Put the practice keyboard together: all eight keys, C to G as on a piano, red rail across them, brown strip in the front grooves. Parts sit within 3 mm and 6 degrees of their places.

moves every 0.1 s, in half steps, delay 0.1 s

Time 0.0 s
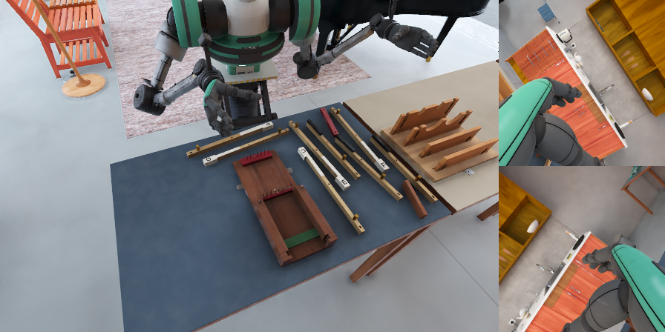C551 R498590365583495444444498417096t515488623i521606624m504606625r487607622l472604602e411643445 L631592456464490407407502536096t515512623i521394624m504394625r487393622l472396602e570657533

hold
B501495503
B505484510
B510468521
B515455529
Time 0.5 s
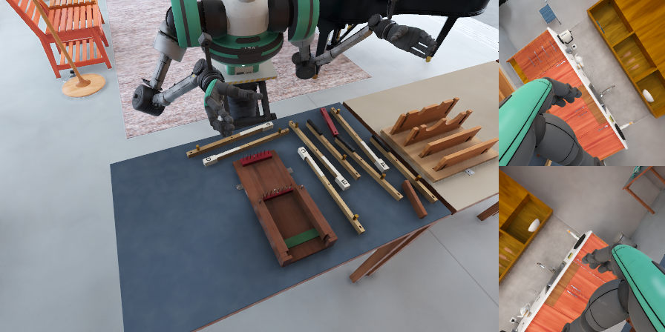C551 R498590364584495446446497416096t515488623i521606624m504606625r487607622l472604602e410643443 L630593457465489407406501535096t515512623i521394624m504394625r487393622l472396602e567657532

B518447534
B519445535
B517450533
B513461526
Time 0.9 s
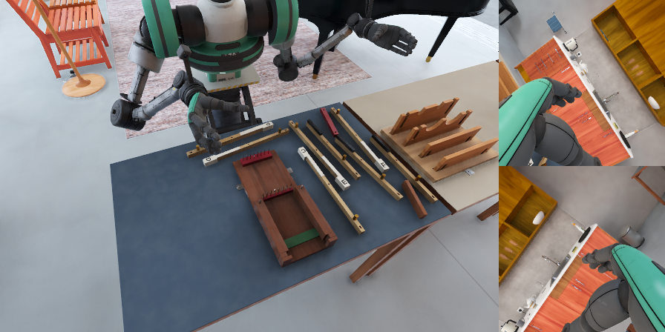C551 R491590352589495454454498411096t515488623i521606624m504606625r487607622l472604602e398643424 L613592457474490404403502526096t515512623i521394624m504394625r487393622l472396602e547657527

B508477516
hold
hold
hold
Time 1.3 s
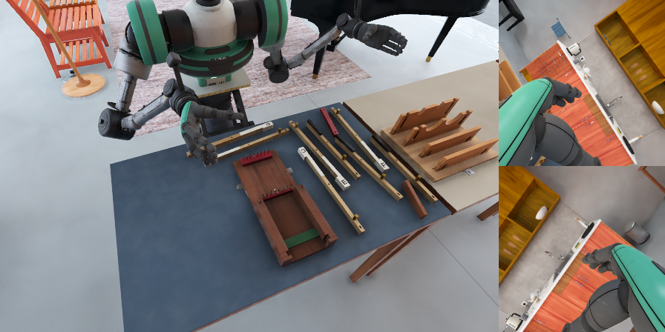C551 R490590347590495458457498410096t515488623i521606624m504606625r487607622l472604602e392643412 L608592456478490403402502522096t515512623i521394624m504394625r487393622l472396602e536657523

hold
hold
hold
hold
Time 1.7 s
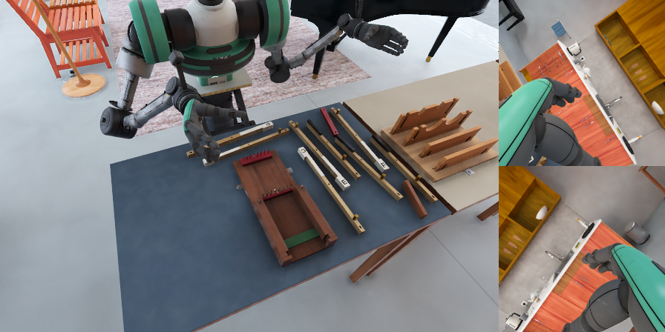C551 R490590347590495457457498410096t515488623i521606624m504606625r487607622l472604602e393643413 L609592457478490403402502522096t515512623i521394624m504394625r487393622l472396602e536657524

hold
hold
hold
hold
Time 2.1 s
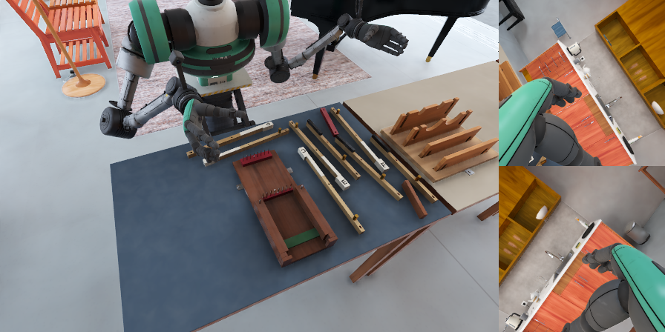C551 R490590348590495457457497410096t515488623i521606624m504606625r487607622l472604602e393643413 L609592457478490403402502522096t515512623i521394624m504394625r487393622l472396602e536657524

hold
Li501500500m501500500r500516501l500505502
Li502500500r500543492l502529507
Li502500500m502500500r502561465l506557491
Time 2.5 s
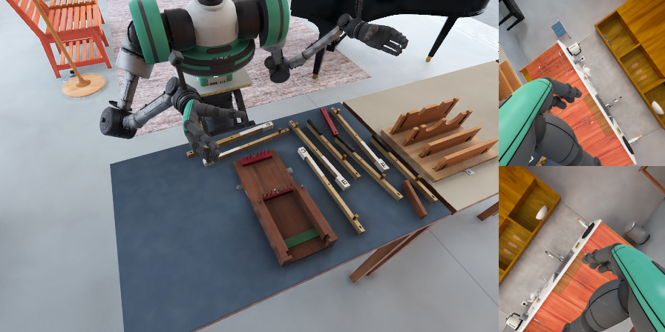C551 R490590347590495457457498410096t515488623i521606624m504606625r487607622l472604602e393643413 L609592457478490403402502522096t515512623i522395624m505394625r487405623l472400604e536657524

Lr503546448l507557463
Ll504530455
Lr501503482l500506469
Ll500500490
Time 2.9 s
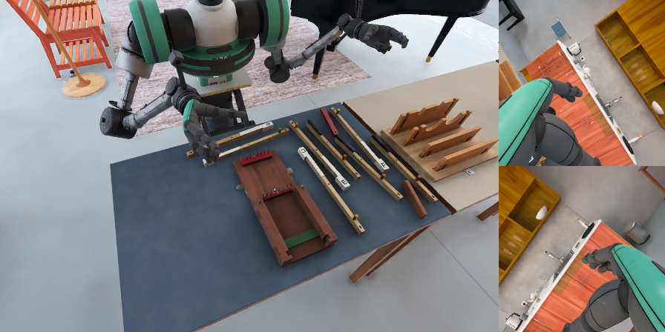C551 R490590347590495457457498410096t515488623i521606624m504606625r487607622l472604602e393643413 L609592457478490403402502522096t515512623i523394624m506394625r490460573l479462572e536657524

Lr500499496l501500496
R495504497502498504500
R490510493502496511500 Lr500500498
R478520485504492522500 Lr500500499
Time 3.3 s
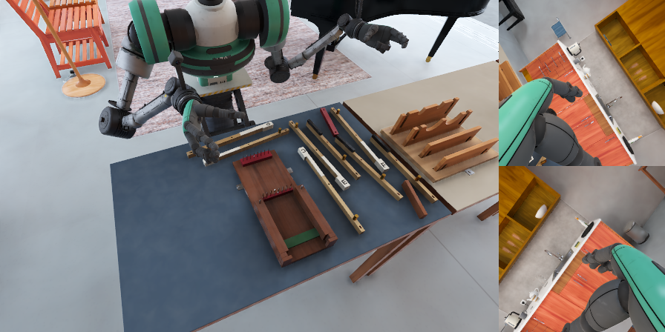C551 R490591347591497458458498409096t515488623i521606624m504606625r487607622l472604602e392642413 L609592457478490403402502522096t515512623i523394624m506394625r490460567l479461560e536657524

R469528479505486532500
R461532471505482542500
R456534468506480548500
R455534467504480551500e422392493
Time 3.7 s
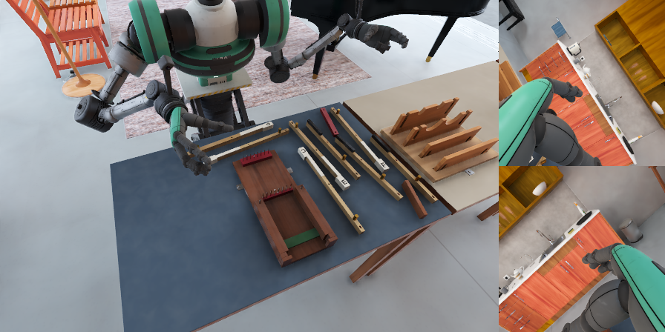C551 R483597343592520467469492405096t515488623i521606624m504606625r487607622l472604602e379631411 L609592457478490403402502522096t515512623i523394624m506394625r490460566l479461560e536657524

R455534467501480552500
R453534466498480549500
R455534467495480550500
R455534467492480550500
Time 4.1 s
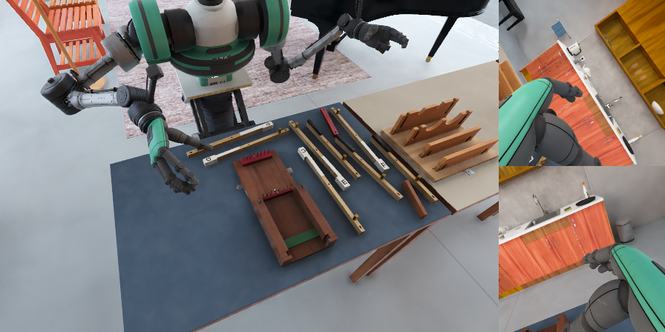C551 R474606336584551480486484402096t515488623i521606624m504606625r487607622l472604602e367612410 L609592457478490403402502522096t515512623i523394624m506394625r490460566l479461560e536657524

R456536468491480549500
R458536469489480548500
R457536471485480548500
R457538471480480547500
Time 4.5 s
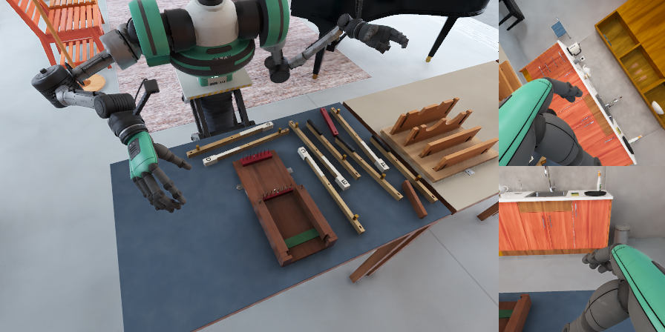C551 R465613331567573486504477403096t515488623i521606624m504606625r487607622l472604602e365606410 L609592457478490403402502522096t515512623i523394624m506394625r490460566l479461560e536657524

R457540471479480546500
R460536470477480545500
R460536470475480544500
R462528474475480541500
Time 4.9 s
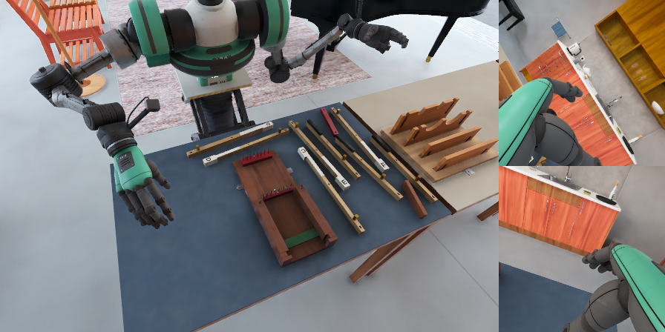C551 R454622324540590481530468410096t515488623i521606624m504606625r487607622l472604602e365604410 L609592457478490403402502522096t515512623i523394624m506394625r490460566l479461560e536657524

R462520477475482536500
R471508483479488527500
R482502488486492517500
R492500494492496509500
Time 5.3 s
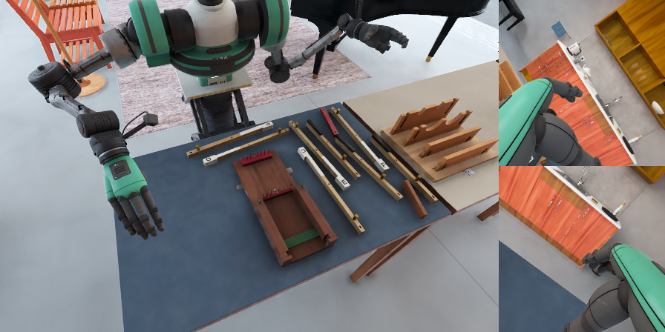C551 R447626319523593471546463419096t515488623i521606624m504606625r487607622l472604602e364603410 L609592457478490403402502522096t515512623i523394624m506394625r490460566l479461560e536657524

hold
hold
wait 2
L499500497499502502500
L500502490497504505500
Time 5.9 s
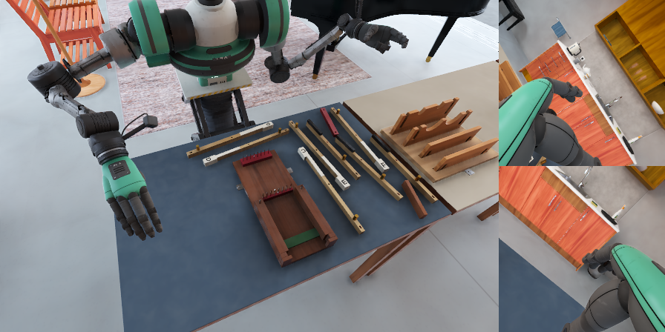C551 R446626318520593468549462421096t515488623i521606624m504606625r487607622l472604602e364603411 L609592457478490403402502522096t515512623i523394624m506394625r490460566l479461560e536657524

L499504480496510509500
L497504472494514513500e514504483
L495506461493518517500e518504473
L492508451491522520500e519506469
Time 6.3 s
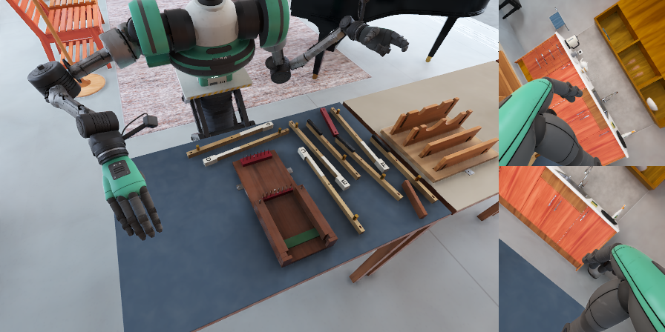C551 R446626318520593468549462421096t515488623i521606624m504606625r487607622l472604602e364603411 L608593455474487404404498526096t515512623i523394624m506394625r490460566l479461560e538657522

L490508440492528523500e524502468
L485508432491532528500e527502463
L479506423493536532500e531500458
L472506413495542533500e534500453
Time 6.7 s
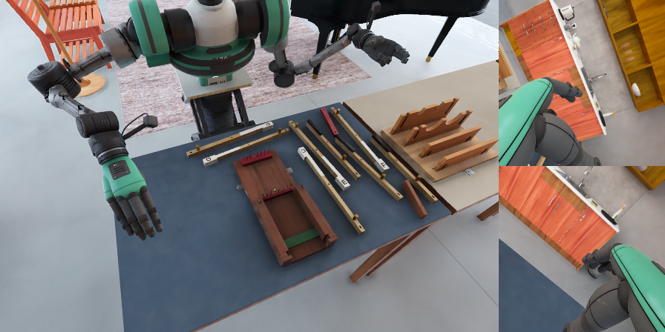C551 R446626318520593468549462421096t515488623i521606624m504606625r487607622l472604602e364603411 L606594442459474413412484546096t515512623i523394624m506394625r490460566l479461560e542658515

L465504406498546535500e539496449
L455502399501548534500e539494446
L445500395505552535500e541488443
L436500391511556534500e543484440
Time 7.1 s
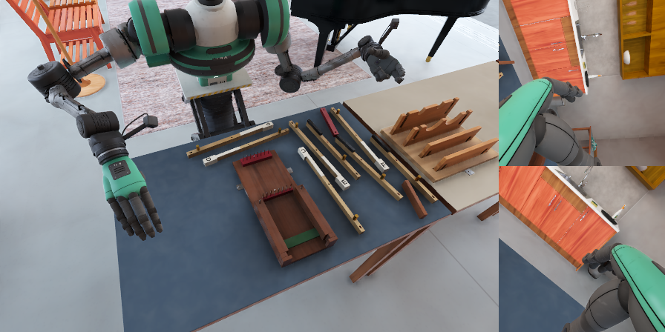C551 R446626318520593468549462421096t515488623i521606624m504606625r487607622l472604602e364603411 L600595427444460427433469568096t515512623i523394624m506394625r490460566l479461560e549658505

L426500392518558534500e544478438
L416502395525558531500e544474438
L409502400531558529500e545468437
L404508406536558525500e545462437
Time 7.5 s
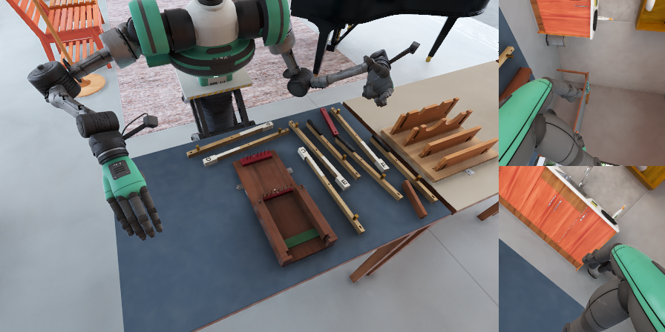C551 R446626318520593468549462421096t515488623i521606624m504606625r487607622l472604602e364603411 L583594403429449452480449584096t515512623i523394624m506394625r490460566l479461560e558654492

L402512412543556519500e544456435
L402518419548552511500e543450437
L402524427549546502500e540446438
L405530433549540492500e536442440
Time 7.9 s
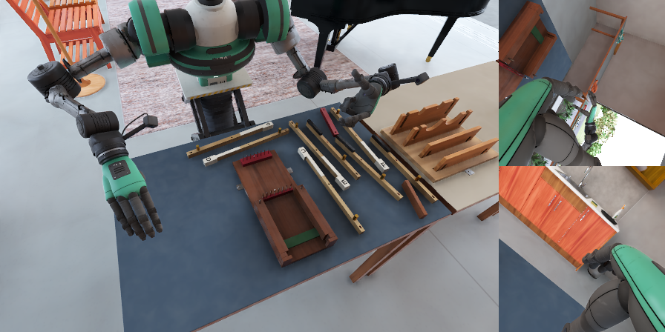C551 R446626318520593468549462421096t515488623i521606624m504606625r487607622l472604602e364603411 L563596385420449469521428566096t515512623i523394624m506394625r490460566l479461560e567645479

L409532441546532483500e530438441
L416536446541526472500e526436440
L424540451535520463500e522432442
L437544455531516458500e518428445
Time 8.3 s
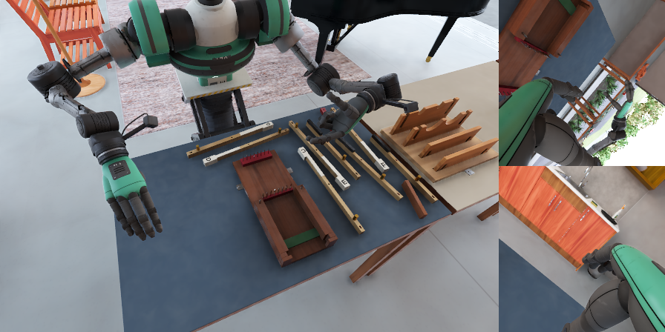C551 R446626318520593468549462421096t515488623i521606624m504606625r487607622l472604602e364603411 L543603372409466477525410534096t515512623i523394624m506394625r490460566l479461560e573633467

L455544460529512454500e515422450
L475548466528508449500e513422456
L497548472526502447500e511420462
L520548477524498446500e510422471
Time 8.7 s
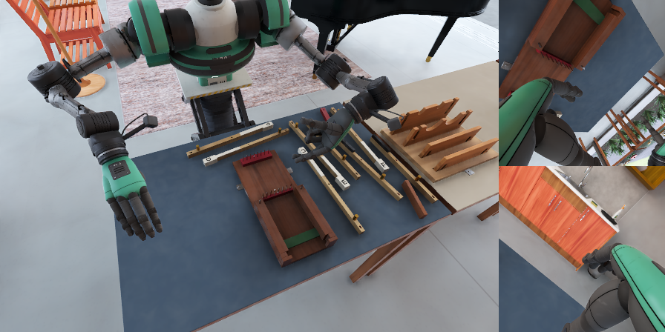C551 R446626318520593468549462421096t515488623i521606624m504606625r487607622l472604602e364603411 L532614364401500484497401513096t515512623i523394624m506394625r490460566l479461560e576618456

L543542483523494445500e507420476
L558536489521490444500e505424479
L568526493521486444500e502426482
L567526497521486447500e497432483
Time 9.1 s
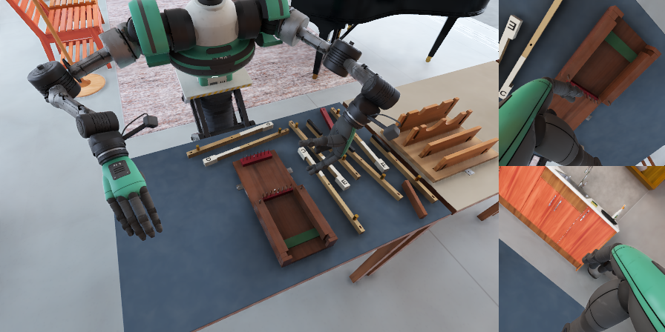C551 R446626318520593468549462421096t515488623i521606624m504606625r487607622l472604602e364603411 L539625360410540484460408497096t515512623i523394624m506394625r490460566l479461560e577602451

L562524501519488450500e492438483
L550522505518490452500e488444485
L540524508520490453500e482452483
L529524510519492455500e480460484
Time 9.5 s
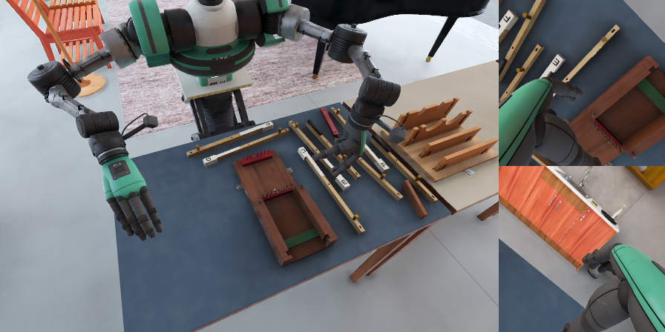C551 R446626318520593468549462421096t515488623i521606624m504606625r487607622l472604602e364603411 L552632360431571485432430482096t515512623i523394624m506394625r490460566l479461560e576589448

L524524511516492458500e477464480
L523522513515494460500e476466482
L523518513514494461500e477474484
L524514511510496463500e478476483
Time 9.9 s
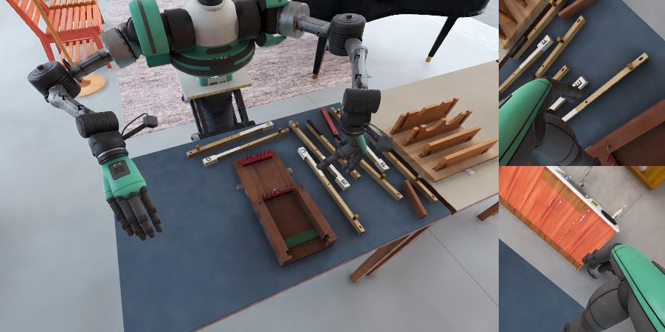C551 R446626318520593468549462421096t515488623i521606624m504606625r487607622l472604602e364603411 L558638362456590492415456471096t515512623i523394624m506394625r490460566l479461560e572582444

L527510511508496467500e482476488
L527504511509496470500e481476489
L527502511507494471500e482484490
L525498510505496475500e485486490
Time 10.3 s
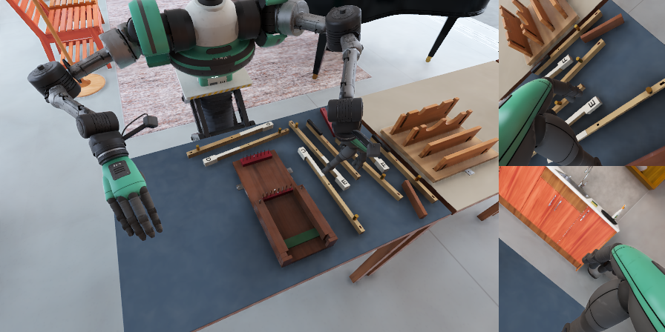C551 R446626318520593468549463421096t515488623i521606624m504606625r487607622l472604602e364603411 L565641365479598497408479466096t515512623i523394624m506394625r490460566l479461560e568577441

L523496508503496478500e487484494
L519496508502498482500e490488493
L515494506502498487500e492490494
L511496502501498491500e494494498
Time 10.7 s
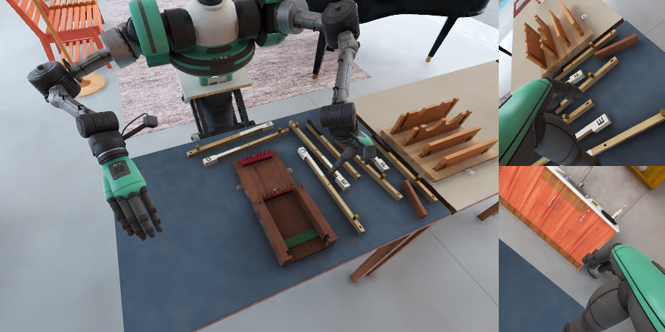C551 R446626318520593468549462421096t515488623i521606624m504606625r487607622l472604602e364603411 L570641366495600499407495463096t515512623i523394624m506394625r490460566l479461560e565574440

L506498502502498494500e494496498
L503500502
hold
hold
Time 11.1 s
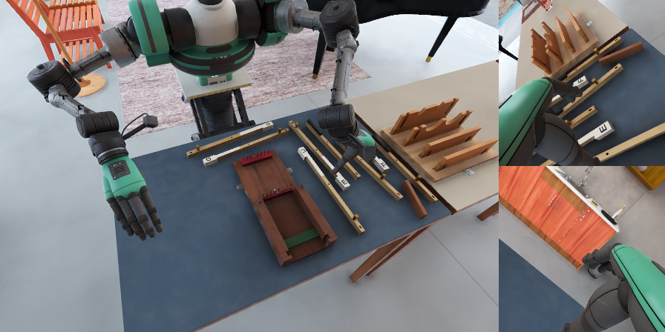C551 R446626318520593468549462421096t515488623i521606624m504606625r487607622l472604602e364603411 L572640367500600500407500462096t515512623i523394624m506394625r490460566l479461560e564573440

L500498500
hold
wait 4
L499508502t500495501i500508501m500505500
L499522502t500490501i500514501m500511500
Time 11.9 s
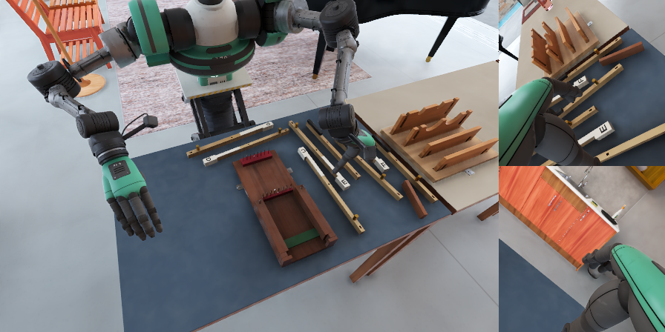C551 R446626318520593468549462421096t515488623i521606624m504606625r487607622l472604602e364603411 L572640367500600500407500462096t515512623i523395624m506394625r490460566l479461560e564573440

L500542500t500489501i500514500m500512500
L501558498t500487500i501511500m500512500
L501568498t500488500i501512500m500512500
L500566500t500488500i500513500m500512500
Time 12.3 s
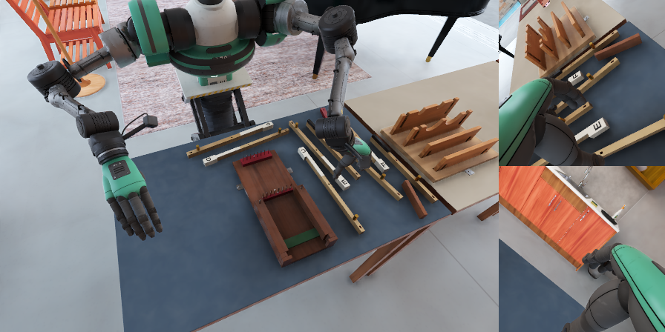C551 R446626318520593468549462421096t515488623i521606624m504606625r487607622l472604602e364603411 L572648367500600500407500462075t515499624i523411625m506407625r490460566l479461560e564577439

L500552500t500487500i500512500m500512500
L500536500498502499500t500489500i500512500m500512500e496512495
L500520500t500490500i500511500m500512500
L500508500t500491500i500505500m500512500
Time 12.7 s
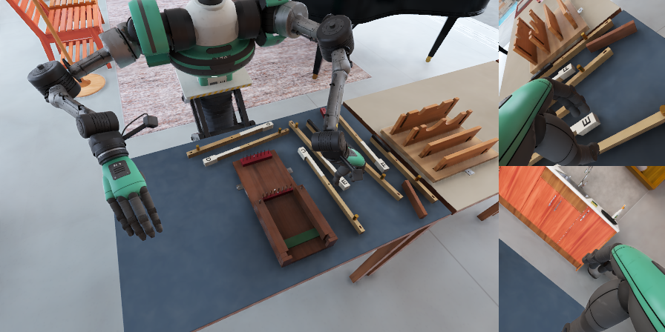C551 R446626318520593468549462421096t515488623i521606624m504606625r487607622l472604602e364603411 L572660367500600500407500463040t515482624i524429625m506425625r490460566l479461560e563583437

Lt500491500i500504500m500505500
Lt500497500m500504500
Lt500496500
Lt500493498i499504499m500505498r500500499l500500499
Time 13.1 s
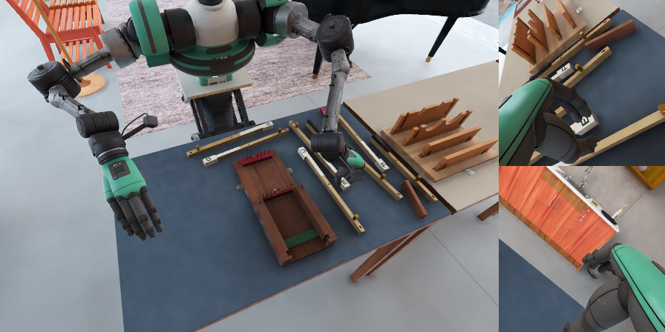C551 R446626318520593468549462421096t515488623i521606624m504606625r487607622l472604602e364603411 L572661367500600500407500463024t515474625i524435625m506434625r490460566l479461560e563583437

Lt500498500i499500500m500501500r499500500
L492498504i500499500r499500500
L486500507r500500501
L479510510m500499500
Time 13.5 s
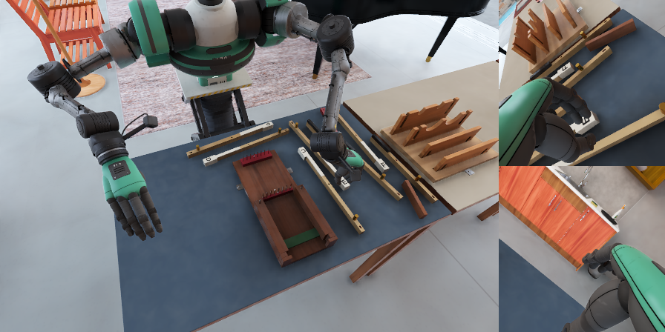C551 R446626318520593468549462421096t515488623i521606624m504606625r487607622l472604602e364603411 L571660367500600500407500463021t515471624i523435625m506436625r490460566l479461559e563583437

L479522510
L483526508
L493520503
L499510502
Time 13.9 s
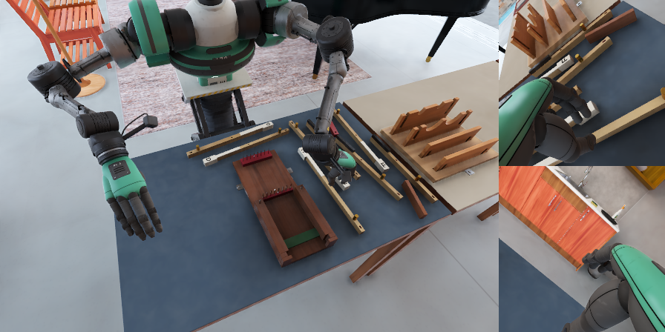C551 R446626318520593468549462421096t515488623i521606624m504606625r487607622l472604602e364603411 L567664369500600500407500463022t515472625i524435625m506435625r490460567l479461559e563584437

hold
Lr500500499
hold
L500502500
L500510500502502501500l500500501
L500520500502504504500
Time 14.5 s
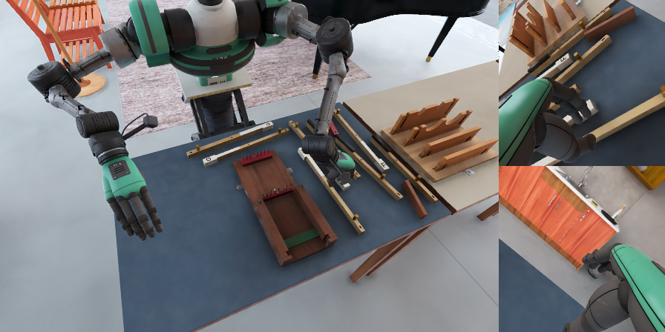C551 R446626318520593468549462421096t515488623i521606624m504606625r487607622l472604602e364603411 L567665369500600500407500463022t515472625i524435625m506435625r490460566l479461559e563585437

L501532498502504504500
L503540499
L500540500
L500530500
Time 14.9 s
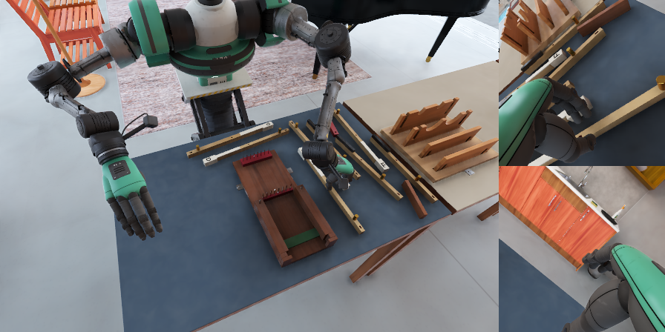C551 R446626318520593468549462421096t515488623i521606624m504606625r487607622l472604602e364603411 L567671369498600501406498465022t515472625i524435625m506435625r490460566l478461560e563588436

L500518500
hold
hold
hold
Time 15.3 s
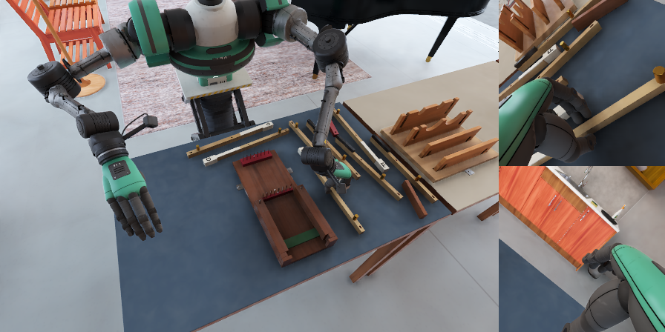C551 R446626318520593468549462421096t515488623i521606624m504606625r487607622l472604602e364603411 L567676369498600501406498465022t515472625i524435625m506435625r490460566l478461560e562591436

Lt501492500i498508500m498509500
hold
Li498508500
Lt500496500m500504500
Lt500493499i499505500m500506499
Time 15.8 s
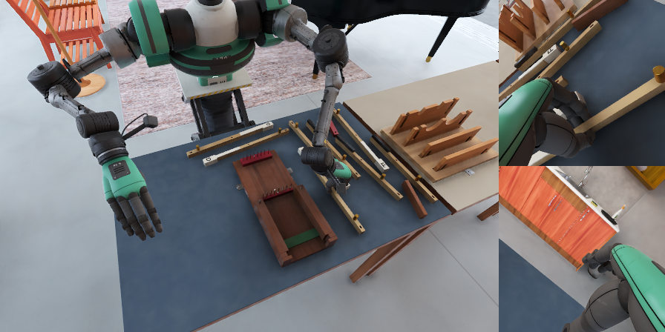C551 R446626318520593468549462421096t515488623i521606624m504606625r487607622l472604602e364603411 L567676369498600501406498465010t516467625i522442626m504442626r490460566l478461560e562591436

Lt500489498i499507499m500507498
Lt500487496i499508497m500508496
Lt501484494i499506497m500508495
Lt501483493i499502498m500508494
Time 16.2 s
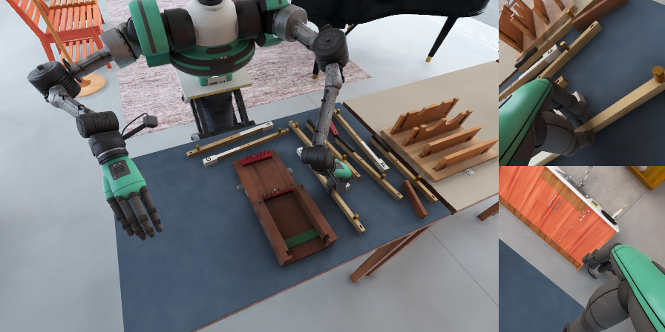C551 R446626318520593468549462421096t515488623i521606624m504606625r487607622l472604602e364603411 L567676369498600501406498465008t515467626i521444626m504444626r490460566l478461560e562591436

hold
hold
hold
L500492500
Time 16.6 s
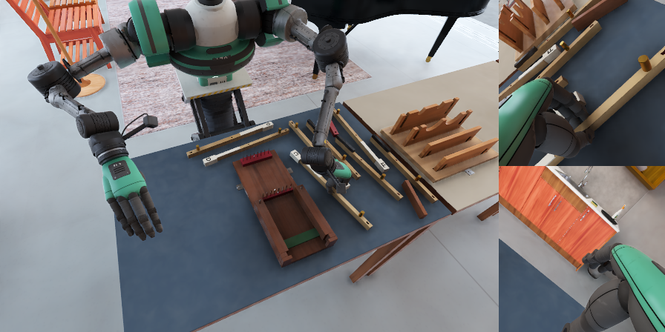C551 R446626318520593468549462421096t515488623i521606624m504606625r487607622l472604602e364603411 L567676369498600501406498465007t516464624i520441626m502444625r490460566l478461560e562591436

L500482500e500484500
L499464502e503472502
L497450501
L497442501
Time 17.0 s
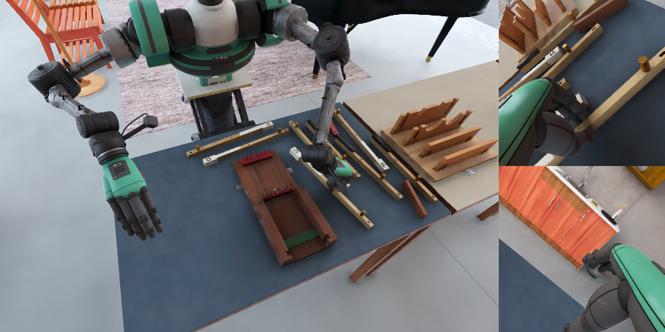C551 R446626318520593468549462421096t515488623i521606624m504606625r487607622l472604602e364603411 L568672369498600501406498465007t517464624i520440626m502444624r490460566l478461560e562588436

L499444502
L500456500
L502472501
hold
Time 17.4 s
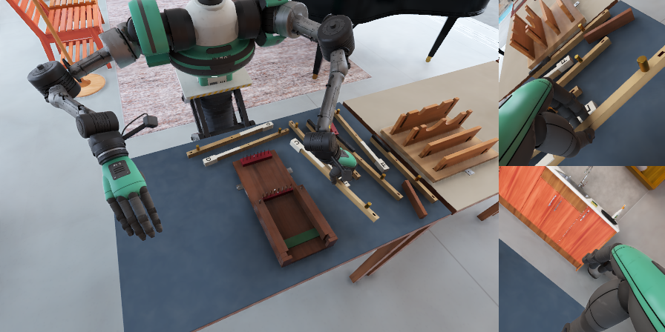C551 R446626318520593468549462421096t515488623i521606624m504606625r487607622l472604602e364603411 L567663369498600501406499465007t517464624i520440626m502444624r490460566l478461560e564583438

L500496500
hold
hold
L494484501500506500500
L488468499502516501500
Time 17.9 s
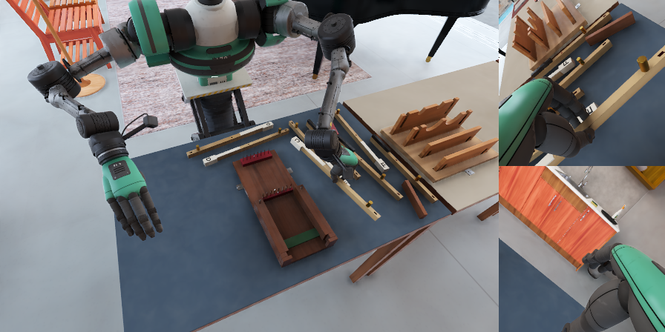C551 R446626318520593468549462421096t515488623i521606624m504606625r487607622l472604602e364603411 L567660369498600501406499465007t517464624i520440626m502444624r490460566l478461560e564582438

L479462498502530501500
L472468498500542500500e513464516
L463482497500552500500e515466520
L461492498501556498500e515474520
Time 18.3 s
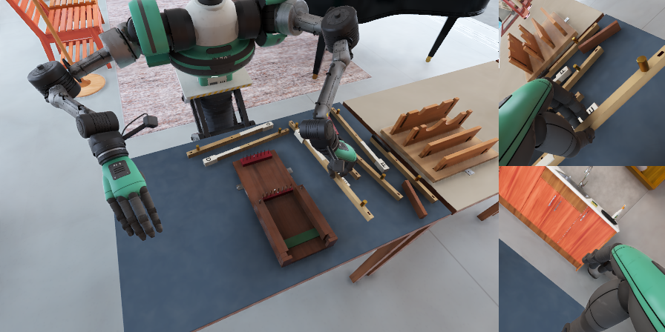C551 R446626318520593468549462421096t515488623i521606624m504606625r487607622l472604602e364603411 L564654369498600502401498483007t517464624i520440626m502444624r490460566l478461560e566577440

L459500496503558499500e513482516
L459498496503558499500
L459500496500560500500
L459500496500560500500
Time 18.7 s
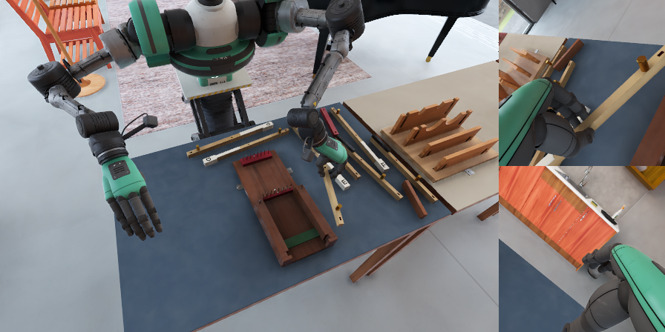C551 R446626318520593468549462421096t515488623i521606624m504606625r487607622l472604602e364603411 L556653368500600503403499523007t517464624i520440626m502444624r490460566l478461560e569572444

L461500498500560500500
L459500496501558498500e512488518
L459498496501558498500e514488519
L459498496501560498500e512494515
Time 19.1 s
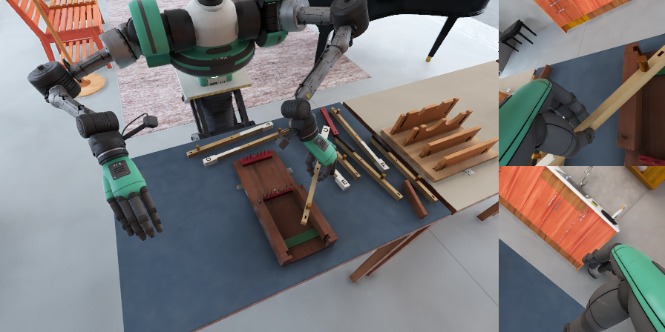C551 R446626318520593468549462421096t515488623i521606624m504606625r487607622l472604602e364603411 L547653368501600503421499561007t517464624i520440626m502444624r490460566l478461560e573570448

L461500498500560500500e518500520
L461502498502558501500e512496515
L461500498502558501500
L458502498501560498500
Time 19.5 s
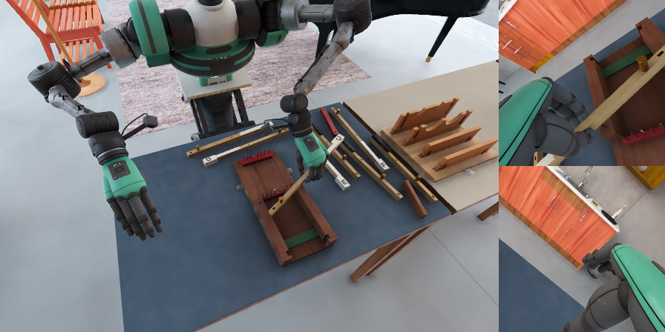C551 R446626318520593468549462421096t515488623i521606624m504606625r487607622l472604602e364603411 L540653367503600502449499586007t517464624i520440626m502444624r490460566l478461560e575569451

L458498498500560500500
L461500498500558500500
L461500498500558500500e502498504
L461500498500560500500
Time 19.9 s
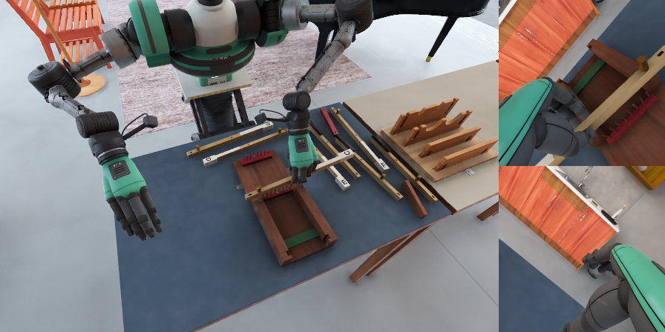C551 R446626318520593468549462421096t515488623i521606624m504606625r487607622l472604602e364603411 L532653367504600502488499599007t517464624i520440626m502444624r490460566l478461560e577570453

L459498496500560500500
L460502499501560498500
L460500499501560498500
L461500498500560500500
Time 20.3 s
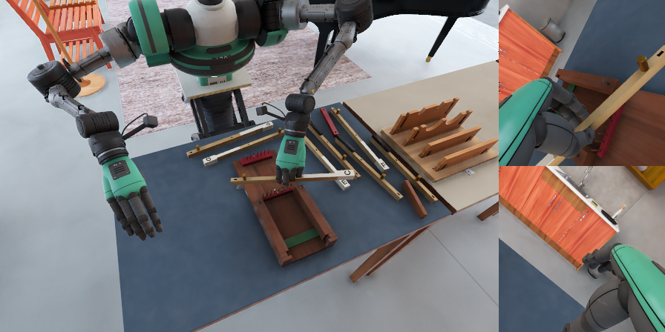C551 R446626318520593468549462421096t515488623i521606624m504606625r487607622l472604602e364603411 L522653366504600499534499594007t517464624i520440626m502444624r490460566l478461560e577570452

L461500498500560500500
L460502499501560498500
L460502499500562500500
L461504500500560500500
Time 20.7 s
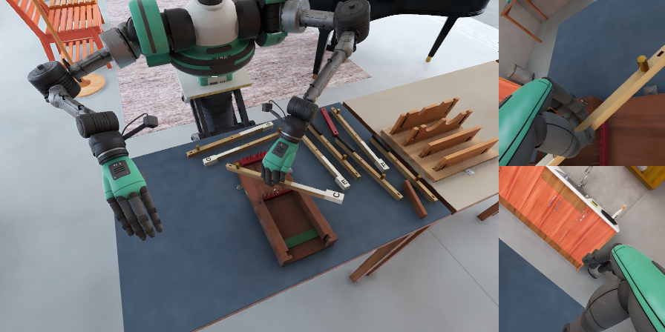C551 R446626318520593468549462421096t515488623i521606624m504606625r487607622l472604602e364603411 L514653366504600498569499572007t517464624i520440626m502444624r490460566l478461560e576578450

L467512499500552500500
L471518500500540500500e480532477
L484520499500526500500
L493516500
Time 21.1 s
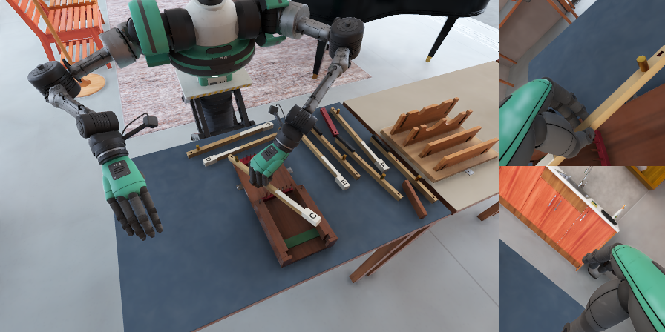C551 R446626318520593468549462421096t515488623i521606624m504606625r487607622l472604602e364603411 L508654365502600496589500545007t517464624i520440626m502444624r490460566l478461560e573587445

L499508502498504499500
hold
hold
L500500500
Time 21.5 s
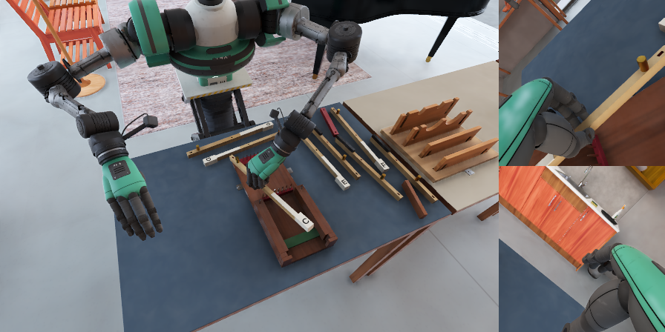C551 R446626318520593468549462421096t515488623i521606624m504606625r487607622l472604602e364603411 L506657366502600495593500538007t517464624i520440626m502444624r490460566l478461560e572589444

hold
hold
hold
L500500500
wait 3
L502498501502506501500
L503496499503512502500
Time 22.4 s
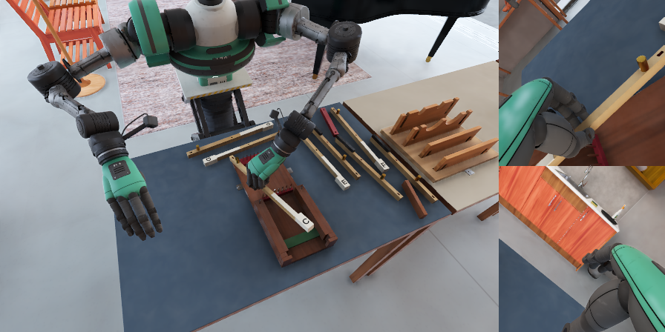C551 R446626318520593468549462421096t515488623i521606624m504606625r487607622l472604602e364603411 L506658365502600495593500538007t517464624i520440626m502444624r490460566l478461560e572589444

L501496498505516503500
L501496498504516505500
L501498498504514505500
L502496501502514504500
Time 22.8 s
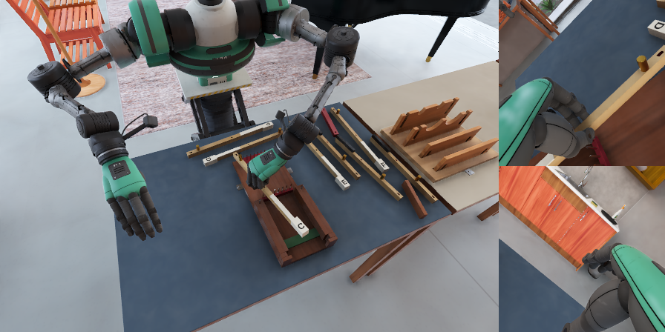C551 R446626318520593468549462421096t515488623i521606624m504606625r487607622l472604602e364603411 L506657365499600498596502527007t517464624i520440626m502444624r490460566l478461560e571592442

L500496500503516502500
L500496500503516502500
L501496498504514505500
L501494498504514505500
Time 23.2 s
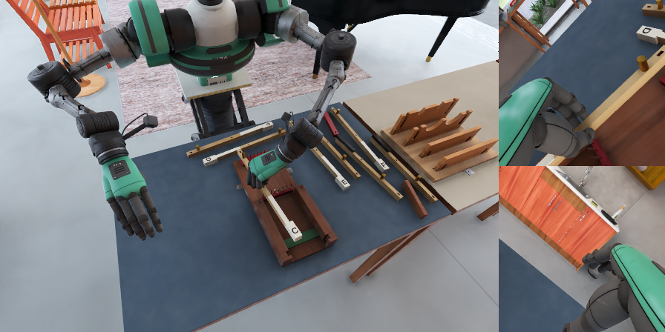C551 R446626318520593468549462421096t515488623i521606624m504606625r487607622l472604602e364603411 L506656365497600500598503517007t517464624i520440626m502444624r490460566l478461560e569594441

hold
hold
hold
L499500502
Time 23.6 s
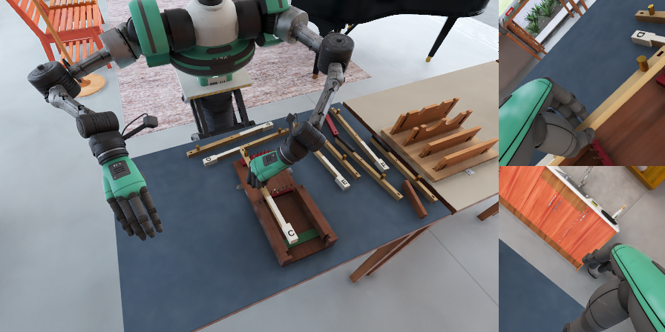C551 R446626318520593468549462421096t515488623i521606624m504606625r487607622l472604602e364603411 L506656365495600502599505512007t517464624i520440626m502444624r490460566l478461560e567595439

L501504503496500499500
L501508503493500500500
L501510503494498498500
L501508503
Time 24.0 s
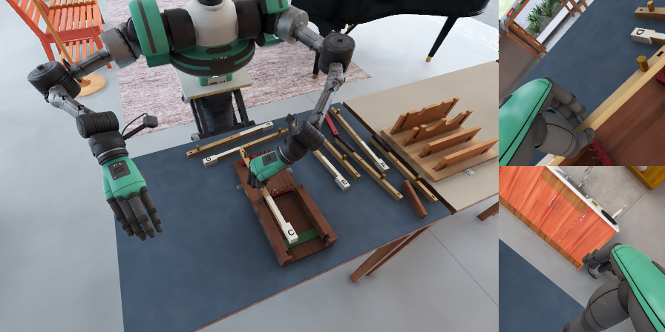C551 R446626318520593468549462421096t515488623i521606624m504606625r487607622l472604602e364603411 L506657365495600499599505512007t517464624i520440626m502444624r490460566l478461560e568596440

L499506502
L500506500
L500506500500504500500e497498498
L502506501500506500500
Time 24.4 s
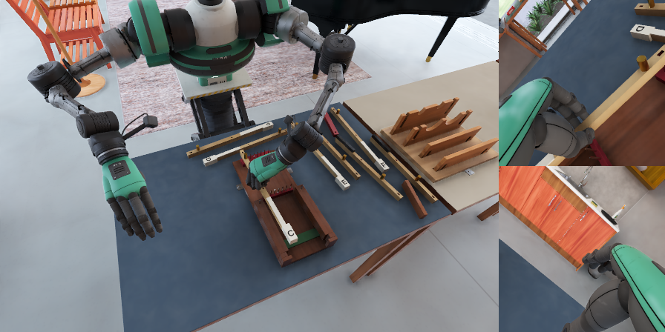C551 R446626318520593468549462421096t515488623i521606624m504606625r487607622l472604602e364603411 L506659365495600498599505513007t517464624i520440626m502444624r490460566l478461560e568596441

L502504501
L500504500502500501500
L500506500503498502500
L500508500503498502500
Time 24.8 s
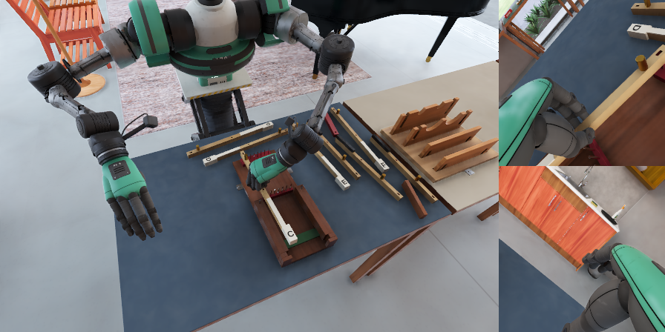C551 R446626318520593468549462421096t515488623i521606624m504606625r487607622l472604602e364603411 L506660365495600498599505511007t517464624i520440626m502444624r490460566l478461560e568596440

L501510498504498501500
L500510500506500502500
L500510500506500502500
L500508500503500502500
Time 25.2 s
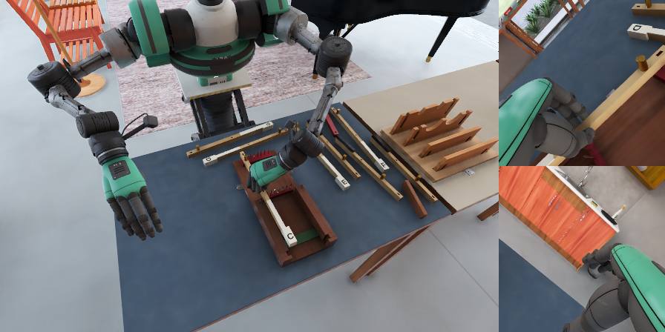C551 R446626318520593468549462421096t515488623i521606624m504606625r487607622l472604602e364603411 L506662365494600502599506512007t517464624i520440626m502444624r490460566l478461560e566598439

L500508500502500501500
L500510500502500501500
L500510500
L500510500
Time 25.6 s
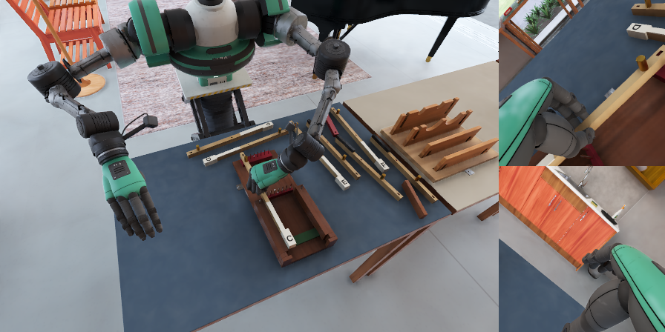C551 R446626318520593468549462421096t515488623i521606624m504606625r487607622l472604602e364603411 L506664365493600504599507512007t517464624i520440626m502444624r490460566l478461560e565599439

L500510500
L500510500502500501500
L500510500
L500508500
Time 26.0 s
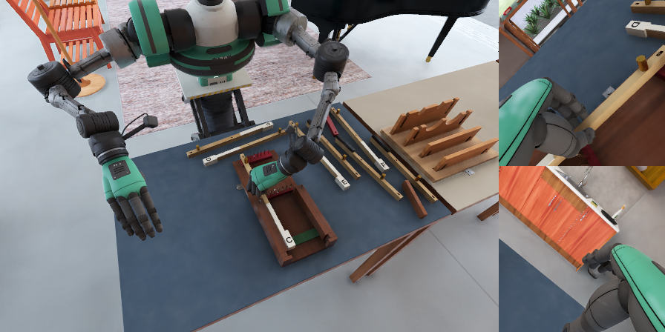C551 R446626318520593468549462421096t515488623i521606624m504606625r487607622l472604602e364603411 L506666365492600505599507512007t517464624i520440626m502444624r490460566l478461560e564601438

L500506500
hold
hold
Lt497510499i500495500m500492499
Lt496516499i500493500
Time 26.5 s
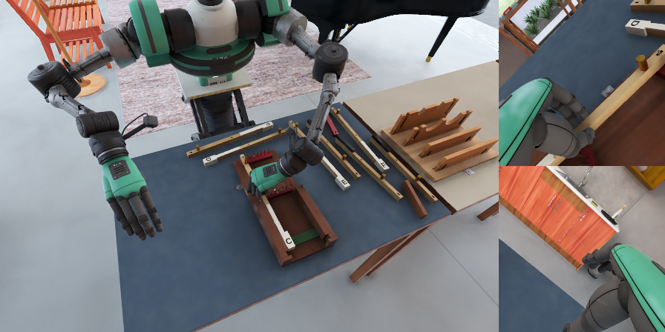C551 R446626318520593468549462421096t515488623i521606624m504606625r487607622l472604602e364603411 L506667365492600505599507512007t517464624i520440626m502444624r490460566l478461560e564602438

Lt496518498i500492500m500492499
Lt498506500i500498500m500493501
Lt500495501i501502500m501497502
Lt500492502m501500502
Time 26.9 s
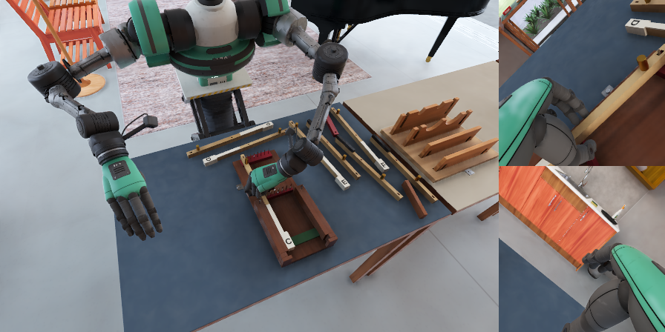C551 R446626318520593468549462421096t515488623i521606624m504606625r487607622l472604602e364603411 L506667365492600505599507512031t513480622i520433626m502435623r490460566l478461560e564602438

Lt500494501m501502501
hold
Lt500498500i500500499
hold
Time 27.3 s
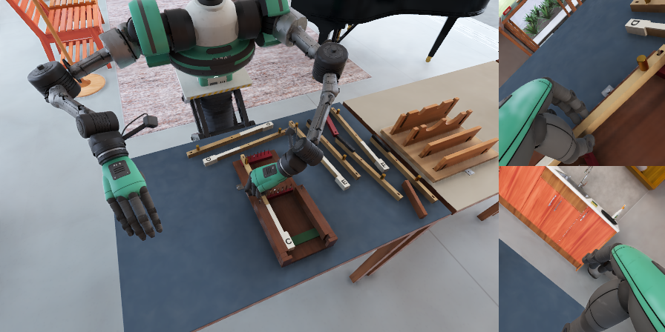C551 R446626318520593468549462421096t515488623i521606624m504606625r487607622l472604602e364603411 L506667365492600505599507512021t513471624i521436625m504435625r490460566l478461560e564602438

hold
L500480500t502503500i503497500m503498500
L502458501500498500500e509474501
L508432503500490500500m502498500e524458511
L517420507500482500500e538452523
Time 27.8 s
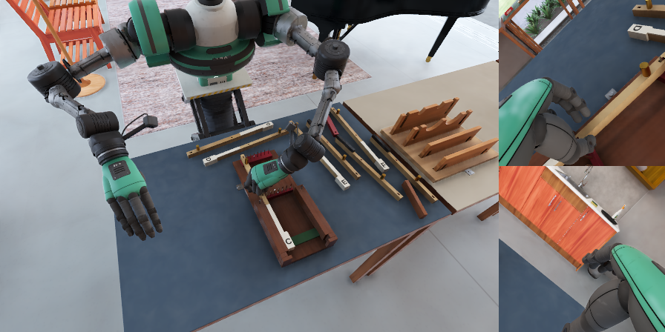C551 R446626318520593468549462421096t515488623i521606624m504606625r487607622l472604602e364603411 L507662365492600505599507513025t515473624i523433625m506433625r490460566l478461560e565600438

L531438511498466499500
L545466516498454499500
L554488520498444499500
L559496520498440499500e554466566
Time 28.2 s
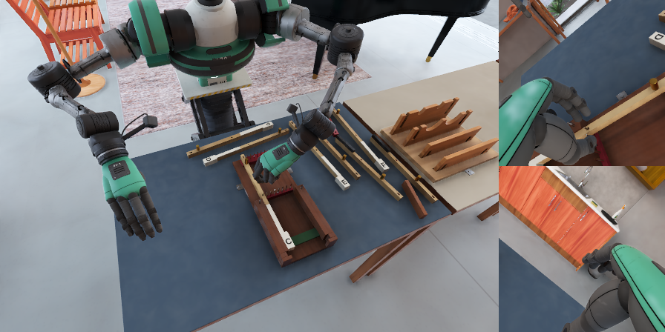C551 R446626318520593468549462421096t515488623i521606624m504606625r487607622l472604602e364603411 L512652367492600503594506533026t515474624i524433625m506433625r490460566l478461560e575591446

L559498520498438499500e545460562
L557498519500438500500e536456558
L557500519500438500500e527454552
L558498518498438499500
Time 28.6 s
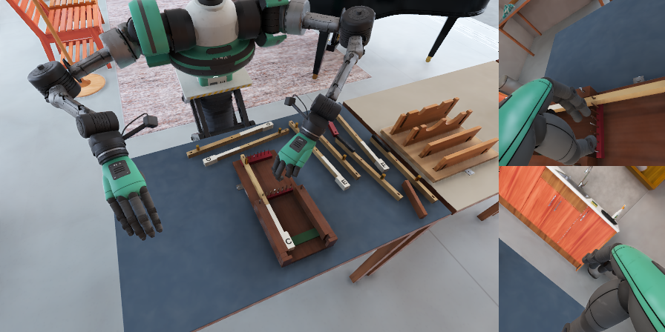C551 R446626318520593468549462421096t515488623i521606624m504606625r487607622l472604602e364603411 L526652371493600499568505573026t515474624i524433625m506433625r490460566l478461560e584584459

L560498519499438497500
L557496519501438498500e514480541
L557498519501438498500
L560500519500436500500
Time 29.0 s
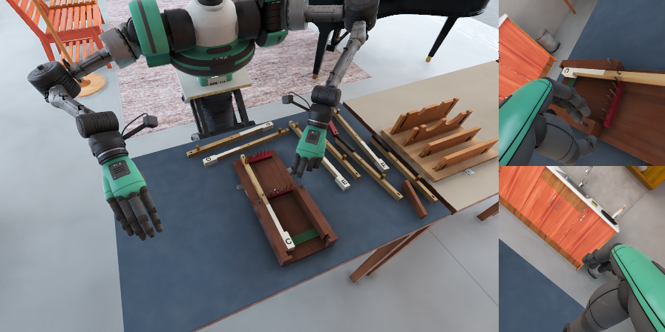C551 R446626318520593468549462421096t515488623i521606624m504606625r487607622l472604602e364603411 L538651375495600497531504595026t515474624i524433625m506433625r490460566l478461560e588576468

L560500519501436498500
L560500519501436498500
L558498518501438498500
L560498519501438498500e503500509
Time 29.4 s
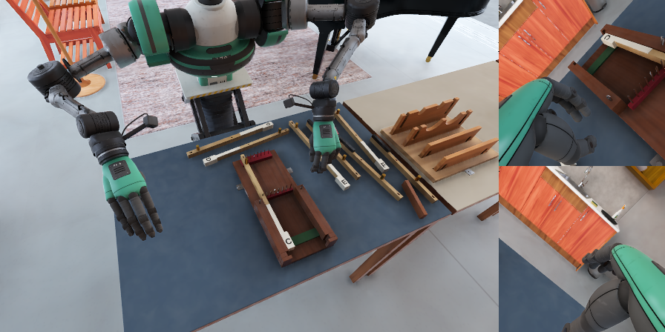C551 R446626318520593468549462421096t515488623i521606624m504606625r487607622l472604602e364603411 L550652378498600496488503599026t515474624i524433625m506433625r490460566l478461560e591577475

L557498519501438498500e501496503
L557498519503438499500e498496496
L559500520503438499500e497500493
L560498519503438499500e497500491
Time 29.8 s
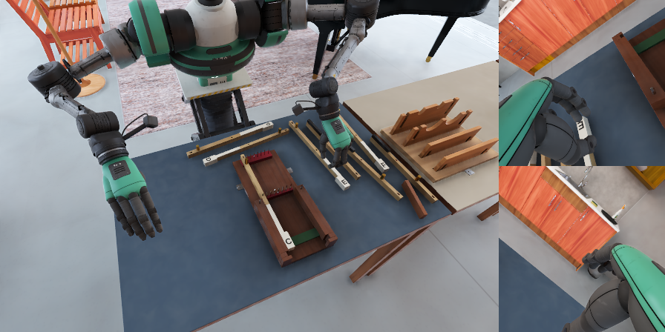C551 R446626318520593468549462421096t515488623i521606624m504606625r487607622l472604602e364603411 L562651382499600497447502585026t515474624i524433625m506433625r490460566l478461560e591577476

L559500520502438501500e497498491
L557500519502438501500
L557498519503438499500
L557500519503438499500
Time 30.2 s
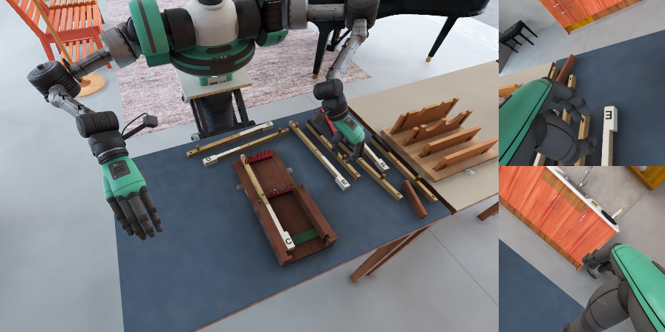C551 R446626318520593468549462421096t515488623i521606624m504606625r487607622l472604602e364603411 L574651386500600498416501555026t515474624i524433625m506433625r490460566l478461560e591577475

L557498519502438501500
L559500520502438501500e494498484
L560498519502440501500e492498480
L560498519502440501500e493504481
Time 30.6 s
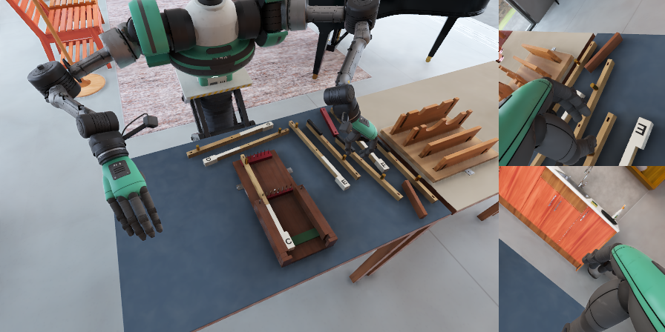C551 R446626318520593468549462421096t515488623i521606624m504606625r487607622l472604602e364603411 L585652389500600500402500519026t515474624i524433625m506433625r490460566l478461560e590578472

L559502520502440501500e493508481
L556508521502440501500e491508477
L552520516502446501500
L543536515502456501500
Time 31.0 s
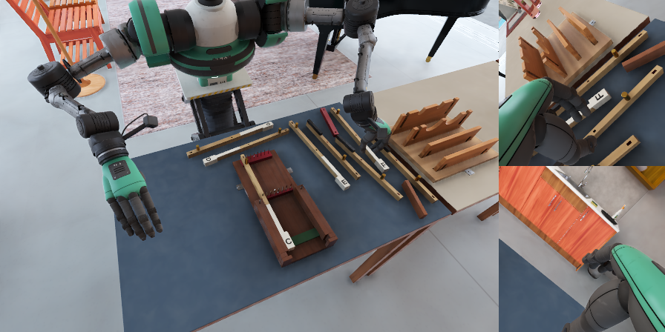C551 R446626318520593468549462421096t515488623i521606624m504606625r487607622l472604602e363603411 L598652393498600501404499472026t515474624i524433625m506433625r490460566l478461560e588579468

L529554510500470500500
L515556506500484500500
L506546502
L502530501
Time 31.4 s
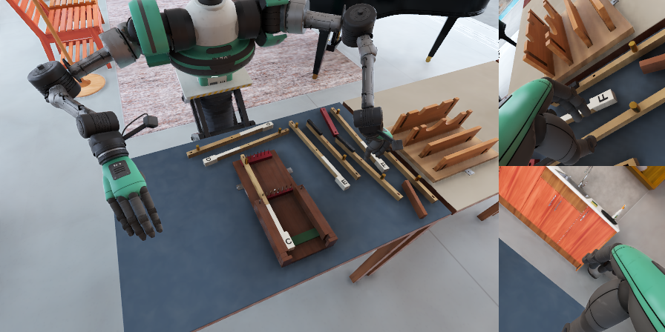C551 R446626318520593468549462421096t515488623i521606624m504606625r487607622l472604602e364603411 L603663394497600501411498454026t515474624i524433625m506433625r490460566l478461560e587584464

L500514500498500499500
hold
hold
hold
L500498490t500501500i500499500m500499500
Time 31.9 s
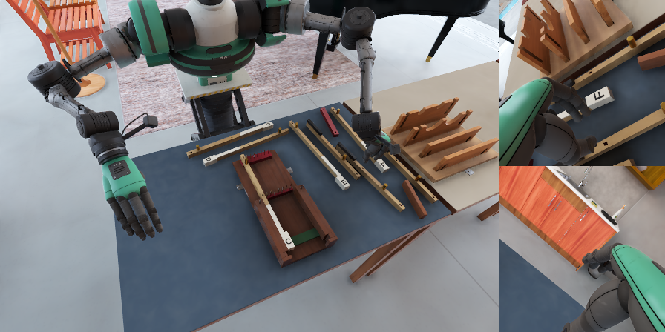C551 R446626318520593468549462421096t515488623i521606624m504606625r487607622l472604602e364603411 L603666394498600500411498454026t515474624i524433625m506433625r490460566l478461560e587586463

L499498480
L497498464m500499500
L498498457500502500500
L499500456
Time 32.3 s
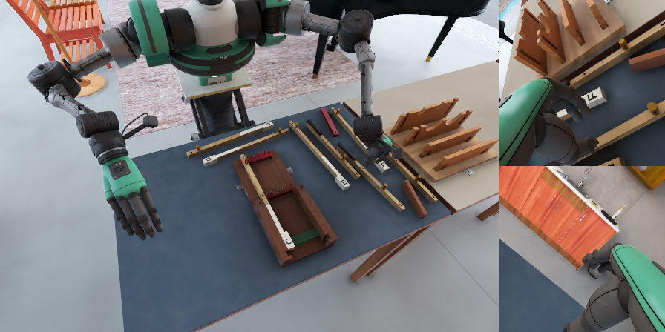C551 R446626318520593468549462421096t515488623i521606624m504606625r487607622l472604602e364603411 L603666389497600501411498454028t515475624i524432625m506432625r490460566l478461560e585587459

L500506461e474508460
L500514471500500500500e476508467
L500520483
L502528494
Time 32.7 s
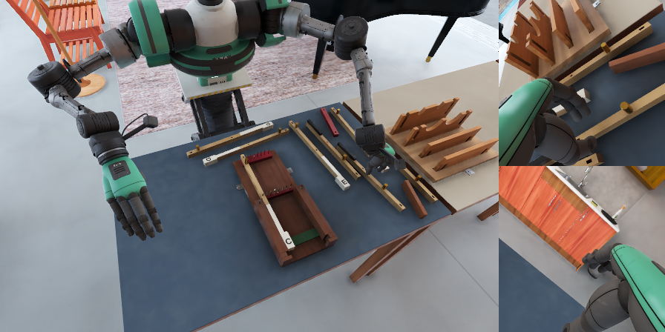C551 R446626318520593468549462421096t515488623i521606624m504606625r487607622l472604602e364603411 L603668382497600501411498455028t515475624i524432625m506431625r490460566l478461560e579589452

L501532498
L502530501
L500524500
L500514500
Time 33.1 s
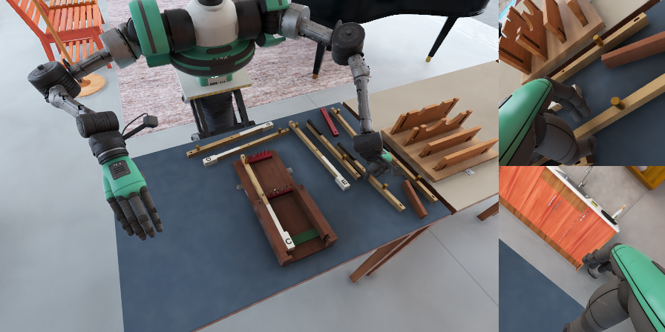C551 R446626318520593468549462421096t515488623i521606624m504606625r487607622l472604602e364603411 L603674382497600501411498454028t515475624i524432625m506431625r490460566l478461560e578592450

hold
hold
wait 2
Lt501493500i497507500m498508500
Lt501489500i498508500m497508501
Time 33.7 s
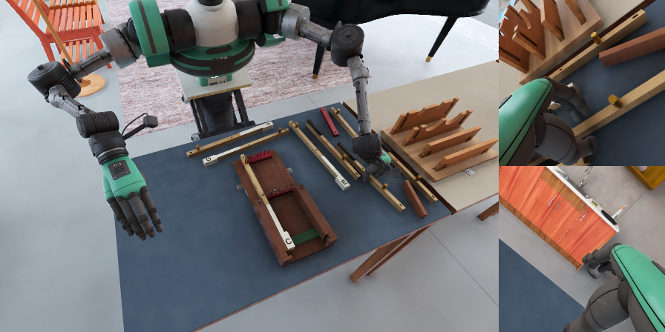C551 R446626318520593468549462421096t515488623i521606624m504606625r487607622l472604602e364603411 L603676382497600501411498455028t515475624i524432625m506431625r490460566l478461560e578593449

Li499508500m498509500
Li499508500m499507500
Lt500497500i499505500m500506499
Lt500495500i499506499m501508498
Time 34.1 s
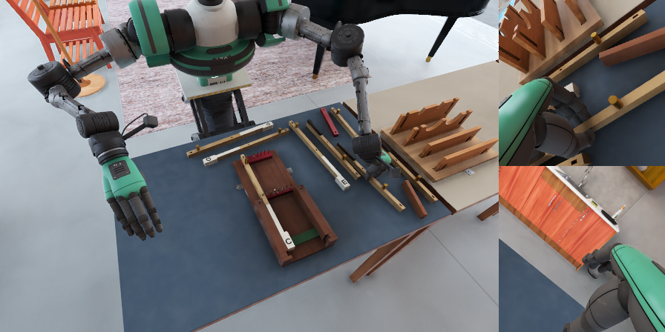C551 R446626318520593468549462421096t515488623i521606624m504606625r487607622l472604602e364603411 L603675382497600501411498455010t516466625i521441626m504441626r490460566l478461560e578593449

Lt500492499i500508498m501509497
Lt500489498i500509498m501510496
Lt500486496i500509497m501510495
Lt500482494m500509494
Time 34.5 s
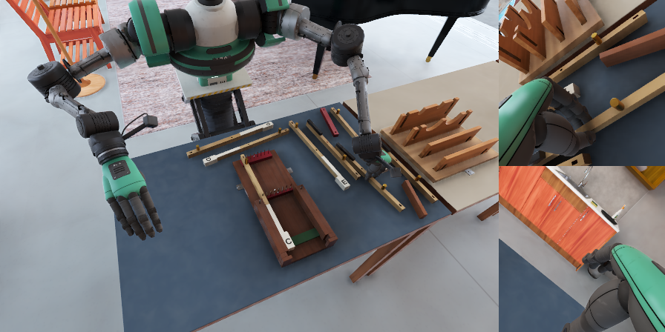C551 R446626318520593468549462421096t515488623i521606624m504606625r487607622l472604602e364603411 L603675382497600501411498455008t516468626i521445626m504445626r490460566l478461560e578593449

Lt500479493i499507497m500508495
hold
L499500502
L499494502
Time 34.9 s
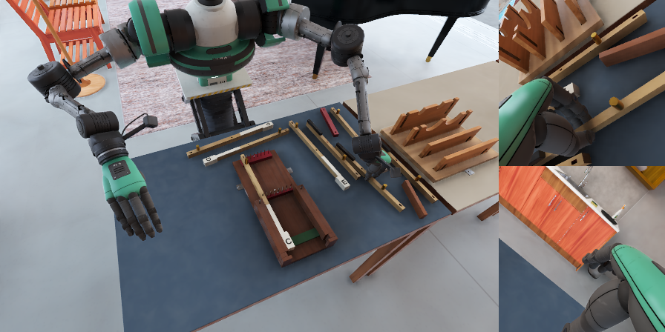C551 R446626318520593468549462421096t515488623i521606624m504606625r487607622l472604602e364603411 L603675382497600501411498455007t515466625i521444626m504444625r490460566l478461560e578593449

L500484500
L500466500
L500450500
L499440502
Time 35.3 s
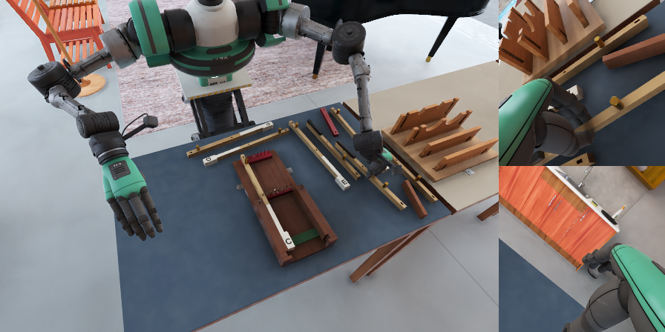C551 R446626318520593468549462421096t515488623i521606624m504606625r487607622l472604602e364603411 L603671382497600501411498455007t515466625i521444626m504444625r490460566l478461560e578592450

L497442501
L499456502e502472504
L500474500e500484500
L500488500e500492500
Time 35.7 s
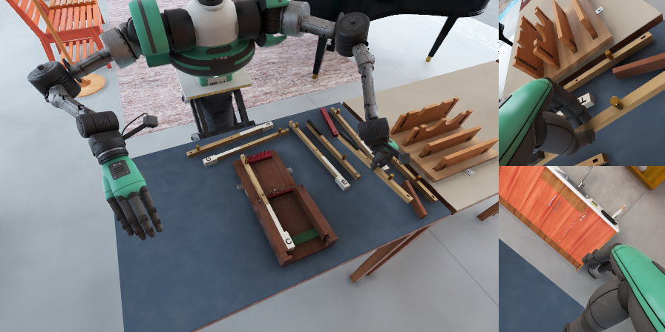C551 R446626318520593468549462421096t515488623i521606624m504606625r487607622l472604602e364603411 L603661382497600501411498455007t515466625i521444626m504444625r490460566l478461560e580586452

hold
hold
hold
L494484501500506500500
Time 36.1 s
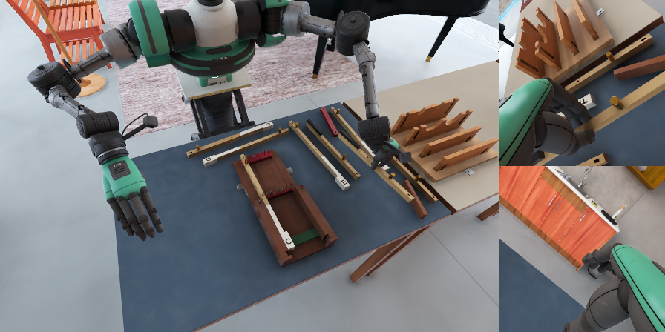C551 R446626318520593468549462421096t515488623i521606624m504606625r487607622l472604602e364603411 L603660382497600501411498455007t515466625i521444626m504444625r490460566l478461560e580585452

L488468499500516500500
L475458498500530500500
L465464495502540501500
L456478494502550501500
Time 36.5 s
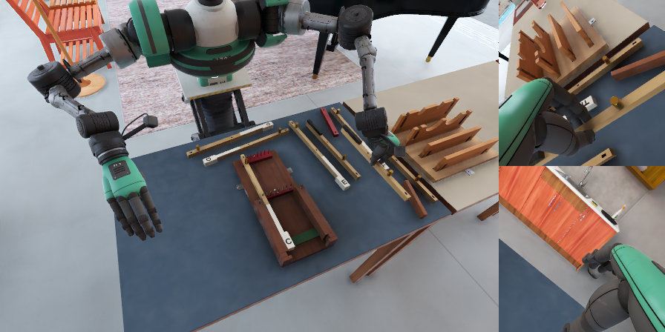C551 R446626318520593468549462421096t515488623i521606624m504606625r487607622l472604602e364603411 L599654381498600501405498468007t515466625i521444626m504444625r490460566l478461560e582582455

L453492495500556500500
L450500495500558500500e516484533
L450500495499558502500e514486529
L450498495499558502500e514492529
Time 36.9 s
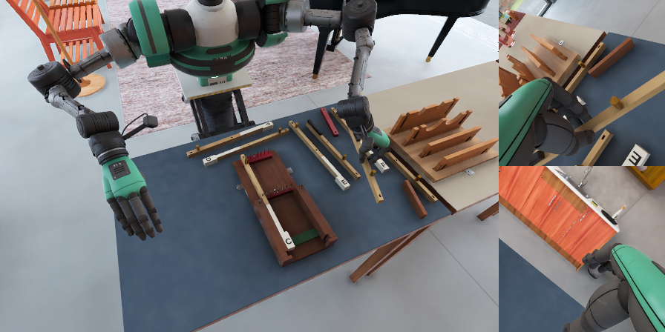C551 R446626318520593468549462421096t515488623i521606624m504606625r487607622l472604602e363603411 L590652381498600502400498507007t515466625i521444626m504444625r490460566l478461560e585579462

L452500496502560501500e515494532
L451500494502560501500
L451500494500558500500
L451500494499558502500
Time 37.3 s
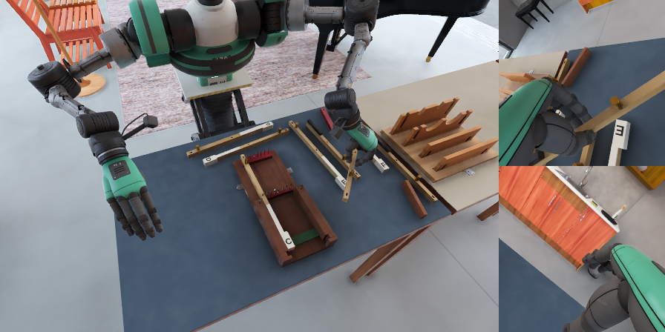C551 R446626318520593468549462421096t515488623i521606624m504606625r487607622l472604602e364603411 L580652380499600503412497547007t515466625i521444626m504444625r490460566l478461560e588577467

L450500495499558502500
L452500496502558501500e509498523
L452500496500558500500e507498519
L451500494500558500500e506500516
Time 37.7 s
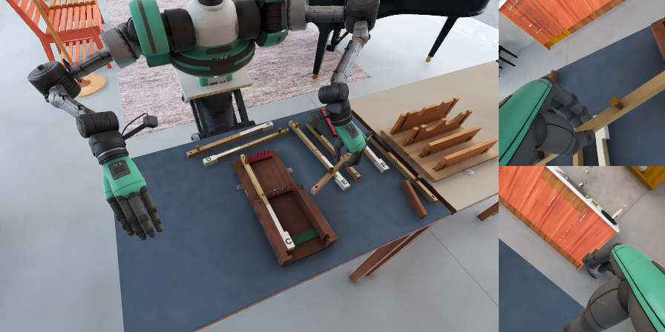C551 R446626318520593468549462421096t515488623i521606624m504606625r487607622l472604602e364603411 L570652379500600503438497578007t515466625i521444626m504444625r490460566l478461560e590578472

L450502495502558501500e503500509
L452500496502558501500e503500509
L452498496501558503500e503500509
L450500495501558503500e500498500
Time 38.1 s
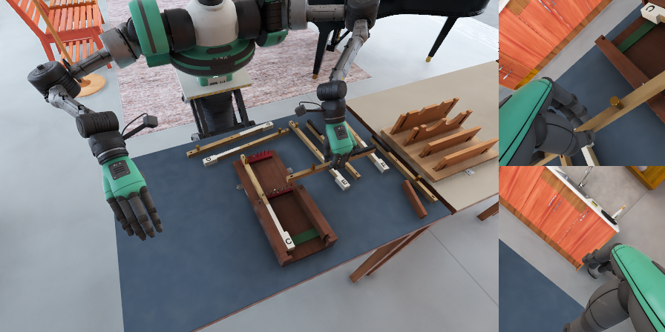C551 R446626318520593468549462421096t515488623i521606624m504606625r487607622l472604602e364603411 L560652378501600503475497597007t515466625i521444626m504444625r490460566l478461560e591577474

L451498494500560500500
L451500494500560500500
R500498500 L450498495500560500500
L452500496502558501500
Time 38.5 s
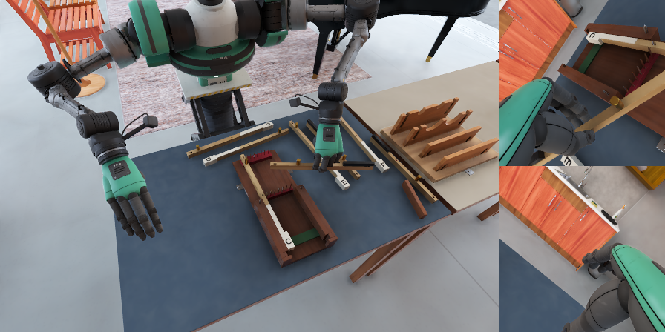C551 R446626318520593468549462421096t515488623i521606624m504606625r487607622l472604602e364603411 L549652377501600503516497599007t515466625i521444626m504444625r490460566l478461560e590577474

L452500496502558501500
L450500495502560501500
L450500495500560500500
L449500497500560500500
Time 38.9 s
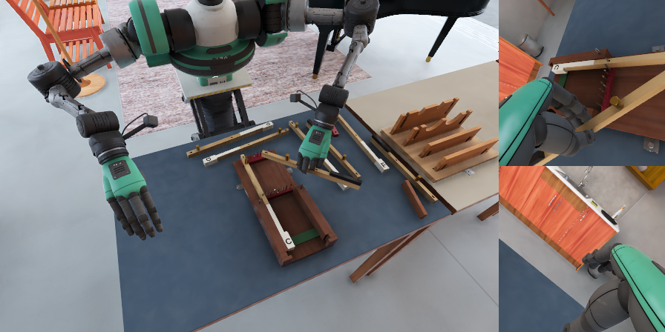C551 R446626318520593468549462421096t515488623i521606624m504606625r487607622l472604602e364603411 L539652376502600503554497584007t515466625i521444626m504444625r490460566l478461560e589580469

L451500498501560498500e482518459
L452500496501560498500e479516457
L453502495500558500500e475518454
L459510496502548501500e476524457
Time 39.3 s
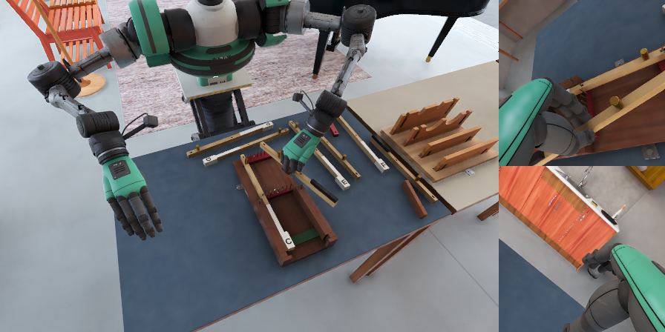C551 R446626318520593468549462421096t515488623i521606624m504606625r487607622l472604602e364603411 L531652376504600502581496559007t515466625i521444626m504444625r490460566l478461560e586584462

L468518498502538501500
L481520499500524500500
L490514500500512500500
L497506501
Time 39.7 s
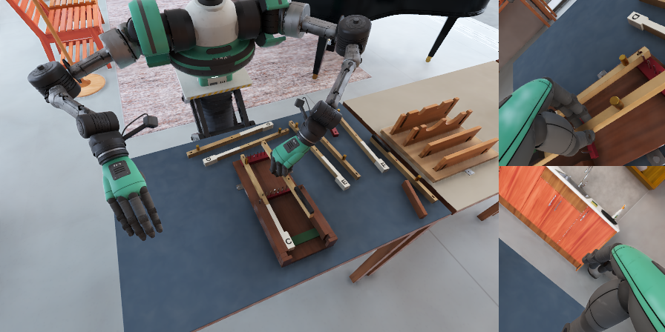C551 R446626318520593468549462421096t515488623i521606624m504606625r487607622l472604602e364603411 L524656375503600501594497534007t515466625i521444626m504444625r490460566l478461560e582588455

hold
L500500500498500499500
hold
hold
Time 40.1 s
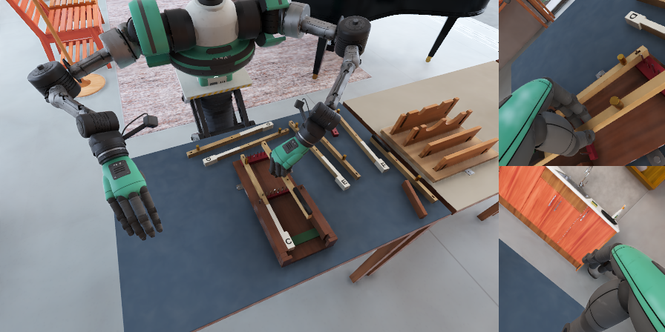C551 R446626318520593468549462421096t515488623i521606624m504606625r487607622l472604602e364603411 L523656375503600501594497533007t515466625i521444626m504444625r490460566l478461560e581589454

hold
L501500503497500501500
L501500506494500498500
L500504507494498498500
L501506503496498499500
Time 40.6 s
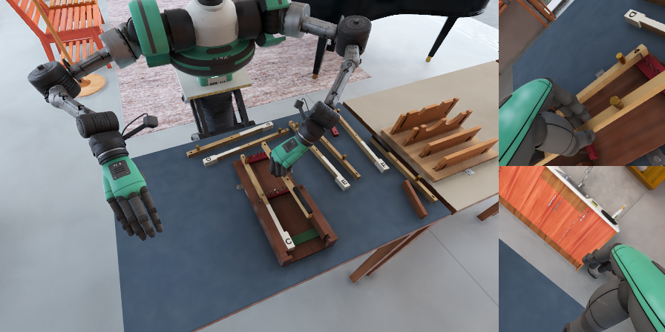C551 R446626318520593468549462421096t515488623i521606624m504606625r487607622l472604602e364603411 L523656376504600498594497533007t515466625i521444626m504444625r490460566l478461560e582589455

L499508502
L500508500498502499500
L502506501500504500500
L502506501500506500500
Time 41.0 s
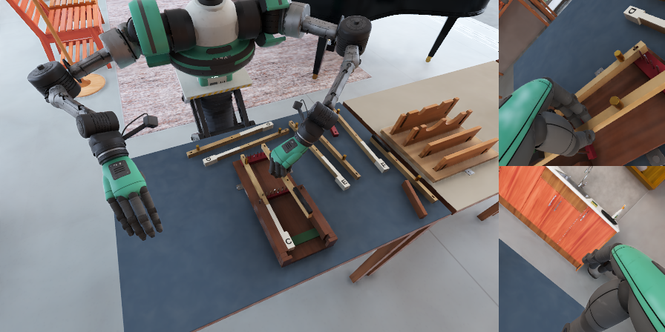C551 R446626318520593468549462421096t515488623i521606624m504606625r487607622l472604602e364603411 L524658376504600497594497533007t515466625i521444626m504444625r490460566l478461560e583589456

L500504500502502501500
L500504500503500499500
L500504500504498501500
L500508500
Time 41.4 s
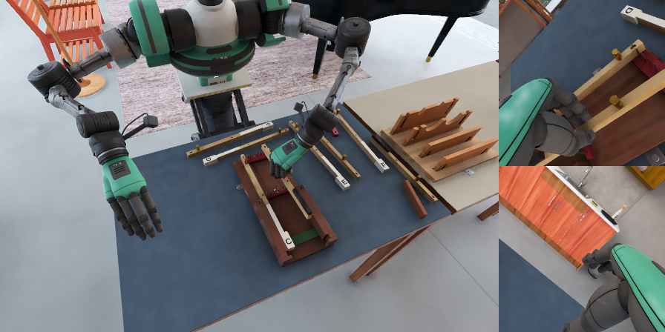C551 R446626318520593468549462421096t515488623i521606624m504606625r487607622l472604602e364603411 L524659376504600498595497532007t516466625i521443626m504444625r490460566l478461560e582590455

L499508497503498502500
L501508498505500503500
L500508500506500502500
L500508500504500501500
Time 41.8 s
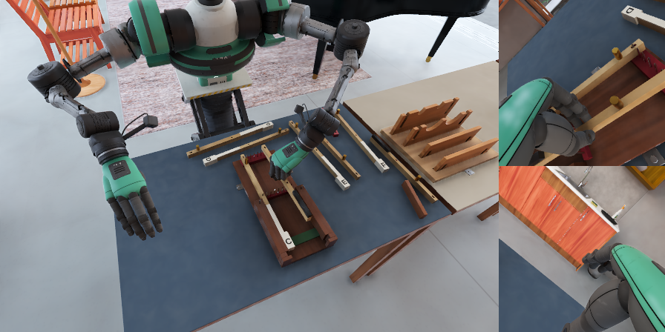C551 R446626318520593468549462421096t515488623i521606624m504606625r487607622l472604602e364603411 L524661376502600501595497532007t516466625i521443626m504444625r490460566l478461560e582592454

L500508500
L501510498502500501500
L500510500
L500510500
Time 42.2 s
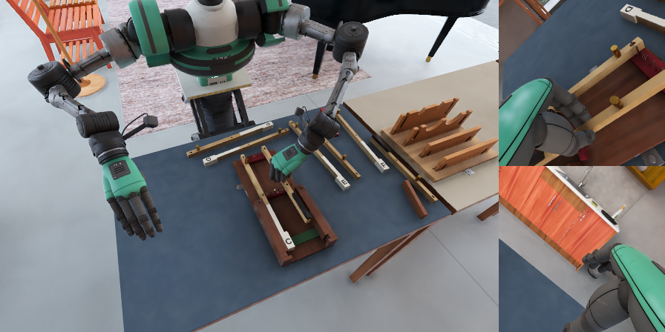C551 R446626318520593468549462421096t515488623i521606624m504606625r487607622l472604602e364603411 L524663376502600503595497532007t516466625i521443626m504444625r490460566l478461560e581593453

L500510500
L500510500502500501500
L500508500
L500508500e496498495
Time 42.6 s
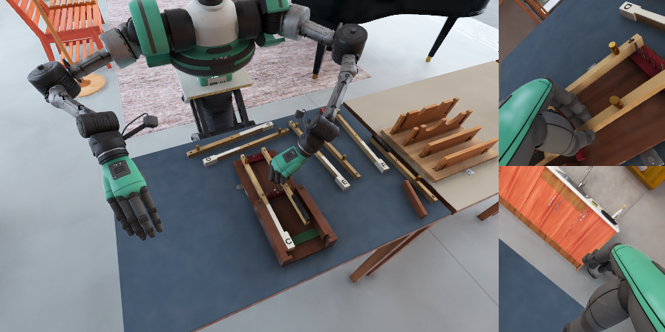C551 R446626318520593468549462421096t515488623i521606624m504606625r487607622l472604602e364603411 L524665376501600504595497532007t516466625i521443626m504444625r490460566l478461560e580594453

hold
hold
L499500502
hold
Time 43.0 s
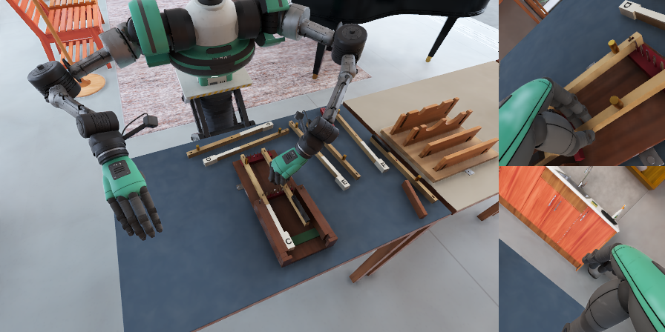C551 R446626318520593468549462421096t515488623i521606624m504606625r487607622l472604602e364603411 L523666375501600504595497532007t516466625i521443626m504444625r490460566l478461560e580594452

Lt497509499i500493500m500492500
Lt496515498i500492500m500492499
Lt497515498i499492500m501492499
Lt498508499i500495500m500494500
Lt500497501i500499500m500498501
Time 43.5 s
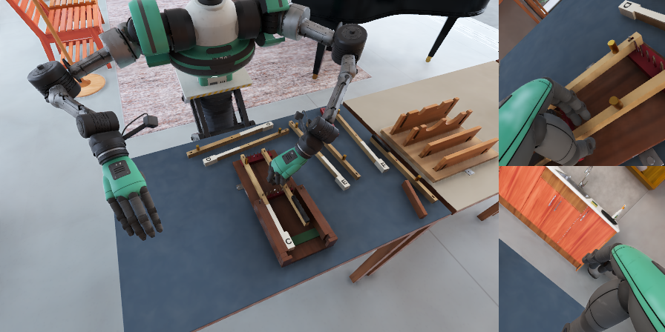C551 R446626318520593468549462421096t515488623i521606624m504606625r487607622l472604602e364603411 L523666376501600504595497532027t512478624i521436626m505436624r490460566l478461560e580594452

Lt500492501m499500501
Lt500492500
Lt500495500m500501500
hold
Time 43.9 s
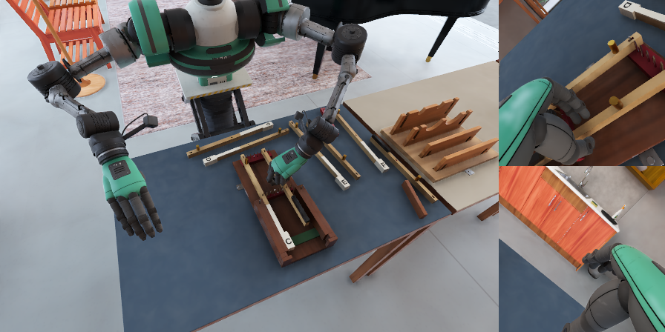C551 R446626318520593468549462421096t515488623i521606624m504606625r487607622l472604602e364603411 L523666376501600504595497532023t512473624i521435626m504434625r490460566l478461560e580594452

hold
hold
L500482500t503503500i503497500m502497500
L500460500t503504500m502496500
L503434502500492500500
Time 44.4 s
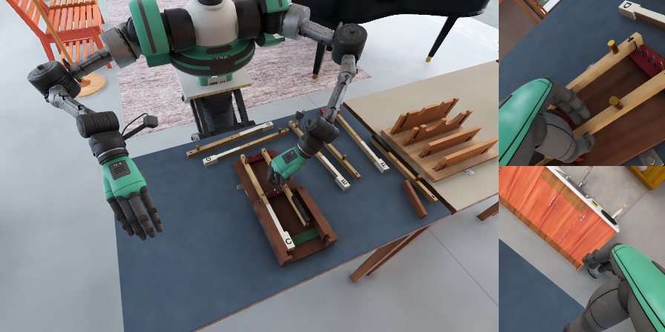C551 R446626318520593468549462421096t515488623i521606624m504606625r487607622l472604602e364603411 L523666376501600504595497532022t513472624i522434626m505434625r490460566l478461560e580594452

L509426508500482500500
L519442515500468500500e526458540
L526470522500456500500e530464549
L531488526497446501500e531470557
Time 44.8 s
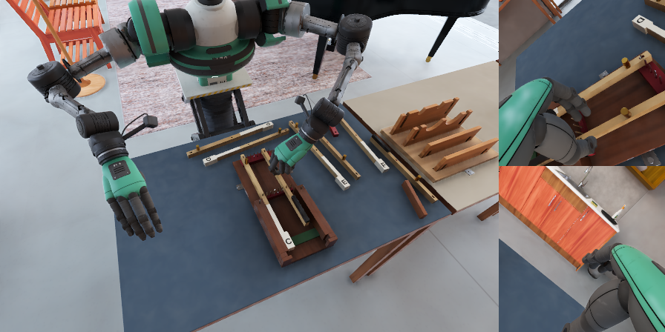C551 R446626318520593468549462421096t515488623i521606624m504606625r487607622l472604602e364603411 L525653377501600504590497543028t515475624i524432626m506431625r490460566l478461560e584587457

L533496527497440501500e529472561
L534498528497440501500e522472556
L534498528500440500500e517468553
L533498527500440500500
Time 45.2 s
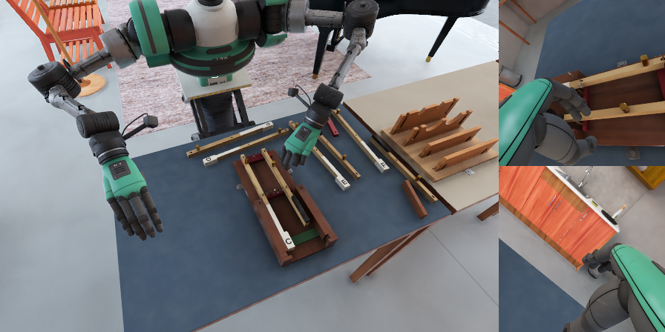C551 R446626318520593468549462421096t515488623i521606624m504606625r487607622l472604602e364603411 L531652382500600504570497571028t515475624i524432626m506431625r490460566l478461560e589581469

L533500527500438500500
L533500527498438499500
L534498528498438499500
L534498528498440499500
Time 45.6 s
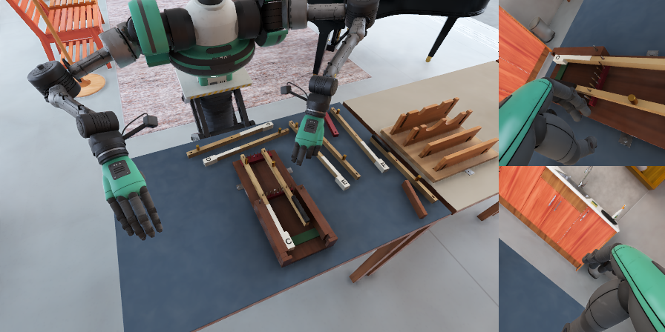C551 R446626318520593468549462421096t515488623i521606624m504606625r487607622l472604602e364603411 L539652388499600503530497595028t515475624i524432626m506431625r490460566l478461560e592577478

L534498528498440499500
L533500527500438500500e504502515
L533500527500438500500e502498508
L533500527501440498500
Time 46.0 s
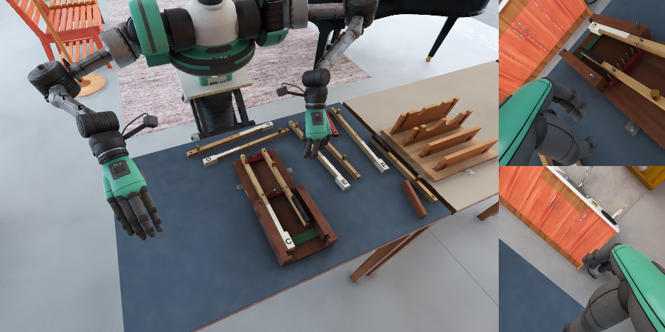C551 R446626318520593468549462421096t515488623i521606624m504606625r487607622l472604602e364603411 L546651393498600502488498599028t515475624i524432626m506431625r490460566l478461560e593579484

L534500528501440498500
L534498528501440498500
L533500530500438500500
L531500529500440500500e496494485
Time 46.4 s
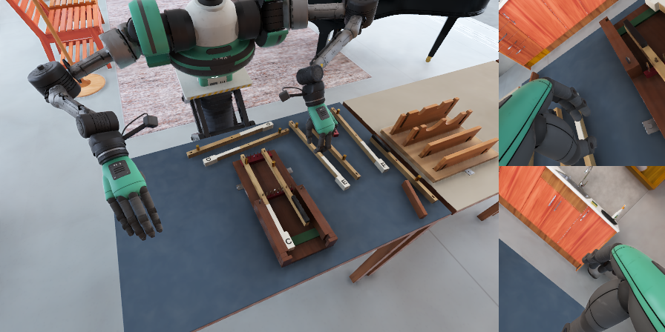C551 R446626318520593468549462421096t515488623i521606624m504606625r487607622l472604602e364603411 L553651399498600502448498585028t515475624i524432626m506431625r490460566l478461560e594579485

L533500527501440498500
L534500528501440498500
L533500530503440499500
L534500528503440499500
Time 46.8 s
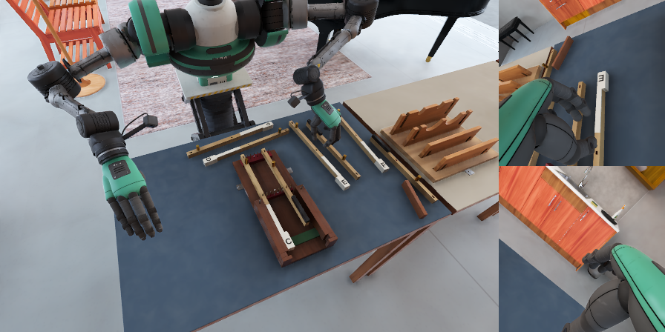C551 R446626318520593468549462421096t515488623i521606624m504606625r487607622l472604602e364603411 L560651404498600501417498556028t515475624i524432626m506431625r490460566l478461560e593579483

L533500527503440499500e497496483
L531500529502440501500e494494484
L533498527500440500500
L534500528500440500500
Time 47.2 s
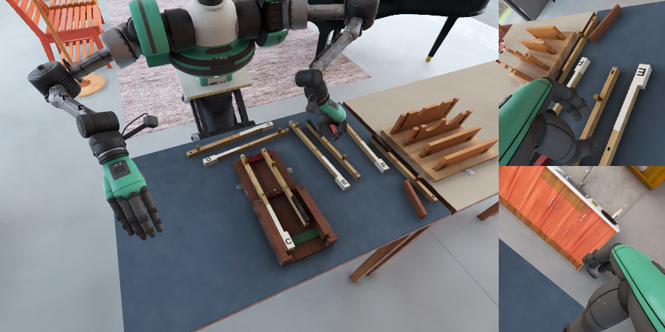C551 R446626318520593468549462421096t515488623i521606624m504606625r487607622l472604602e364603411 L567651410498600501401498517028t515475624i524432626m506431625r490460566l478461560e593579480

L533506530503440499500
L531518529503444499500
L526530522503452499500
L520546516500466500500
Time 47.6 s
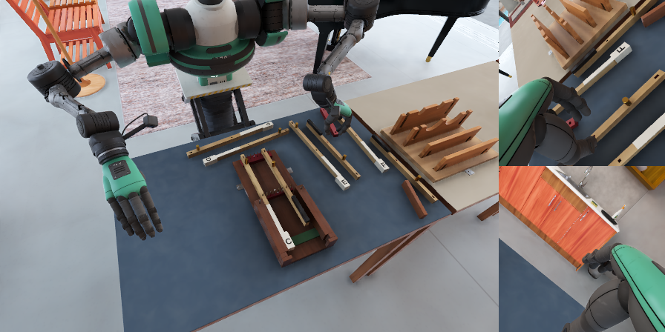C551 R446626318520593468549462421096t515488623i521606624m504606625r487607622l472604602e364603411 L574653415498600501403498475028t515475624i524432626m506431625r490460566l478461560e593580479

L513552509500480500500e500514490
L507544504e498508489
L502528501500498500500
L500512500
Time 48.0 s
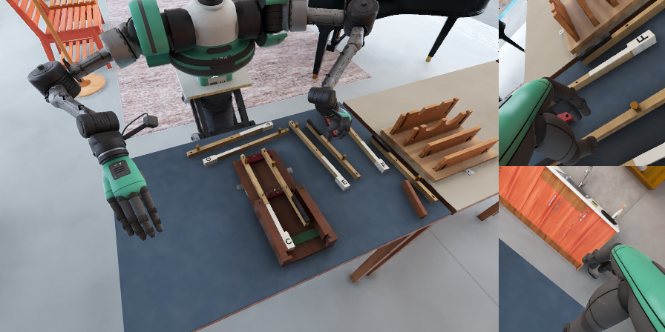C551 R446626318520593468549463421096t515488623i521606624m504606625r487607622l472604602e364603411 L577662418497600501409498459028t515475624i524432626m506431625r490460566l478461560e592584477

hold
hold
hold
L499510502
L501522503498500499500
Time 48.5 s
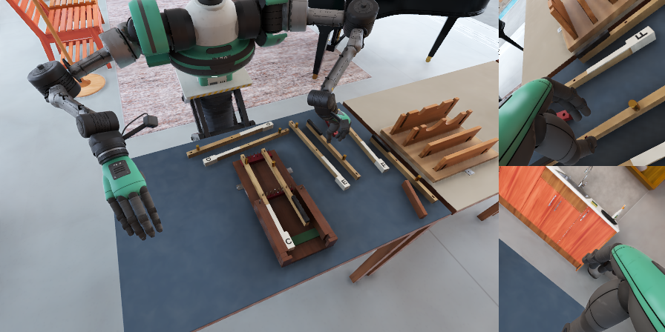C551 R446626318520593468549462421096t515488623i521606624m504606625r487607622l472604602e364603411 L577664418497600501409498459028t515475624i524432626m506431625r490460566l478461560e592584477

L501536503
L502540501
L500540500
L500532500
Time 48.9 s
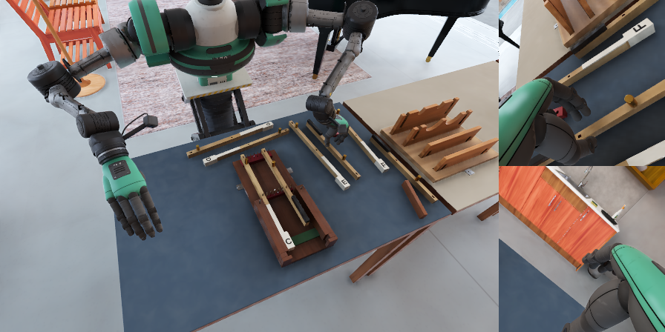C551 R446626318520593468549462421096t515488623i521606624m504606625r487607622l472604602e364603411 L577669418497600500409498459028t515475624i524432626m506431625r490460566l478461560e592587475

L500518500
hold
L500500500
hold
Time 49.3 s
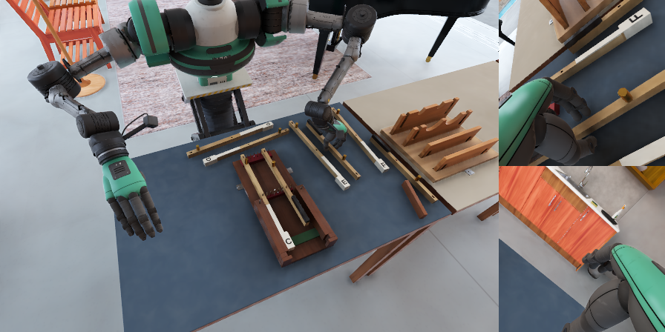C551 R446626318520593468549462421096t515488623i521606624m504606625r487607622l472604602e364603411 L577675418497600500409498459028t515475624i524432626m506431625r490460566l478461560e592588474

Lt501492500i497506500m498507500
Lt501487500i498508500m497509501
Li498508500m498509500
Li499508499m500508499
Lt500496500m501507499
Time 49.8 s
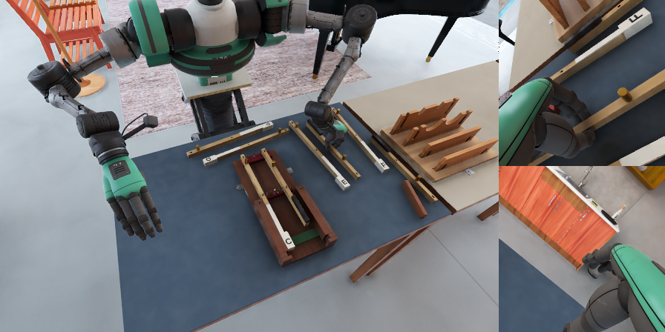C551 R446626318520593468549462421096t515488623i521606624m504606625r487607622l472604602e364603411 L577675418497600500409498459011t516465625i521439626m504439626r490460566l478461560e592588474

Lt500494499i500509498m501510498
Lt500490498i500510498m500511497
Lt500487496i500511497m500512495
Lt500482494i499511497m500511494
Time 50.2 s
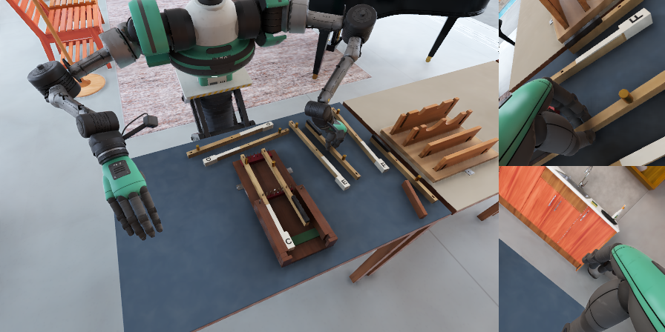C551 R446626318520593468549462421096t515488623i521606624m504606625r487607622l472604602e364603411 L577675418497600500409498459008t516467626i521444626m504444627r490460566l478461560e592588474

Lt500480493i498510496m501508495
Lt500477492i498505498m501505496
hold
hold
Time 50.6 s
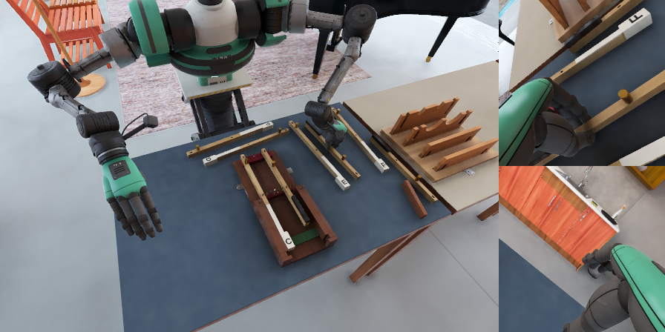C551 R446626318520593468549462421096t515488623i521606624m504606625r487607622l472604602e364603411 L577675418497600500409498459007t515466625i520444626m504444626r490460566l478461560e592588474

L501492503
L501484503
L500466500
L498450499e502478508
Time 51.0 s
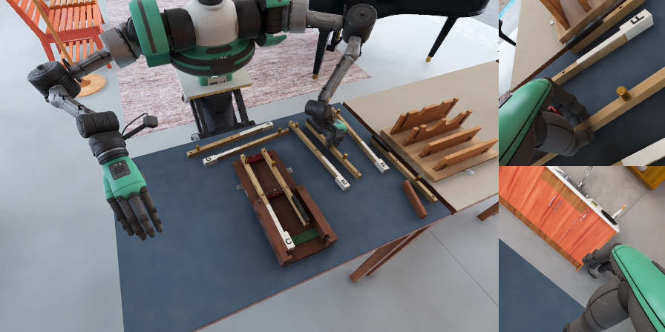C551 R446626318520593468549462421096t515488623i521606624m504606625r487607622l472604602e364603411 L577673418497600500409498459007t515464625i520441627m503442626r490460566l478461560e592588475

L498442499
L497444501
L499456502
L500472500
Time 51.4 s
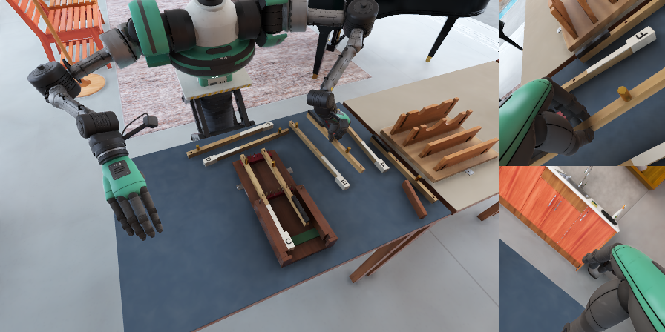C551 R446626318520593468549462421096t515488623i521606624m504606625r487607622l472604602e364603411 L577663418498600500409498459007t515464625i520441627m503442626r490460566l478461560e593584478

L500488500
hold
hold
hold
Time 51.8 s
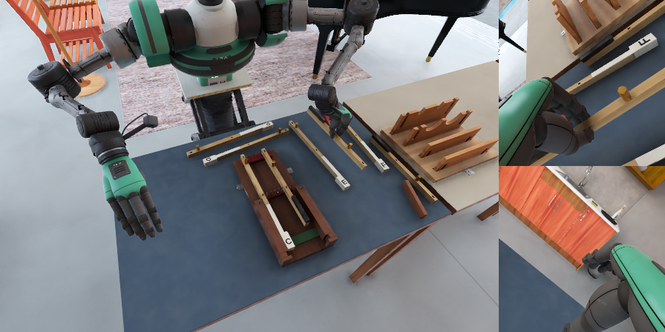C551 R446626318520593468549462421096t515488623i521606624m504606625r487607622l472604602e364603411 L577659418498600500409498459007t515464625i520441627m503442626r490460566l478461560e593583479

L495482497500506500500
L490464490500516500500
L480458484501532498500
L470464477501544498500e497478498
L462478470501554498500
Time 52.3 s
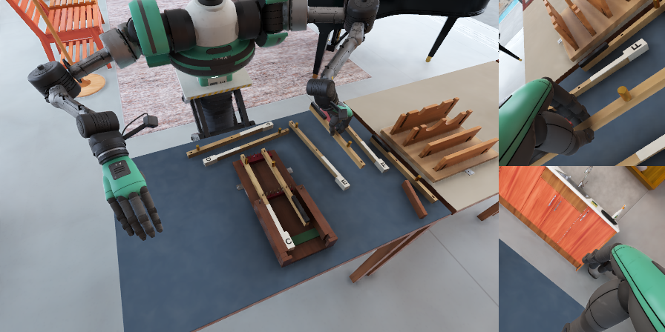C551 R446626318520593468549462421096t515488623i521606624m504606625r487607622l472604602e364603411 L575655417498600500406498466007t515464625i520441627m503442626r490460566l478461560e593581479

L462490467499560497500
L462500467499562497500
L462500467498562499500
L460500466498562499500e501492503
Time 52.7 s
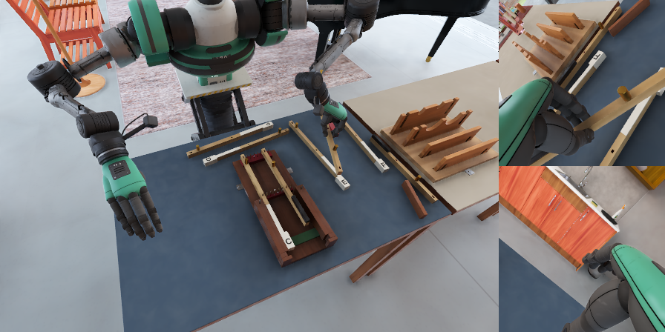C551 R446626318520593468549463421096t515488623i521606624m504606625r487607622l472604602e364603411 L567651410500600501400500510007t515464625i520441627m503442626r490460566l478461560e592579478

L459500468498562499500e499488502
L459498468499562497500e499494504
L461498469499560497500e501500506
L461498469498560499500e502500508
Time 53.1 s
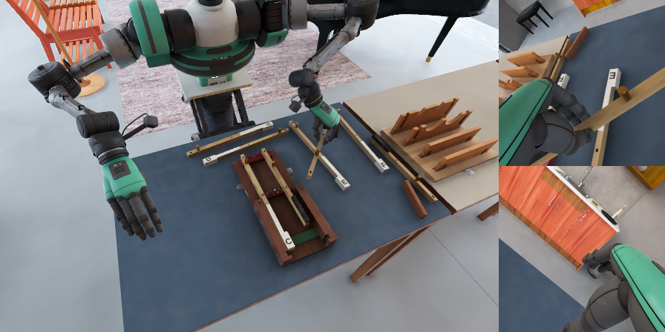C551 R446626318520593468549462421096t515488623i521606624m504606625r487607622l472604602e364603411 L559652403502600500414501551007t515464625i520441627m503442626r490460566l478461560e592577478

L462500470500562500500e504498512
L462500467498562499500
L462500467497562501500
L461500469497560501500
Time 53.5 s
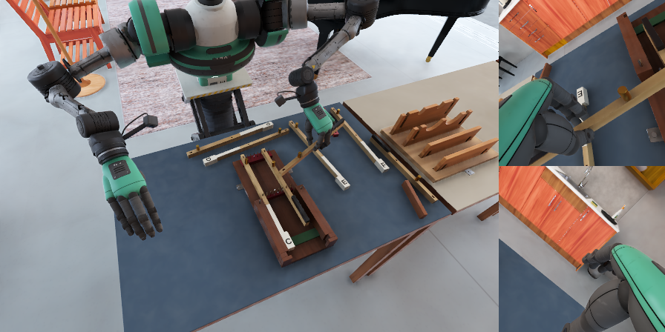C551 R446626318520593468549462421096t515488623i521606624m504606625r487607622l472604602e364603411 L551651397503600499444503583007t515464625i520441627m503442626r490460566l478461560e592577479

L464498468497560501500
L462500467497562501500e499494494
L462500467499562502500
L462500467499562502500
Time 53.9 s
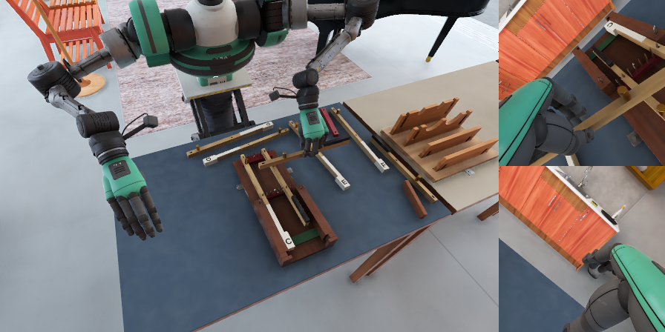C551 R446626318520593468549462421096t515488623i521606624m504606625r487607622l472604602e364603411 L543651391502600496484504599007t515464625i520441627m503442626r490460566l478461560e592577479

L462498467499562502500
L464500468499562502500
L464500468499560502500e490500469
L462500467499560502500e489508463
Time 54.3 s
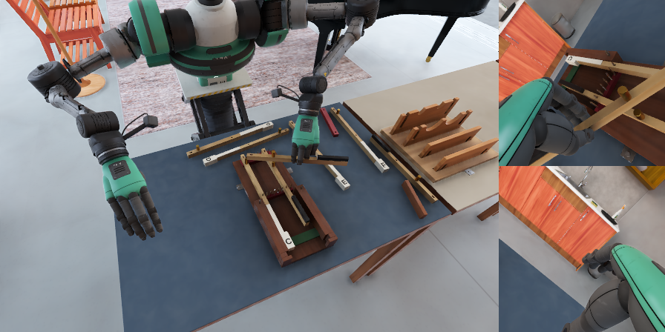C551 R446626318520593468549462421096t515488623i521606624m504606625r487607622l472604602e364603411 L534651384499600495528505596007t515464625i520441627m503442626r490460566l478461560e590575475

L462500467499562502500e488524458
L462500467499564502500e485534454
L462500467499564502500
L461500469499562502500
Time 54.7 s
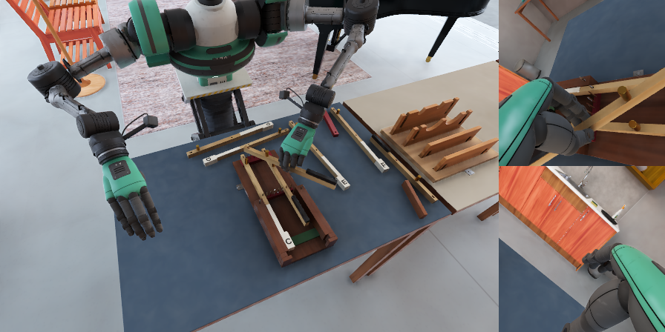C551 R446626318520593468549463421096t515488623i521606624m504606625r487607622l472604602e364603411 L526652377496600495565506576007t515464625i520441627m503442626r490460566l478461560e588579466

L461502471499560502500
L466510475499554502500
L474516478499544502500
L483520486500528500500
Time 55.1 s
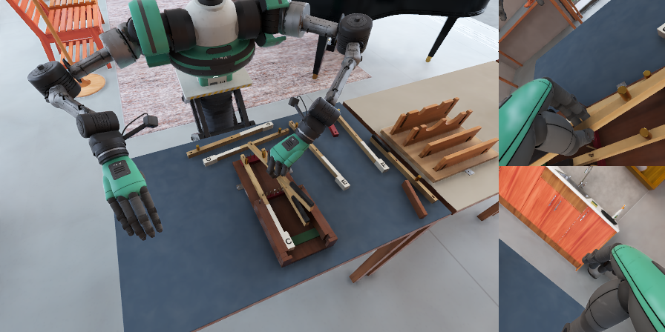C551 R446626318520593468549462421096t515488623i521606624m504606625r487607622l472604602e364603411 L519652371493600497590508543007t515464625i520441627m503442626r490460566l478461560e582589455

L492516494500514500500
L498508499
L500502500
hold
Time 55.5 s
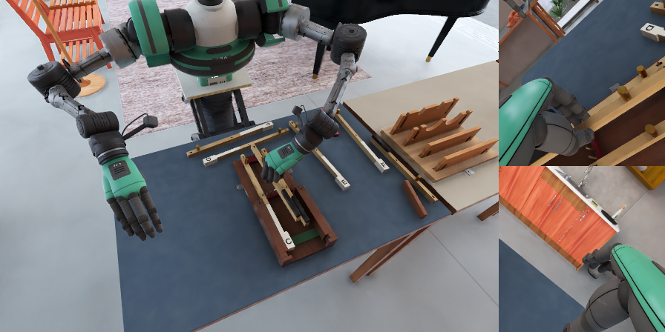C551 R446626318520593468549462421096t515488623i521606624m504606625r487607622l472604602e364603411 L516655369492600498595509531007t515464625i520441627m503442626r490460566l478461560e578593450

hold
L499502502498500499500
L499504502
L499506502497500498500
L497508501
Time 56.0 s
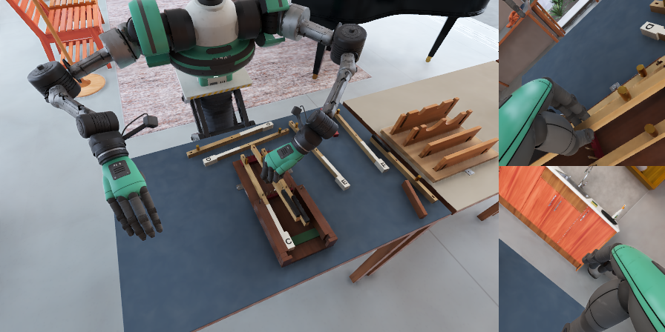C551 R446626318520593468549462421096t515488623i521606624m504606625r487607622l472604602e364603411 L516656369492600497595508531007t515464625i520441627m503442626r490460566l478461560e578593450

L499510502
L499508502498500499500
L502506501498502499500
L500504500500504500500
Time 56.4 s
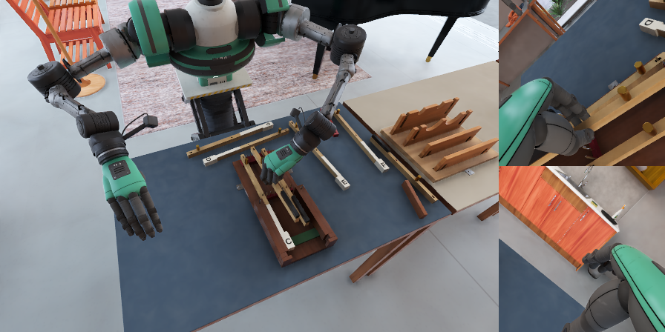C551 R446626318520593468549462421096t515488623i521606624m504606625r487607622l472604602e364603411 L516658369493600496595508531007t515464625i520441627m503442626r490460566l478461560e579594451

L500504500502504501500
L500504500e496498495
L500506500502498501500e498496496
L501506498503498502500
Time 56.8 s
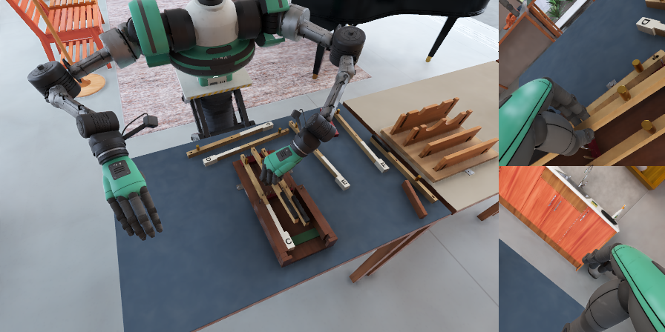C551 R446626318520593468549462421096t515488623i521606624m504606625r487607622l472604602e364603411 L516659369493600496595508529007t515464625i520441627m503442626r490460566l478461560e578594450

L500508500506498502500
L501508498506500502500
L500510500506500502500
L500510500
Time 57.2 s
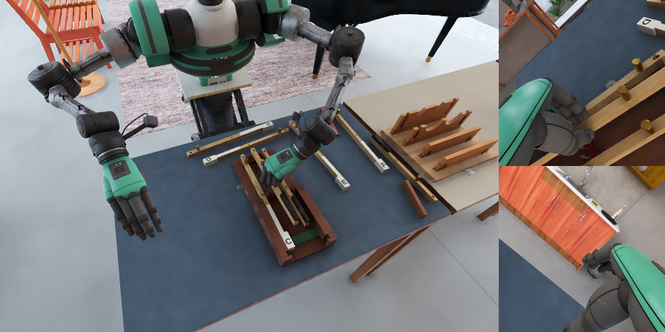C551 R446626318520593468549462421096t515488623i521606624m504606625r487607622l472604602e364603411 L516660369492600499595508530007t515464625i520441627m503442626r490460566l478461560e577595449

L500510500503500502500
L501508498
L500508500
L500510500
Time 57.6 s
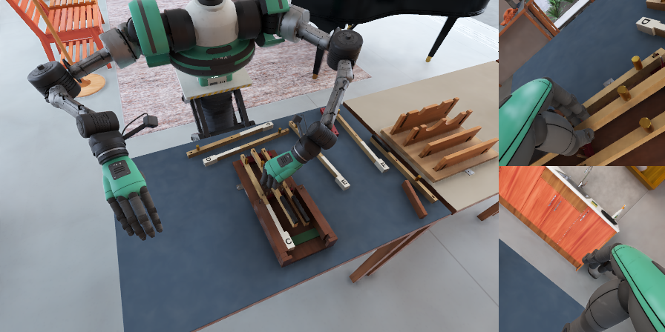C551 R446626318520593468549462421096t515488623i521606624m504606625r487607622l472604602e364603411 L516663369490600502595509530007t515464625i520441627m503442626r490460566l478461560e576597448

L500510500
L500510500503500499500
L500510500
L500510500
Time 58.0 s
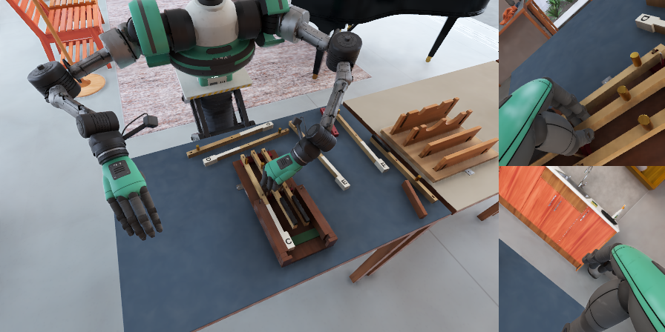C551 R446626318520593468549462421096t515488623i521606624m504606625r487607622l472604602e364603411 L516665369490600502595508530007t515464625i520441627m503442626r490460566l478461560e575598448

L500508500
hold
hold
hold
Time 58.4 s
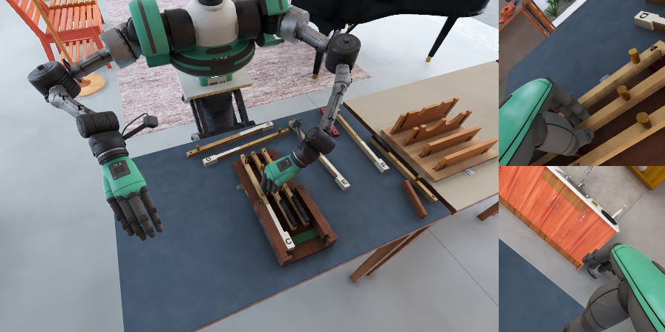C551 R446626318520593468549462421096t515488623i521606624m504606625r487607622l472604602e364603411 L516667369490600503595508530007t515464625i520441627m503442626r490460566l478461560e575599447

Lt496513499i500495500m500492500
Lt497514498i500493500m500492499
Lt497515498i500492501m500492499
Lt499507499i500497500m500494500
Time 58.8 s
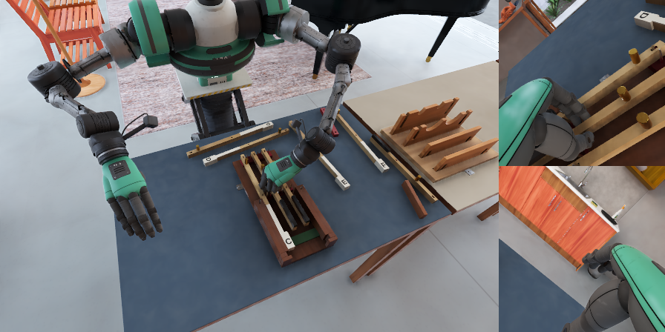C551 R446626318520593468549462421096t515488623i521606624m504606625r487607622l472604602e364603411 L516667369491600503595508530019t513471624i520438627m504437625r490460566l478461560e575599447

Lt500498501i500502500m500495502
Lt501495503i500504500m500499503
Li500503500m500504502
Lt501497501m500507502
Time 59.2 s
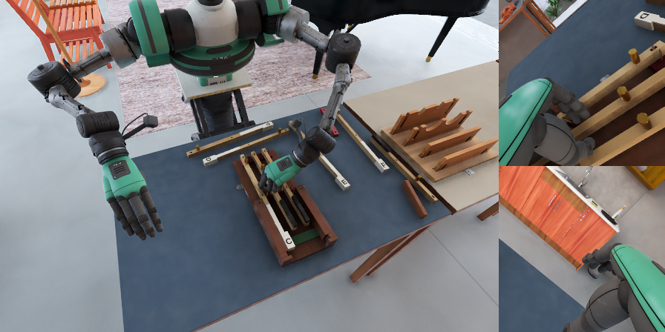C551 R446626318520593468549462421096t515488623i521606624m504606625r487607622l472604602e364603411 L516666369490599503595508531025t512475624i520436627m504433626r490460566l478461560e575599447

Lm500508500
Lm500502499
Li501499499m500497498
Lm500495498
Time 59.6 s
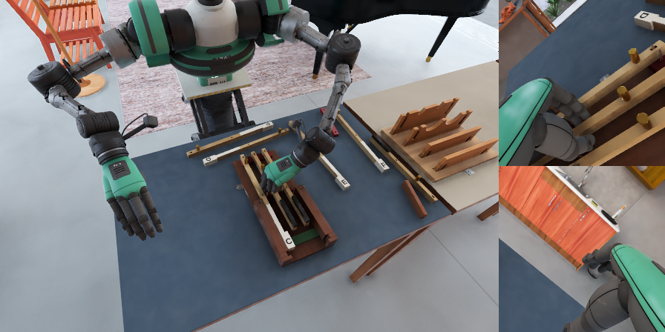C551 R446626318520593468549462421096t515488623i521606624m504606625r487607622l472604602e364603411 L516667369490600503595508530017t513472625i520438627m504441628r490460566l478461560e575599447

L500496500t502497499i503500499m502498499
L500480500t502503499i503495499m503495499
L502460501500498500500i502494500m502494500
L511436502499492502500i501495500e517462514
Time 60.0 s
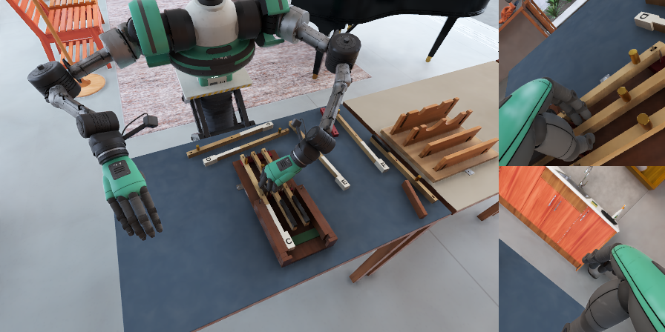C551 R446626318520593468549462421096t515488623i521606624m504606625r487607622l472604602e364603411 L516666369491600503595508530018t514470625i522437626m505437625r490460566l478461560e575598447

L520424506499482502500t500502500m500498500
L541438511498468499500
L556468516499454497500
L571490517501446498500
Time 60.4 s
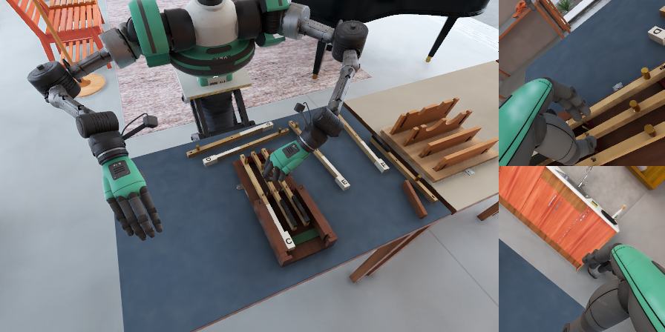C551 R446626318520593468549462421096t515488623i521606624m504606625r487607622l472604602e364603411 L520653370491600501591508542028t515474624i524432626m506431625r490460566l478461560e580590453

L575496517500442500500e537468566
L577498518498440499500
L577498518499440497500
L576500520499440497500
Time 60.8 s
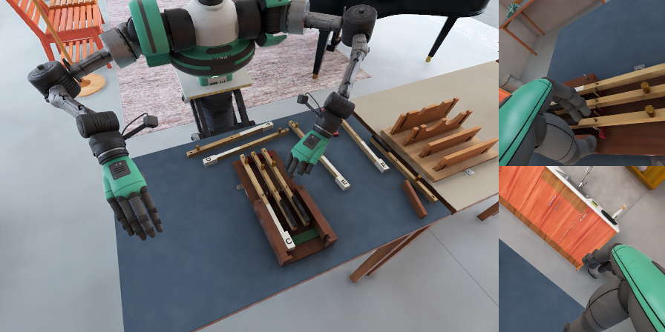C551 R446626318520593468549462421096t515488623i521606624m504606625r487607622l472604602e364603411 L533651372492600498571507570028t515475624i524432626m506431625r490460566l478461560e588584466

L577498518501438498500e514464551
L577498518501438498500e512478547
L575498517501438498500e511498541
L577500518501440498500
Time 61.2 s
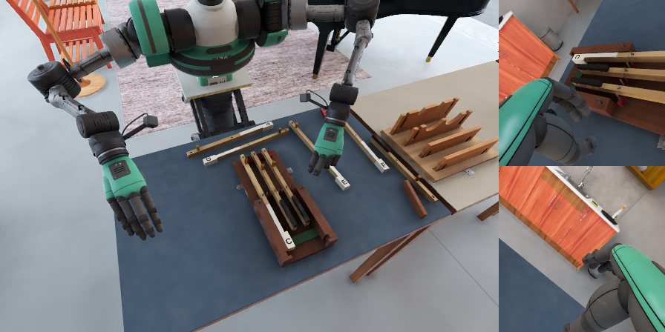C551 R446626318520593468549462421096t515488623i521606624m504606625r487607622l472604602e364603411 L551651376495600496531506595028t515475624i524432626m506431625r490460566l478461560e592578477

L578498517501440498500
L577500518502438497500
L577498518502438497500
L575498517503438499500
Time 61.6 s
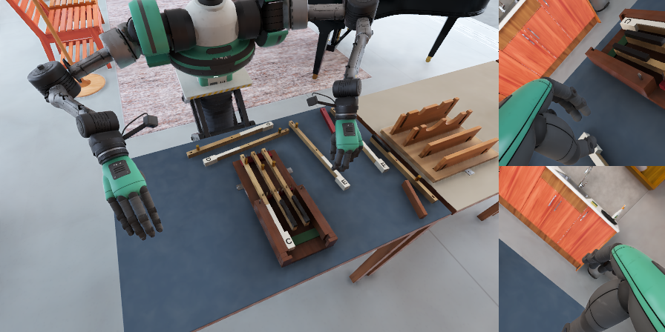C551 R446626318520593468549462421096t515488623i521606624m504606625r487607622l472604602e364603411 L565651379498600495495504600028t515475624i524432626m506431625r490460566l478461560e594580484

L578500517503438499500e501498503
L577500518503440499500e499492497
L577498518503440499500
L575498517503440499500
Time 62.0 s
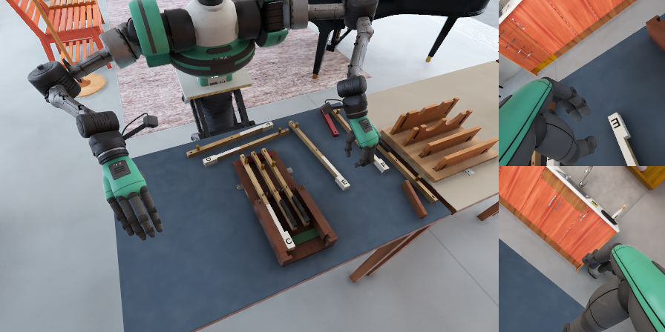C551 R446626318520593468549462421096t515488623i521606624m504606625r487607622l472604602e364603411 L583652383500600497449502586028t515475624i524432626m506431625r490460566l478461560e594580486

L575498517503440499500
L577500518503440499500
L577498518503440499500
L577498518503440499500e492496468
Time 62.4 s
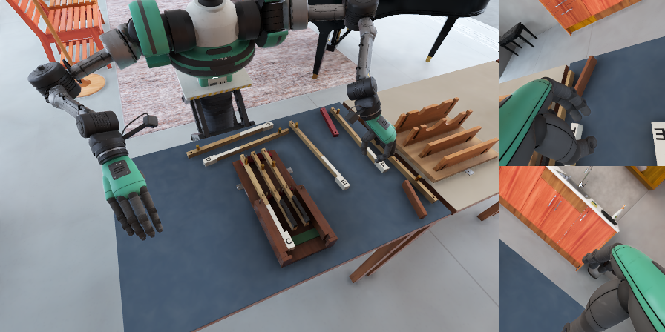C551 R446626318520593468549462421096t515488623i521606624m504606625r487607622l472604602e364603410 L599652386501600499418501557028t515475624i524432626m506431625r490460566l478461560e594580484

L577498518503440499500e491494470
L577498518502440501500e490498464
L576500520502440501500e489504459
L577500518502440501500e487508455
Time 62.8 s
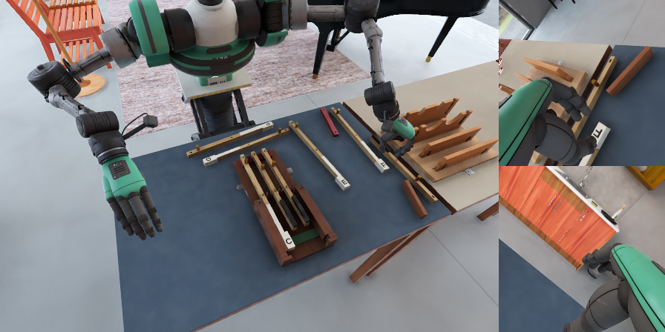C551 R446626318520593468549462421096t515488623i521606624m504606625r487607622l472604602e364603411 L613651389500600501403500523028t515475624i524432626m506431625r490460566l478461560e592580477

L575504517502442501500e483508450
L566522516502448501500
L554536513500458500500
L536550507500472500500
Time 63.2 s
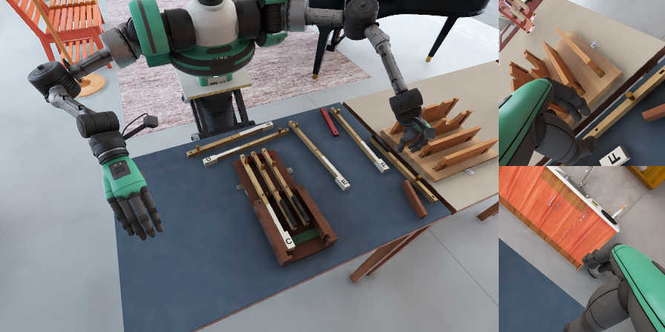C551 R446626318520593468549462421096t515488623i521606624m504606625r487607622l472604602e364603411 L630654393497600502403498477028t515475624i524431626m506431625r490460566l478461560e589582468

L521554505500484500500
L508544503
L502528501
L500512500
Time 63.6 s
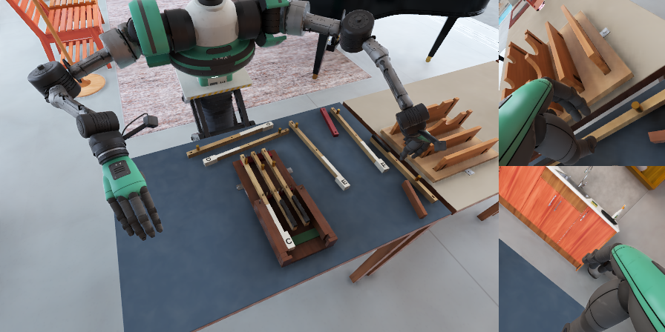C551 R446626318520593468549462421096t515488623i521606624m504606625r487607622l472604602e364603411 L635664394496600502407497463028t515475624i524431626m506431625r490460566l478461560e586588462

L500504500
hold
hold
L500510500
L502522501502502501500
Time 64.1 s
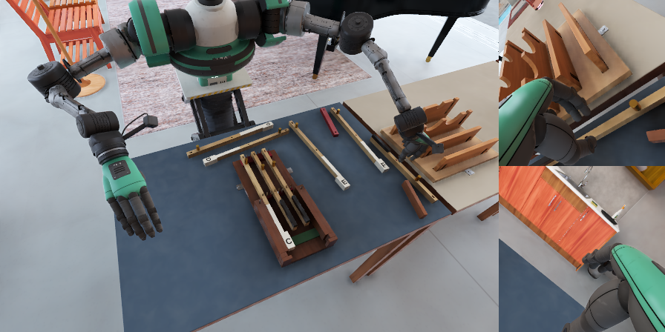C551 R446626318520593468549462421096t515488623i521606624m504606625r487607622l472604602e364603411 L635666394496600502407497464028t515475624i524431626m506431625r490460566l478461560e586589461

L500534500
L500540500
L500540500
L502532501
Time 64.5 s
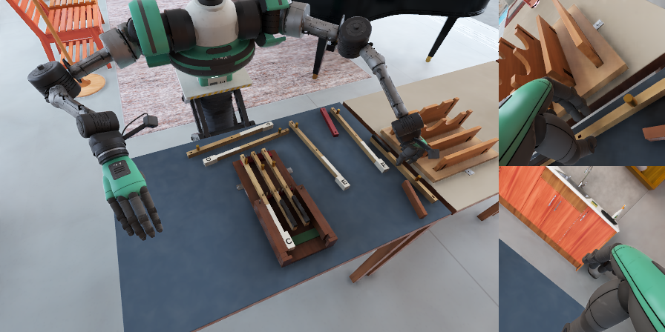C551 R446626318520593468549462421096t515488623i521606624m504606625r487607622l472604602e364603411 L635672394496600503407497465028t515475624i524431626m506431625r490460566l478461560e585593460

L500518500
L500506500
hold
hold
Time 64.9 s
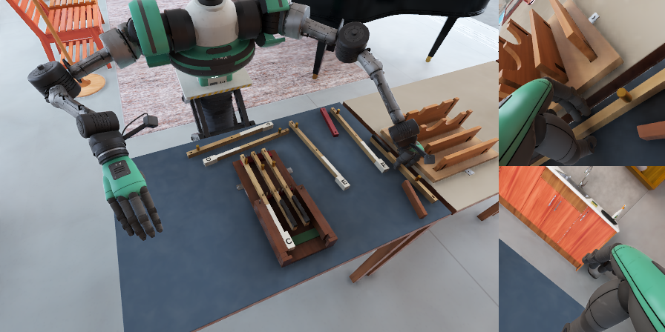C551 R446626318520593468549462421096t515488623i521606624m504606625r487607622l472604602e364603411 L635677394496600503407497464028t515475624i524431626m506431625r490460566l478461560e584595459

Lt501488500i498508500m498508501
hold
Lt501490500i498508500m498509500
Li499507500m500507499
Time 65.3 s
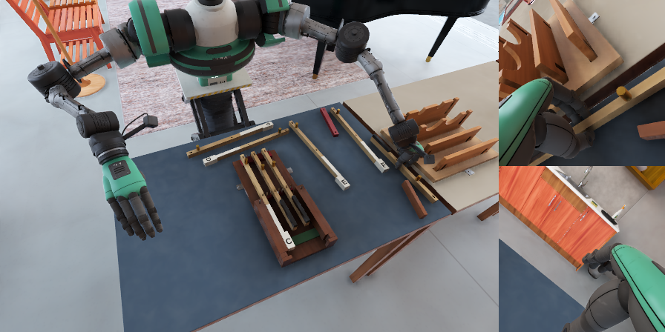C551 R446626318520593468549462421096t515488623i521606624m504606625r487607622l472604602e364603411 L635677394496600503407497464011t516465625i522438626m504438626r490460566l478461560e584595459

Lt500496499i499508499m500508498
Lt500493499i499509498m500511497
Lt500490498i499511497m500512497
Lt500486496i499510497m501512495
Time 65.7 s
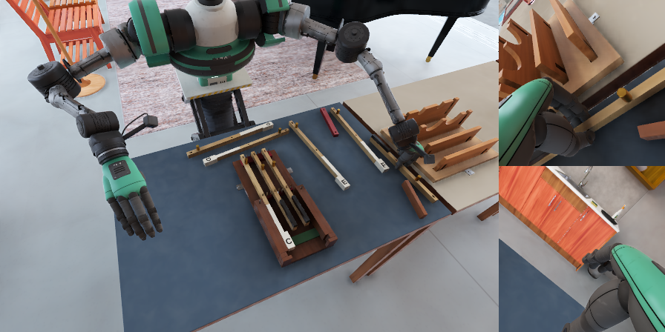C551 R446626318520593468549462421096t515488623i521606624m504606625r487607622l472604602e364603411 L635677394496600503407497464008t515467625i521443626m504443626r490460566l478461560e584595459

Lt501481494
Lt501478492m502509494
hold
hold
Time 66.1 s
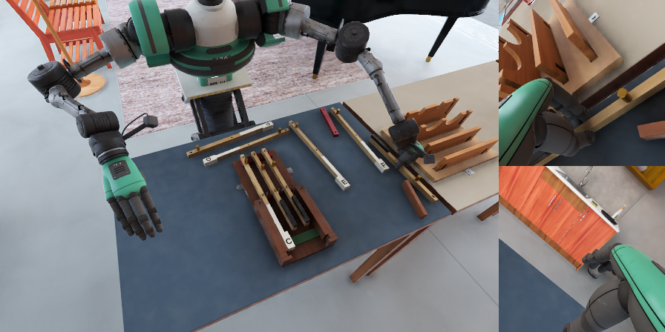C551 R446626318520593468549462421096t515488623i521606624m504606625r487607622l472604602e364603411 L635677394496600503407497465007t515467626i521444626m505445626r490460566l478461560e584595459

L500492500
L500484500
L500466500499500502500
L499450502e509468508
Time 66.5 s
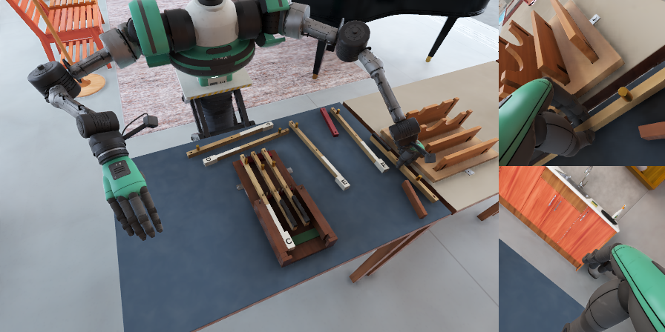C551 R446626318520593468549462421096t515488623i521606624m504606625r487607622l472604602e364603411 L635675394496600503407497465007t516466625i521444626m506444626r490460566l478461560e585595459

L499440502
L499442502
L499458502
L500474500
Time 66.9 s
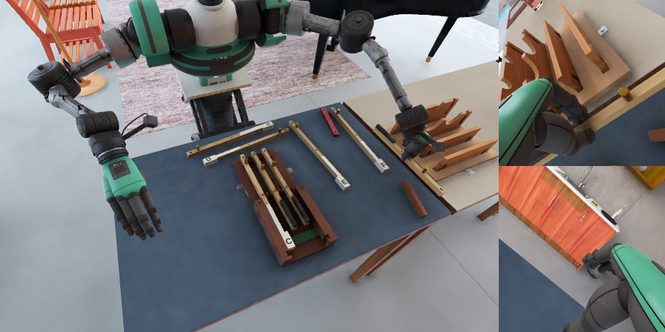C551 R446626318520593468549462421096t515488623i521606624m504606625r487607622l472604602e364603411 L635663394495600502407496465007t516466625i521444626m506444626r490460566l478461560e586588462

L500488500
hold
hold
hold
L491484499500506500500
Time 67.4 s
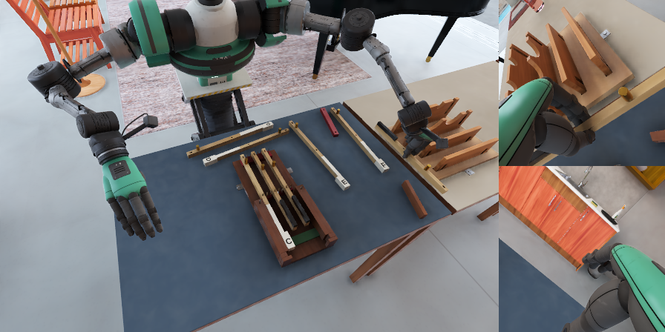C551 R446626318520593468549462421096t515488623i521606624m504606625r487607622l472604602e364603411 L635661394495600503407496465007t516466625i521444626m506444626r490460566l478461560e587587463

L479466495500514500500
L459452489500528500500
L441452487500540500500
L429468483500552500500
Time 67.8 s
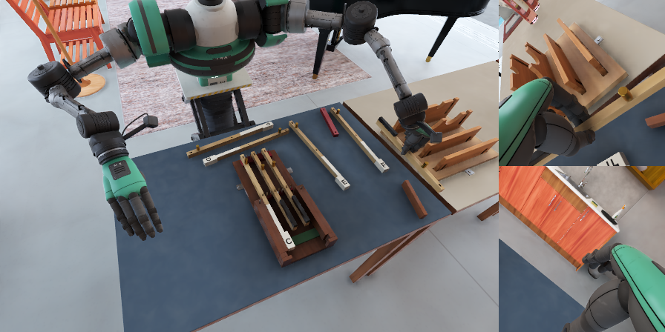C551 R446626318520593468549462421096t515488623i521606624m504606625r487607622l472604602e364603411 L629654392496600503403497478007t516466625i521444626m506444626r490460566l478461560e588584467

L423488482500556500500e512478542
L420500479500558500500
L420500479500560500500
L418500478500560500500
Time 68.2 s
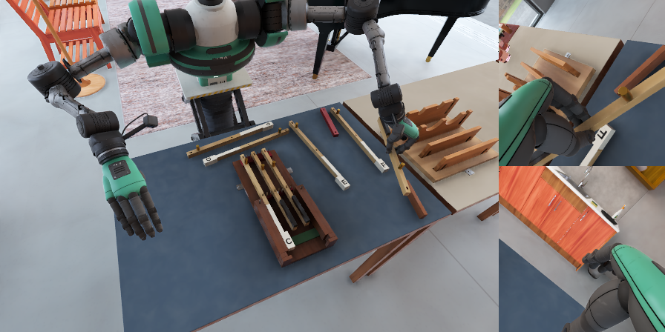C551 R446626318520593468549462421096t515488623i521606624m504606625r487607622l472604602e364603411 L613651389498600504402498517007t516466625i521444626m506444626r490460566l478461560e591579475

L419500481500558500500
L419500481500558500500
L420500479499560502500e504498515
L420500479499560502500e502496511
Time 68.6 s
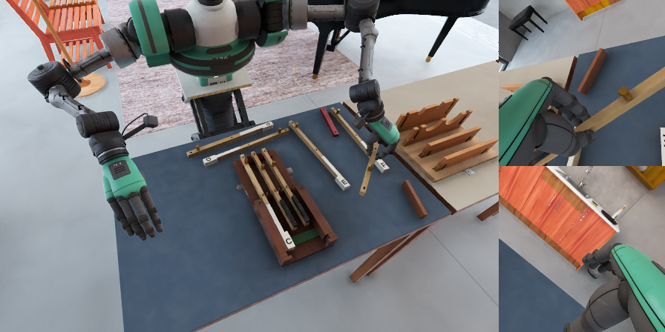C551 R446626318520593468549462421096t515488623i521606624m504606625r487607622l472604602e364603411 L597651385501600504417498556007t516466625i521444626m506444626r490460566l478461560e593580480

L420500479500558500500e502496511
L420498479500558500500e501498506
L419500481500558500500e500498500
L419500481499560502500e499498497
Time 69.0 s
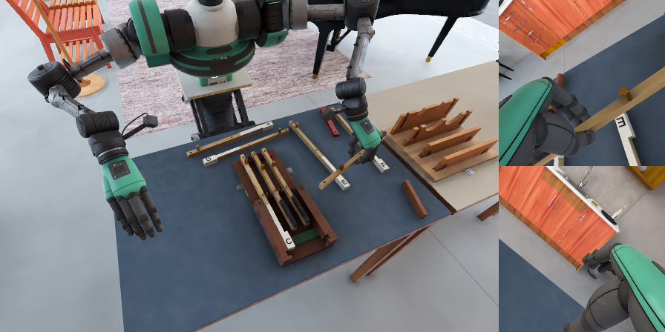C551 R446626318520593468549462421096t515488623i521606624m504606625r487607622l472604602e364603411 L580651382502600503447498585007t516466625i521444626m506444626r490460566l478461560e593579481

L419500481499560502500e496498488
L421500481499558502500e496498485
L421500481499558502500e495496482
L419500481499560502500e492496476
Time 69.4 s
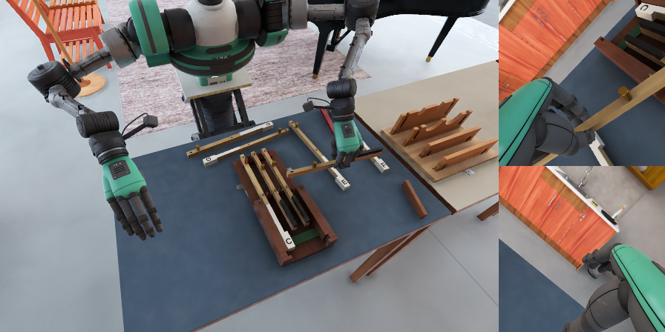C551 R446626318520593468549462421096t515488623i521606624m504606625r487607622l472604602e364603411 L564651378503600501486499599007t516466625i521444626m506444626r490460566l478461560e592578479

L420500479500560500500
L420498479500558500500
L420500482499558502500
L420498482499560502500
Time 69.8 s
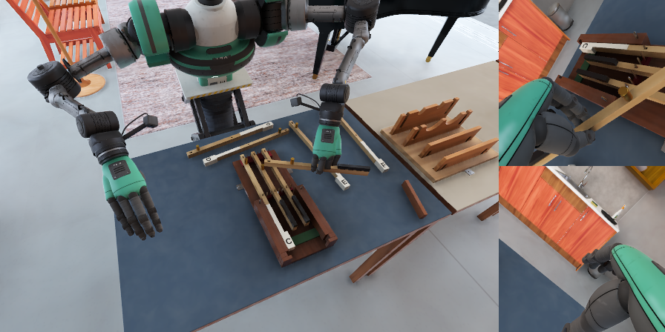C551 R446626318520593468549462421096t515488623i521606624m504606625r487607622l472604602e364603411 L547651375503600500527499596007t516466625i521444626m506444626r490460566l478461560e590578472

L421500481499560502500
L420500479502560501500
L420502482502560501500e472520445
L420500482500560500500
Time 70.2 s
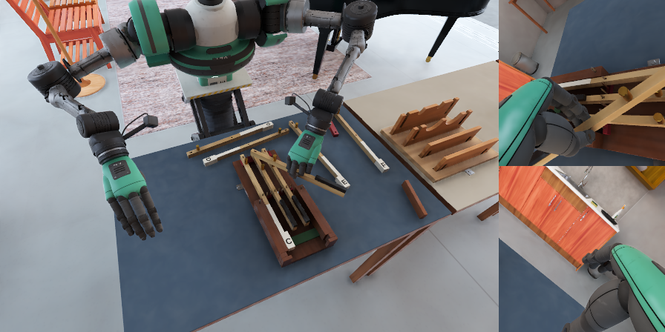C551 R446626318520593468549462421096t515488623i521606624m504606625r487607622l472604602e364603411 L531651371501600499564500577007t516466625i521444626m506444626r490460566l478461560e586581463

L420500482500558500500
L425506483500556500500
L434510484499550502500
L452512489499536502500
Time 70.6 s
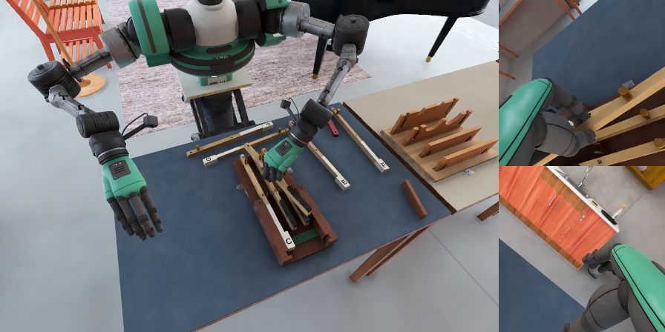C551 R446626318520593468549462421096t515488623i521606624m504606625r487607622l472604602e364603411 L515652367500600498589500545007t516466625i521444626m506444626r490460566l478461560e579587451

L470510494500522500500
L487506498500510500500
hold
hold
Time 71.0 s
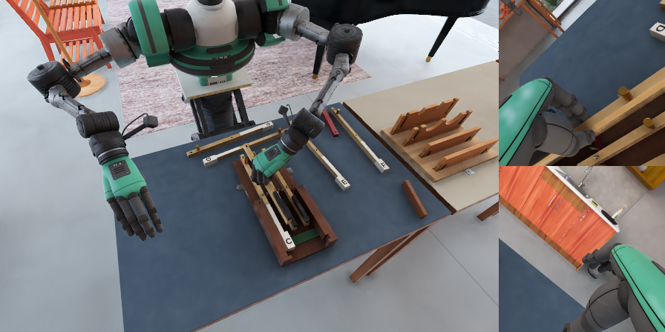C551 R446626318520593468549462421096t515488623i521606624m504606625r487607622l472604602e364603411 L509654366499600498595501532007t516466625i521444626m506444626r490460566l478461560e573591445

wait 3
L502502501
L502506501499502497500
L502508501
L500508500
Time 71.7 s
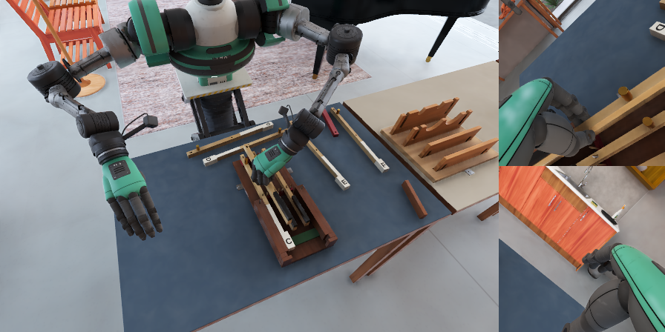C551 R446626318520593468549462421096t515488623i521606624m504606625r487607622l472604602e364603411 L509654366500600498595501532007t516466625i521444626m506444626r490460566l478461560e573591445

L499508502497500498500
L499510502495498497500
L499510502495498497500e503492502
L499510502497498498500
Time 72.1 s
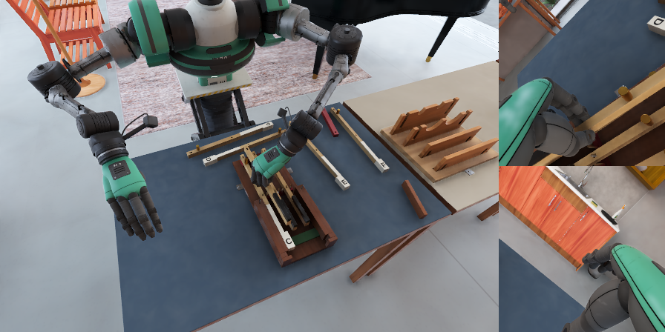C551 R446626318520593468549462421096t515488623i521606624m504606625r487607622l472604602e364603411 L509656366501600496595500532007t516466625i521444626m506444626r490460566l478461560e574592445

L499508502
L500506500
L500506500500504500500
L500504500500506500500
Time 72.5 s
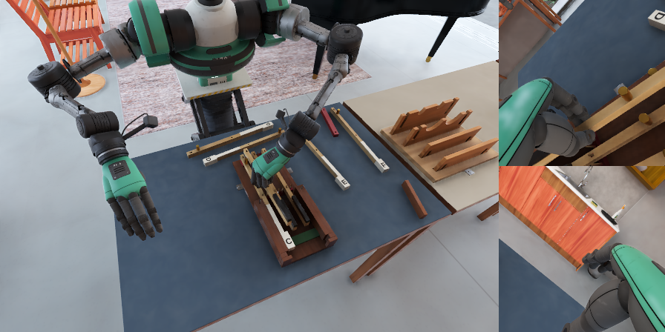C551 R446626318520593468549462421096t515488623i521606624m504606625r487607622l472604602e364603411 L509658366503600495594499533007t516466625i521444626m506444626r490460566l478461560e574591445

L502504501502504501500
L502504501502500501500
L500506500502498501500
L498506499503498502500
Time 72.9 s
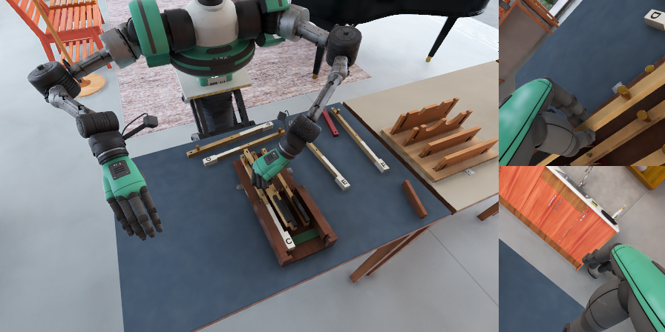C551 R446626318520593468549462421096t515488623i521606624m504606625r487607622l472604602e364603411 L509659366502600495595500531007t516466625i521444626m506444626r490460566l478461560e573592445

L500508500
L500508500504500501500
L501508498506500502500
L501508498
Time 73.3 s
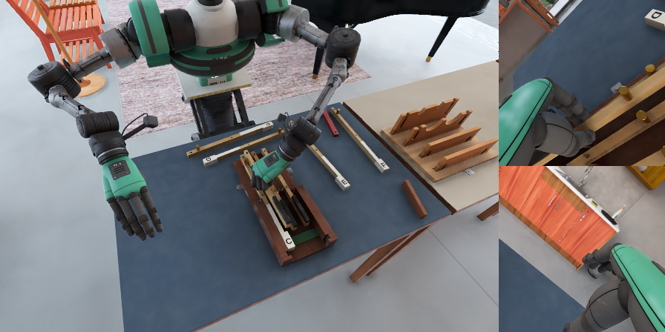C551 R446626318520593468549462421096t515488623i521606624m504606625r487607622l472604602e364603411 L509661366501600498595500532007t516466625i521443626m506444626r490460566l478461560e573594444

L500510500503500502500
L500508500
hold
hold
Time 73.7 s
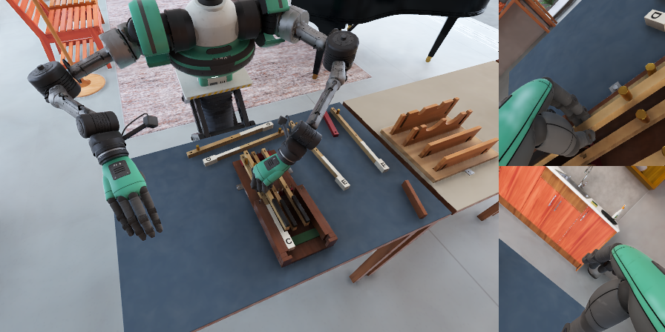C551 R446626318520593468549462421096t515488623i521606624m504606625r487607622l472604602e364603411 L509663366500600501595500531007t516466625i521443626m506444626r490460566l478461560e571595443

L502500501
hold
hold
hold
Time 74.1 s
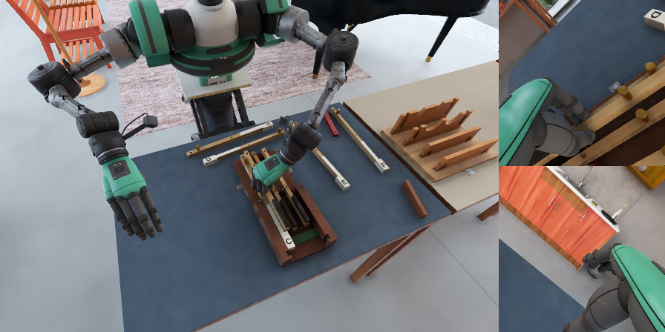C551 R446626318520593468549462421096t515488623i521606624m504606625r487607622l472604602e364603411 L509663366500600500595500531007t516466625i521443626m506444626r490460566l478461560e571595443

hold
Lt497495499m498500500
Lt497492498m497500499
L502500501t497488497m497501499
Lt498483495m498503498
L502500501t499480494m500504498
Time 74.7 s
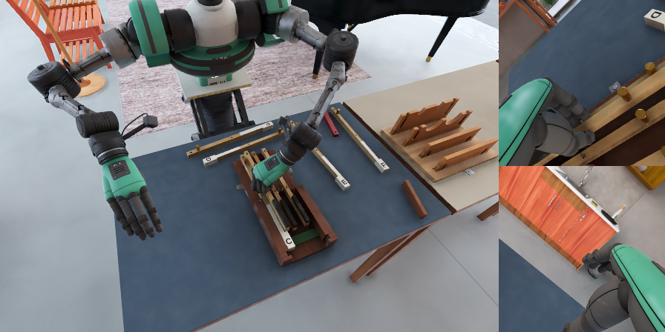C551 R446626318520593468549462421096t515488623i521606624m504606625r487607622l472604602e364603411 L509663366500600500595500532008t514466626i521443626m502443626r490460566l478461560e572595443

Lt498504498i500492501m499492499
Lt497512497m501491499
Lt498511497i500492500m502491499
Lt499513499i500492500m501497501
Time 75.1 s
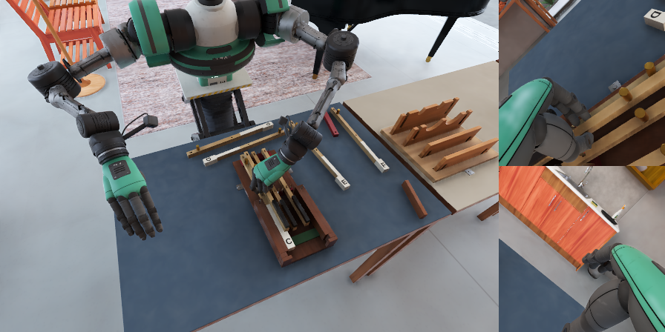C551 R446626318520593468549462421096t515488623i521606624m504606625r487607622l472604602e364603411 L510663366500600500595500532020t512472623i521438627m502435624r490460566l478461560e572595443

Lt500504502m500501501
Lt500499502i500497501m499503501
Lt500496502i500503501
Li500508500
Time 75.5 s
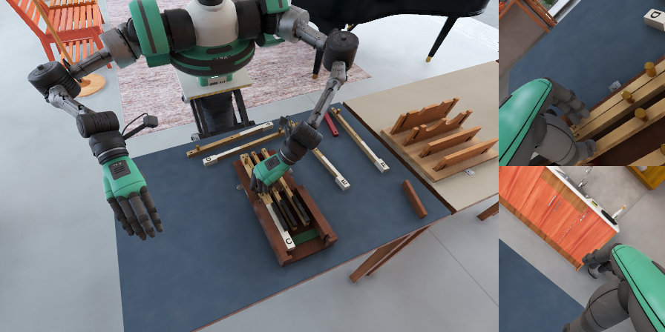C551 R446626318520593468549462421096t515488623i521606624m504606625r487607622l472604602e364603411 L510663366499600500595500532027t512477624i521434627m502435626r490460566l478461560e572595443

hold
Li500510499
hold
Li500504498
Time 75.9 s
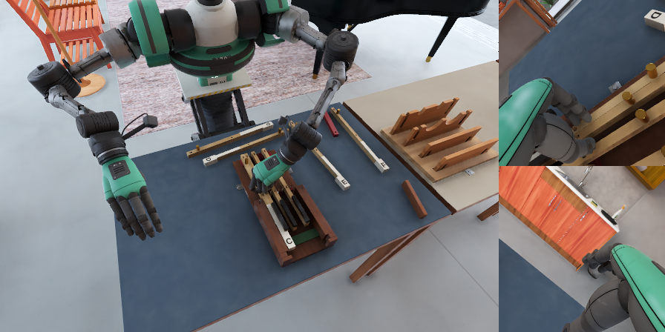C551 R446626318520593468549462421096t515488623i521606624m504606625r487607622l472604602e363603411 L509663366499600500595500532022t512475625i521441627m502436626r490460566l478461560e572595443

Li501492501
Li500492501
Ri501500500r500492501l500499501 Li500492500
Ri502500500m501500500r500462496l502480507 Li499492500
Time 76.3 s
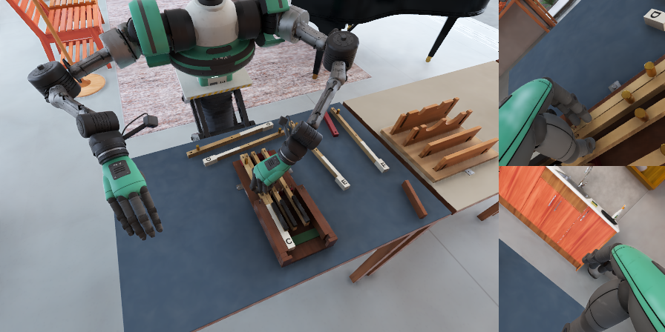C551 R446626318520593468549462421096t515488623i521606624m504606625r487606622l472604602e364603411 L510663366500600500595500532022t512475625i521440627m502436626r490460566l478461560e572595443

Rm502500500r502438471l505448498 Li499491500
Ri502500500m502500500r502449450l507439471 Li500493501
Rr503476452l505461452 Li501499501
Rl502488465 Lt500499500i501506501
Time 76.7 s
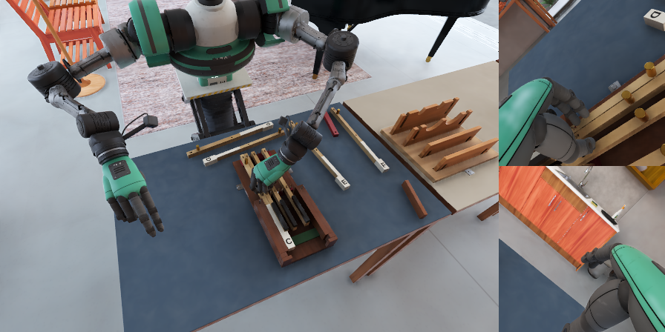C551 R446626318520593468549462421096t515488623i523605624m506606625r489544592l477550598e364603411 L510663366500600500595500532026t512475625i520433626m502436626r490460566l478461560e572595443

Rr500500492l500501484 Lt500498500i500505500m501500500
Rr500500498 Li500506498
R506502506502498501500t500505501i500491501m500494500l500501497 L502492501i500502499
R516504516502494501500t500511501i500486501m500489500 L503476502500498500500i500502499
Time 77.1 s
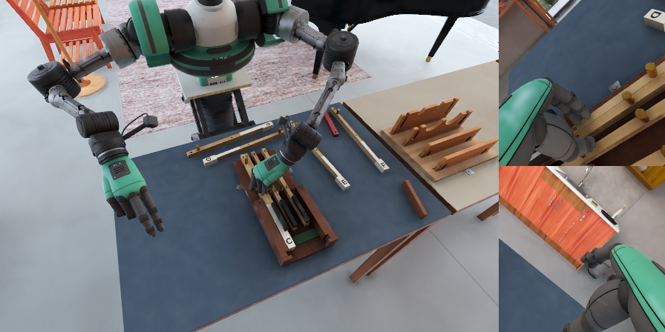C551 R446626318520593468549462421096t515488623i524605624m506606625r490540567l479539561e363603411 L509663366500600500595500532023t512474625i521436627m503436626r490460566l478461560e572595443

R540510534502486504500t500511501i500487500m500488500 L515446503499492502500i500503498
R564516555502478508500t500513500i500489500m500488500 L533418505499484504500t500498499i500500499m501500500e530456530
R582520572502470511500t500512500i500488500m500488500 L561398510497472508500i500498500e547448551
R591522583501466513500t500512500i500488500m500488500 L587390518495460511500t500498499e561448578
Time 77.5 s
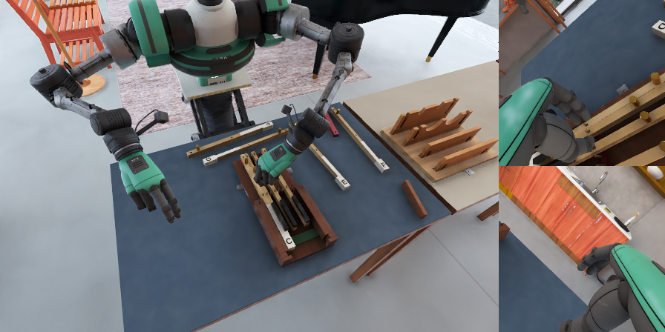C551 R455629327519594472559466427070t515503624i524587625m506590625r490540566l478539560e365605409 L514651367498600500592502539020t512472625i521438625m503436626r490460566l478461560e575591446

R599524589501466513500t500512500i500488500m500488500 L608396522492452512500i500498500e565458597
R601522590499466512500t500511500i500488500m500488500 L617404524492448512500e558466604
R599522589499464512500t500510500i500495500m500488500 L619430525490446510500e548478605
R598524588499464512500t500509500i500496500m500495500 L617460526490444510500
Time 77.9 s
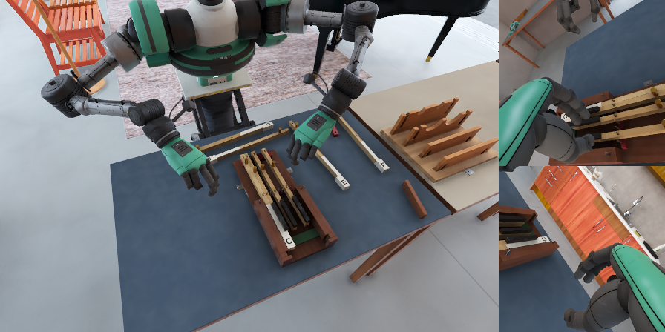C551 R473633342517595476576471441043t515516624i524573626m506577625r490540566l478539560e371610405 L533633370492600494577510564020t512471624i521436626m504436626r490460566l478461560e587582465

R599522589499464512500t500503500m500496500 L617484524489444509500
R599524589498466513500t500503500e571528463 L617498524487446508500
R599524589497466512500t500507499i499495499m500495499r500501499l501500499e578524463 L617500524487446505500
R599522589495466511500t500501500i500499500m500499500r500501500l501500500e585522468 L619500525485446504500
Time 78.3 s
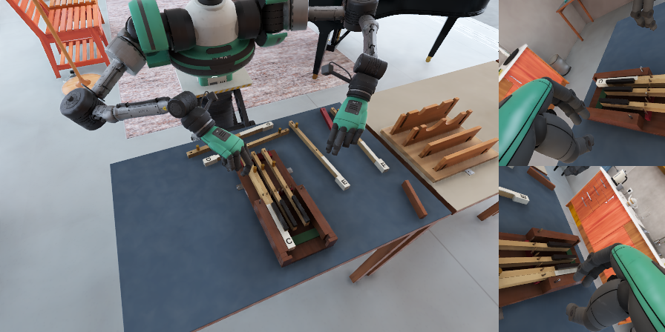C551 R495639363514597479591479465030t515524624i524569625m506569625r490540566l478539560e384616398 L560628374490598481541521589020t512471624i521435626m504436626r490460566l478461560e594582485

R599522589495464511500i500501500 L616502525486446503500
R599522589495464511500t500498500 L616500525487444501500
R599524589495464511500 L610502524487446501500
R598522588493466510500 L602500521487450498500
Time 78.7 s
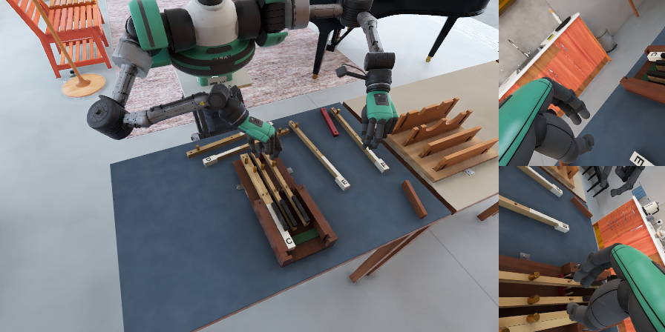C551 R516644381511597479599487490028t515525624i524568625m506568625r490541566l479539560e402621392 L584628378498595469505531595020t512471624i521435626m504436626r490460566l478461560e595585499

R599522589492466509500 L581500516489462498500
R598524591493464507500 L554500510494474498500
R598524591491464506500 L530500506497484498500
R596522589491464506500
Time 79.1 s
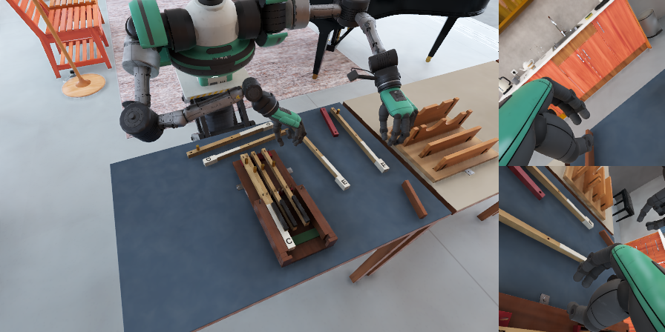C551 R536649399510597476599494515028t515525624i524569625m506568625r490541566l479539560e425623391 L599628380506593464482537591020t512471624i521435626m504436626r490460566l478461560e595587506

R594526586489466505500e604490522
R587534578489470505500
R567544562493476503500
R542554541497484501500
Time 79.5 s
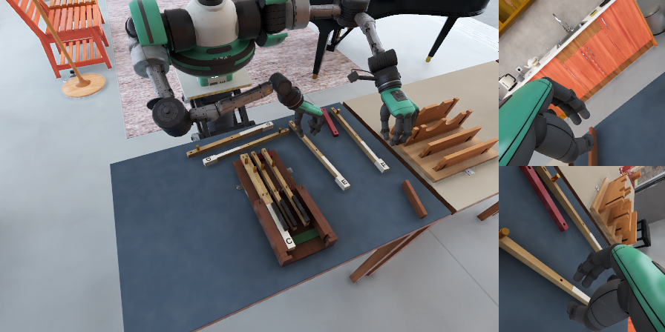C551 R555655416511595472593500537028t515525624i524569625m506568625r490541566l479539560e446621395 L600628381508593464481537591020t512471624i521435626m504436626r490460566l478461560e595587506

R521552519
R507540504500498500500
R501522498
hold
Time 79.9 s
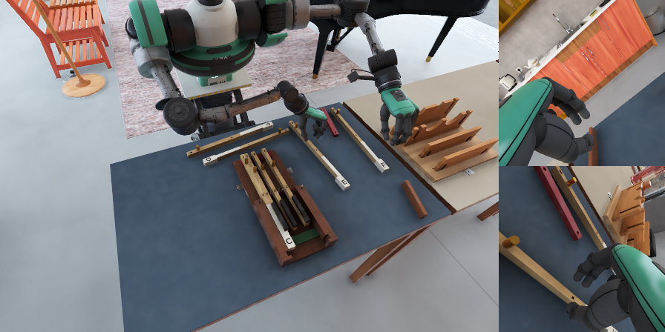C551 R559663420512595471591501542028t515525624i524569625m506568625r490541566l479539560e452624400 L600628381508593464481537591020t512471624i521435626m504436626r490460566l478461560e595587506

hold
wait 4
L498498499
hold
hold
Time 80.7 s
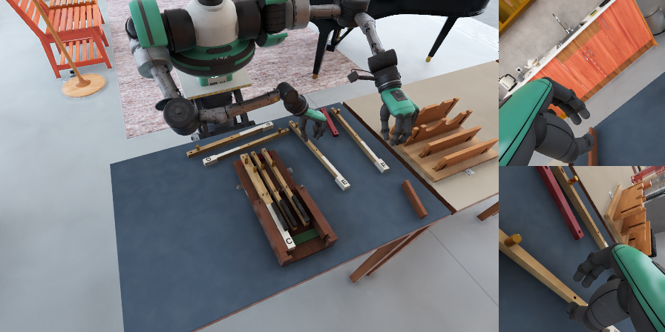C551 R559665420512595471591501542028t515525624i524569625m506568625r490541566l479539560e451624400 L599628380508593464481537591020t512471624i521435626m504436626r490460566l478461560e595587506

hold
R510510500498498499500
R518522498499496497500e513490502
R518536498501496498500e513486499
R511542498e506494502
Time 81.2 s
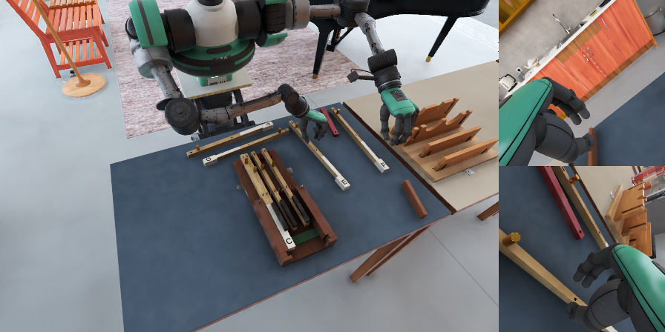C551 R561667419513595471590501543028t515525624i524569625m506568625r490541566l479539560e452624400 L599628380508593464481537591020t512471624i521435626m504436626r490460566l478461560e595587506

R503542499
R500534500
R500520500
hold
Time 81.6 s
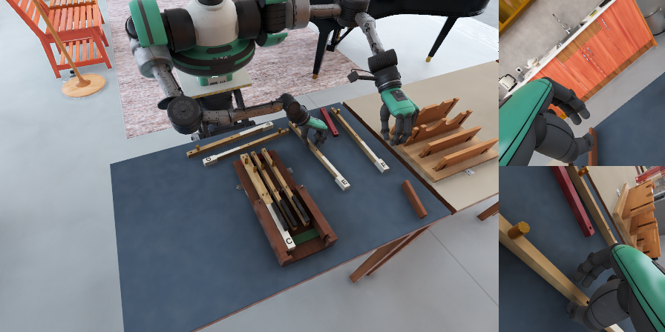C551 R562674419514595472590500544028t515525624i524569625m506568625r490541566l479539560e453624401 L599628380508593464481537591020t512471624i521435626m504436626r490460566l478461560e595587506

hold
Rt501507500i498501500m498493500
Rt501511501i498492501m498491501
Ri498492500m499491500
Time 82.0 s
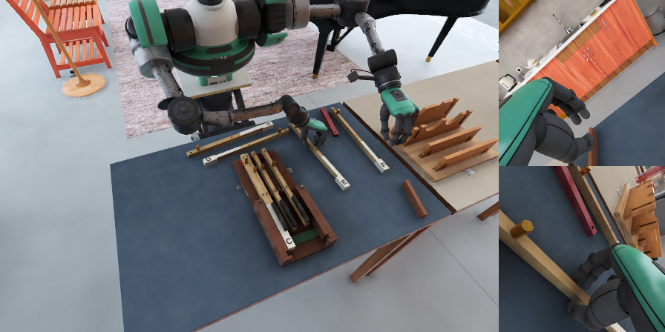C551 R562675419514595472590500544025t515527624i523568625m505567626r490541566l479539560e453625401 L599628380508593464481537591020t512471624i521435626m504436626r490460566l478461560e595587506

Rt500506500m500493499
Rt500504499m500495499
Rt500505498i500497500m500492498
Rt500507498i499496500m500490497
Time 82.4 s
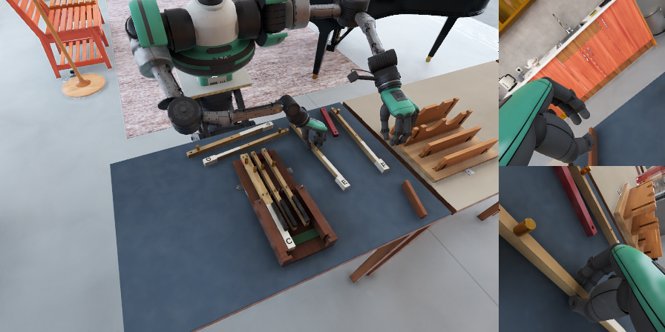C551 R563676419514595472590500544010t516535625i521560625m504559626r490541566l479539560e453625402 L599628380508593464481537591020t512471624i521435626m504436626r490460566l478461560e595587506

Rt500508497i499496500m500488496
Rt500511497i499496500m501488495
Rt500513496i500495499m501488493
Rt500516495i500496499m501490494
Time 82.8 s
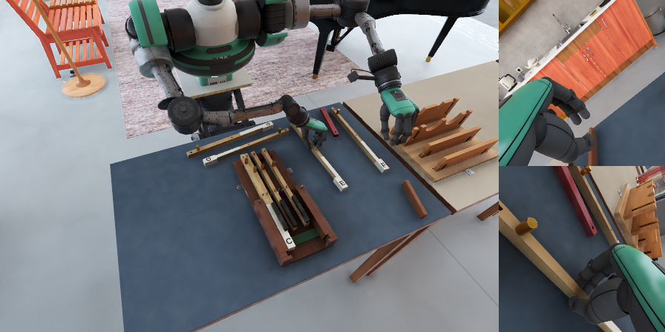C551 R562675419514595472590500544008t516533625i520557626m504555626r490541566l479539560e453625402 L599628380508593464481537591020t512471624i521435626m504436626r490460566l478461560e595587506

hold
R498500499
R498494499
R498484499
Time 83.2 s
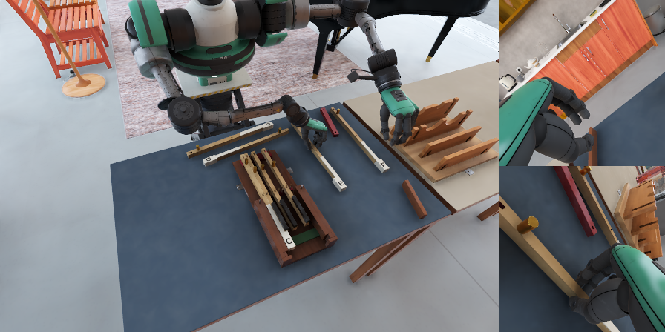C551 R562675419514595472590500544007t516534625i520557626m503555626r490541566l479539560e453625401 L599628380508593464481537591020t512471624i521435626m504436626r490460566l478461560e595587506

R500466500
R500450500e504468483
R500440500e506452477
R500442500e506456480
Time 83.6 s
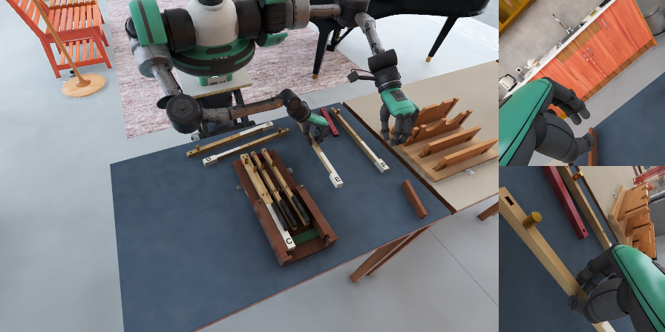C551 R562670419514595472590500544007t517534625i520558626m503555625r490541566l479539560e453622400 L599628380508593464481537591020t512471624i521435626m504436626r490460566l478461560e595587506

R499458502
R499474502
R500486500
hold
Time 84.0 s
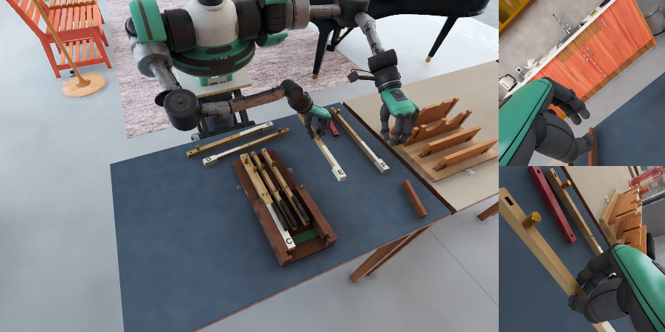C551 R562660419514595472590500544007t517535625i520558626m503555625r490541566l479539560e454616397 L599628380508593464481537591020t512471624i521435626m504436626r490460566l478461560e595587506

hold
hold
R491484489499498502500
R480470477
R464460454500498500500
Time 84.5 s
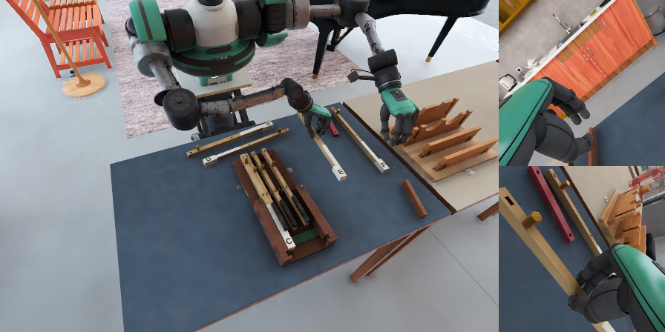C551 R561658418513595471589501545007t517535625i520558626m503555625r490541566l479539560e454615397 L599628380508593464481537591020t512471624i521435626m504436626r490460566l478461560e595587506

R446464437502496501500
R433476416501494503500
R427490407501492506500
R424498402
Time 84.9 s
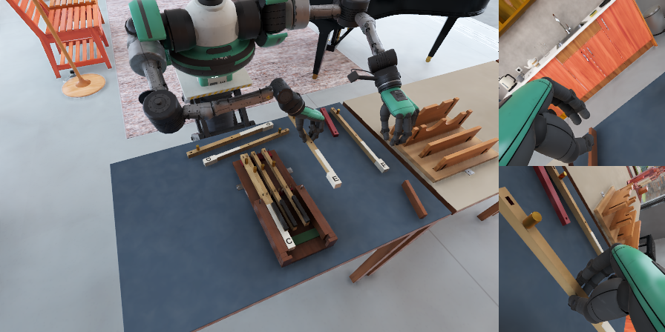C551 R550652404513595472588501547007t517535625i520558626m503555625r490541566l479539560e443612391 L599628380508593464481537591020t512471624i521435626m504436626r490460566l478461560e595587506

R422498404502494504500e423492482
R422500404501494503500e428490485
R426500406501492503500
R430508414501494503500
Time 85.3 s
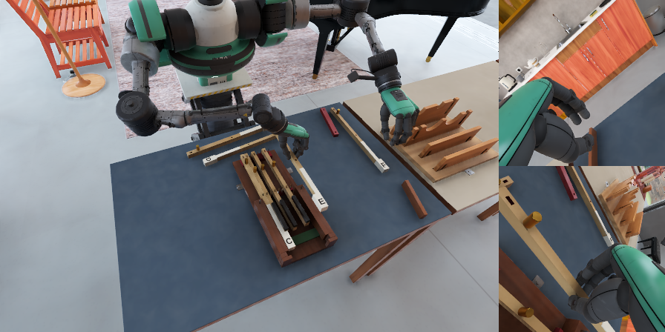C551 R535652384513596473586503551007t517535625i520558626m503555625r490541566l479539560e428611387 L599628380508593464481537591020t512471624i521435626m504436626r490460566l478461560e595587506

R441510424501494503500
R456512444
R472510467501498503500
R487506487
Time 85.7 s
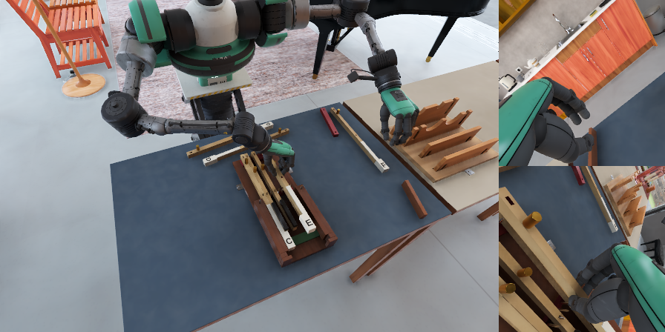C551 R523654370513596474584503554007t517535625i520558626m503555625r490541566l479539560e418612386 L599628380508593464481537591020t512471624i521435626m504436626r490460566l478461560e595587506

hold
hold
hold
R500500500
R500504500498500499500
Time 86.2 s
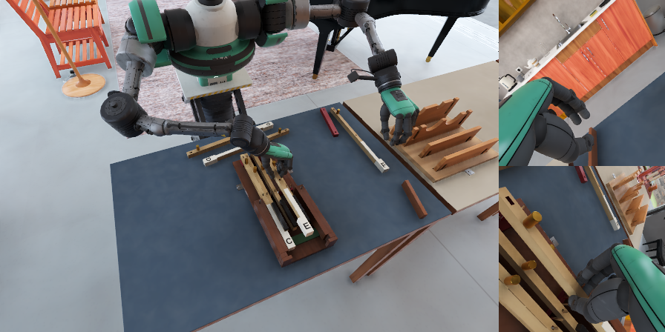C551 R523655369512596475584504555007t517535625i520558626m503555625r490541566l479539560e418612386 L599628380508593464481537591020t512471624i521435626m504436626r490460566l478461560e595587506

R502508501497500498500
R501512503494500498500
R499512502494500498500
R499510502495498497500
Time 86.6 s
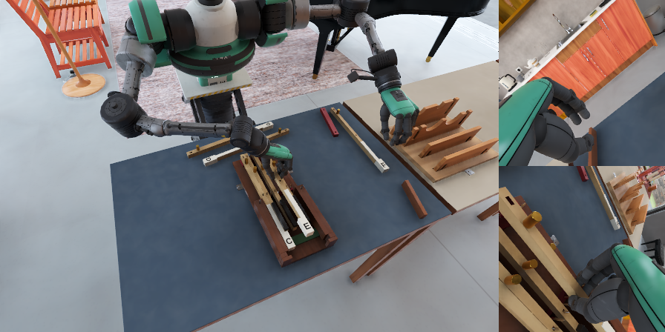C551 R523656369513595472584504554007t517535625i520558626m503555625r490541566l479539560e417612387 L599628380508593464481537591020t512471624i521435626m504436626r490460566l478461560e595587506

R499510502497498498500
R499508502
R499506502
R500504500500504500500
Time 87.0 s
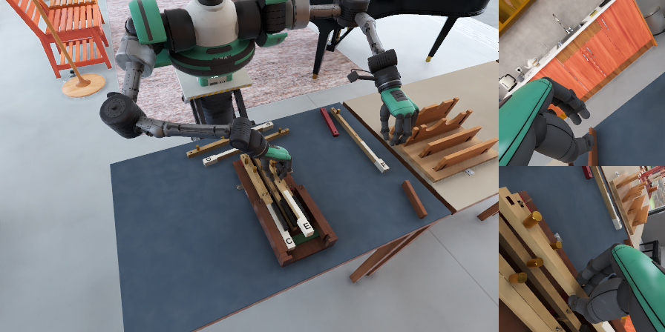C551 R523659369514594470583505555007t517535625i520558626m503555625r490541566l479539560e416614387 L599628380508593464481537591020t512471624i521435626m504436626r490460566l478461560e595587506

R502506501500506500500
R502504501
R500504500502500501500
R500504500503498502500
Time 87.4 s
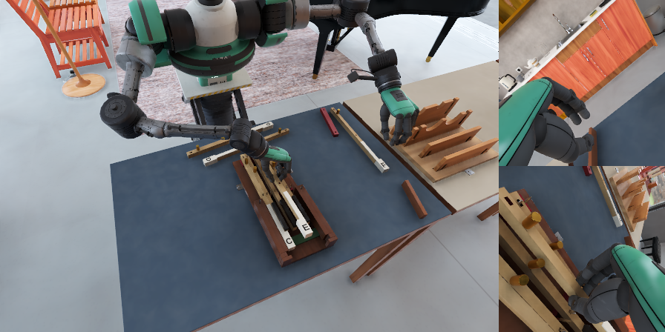C551 R523660370513594470585505553007t517535625i520558626m503555625r490541566l479539560e416614387 L599628380508593464481537591020t512471624i521435626m504436626r490460566l478461560e595587506

R500506500504498501500
R501506498504498501500
R499508497
R501508498503500502500
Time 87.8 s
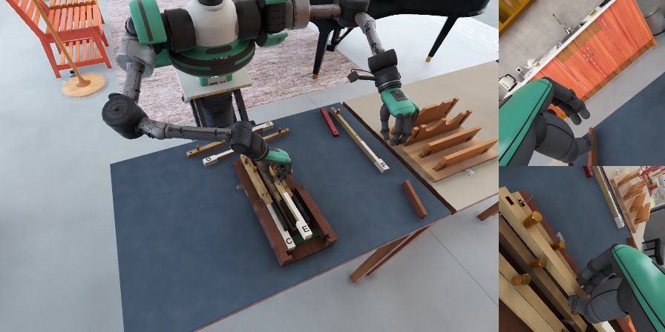C551 R523661370513595472584504554007t517535625i520558626m503555625r490541566l479539560e417615387 L599628380508593464481537591020t512471624i521435626m504436626r490460566l478461560e595587506

R500508500503500502500
R500506500504500501500
R500508500504500501500
R500508500
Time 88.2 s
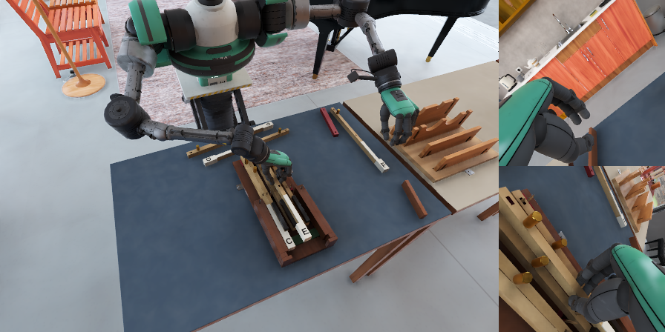C551 R523663369512596475584504554007t517535625i520558626m503555625r490541566l479539560e418615387 L599628380508593464481537591020t512471624i521435626m504436626r490460566l478461560e595587506

R499508502
R499508502t497503499m501501500
Rt496505499m502502500
R500500500t496507499m502502500
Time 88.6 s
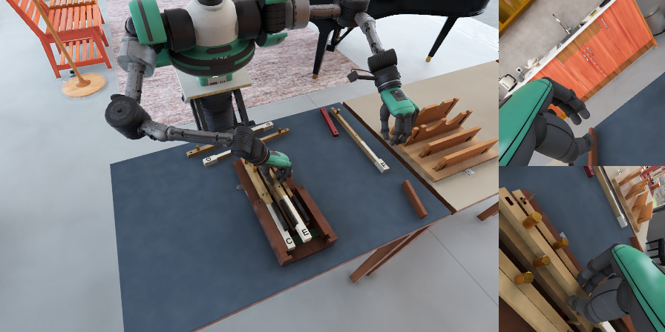C551 R523664369512596476584503554008t516534625i520558626m503556625r490541566l479539560e418616388 L599627380508593464481537591020t512471624i521435626m504436626r490460566l478461560e595587506

Rt497509498m501500499
Rt497511497m500498499
R500500500t497513496m499496499
hold
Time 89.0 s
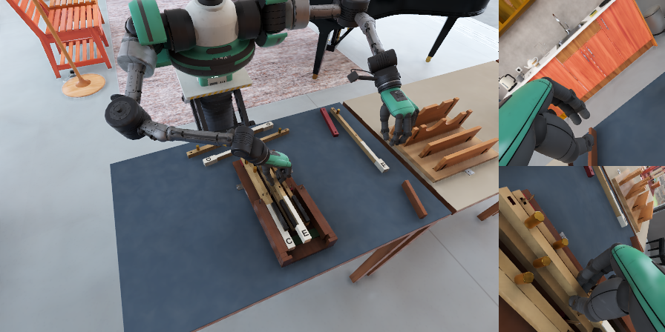C551 R523664369511596476584504554008t515535625i520559626m505558625r490541566l479539560e418616388 L599628380508593464481537591020t512471624i521435626m504436626r490460566l478461560e595587506

hold
Rt495487499i500504500m501509499
Rt496486498i500507500m502508499
Rt497485497i500508500m502508498
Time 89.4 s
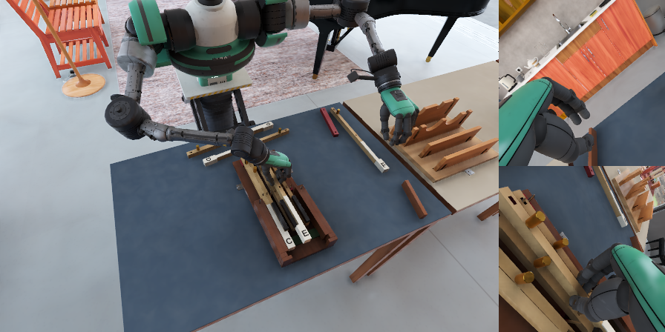C551 R523664369512596476584503554010t515534625i520560626m504559625r490541566l479539560e418616388 L599628380508593464481537591020t512471624i521435626m504436626r490460566l478461560e595587506

Rt499495499i500503500m500503500
Rt499503501i501500500m499500501
Rt499506501i501498500
Rt500506501i501497500m499498501
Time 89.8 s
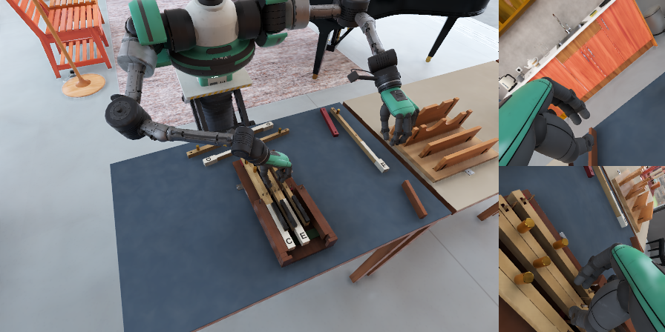C551 R523664369512596476584503554028t511522623i520565626m505566625r490541566l479539560e418616388 L599628380508593464481537591020t512471624i521435626m504436626r490460566l478461560e595587506

Ri500499499m499499500
Rt500503500i500501500
Ri500502500
hold
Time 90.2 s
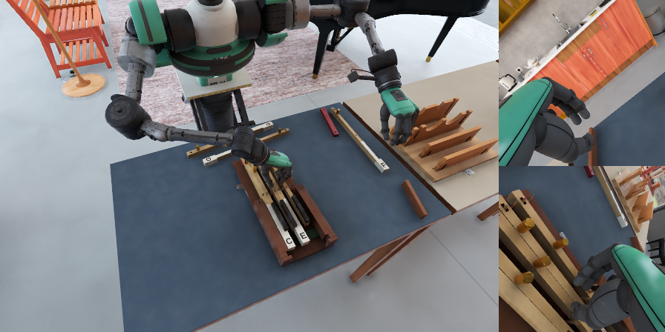C551 R523664369512596476584503554021t511528624i521563626m504564625r490541566l479539560e418616388 L599628380508593464481537591020t512471624i521435626m504436626r490460566l478461560e595587506

hold
R500484500
R500464500
R500436500
R497420501
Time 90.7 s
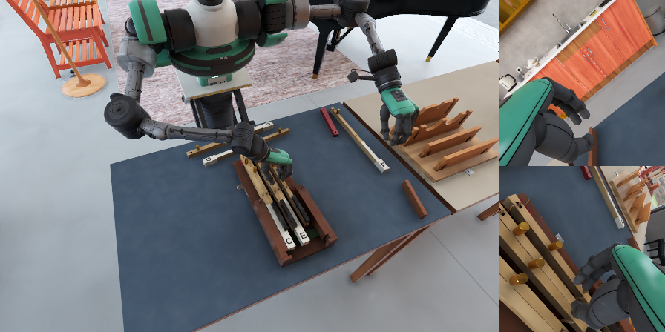C551 R523659369512596476584503554020t511529624i521565626m504564625r490541566l479539560e418615387 L599628380508593464481537591020t512471624i521435626m504436626r490460566l478461560e595587506

R498424499
R499448502
R502474501
hold
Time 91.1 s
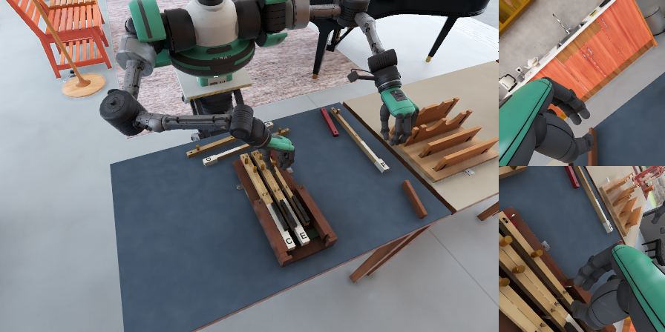C551 R523646369512596476584503554020t511529624i521565626m504564625r490541566l479539560e418610386 L599628380508593464481537591020t512471624i521435626m504436626r490460566l478461560e595587506

hold
hold
B496502498
B486506491
B472512481
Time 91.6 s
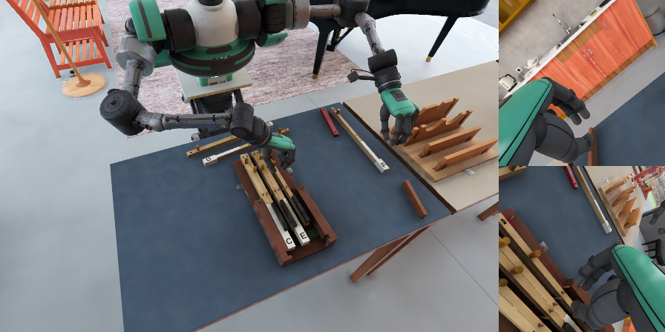C551 R523646369512596476584503554020t511529624i521565626m504564625r490541566l479539560e419609386 L599628380508593464481537591020t512471624i521435626m504436626r490460566l478461560e595587506

B461517474
R497492512497500501500 B457519472
B460518474
B470514480
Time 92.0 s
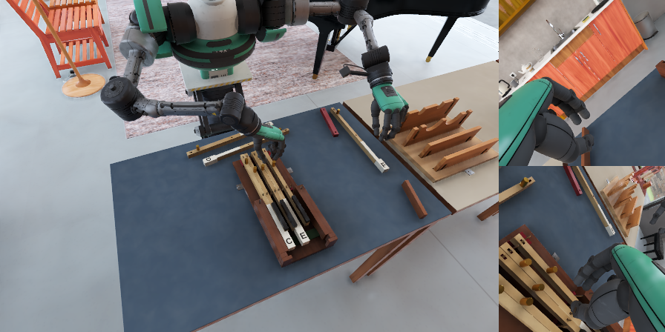C551 R517646379510596476587503550020t511529624i521565626m504564625r490541566l479539560e413609404 L594628386506593464486537592020t512471624i521435626m504436626r490460566l478461560e596587513

B485507489
hold
hold
hold
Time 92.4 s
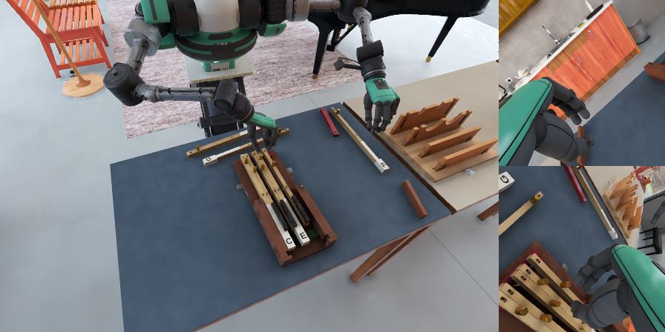C551 R512645389509596474589504545020t511529624i521565626m504564625r490541566l479539560e410609415 L590627392504593463490538592020t512471624i521435626m504436626r490460566l478461560e598587517

hold
hold
hold
hold
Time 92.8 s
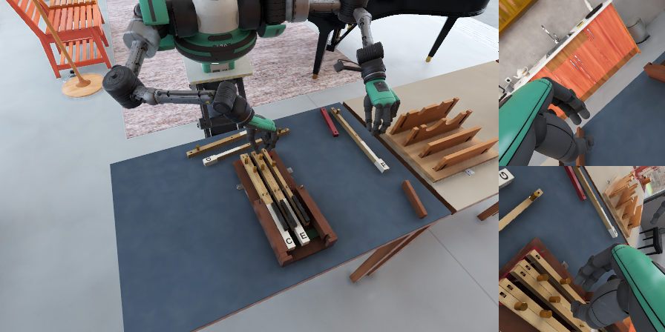C551 R512646388509596475589504545020t511529624i521565626m504564625r490541566l479539560e410609415 L589628391504593463490537592020t512471624i521435626m504436626r490460566l478461560e598587516

hold
hold
hold
R500500507500506500500t504496501i503504500m502504500
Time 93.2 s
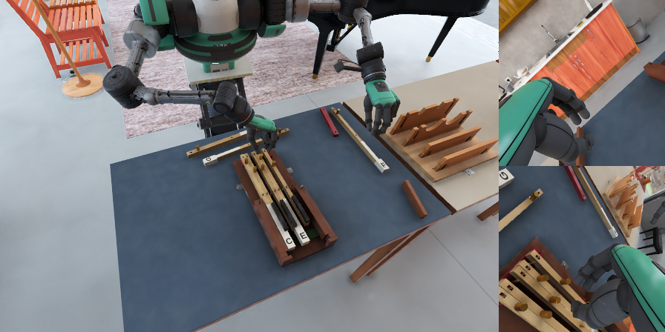C551 R512646388509596475589504545020t511529624i521565626m504564625r490541566l479539560e410609415 L589628391504593463490537592020t512471624i521435626m504436626r490460566l478461560e598587516

R499502512500514500500
R497504522500528500500t503496500
R496506531501540498500
R495508540501548498500
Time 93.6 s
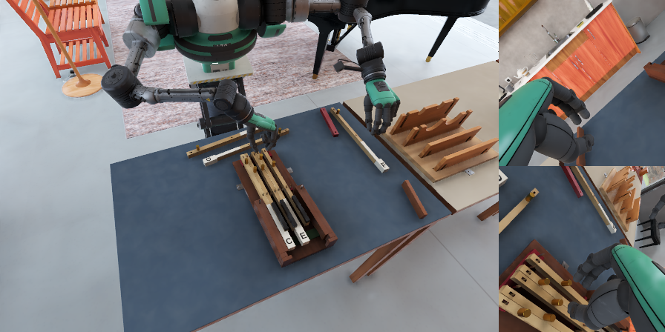C551 R512646390506596474593504536027t514526625i524568626m506568625r490541566l479539560e408609415 L589628391504593463490537592020t512471624i521435626m504436626r490460566l478461560e598587516

R495508543500554500500
R497506544498558499500
R496508545499558497500
R496508545499558497500
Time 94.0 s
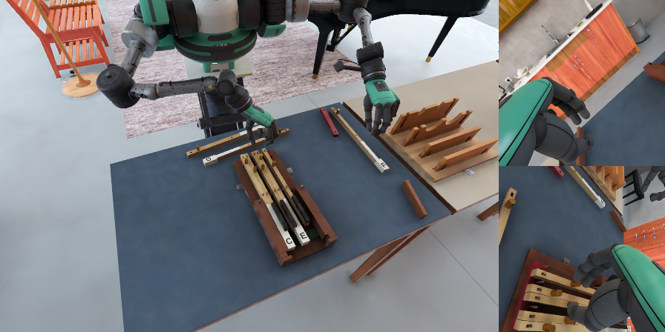C551 R510648398497596473600504501029t514525624i524568626m506568625r490541566l479539560e405610416 L589628391504593463490537592020t512471624i521435626m504436626r490460566l478461560e598587516

R497508544501558498500
R497506544501558498500e534510499
R495506543499558497500
R495506543498558499500
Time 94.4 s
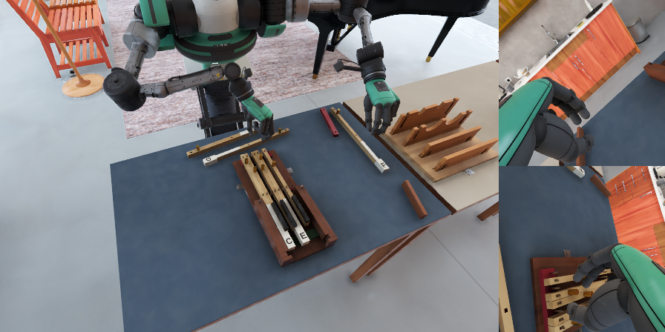C551 R509650406489596476594502466029t514525624i524568626m506568625r490541566l479539560e409613416 L589628391504593463490537592020t512471624i521435626m504436626r490460566l478461560e598587516

R497508544501558498500
R497510544500558500500
R496512541500554500500
R496522534500546500500
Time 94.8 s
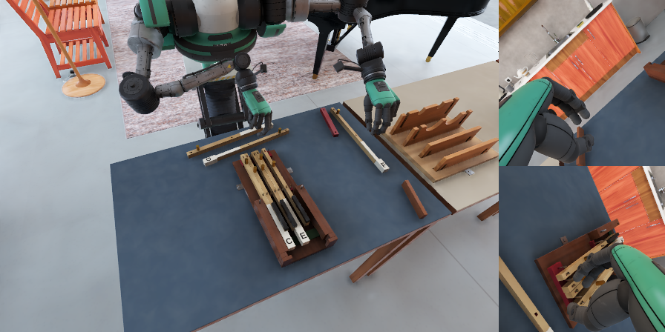C551 R508651417481597483569501428029t514525624i524568626m506568625r490541566l479539560e419617417 L589628391504593463490537592020t512471624i521435626m504436626r490460566l478461560e598587516

R496534527500534500500e535520512
R496548517500520500500
R498550506500510500500
R500542500
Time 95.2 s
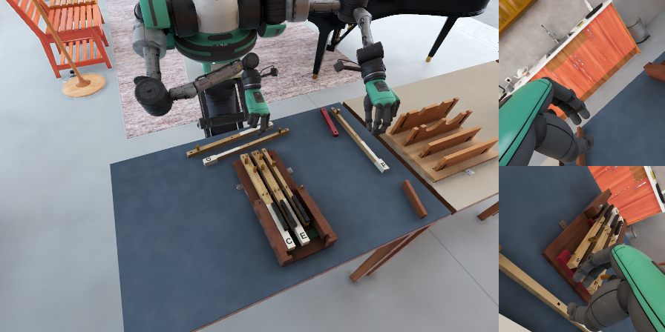C551 R507658423477597488549500413029t514525624i524568626m506568625r490541566l479539560e427622420 L589628391504593463490537592020t512471624i521435626m504436626r490460566l478461560e598587516

R502528501
R500512500
hold
hold
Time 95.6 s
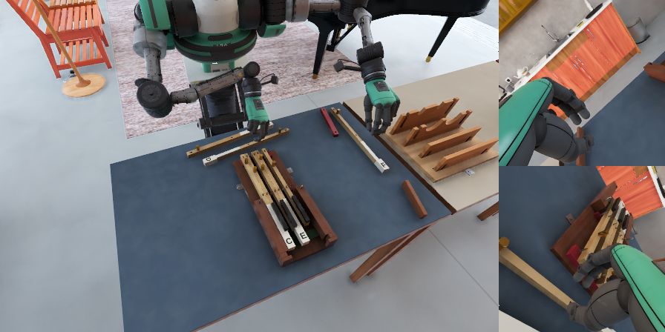C551 R507664423477597488548500412029t514525624i524568626m506568625r490541566l479539560e426625421 L589628391504593463490537592020t512471624i521435626m504436626r490460566l478461560e598587516

hold
R499510502
R496522502
R496536502
R497540501498502499500
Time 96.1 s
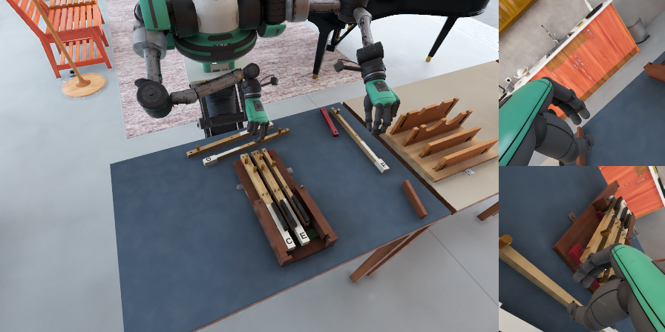C551 R507666423477597488548501412029t514525624i524568626m506568625r490541566l479539560e426625421 L589628391504593463490537592020t512471624i521435626m504436626r490460566l478461560e598587516

R500540500
R500534500e499506502
R500520500
hold
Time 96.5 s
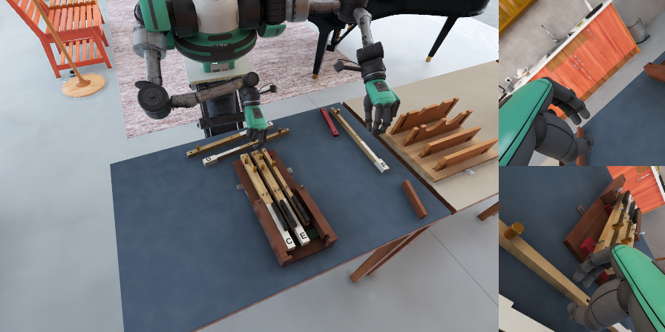C551 R507674423477597488547500412029t514525624i524568626m506568625r490541566l479539560e425628423 L589628391504593463490537592020t512471624i521435626m504436626r490460566l478461560e598587516

hold
hold
Rt501508500i497494500m498493500
Rt502513500i498492500m498491501
Ri498492500m498491500
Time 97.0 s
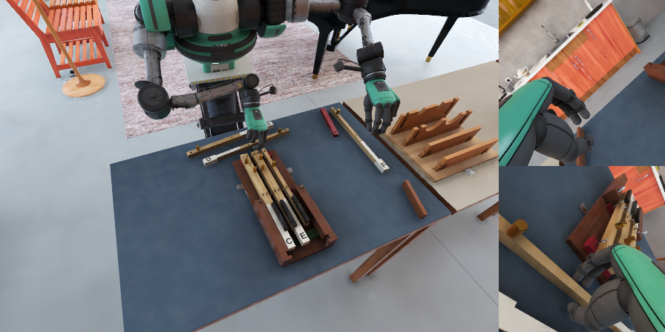C551 R507675423477597488547500412028t515525624i524568626m506568625r490541566l479539560e425628422 L589628391504593463490537592020t512471624i521435626m504436626r490460566l478461560e598587516

Ri499492499m500493499
Rt500504500m500493499
Rt500507500i500492499m500491498
Rt500510498i500491498m500489496
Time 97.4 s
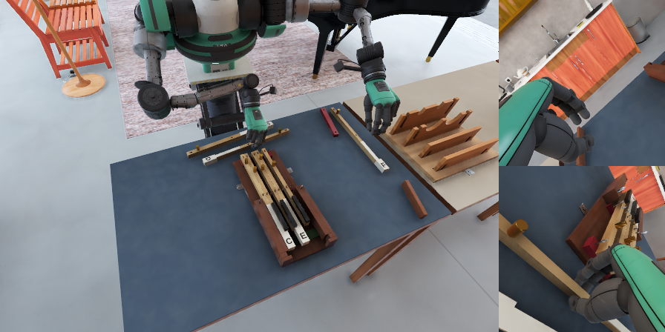C551 R507675423477597488547500412009t516534625i521559626m504558626r490541566l479539560e425628422 L589628391504593463490537592020t512471624i521435626m504436626r490460566l478461560e598587516

Rt500514496i500490498m501488495
Rt500518494i499489496m501489494
hold
hold
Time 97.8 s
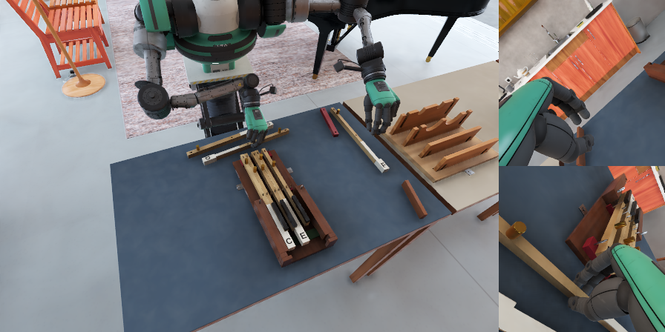C551 R507675423477597488547500412007t516533626i522556626m504555626r490541566l479539560e425628422 L589628391504593463490537592020t512471624i521435626m504436626r490460566l478461560e598587516

R499494502
R499484502
R500464500
R500450500
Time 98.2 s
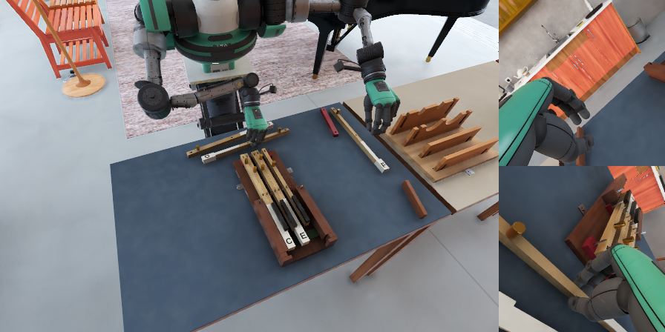C551 R507674423477597488547500412007t516533626i521555626m503555625r490541566l479539560e425628422 L589628391504593463490537592020t512471624i521435626m504436626r490460566l478461560e598587516

R500442500
R500442500
R500456500
R500474500
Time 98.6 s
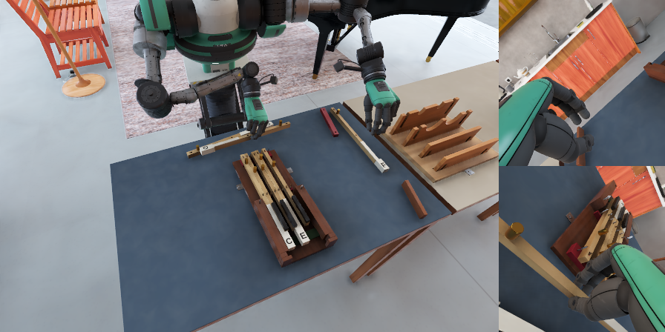C551 R507663423478597488547500412007t516533626i521555626m503555625r490541566l479539560e426625421 L589628391504593463490537592020t512471624i521435626m504436626r490460566l478461560e598587516

R500488500
hold
hold
hold
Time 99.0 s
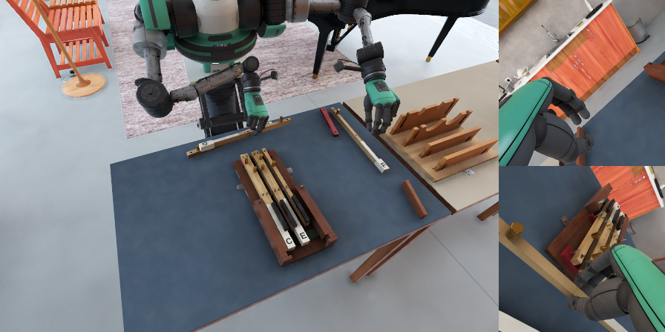C551 R507660423477597488547500412007t516533626i521555626m503555625r490541566l479539560e427624420 L589628391504593463490537592020t512471624i521435626m504436626r490460566l478461560e598587516

R501484491500492500500
R503468481502484501500e487474487
R506462463502472501500e472464481
R509466448502460501500
R509480433503448502500
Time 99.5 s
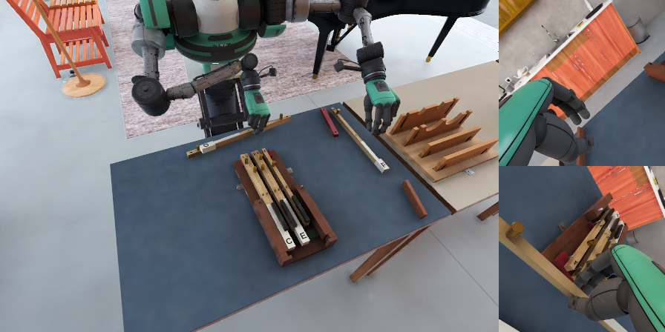C551 R508655419478597486556501417007t516533626i521556626m503555625r490541566l479539560e424619418 L589628391504593463490537592020t512471624i521435626m504436626r490460566l478461560e598587516

R510492427503442502500
R510500425503440502500
R512500426503442502500
R513500424502442504500
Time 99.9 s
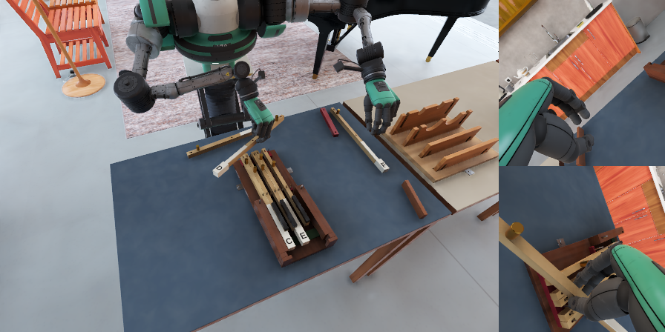C551 R510652405483597481583504445007t516533626i521556626m503555625r490541566l479539560e414614416 L589628391504593463490537592020t512471624i521435626m504436626r490460566l478461560e598587516

R513500424501440503500
R511500423502440501500
R511500423502440501500
R511498423501440503500
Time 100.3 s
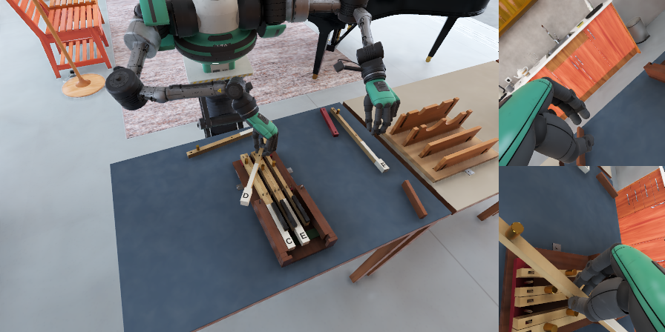C551 R512653389489597476598507483007t516533626i521556626m503555625r490541566l479539560e411611415 L589628391504593463490537592020t512471624i521435626m504436626r490460566l478461560e598587516

R511500423501442503500
R511504430501446503500
R511510437498450503500
R509510455497462501500
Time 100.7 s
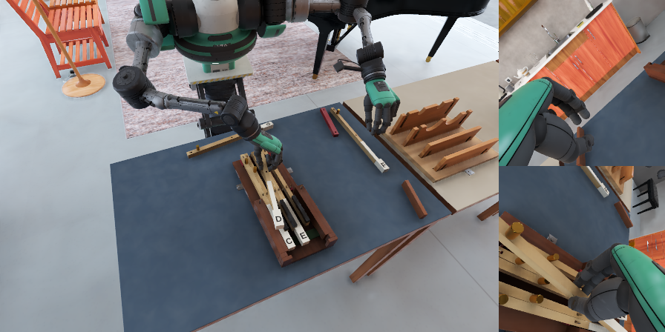C551 R515653374497597475597509522007t516533626i521556626m503555625r490541566l479539560e419609414 L589628391504593463490537592020t512471624i521435626m504436626r490460566l478461560e598587516

R505510472497476501500
R499506487
hold
R500500500500500500500
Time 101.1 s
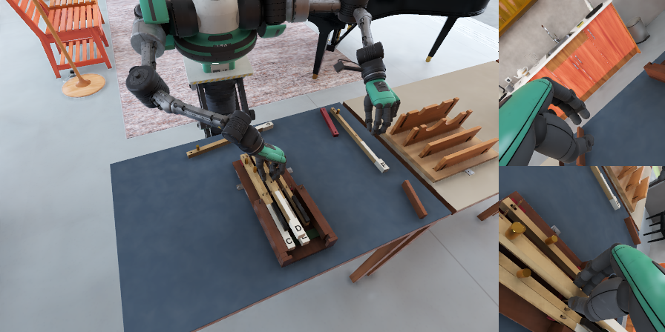C551 R516655367501596474591510540007t516533626i521555626m503555625r490541566l479539560e427608415 L589628391504593463490537592020t512471624i521435626m504436626r490460566l478461560e598587516

hold
hold
hold
R500502500499500502500
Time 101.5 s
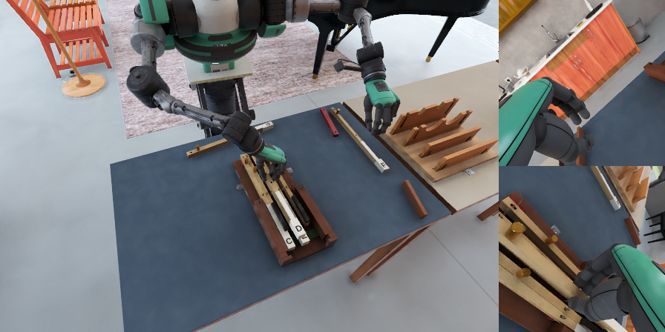C551 R517655367501596474591510540007t516533626i521556626m503555625r490541566l479539560e427608415 L589628391504593463490537592020t512471624i521435626m504436626r490460566l478461560e598587516

R502504501
R504506501499500502500
R504508501499500502500
R502508501497500501500
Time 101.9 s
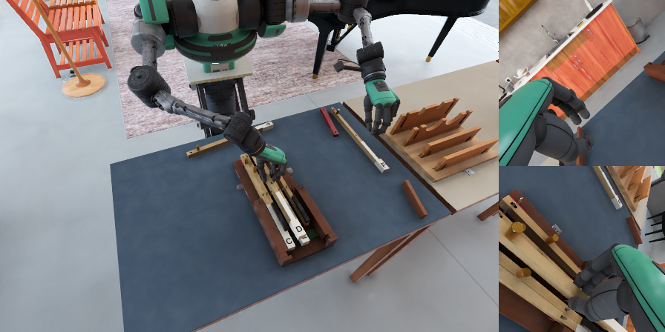C551 R517656367500596473591511540007t516533626i521556626m503555625r490541566l479539560e428608415 L589628391504593463490537592020t512471624i521435626m504436626r490460566l478461560e598587516

R501510503494498498500
R498510503e488500499
R497510501497498498500
R498506499
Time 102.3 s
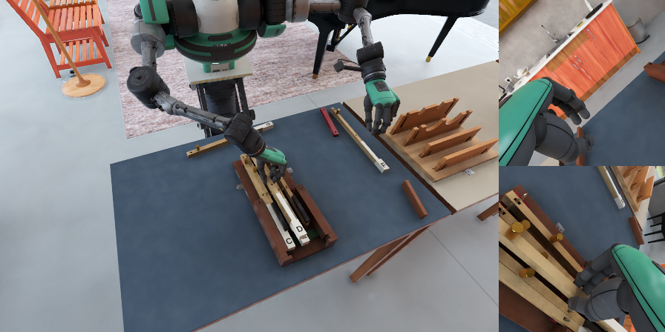C551 R517658367501596470591512541007t516533626i521556626m503555625r490541566l479539560e427609415 L589628391504593463490537592020t512471624i521435626m504436626r490460566l478461560e598587516

R501508503498500499500
R502504501500504500500
R502504501
R501504498502504501500
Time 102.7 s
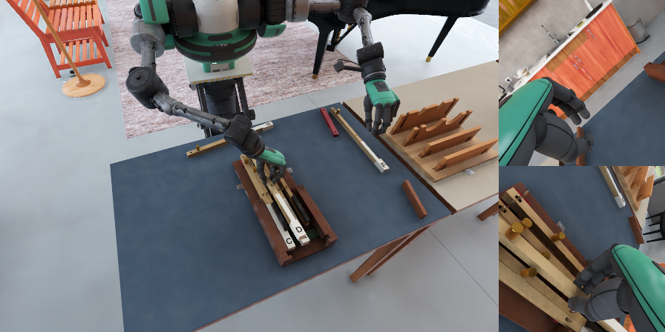C551 R517660367501595470591511540007t516533626i521555626m503555625r490541566l479539560e426610415 L589628391504593463490537592020t512471624i521435626m504436626r490460566l478461560e598587516

R500504500502500501500
R500506500
R500508500503498502500
R498508499
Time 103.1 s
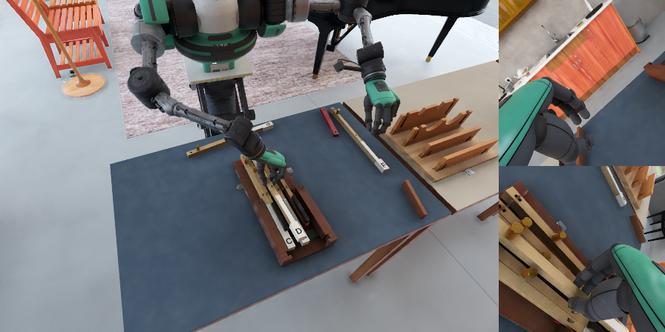C551 R517661367501596471591511540007t516533626i521555626m503555625r490541566l479539560e427610415 L589628391504593463490537592020t512471624i521435626m504436626r490460566l478461560e598587516

R501506498506500502500
R500508500506500502500
R500508500
R500508500502500501500
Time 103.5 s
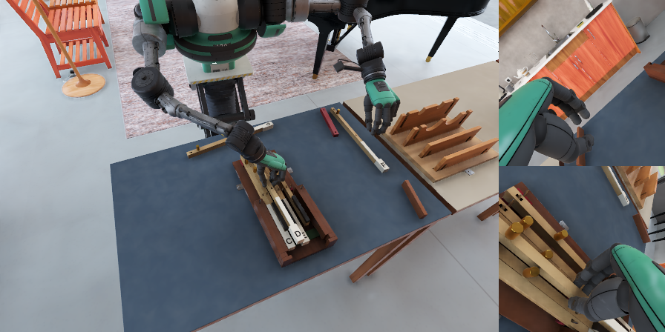C551 R517663367499597474591511540007t516533626i521555626m503554625r490541566l479539560e430610416 L589628391504593463490537592020t512471624i521435626m504436626r490460566l478461560e598587516

R501508498502500501500
R500508500t498507497i500501499m501502500
R500500500500500500500t498512495m502503500
Rt499517493i499502499m503504500
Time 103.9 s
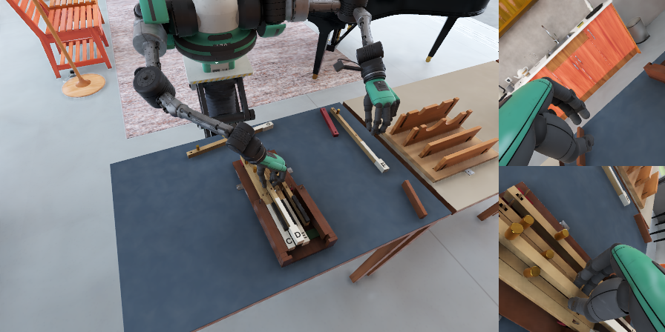C551 R517663367499597475591511540008t515532626i521556625m504556625r490541566l479539560e431610416 L589627391504593463490537592020t512471624i521435626m504436626r490460566l478461560e598587516

Rt500521493
Rt500522493i499497500m500498500
Rt500524493i500492499m498495500
hold
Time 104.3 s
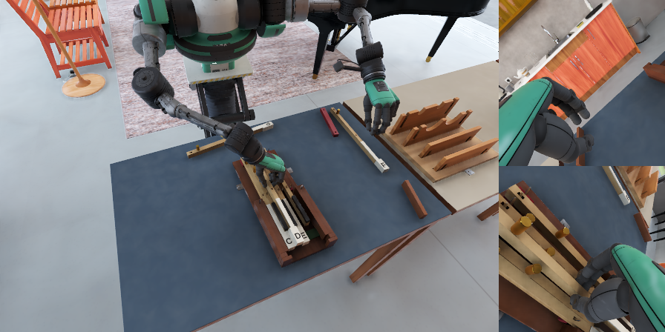C551 R516663366499597475591511540008t515537624i520560626m506560626r490541566l479539560e430610416 L589628391504593463490537592020t512471624i521435626m504436626r490460566l478461560e598587516

hold
R505496503
R505488503
R506478502t497502498
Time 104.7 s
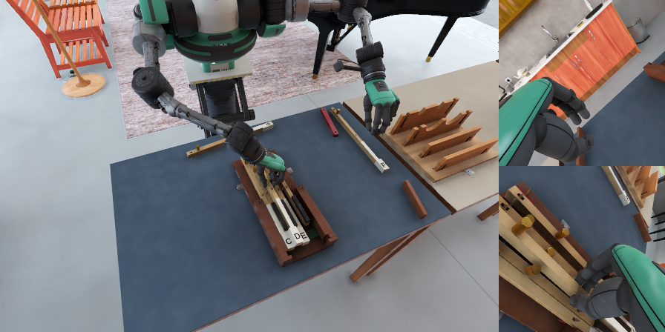C551 R516663367499597475591511540007t515537625i521559627m504559627r490541566l479539560e430610416 L589627391504593463490537592020t512471624i521435626m504436626r490460566l478461560e598587516

R505472503t497503497i500493498
R504472505t497504496i500494498
R499476502t499509495i500496499
R498482499t500513495
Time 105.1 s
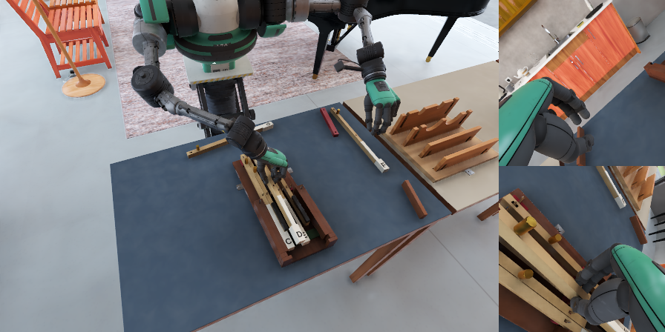C551 R518658367499597475591511541009t513534624i521557626m504558627r490541566l479539560e430608415 L590628391504593463490537592020t512471624i521435626m504436626r490460566l478461560e598587517

Rt500516496
R500498500
hold
hold
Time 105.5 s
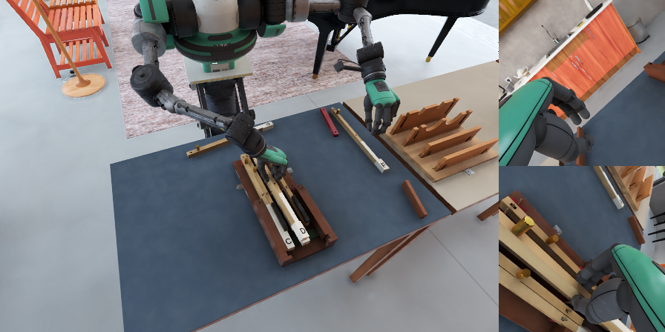C551 R517656367499597475591511540008t513537624i521559627m504560628r490541566l479539560e430608415 L589628391504593463490537592020t512471624i521435626m504436626r490460566l478461560e598587516

R497498501501500496500
R496498499502500489500
R494500498503502485500
R494500501502502482500
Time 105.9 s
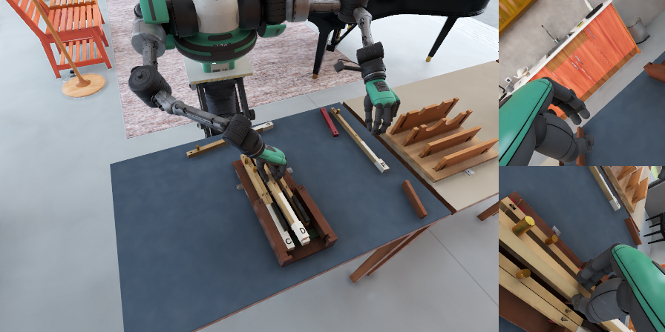C551 R517656367502597476591508540008t513537624i521560627m504560628r490541566l479539560e428609415 L589628391504593463490537592020t512471624i521435626m504436626r490460566l478461560e598587516

R493498500502502482500
R493498500502500482500
R494498498502500482500
R496500499502502482500
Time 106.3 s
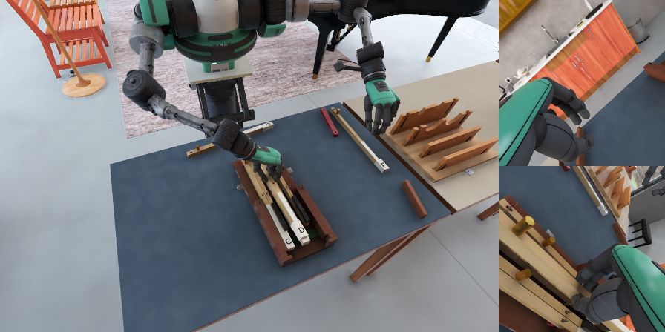C551 R516656367514596477592496539008t513537624i521560627m504560628r490541566l479539560e423612416 L589628391504593463490537592020t512471624i521435626m504436626r490460566l478461560e598587516

R496500499504502483500
R494500501504500483500
R493500500502500482500
R493498500502502482500
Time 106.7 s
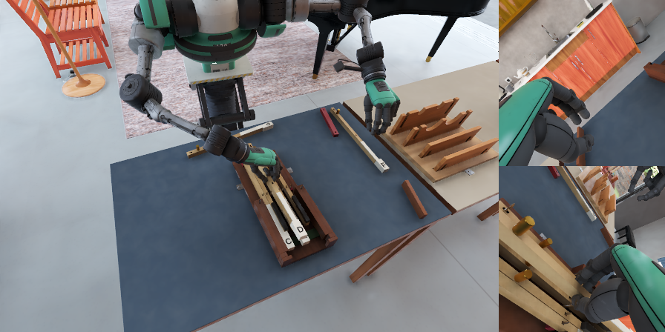C551 R516656367526594480591483538008t513537624i521560627m504560628r490541566l479539560e419617417 L589628391504593463490537592020t512471624i521435626m504436626r490460566l478461560e598587516

R496498499503502488500
hold
hold
R500500500
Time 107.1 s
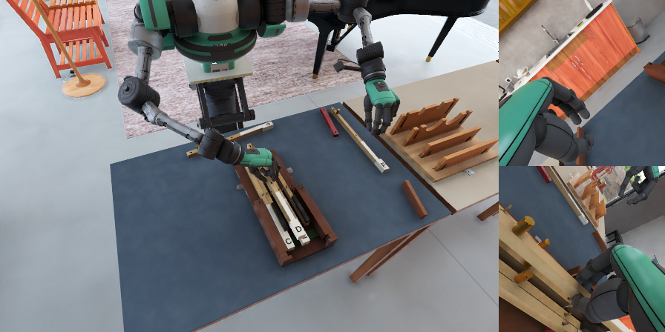C551 R515656367533592481590476537008t513537624i521560627m504560628r490541566l479539560e416620418 L589628391504593463490537592020t512471624i521435626m504436626r490460566l478461560e598587516

R500502500497500501500
R500502500
R501506503497500501500
R499508502496500499500
R499512502494498498500
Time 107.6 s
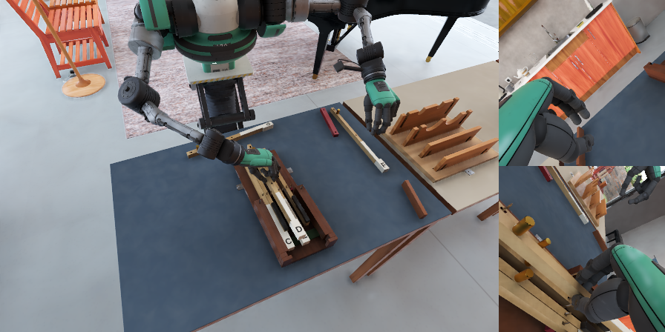C551 R515657366533592479590477538008t513537624i521560627m504560628r490541566l479539560e416620418 L589628391504593463490537592020t512471624i521435626m504436626r490460566l478461560e598587516

R499512502494498498500
R499510502
R500506500
R500504500500502500500e497496498
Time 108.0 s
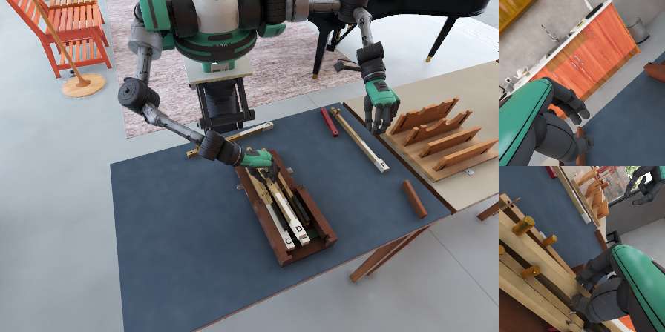C551 R515659367534591476589477539008t513537624i521560627m504560628r490541566l479539560e415621419 L589628391504593463490537592020t512471624i521435626m504436626r490460566l478461560e598587516

R502504501501504498500
R502504501503504499500
R500506500
R500506500502498501500
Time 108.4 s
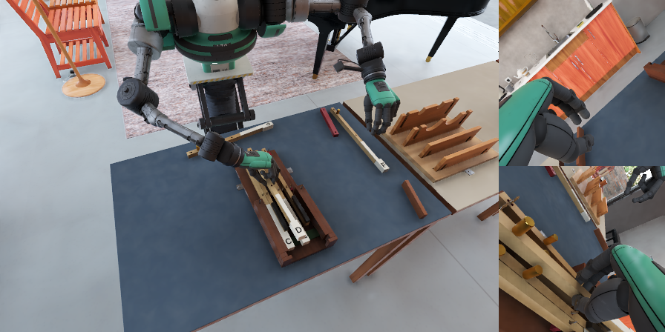C551 R515660367534591476590477537008t513537624i521560627m504561628r490541566l479539560e414621419 L589628391504593463490537592020t512471624i521435626m504436626r490460566l478461560e598587516

R498506499503498502500
R500506500
R500506500503500502500
R500510500506500502500
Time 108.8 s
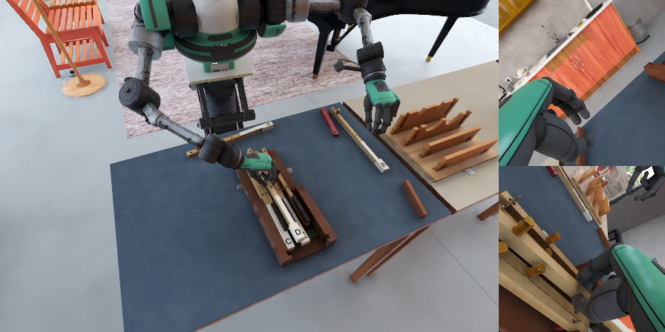C551 R515661366533592478590477537008t513537624i521560627m504561628r490541566l479539560e416621419 L589628391504593463490537592020t512471624i521435626m504436626r490460566l478461560e598587516

R501508498506500502500
R501508498
R500508500502500501500
R500508500
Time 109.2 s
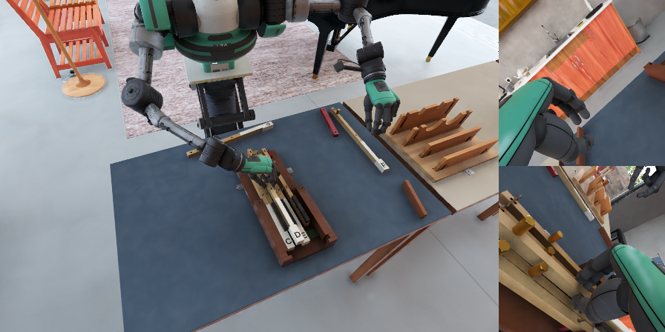C551 R515663366532593481590477537008t513537624i521560627m504561628r490541566l479539560e418621419 L589628391504593463490537592020t512471624i521435626m504436626r490460566l478461560e598587516

Rt500502501
R500506500i500495499
R500500500t501503501
Rt502504500
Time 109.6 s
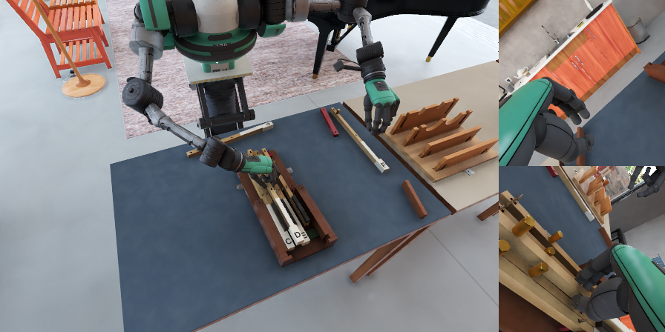C551 R515663366532593482590477537008t512537625i521560627m504561628r490541566l479539560e418621419 L589627391504593463490537592020t512471624i521435626m504436626r490460566l478461560e598587516

Rt502506498
Rt502507496
hold
hold
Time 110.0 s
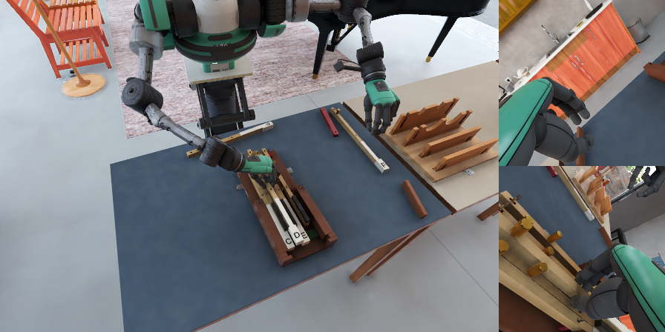C551 R515663366531593482590477536008t513536625i521559627m504560628r490541566l479539560e418621419 L589628391504593463490537592020t512471624i521435626m504436626r490460566l478461560e598587516

Rt499488500i500503500m500505500
R499502502t499481500i500505500m500508500
Rt499476500i500506500m500510500
Rt500475499i500502500m500502500
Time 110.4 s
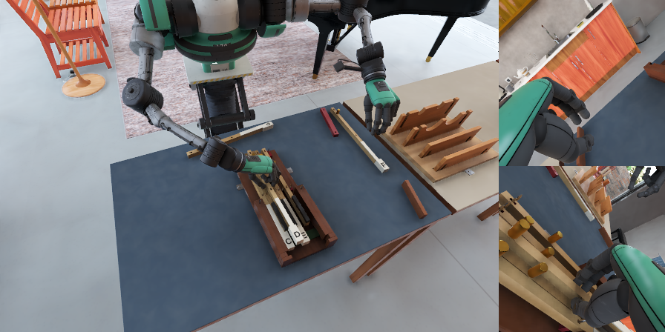C551 R516663367531593482590477537017t512530624i521561627m504564627r490541566l479539560e418621419 L589628391504593463490537592020t512471624i521435626m504436626r490460566l478461560e598587516

Rt501479500i500498500m500497500
Rt502487501m500495500
Rt503491501
Ri500499500m500498500
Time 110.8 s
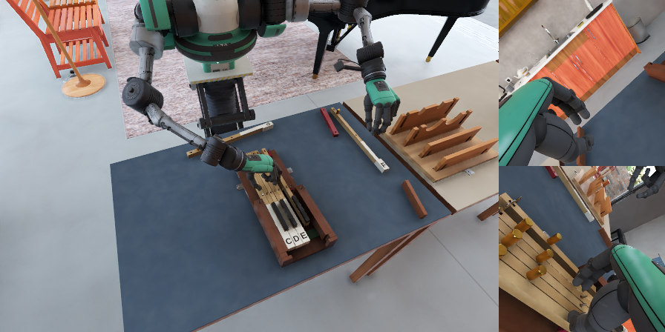C551 R516663367532593482590477537032t511516623i521562627m504564627r490541566l479539560e418621419 L589628391504593463490537592020t512471624i521435626m504436626r490460566l478461560e598587516

hold
R495508497500500500500
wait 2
R492488497502502501500 L501506506503506499500t503503501i503497500m503497500
R485464494502506501500 L503514517504514498500t503504501i503496500m503496500
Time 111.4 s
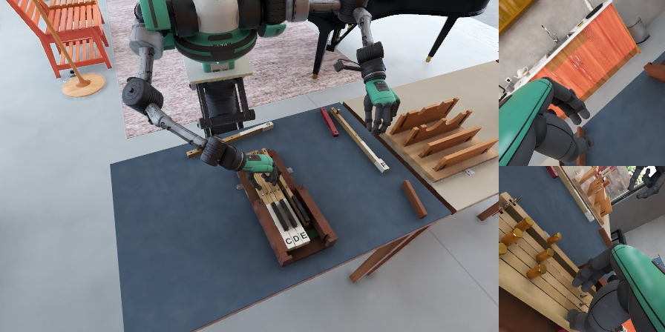C551 R516663367532593481590477537030t511517623i521561627m504563627r490541566l479539560e418621419 L589628391504593463490537592020t512471624i521435626m504436626r490460566l478461560e598587516

R463426490504516498500t501493500 L510524536508528496500t502504500
R440396486507530497500i500502499m500501499 L513532552512542493500
R410380480509544497500i500504499m500502498 L517534564513550492500
R390384476511552495500e387452510 L518534570514556490500
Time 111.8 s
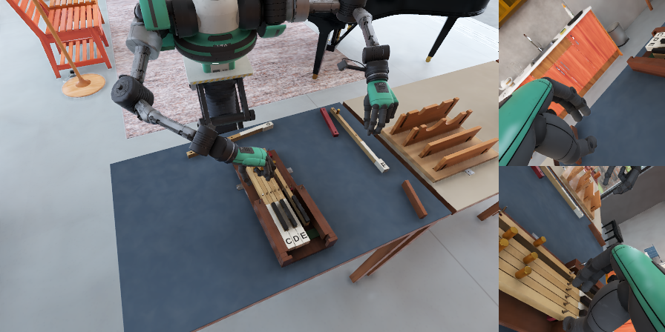C551 R511653365530593481593476529040t513507623i521561627m504563627r490541566l479539560e409618418 L591631396502594466504533594028t515475625i524432626m507432626r490460566l478461560e597589521

R379406471512556493500i500502499e386454522 L518536570512558489500
R378432470512558493500 L516536569511558488500
R378464470513558492500 L517538572510558485500
R378486470511558491500 L517536572508560484500
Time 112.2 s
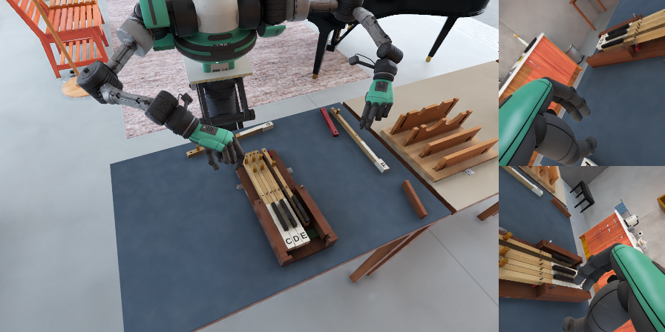C551 R485631359525594477595471487043t513506623i521564625m504564625r490541566l479539560e386609422 L595639412498597475545523586029t515475624i524431626m507432626r490460566l478461560e597590526

R380500470510558490500 L517536572507558486500
R380502470508560488500 L517538572506558485500
R379500471508560488500 L518538573504558483500
R379500471505558489500 L517536572504556483500
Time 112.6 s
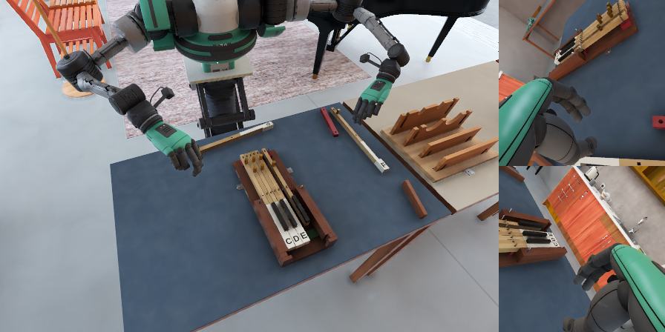C551 R463629353522594474582467453043t513506623i521565625m504564625r490541566l479539560e369606433 L598646424499598479574515566029t515475624i524431626m507432626r490460566l478461560e597591528

R386500471503554488500 L515540561503546485500
R397500474502550489500 L510544546501534488500
R423500482503538492500 L506554526500520493500
R451500486501524496500 L504556512502510497500
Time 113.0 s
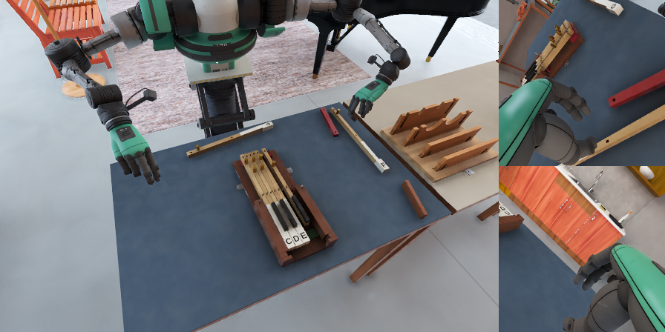C551 R437629347518593468551463422043t513506623i521565625m504564625r490541566l479539560e359601444 L602655438503598479594505534029t515475624i524431626m507432626r490460566l478461560e596591530

R478502493501512498500 L502548504
L502530501
L500514500
hold
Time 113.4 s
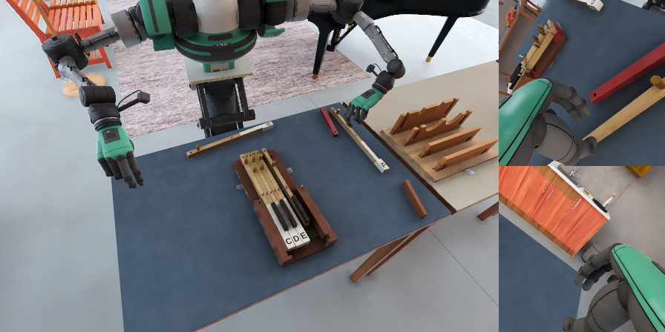C551 R430629345516593467541463417043t513506623i521565625m504564625r490541566l479539560e357600446 L603664440503598480595503530029t515475624i524431626m507432626r490460566l478461560e597592527

hold
hold
L501508496498500496500
L502518494496498495500
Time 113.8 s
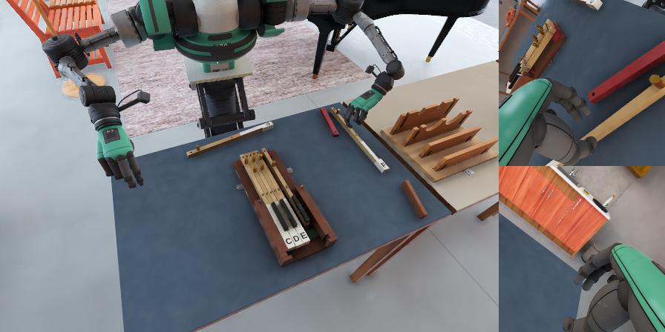C551 R430629345516593467541463417043t513506623i521565625m504564625r490541566l479539560e357600446 L602665440503598480595503530029t515475624i524431626m507432626r490460566l478461560e597592527

L502530494
L502534497
L501532498499500497500
L500526500
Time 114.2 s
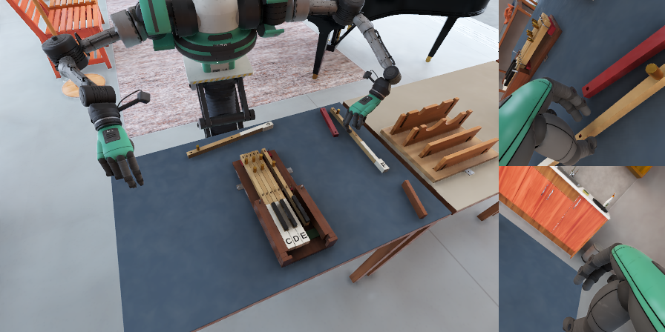C551 R430629345516593467541463417043t513506623i521565625m504564625r490541566l479539560e357600446 L603671438505597478595502531029t515475624i524431626m507432626r490460566l478461560e597592526

L500516500
R499498502
hold
hold
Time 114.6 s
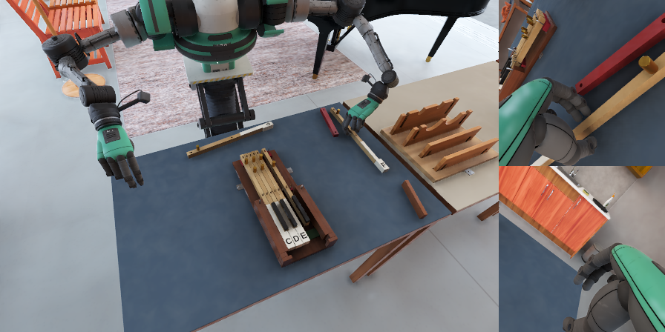C551 R430629345516593467541463417043t513506623i521565625m504564625r490541566l479539560e357600446 L603674438506597478595501531029t515475624i524431626m507432626r490460566l478461560e597593525

Lt501492500i497507500m497507500
Lt501488500i498508500m497509500
Li498508500m498510500
Li499508500m500507499
Lt500497500m500506499
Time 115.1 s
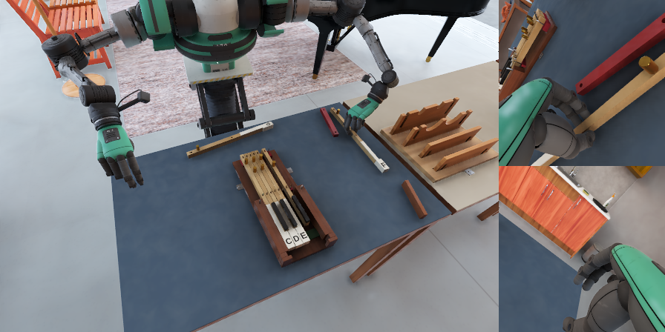C551 R430629345516593467541463417043t513506623i521565625m504564625r490541566l479539560e357600446 L603674438506597478595501531013t516467624i522438626m504439626r490460566l478461560e597593525

Lt500495499i500506499m501508498
R500500500 Lt500492499i500507498m501509497
Lt500489497i500508497m501509496
Lt500485496i499508497m500509495
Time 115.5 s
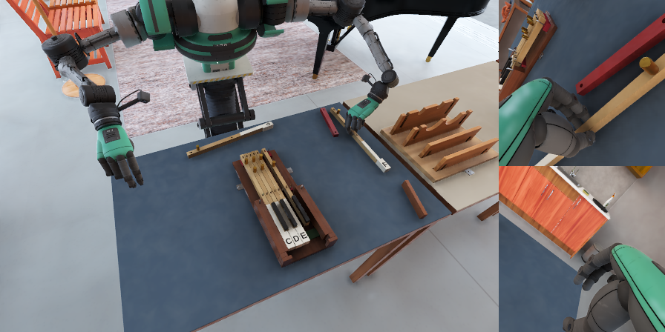C551 R430629345516593467541463417043t513506623i521565625m504564625r490541566l479539560e357600446 L603674438506597478595501531008t516467625i521443626m504444626r490460566l478461560e597593525

Lt501482494i499507497
Lt501479493m499507495
hold
L499498502
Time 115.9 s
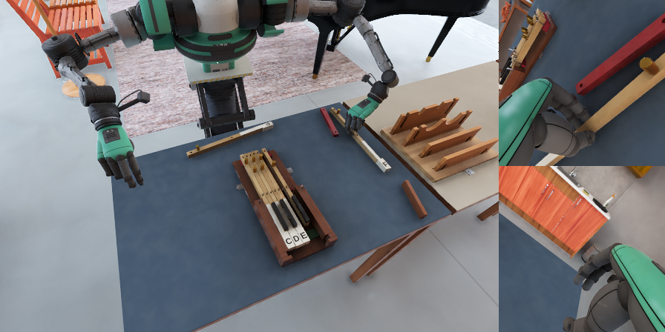C551 R430629345516593467541463417043t513506623i521565625m504564625r490541566l479539560e357600446 L603674438507597478595501531007t515466625i521444626m503444626r490460566l478461560e597593525

L500492500
L500482500
L498466499
L497450501
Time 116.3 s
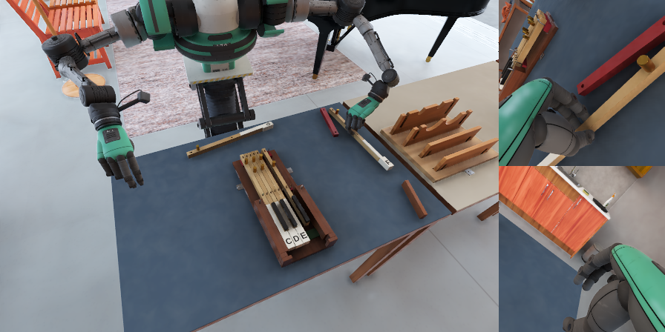C551 R430629345516593467541463417043t513506623i521565625m504564625r490541566l479539560e357600446 L603673438506597478595501531007t515465625i521443626m502444625r490460566l478461560e597593525

L500442500499500502500
L500444500
L500458500
L498472499
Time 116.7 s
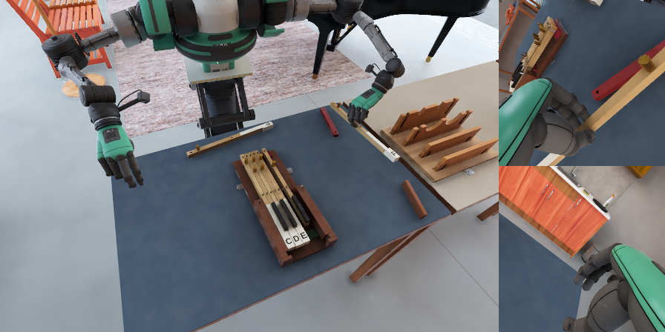C551 R430629345516593467541463417043t513506623i521565625m504564625r490541566l479539560e357600446 L603662439506597478595501531007t516465625i521442626m502444625r490460566l478461560e597592529

L500488500
hold
hold
hold
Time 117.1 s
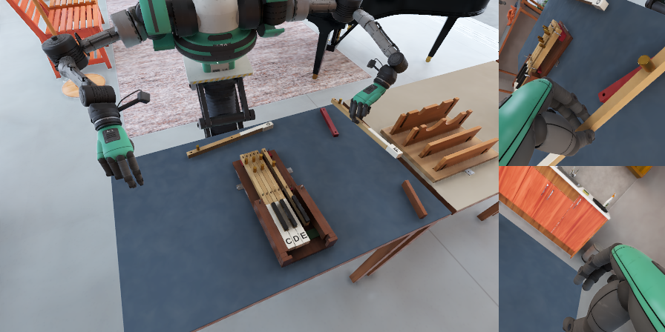C551 R430629345516593467541463417043t513506623i521565625m504564625r490541566l479539560e357600446 L603659438506597478595501530007t516465625i521442626m502444625r490460566l478461560e596591529

L488484492
L475468480
L451458458
L431460441501500498500
L415472426
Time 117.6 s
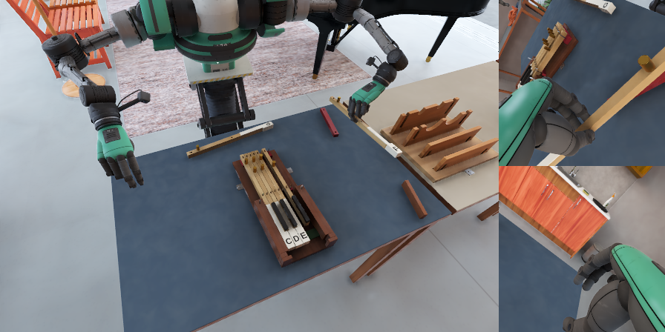C551 R430629345516593467541463417043t513506623i521565625m504564625r490541566l479539560e357600446 L598654435506597478595501530007t516465625i521442626m502444625r490460566l478461560e597591528

L407488420503502499500
L402498417
L402500417501500498500
L403498418e495490415
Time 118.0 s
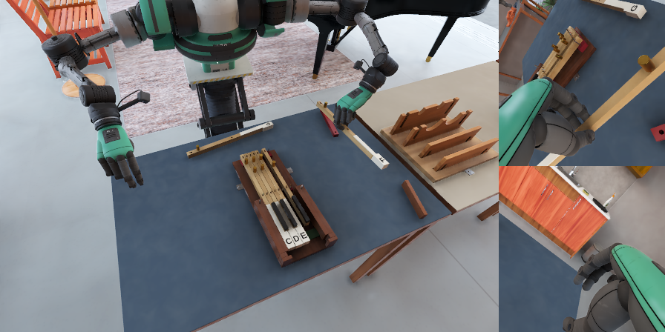C551 R430629345516593467541463417043t513506623i521565625m504564625r490541566l479539560e357600446 L579650419506598480596500529007t516465625i521442626m502444625r490460566l478461560e598591516

L403498418499500497500
L405496416
L403498418501502498500
L403498418
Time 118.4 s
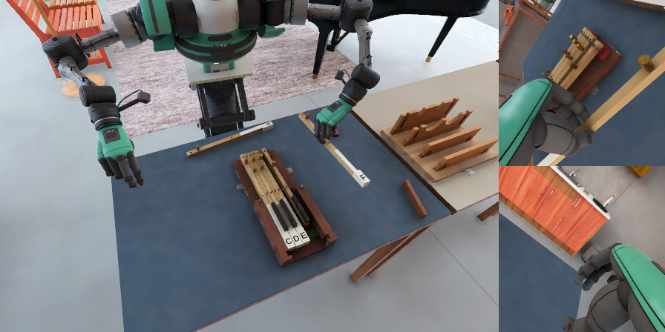C551 R430629345516593467541463417043t513506623i521565625m504564625r490541566l479539560e357600446 L559650403508598480596498529007t516465625i521442626m502444625r490460566l478461560e596589498

L403498418e459492404
L403498418498500499500e447490399
L405498419499500497500e440494404
L412504423e435502410
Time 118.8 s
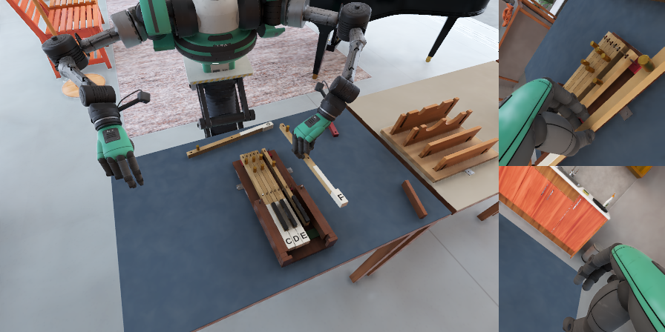C551 R430629345516593467541463417043t513506623i521565625m504564625r490541566l479539560e357600446 L539650387508598482596498528007t516465625i521442626m502444625r490460566l478461560e587588478

L421510432e436506423
L444512450498502499500
L467510470
L487504487
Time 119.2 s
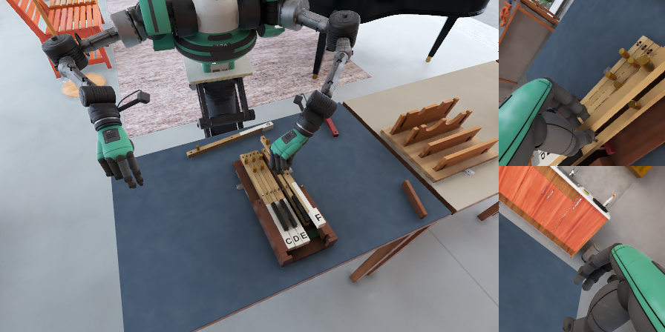C551 R430629345516593467541463417043t513506623i521565625m504564625r490541566l479539560e357600446 L523652373509598482596496528007t516465625i521442626m502444625r490460566l478461560e575588462

hold
hold
hold
L500502500
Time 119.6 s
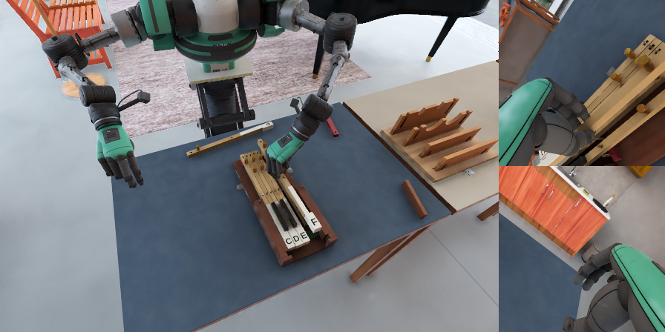C551 R430629345516593467541463417043t513506623i521565625m504564625r490541566l479539560e357600446 L521653371509598482596496528007t516465625i521442626m502444625r490460566l478461560e573589460

L502504501
L503508502501500498500
L502510504
L501512503499500497500
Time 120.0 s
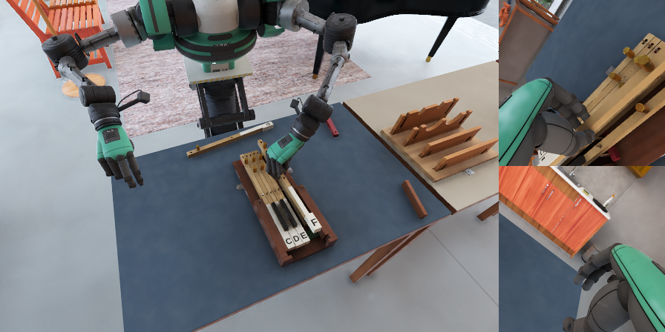C551 R430629345516593467541463417043t513506623i521565625m504564625r490541566l479539560e357600446 L521654372509598482596496528007t516465625i521442626m502444625r490460566l478461560e573589460

L501512503498500496500
L501510503495498497500
L499510502495498497500
L499510502496498499500
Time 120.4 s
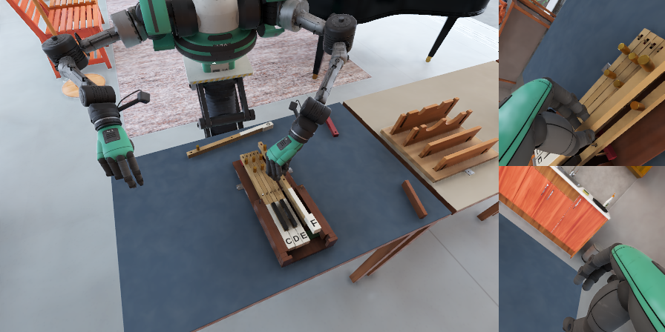C551 R430629345516593467541463417043t513506623i521565625m504564625r490541566l479539560e357600446 L521656372511597481596494528007t516465625i521442626m502444625r490460566l478461560e573590461

L499508502
L502506501498500499500
L501504498498502499500
L502506501500506500500
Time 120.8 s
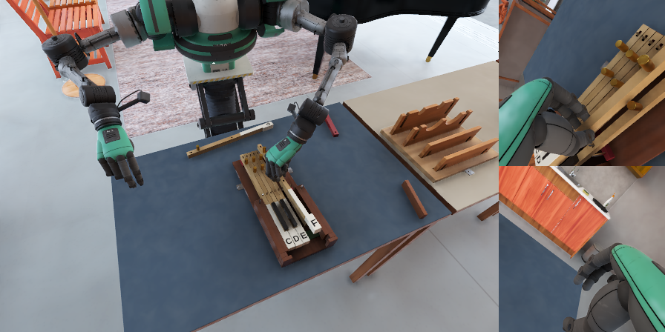C551 R430629345516593467541463417043t513506623i521565625m504564625r490541566l479539560e357600446 L521658372512597479596494529007t516465625i521442626m502444625r490460566l478461560e574591461

L502504501502504501500
L500504500
L498506499504498501500
L500508500
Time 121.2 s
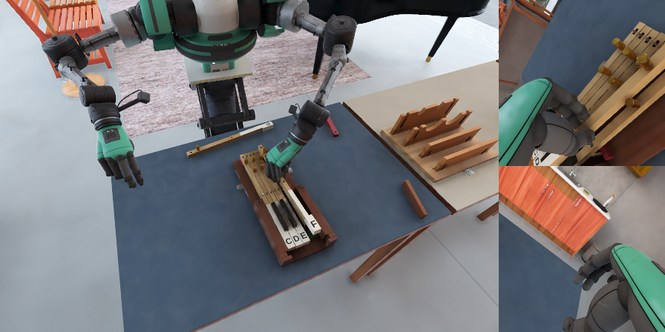C551 R430629345516593467541463417043t513506623i521565625m504564625r490541566l479539560e357600446 L521659372511597479596495527007t516465625i521442626m502444625r490460566l478461560e573592461

L501508498504498501500
L501508498505500503500
L500508500505500503500
L500510500503500502500
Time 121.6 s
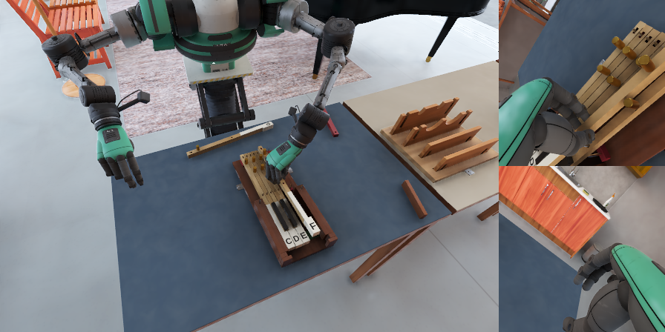C551 R430629345516593467541463417043t513506623i521565625m504564625r490541566l479539560e357600446 L521661372511598482596494528007t516465625i521442626m502444625r490460566l478461560e572593460

L500510500504500501500
L500510500
hold
L500502500
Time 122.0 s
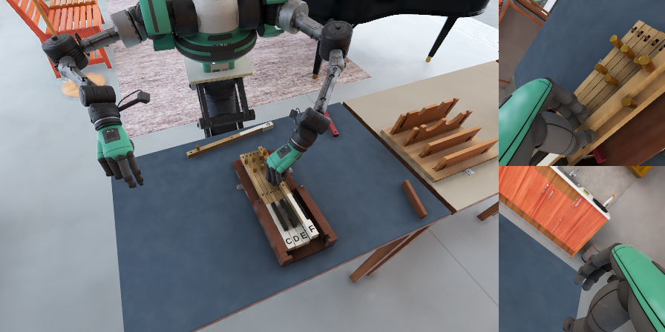C551 R430629345516593467541463417043t513506623i521565625m504564625r490541566l479539560e357600446 L521663372510598485596495527007t516465625i521442626m502444625r490460566l478461560e571594459

Lt498497498i500504499m503501501
Lt498495498i500505499
Lt498500498i500502499m502498501
Lt497510498i500493500m499492499
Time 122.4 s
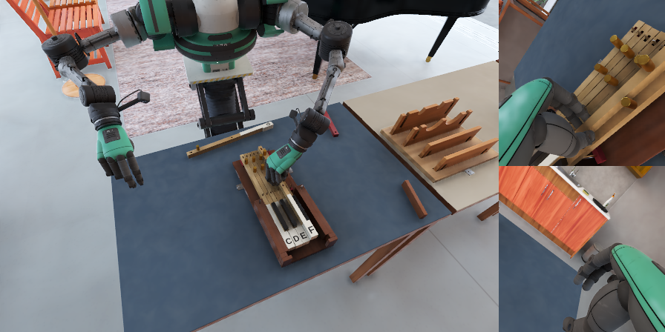C551 R430629345516593467541463417043t513506623i521565625m504564625r490541566l479539560e357600446 L521663372509598485596495527008t515467625i521443626m504443626r490460566l478461560e571595459

Lt496516498i500492500m496492499
Lt497517498i500492500m497492499
Lt500503501i500489501m499498500
Lt501495502i500488502
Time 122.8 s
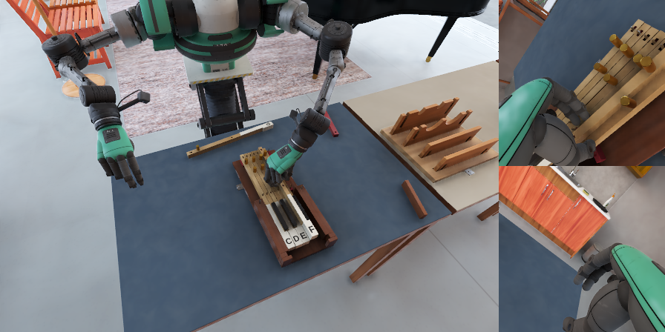C551 R430629345516593467541463417043t513506623i521565625m504564625r490541566l479539560e357600446 L522663372510598485596495527029t512481623i521439625m502435625r490460566l478461560e571595459

Lt501492501i500492502m500502500
Lt500495501i500499502m500501500
Lt500497500i500504501
Li500506500
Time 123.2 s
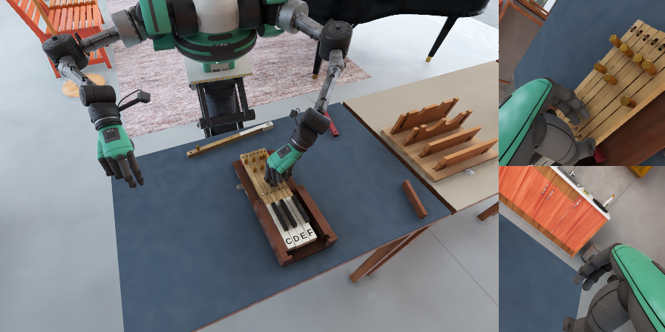C551 R430629345516593467541463417043t513506623i521565625m504564625r490541566l479539560e357600446 L522663372510598485596495527025t513476624i521435626m502436625r490460566l478461560e571595459

Li501505500
Li501503500
Li501500500
Lt502498500i502495499m502500500
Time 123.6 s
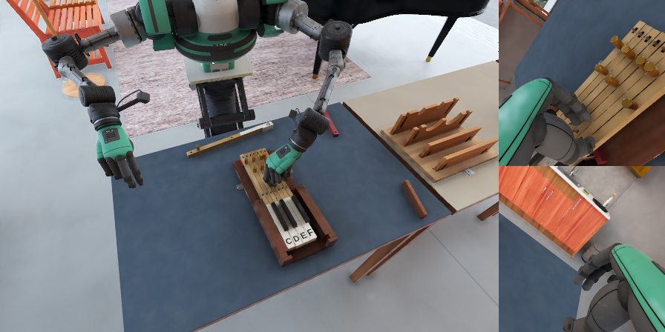C551 R430629345516593467541463417043t513506623i521565625m504564625r490541566l479539560e357600446 L521663372509598485596495527021t513474624i521440626m502436625r490460566l478461560e571595459

L501490503t502503500i503487499m503494500
L499470504500498500500i503487498e507478504
L489448512500488500500i502492499m503495500e515460510
L479438524502476501500i500499500m502498500e523448520
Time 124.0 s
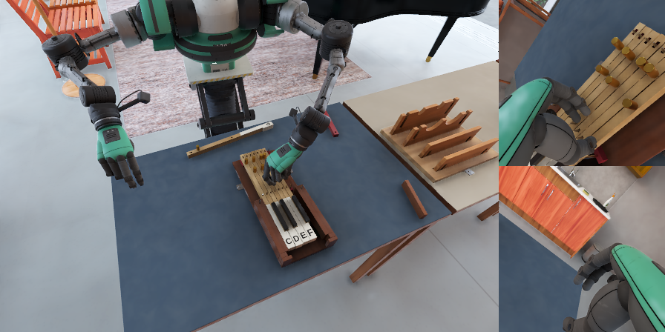C551 R430629345516593467541463417043t513506623i521565625m504564625r490541566l479539560e357600446 L521661372510598485596495528030t515476624i524429625m505431625r490460566l478461560e571593459

L463452540502462504500i499502501e527444528
L452474552501448506500e521438526
L445494560503442507500e508432520
L445496560503442507500i500501500e493430510
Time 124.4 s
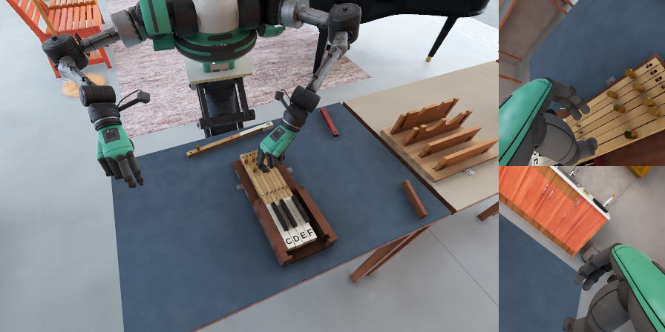C551 R430629345516593467541463417043t513506623i521565625m504564625r490541566l479539560e357600446 L515652380512599489586495550033t515477624i524429625m507429625r490460566l478461560e576582464

L445498560503442507500e494458508
L445500560503440507500
L445500560500438507500
L444500561500438507500
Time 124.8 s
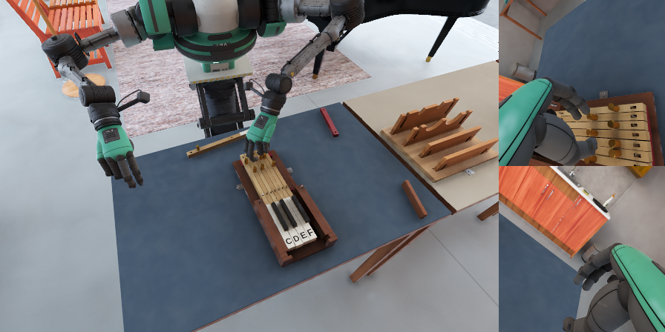C551 R430629345516593467541463417043t513506623i521565625m504564625r490541566l479539560e357600446 L504652393511599497560496580032t515477624i524429625m507429625r490460566l478461560e575572466

L443496563499438509500
L442498564499438509500e462500467
L442498564497436508500e444496457
L442500567498436506500e436502452
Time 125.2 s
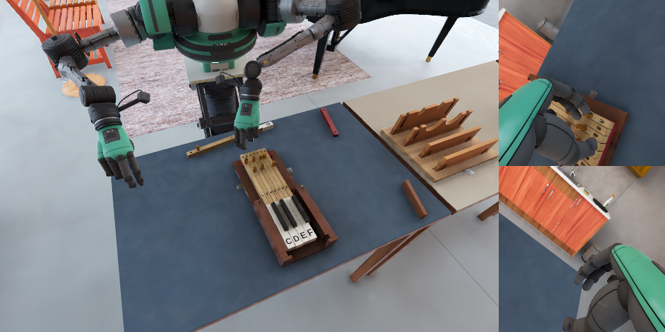C551 R430629345516593467541463417043t513506623i521565625m504564625r490541566l479539560e357600446 L493652406507600500521498598032t515477624i524429625m507429625r490460566l478461560e570571461

L442504567498438506500e425508450
L442512567498438506500e417514448
L448522559498444506500
L459540550498454506500
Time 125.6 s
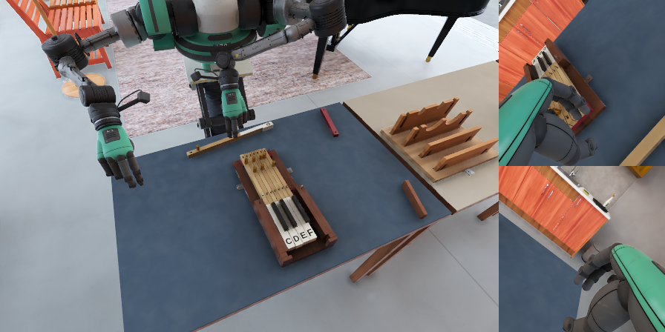C551 R430629345516593467541463417043t513506623i521565625m504564625r490541566l479539560e357600446 L482652420502600501478499598032t515477624i524429625m507429625r490460566l478461560e556572452

L472546534498468503500
L486538517
L496522507500494500500
L499510502
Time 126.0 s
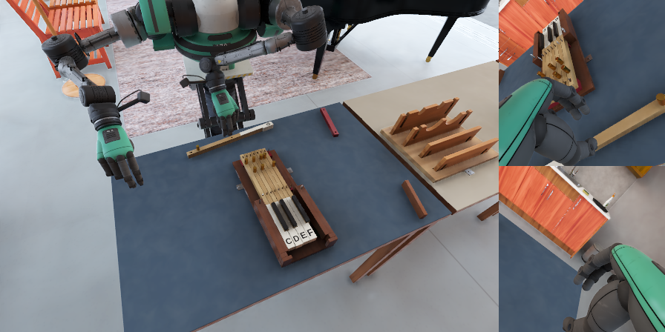C551 R430629345516593467541463417043t513506623i521565625m504564625r490541566l479539560e357600446 L476660428500600500455500590032t515477624i524429625m507429625r490460566l478461560e544580446

hold
L500500500
hold
hold
L506512506503500499500
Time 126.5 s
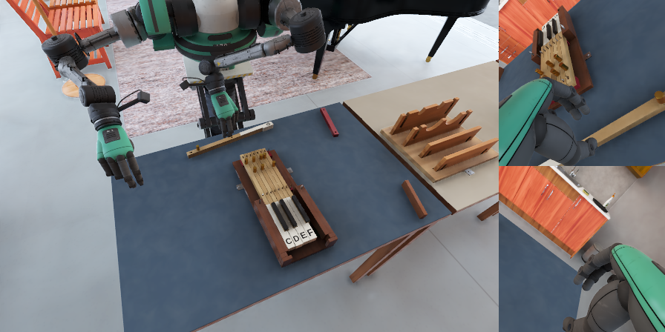C551 R430629345516593467541463417043t513506623i521565625m504564625r490541566l479539560e357600446 L475661428500600500455500589032t515477624i524429625m507429625r490460566l478461560e544581445

L507526512504500498500
L507542512e491516496
L504550505501500498500e485518494
L502550501e489524495
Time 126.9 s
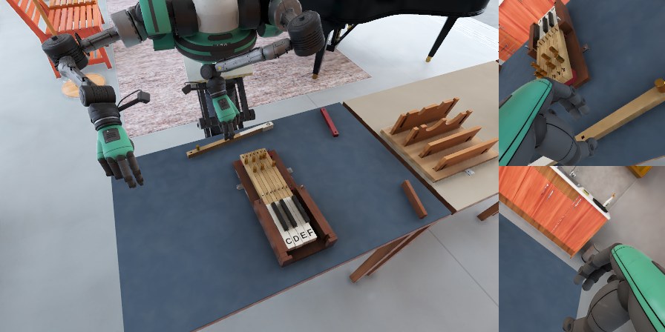C551 R430629345516593467541463417043t513506623i521565625m504564625r490541566l479539560e357600446 L476666430501600502454498589032t515477624i524429625m507429625r490460566l478461560e543583445

L502542501e499536497
L502522501e503526499
L502508501e504512501
hold
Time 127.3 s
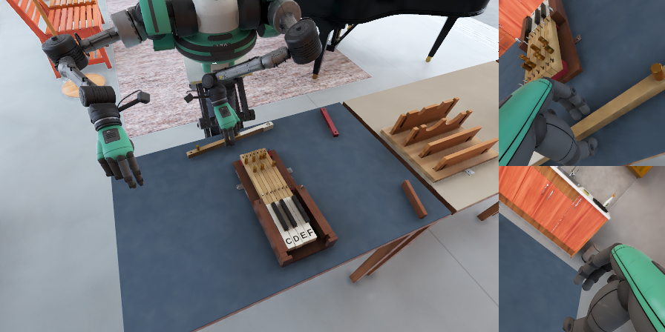C551 R430629345516593467541463417043t513506623i521565625m504564625r490541566l479539560e357600446 L477675430501600503454498589032t515477624i524429625m507429625r490460566l478461560e542588444

hold
Lt501492500i497507500m497507500
Lt501488500i498508501m497509501
Li498508500m498509500
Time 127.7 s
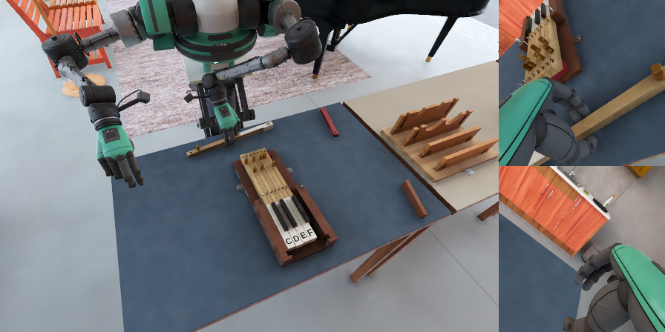C551 R430629345516593467541463417043t513506623i521565625m504564625r490541566l479539560e357600446 L477675430501600503454498589025t515473624i522433626m505433625r490460566l478461560e542589444

Li499507500m500507500
Lt500497500m500506499
Lt500494499i500508498m501509498
Lt501491498i500509497m501510497
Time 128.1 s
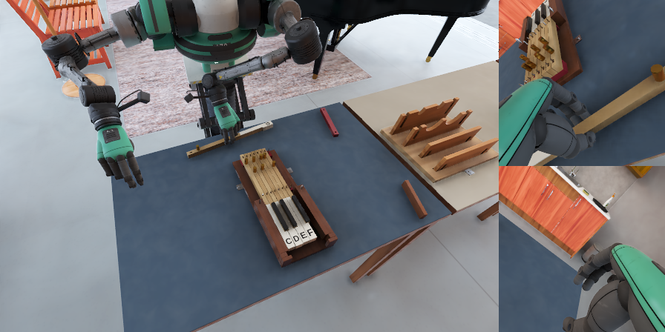C551 R430629345516593467541463417043t513506623i521565625m504564625r490541566l479539560e357600446 L477674430501600502454498589014t516468625i521439626m504440626r490460566l478461560e542589444

Lt501487497m501511496
Lt501483495m500510495
Lt501480494m500510494
hold
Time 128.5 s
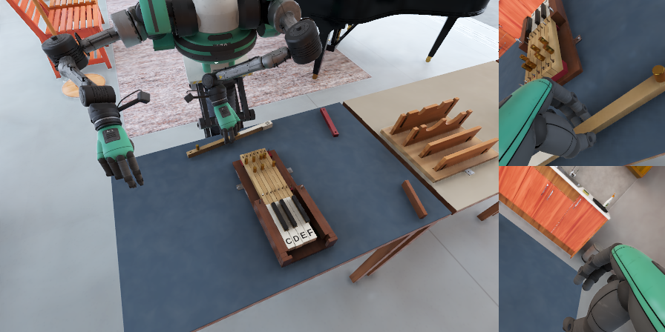C551 R430629345516593467541463417043t513506623i521565625m504564625r490541566l479539560e357600446 L477674430501600503454498589012t516469625i521442626m504442626r490460566l478461560e542589444

hold
L500494500
L500484500
L500464500
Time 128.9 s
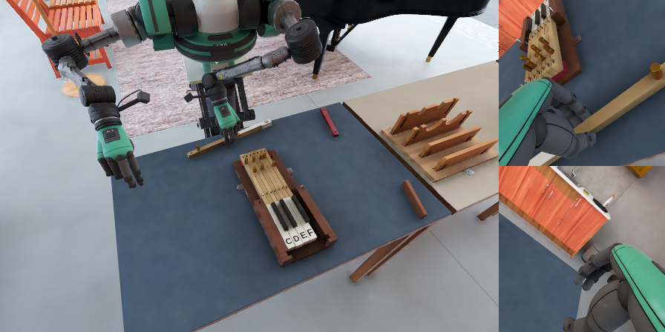C551 R430629345516593467541463417043t513506623i521565625m504564625r490541566l479539560e357600446 L477674430501600503454498589012t516468625i521441626m504442625r490460566l478461560e542588444

L499450502
L499440502
L499444502
L499456502e507474504
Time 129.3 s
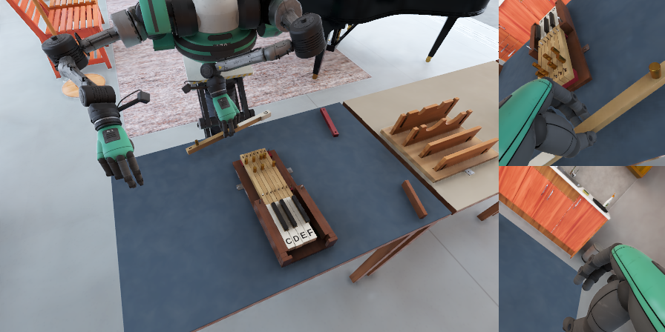C551 R430629345516593467541463417043t513506623i521565625m504564625r490541566l479539560e357600446 L477664430501600502454498589011t517468625i521441626m504442625r490460566l478461560e545584445

L500472500
hold
hold
L500500500
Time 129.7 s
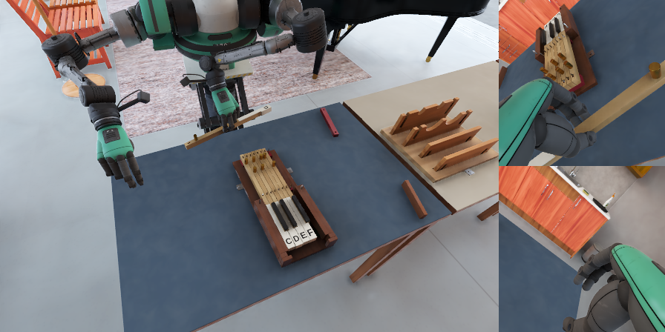C551 R430629345516593467541463417043t513506623i521565625m504564625r490541566l479539560e357600446 L477659430501600502454498589011t517468625i521441626m504442625r490460566l478461560e546581446

hold
L501496498502502501500
L507482493502508501500
L516468484500514500500
L530464470500528500500
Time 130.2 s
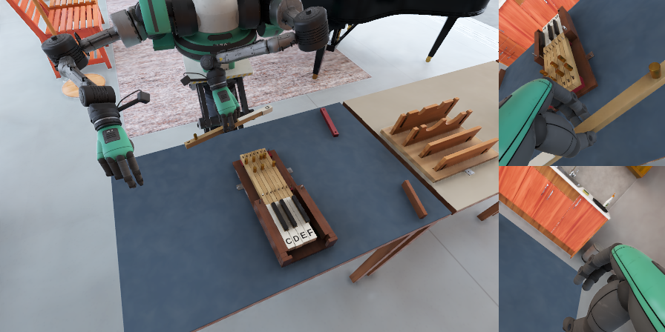C551 R430629345516593467541463417043t513506623i521565625m504564625r490541566l479539560e357600446 L477658429501600503456498590011t517468625i521441626m504442625r490460566l478461560e547580446

L546468454502542501500
L558480443503554499500e596476555
L564492437503560499500e591484562
L565498436503560499500e581492562
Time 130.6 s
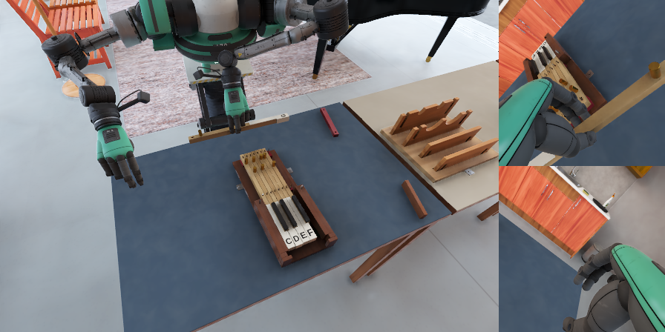C551 R430629345516593467541463417043t513506623i521565625m504564625r490541566l479539560e357600446 L487652419502600503487497599011t517468625i521441626m504442625r490460566l478461560e562575454

L565498433500560500500e572500561
L564500434502562501500e558504554
L564500437503562499500e541502542
L563500439503558499500e528498531
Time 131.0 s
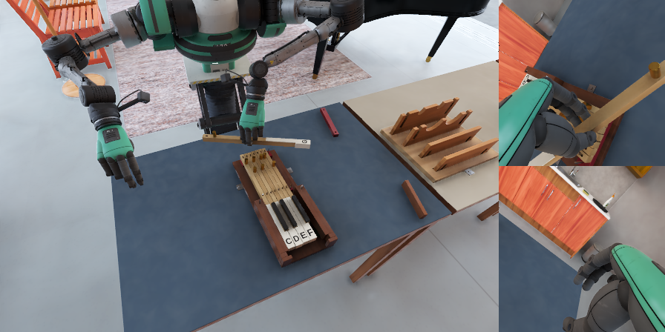C551 R430629345516593467541463417043t513506623i521565625m504564625r490541566l479539560e357600446 L499652405503600504530496595011t517468625i521441626m504442625r490460566l478461560e576574466

L560500439500556500500e516510516
L558500440500556500500
L559500441501556498500
L559498441501558498500
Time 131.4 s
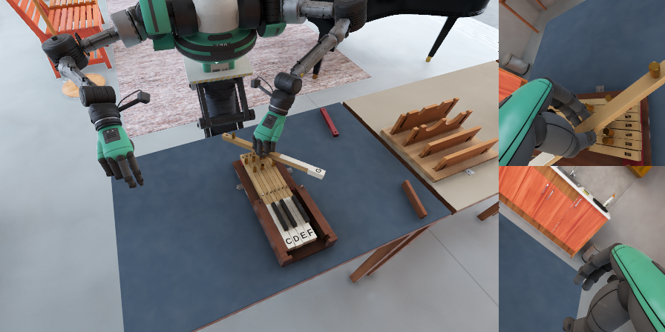C551 R430629345516593467541463417043t513506623i521565625m504564625r490541566l479539560e357600446 L511652392504600503564496577011t517468625i521441626m504442625r490460566l478461560e580576470

L560500439503560499500
L558504443503560499500
L554508445501556498500
L542510456498544499500
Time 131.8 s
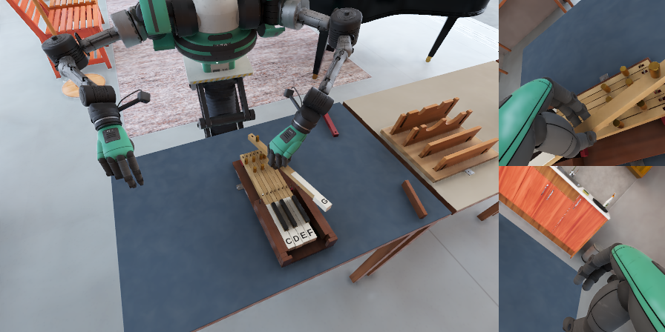C551 R430629345516593467541463417043t513506623i521565625m504564625r490541566l479539560e357600446 L523652380505600502589495546011t517468625i521441626m504442625r490460566l478461560e577587465

L530510470498530499500
L517506485500516500500
hold
hold
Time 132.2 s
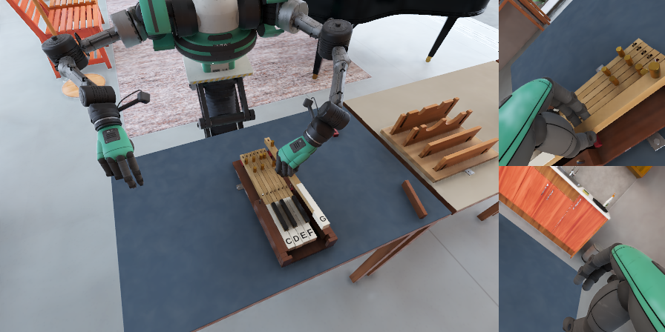C551 R430629345516593467541463417043t513506623i521565625m504564625r490541566l479539560e357600446 L528654374504600501596496528011t517468625i521441626m504442625r490460566l478461560e570593458

L500500500499500497500
L502502501498502496500
L500506500496502495500
L502508501496500495500
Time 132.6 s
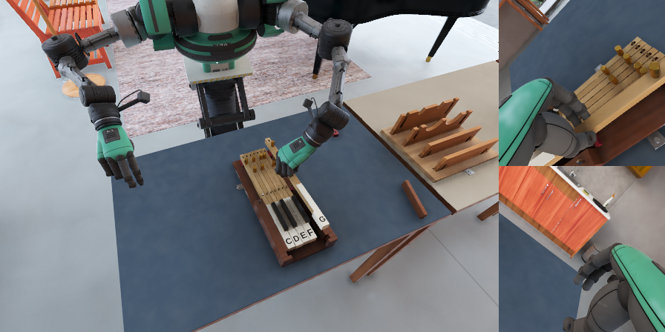C551 R430629345516593467541463417043t513506623i521565625m504564625r490541566l479539560e357600446 L528655374506600500596494527011t517468625i521441626m504442625r490460566l478461560e569593458

L499510502495500497500
L499510502495498497500
L499512502494498498500
L499508502
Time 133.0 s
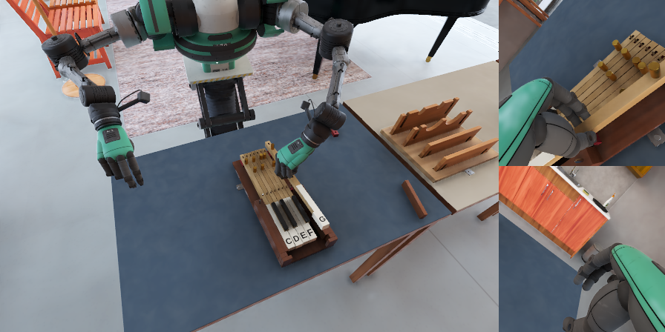C551 R430629345516593467541463417043t513506623i521565625m504564625r490541566l479539560e357600446 L528657374509600497596493528011t517468625i521441626m504442625r490460566l478461560e571593459

L499508502
L500504500500502500500e497496498
L502504501500506500500
L502502501
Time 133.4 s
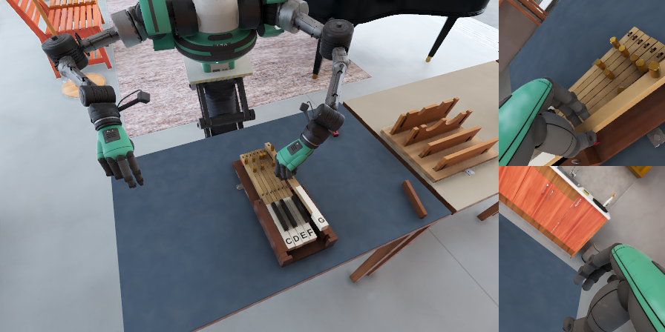C551 R430629345516593467541463417043t513506623i521565625m504564625r490541566l479539560e357600446 L528658374509600495596493528011t517468625i521441626m504442625r490460566l478461560e571593459

L499506502503502499500
L500506500504498501500t497494498m501499501
L499508497t497491497m501498501
L501508498503498502500t497488495m501498501
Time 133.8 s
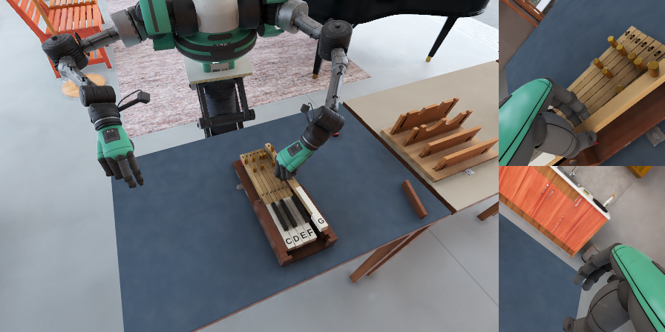C551 R430629345516593467541463417043t513506623i521565625m504564625r490541566l479539560e357600446 L528660374508600497596493527013t517469625i521441626m504441626r490460566l478461560e570593458

L501508498505500503500t497484494
L500508500506500502500t497482493m500501499
L500510500504500501500t497482494m499504498
L500510500504500501500
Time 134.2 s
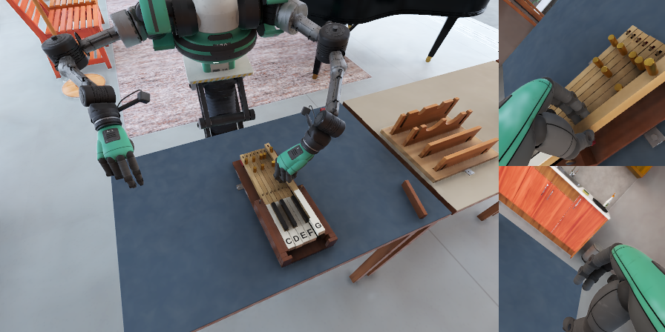C551 R430629345516593467541463417043t513506623i521565625m504564625r490541566l479539560e357600446 L528662374507600500596493527012t515466624i521438626m505439626r490460566l478461560e568595457

L500510500
L498508499t496498500
Lt495498500m501506498
Lt495495500m501508497
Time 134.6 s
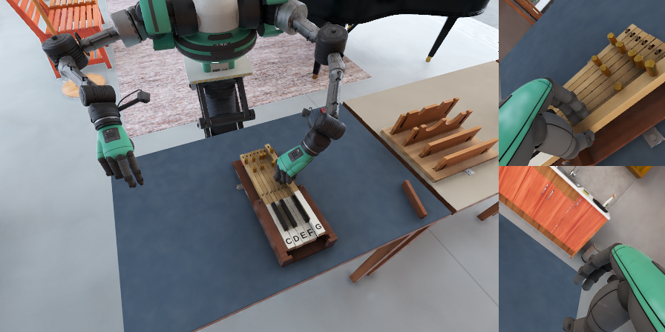C551 R430629345516593467541463417043t513506623i521565625m504564625r490541566l479539560e357600446 L528663374507600502596493527013t515468625i521440626m504440626r490460566l478461560e567596456

Lt496490499m501508498
Lt497484496m501506498
Lt498479493m501505498
L502498501
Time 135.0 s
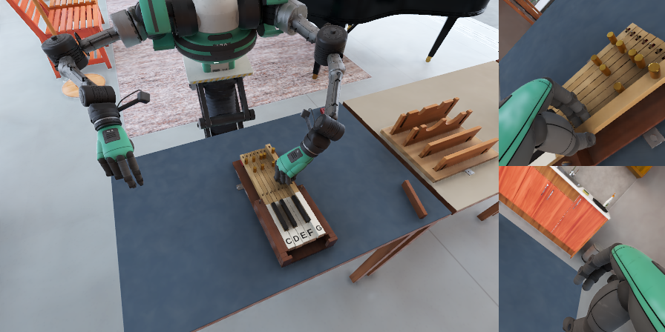C551 R430629345516593467541463417043t513506623i521565625m504564625r490541566l479539560e357600446 L528664373507600502596493527012t514469626i521441626m505443626r490460566l478461560e567596456

hold
L502500501t496494497m498500499
Lt496492495m497501498
Lt497489494m497502497
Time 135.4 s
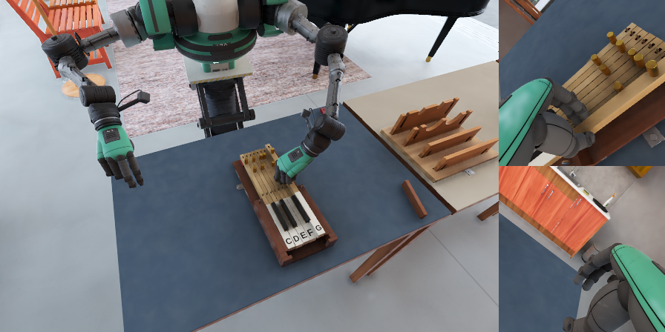C551 R430629345516593467541463417043t513506623i521565625m504564625r490541566l479539560e357600446 L528664373507600502596493527012t514468625i521440626m505441626r490460566l478461560e567596456

Lt498485494m499504498
Lt498488495i500501499m499500498
Lt496499496i500491500m499492498
Lt496504497m500492499
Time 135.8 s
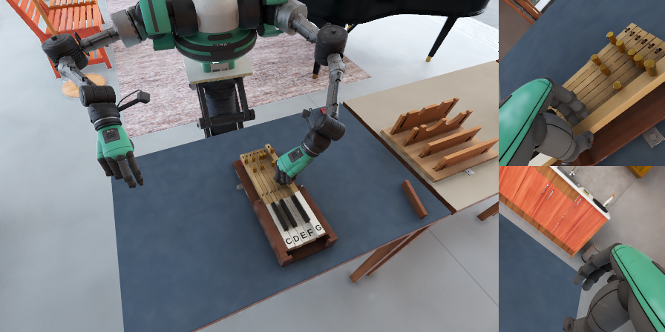C551 R430629345516593467541463417043t513506623i521565625m504564625r490541566l479539560e357600446 L528664374506600502596493527012t514467623i521439626m501440624r490460566l478461560e567596456

Lt496510498i500491500m501490500
Lt497511502i500491501m501496502
Lt499503502i500494501m500500501
Lt500498502i500501501m500503501
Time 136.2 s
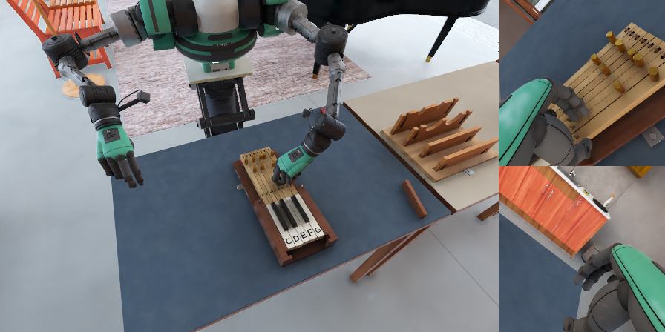C551 R430629345516593467541463417043t513506623i521565625m504564625r490541566l479539560e357600446 L529664374507600502596493527030t509475621i521431625m502429624r490460566l478461560e567596456

Lt501496501i500508500
Li501508500
Lt500498500i501508500
Li500510499
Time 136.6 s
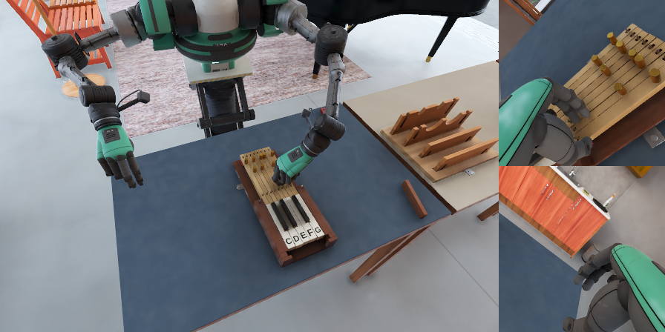C551 R430629345516593467541463417043t513506623i521565625m504564625r490541566l479539560e357600446 L528663373506600502596493527025t509473623i521433627m502432625r490460566l478461560e567596456

Li500510498
Li499509497
Li499500499
Li500493500m501500500
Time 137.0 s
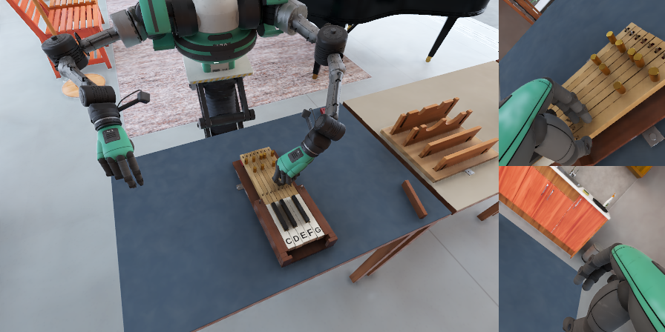C551 R430629345516593467541463417043t513506623i521565625m504564625r490541566l479539560e357600446 L528664374507600502596493527019t509472623i521443625m502432625r490460566l478461560e567596456

Lt500500501i500492501
L497498501i500494501
Li500494501
Li500493501
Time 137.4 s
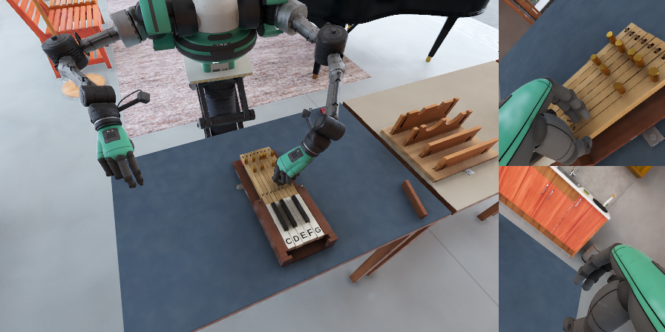C551 R430629345516593467541463417043t513506623i521565625m504564625r490541566l479539560e357600446 L528664374507600502596493527023t509472624i521435626m503432625r490460566l478461560e567596456

Li500493500
hold
L500496500t506505500i502498499m503497500
L501480503i502498500m503496501
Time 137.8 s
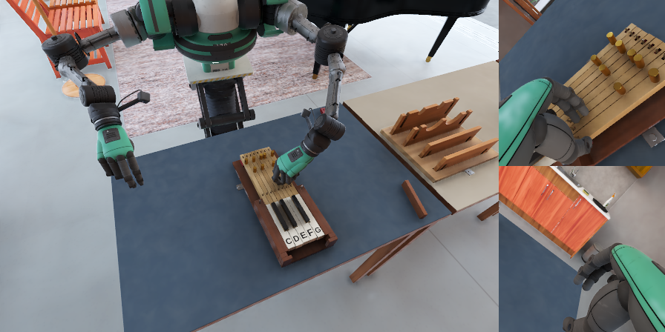C551 R430629345516593467541463417043t513506623i521565625m504564625r490541566l479539560e357600446 L528663374507600502596493527026t509472624i521430625m503432625r490460566l478461560e567596456

L506460509i503499500
L518442527499502502500t501502500i501500500m501499500
L533442551501502503500e558466546
L553462579501504503500e574472569
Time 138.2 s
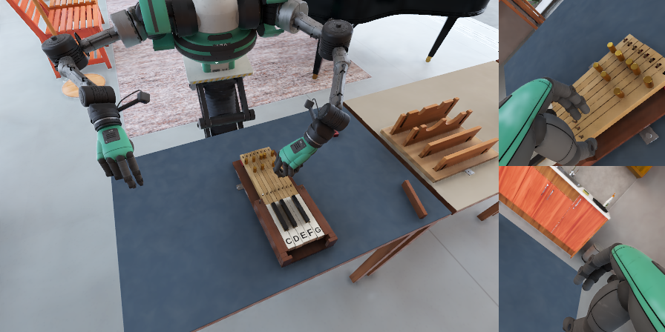C551 R430629345516593467541463417043t513506623i521565625m504564625r490541566l479539560e357600446 L531655377506600501596494526033t515477624i524428625m506429625r490460566l478461560e571593459

L565486597502504504500e579486587
L572498607501504506500e575496599
L573504610501506506500
L573502610
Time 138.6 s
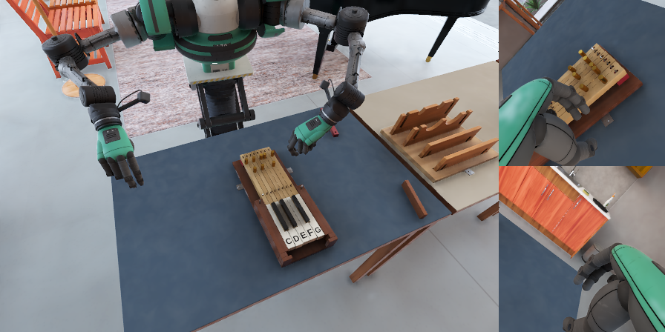C551 R430629345516593467541463417043t513506623i521565625m504564625r490541566l479539560e357600446 L542652393504600501597495524034t515477624i524429625m506429625r490460566l478461560e586589475

L573504610502506504500
L573502610502506504500
L575502611502506504500
L575502611502506504500
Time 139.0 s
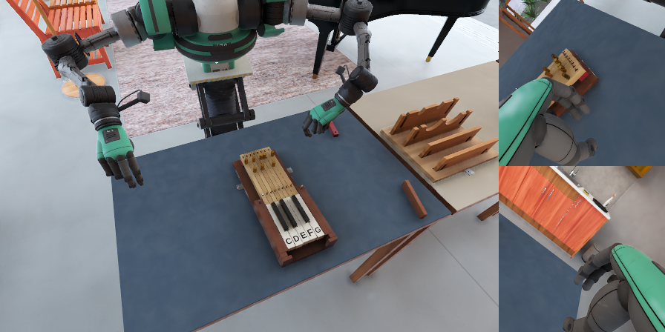C551 R430629345516593467541463417043t513506623i521565625m504564625r490541566l479539560e357600446 L559652418502600500598498520034t515478624i524429625m506429625r490460566l478461560e596590498

L575502611502506504500
L573504610502506504500
L570510608502504504500
L564524599502504504500
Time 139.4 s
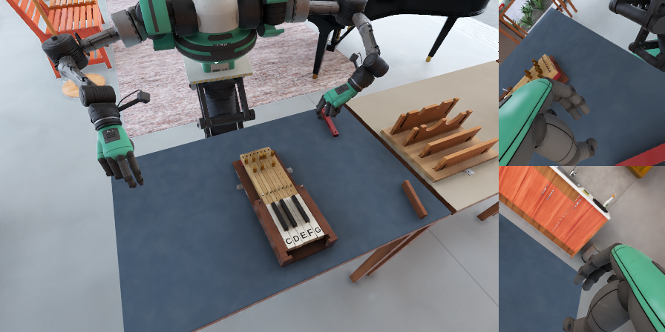C551 R430629345516593467541463417043t513506623i521565625m504564625r490541566l479539560e357600446 L574652439500600500599500516034t515478624i524429625m506429625r490460566l478461560e598591520

L554538580502504501500
L536552554502504501500
L521554529
L509544511
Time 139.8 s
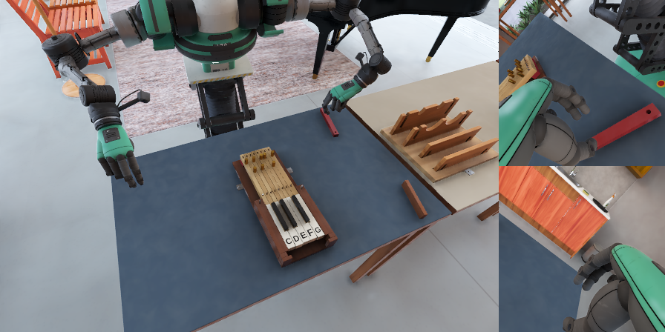C551 R430629345516593467541463417043t513506623i521565625m504564625r490541566l479539560e357600446 L583660453498600501599502514034t515478624i524429625m506429625r490460566l478461560e596591532

L502526504
L500510500
hold
L500500500
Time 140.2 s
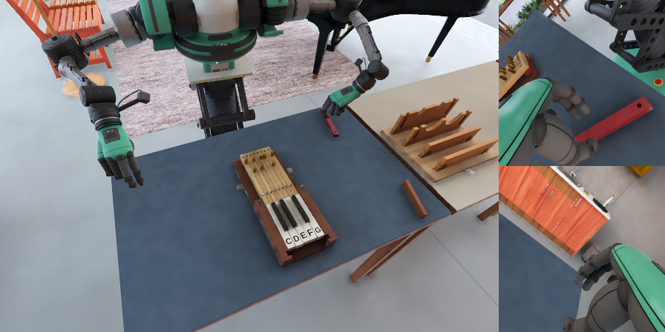C551 R430629345516593467541463417043t513506623i521565625m504564625r490541566l479539560e357600446 L584665454498600501599502514034t515478624i524429625m506429625r490460566l478461560e596591531

hold
L498502499
L499510494498500499500
L498520492
L500532493498500499500
L501536496
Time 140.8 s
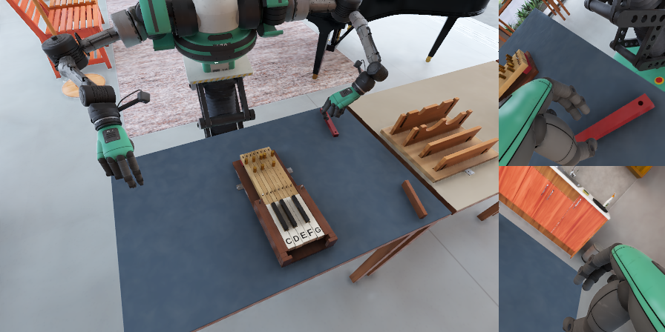C551 R430629345516593467541463417043t513506623i521565625m504564625r490541566l479539560e357600446 L584667453499600500599501514034t515478624i524429625m506429625r490460566l478461560e596592530

L501534498
L500526500
hold
hold
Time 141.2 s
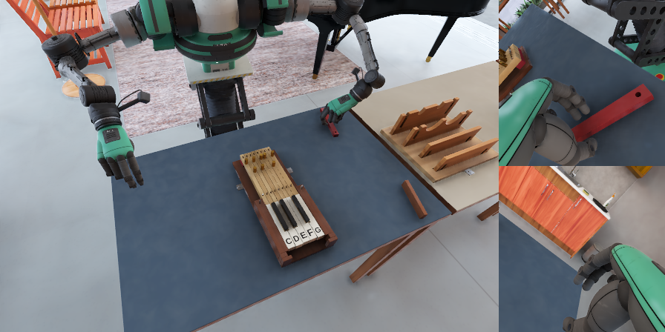C551 R430629345516593467541463417043t513506623i521565625m504564625r490541566l479539560e357600446 L584674452499600500599501514034t515478624i524429625m506429625r490460566l478461560e597593528

hold
L500500500
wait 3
Lt501491500i498508500m498510500
Lt502489501i498508501m498509501
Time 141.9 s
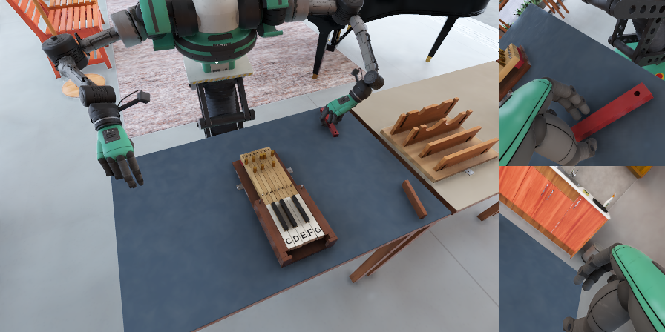C551 R430629345516593467541463417043t513506623i521565625m504564625r490541566l479539560e357600446 L584675452499600500599501514033t515477624i523429625m506429625r490460566l478461560e597593528

L501500498i498508500m499510500
Li499507500
Lt500495499m500508498
Lt500492498i499509499m500510497
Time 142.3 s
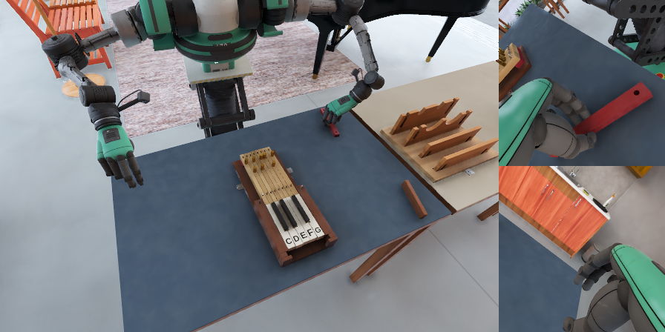C551 R430629345516593467541463417043t513506623i521565625m504564625r490541566l479539560e357600446 L584675452499600500599501514016t516470625i521438626m504439626r490460566l478461560e597593527

Lt500489496i499511497m500512496
Lt500485495m500512495
Lt501481494i500509497
Lt501476492m501509495
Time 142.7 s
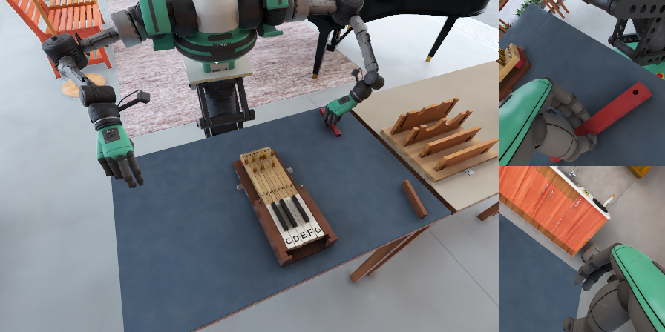C551 R430629345516593467541463417043t513506623i521565625m504564625r490541566l479539560e357600446 L584675452499600500599501514014t516471625i520442626m503443626r490460566l478461560e597593527

hold
hold
L499494502
L499484502
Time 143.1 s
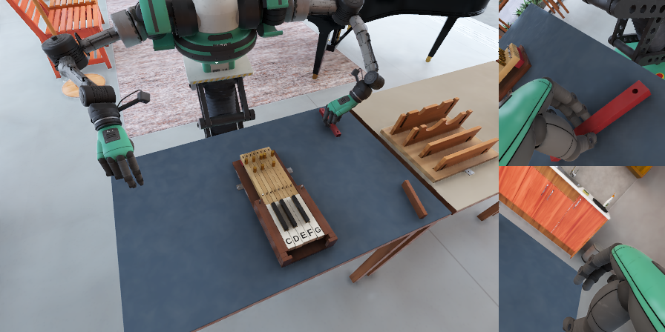C551 R430629345516593467541463417043t513506623i521565625m504564625r490541566l479539560e357600446 L584675452499600500599501514013t517470625i521441626m504442626r490460566l478461560e597593527

L500468500
L500456500
L500448500
L500450500
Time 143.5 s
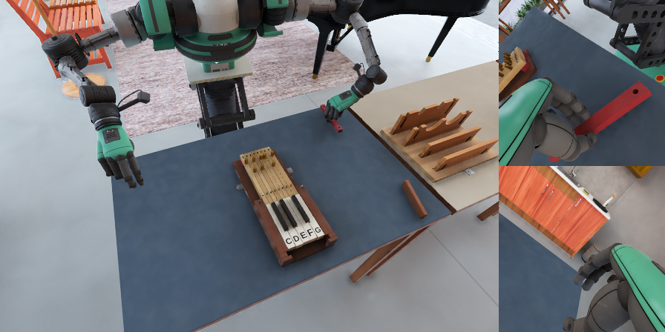C551 R430629345516593467541463417043t513506623i521565625m504564625r490541566l479539560e357600446 L584668452499600500599501514013t517470625i521441626m504442626r490460566l478461560e596592529

L500462500
L500476500
L500488500
hold
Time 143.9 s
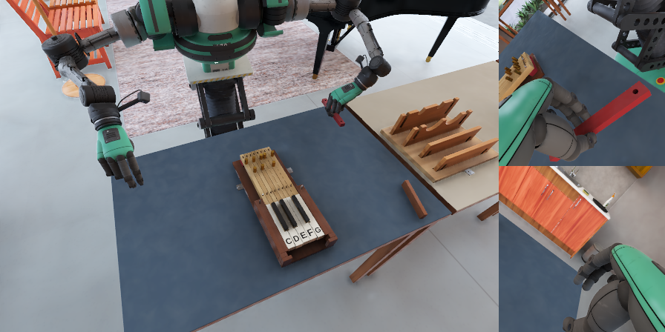C551 R430629345516593467541463417043t513506623i521565625m504564625r490541566l479539560e357600446 L584661452499600500599501514013t517470625i521441626m504442626r490460566l478461560e596591531

hold
L492482487500494500500
L480466469500486500500
L464458439500470500500
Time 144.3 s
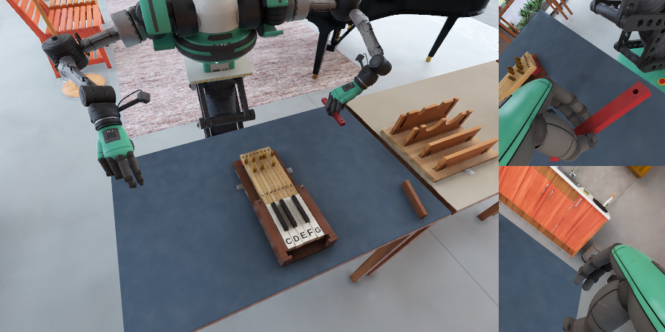C551 R430629345516593467541463417043t513506623i521565625m504564625r490541566l479539560e357600446 L583659451499600500599501516013t517470625i521441626m504442626r490460566l478461560e596591531

L451464416500456500500
L440476396500446500500
L434490387500442500500
L431498384499440502500
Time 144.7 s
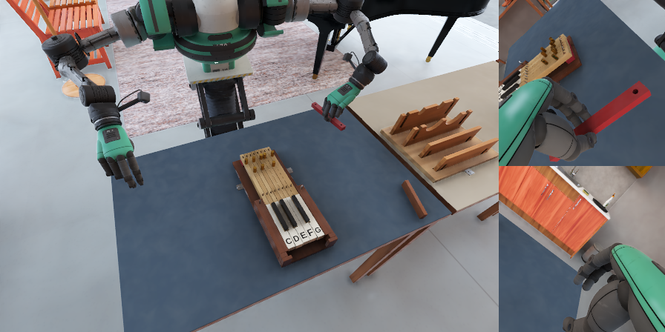C551 R430629345516593467541463417043t513506623i521565625m504564625r490541566l479539560e357600446 L573653434499600501589501546013t517470625i521441626m504442626r490460566l478461560e597591526

L431500384497438501500
L431500384497438501500
L431498384497440501500e492498408
L433498382497440501500e485492398
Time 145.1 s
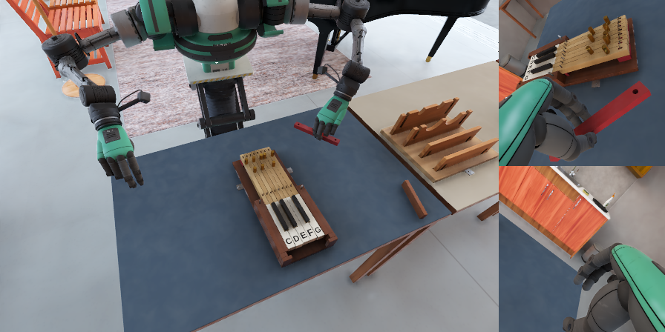C551 R430629345516593467541463417043t513506623i521565625m504564625r490541566l479539560e357600446 L558653411498600501562501578013t517470625i521441626m504442626r490460566l478461560e598593511

L433496382497438501500
L431498384497438501500
L431498384496438499500
L433498382496438499500
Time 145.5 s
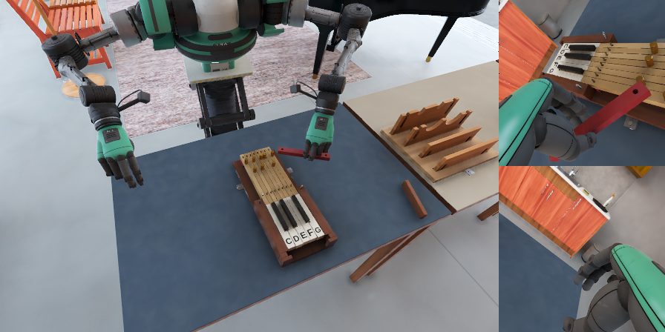C551 R430629345516593467541463417043t513506623i521565625m504564625r490541566l479539560e357600446 L546653390496600501530501595013t517470625i521441626m504442626r490460566l478461560e593592489

L433498385496438499500e420500379
L438502395496444499500e410502386
L446506408497452498500e412506409
L463512437498466499500e430510436
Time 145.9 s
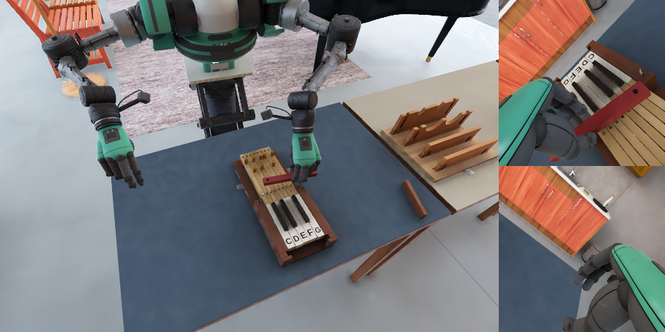C551 R430629345516593467541463417043t513506623i521565625m504564625r490541566l479539560e357600446 L532653368496600498489501599013t517470625i521441626m504442626r490460566l478461560e578592465

L479512464498478499500
L493508486
hold
L502500501498500499500
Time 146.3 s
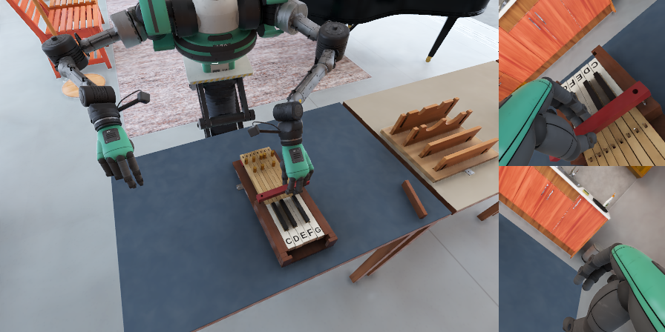C551 R430629345516593467541463417043t513506623i521565625m504564625r490541566l479539560e357600446 L526656359496600498472501596013t517470625i521441626m504442626r490460566l478461560e567594456

hold
hold
hold
L498502499
L496506499502502501500
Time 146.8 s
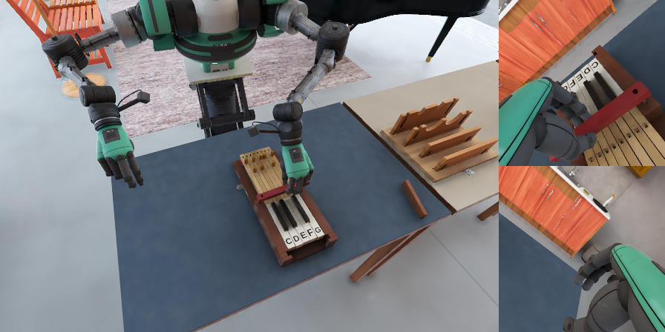C551 R430629345516593467541463417043t513506623i521565625m504564625r490541566l479539560e357600446 L526656359497600497472502596013t517470625i521441626m504442626r490460566l478461560e568594456

L494508498
L496508499
L497508501
L501510503
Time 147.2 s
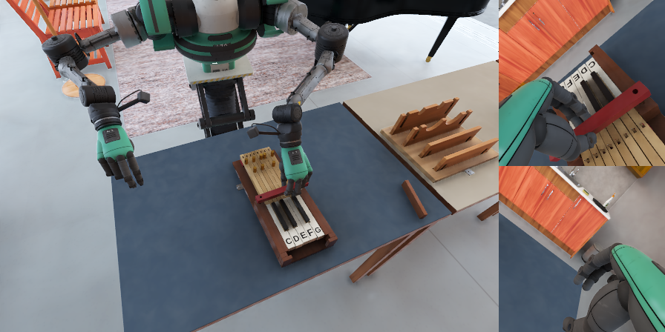C551 R430629345516593467541463417043t513506623i521565625m504564625r490541566l479539560e357600446 L525657358496600498473501596013t517470625i521441626m504442626r490460566l478461560e567595456

L502510501
L502508501
L500506500
L500508500
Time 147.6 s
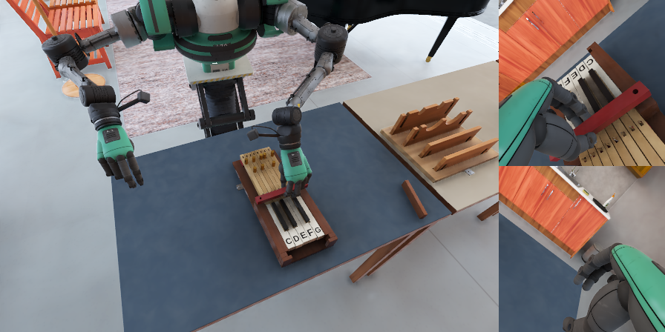C551 R430629345516593467541463417043t513506623i521565625m504564625r490541566l479539560e357600446 L525659359496600498473501596013t517470625i521441626m504442626r490460566l478461560e567596456

L500508500
L500508500
hold
L500502500
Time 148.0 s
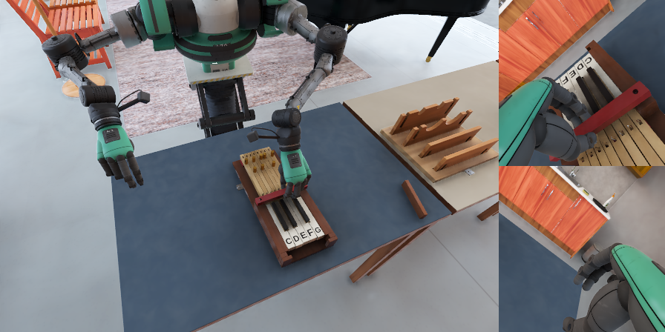C551 R430629345516593467541463417043t513506623i521565625m504564625r490541566l479539560e357600446 L525661359496600498473501596013t517470625i521441626m504442626r490460566l478461560e566597456

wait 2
L500500500t497505500i500495500m500492500
Lt496508499i500492500m500492499
Lt496511499i500491500m501492499
Lt498506499i500496500m500491499
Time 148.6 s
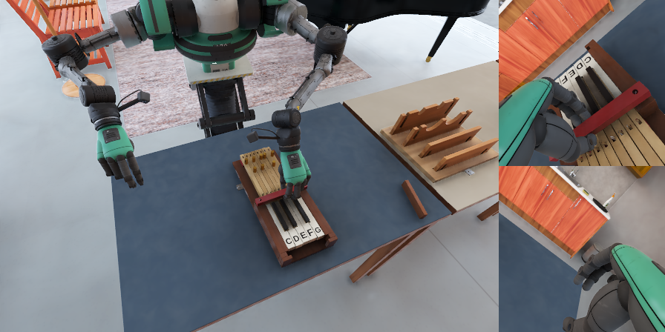C551 R430629345516593467541463417043t513506623i521565625m504564625r490541566l479539560e357600446 L525661359496600498473501596021t515473625i521437626m504437625r490460566l478461560e566597456

Lt500498500i500502500m500492501
Lt501494501m500499501
Lt501492501m500504501
Lt503488500
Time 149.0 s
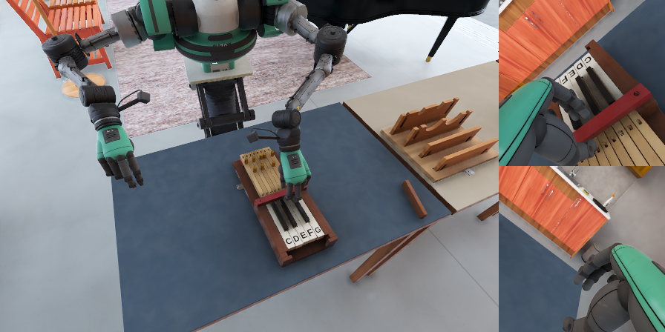C551 R430629345516593467541463417043t513506623i521565625m504564625r490541566l479539560e357600446 L525661359496600498473501596032t513479624i521434626m504428625r490460566l478461560e566597456

Lt504485499m500503501
Lt505482497m500502500
Lt502491497
Lt502495497
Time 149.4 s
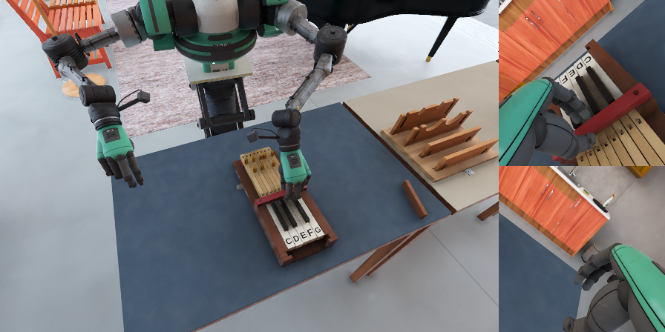C551 R430629345516593467541463417043t513506623i521565625m504564625r490541566l479539560e357600446 L525661359496600498473501596020t515470625i521435626m504433626r490460566l478461560e566597456

Lt501500496
L501486496t501503497
L499468497t501505498
L500442500t500506501
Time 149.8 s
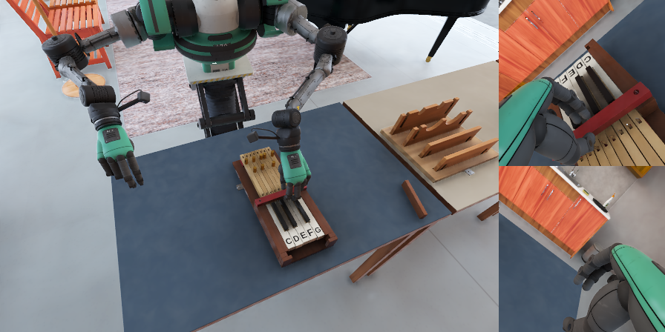C551 R430629345516593467541463417043t513506623i521565625m504564625r490541566l479539560e357600446 L525661359496600498473501596021t516471622i521435626m504434625r490460566l478461560e566597456

L499428502t498502502i500499499e507466504
L499434502t497499502e505466503
L499454502t498497501
L499480502
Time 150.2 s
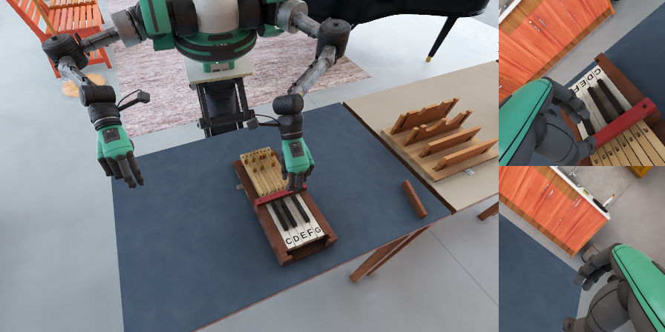C551 R430629345516593467541463417043t513506623i521565625m504564625r490541566l479539560e357600446 L525648358496600497473501596025t514475623i521435625m504434625r490460566l478461560e567591456

L500492500
hold
L500498500499500502500
hold
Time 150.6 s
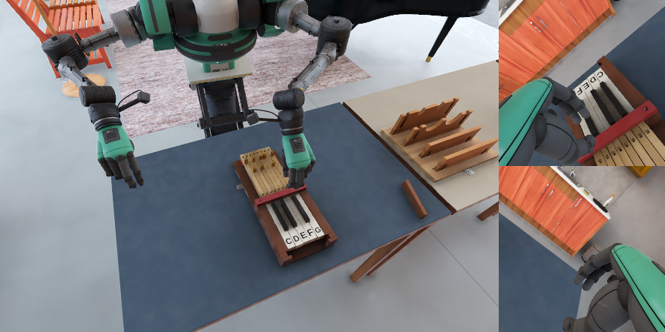C551 R430629345516593467541463417043t513506623i521565625m504564625r490541566l479539560e357600446 L525646359496600498473501596023t514473624i521434625m504434625r490460566l478461560e568590456

hold
B500500499
B501502493
B502506480
B503510465
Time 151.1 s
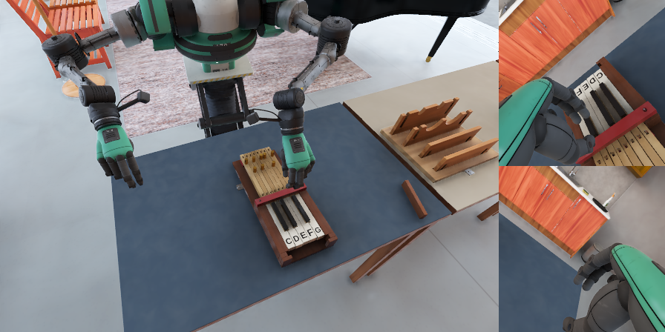C551 R429629345516593467541463416043t513506623i521565625m504564625r490541566l479539560e357600446 L524646358496600497474501596023t514473624i521434625m504434625r490460566l478461560e568590456

B504514451
L502500501 B505516440
B507519430
B508520424
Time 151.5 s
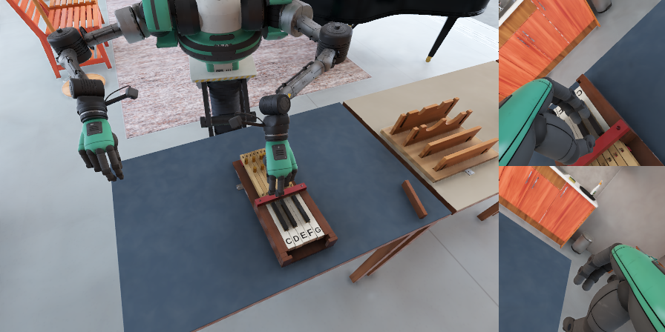C551 R417629350513593465532463413043t513506623i521565625m504564625r490541566l479539560e355600461 L513646353495600498484501599023t514473624i521434625m504434625r490460566l478461560e565590443

B508522421
B507521422
B507520426
B506518433
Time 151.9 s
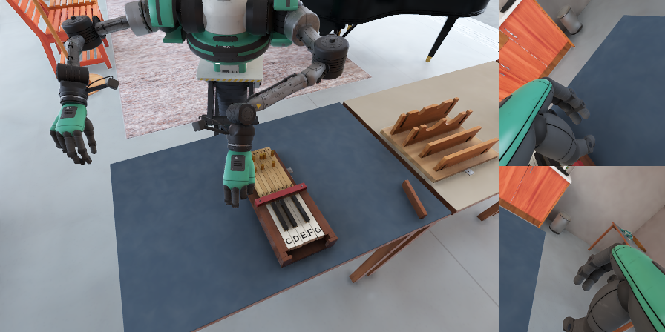C551 R389629366504593463510463408043t513506623i521565625m504564625r490541566l479539560e355600486 L483646346495600499508501600023t514473624i521434625m504434625r490460566l478461560e557590423

B505516442
B504513453
B503509467
B502505483
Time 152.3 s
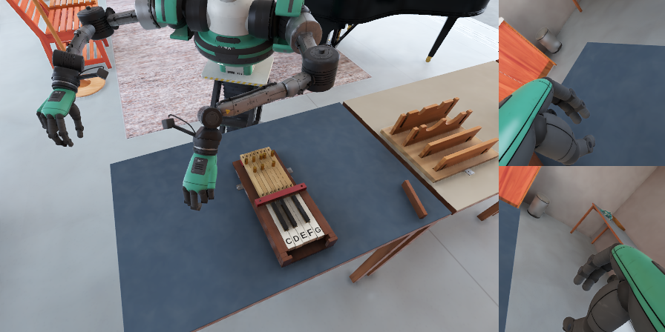C551 R373629381498593463494463407043t513506623i521565625m504564625r490541566l479539560e360600505 L462646345495600500525501597023t514473624i521434625m504434625r490460566l478461560e548590409

hold
hold
hold
hold
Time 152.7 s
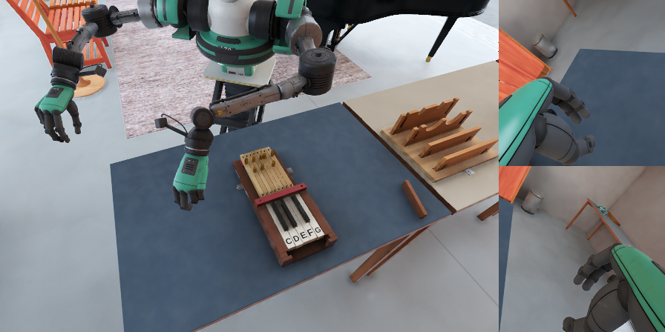C551 R370629384496593463491463408043t513506623i521565625m504564625r490541566l479539560e361600508 L458646345495600500528501596023t514473624i521434625m504434625r490460566l478461560e546590406

hold
L515500503500496500500t501502501i503498500m502498500
L534502504500490500500
L565502508500480500500
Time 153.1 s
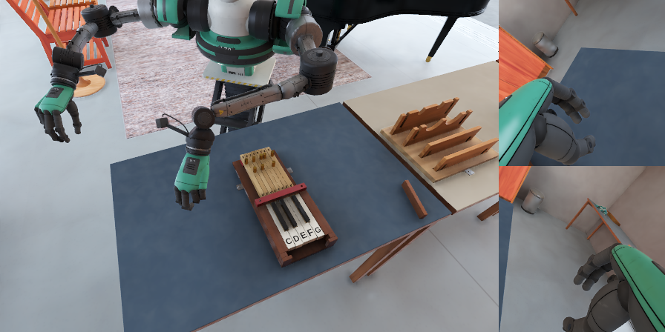C551 R370629384496593463491463408043t513506623i521565625m504564625r490541566l479539560e361600508 L460646345495600500526501597025t514474624i523433625m505433625r490460566l478461560e547590406

L593504510500470500500t501500500
L615504512500464500500e580494518
L624506514501462498500e581492523
L628504514501460498500e582494529
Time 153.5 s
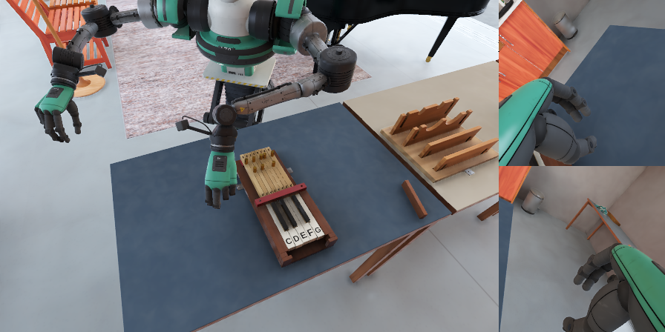C551 R370629384496593463491463408043t513506623i521565625m504564625r490541566l479539560e361600508 L479647347495600499505502600027t515474625i524432625m506432625r490460566l478461560e559590408

L629504513501458498500e577498533
L631506514503458499500e572500537
L631504514503460499500e570500540
L631504514501460498500e567500543
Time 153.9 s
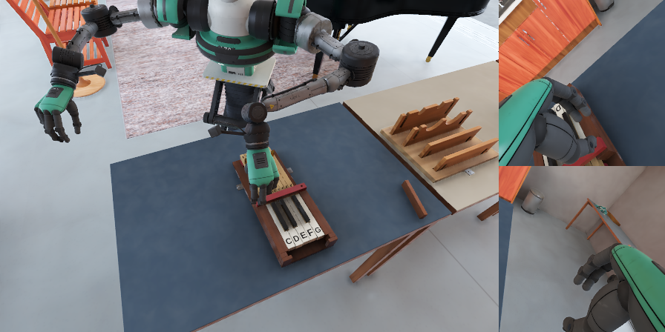C551 R370629384496593463491463408043t513506623i521565625m504564625r490541566l479539560e361600508 L505648349496600498476501597026t515474625i524432625m506432625r490460566l478461560e575589415

L630506515501460498500e562504544
L628504514501458498500e556502545
L630506515503458499500e551502546
L630504515503460499500
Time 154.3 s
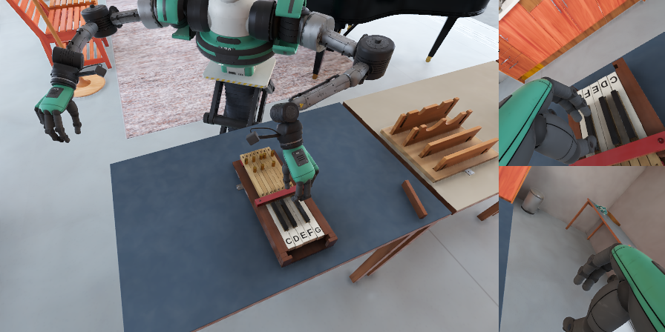C551 R370629384496593463491463408043t513506623i521565625m504564625r490541566l479539560e361600508 L529649351497600498453501588026t515474625i524432625m506432625r490460566l478461560e589589424

L628504514501460498500
L628506514501460498500
L629504513501460498500
L631504514503458499500
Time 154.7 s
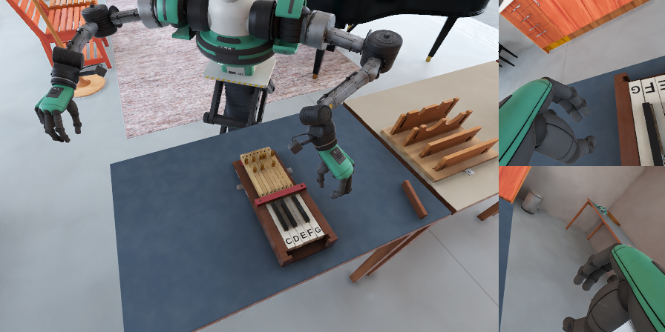C551 R370629384496593463491463408043t513506623i521565625m504564625r490541566l479539560e361600508 L558650353498600498428500569026t515474625i524432625m506432625r490460566l478461560e598590434

L630506515503458499500
L628504514501460498500
L628504514501460498500
L628506514501460498500
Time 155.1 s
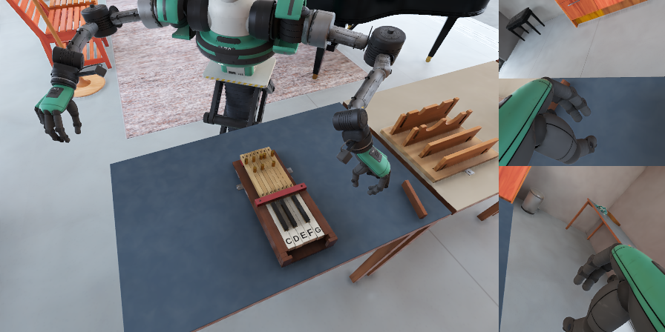C551 R370629384496593463491463408043t513506623i521565625m504564625r490541566l479539560e361600508 L585651356499600499411500545026t515474625i524432625m506432625r490460566l478461560e603591443

L628504514500460500500
L628504514500460500500
L628506514502460501500
L619516513503462499500
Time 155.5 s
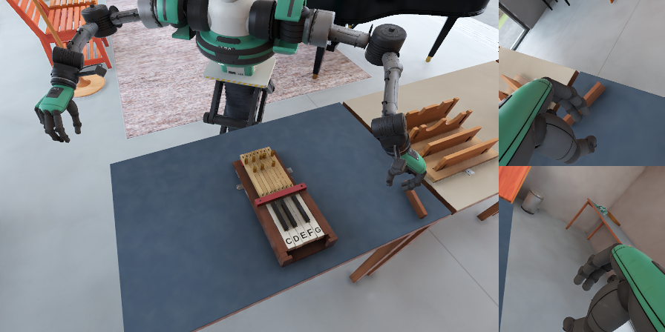C551 R370629384496593463491463408043t513506623i521565625m504564625r490541566l479539560e361600508 L608652358499600500402499522026t515474625i524432625m506432625r490460566l478461560e606591447

L606526511501466498500
L579540508499474497500e490502479
L552548506499484497500
L523540501
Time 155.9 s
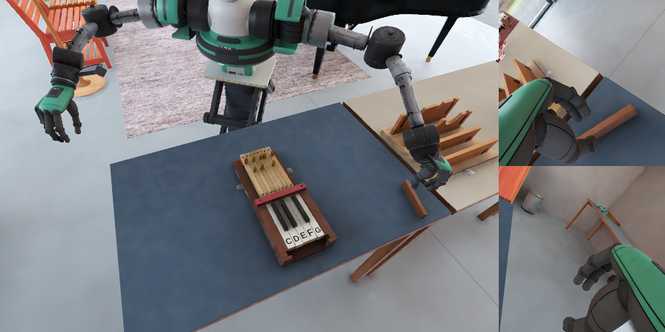C551 R370629384496593463491463408043t513506623i521565625m504564625r490541566l479539560e361600508 L631659359499600501400499497027t515474625i524432625m506432625r490460566l478461560e604592444

L509528501500498500500
L500512500
hold
hold
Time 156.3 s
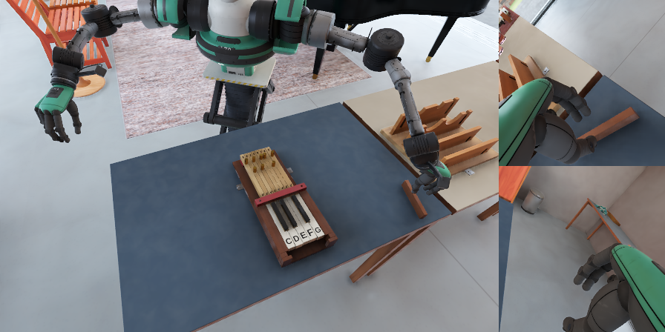C551 R370629384496593463491463408043t513506623i521565625m504564625r490541566l479539560e361600508 L633664360499600501400499495027t515474625i524432625m506432625r490460566l478461560e603593442

hold
hold
L499508502
L499518502500502500500
L499528502
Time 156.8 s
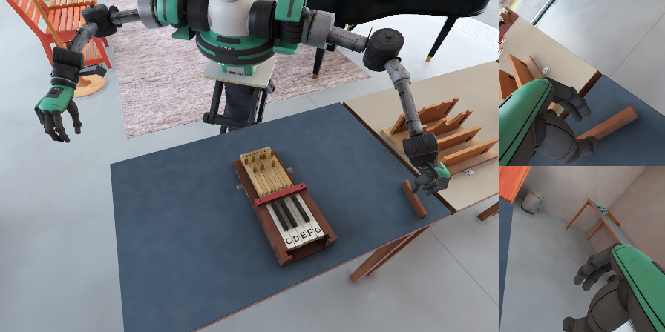C551 R370629384496593463491463408043t513506623i521565625m504564625r490541566l479539560e361600508 L633665360499600500400499495027t515474625i524432625m506432625r490460566l478461560e603593442

L500534500
L500534500
L500528500
L500514500
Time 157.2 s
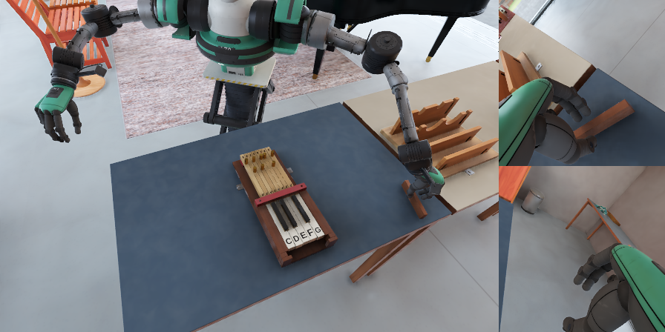C551 R370629384496593463491463408043t513506623i521565625m504564625r490541566l479539560e361600508 L632672360498600501400498496027t515474625i524432625m506432625r490460566l478461560e602594441

hold
hold
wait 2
Lt501488500i497508500m498508501
hold
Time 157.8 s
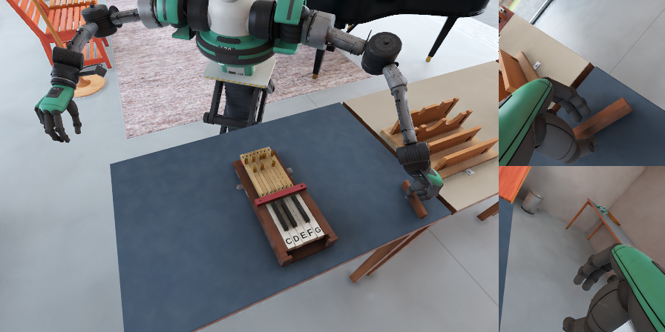C551 R370629384496593463491463408043t513506623i521565625m504564625r490541566l479539560e361600508 L632673360498600501400498496026t515474625i524433625m506433625r490460566l478461560e602595440

Li498508500m498509500
Li499508500m500507499
Lt500496499i500508499m500509498
Lt500494498i500508499m500512496
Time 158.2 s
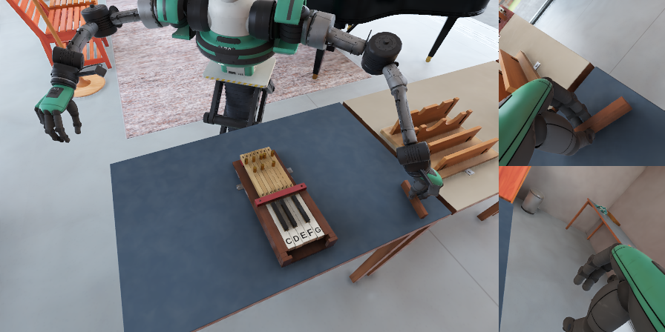C551 R370629384496593463491463408043t513506623i521565625m504564625r490541566l479539560e361600508 L632673360498600501400498496008t516465625i521442626m504442626r490460566l478461560e602595440

Lt500490497i500509498m500513495
Lt500485495i499510497m501512494
Lt500480494i499510497
Lt500475491i498509496m502508494
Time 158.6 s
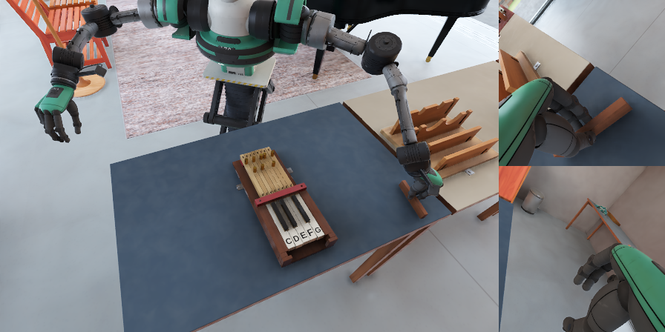C551 R370629384496593463491463408043t513506623i521565625m504564625r490541566l479539560e361600508 L632673360498600501400498496006t516468626i521446626m503447626r490460566l478461560e602595440

hold
hold
L500494500
L500486500
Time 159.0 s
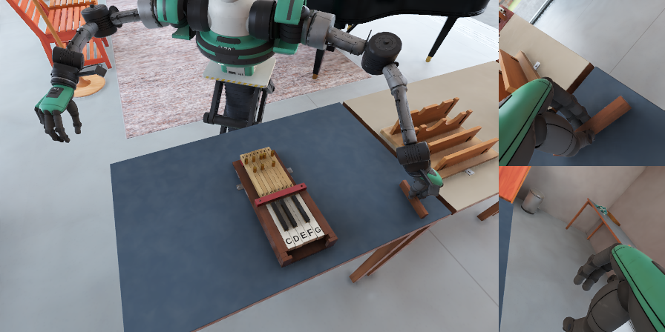C551 R370629384496593463491463408043t513506623i521565625m504564625r490541566l479539560e361600508 L632673360498600501400498496006t515466625i520444626m504445625r490460566l478461560e602595440

L499470502
L499458502
L499450502
L499450502502500501500
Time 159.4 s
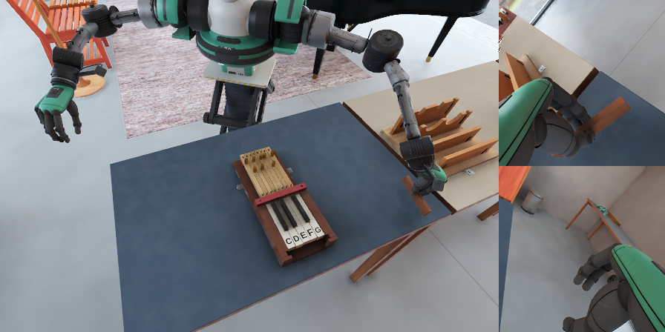C551 R370629384496593463491463408043t513506623i521565625m504564625r490541566l479539560e361600508 L632666360499600500400499496006t516466625i520444626m504445625r490460566l478461560e603594442

L499462502
L500476500
hold
L500496500
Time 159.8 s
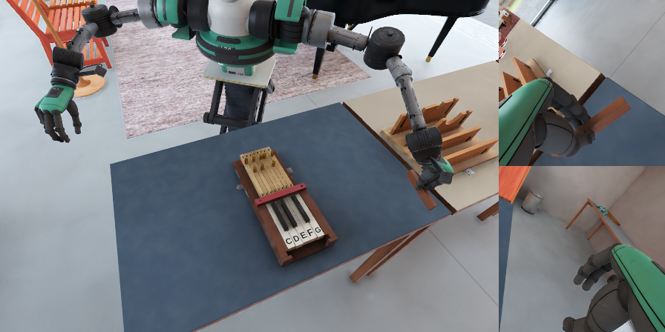C551 R370629384496593463491463408043t513506623i521565625m504564625r490541566l479539560e361600508 L632660360498600501400498496006t516466625i520444626m504445625r490460566l478461560e604592443

hold
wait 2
L487482494498506499500
L468464486498514499500
L437450472497526498500
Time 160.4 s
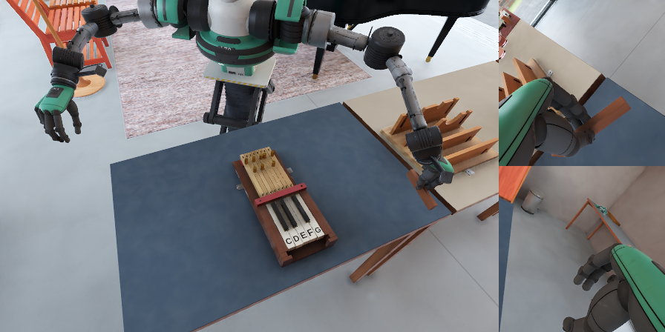C551 R370629384496593463491463408043t513506623i521565625m504564625r490541566l479539560e361600508 L632659360498600501400498496006t516466625i520444626m504445625r490460566l478461560e604592444

L410452461496536495500
L391468450494546494500
L383488445493550496500
L378500444492552497500
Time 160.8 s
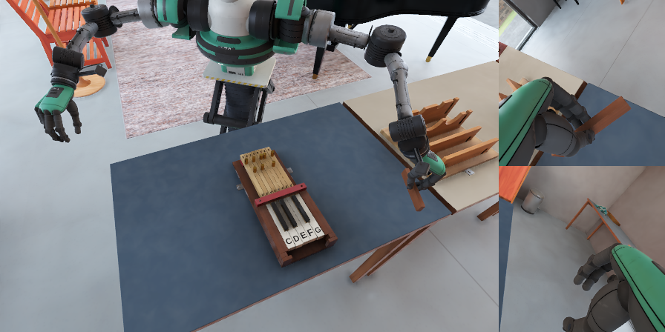C551 R370629384496593463491463408043t513506623i521565625m504564625r490541566l479539560e361600508 L615649353502600498402502521006t516466625i520444626m504445625r490460566l478461560e604591444

L378500444492552497500e487492477
L378500444492552497500
L378496444489550498500
L379500447491550499500
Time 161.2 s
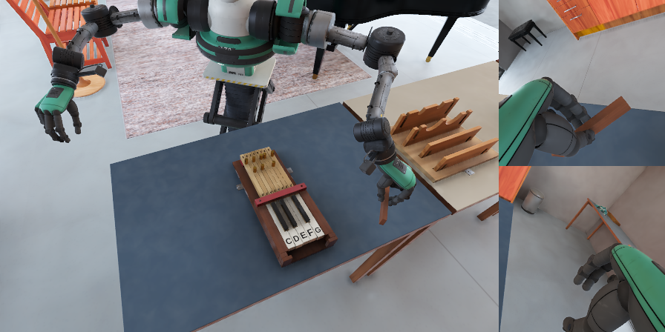C551 R370629384496593463491463408043t513506623i521565625m504564625r490541566l479539560e361600508 L590649341502600492416506554006t516466625i520444626m504445625r490460566l478461560e601590439

L382500446490552500500
L383500445492552502500
L383498445491552503500
L384500446491550503500
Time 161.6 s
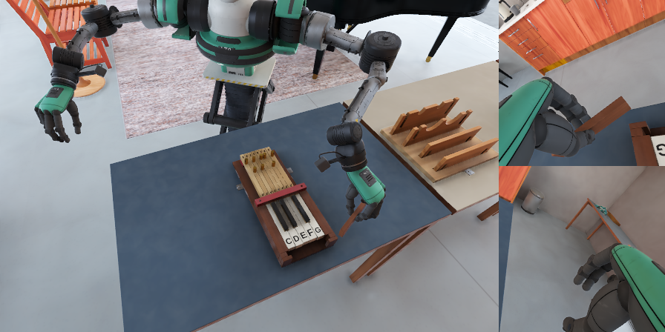C551 R370629384496593463491463408043t513506623i521565625m504564625r490541566l479539560e361600508 L565649331498599485441511580006t516466625i520444626m504445625r490460566l478461560e596591432

L391504448491546503500
L413514458493538503500e463504465
L438526470496528502500e471504475
L470528484496514502500
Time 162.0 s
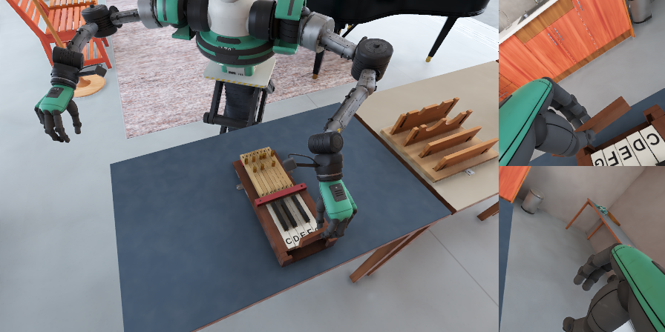C551 R370629384496593463491463408043t513506623i521565625m504564625r490541566l479539560e361600508 L543651321491598482469514594006t516465625i520444626m504445625r490460566l478461560e588592424

L489522495
L501512498
hold
L502500501500500500500
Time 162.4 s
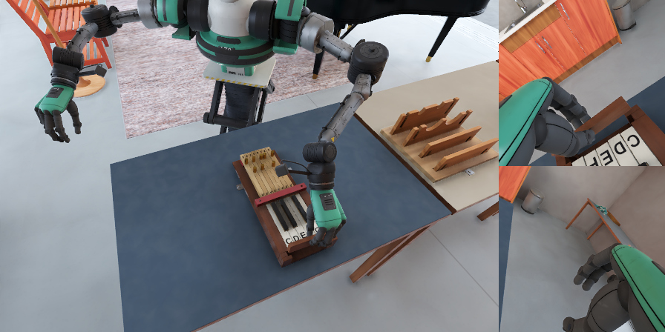C551 R370629384496593463491463408043t513506623i521565625m504564625r490541566l479539560e361600508 L538655319489598481475515595006t516465625i520444626m504445625r490460566l478461560e585593422

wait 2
L502500501
L502504501
L501506503502502501500
L501508503
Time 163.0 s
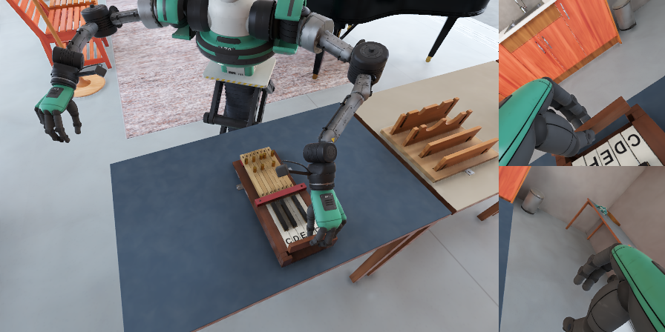C551 R370629384496593463491463408043t513506623i521565625m504564625r490541566l479539560e361600508 L539656319489598481475515596006t516465625i520444626m504445625r490460566l478461560e586593422

L502508501
L502508501501500503500
L502506501
L502504501499500502500
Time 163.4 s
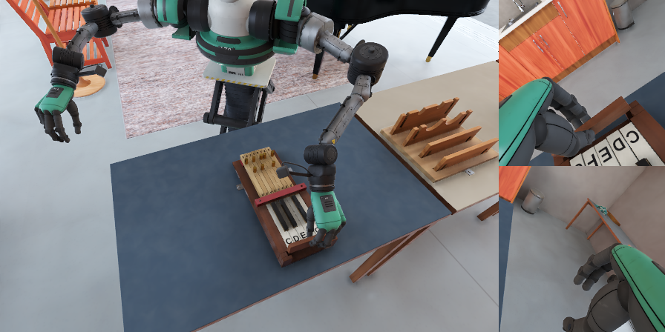C551 R370629384496593463491463408043t513506623i521565625m504564625r490541566l479539560e361600508 L539658320487598482475514596006t516465625i520444626m504445625r490460566l478461560e586594422

L501502503499496502500
L499502504499494502500
L499502504499494502500
L499504504500494500500
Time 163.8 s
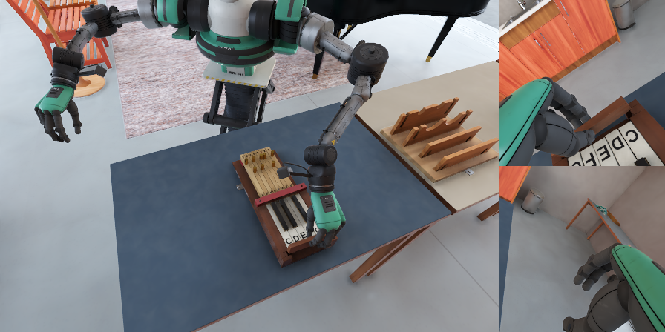C551 R370629384496593463491463408043t513506623i521565625m504564625r490541566l479539560e361600508 L539658320487597482474514595006t516466625i520444626m504445625r490460566l478461560e586594422

L503504502503496495500
L504506501507500493500
L501506498508502491500
L501506498507500490500
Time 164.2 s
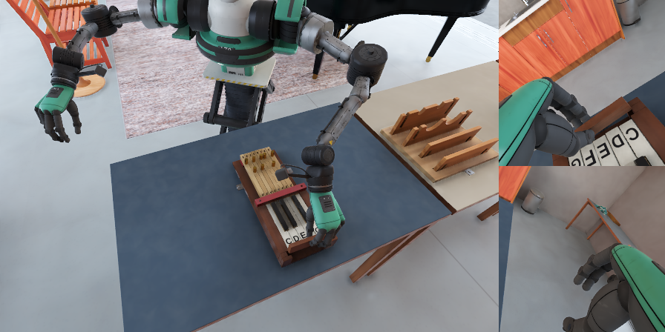C551 R370629384496593463491463408043t513506623i521565625m504564625r490541566l479539560e361600508 L539659320489598483471513595006t515465625i520444626m504445625r490460566l478461560e585595422

L501504498504500491500
L500502500503500492500
L501502503502504494500
L501502503501506496500
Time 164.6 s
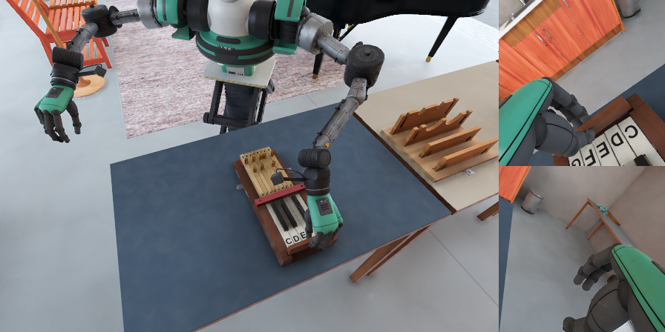C551 R370629384496593463491463408043t513506623i521565625m504564625r490541566l479539560e361600508 L539660320495599487473511596006t516465625i520444626m504445625r490460566l478461560e582595420

L501502503505508496500
L501502503510508500500
L501504498515502503500
L502508494515498506500t497496499i502503499m500501500
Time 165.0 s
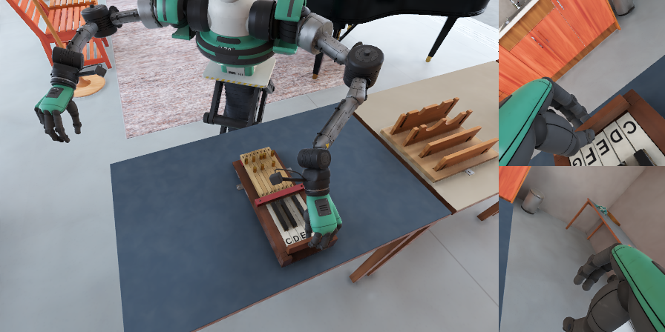C551 R370629384496593463491463408043t513506623i521565625m504564625r490541566l479539560e361600508 L539661320497599490478509597006t516465625i520443626m504445625r490460566l478461560e582594419

L500510493514496505500t497493499i502505498m500502500
L500510493511496505500t497490498i502508497m499503499
L498506496t497486496i500510496m500505498
Lt498482494i499511496m500506497
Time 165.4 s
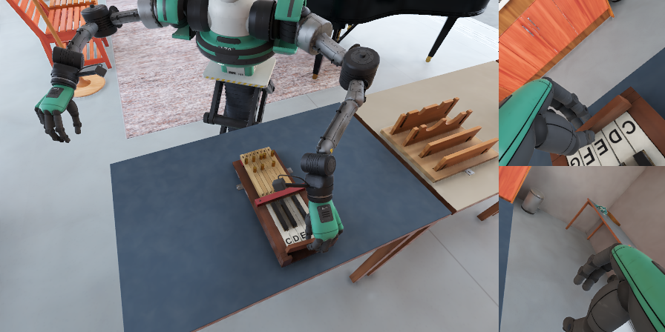C551 R370629384496593463491463408043t513506623i521565625m504564625r490541566l479539560e361600508 L539663320494600499476500597007t515466626i522444626m504444626r490460566l478461560e578595417

Lt498478492i497512496m501507496
hold
hold
L501494498t497493497i499503499m501502499
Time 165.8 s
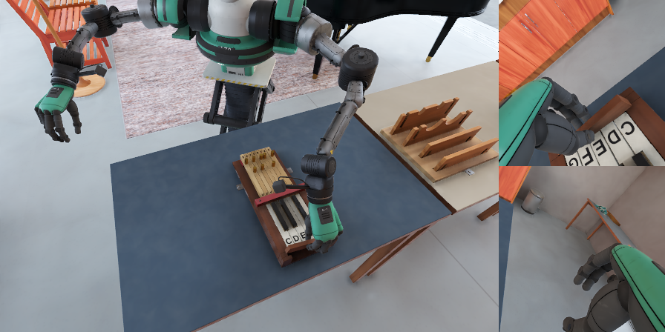C551 R370629384496593463491463408043t513506623i521565625m504564625r490541566l479539560e361600508 L538663319493600500475498597006t514465626i521444626m504445626r490460566l478461560e578595417

L501484498501500498500t497490496i499505498m501503498
L501478498t498486494m501504497
L500474500t499482493i500506497m500505497e502484501
L499474502t499479493i500508497m500507497
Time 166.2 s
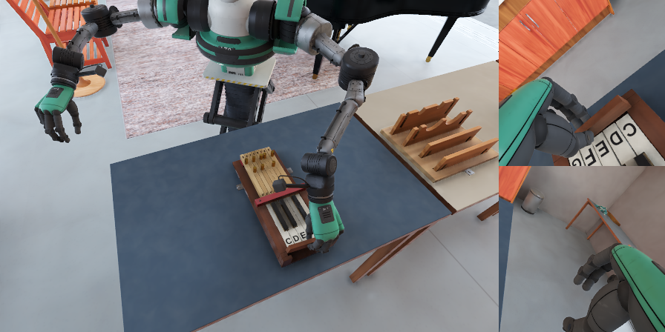C551 R370629384496593463491463408043t513506623i521565625m504564625r490541566l479539560e361600508 L539661319494600501475497597007t514466625i520443626m505444626r490460566l478461560e578594417

L499474502t500477493i500511496m500509497
L502478501
L502478501
L500486500
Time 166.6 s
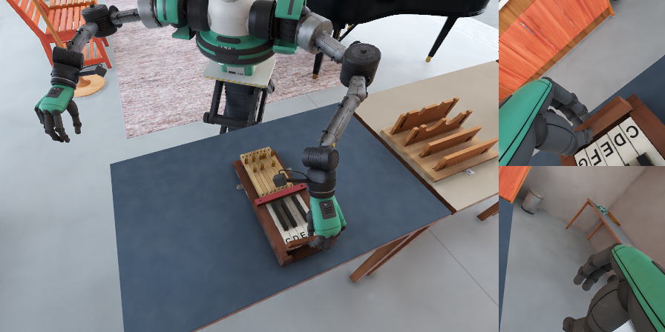C551 R370629384496593463491463408043t513506623i521565625m504564625r490541566l479539560e361600508 L538656319494600501475498597006t513464625i521442626m504442627r490460566l478461560e578592417

L500492500t498497498m500505498
Lt499495498
Lt500492497i499510497
Lt503486495i499505498
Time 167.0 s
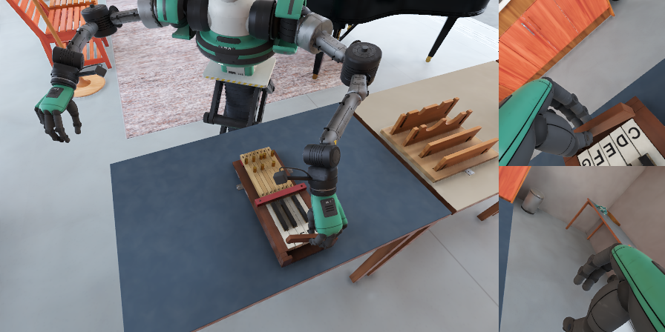C551 R370629384496593463491463408043t513506623i521565625m504564625r490541566l479539560e361600508 L539654319494600501475498597007t511467625i521446625m504443627r490460566l478461560e579591417

L500502500497496498500t505481493i500504499m500504498
L499502502494490494500t506477492
L496502502491488492500
L497500501490488490500
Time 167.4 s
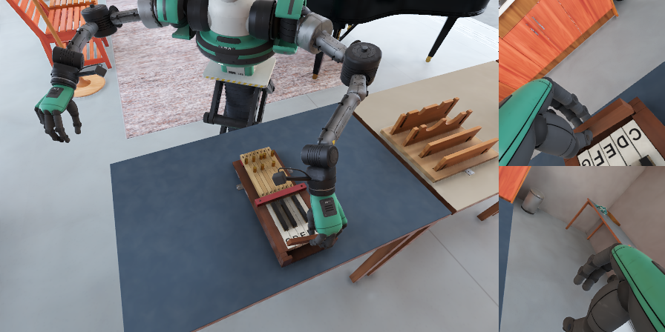C551 R370629384496593463491463408043t513506623i521565625m504564625r490541566l479539560e361600508 L539655319496600499472500596006t513464624i522443626m503442627r490460566l478461560e578591417

L497502501491488492500
L497502501492488490500t500499501
L497502501492486490500m500506498
L497502501491486489500t500496501i499508498m500505498
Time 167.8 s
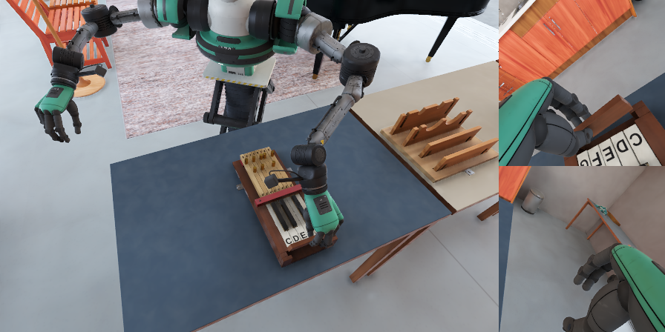C551 R370629384496593463491463408043t513506623i521565625m504564625r490541566l479539560e361600508 L538655319502600493464508593007t514464624i522442627m503441627r490460566l478461560e577592416

L497502501490488490500t502489498i499504498
L497502501491488492500t503483495i500503499
L499500502494492494500t504481493m500503498
hold
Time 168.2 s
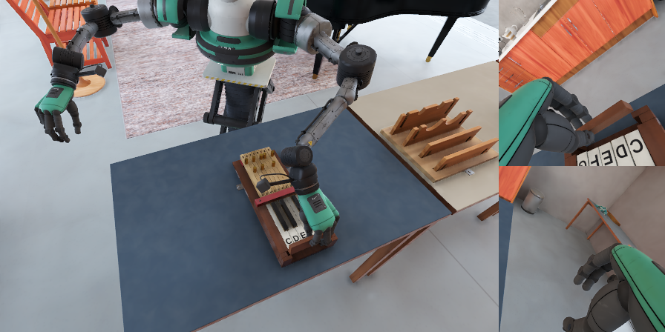C551 R370629384496593463491463408043t513506623i521565625m504564625r490541566l479539560e361600508 L538656319510599487457516589007t514466626i522444626m503443626r490460566l478461560e575592415

hold
L500500500
hold
L501502503497504501500
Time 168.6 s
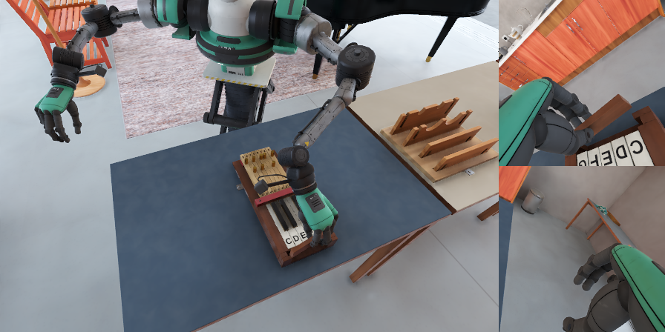C551 R370629384496593463491463408043t513506623i521565625m504564625r490541566l479539560e361600508 L538656319511598486456518588006t515463625i523441627m503442626r490460566l478461560e574592415

L502504504494510501500
L503506507493516503500
L501504506492516504500
L501504506492516504500
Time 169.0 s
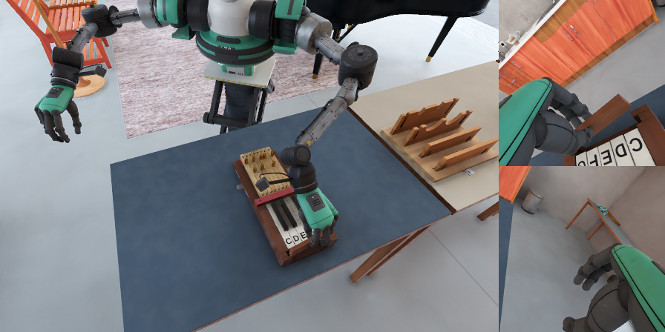C551 R370629384496593463491463408043t513506623i521565625m504564625r490541566l479539560e361600508 L538656319509598482461520590006t515463625i523441627m503442626r490460566l478461560e577593416

L499504504493516503500e523496516
L499506504495512504500
L501506503
L502508501
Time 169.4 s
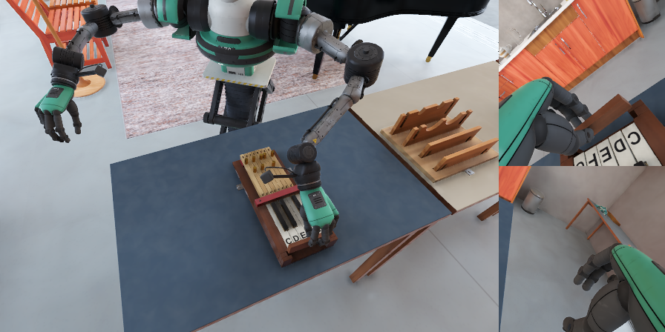C551 R370629384496593463491463408043t513506623i521565625m504564625r490541566l479539560e361600508 L538657320505597477470523592006t515463625i523441627m503442626r490460566l478461560e582593419

L500506500499500502500
L499504502499498502500
L499502504499494502500
L499502504499492502500
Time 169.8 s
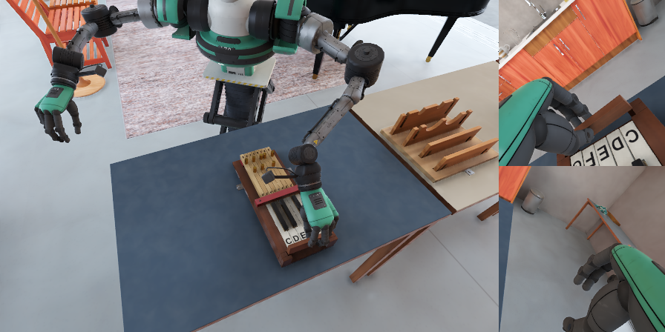C551 R370629384496593463491463408043t513506623i521565625m504564625r490541566l479539560e361600508 L538659320503597476469524592006t515463625i523441627m503442626r490460566l478461560e582593419

L499502504500494500500
L501504503504496498500
L504506501506500494500
L504506498508502491500
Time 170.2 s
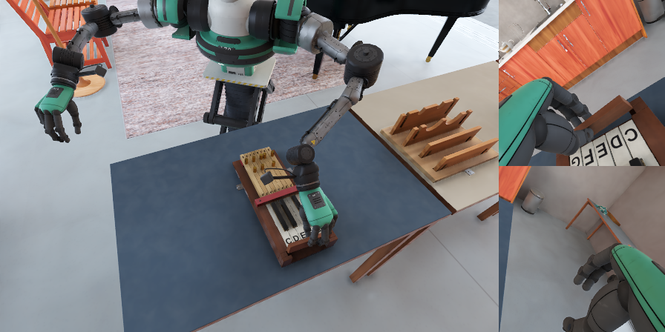C551 R370629384496593463491463408043t513506623i521565625m504564625r490541566l479539560e361600508 L538659321504597476466524591007t515463625i523441627m503441626r490460566l478461560e581594419

L501506498508502488500
L499504497505500489500
L500502500
L499502502501502496500
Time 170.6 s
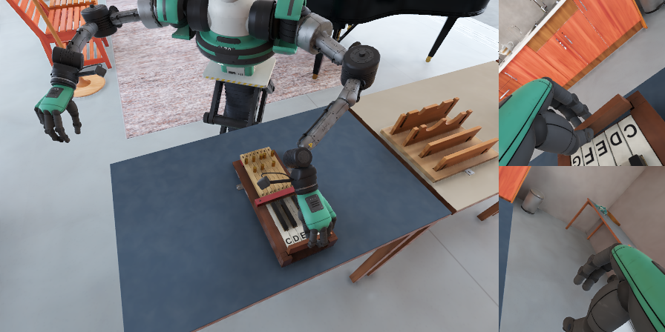C551 R370629384496593463491463408043t513506623i521565625m504564625r490541566l479539560e361600508 L538661321511598481468521592007t515463625i523441627m503441626r490460566l478461560e579594417

L499502504502506497500
L498502503505508496500
L499500502508506498500
L498504499513504502500t499499500
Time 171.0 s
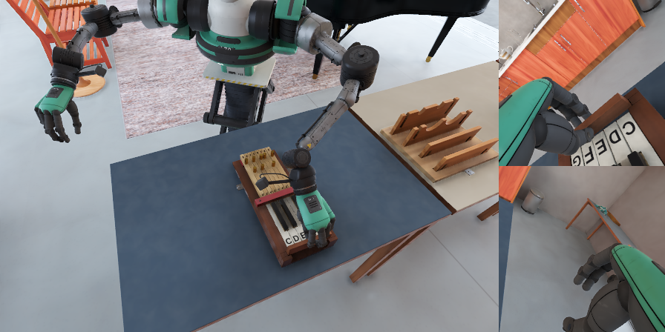C551 R370629384496593463491463408043t513506623i521565625m504564625r490541566l479539560e361600508 L538661321513598482472521594006t515463625i523441627m503441626r490460566l478461560e578594417

L501506496517500504500m500505498
L499508494515496506500t498498499
L499510497513496506500t499494498i499506498
L498508499508496503500t499491497i499505499
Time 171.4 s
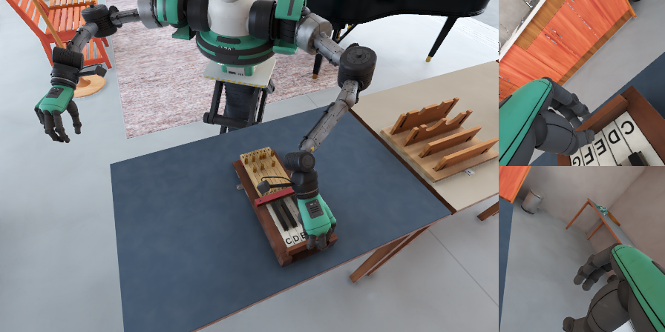C551 R370629384496593463491463408043t513506623i521565625m504564625r490541566l479539560e361600508 L538662320511599492472511595008t515465625i523442627m502443626r490460566l478461560e576594415

Lt500488496
L499502502
hold
hold
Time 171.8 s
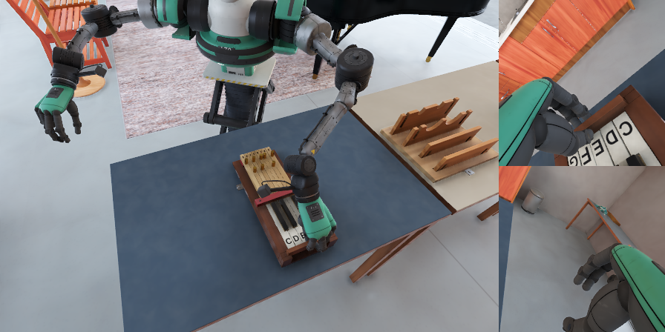C551 R370629384496593463491463408043t513506623i521565625m504564625r490541566l479539560e361600508 L538664320510599495470508595007t514464625i522441627m502442626r490460566l478461560e574594415

hold
L500504500
L500508500t499497500
L500508500t499496500i499505499
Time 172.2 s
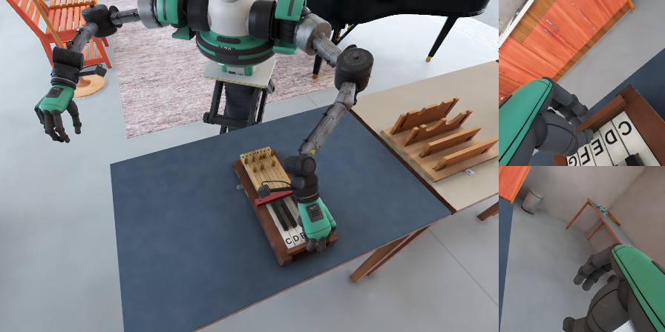C551 R370629384496593463491463408043t513506623i521565625m504564625r490541566l479539560e361600508 L538664320510599495470508595007t514463624i522441627m502442626r490460566l478461560e574594414

L499506502t500494499
L501508503t500491497
L501506503t501489496i500504499
Lt501487495
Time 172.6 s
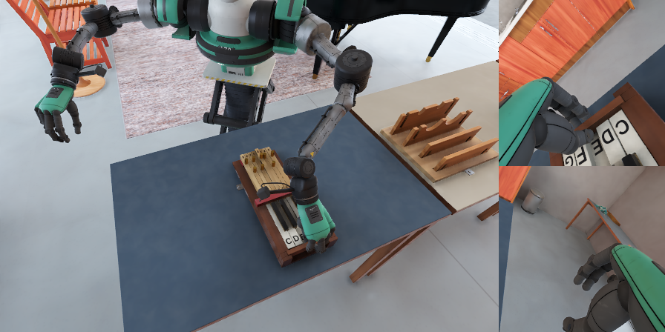C551 R370629384496593463491463408043t513506623i521565625m504564625r490541566l479539560e361600508 L538666320510599495470507595007t514464625i522441628m502442626r490460566l478461560e574595414

hold
hold
hold
hold
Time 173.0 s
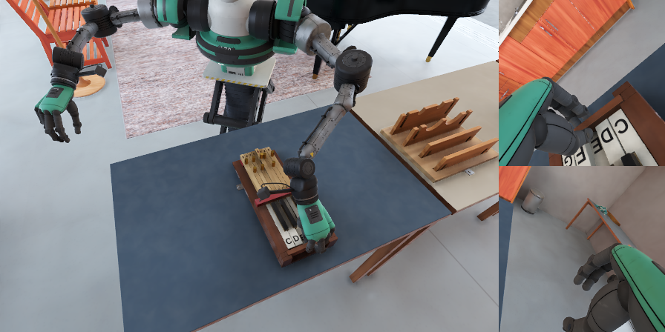C551 R370629384496593463491463408043t513506623i521565625m504564625r490541566l479539560e361600508 L538666320510599495470507595007t514463624i522440628m502441626r490460566l478461560e574595414

hold
hold
L501498503t499509500i498492501m500496500
Lt499516498i496492500m499494500
Li496492500m499493500
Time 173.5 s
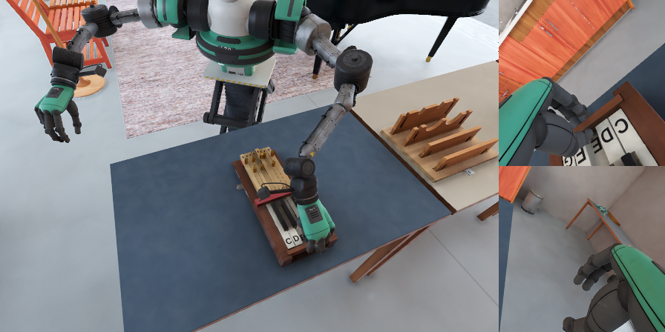C551 R370629384496593463491463408043t513506623i521565625m504564625r490541566l479539560e361600508 L538666320510599495470507595013t514466624i521437628m502439626r490460566l478461560e574595414

Lt500507500i500492500m500498500
Lt500497501i502497499m500502500
Lt500494501i502501499m500504500
Lt501491501i501505498m500503500
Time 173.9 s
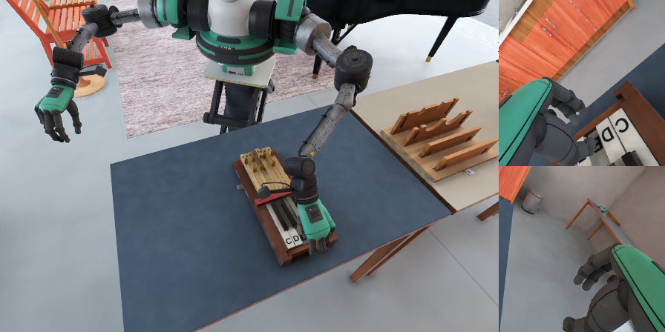C551 R370629384496593463491463408043t513506623i521565625m504564625r490541566l479539560e361600508 L538666320510599495470507595026t513475624i520430628m501436626r490460566l478461560e574595414

Lt501494500i501506498
Lt500498500
Lt500501500
hold
Lt500502500
L500496500t501503500i502498500m504497499e498492499
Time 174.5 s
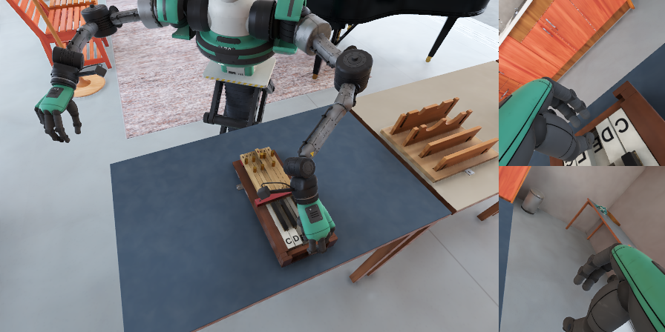C551 R370629384496593463491463408043t513506623i521565625m504564625r490541566l479539560e361600508 L538666320510599495470507595017t514469624i521436625m501439626r490460566l478461560e574595414

L499478502t501508500i502493500m504491499e503484499
L498454506t501513500i502487500m503485499
L499422526t500516500i501484500m502483500
L500394553502500501500t500517500i500483500m501482500
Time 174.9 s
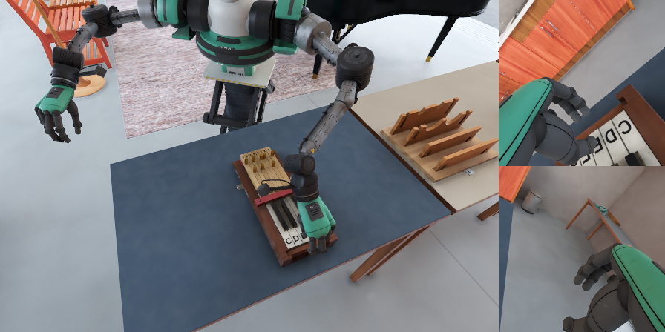C551 R370629384496593463491463407043t513506623i521565625m504564625r490541566l479539560e361600508 L538662321510599495470508595033t515477624i523429625m505430625r490460566l478461560e575593415

L499380584t500518500i500483500m501483500
L499384601502500501500m500488500e566462552
L499406587e549470542
L500434558e532478531
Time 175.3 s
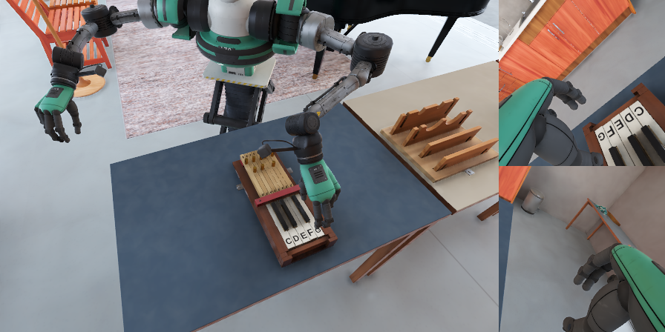C551 R370629384496593463491463408043t513506623i521565625m504564625r490541566l479539560e361600508 L538640335510599495470508595075t515498624i524408626m506408626r490460566l478461560e587585423

L500468529e514492515
hold
hold
hold
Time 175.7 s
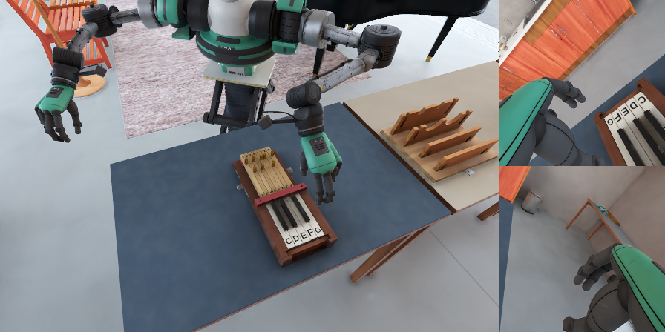C551 R370629384496593463491463407043t513506623i521565625m504564625r490541566l479539560e361600508 L538631343510599495471508595079t515500624i524406626m506406626r490460566l478461560e591583427

hold
hold
hold
hold
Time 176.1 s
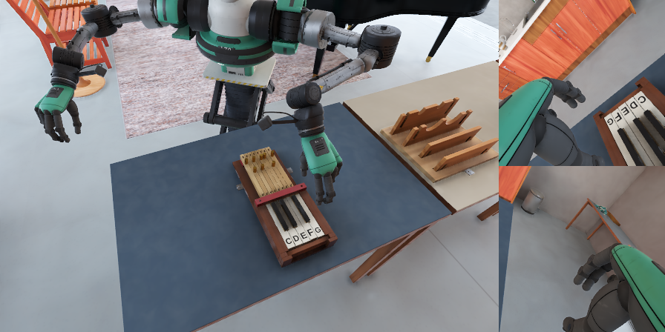C551 R370629384496593463491463408043t513506623i521565625m504564625r490541566l479539560e361600508 L538631343510599495470508595079t515500624i524406626m506406626r490460566l478461560e591583427

hold
hold
hold
hold
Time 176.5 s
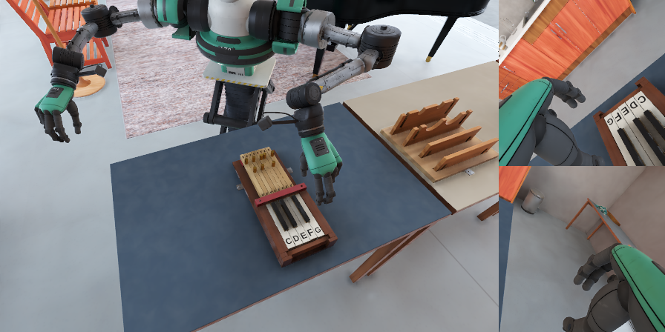C551 R370629384496593463491463408043t513506623i521565625m504564625r490541566l479539560e361600508 L538631343510599495470507595079t515500624i524406626m506406626r490460566l478461560e591583427

done
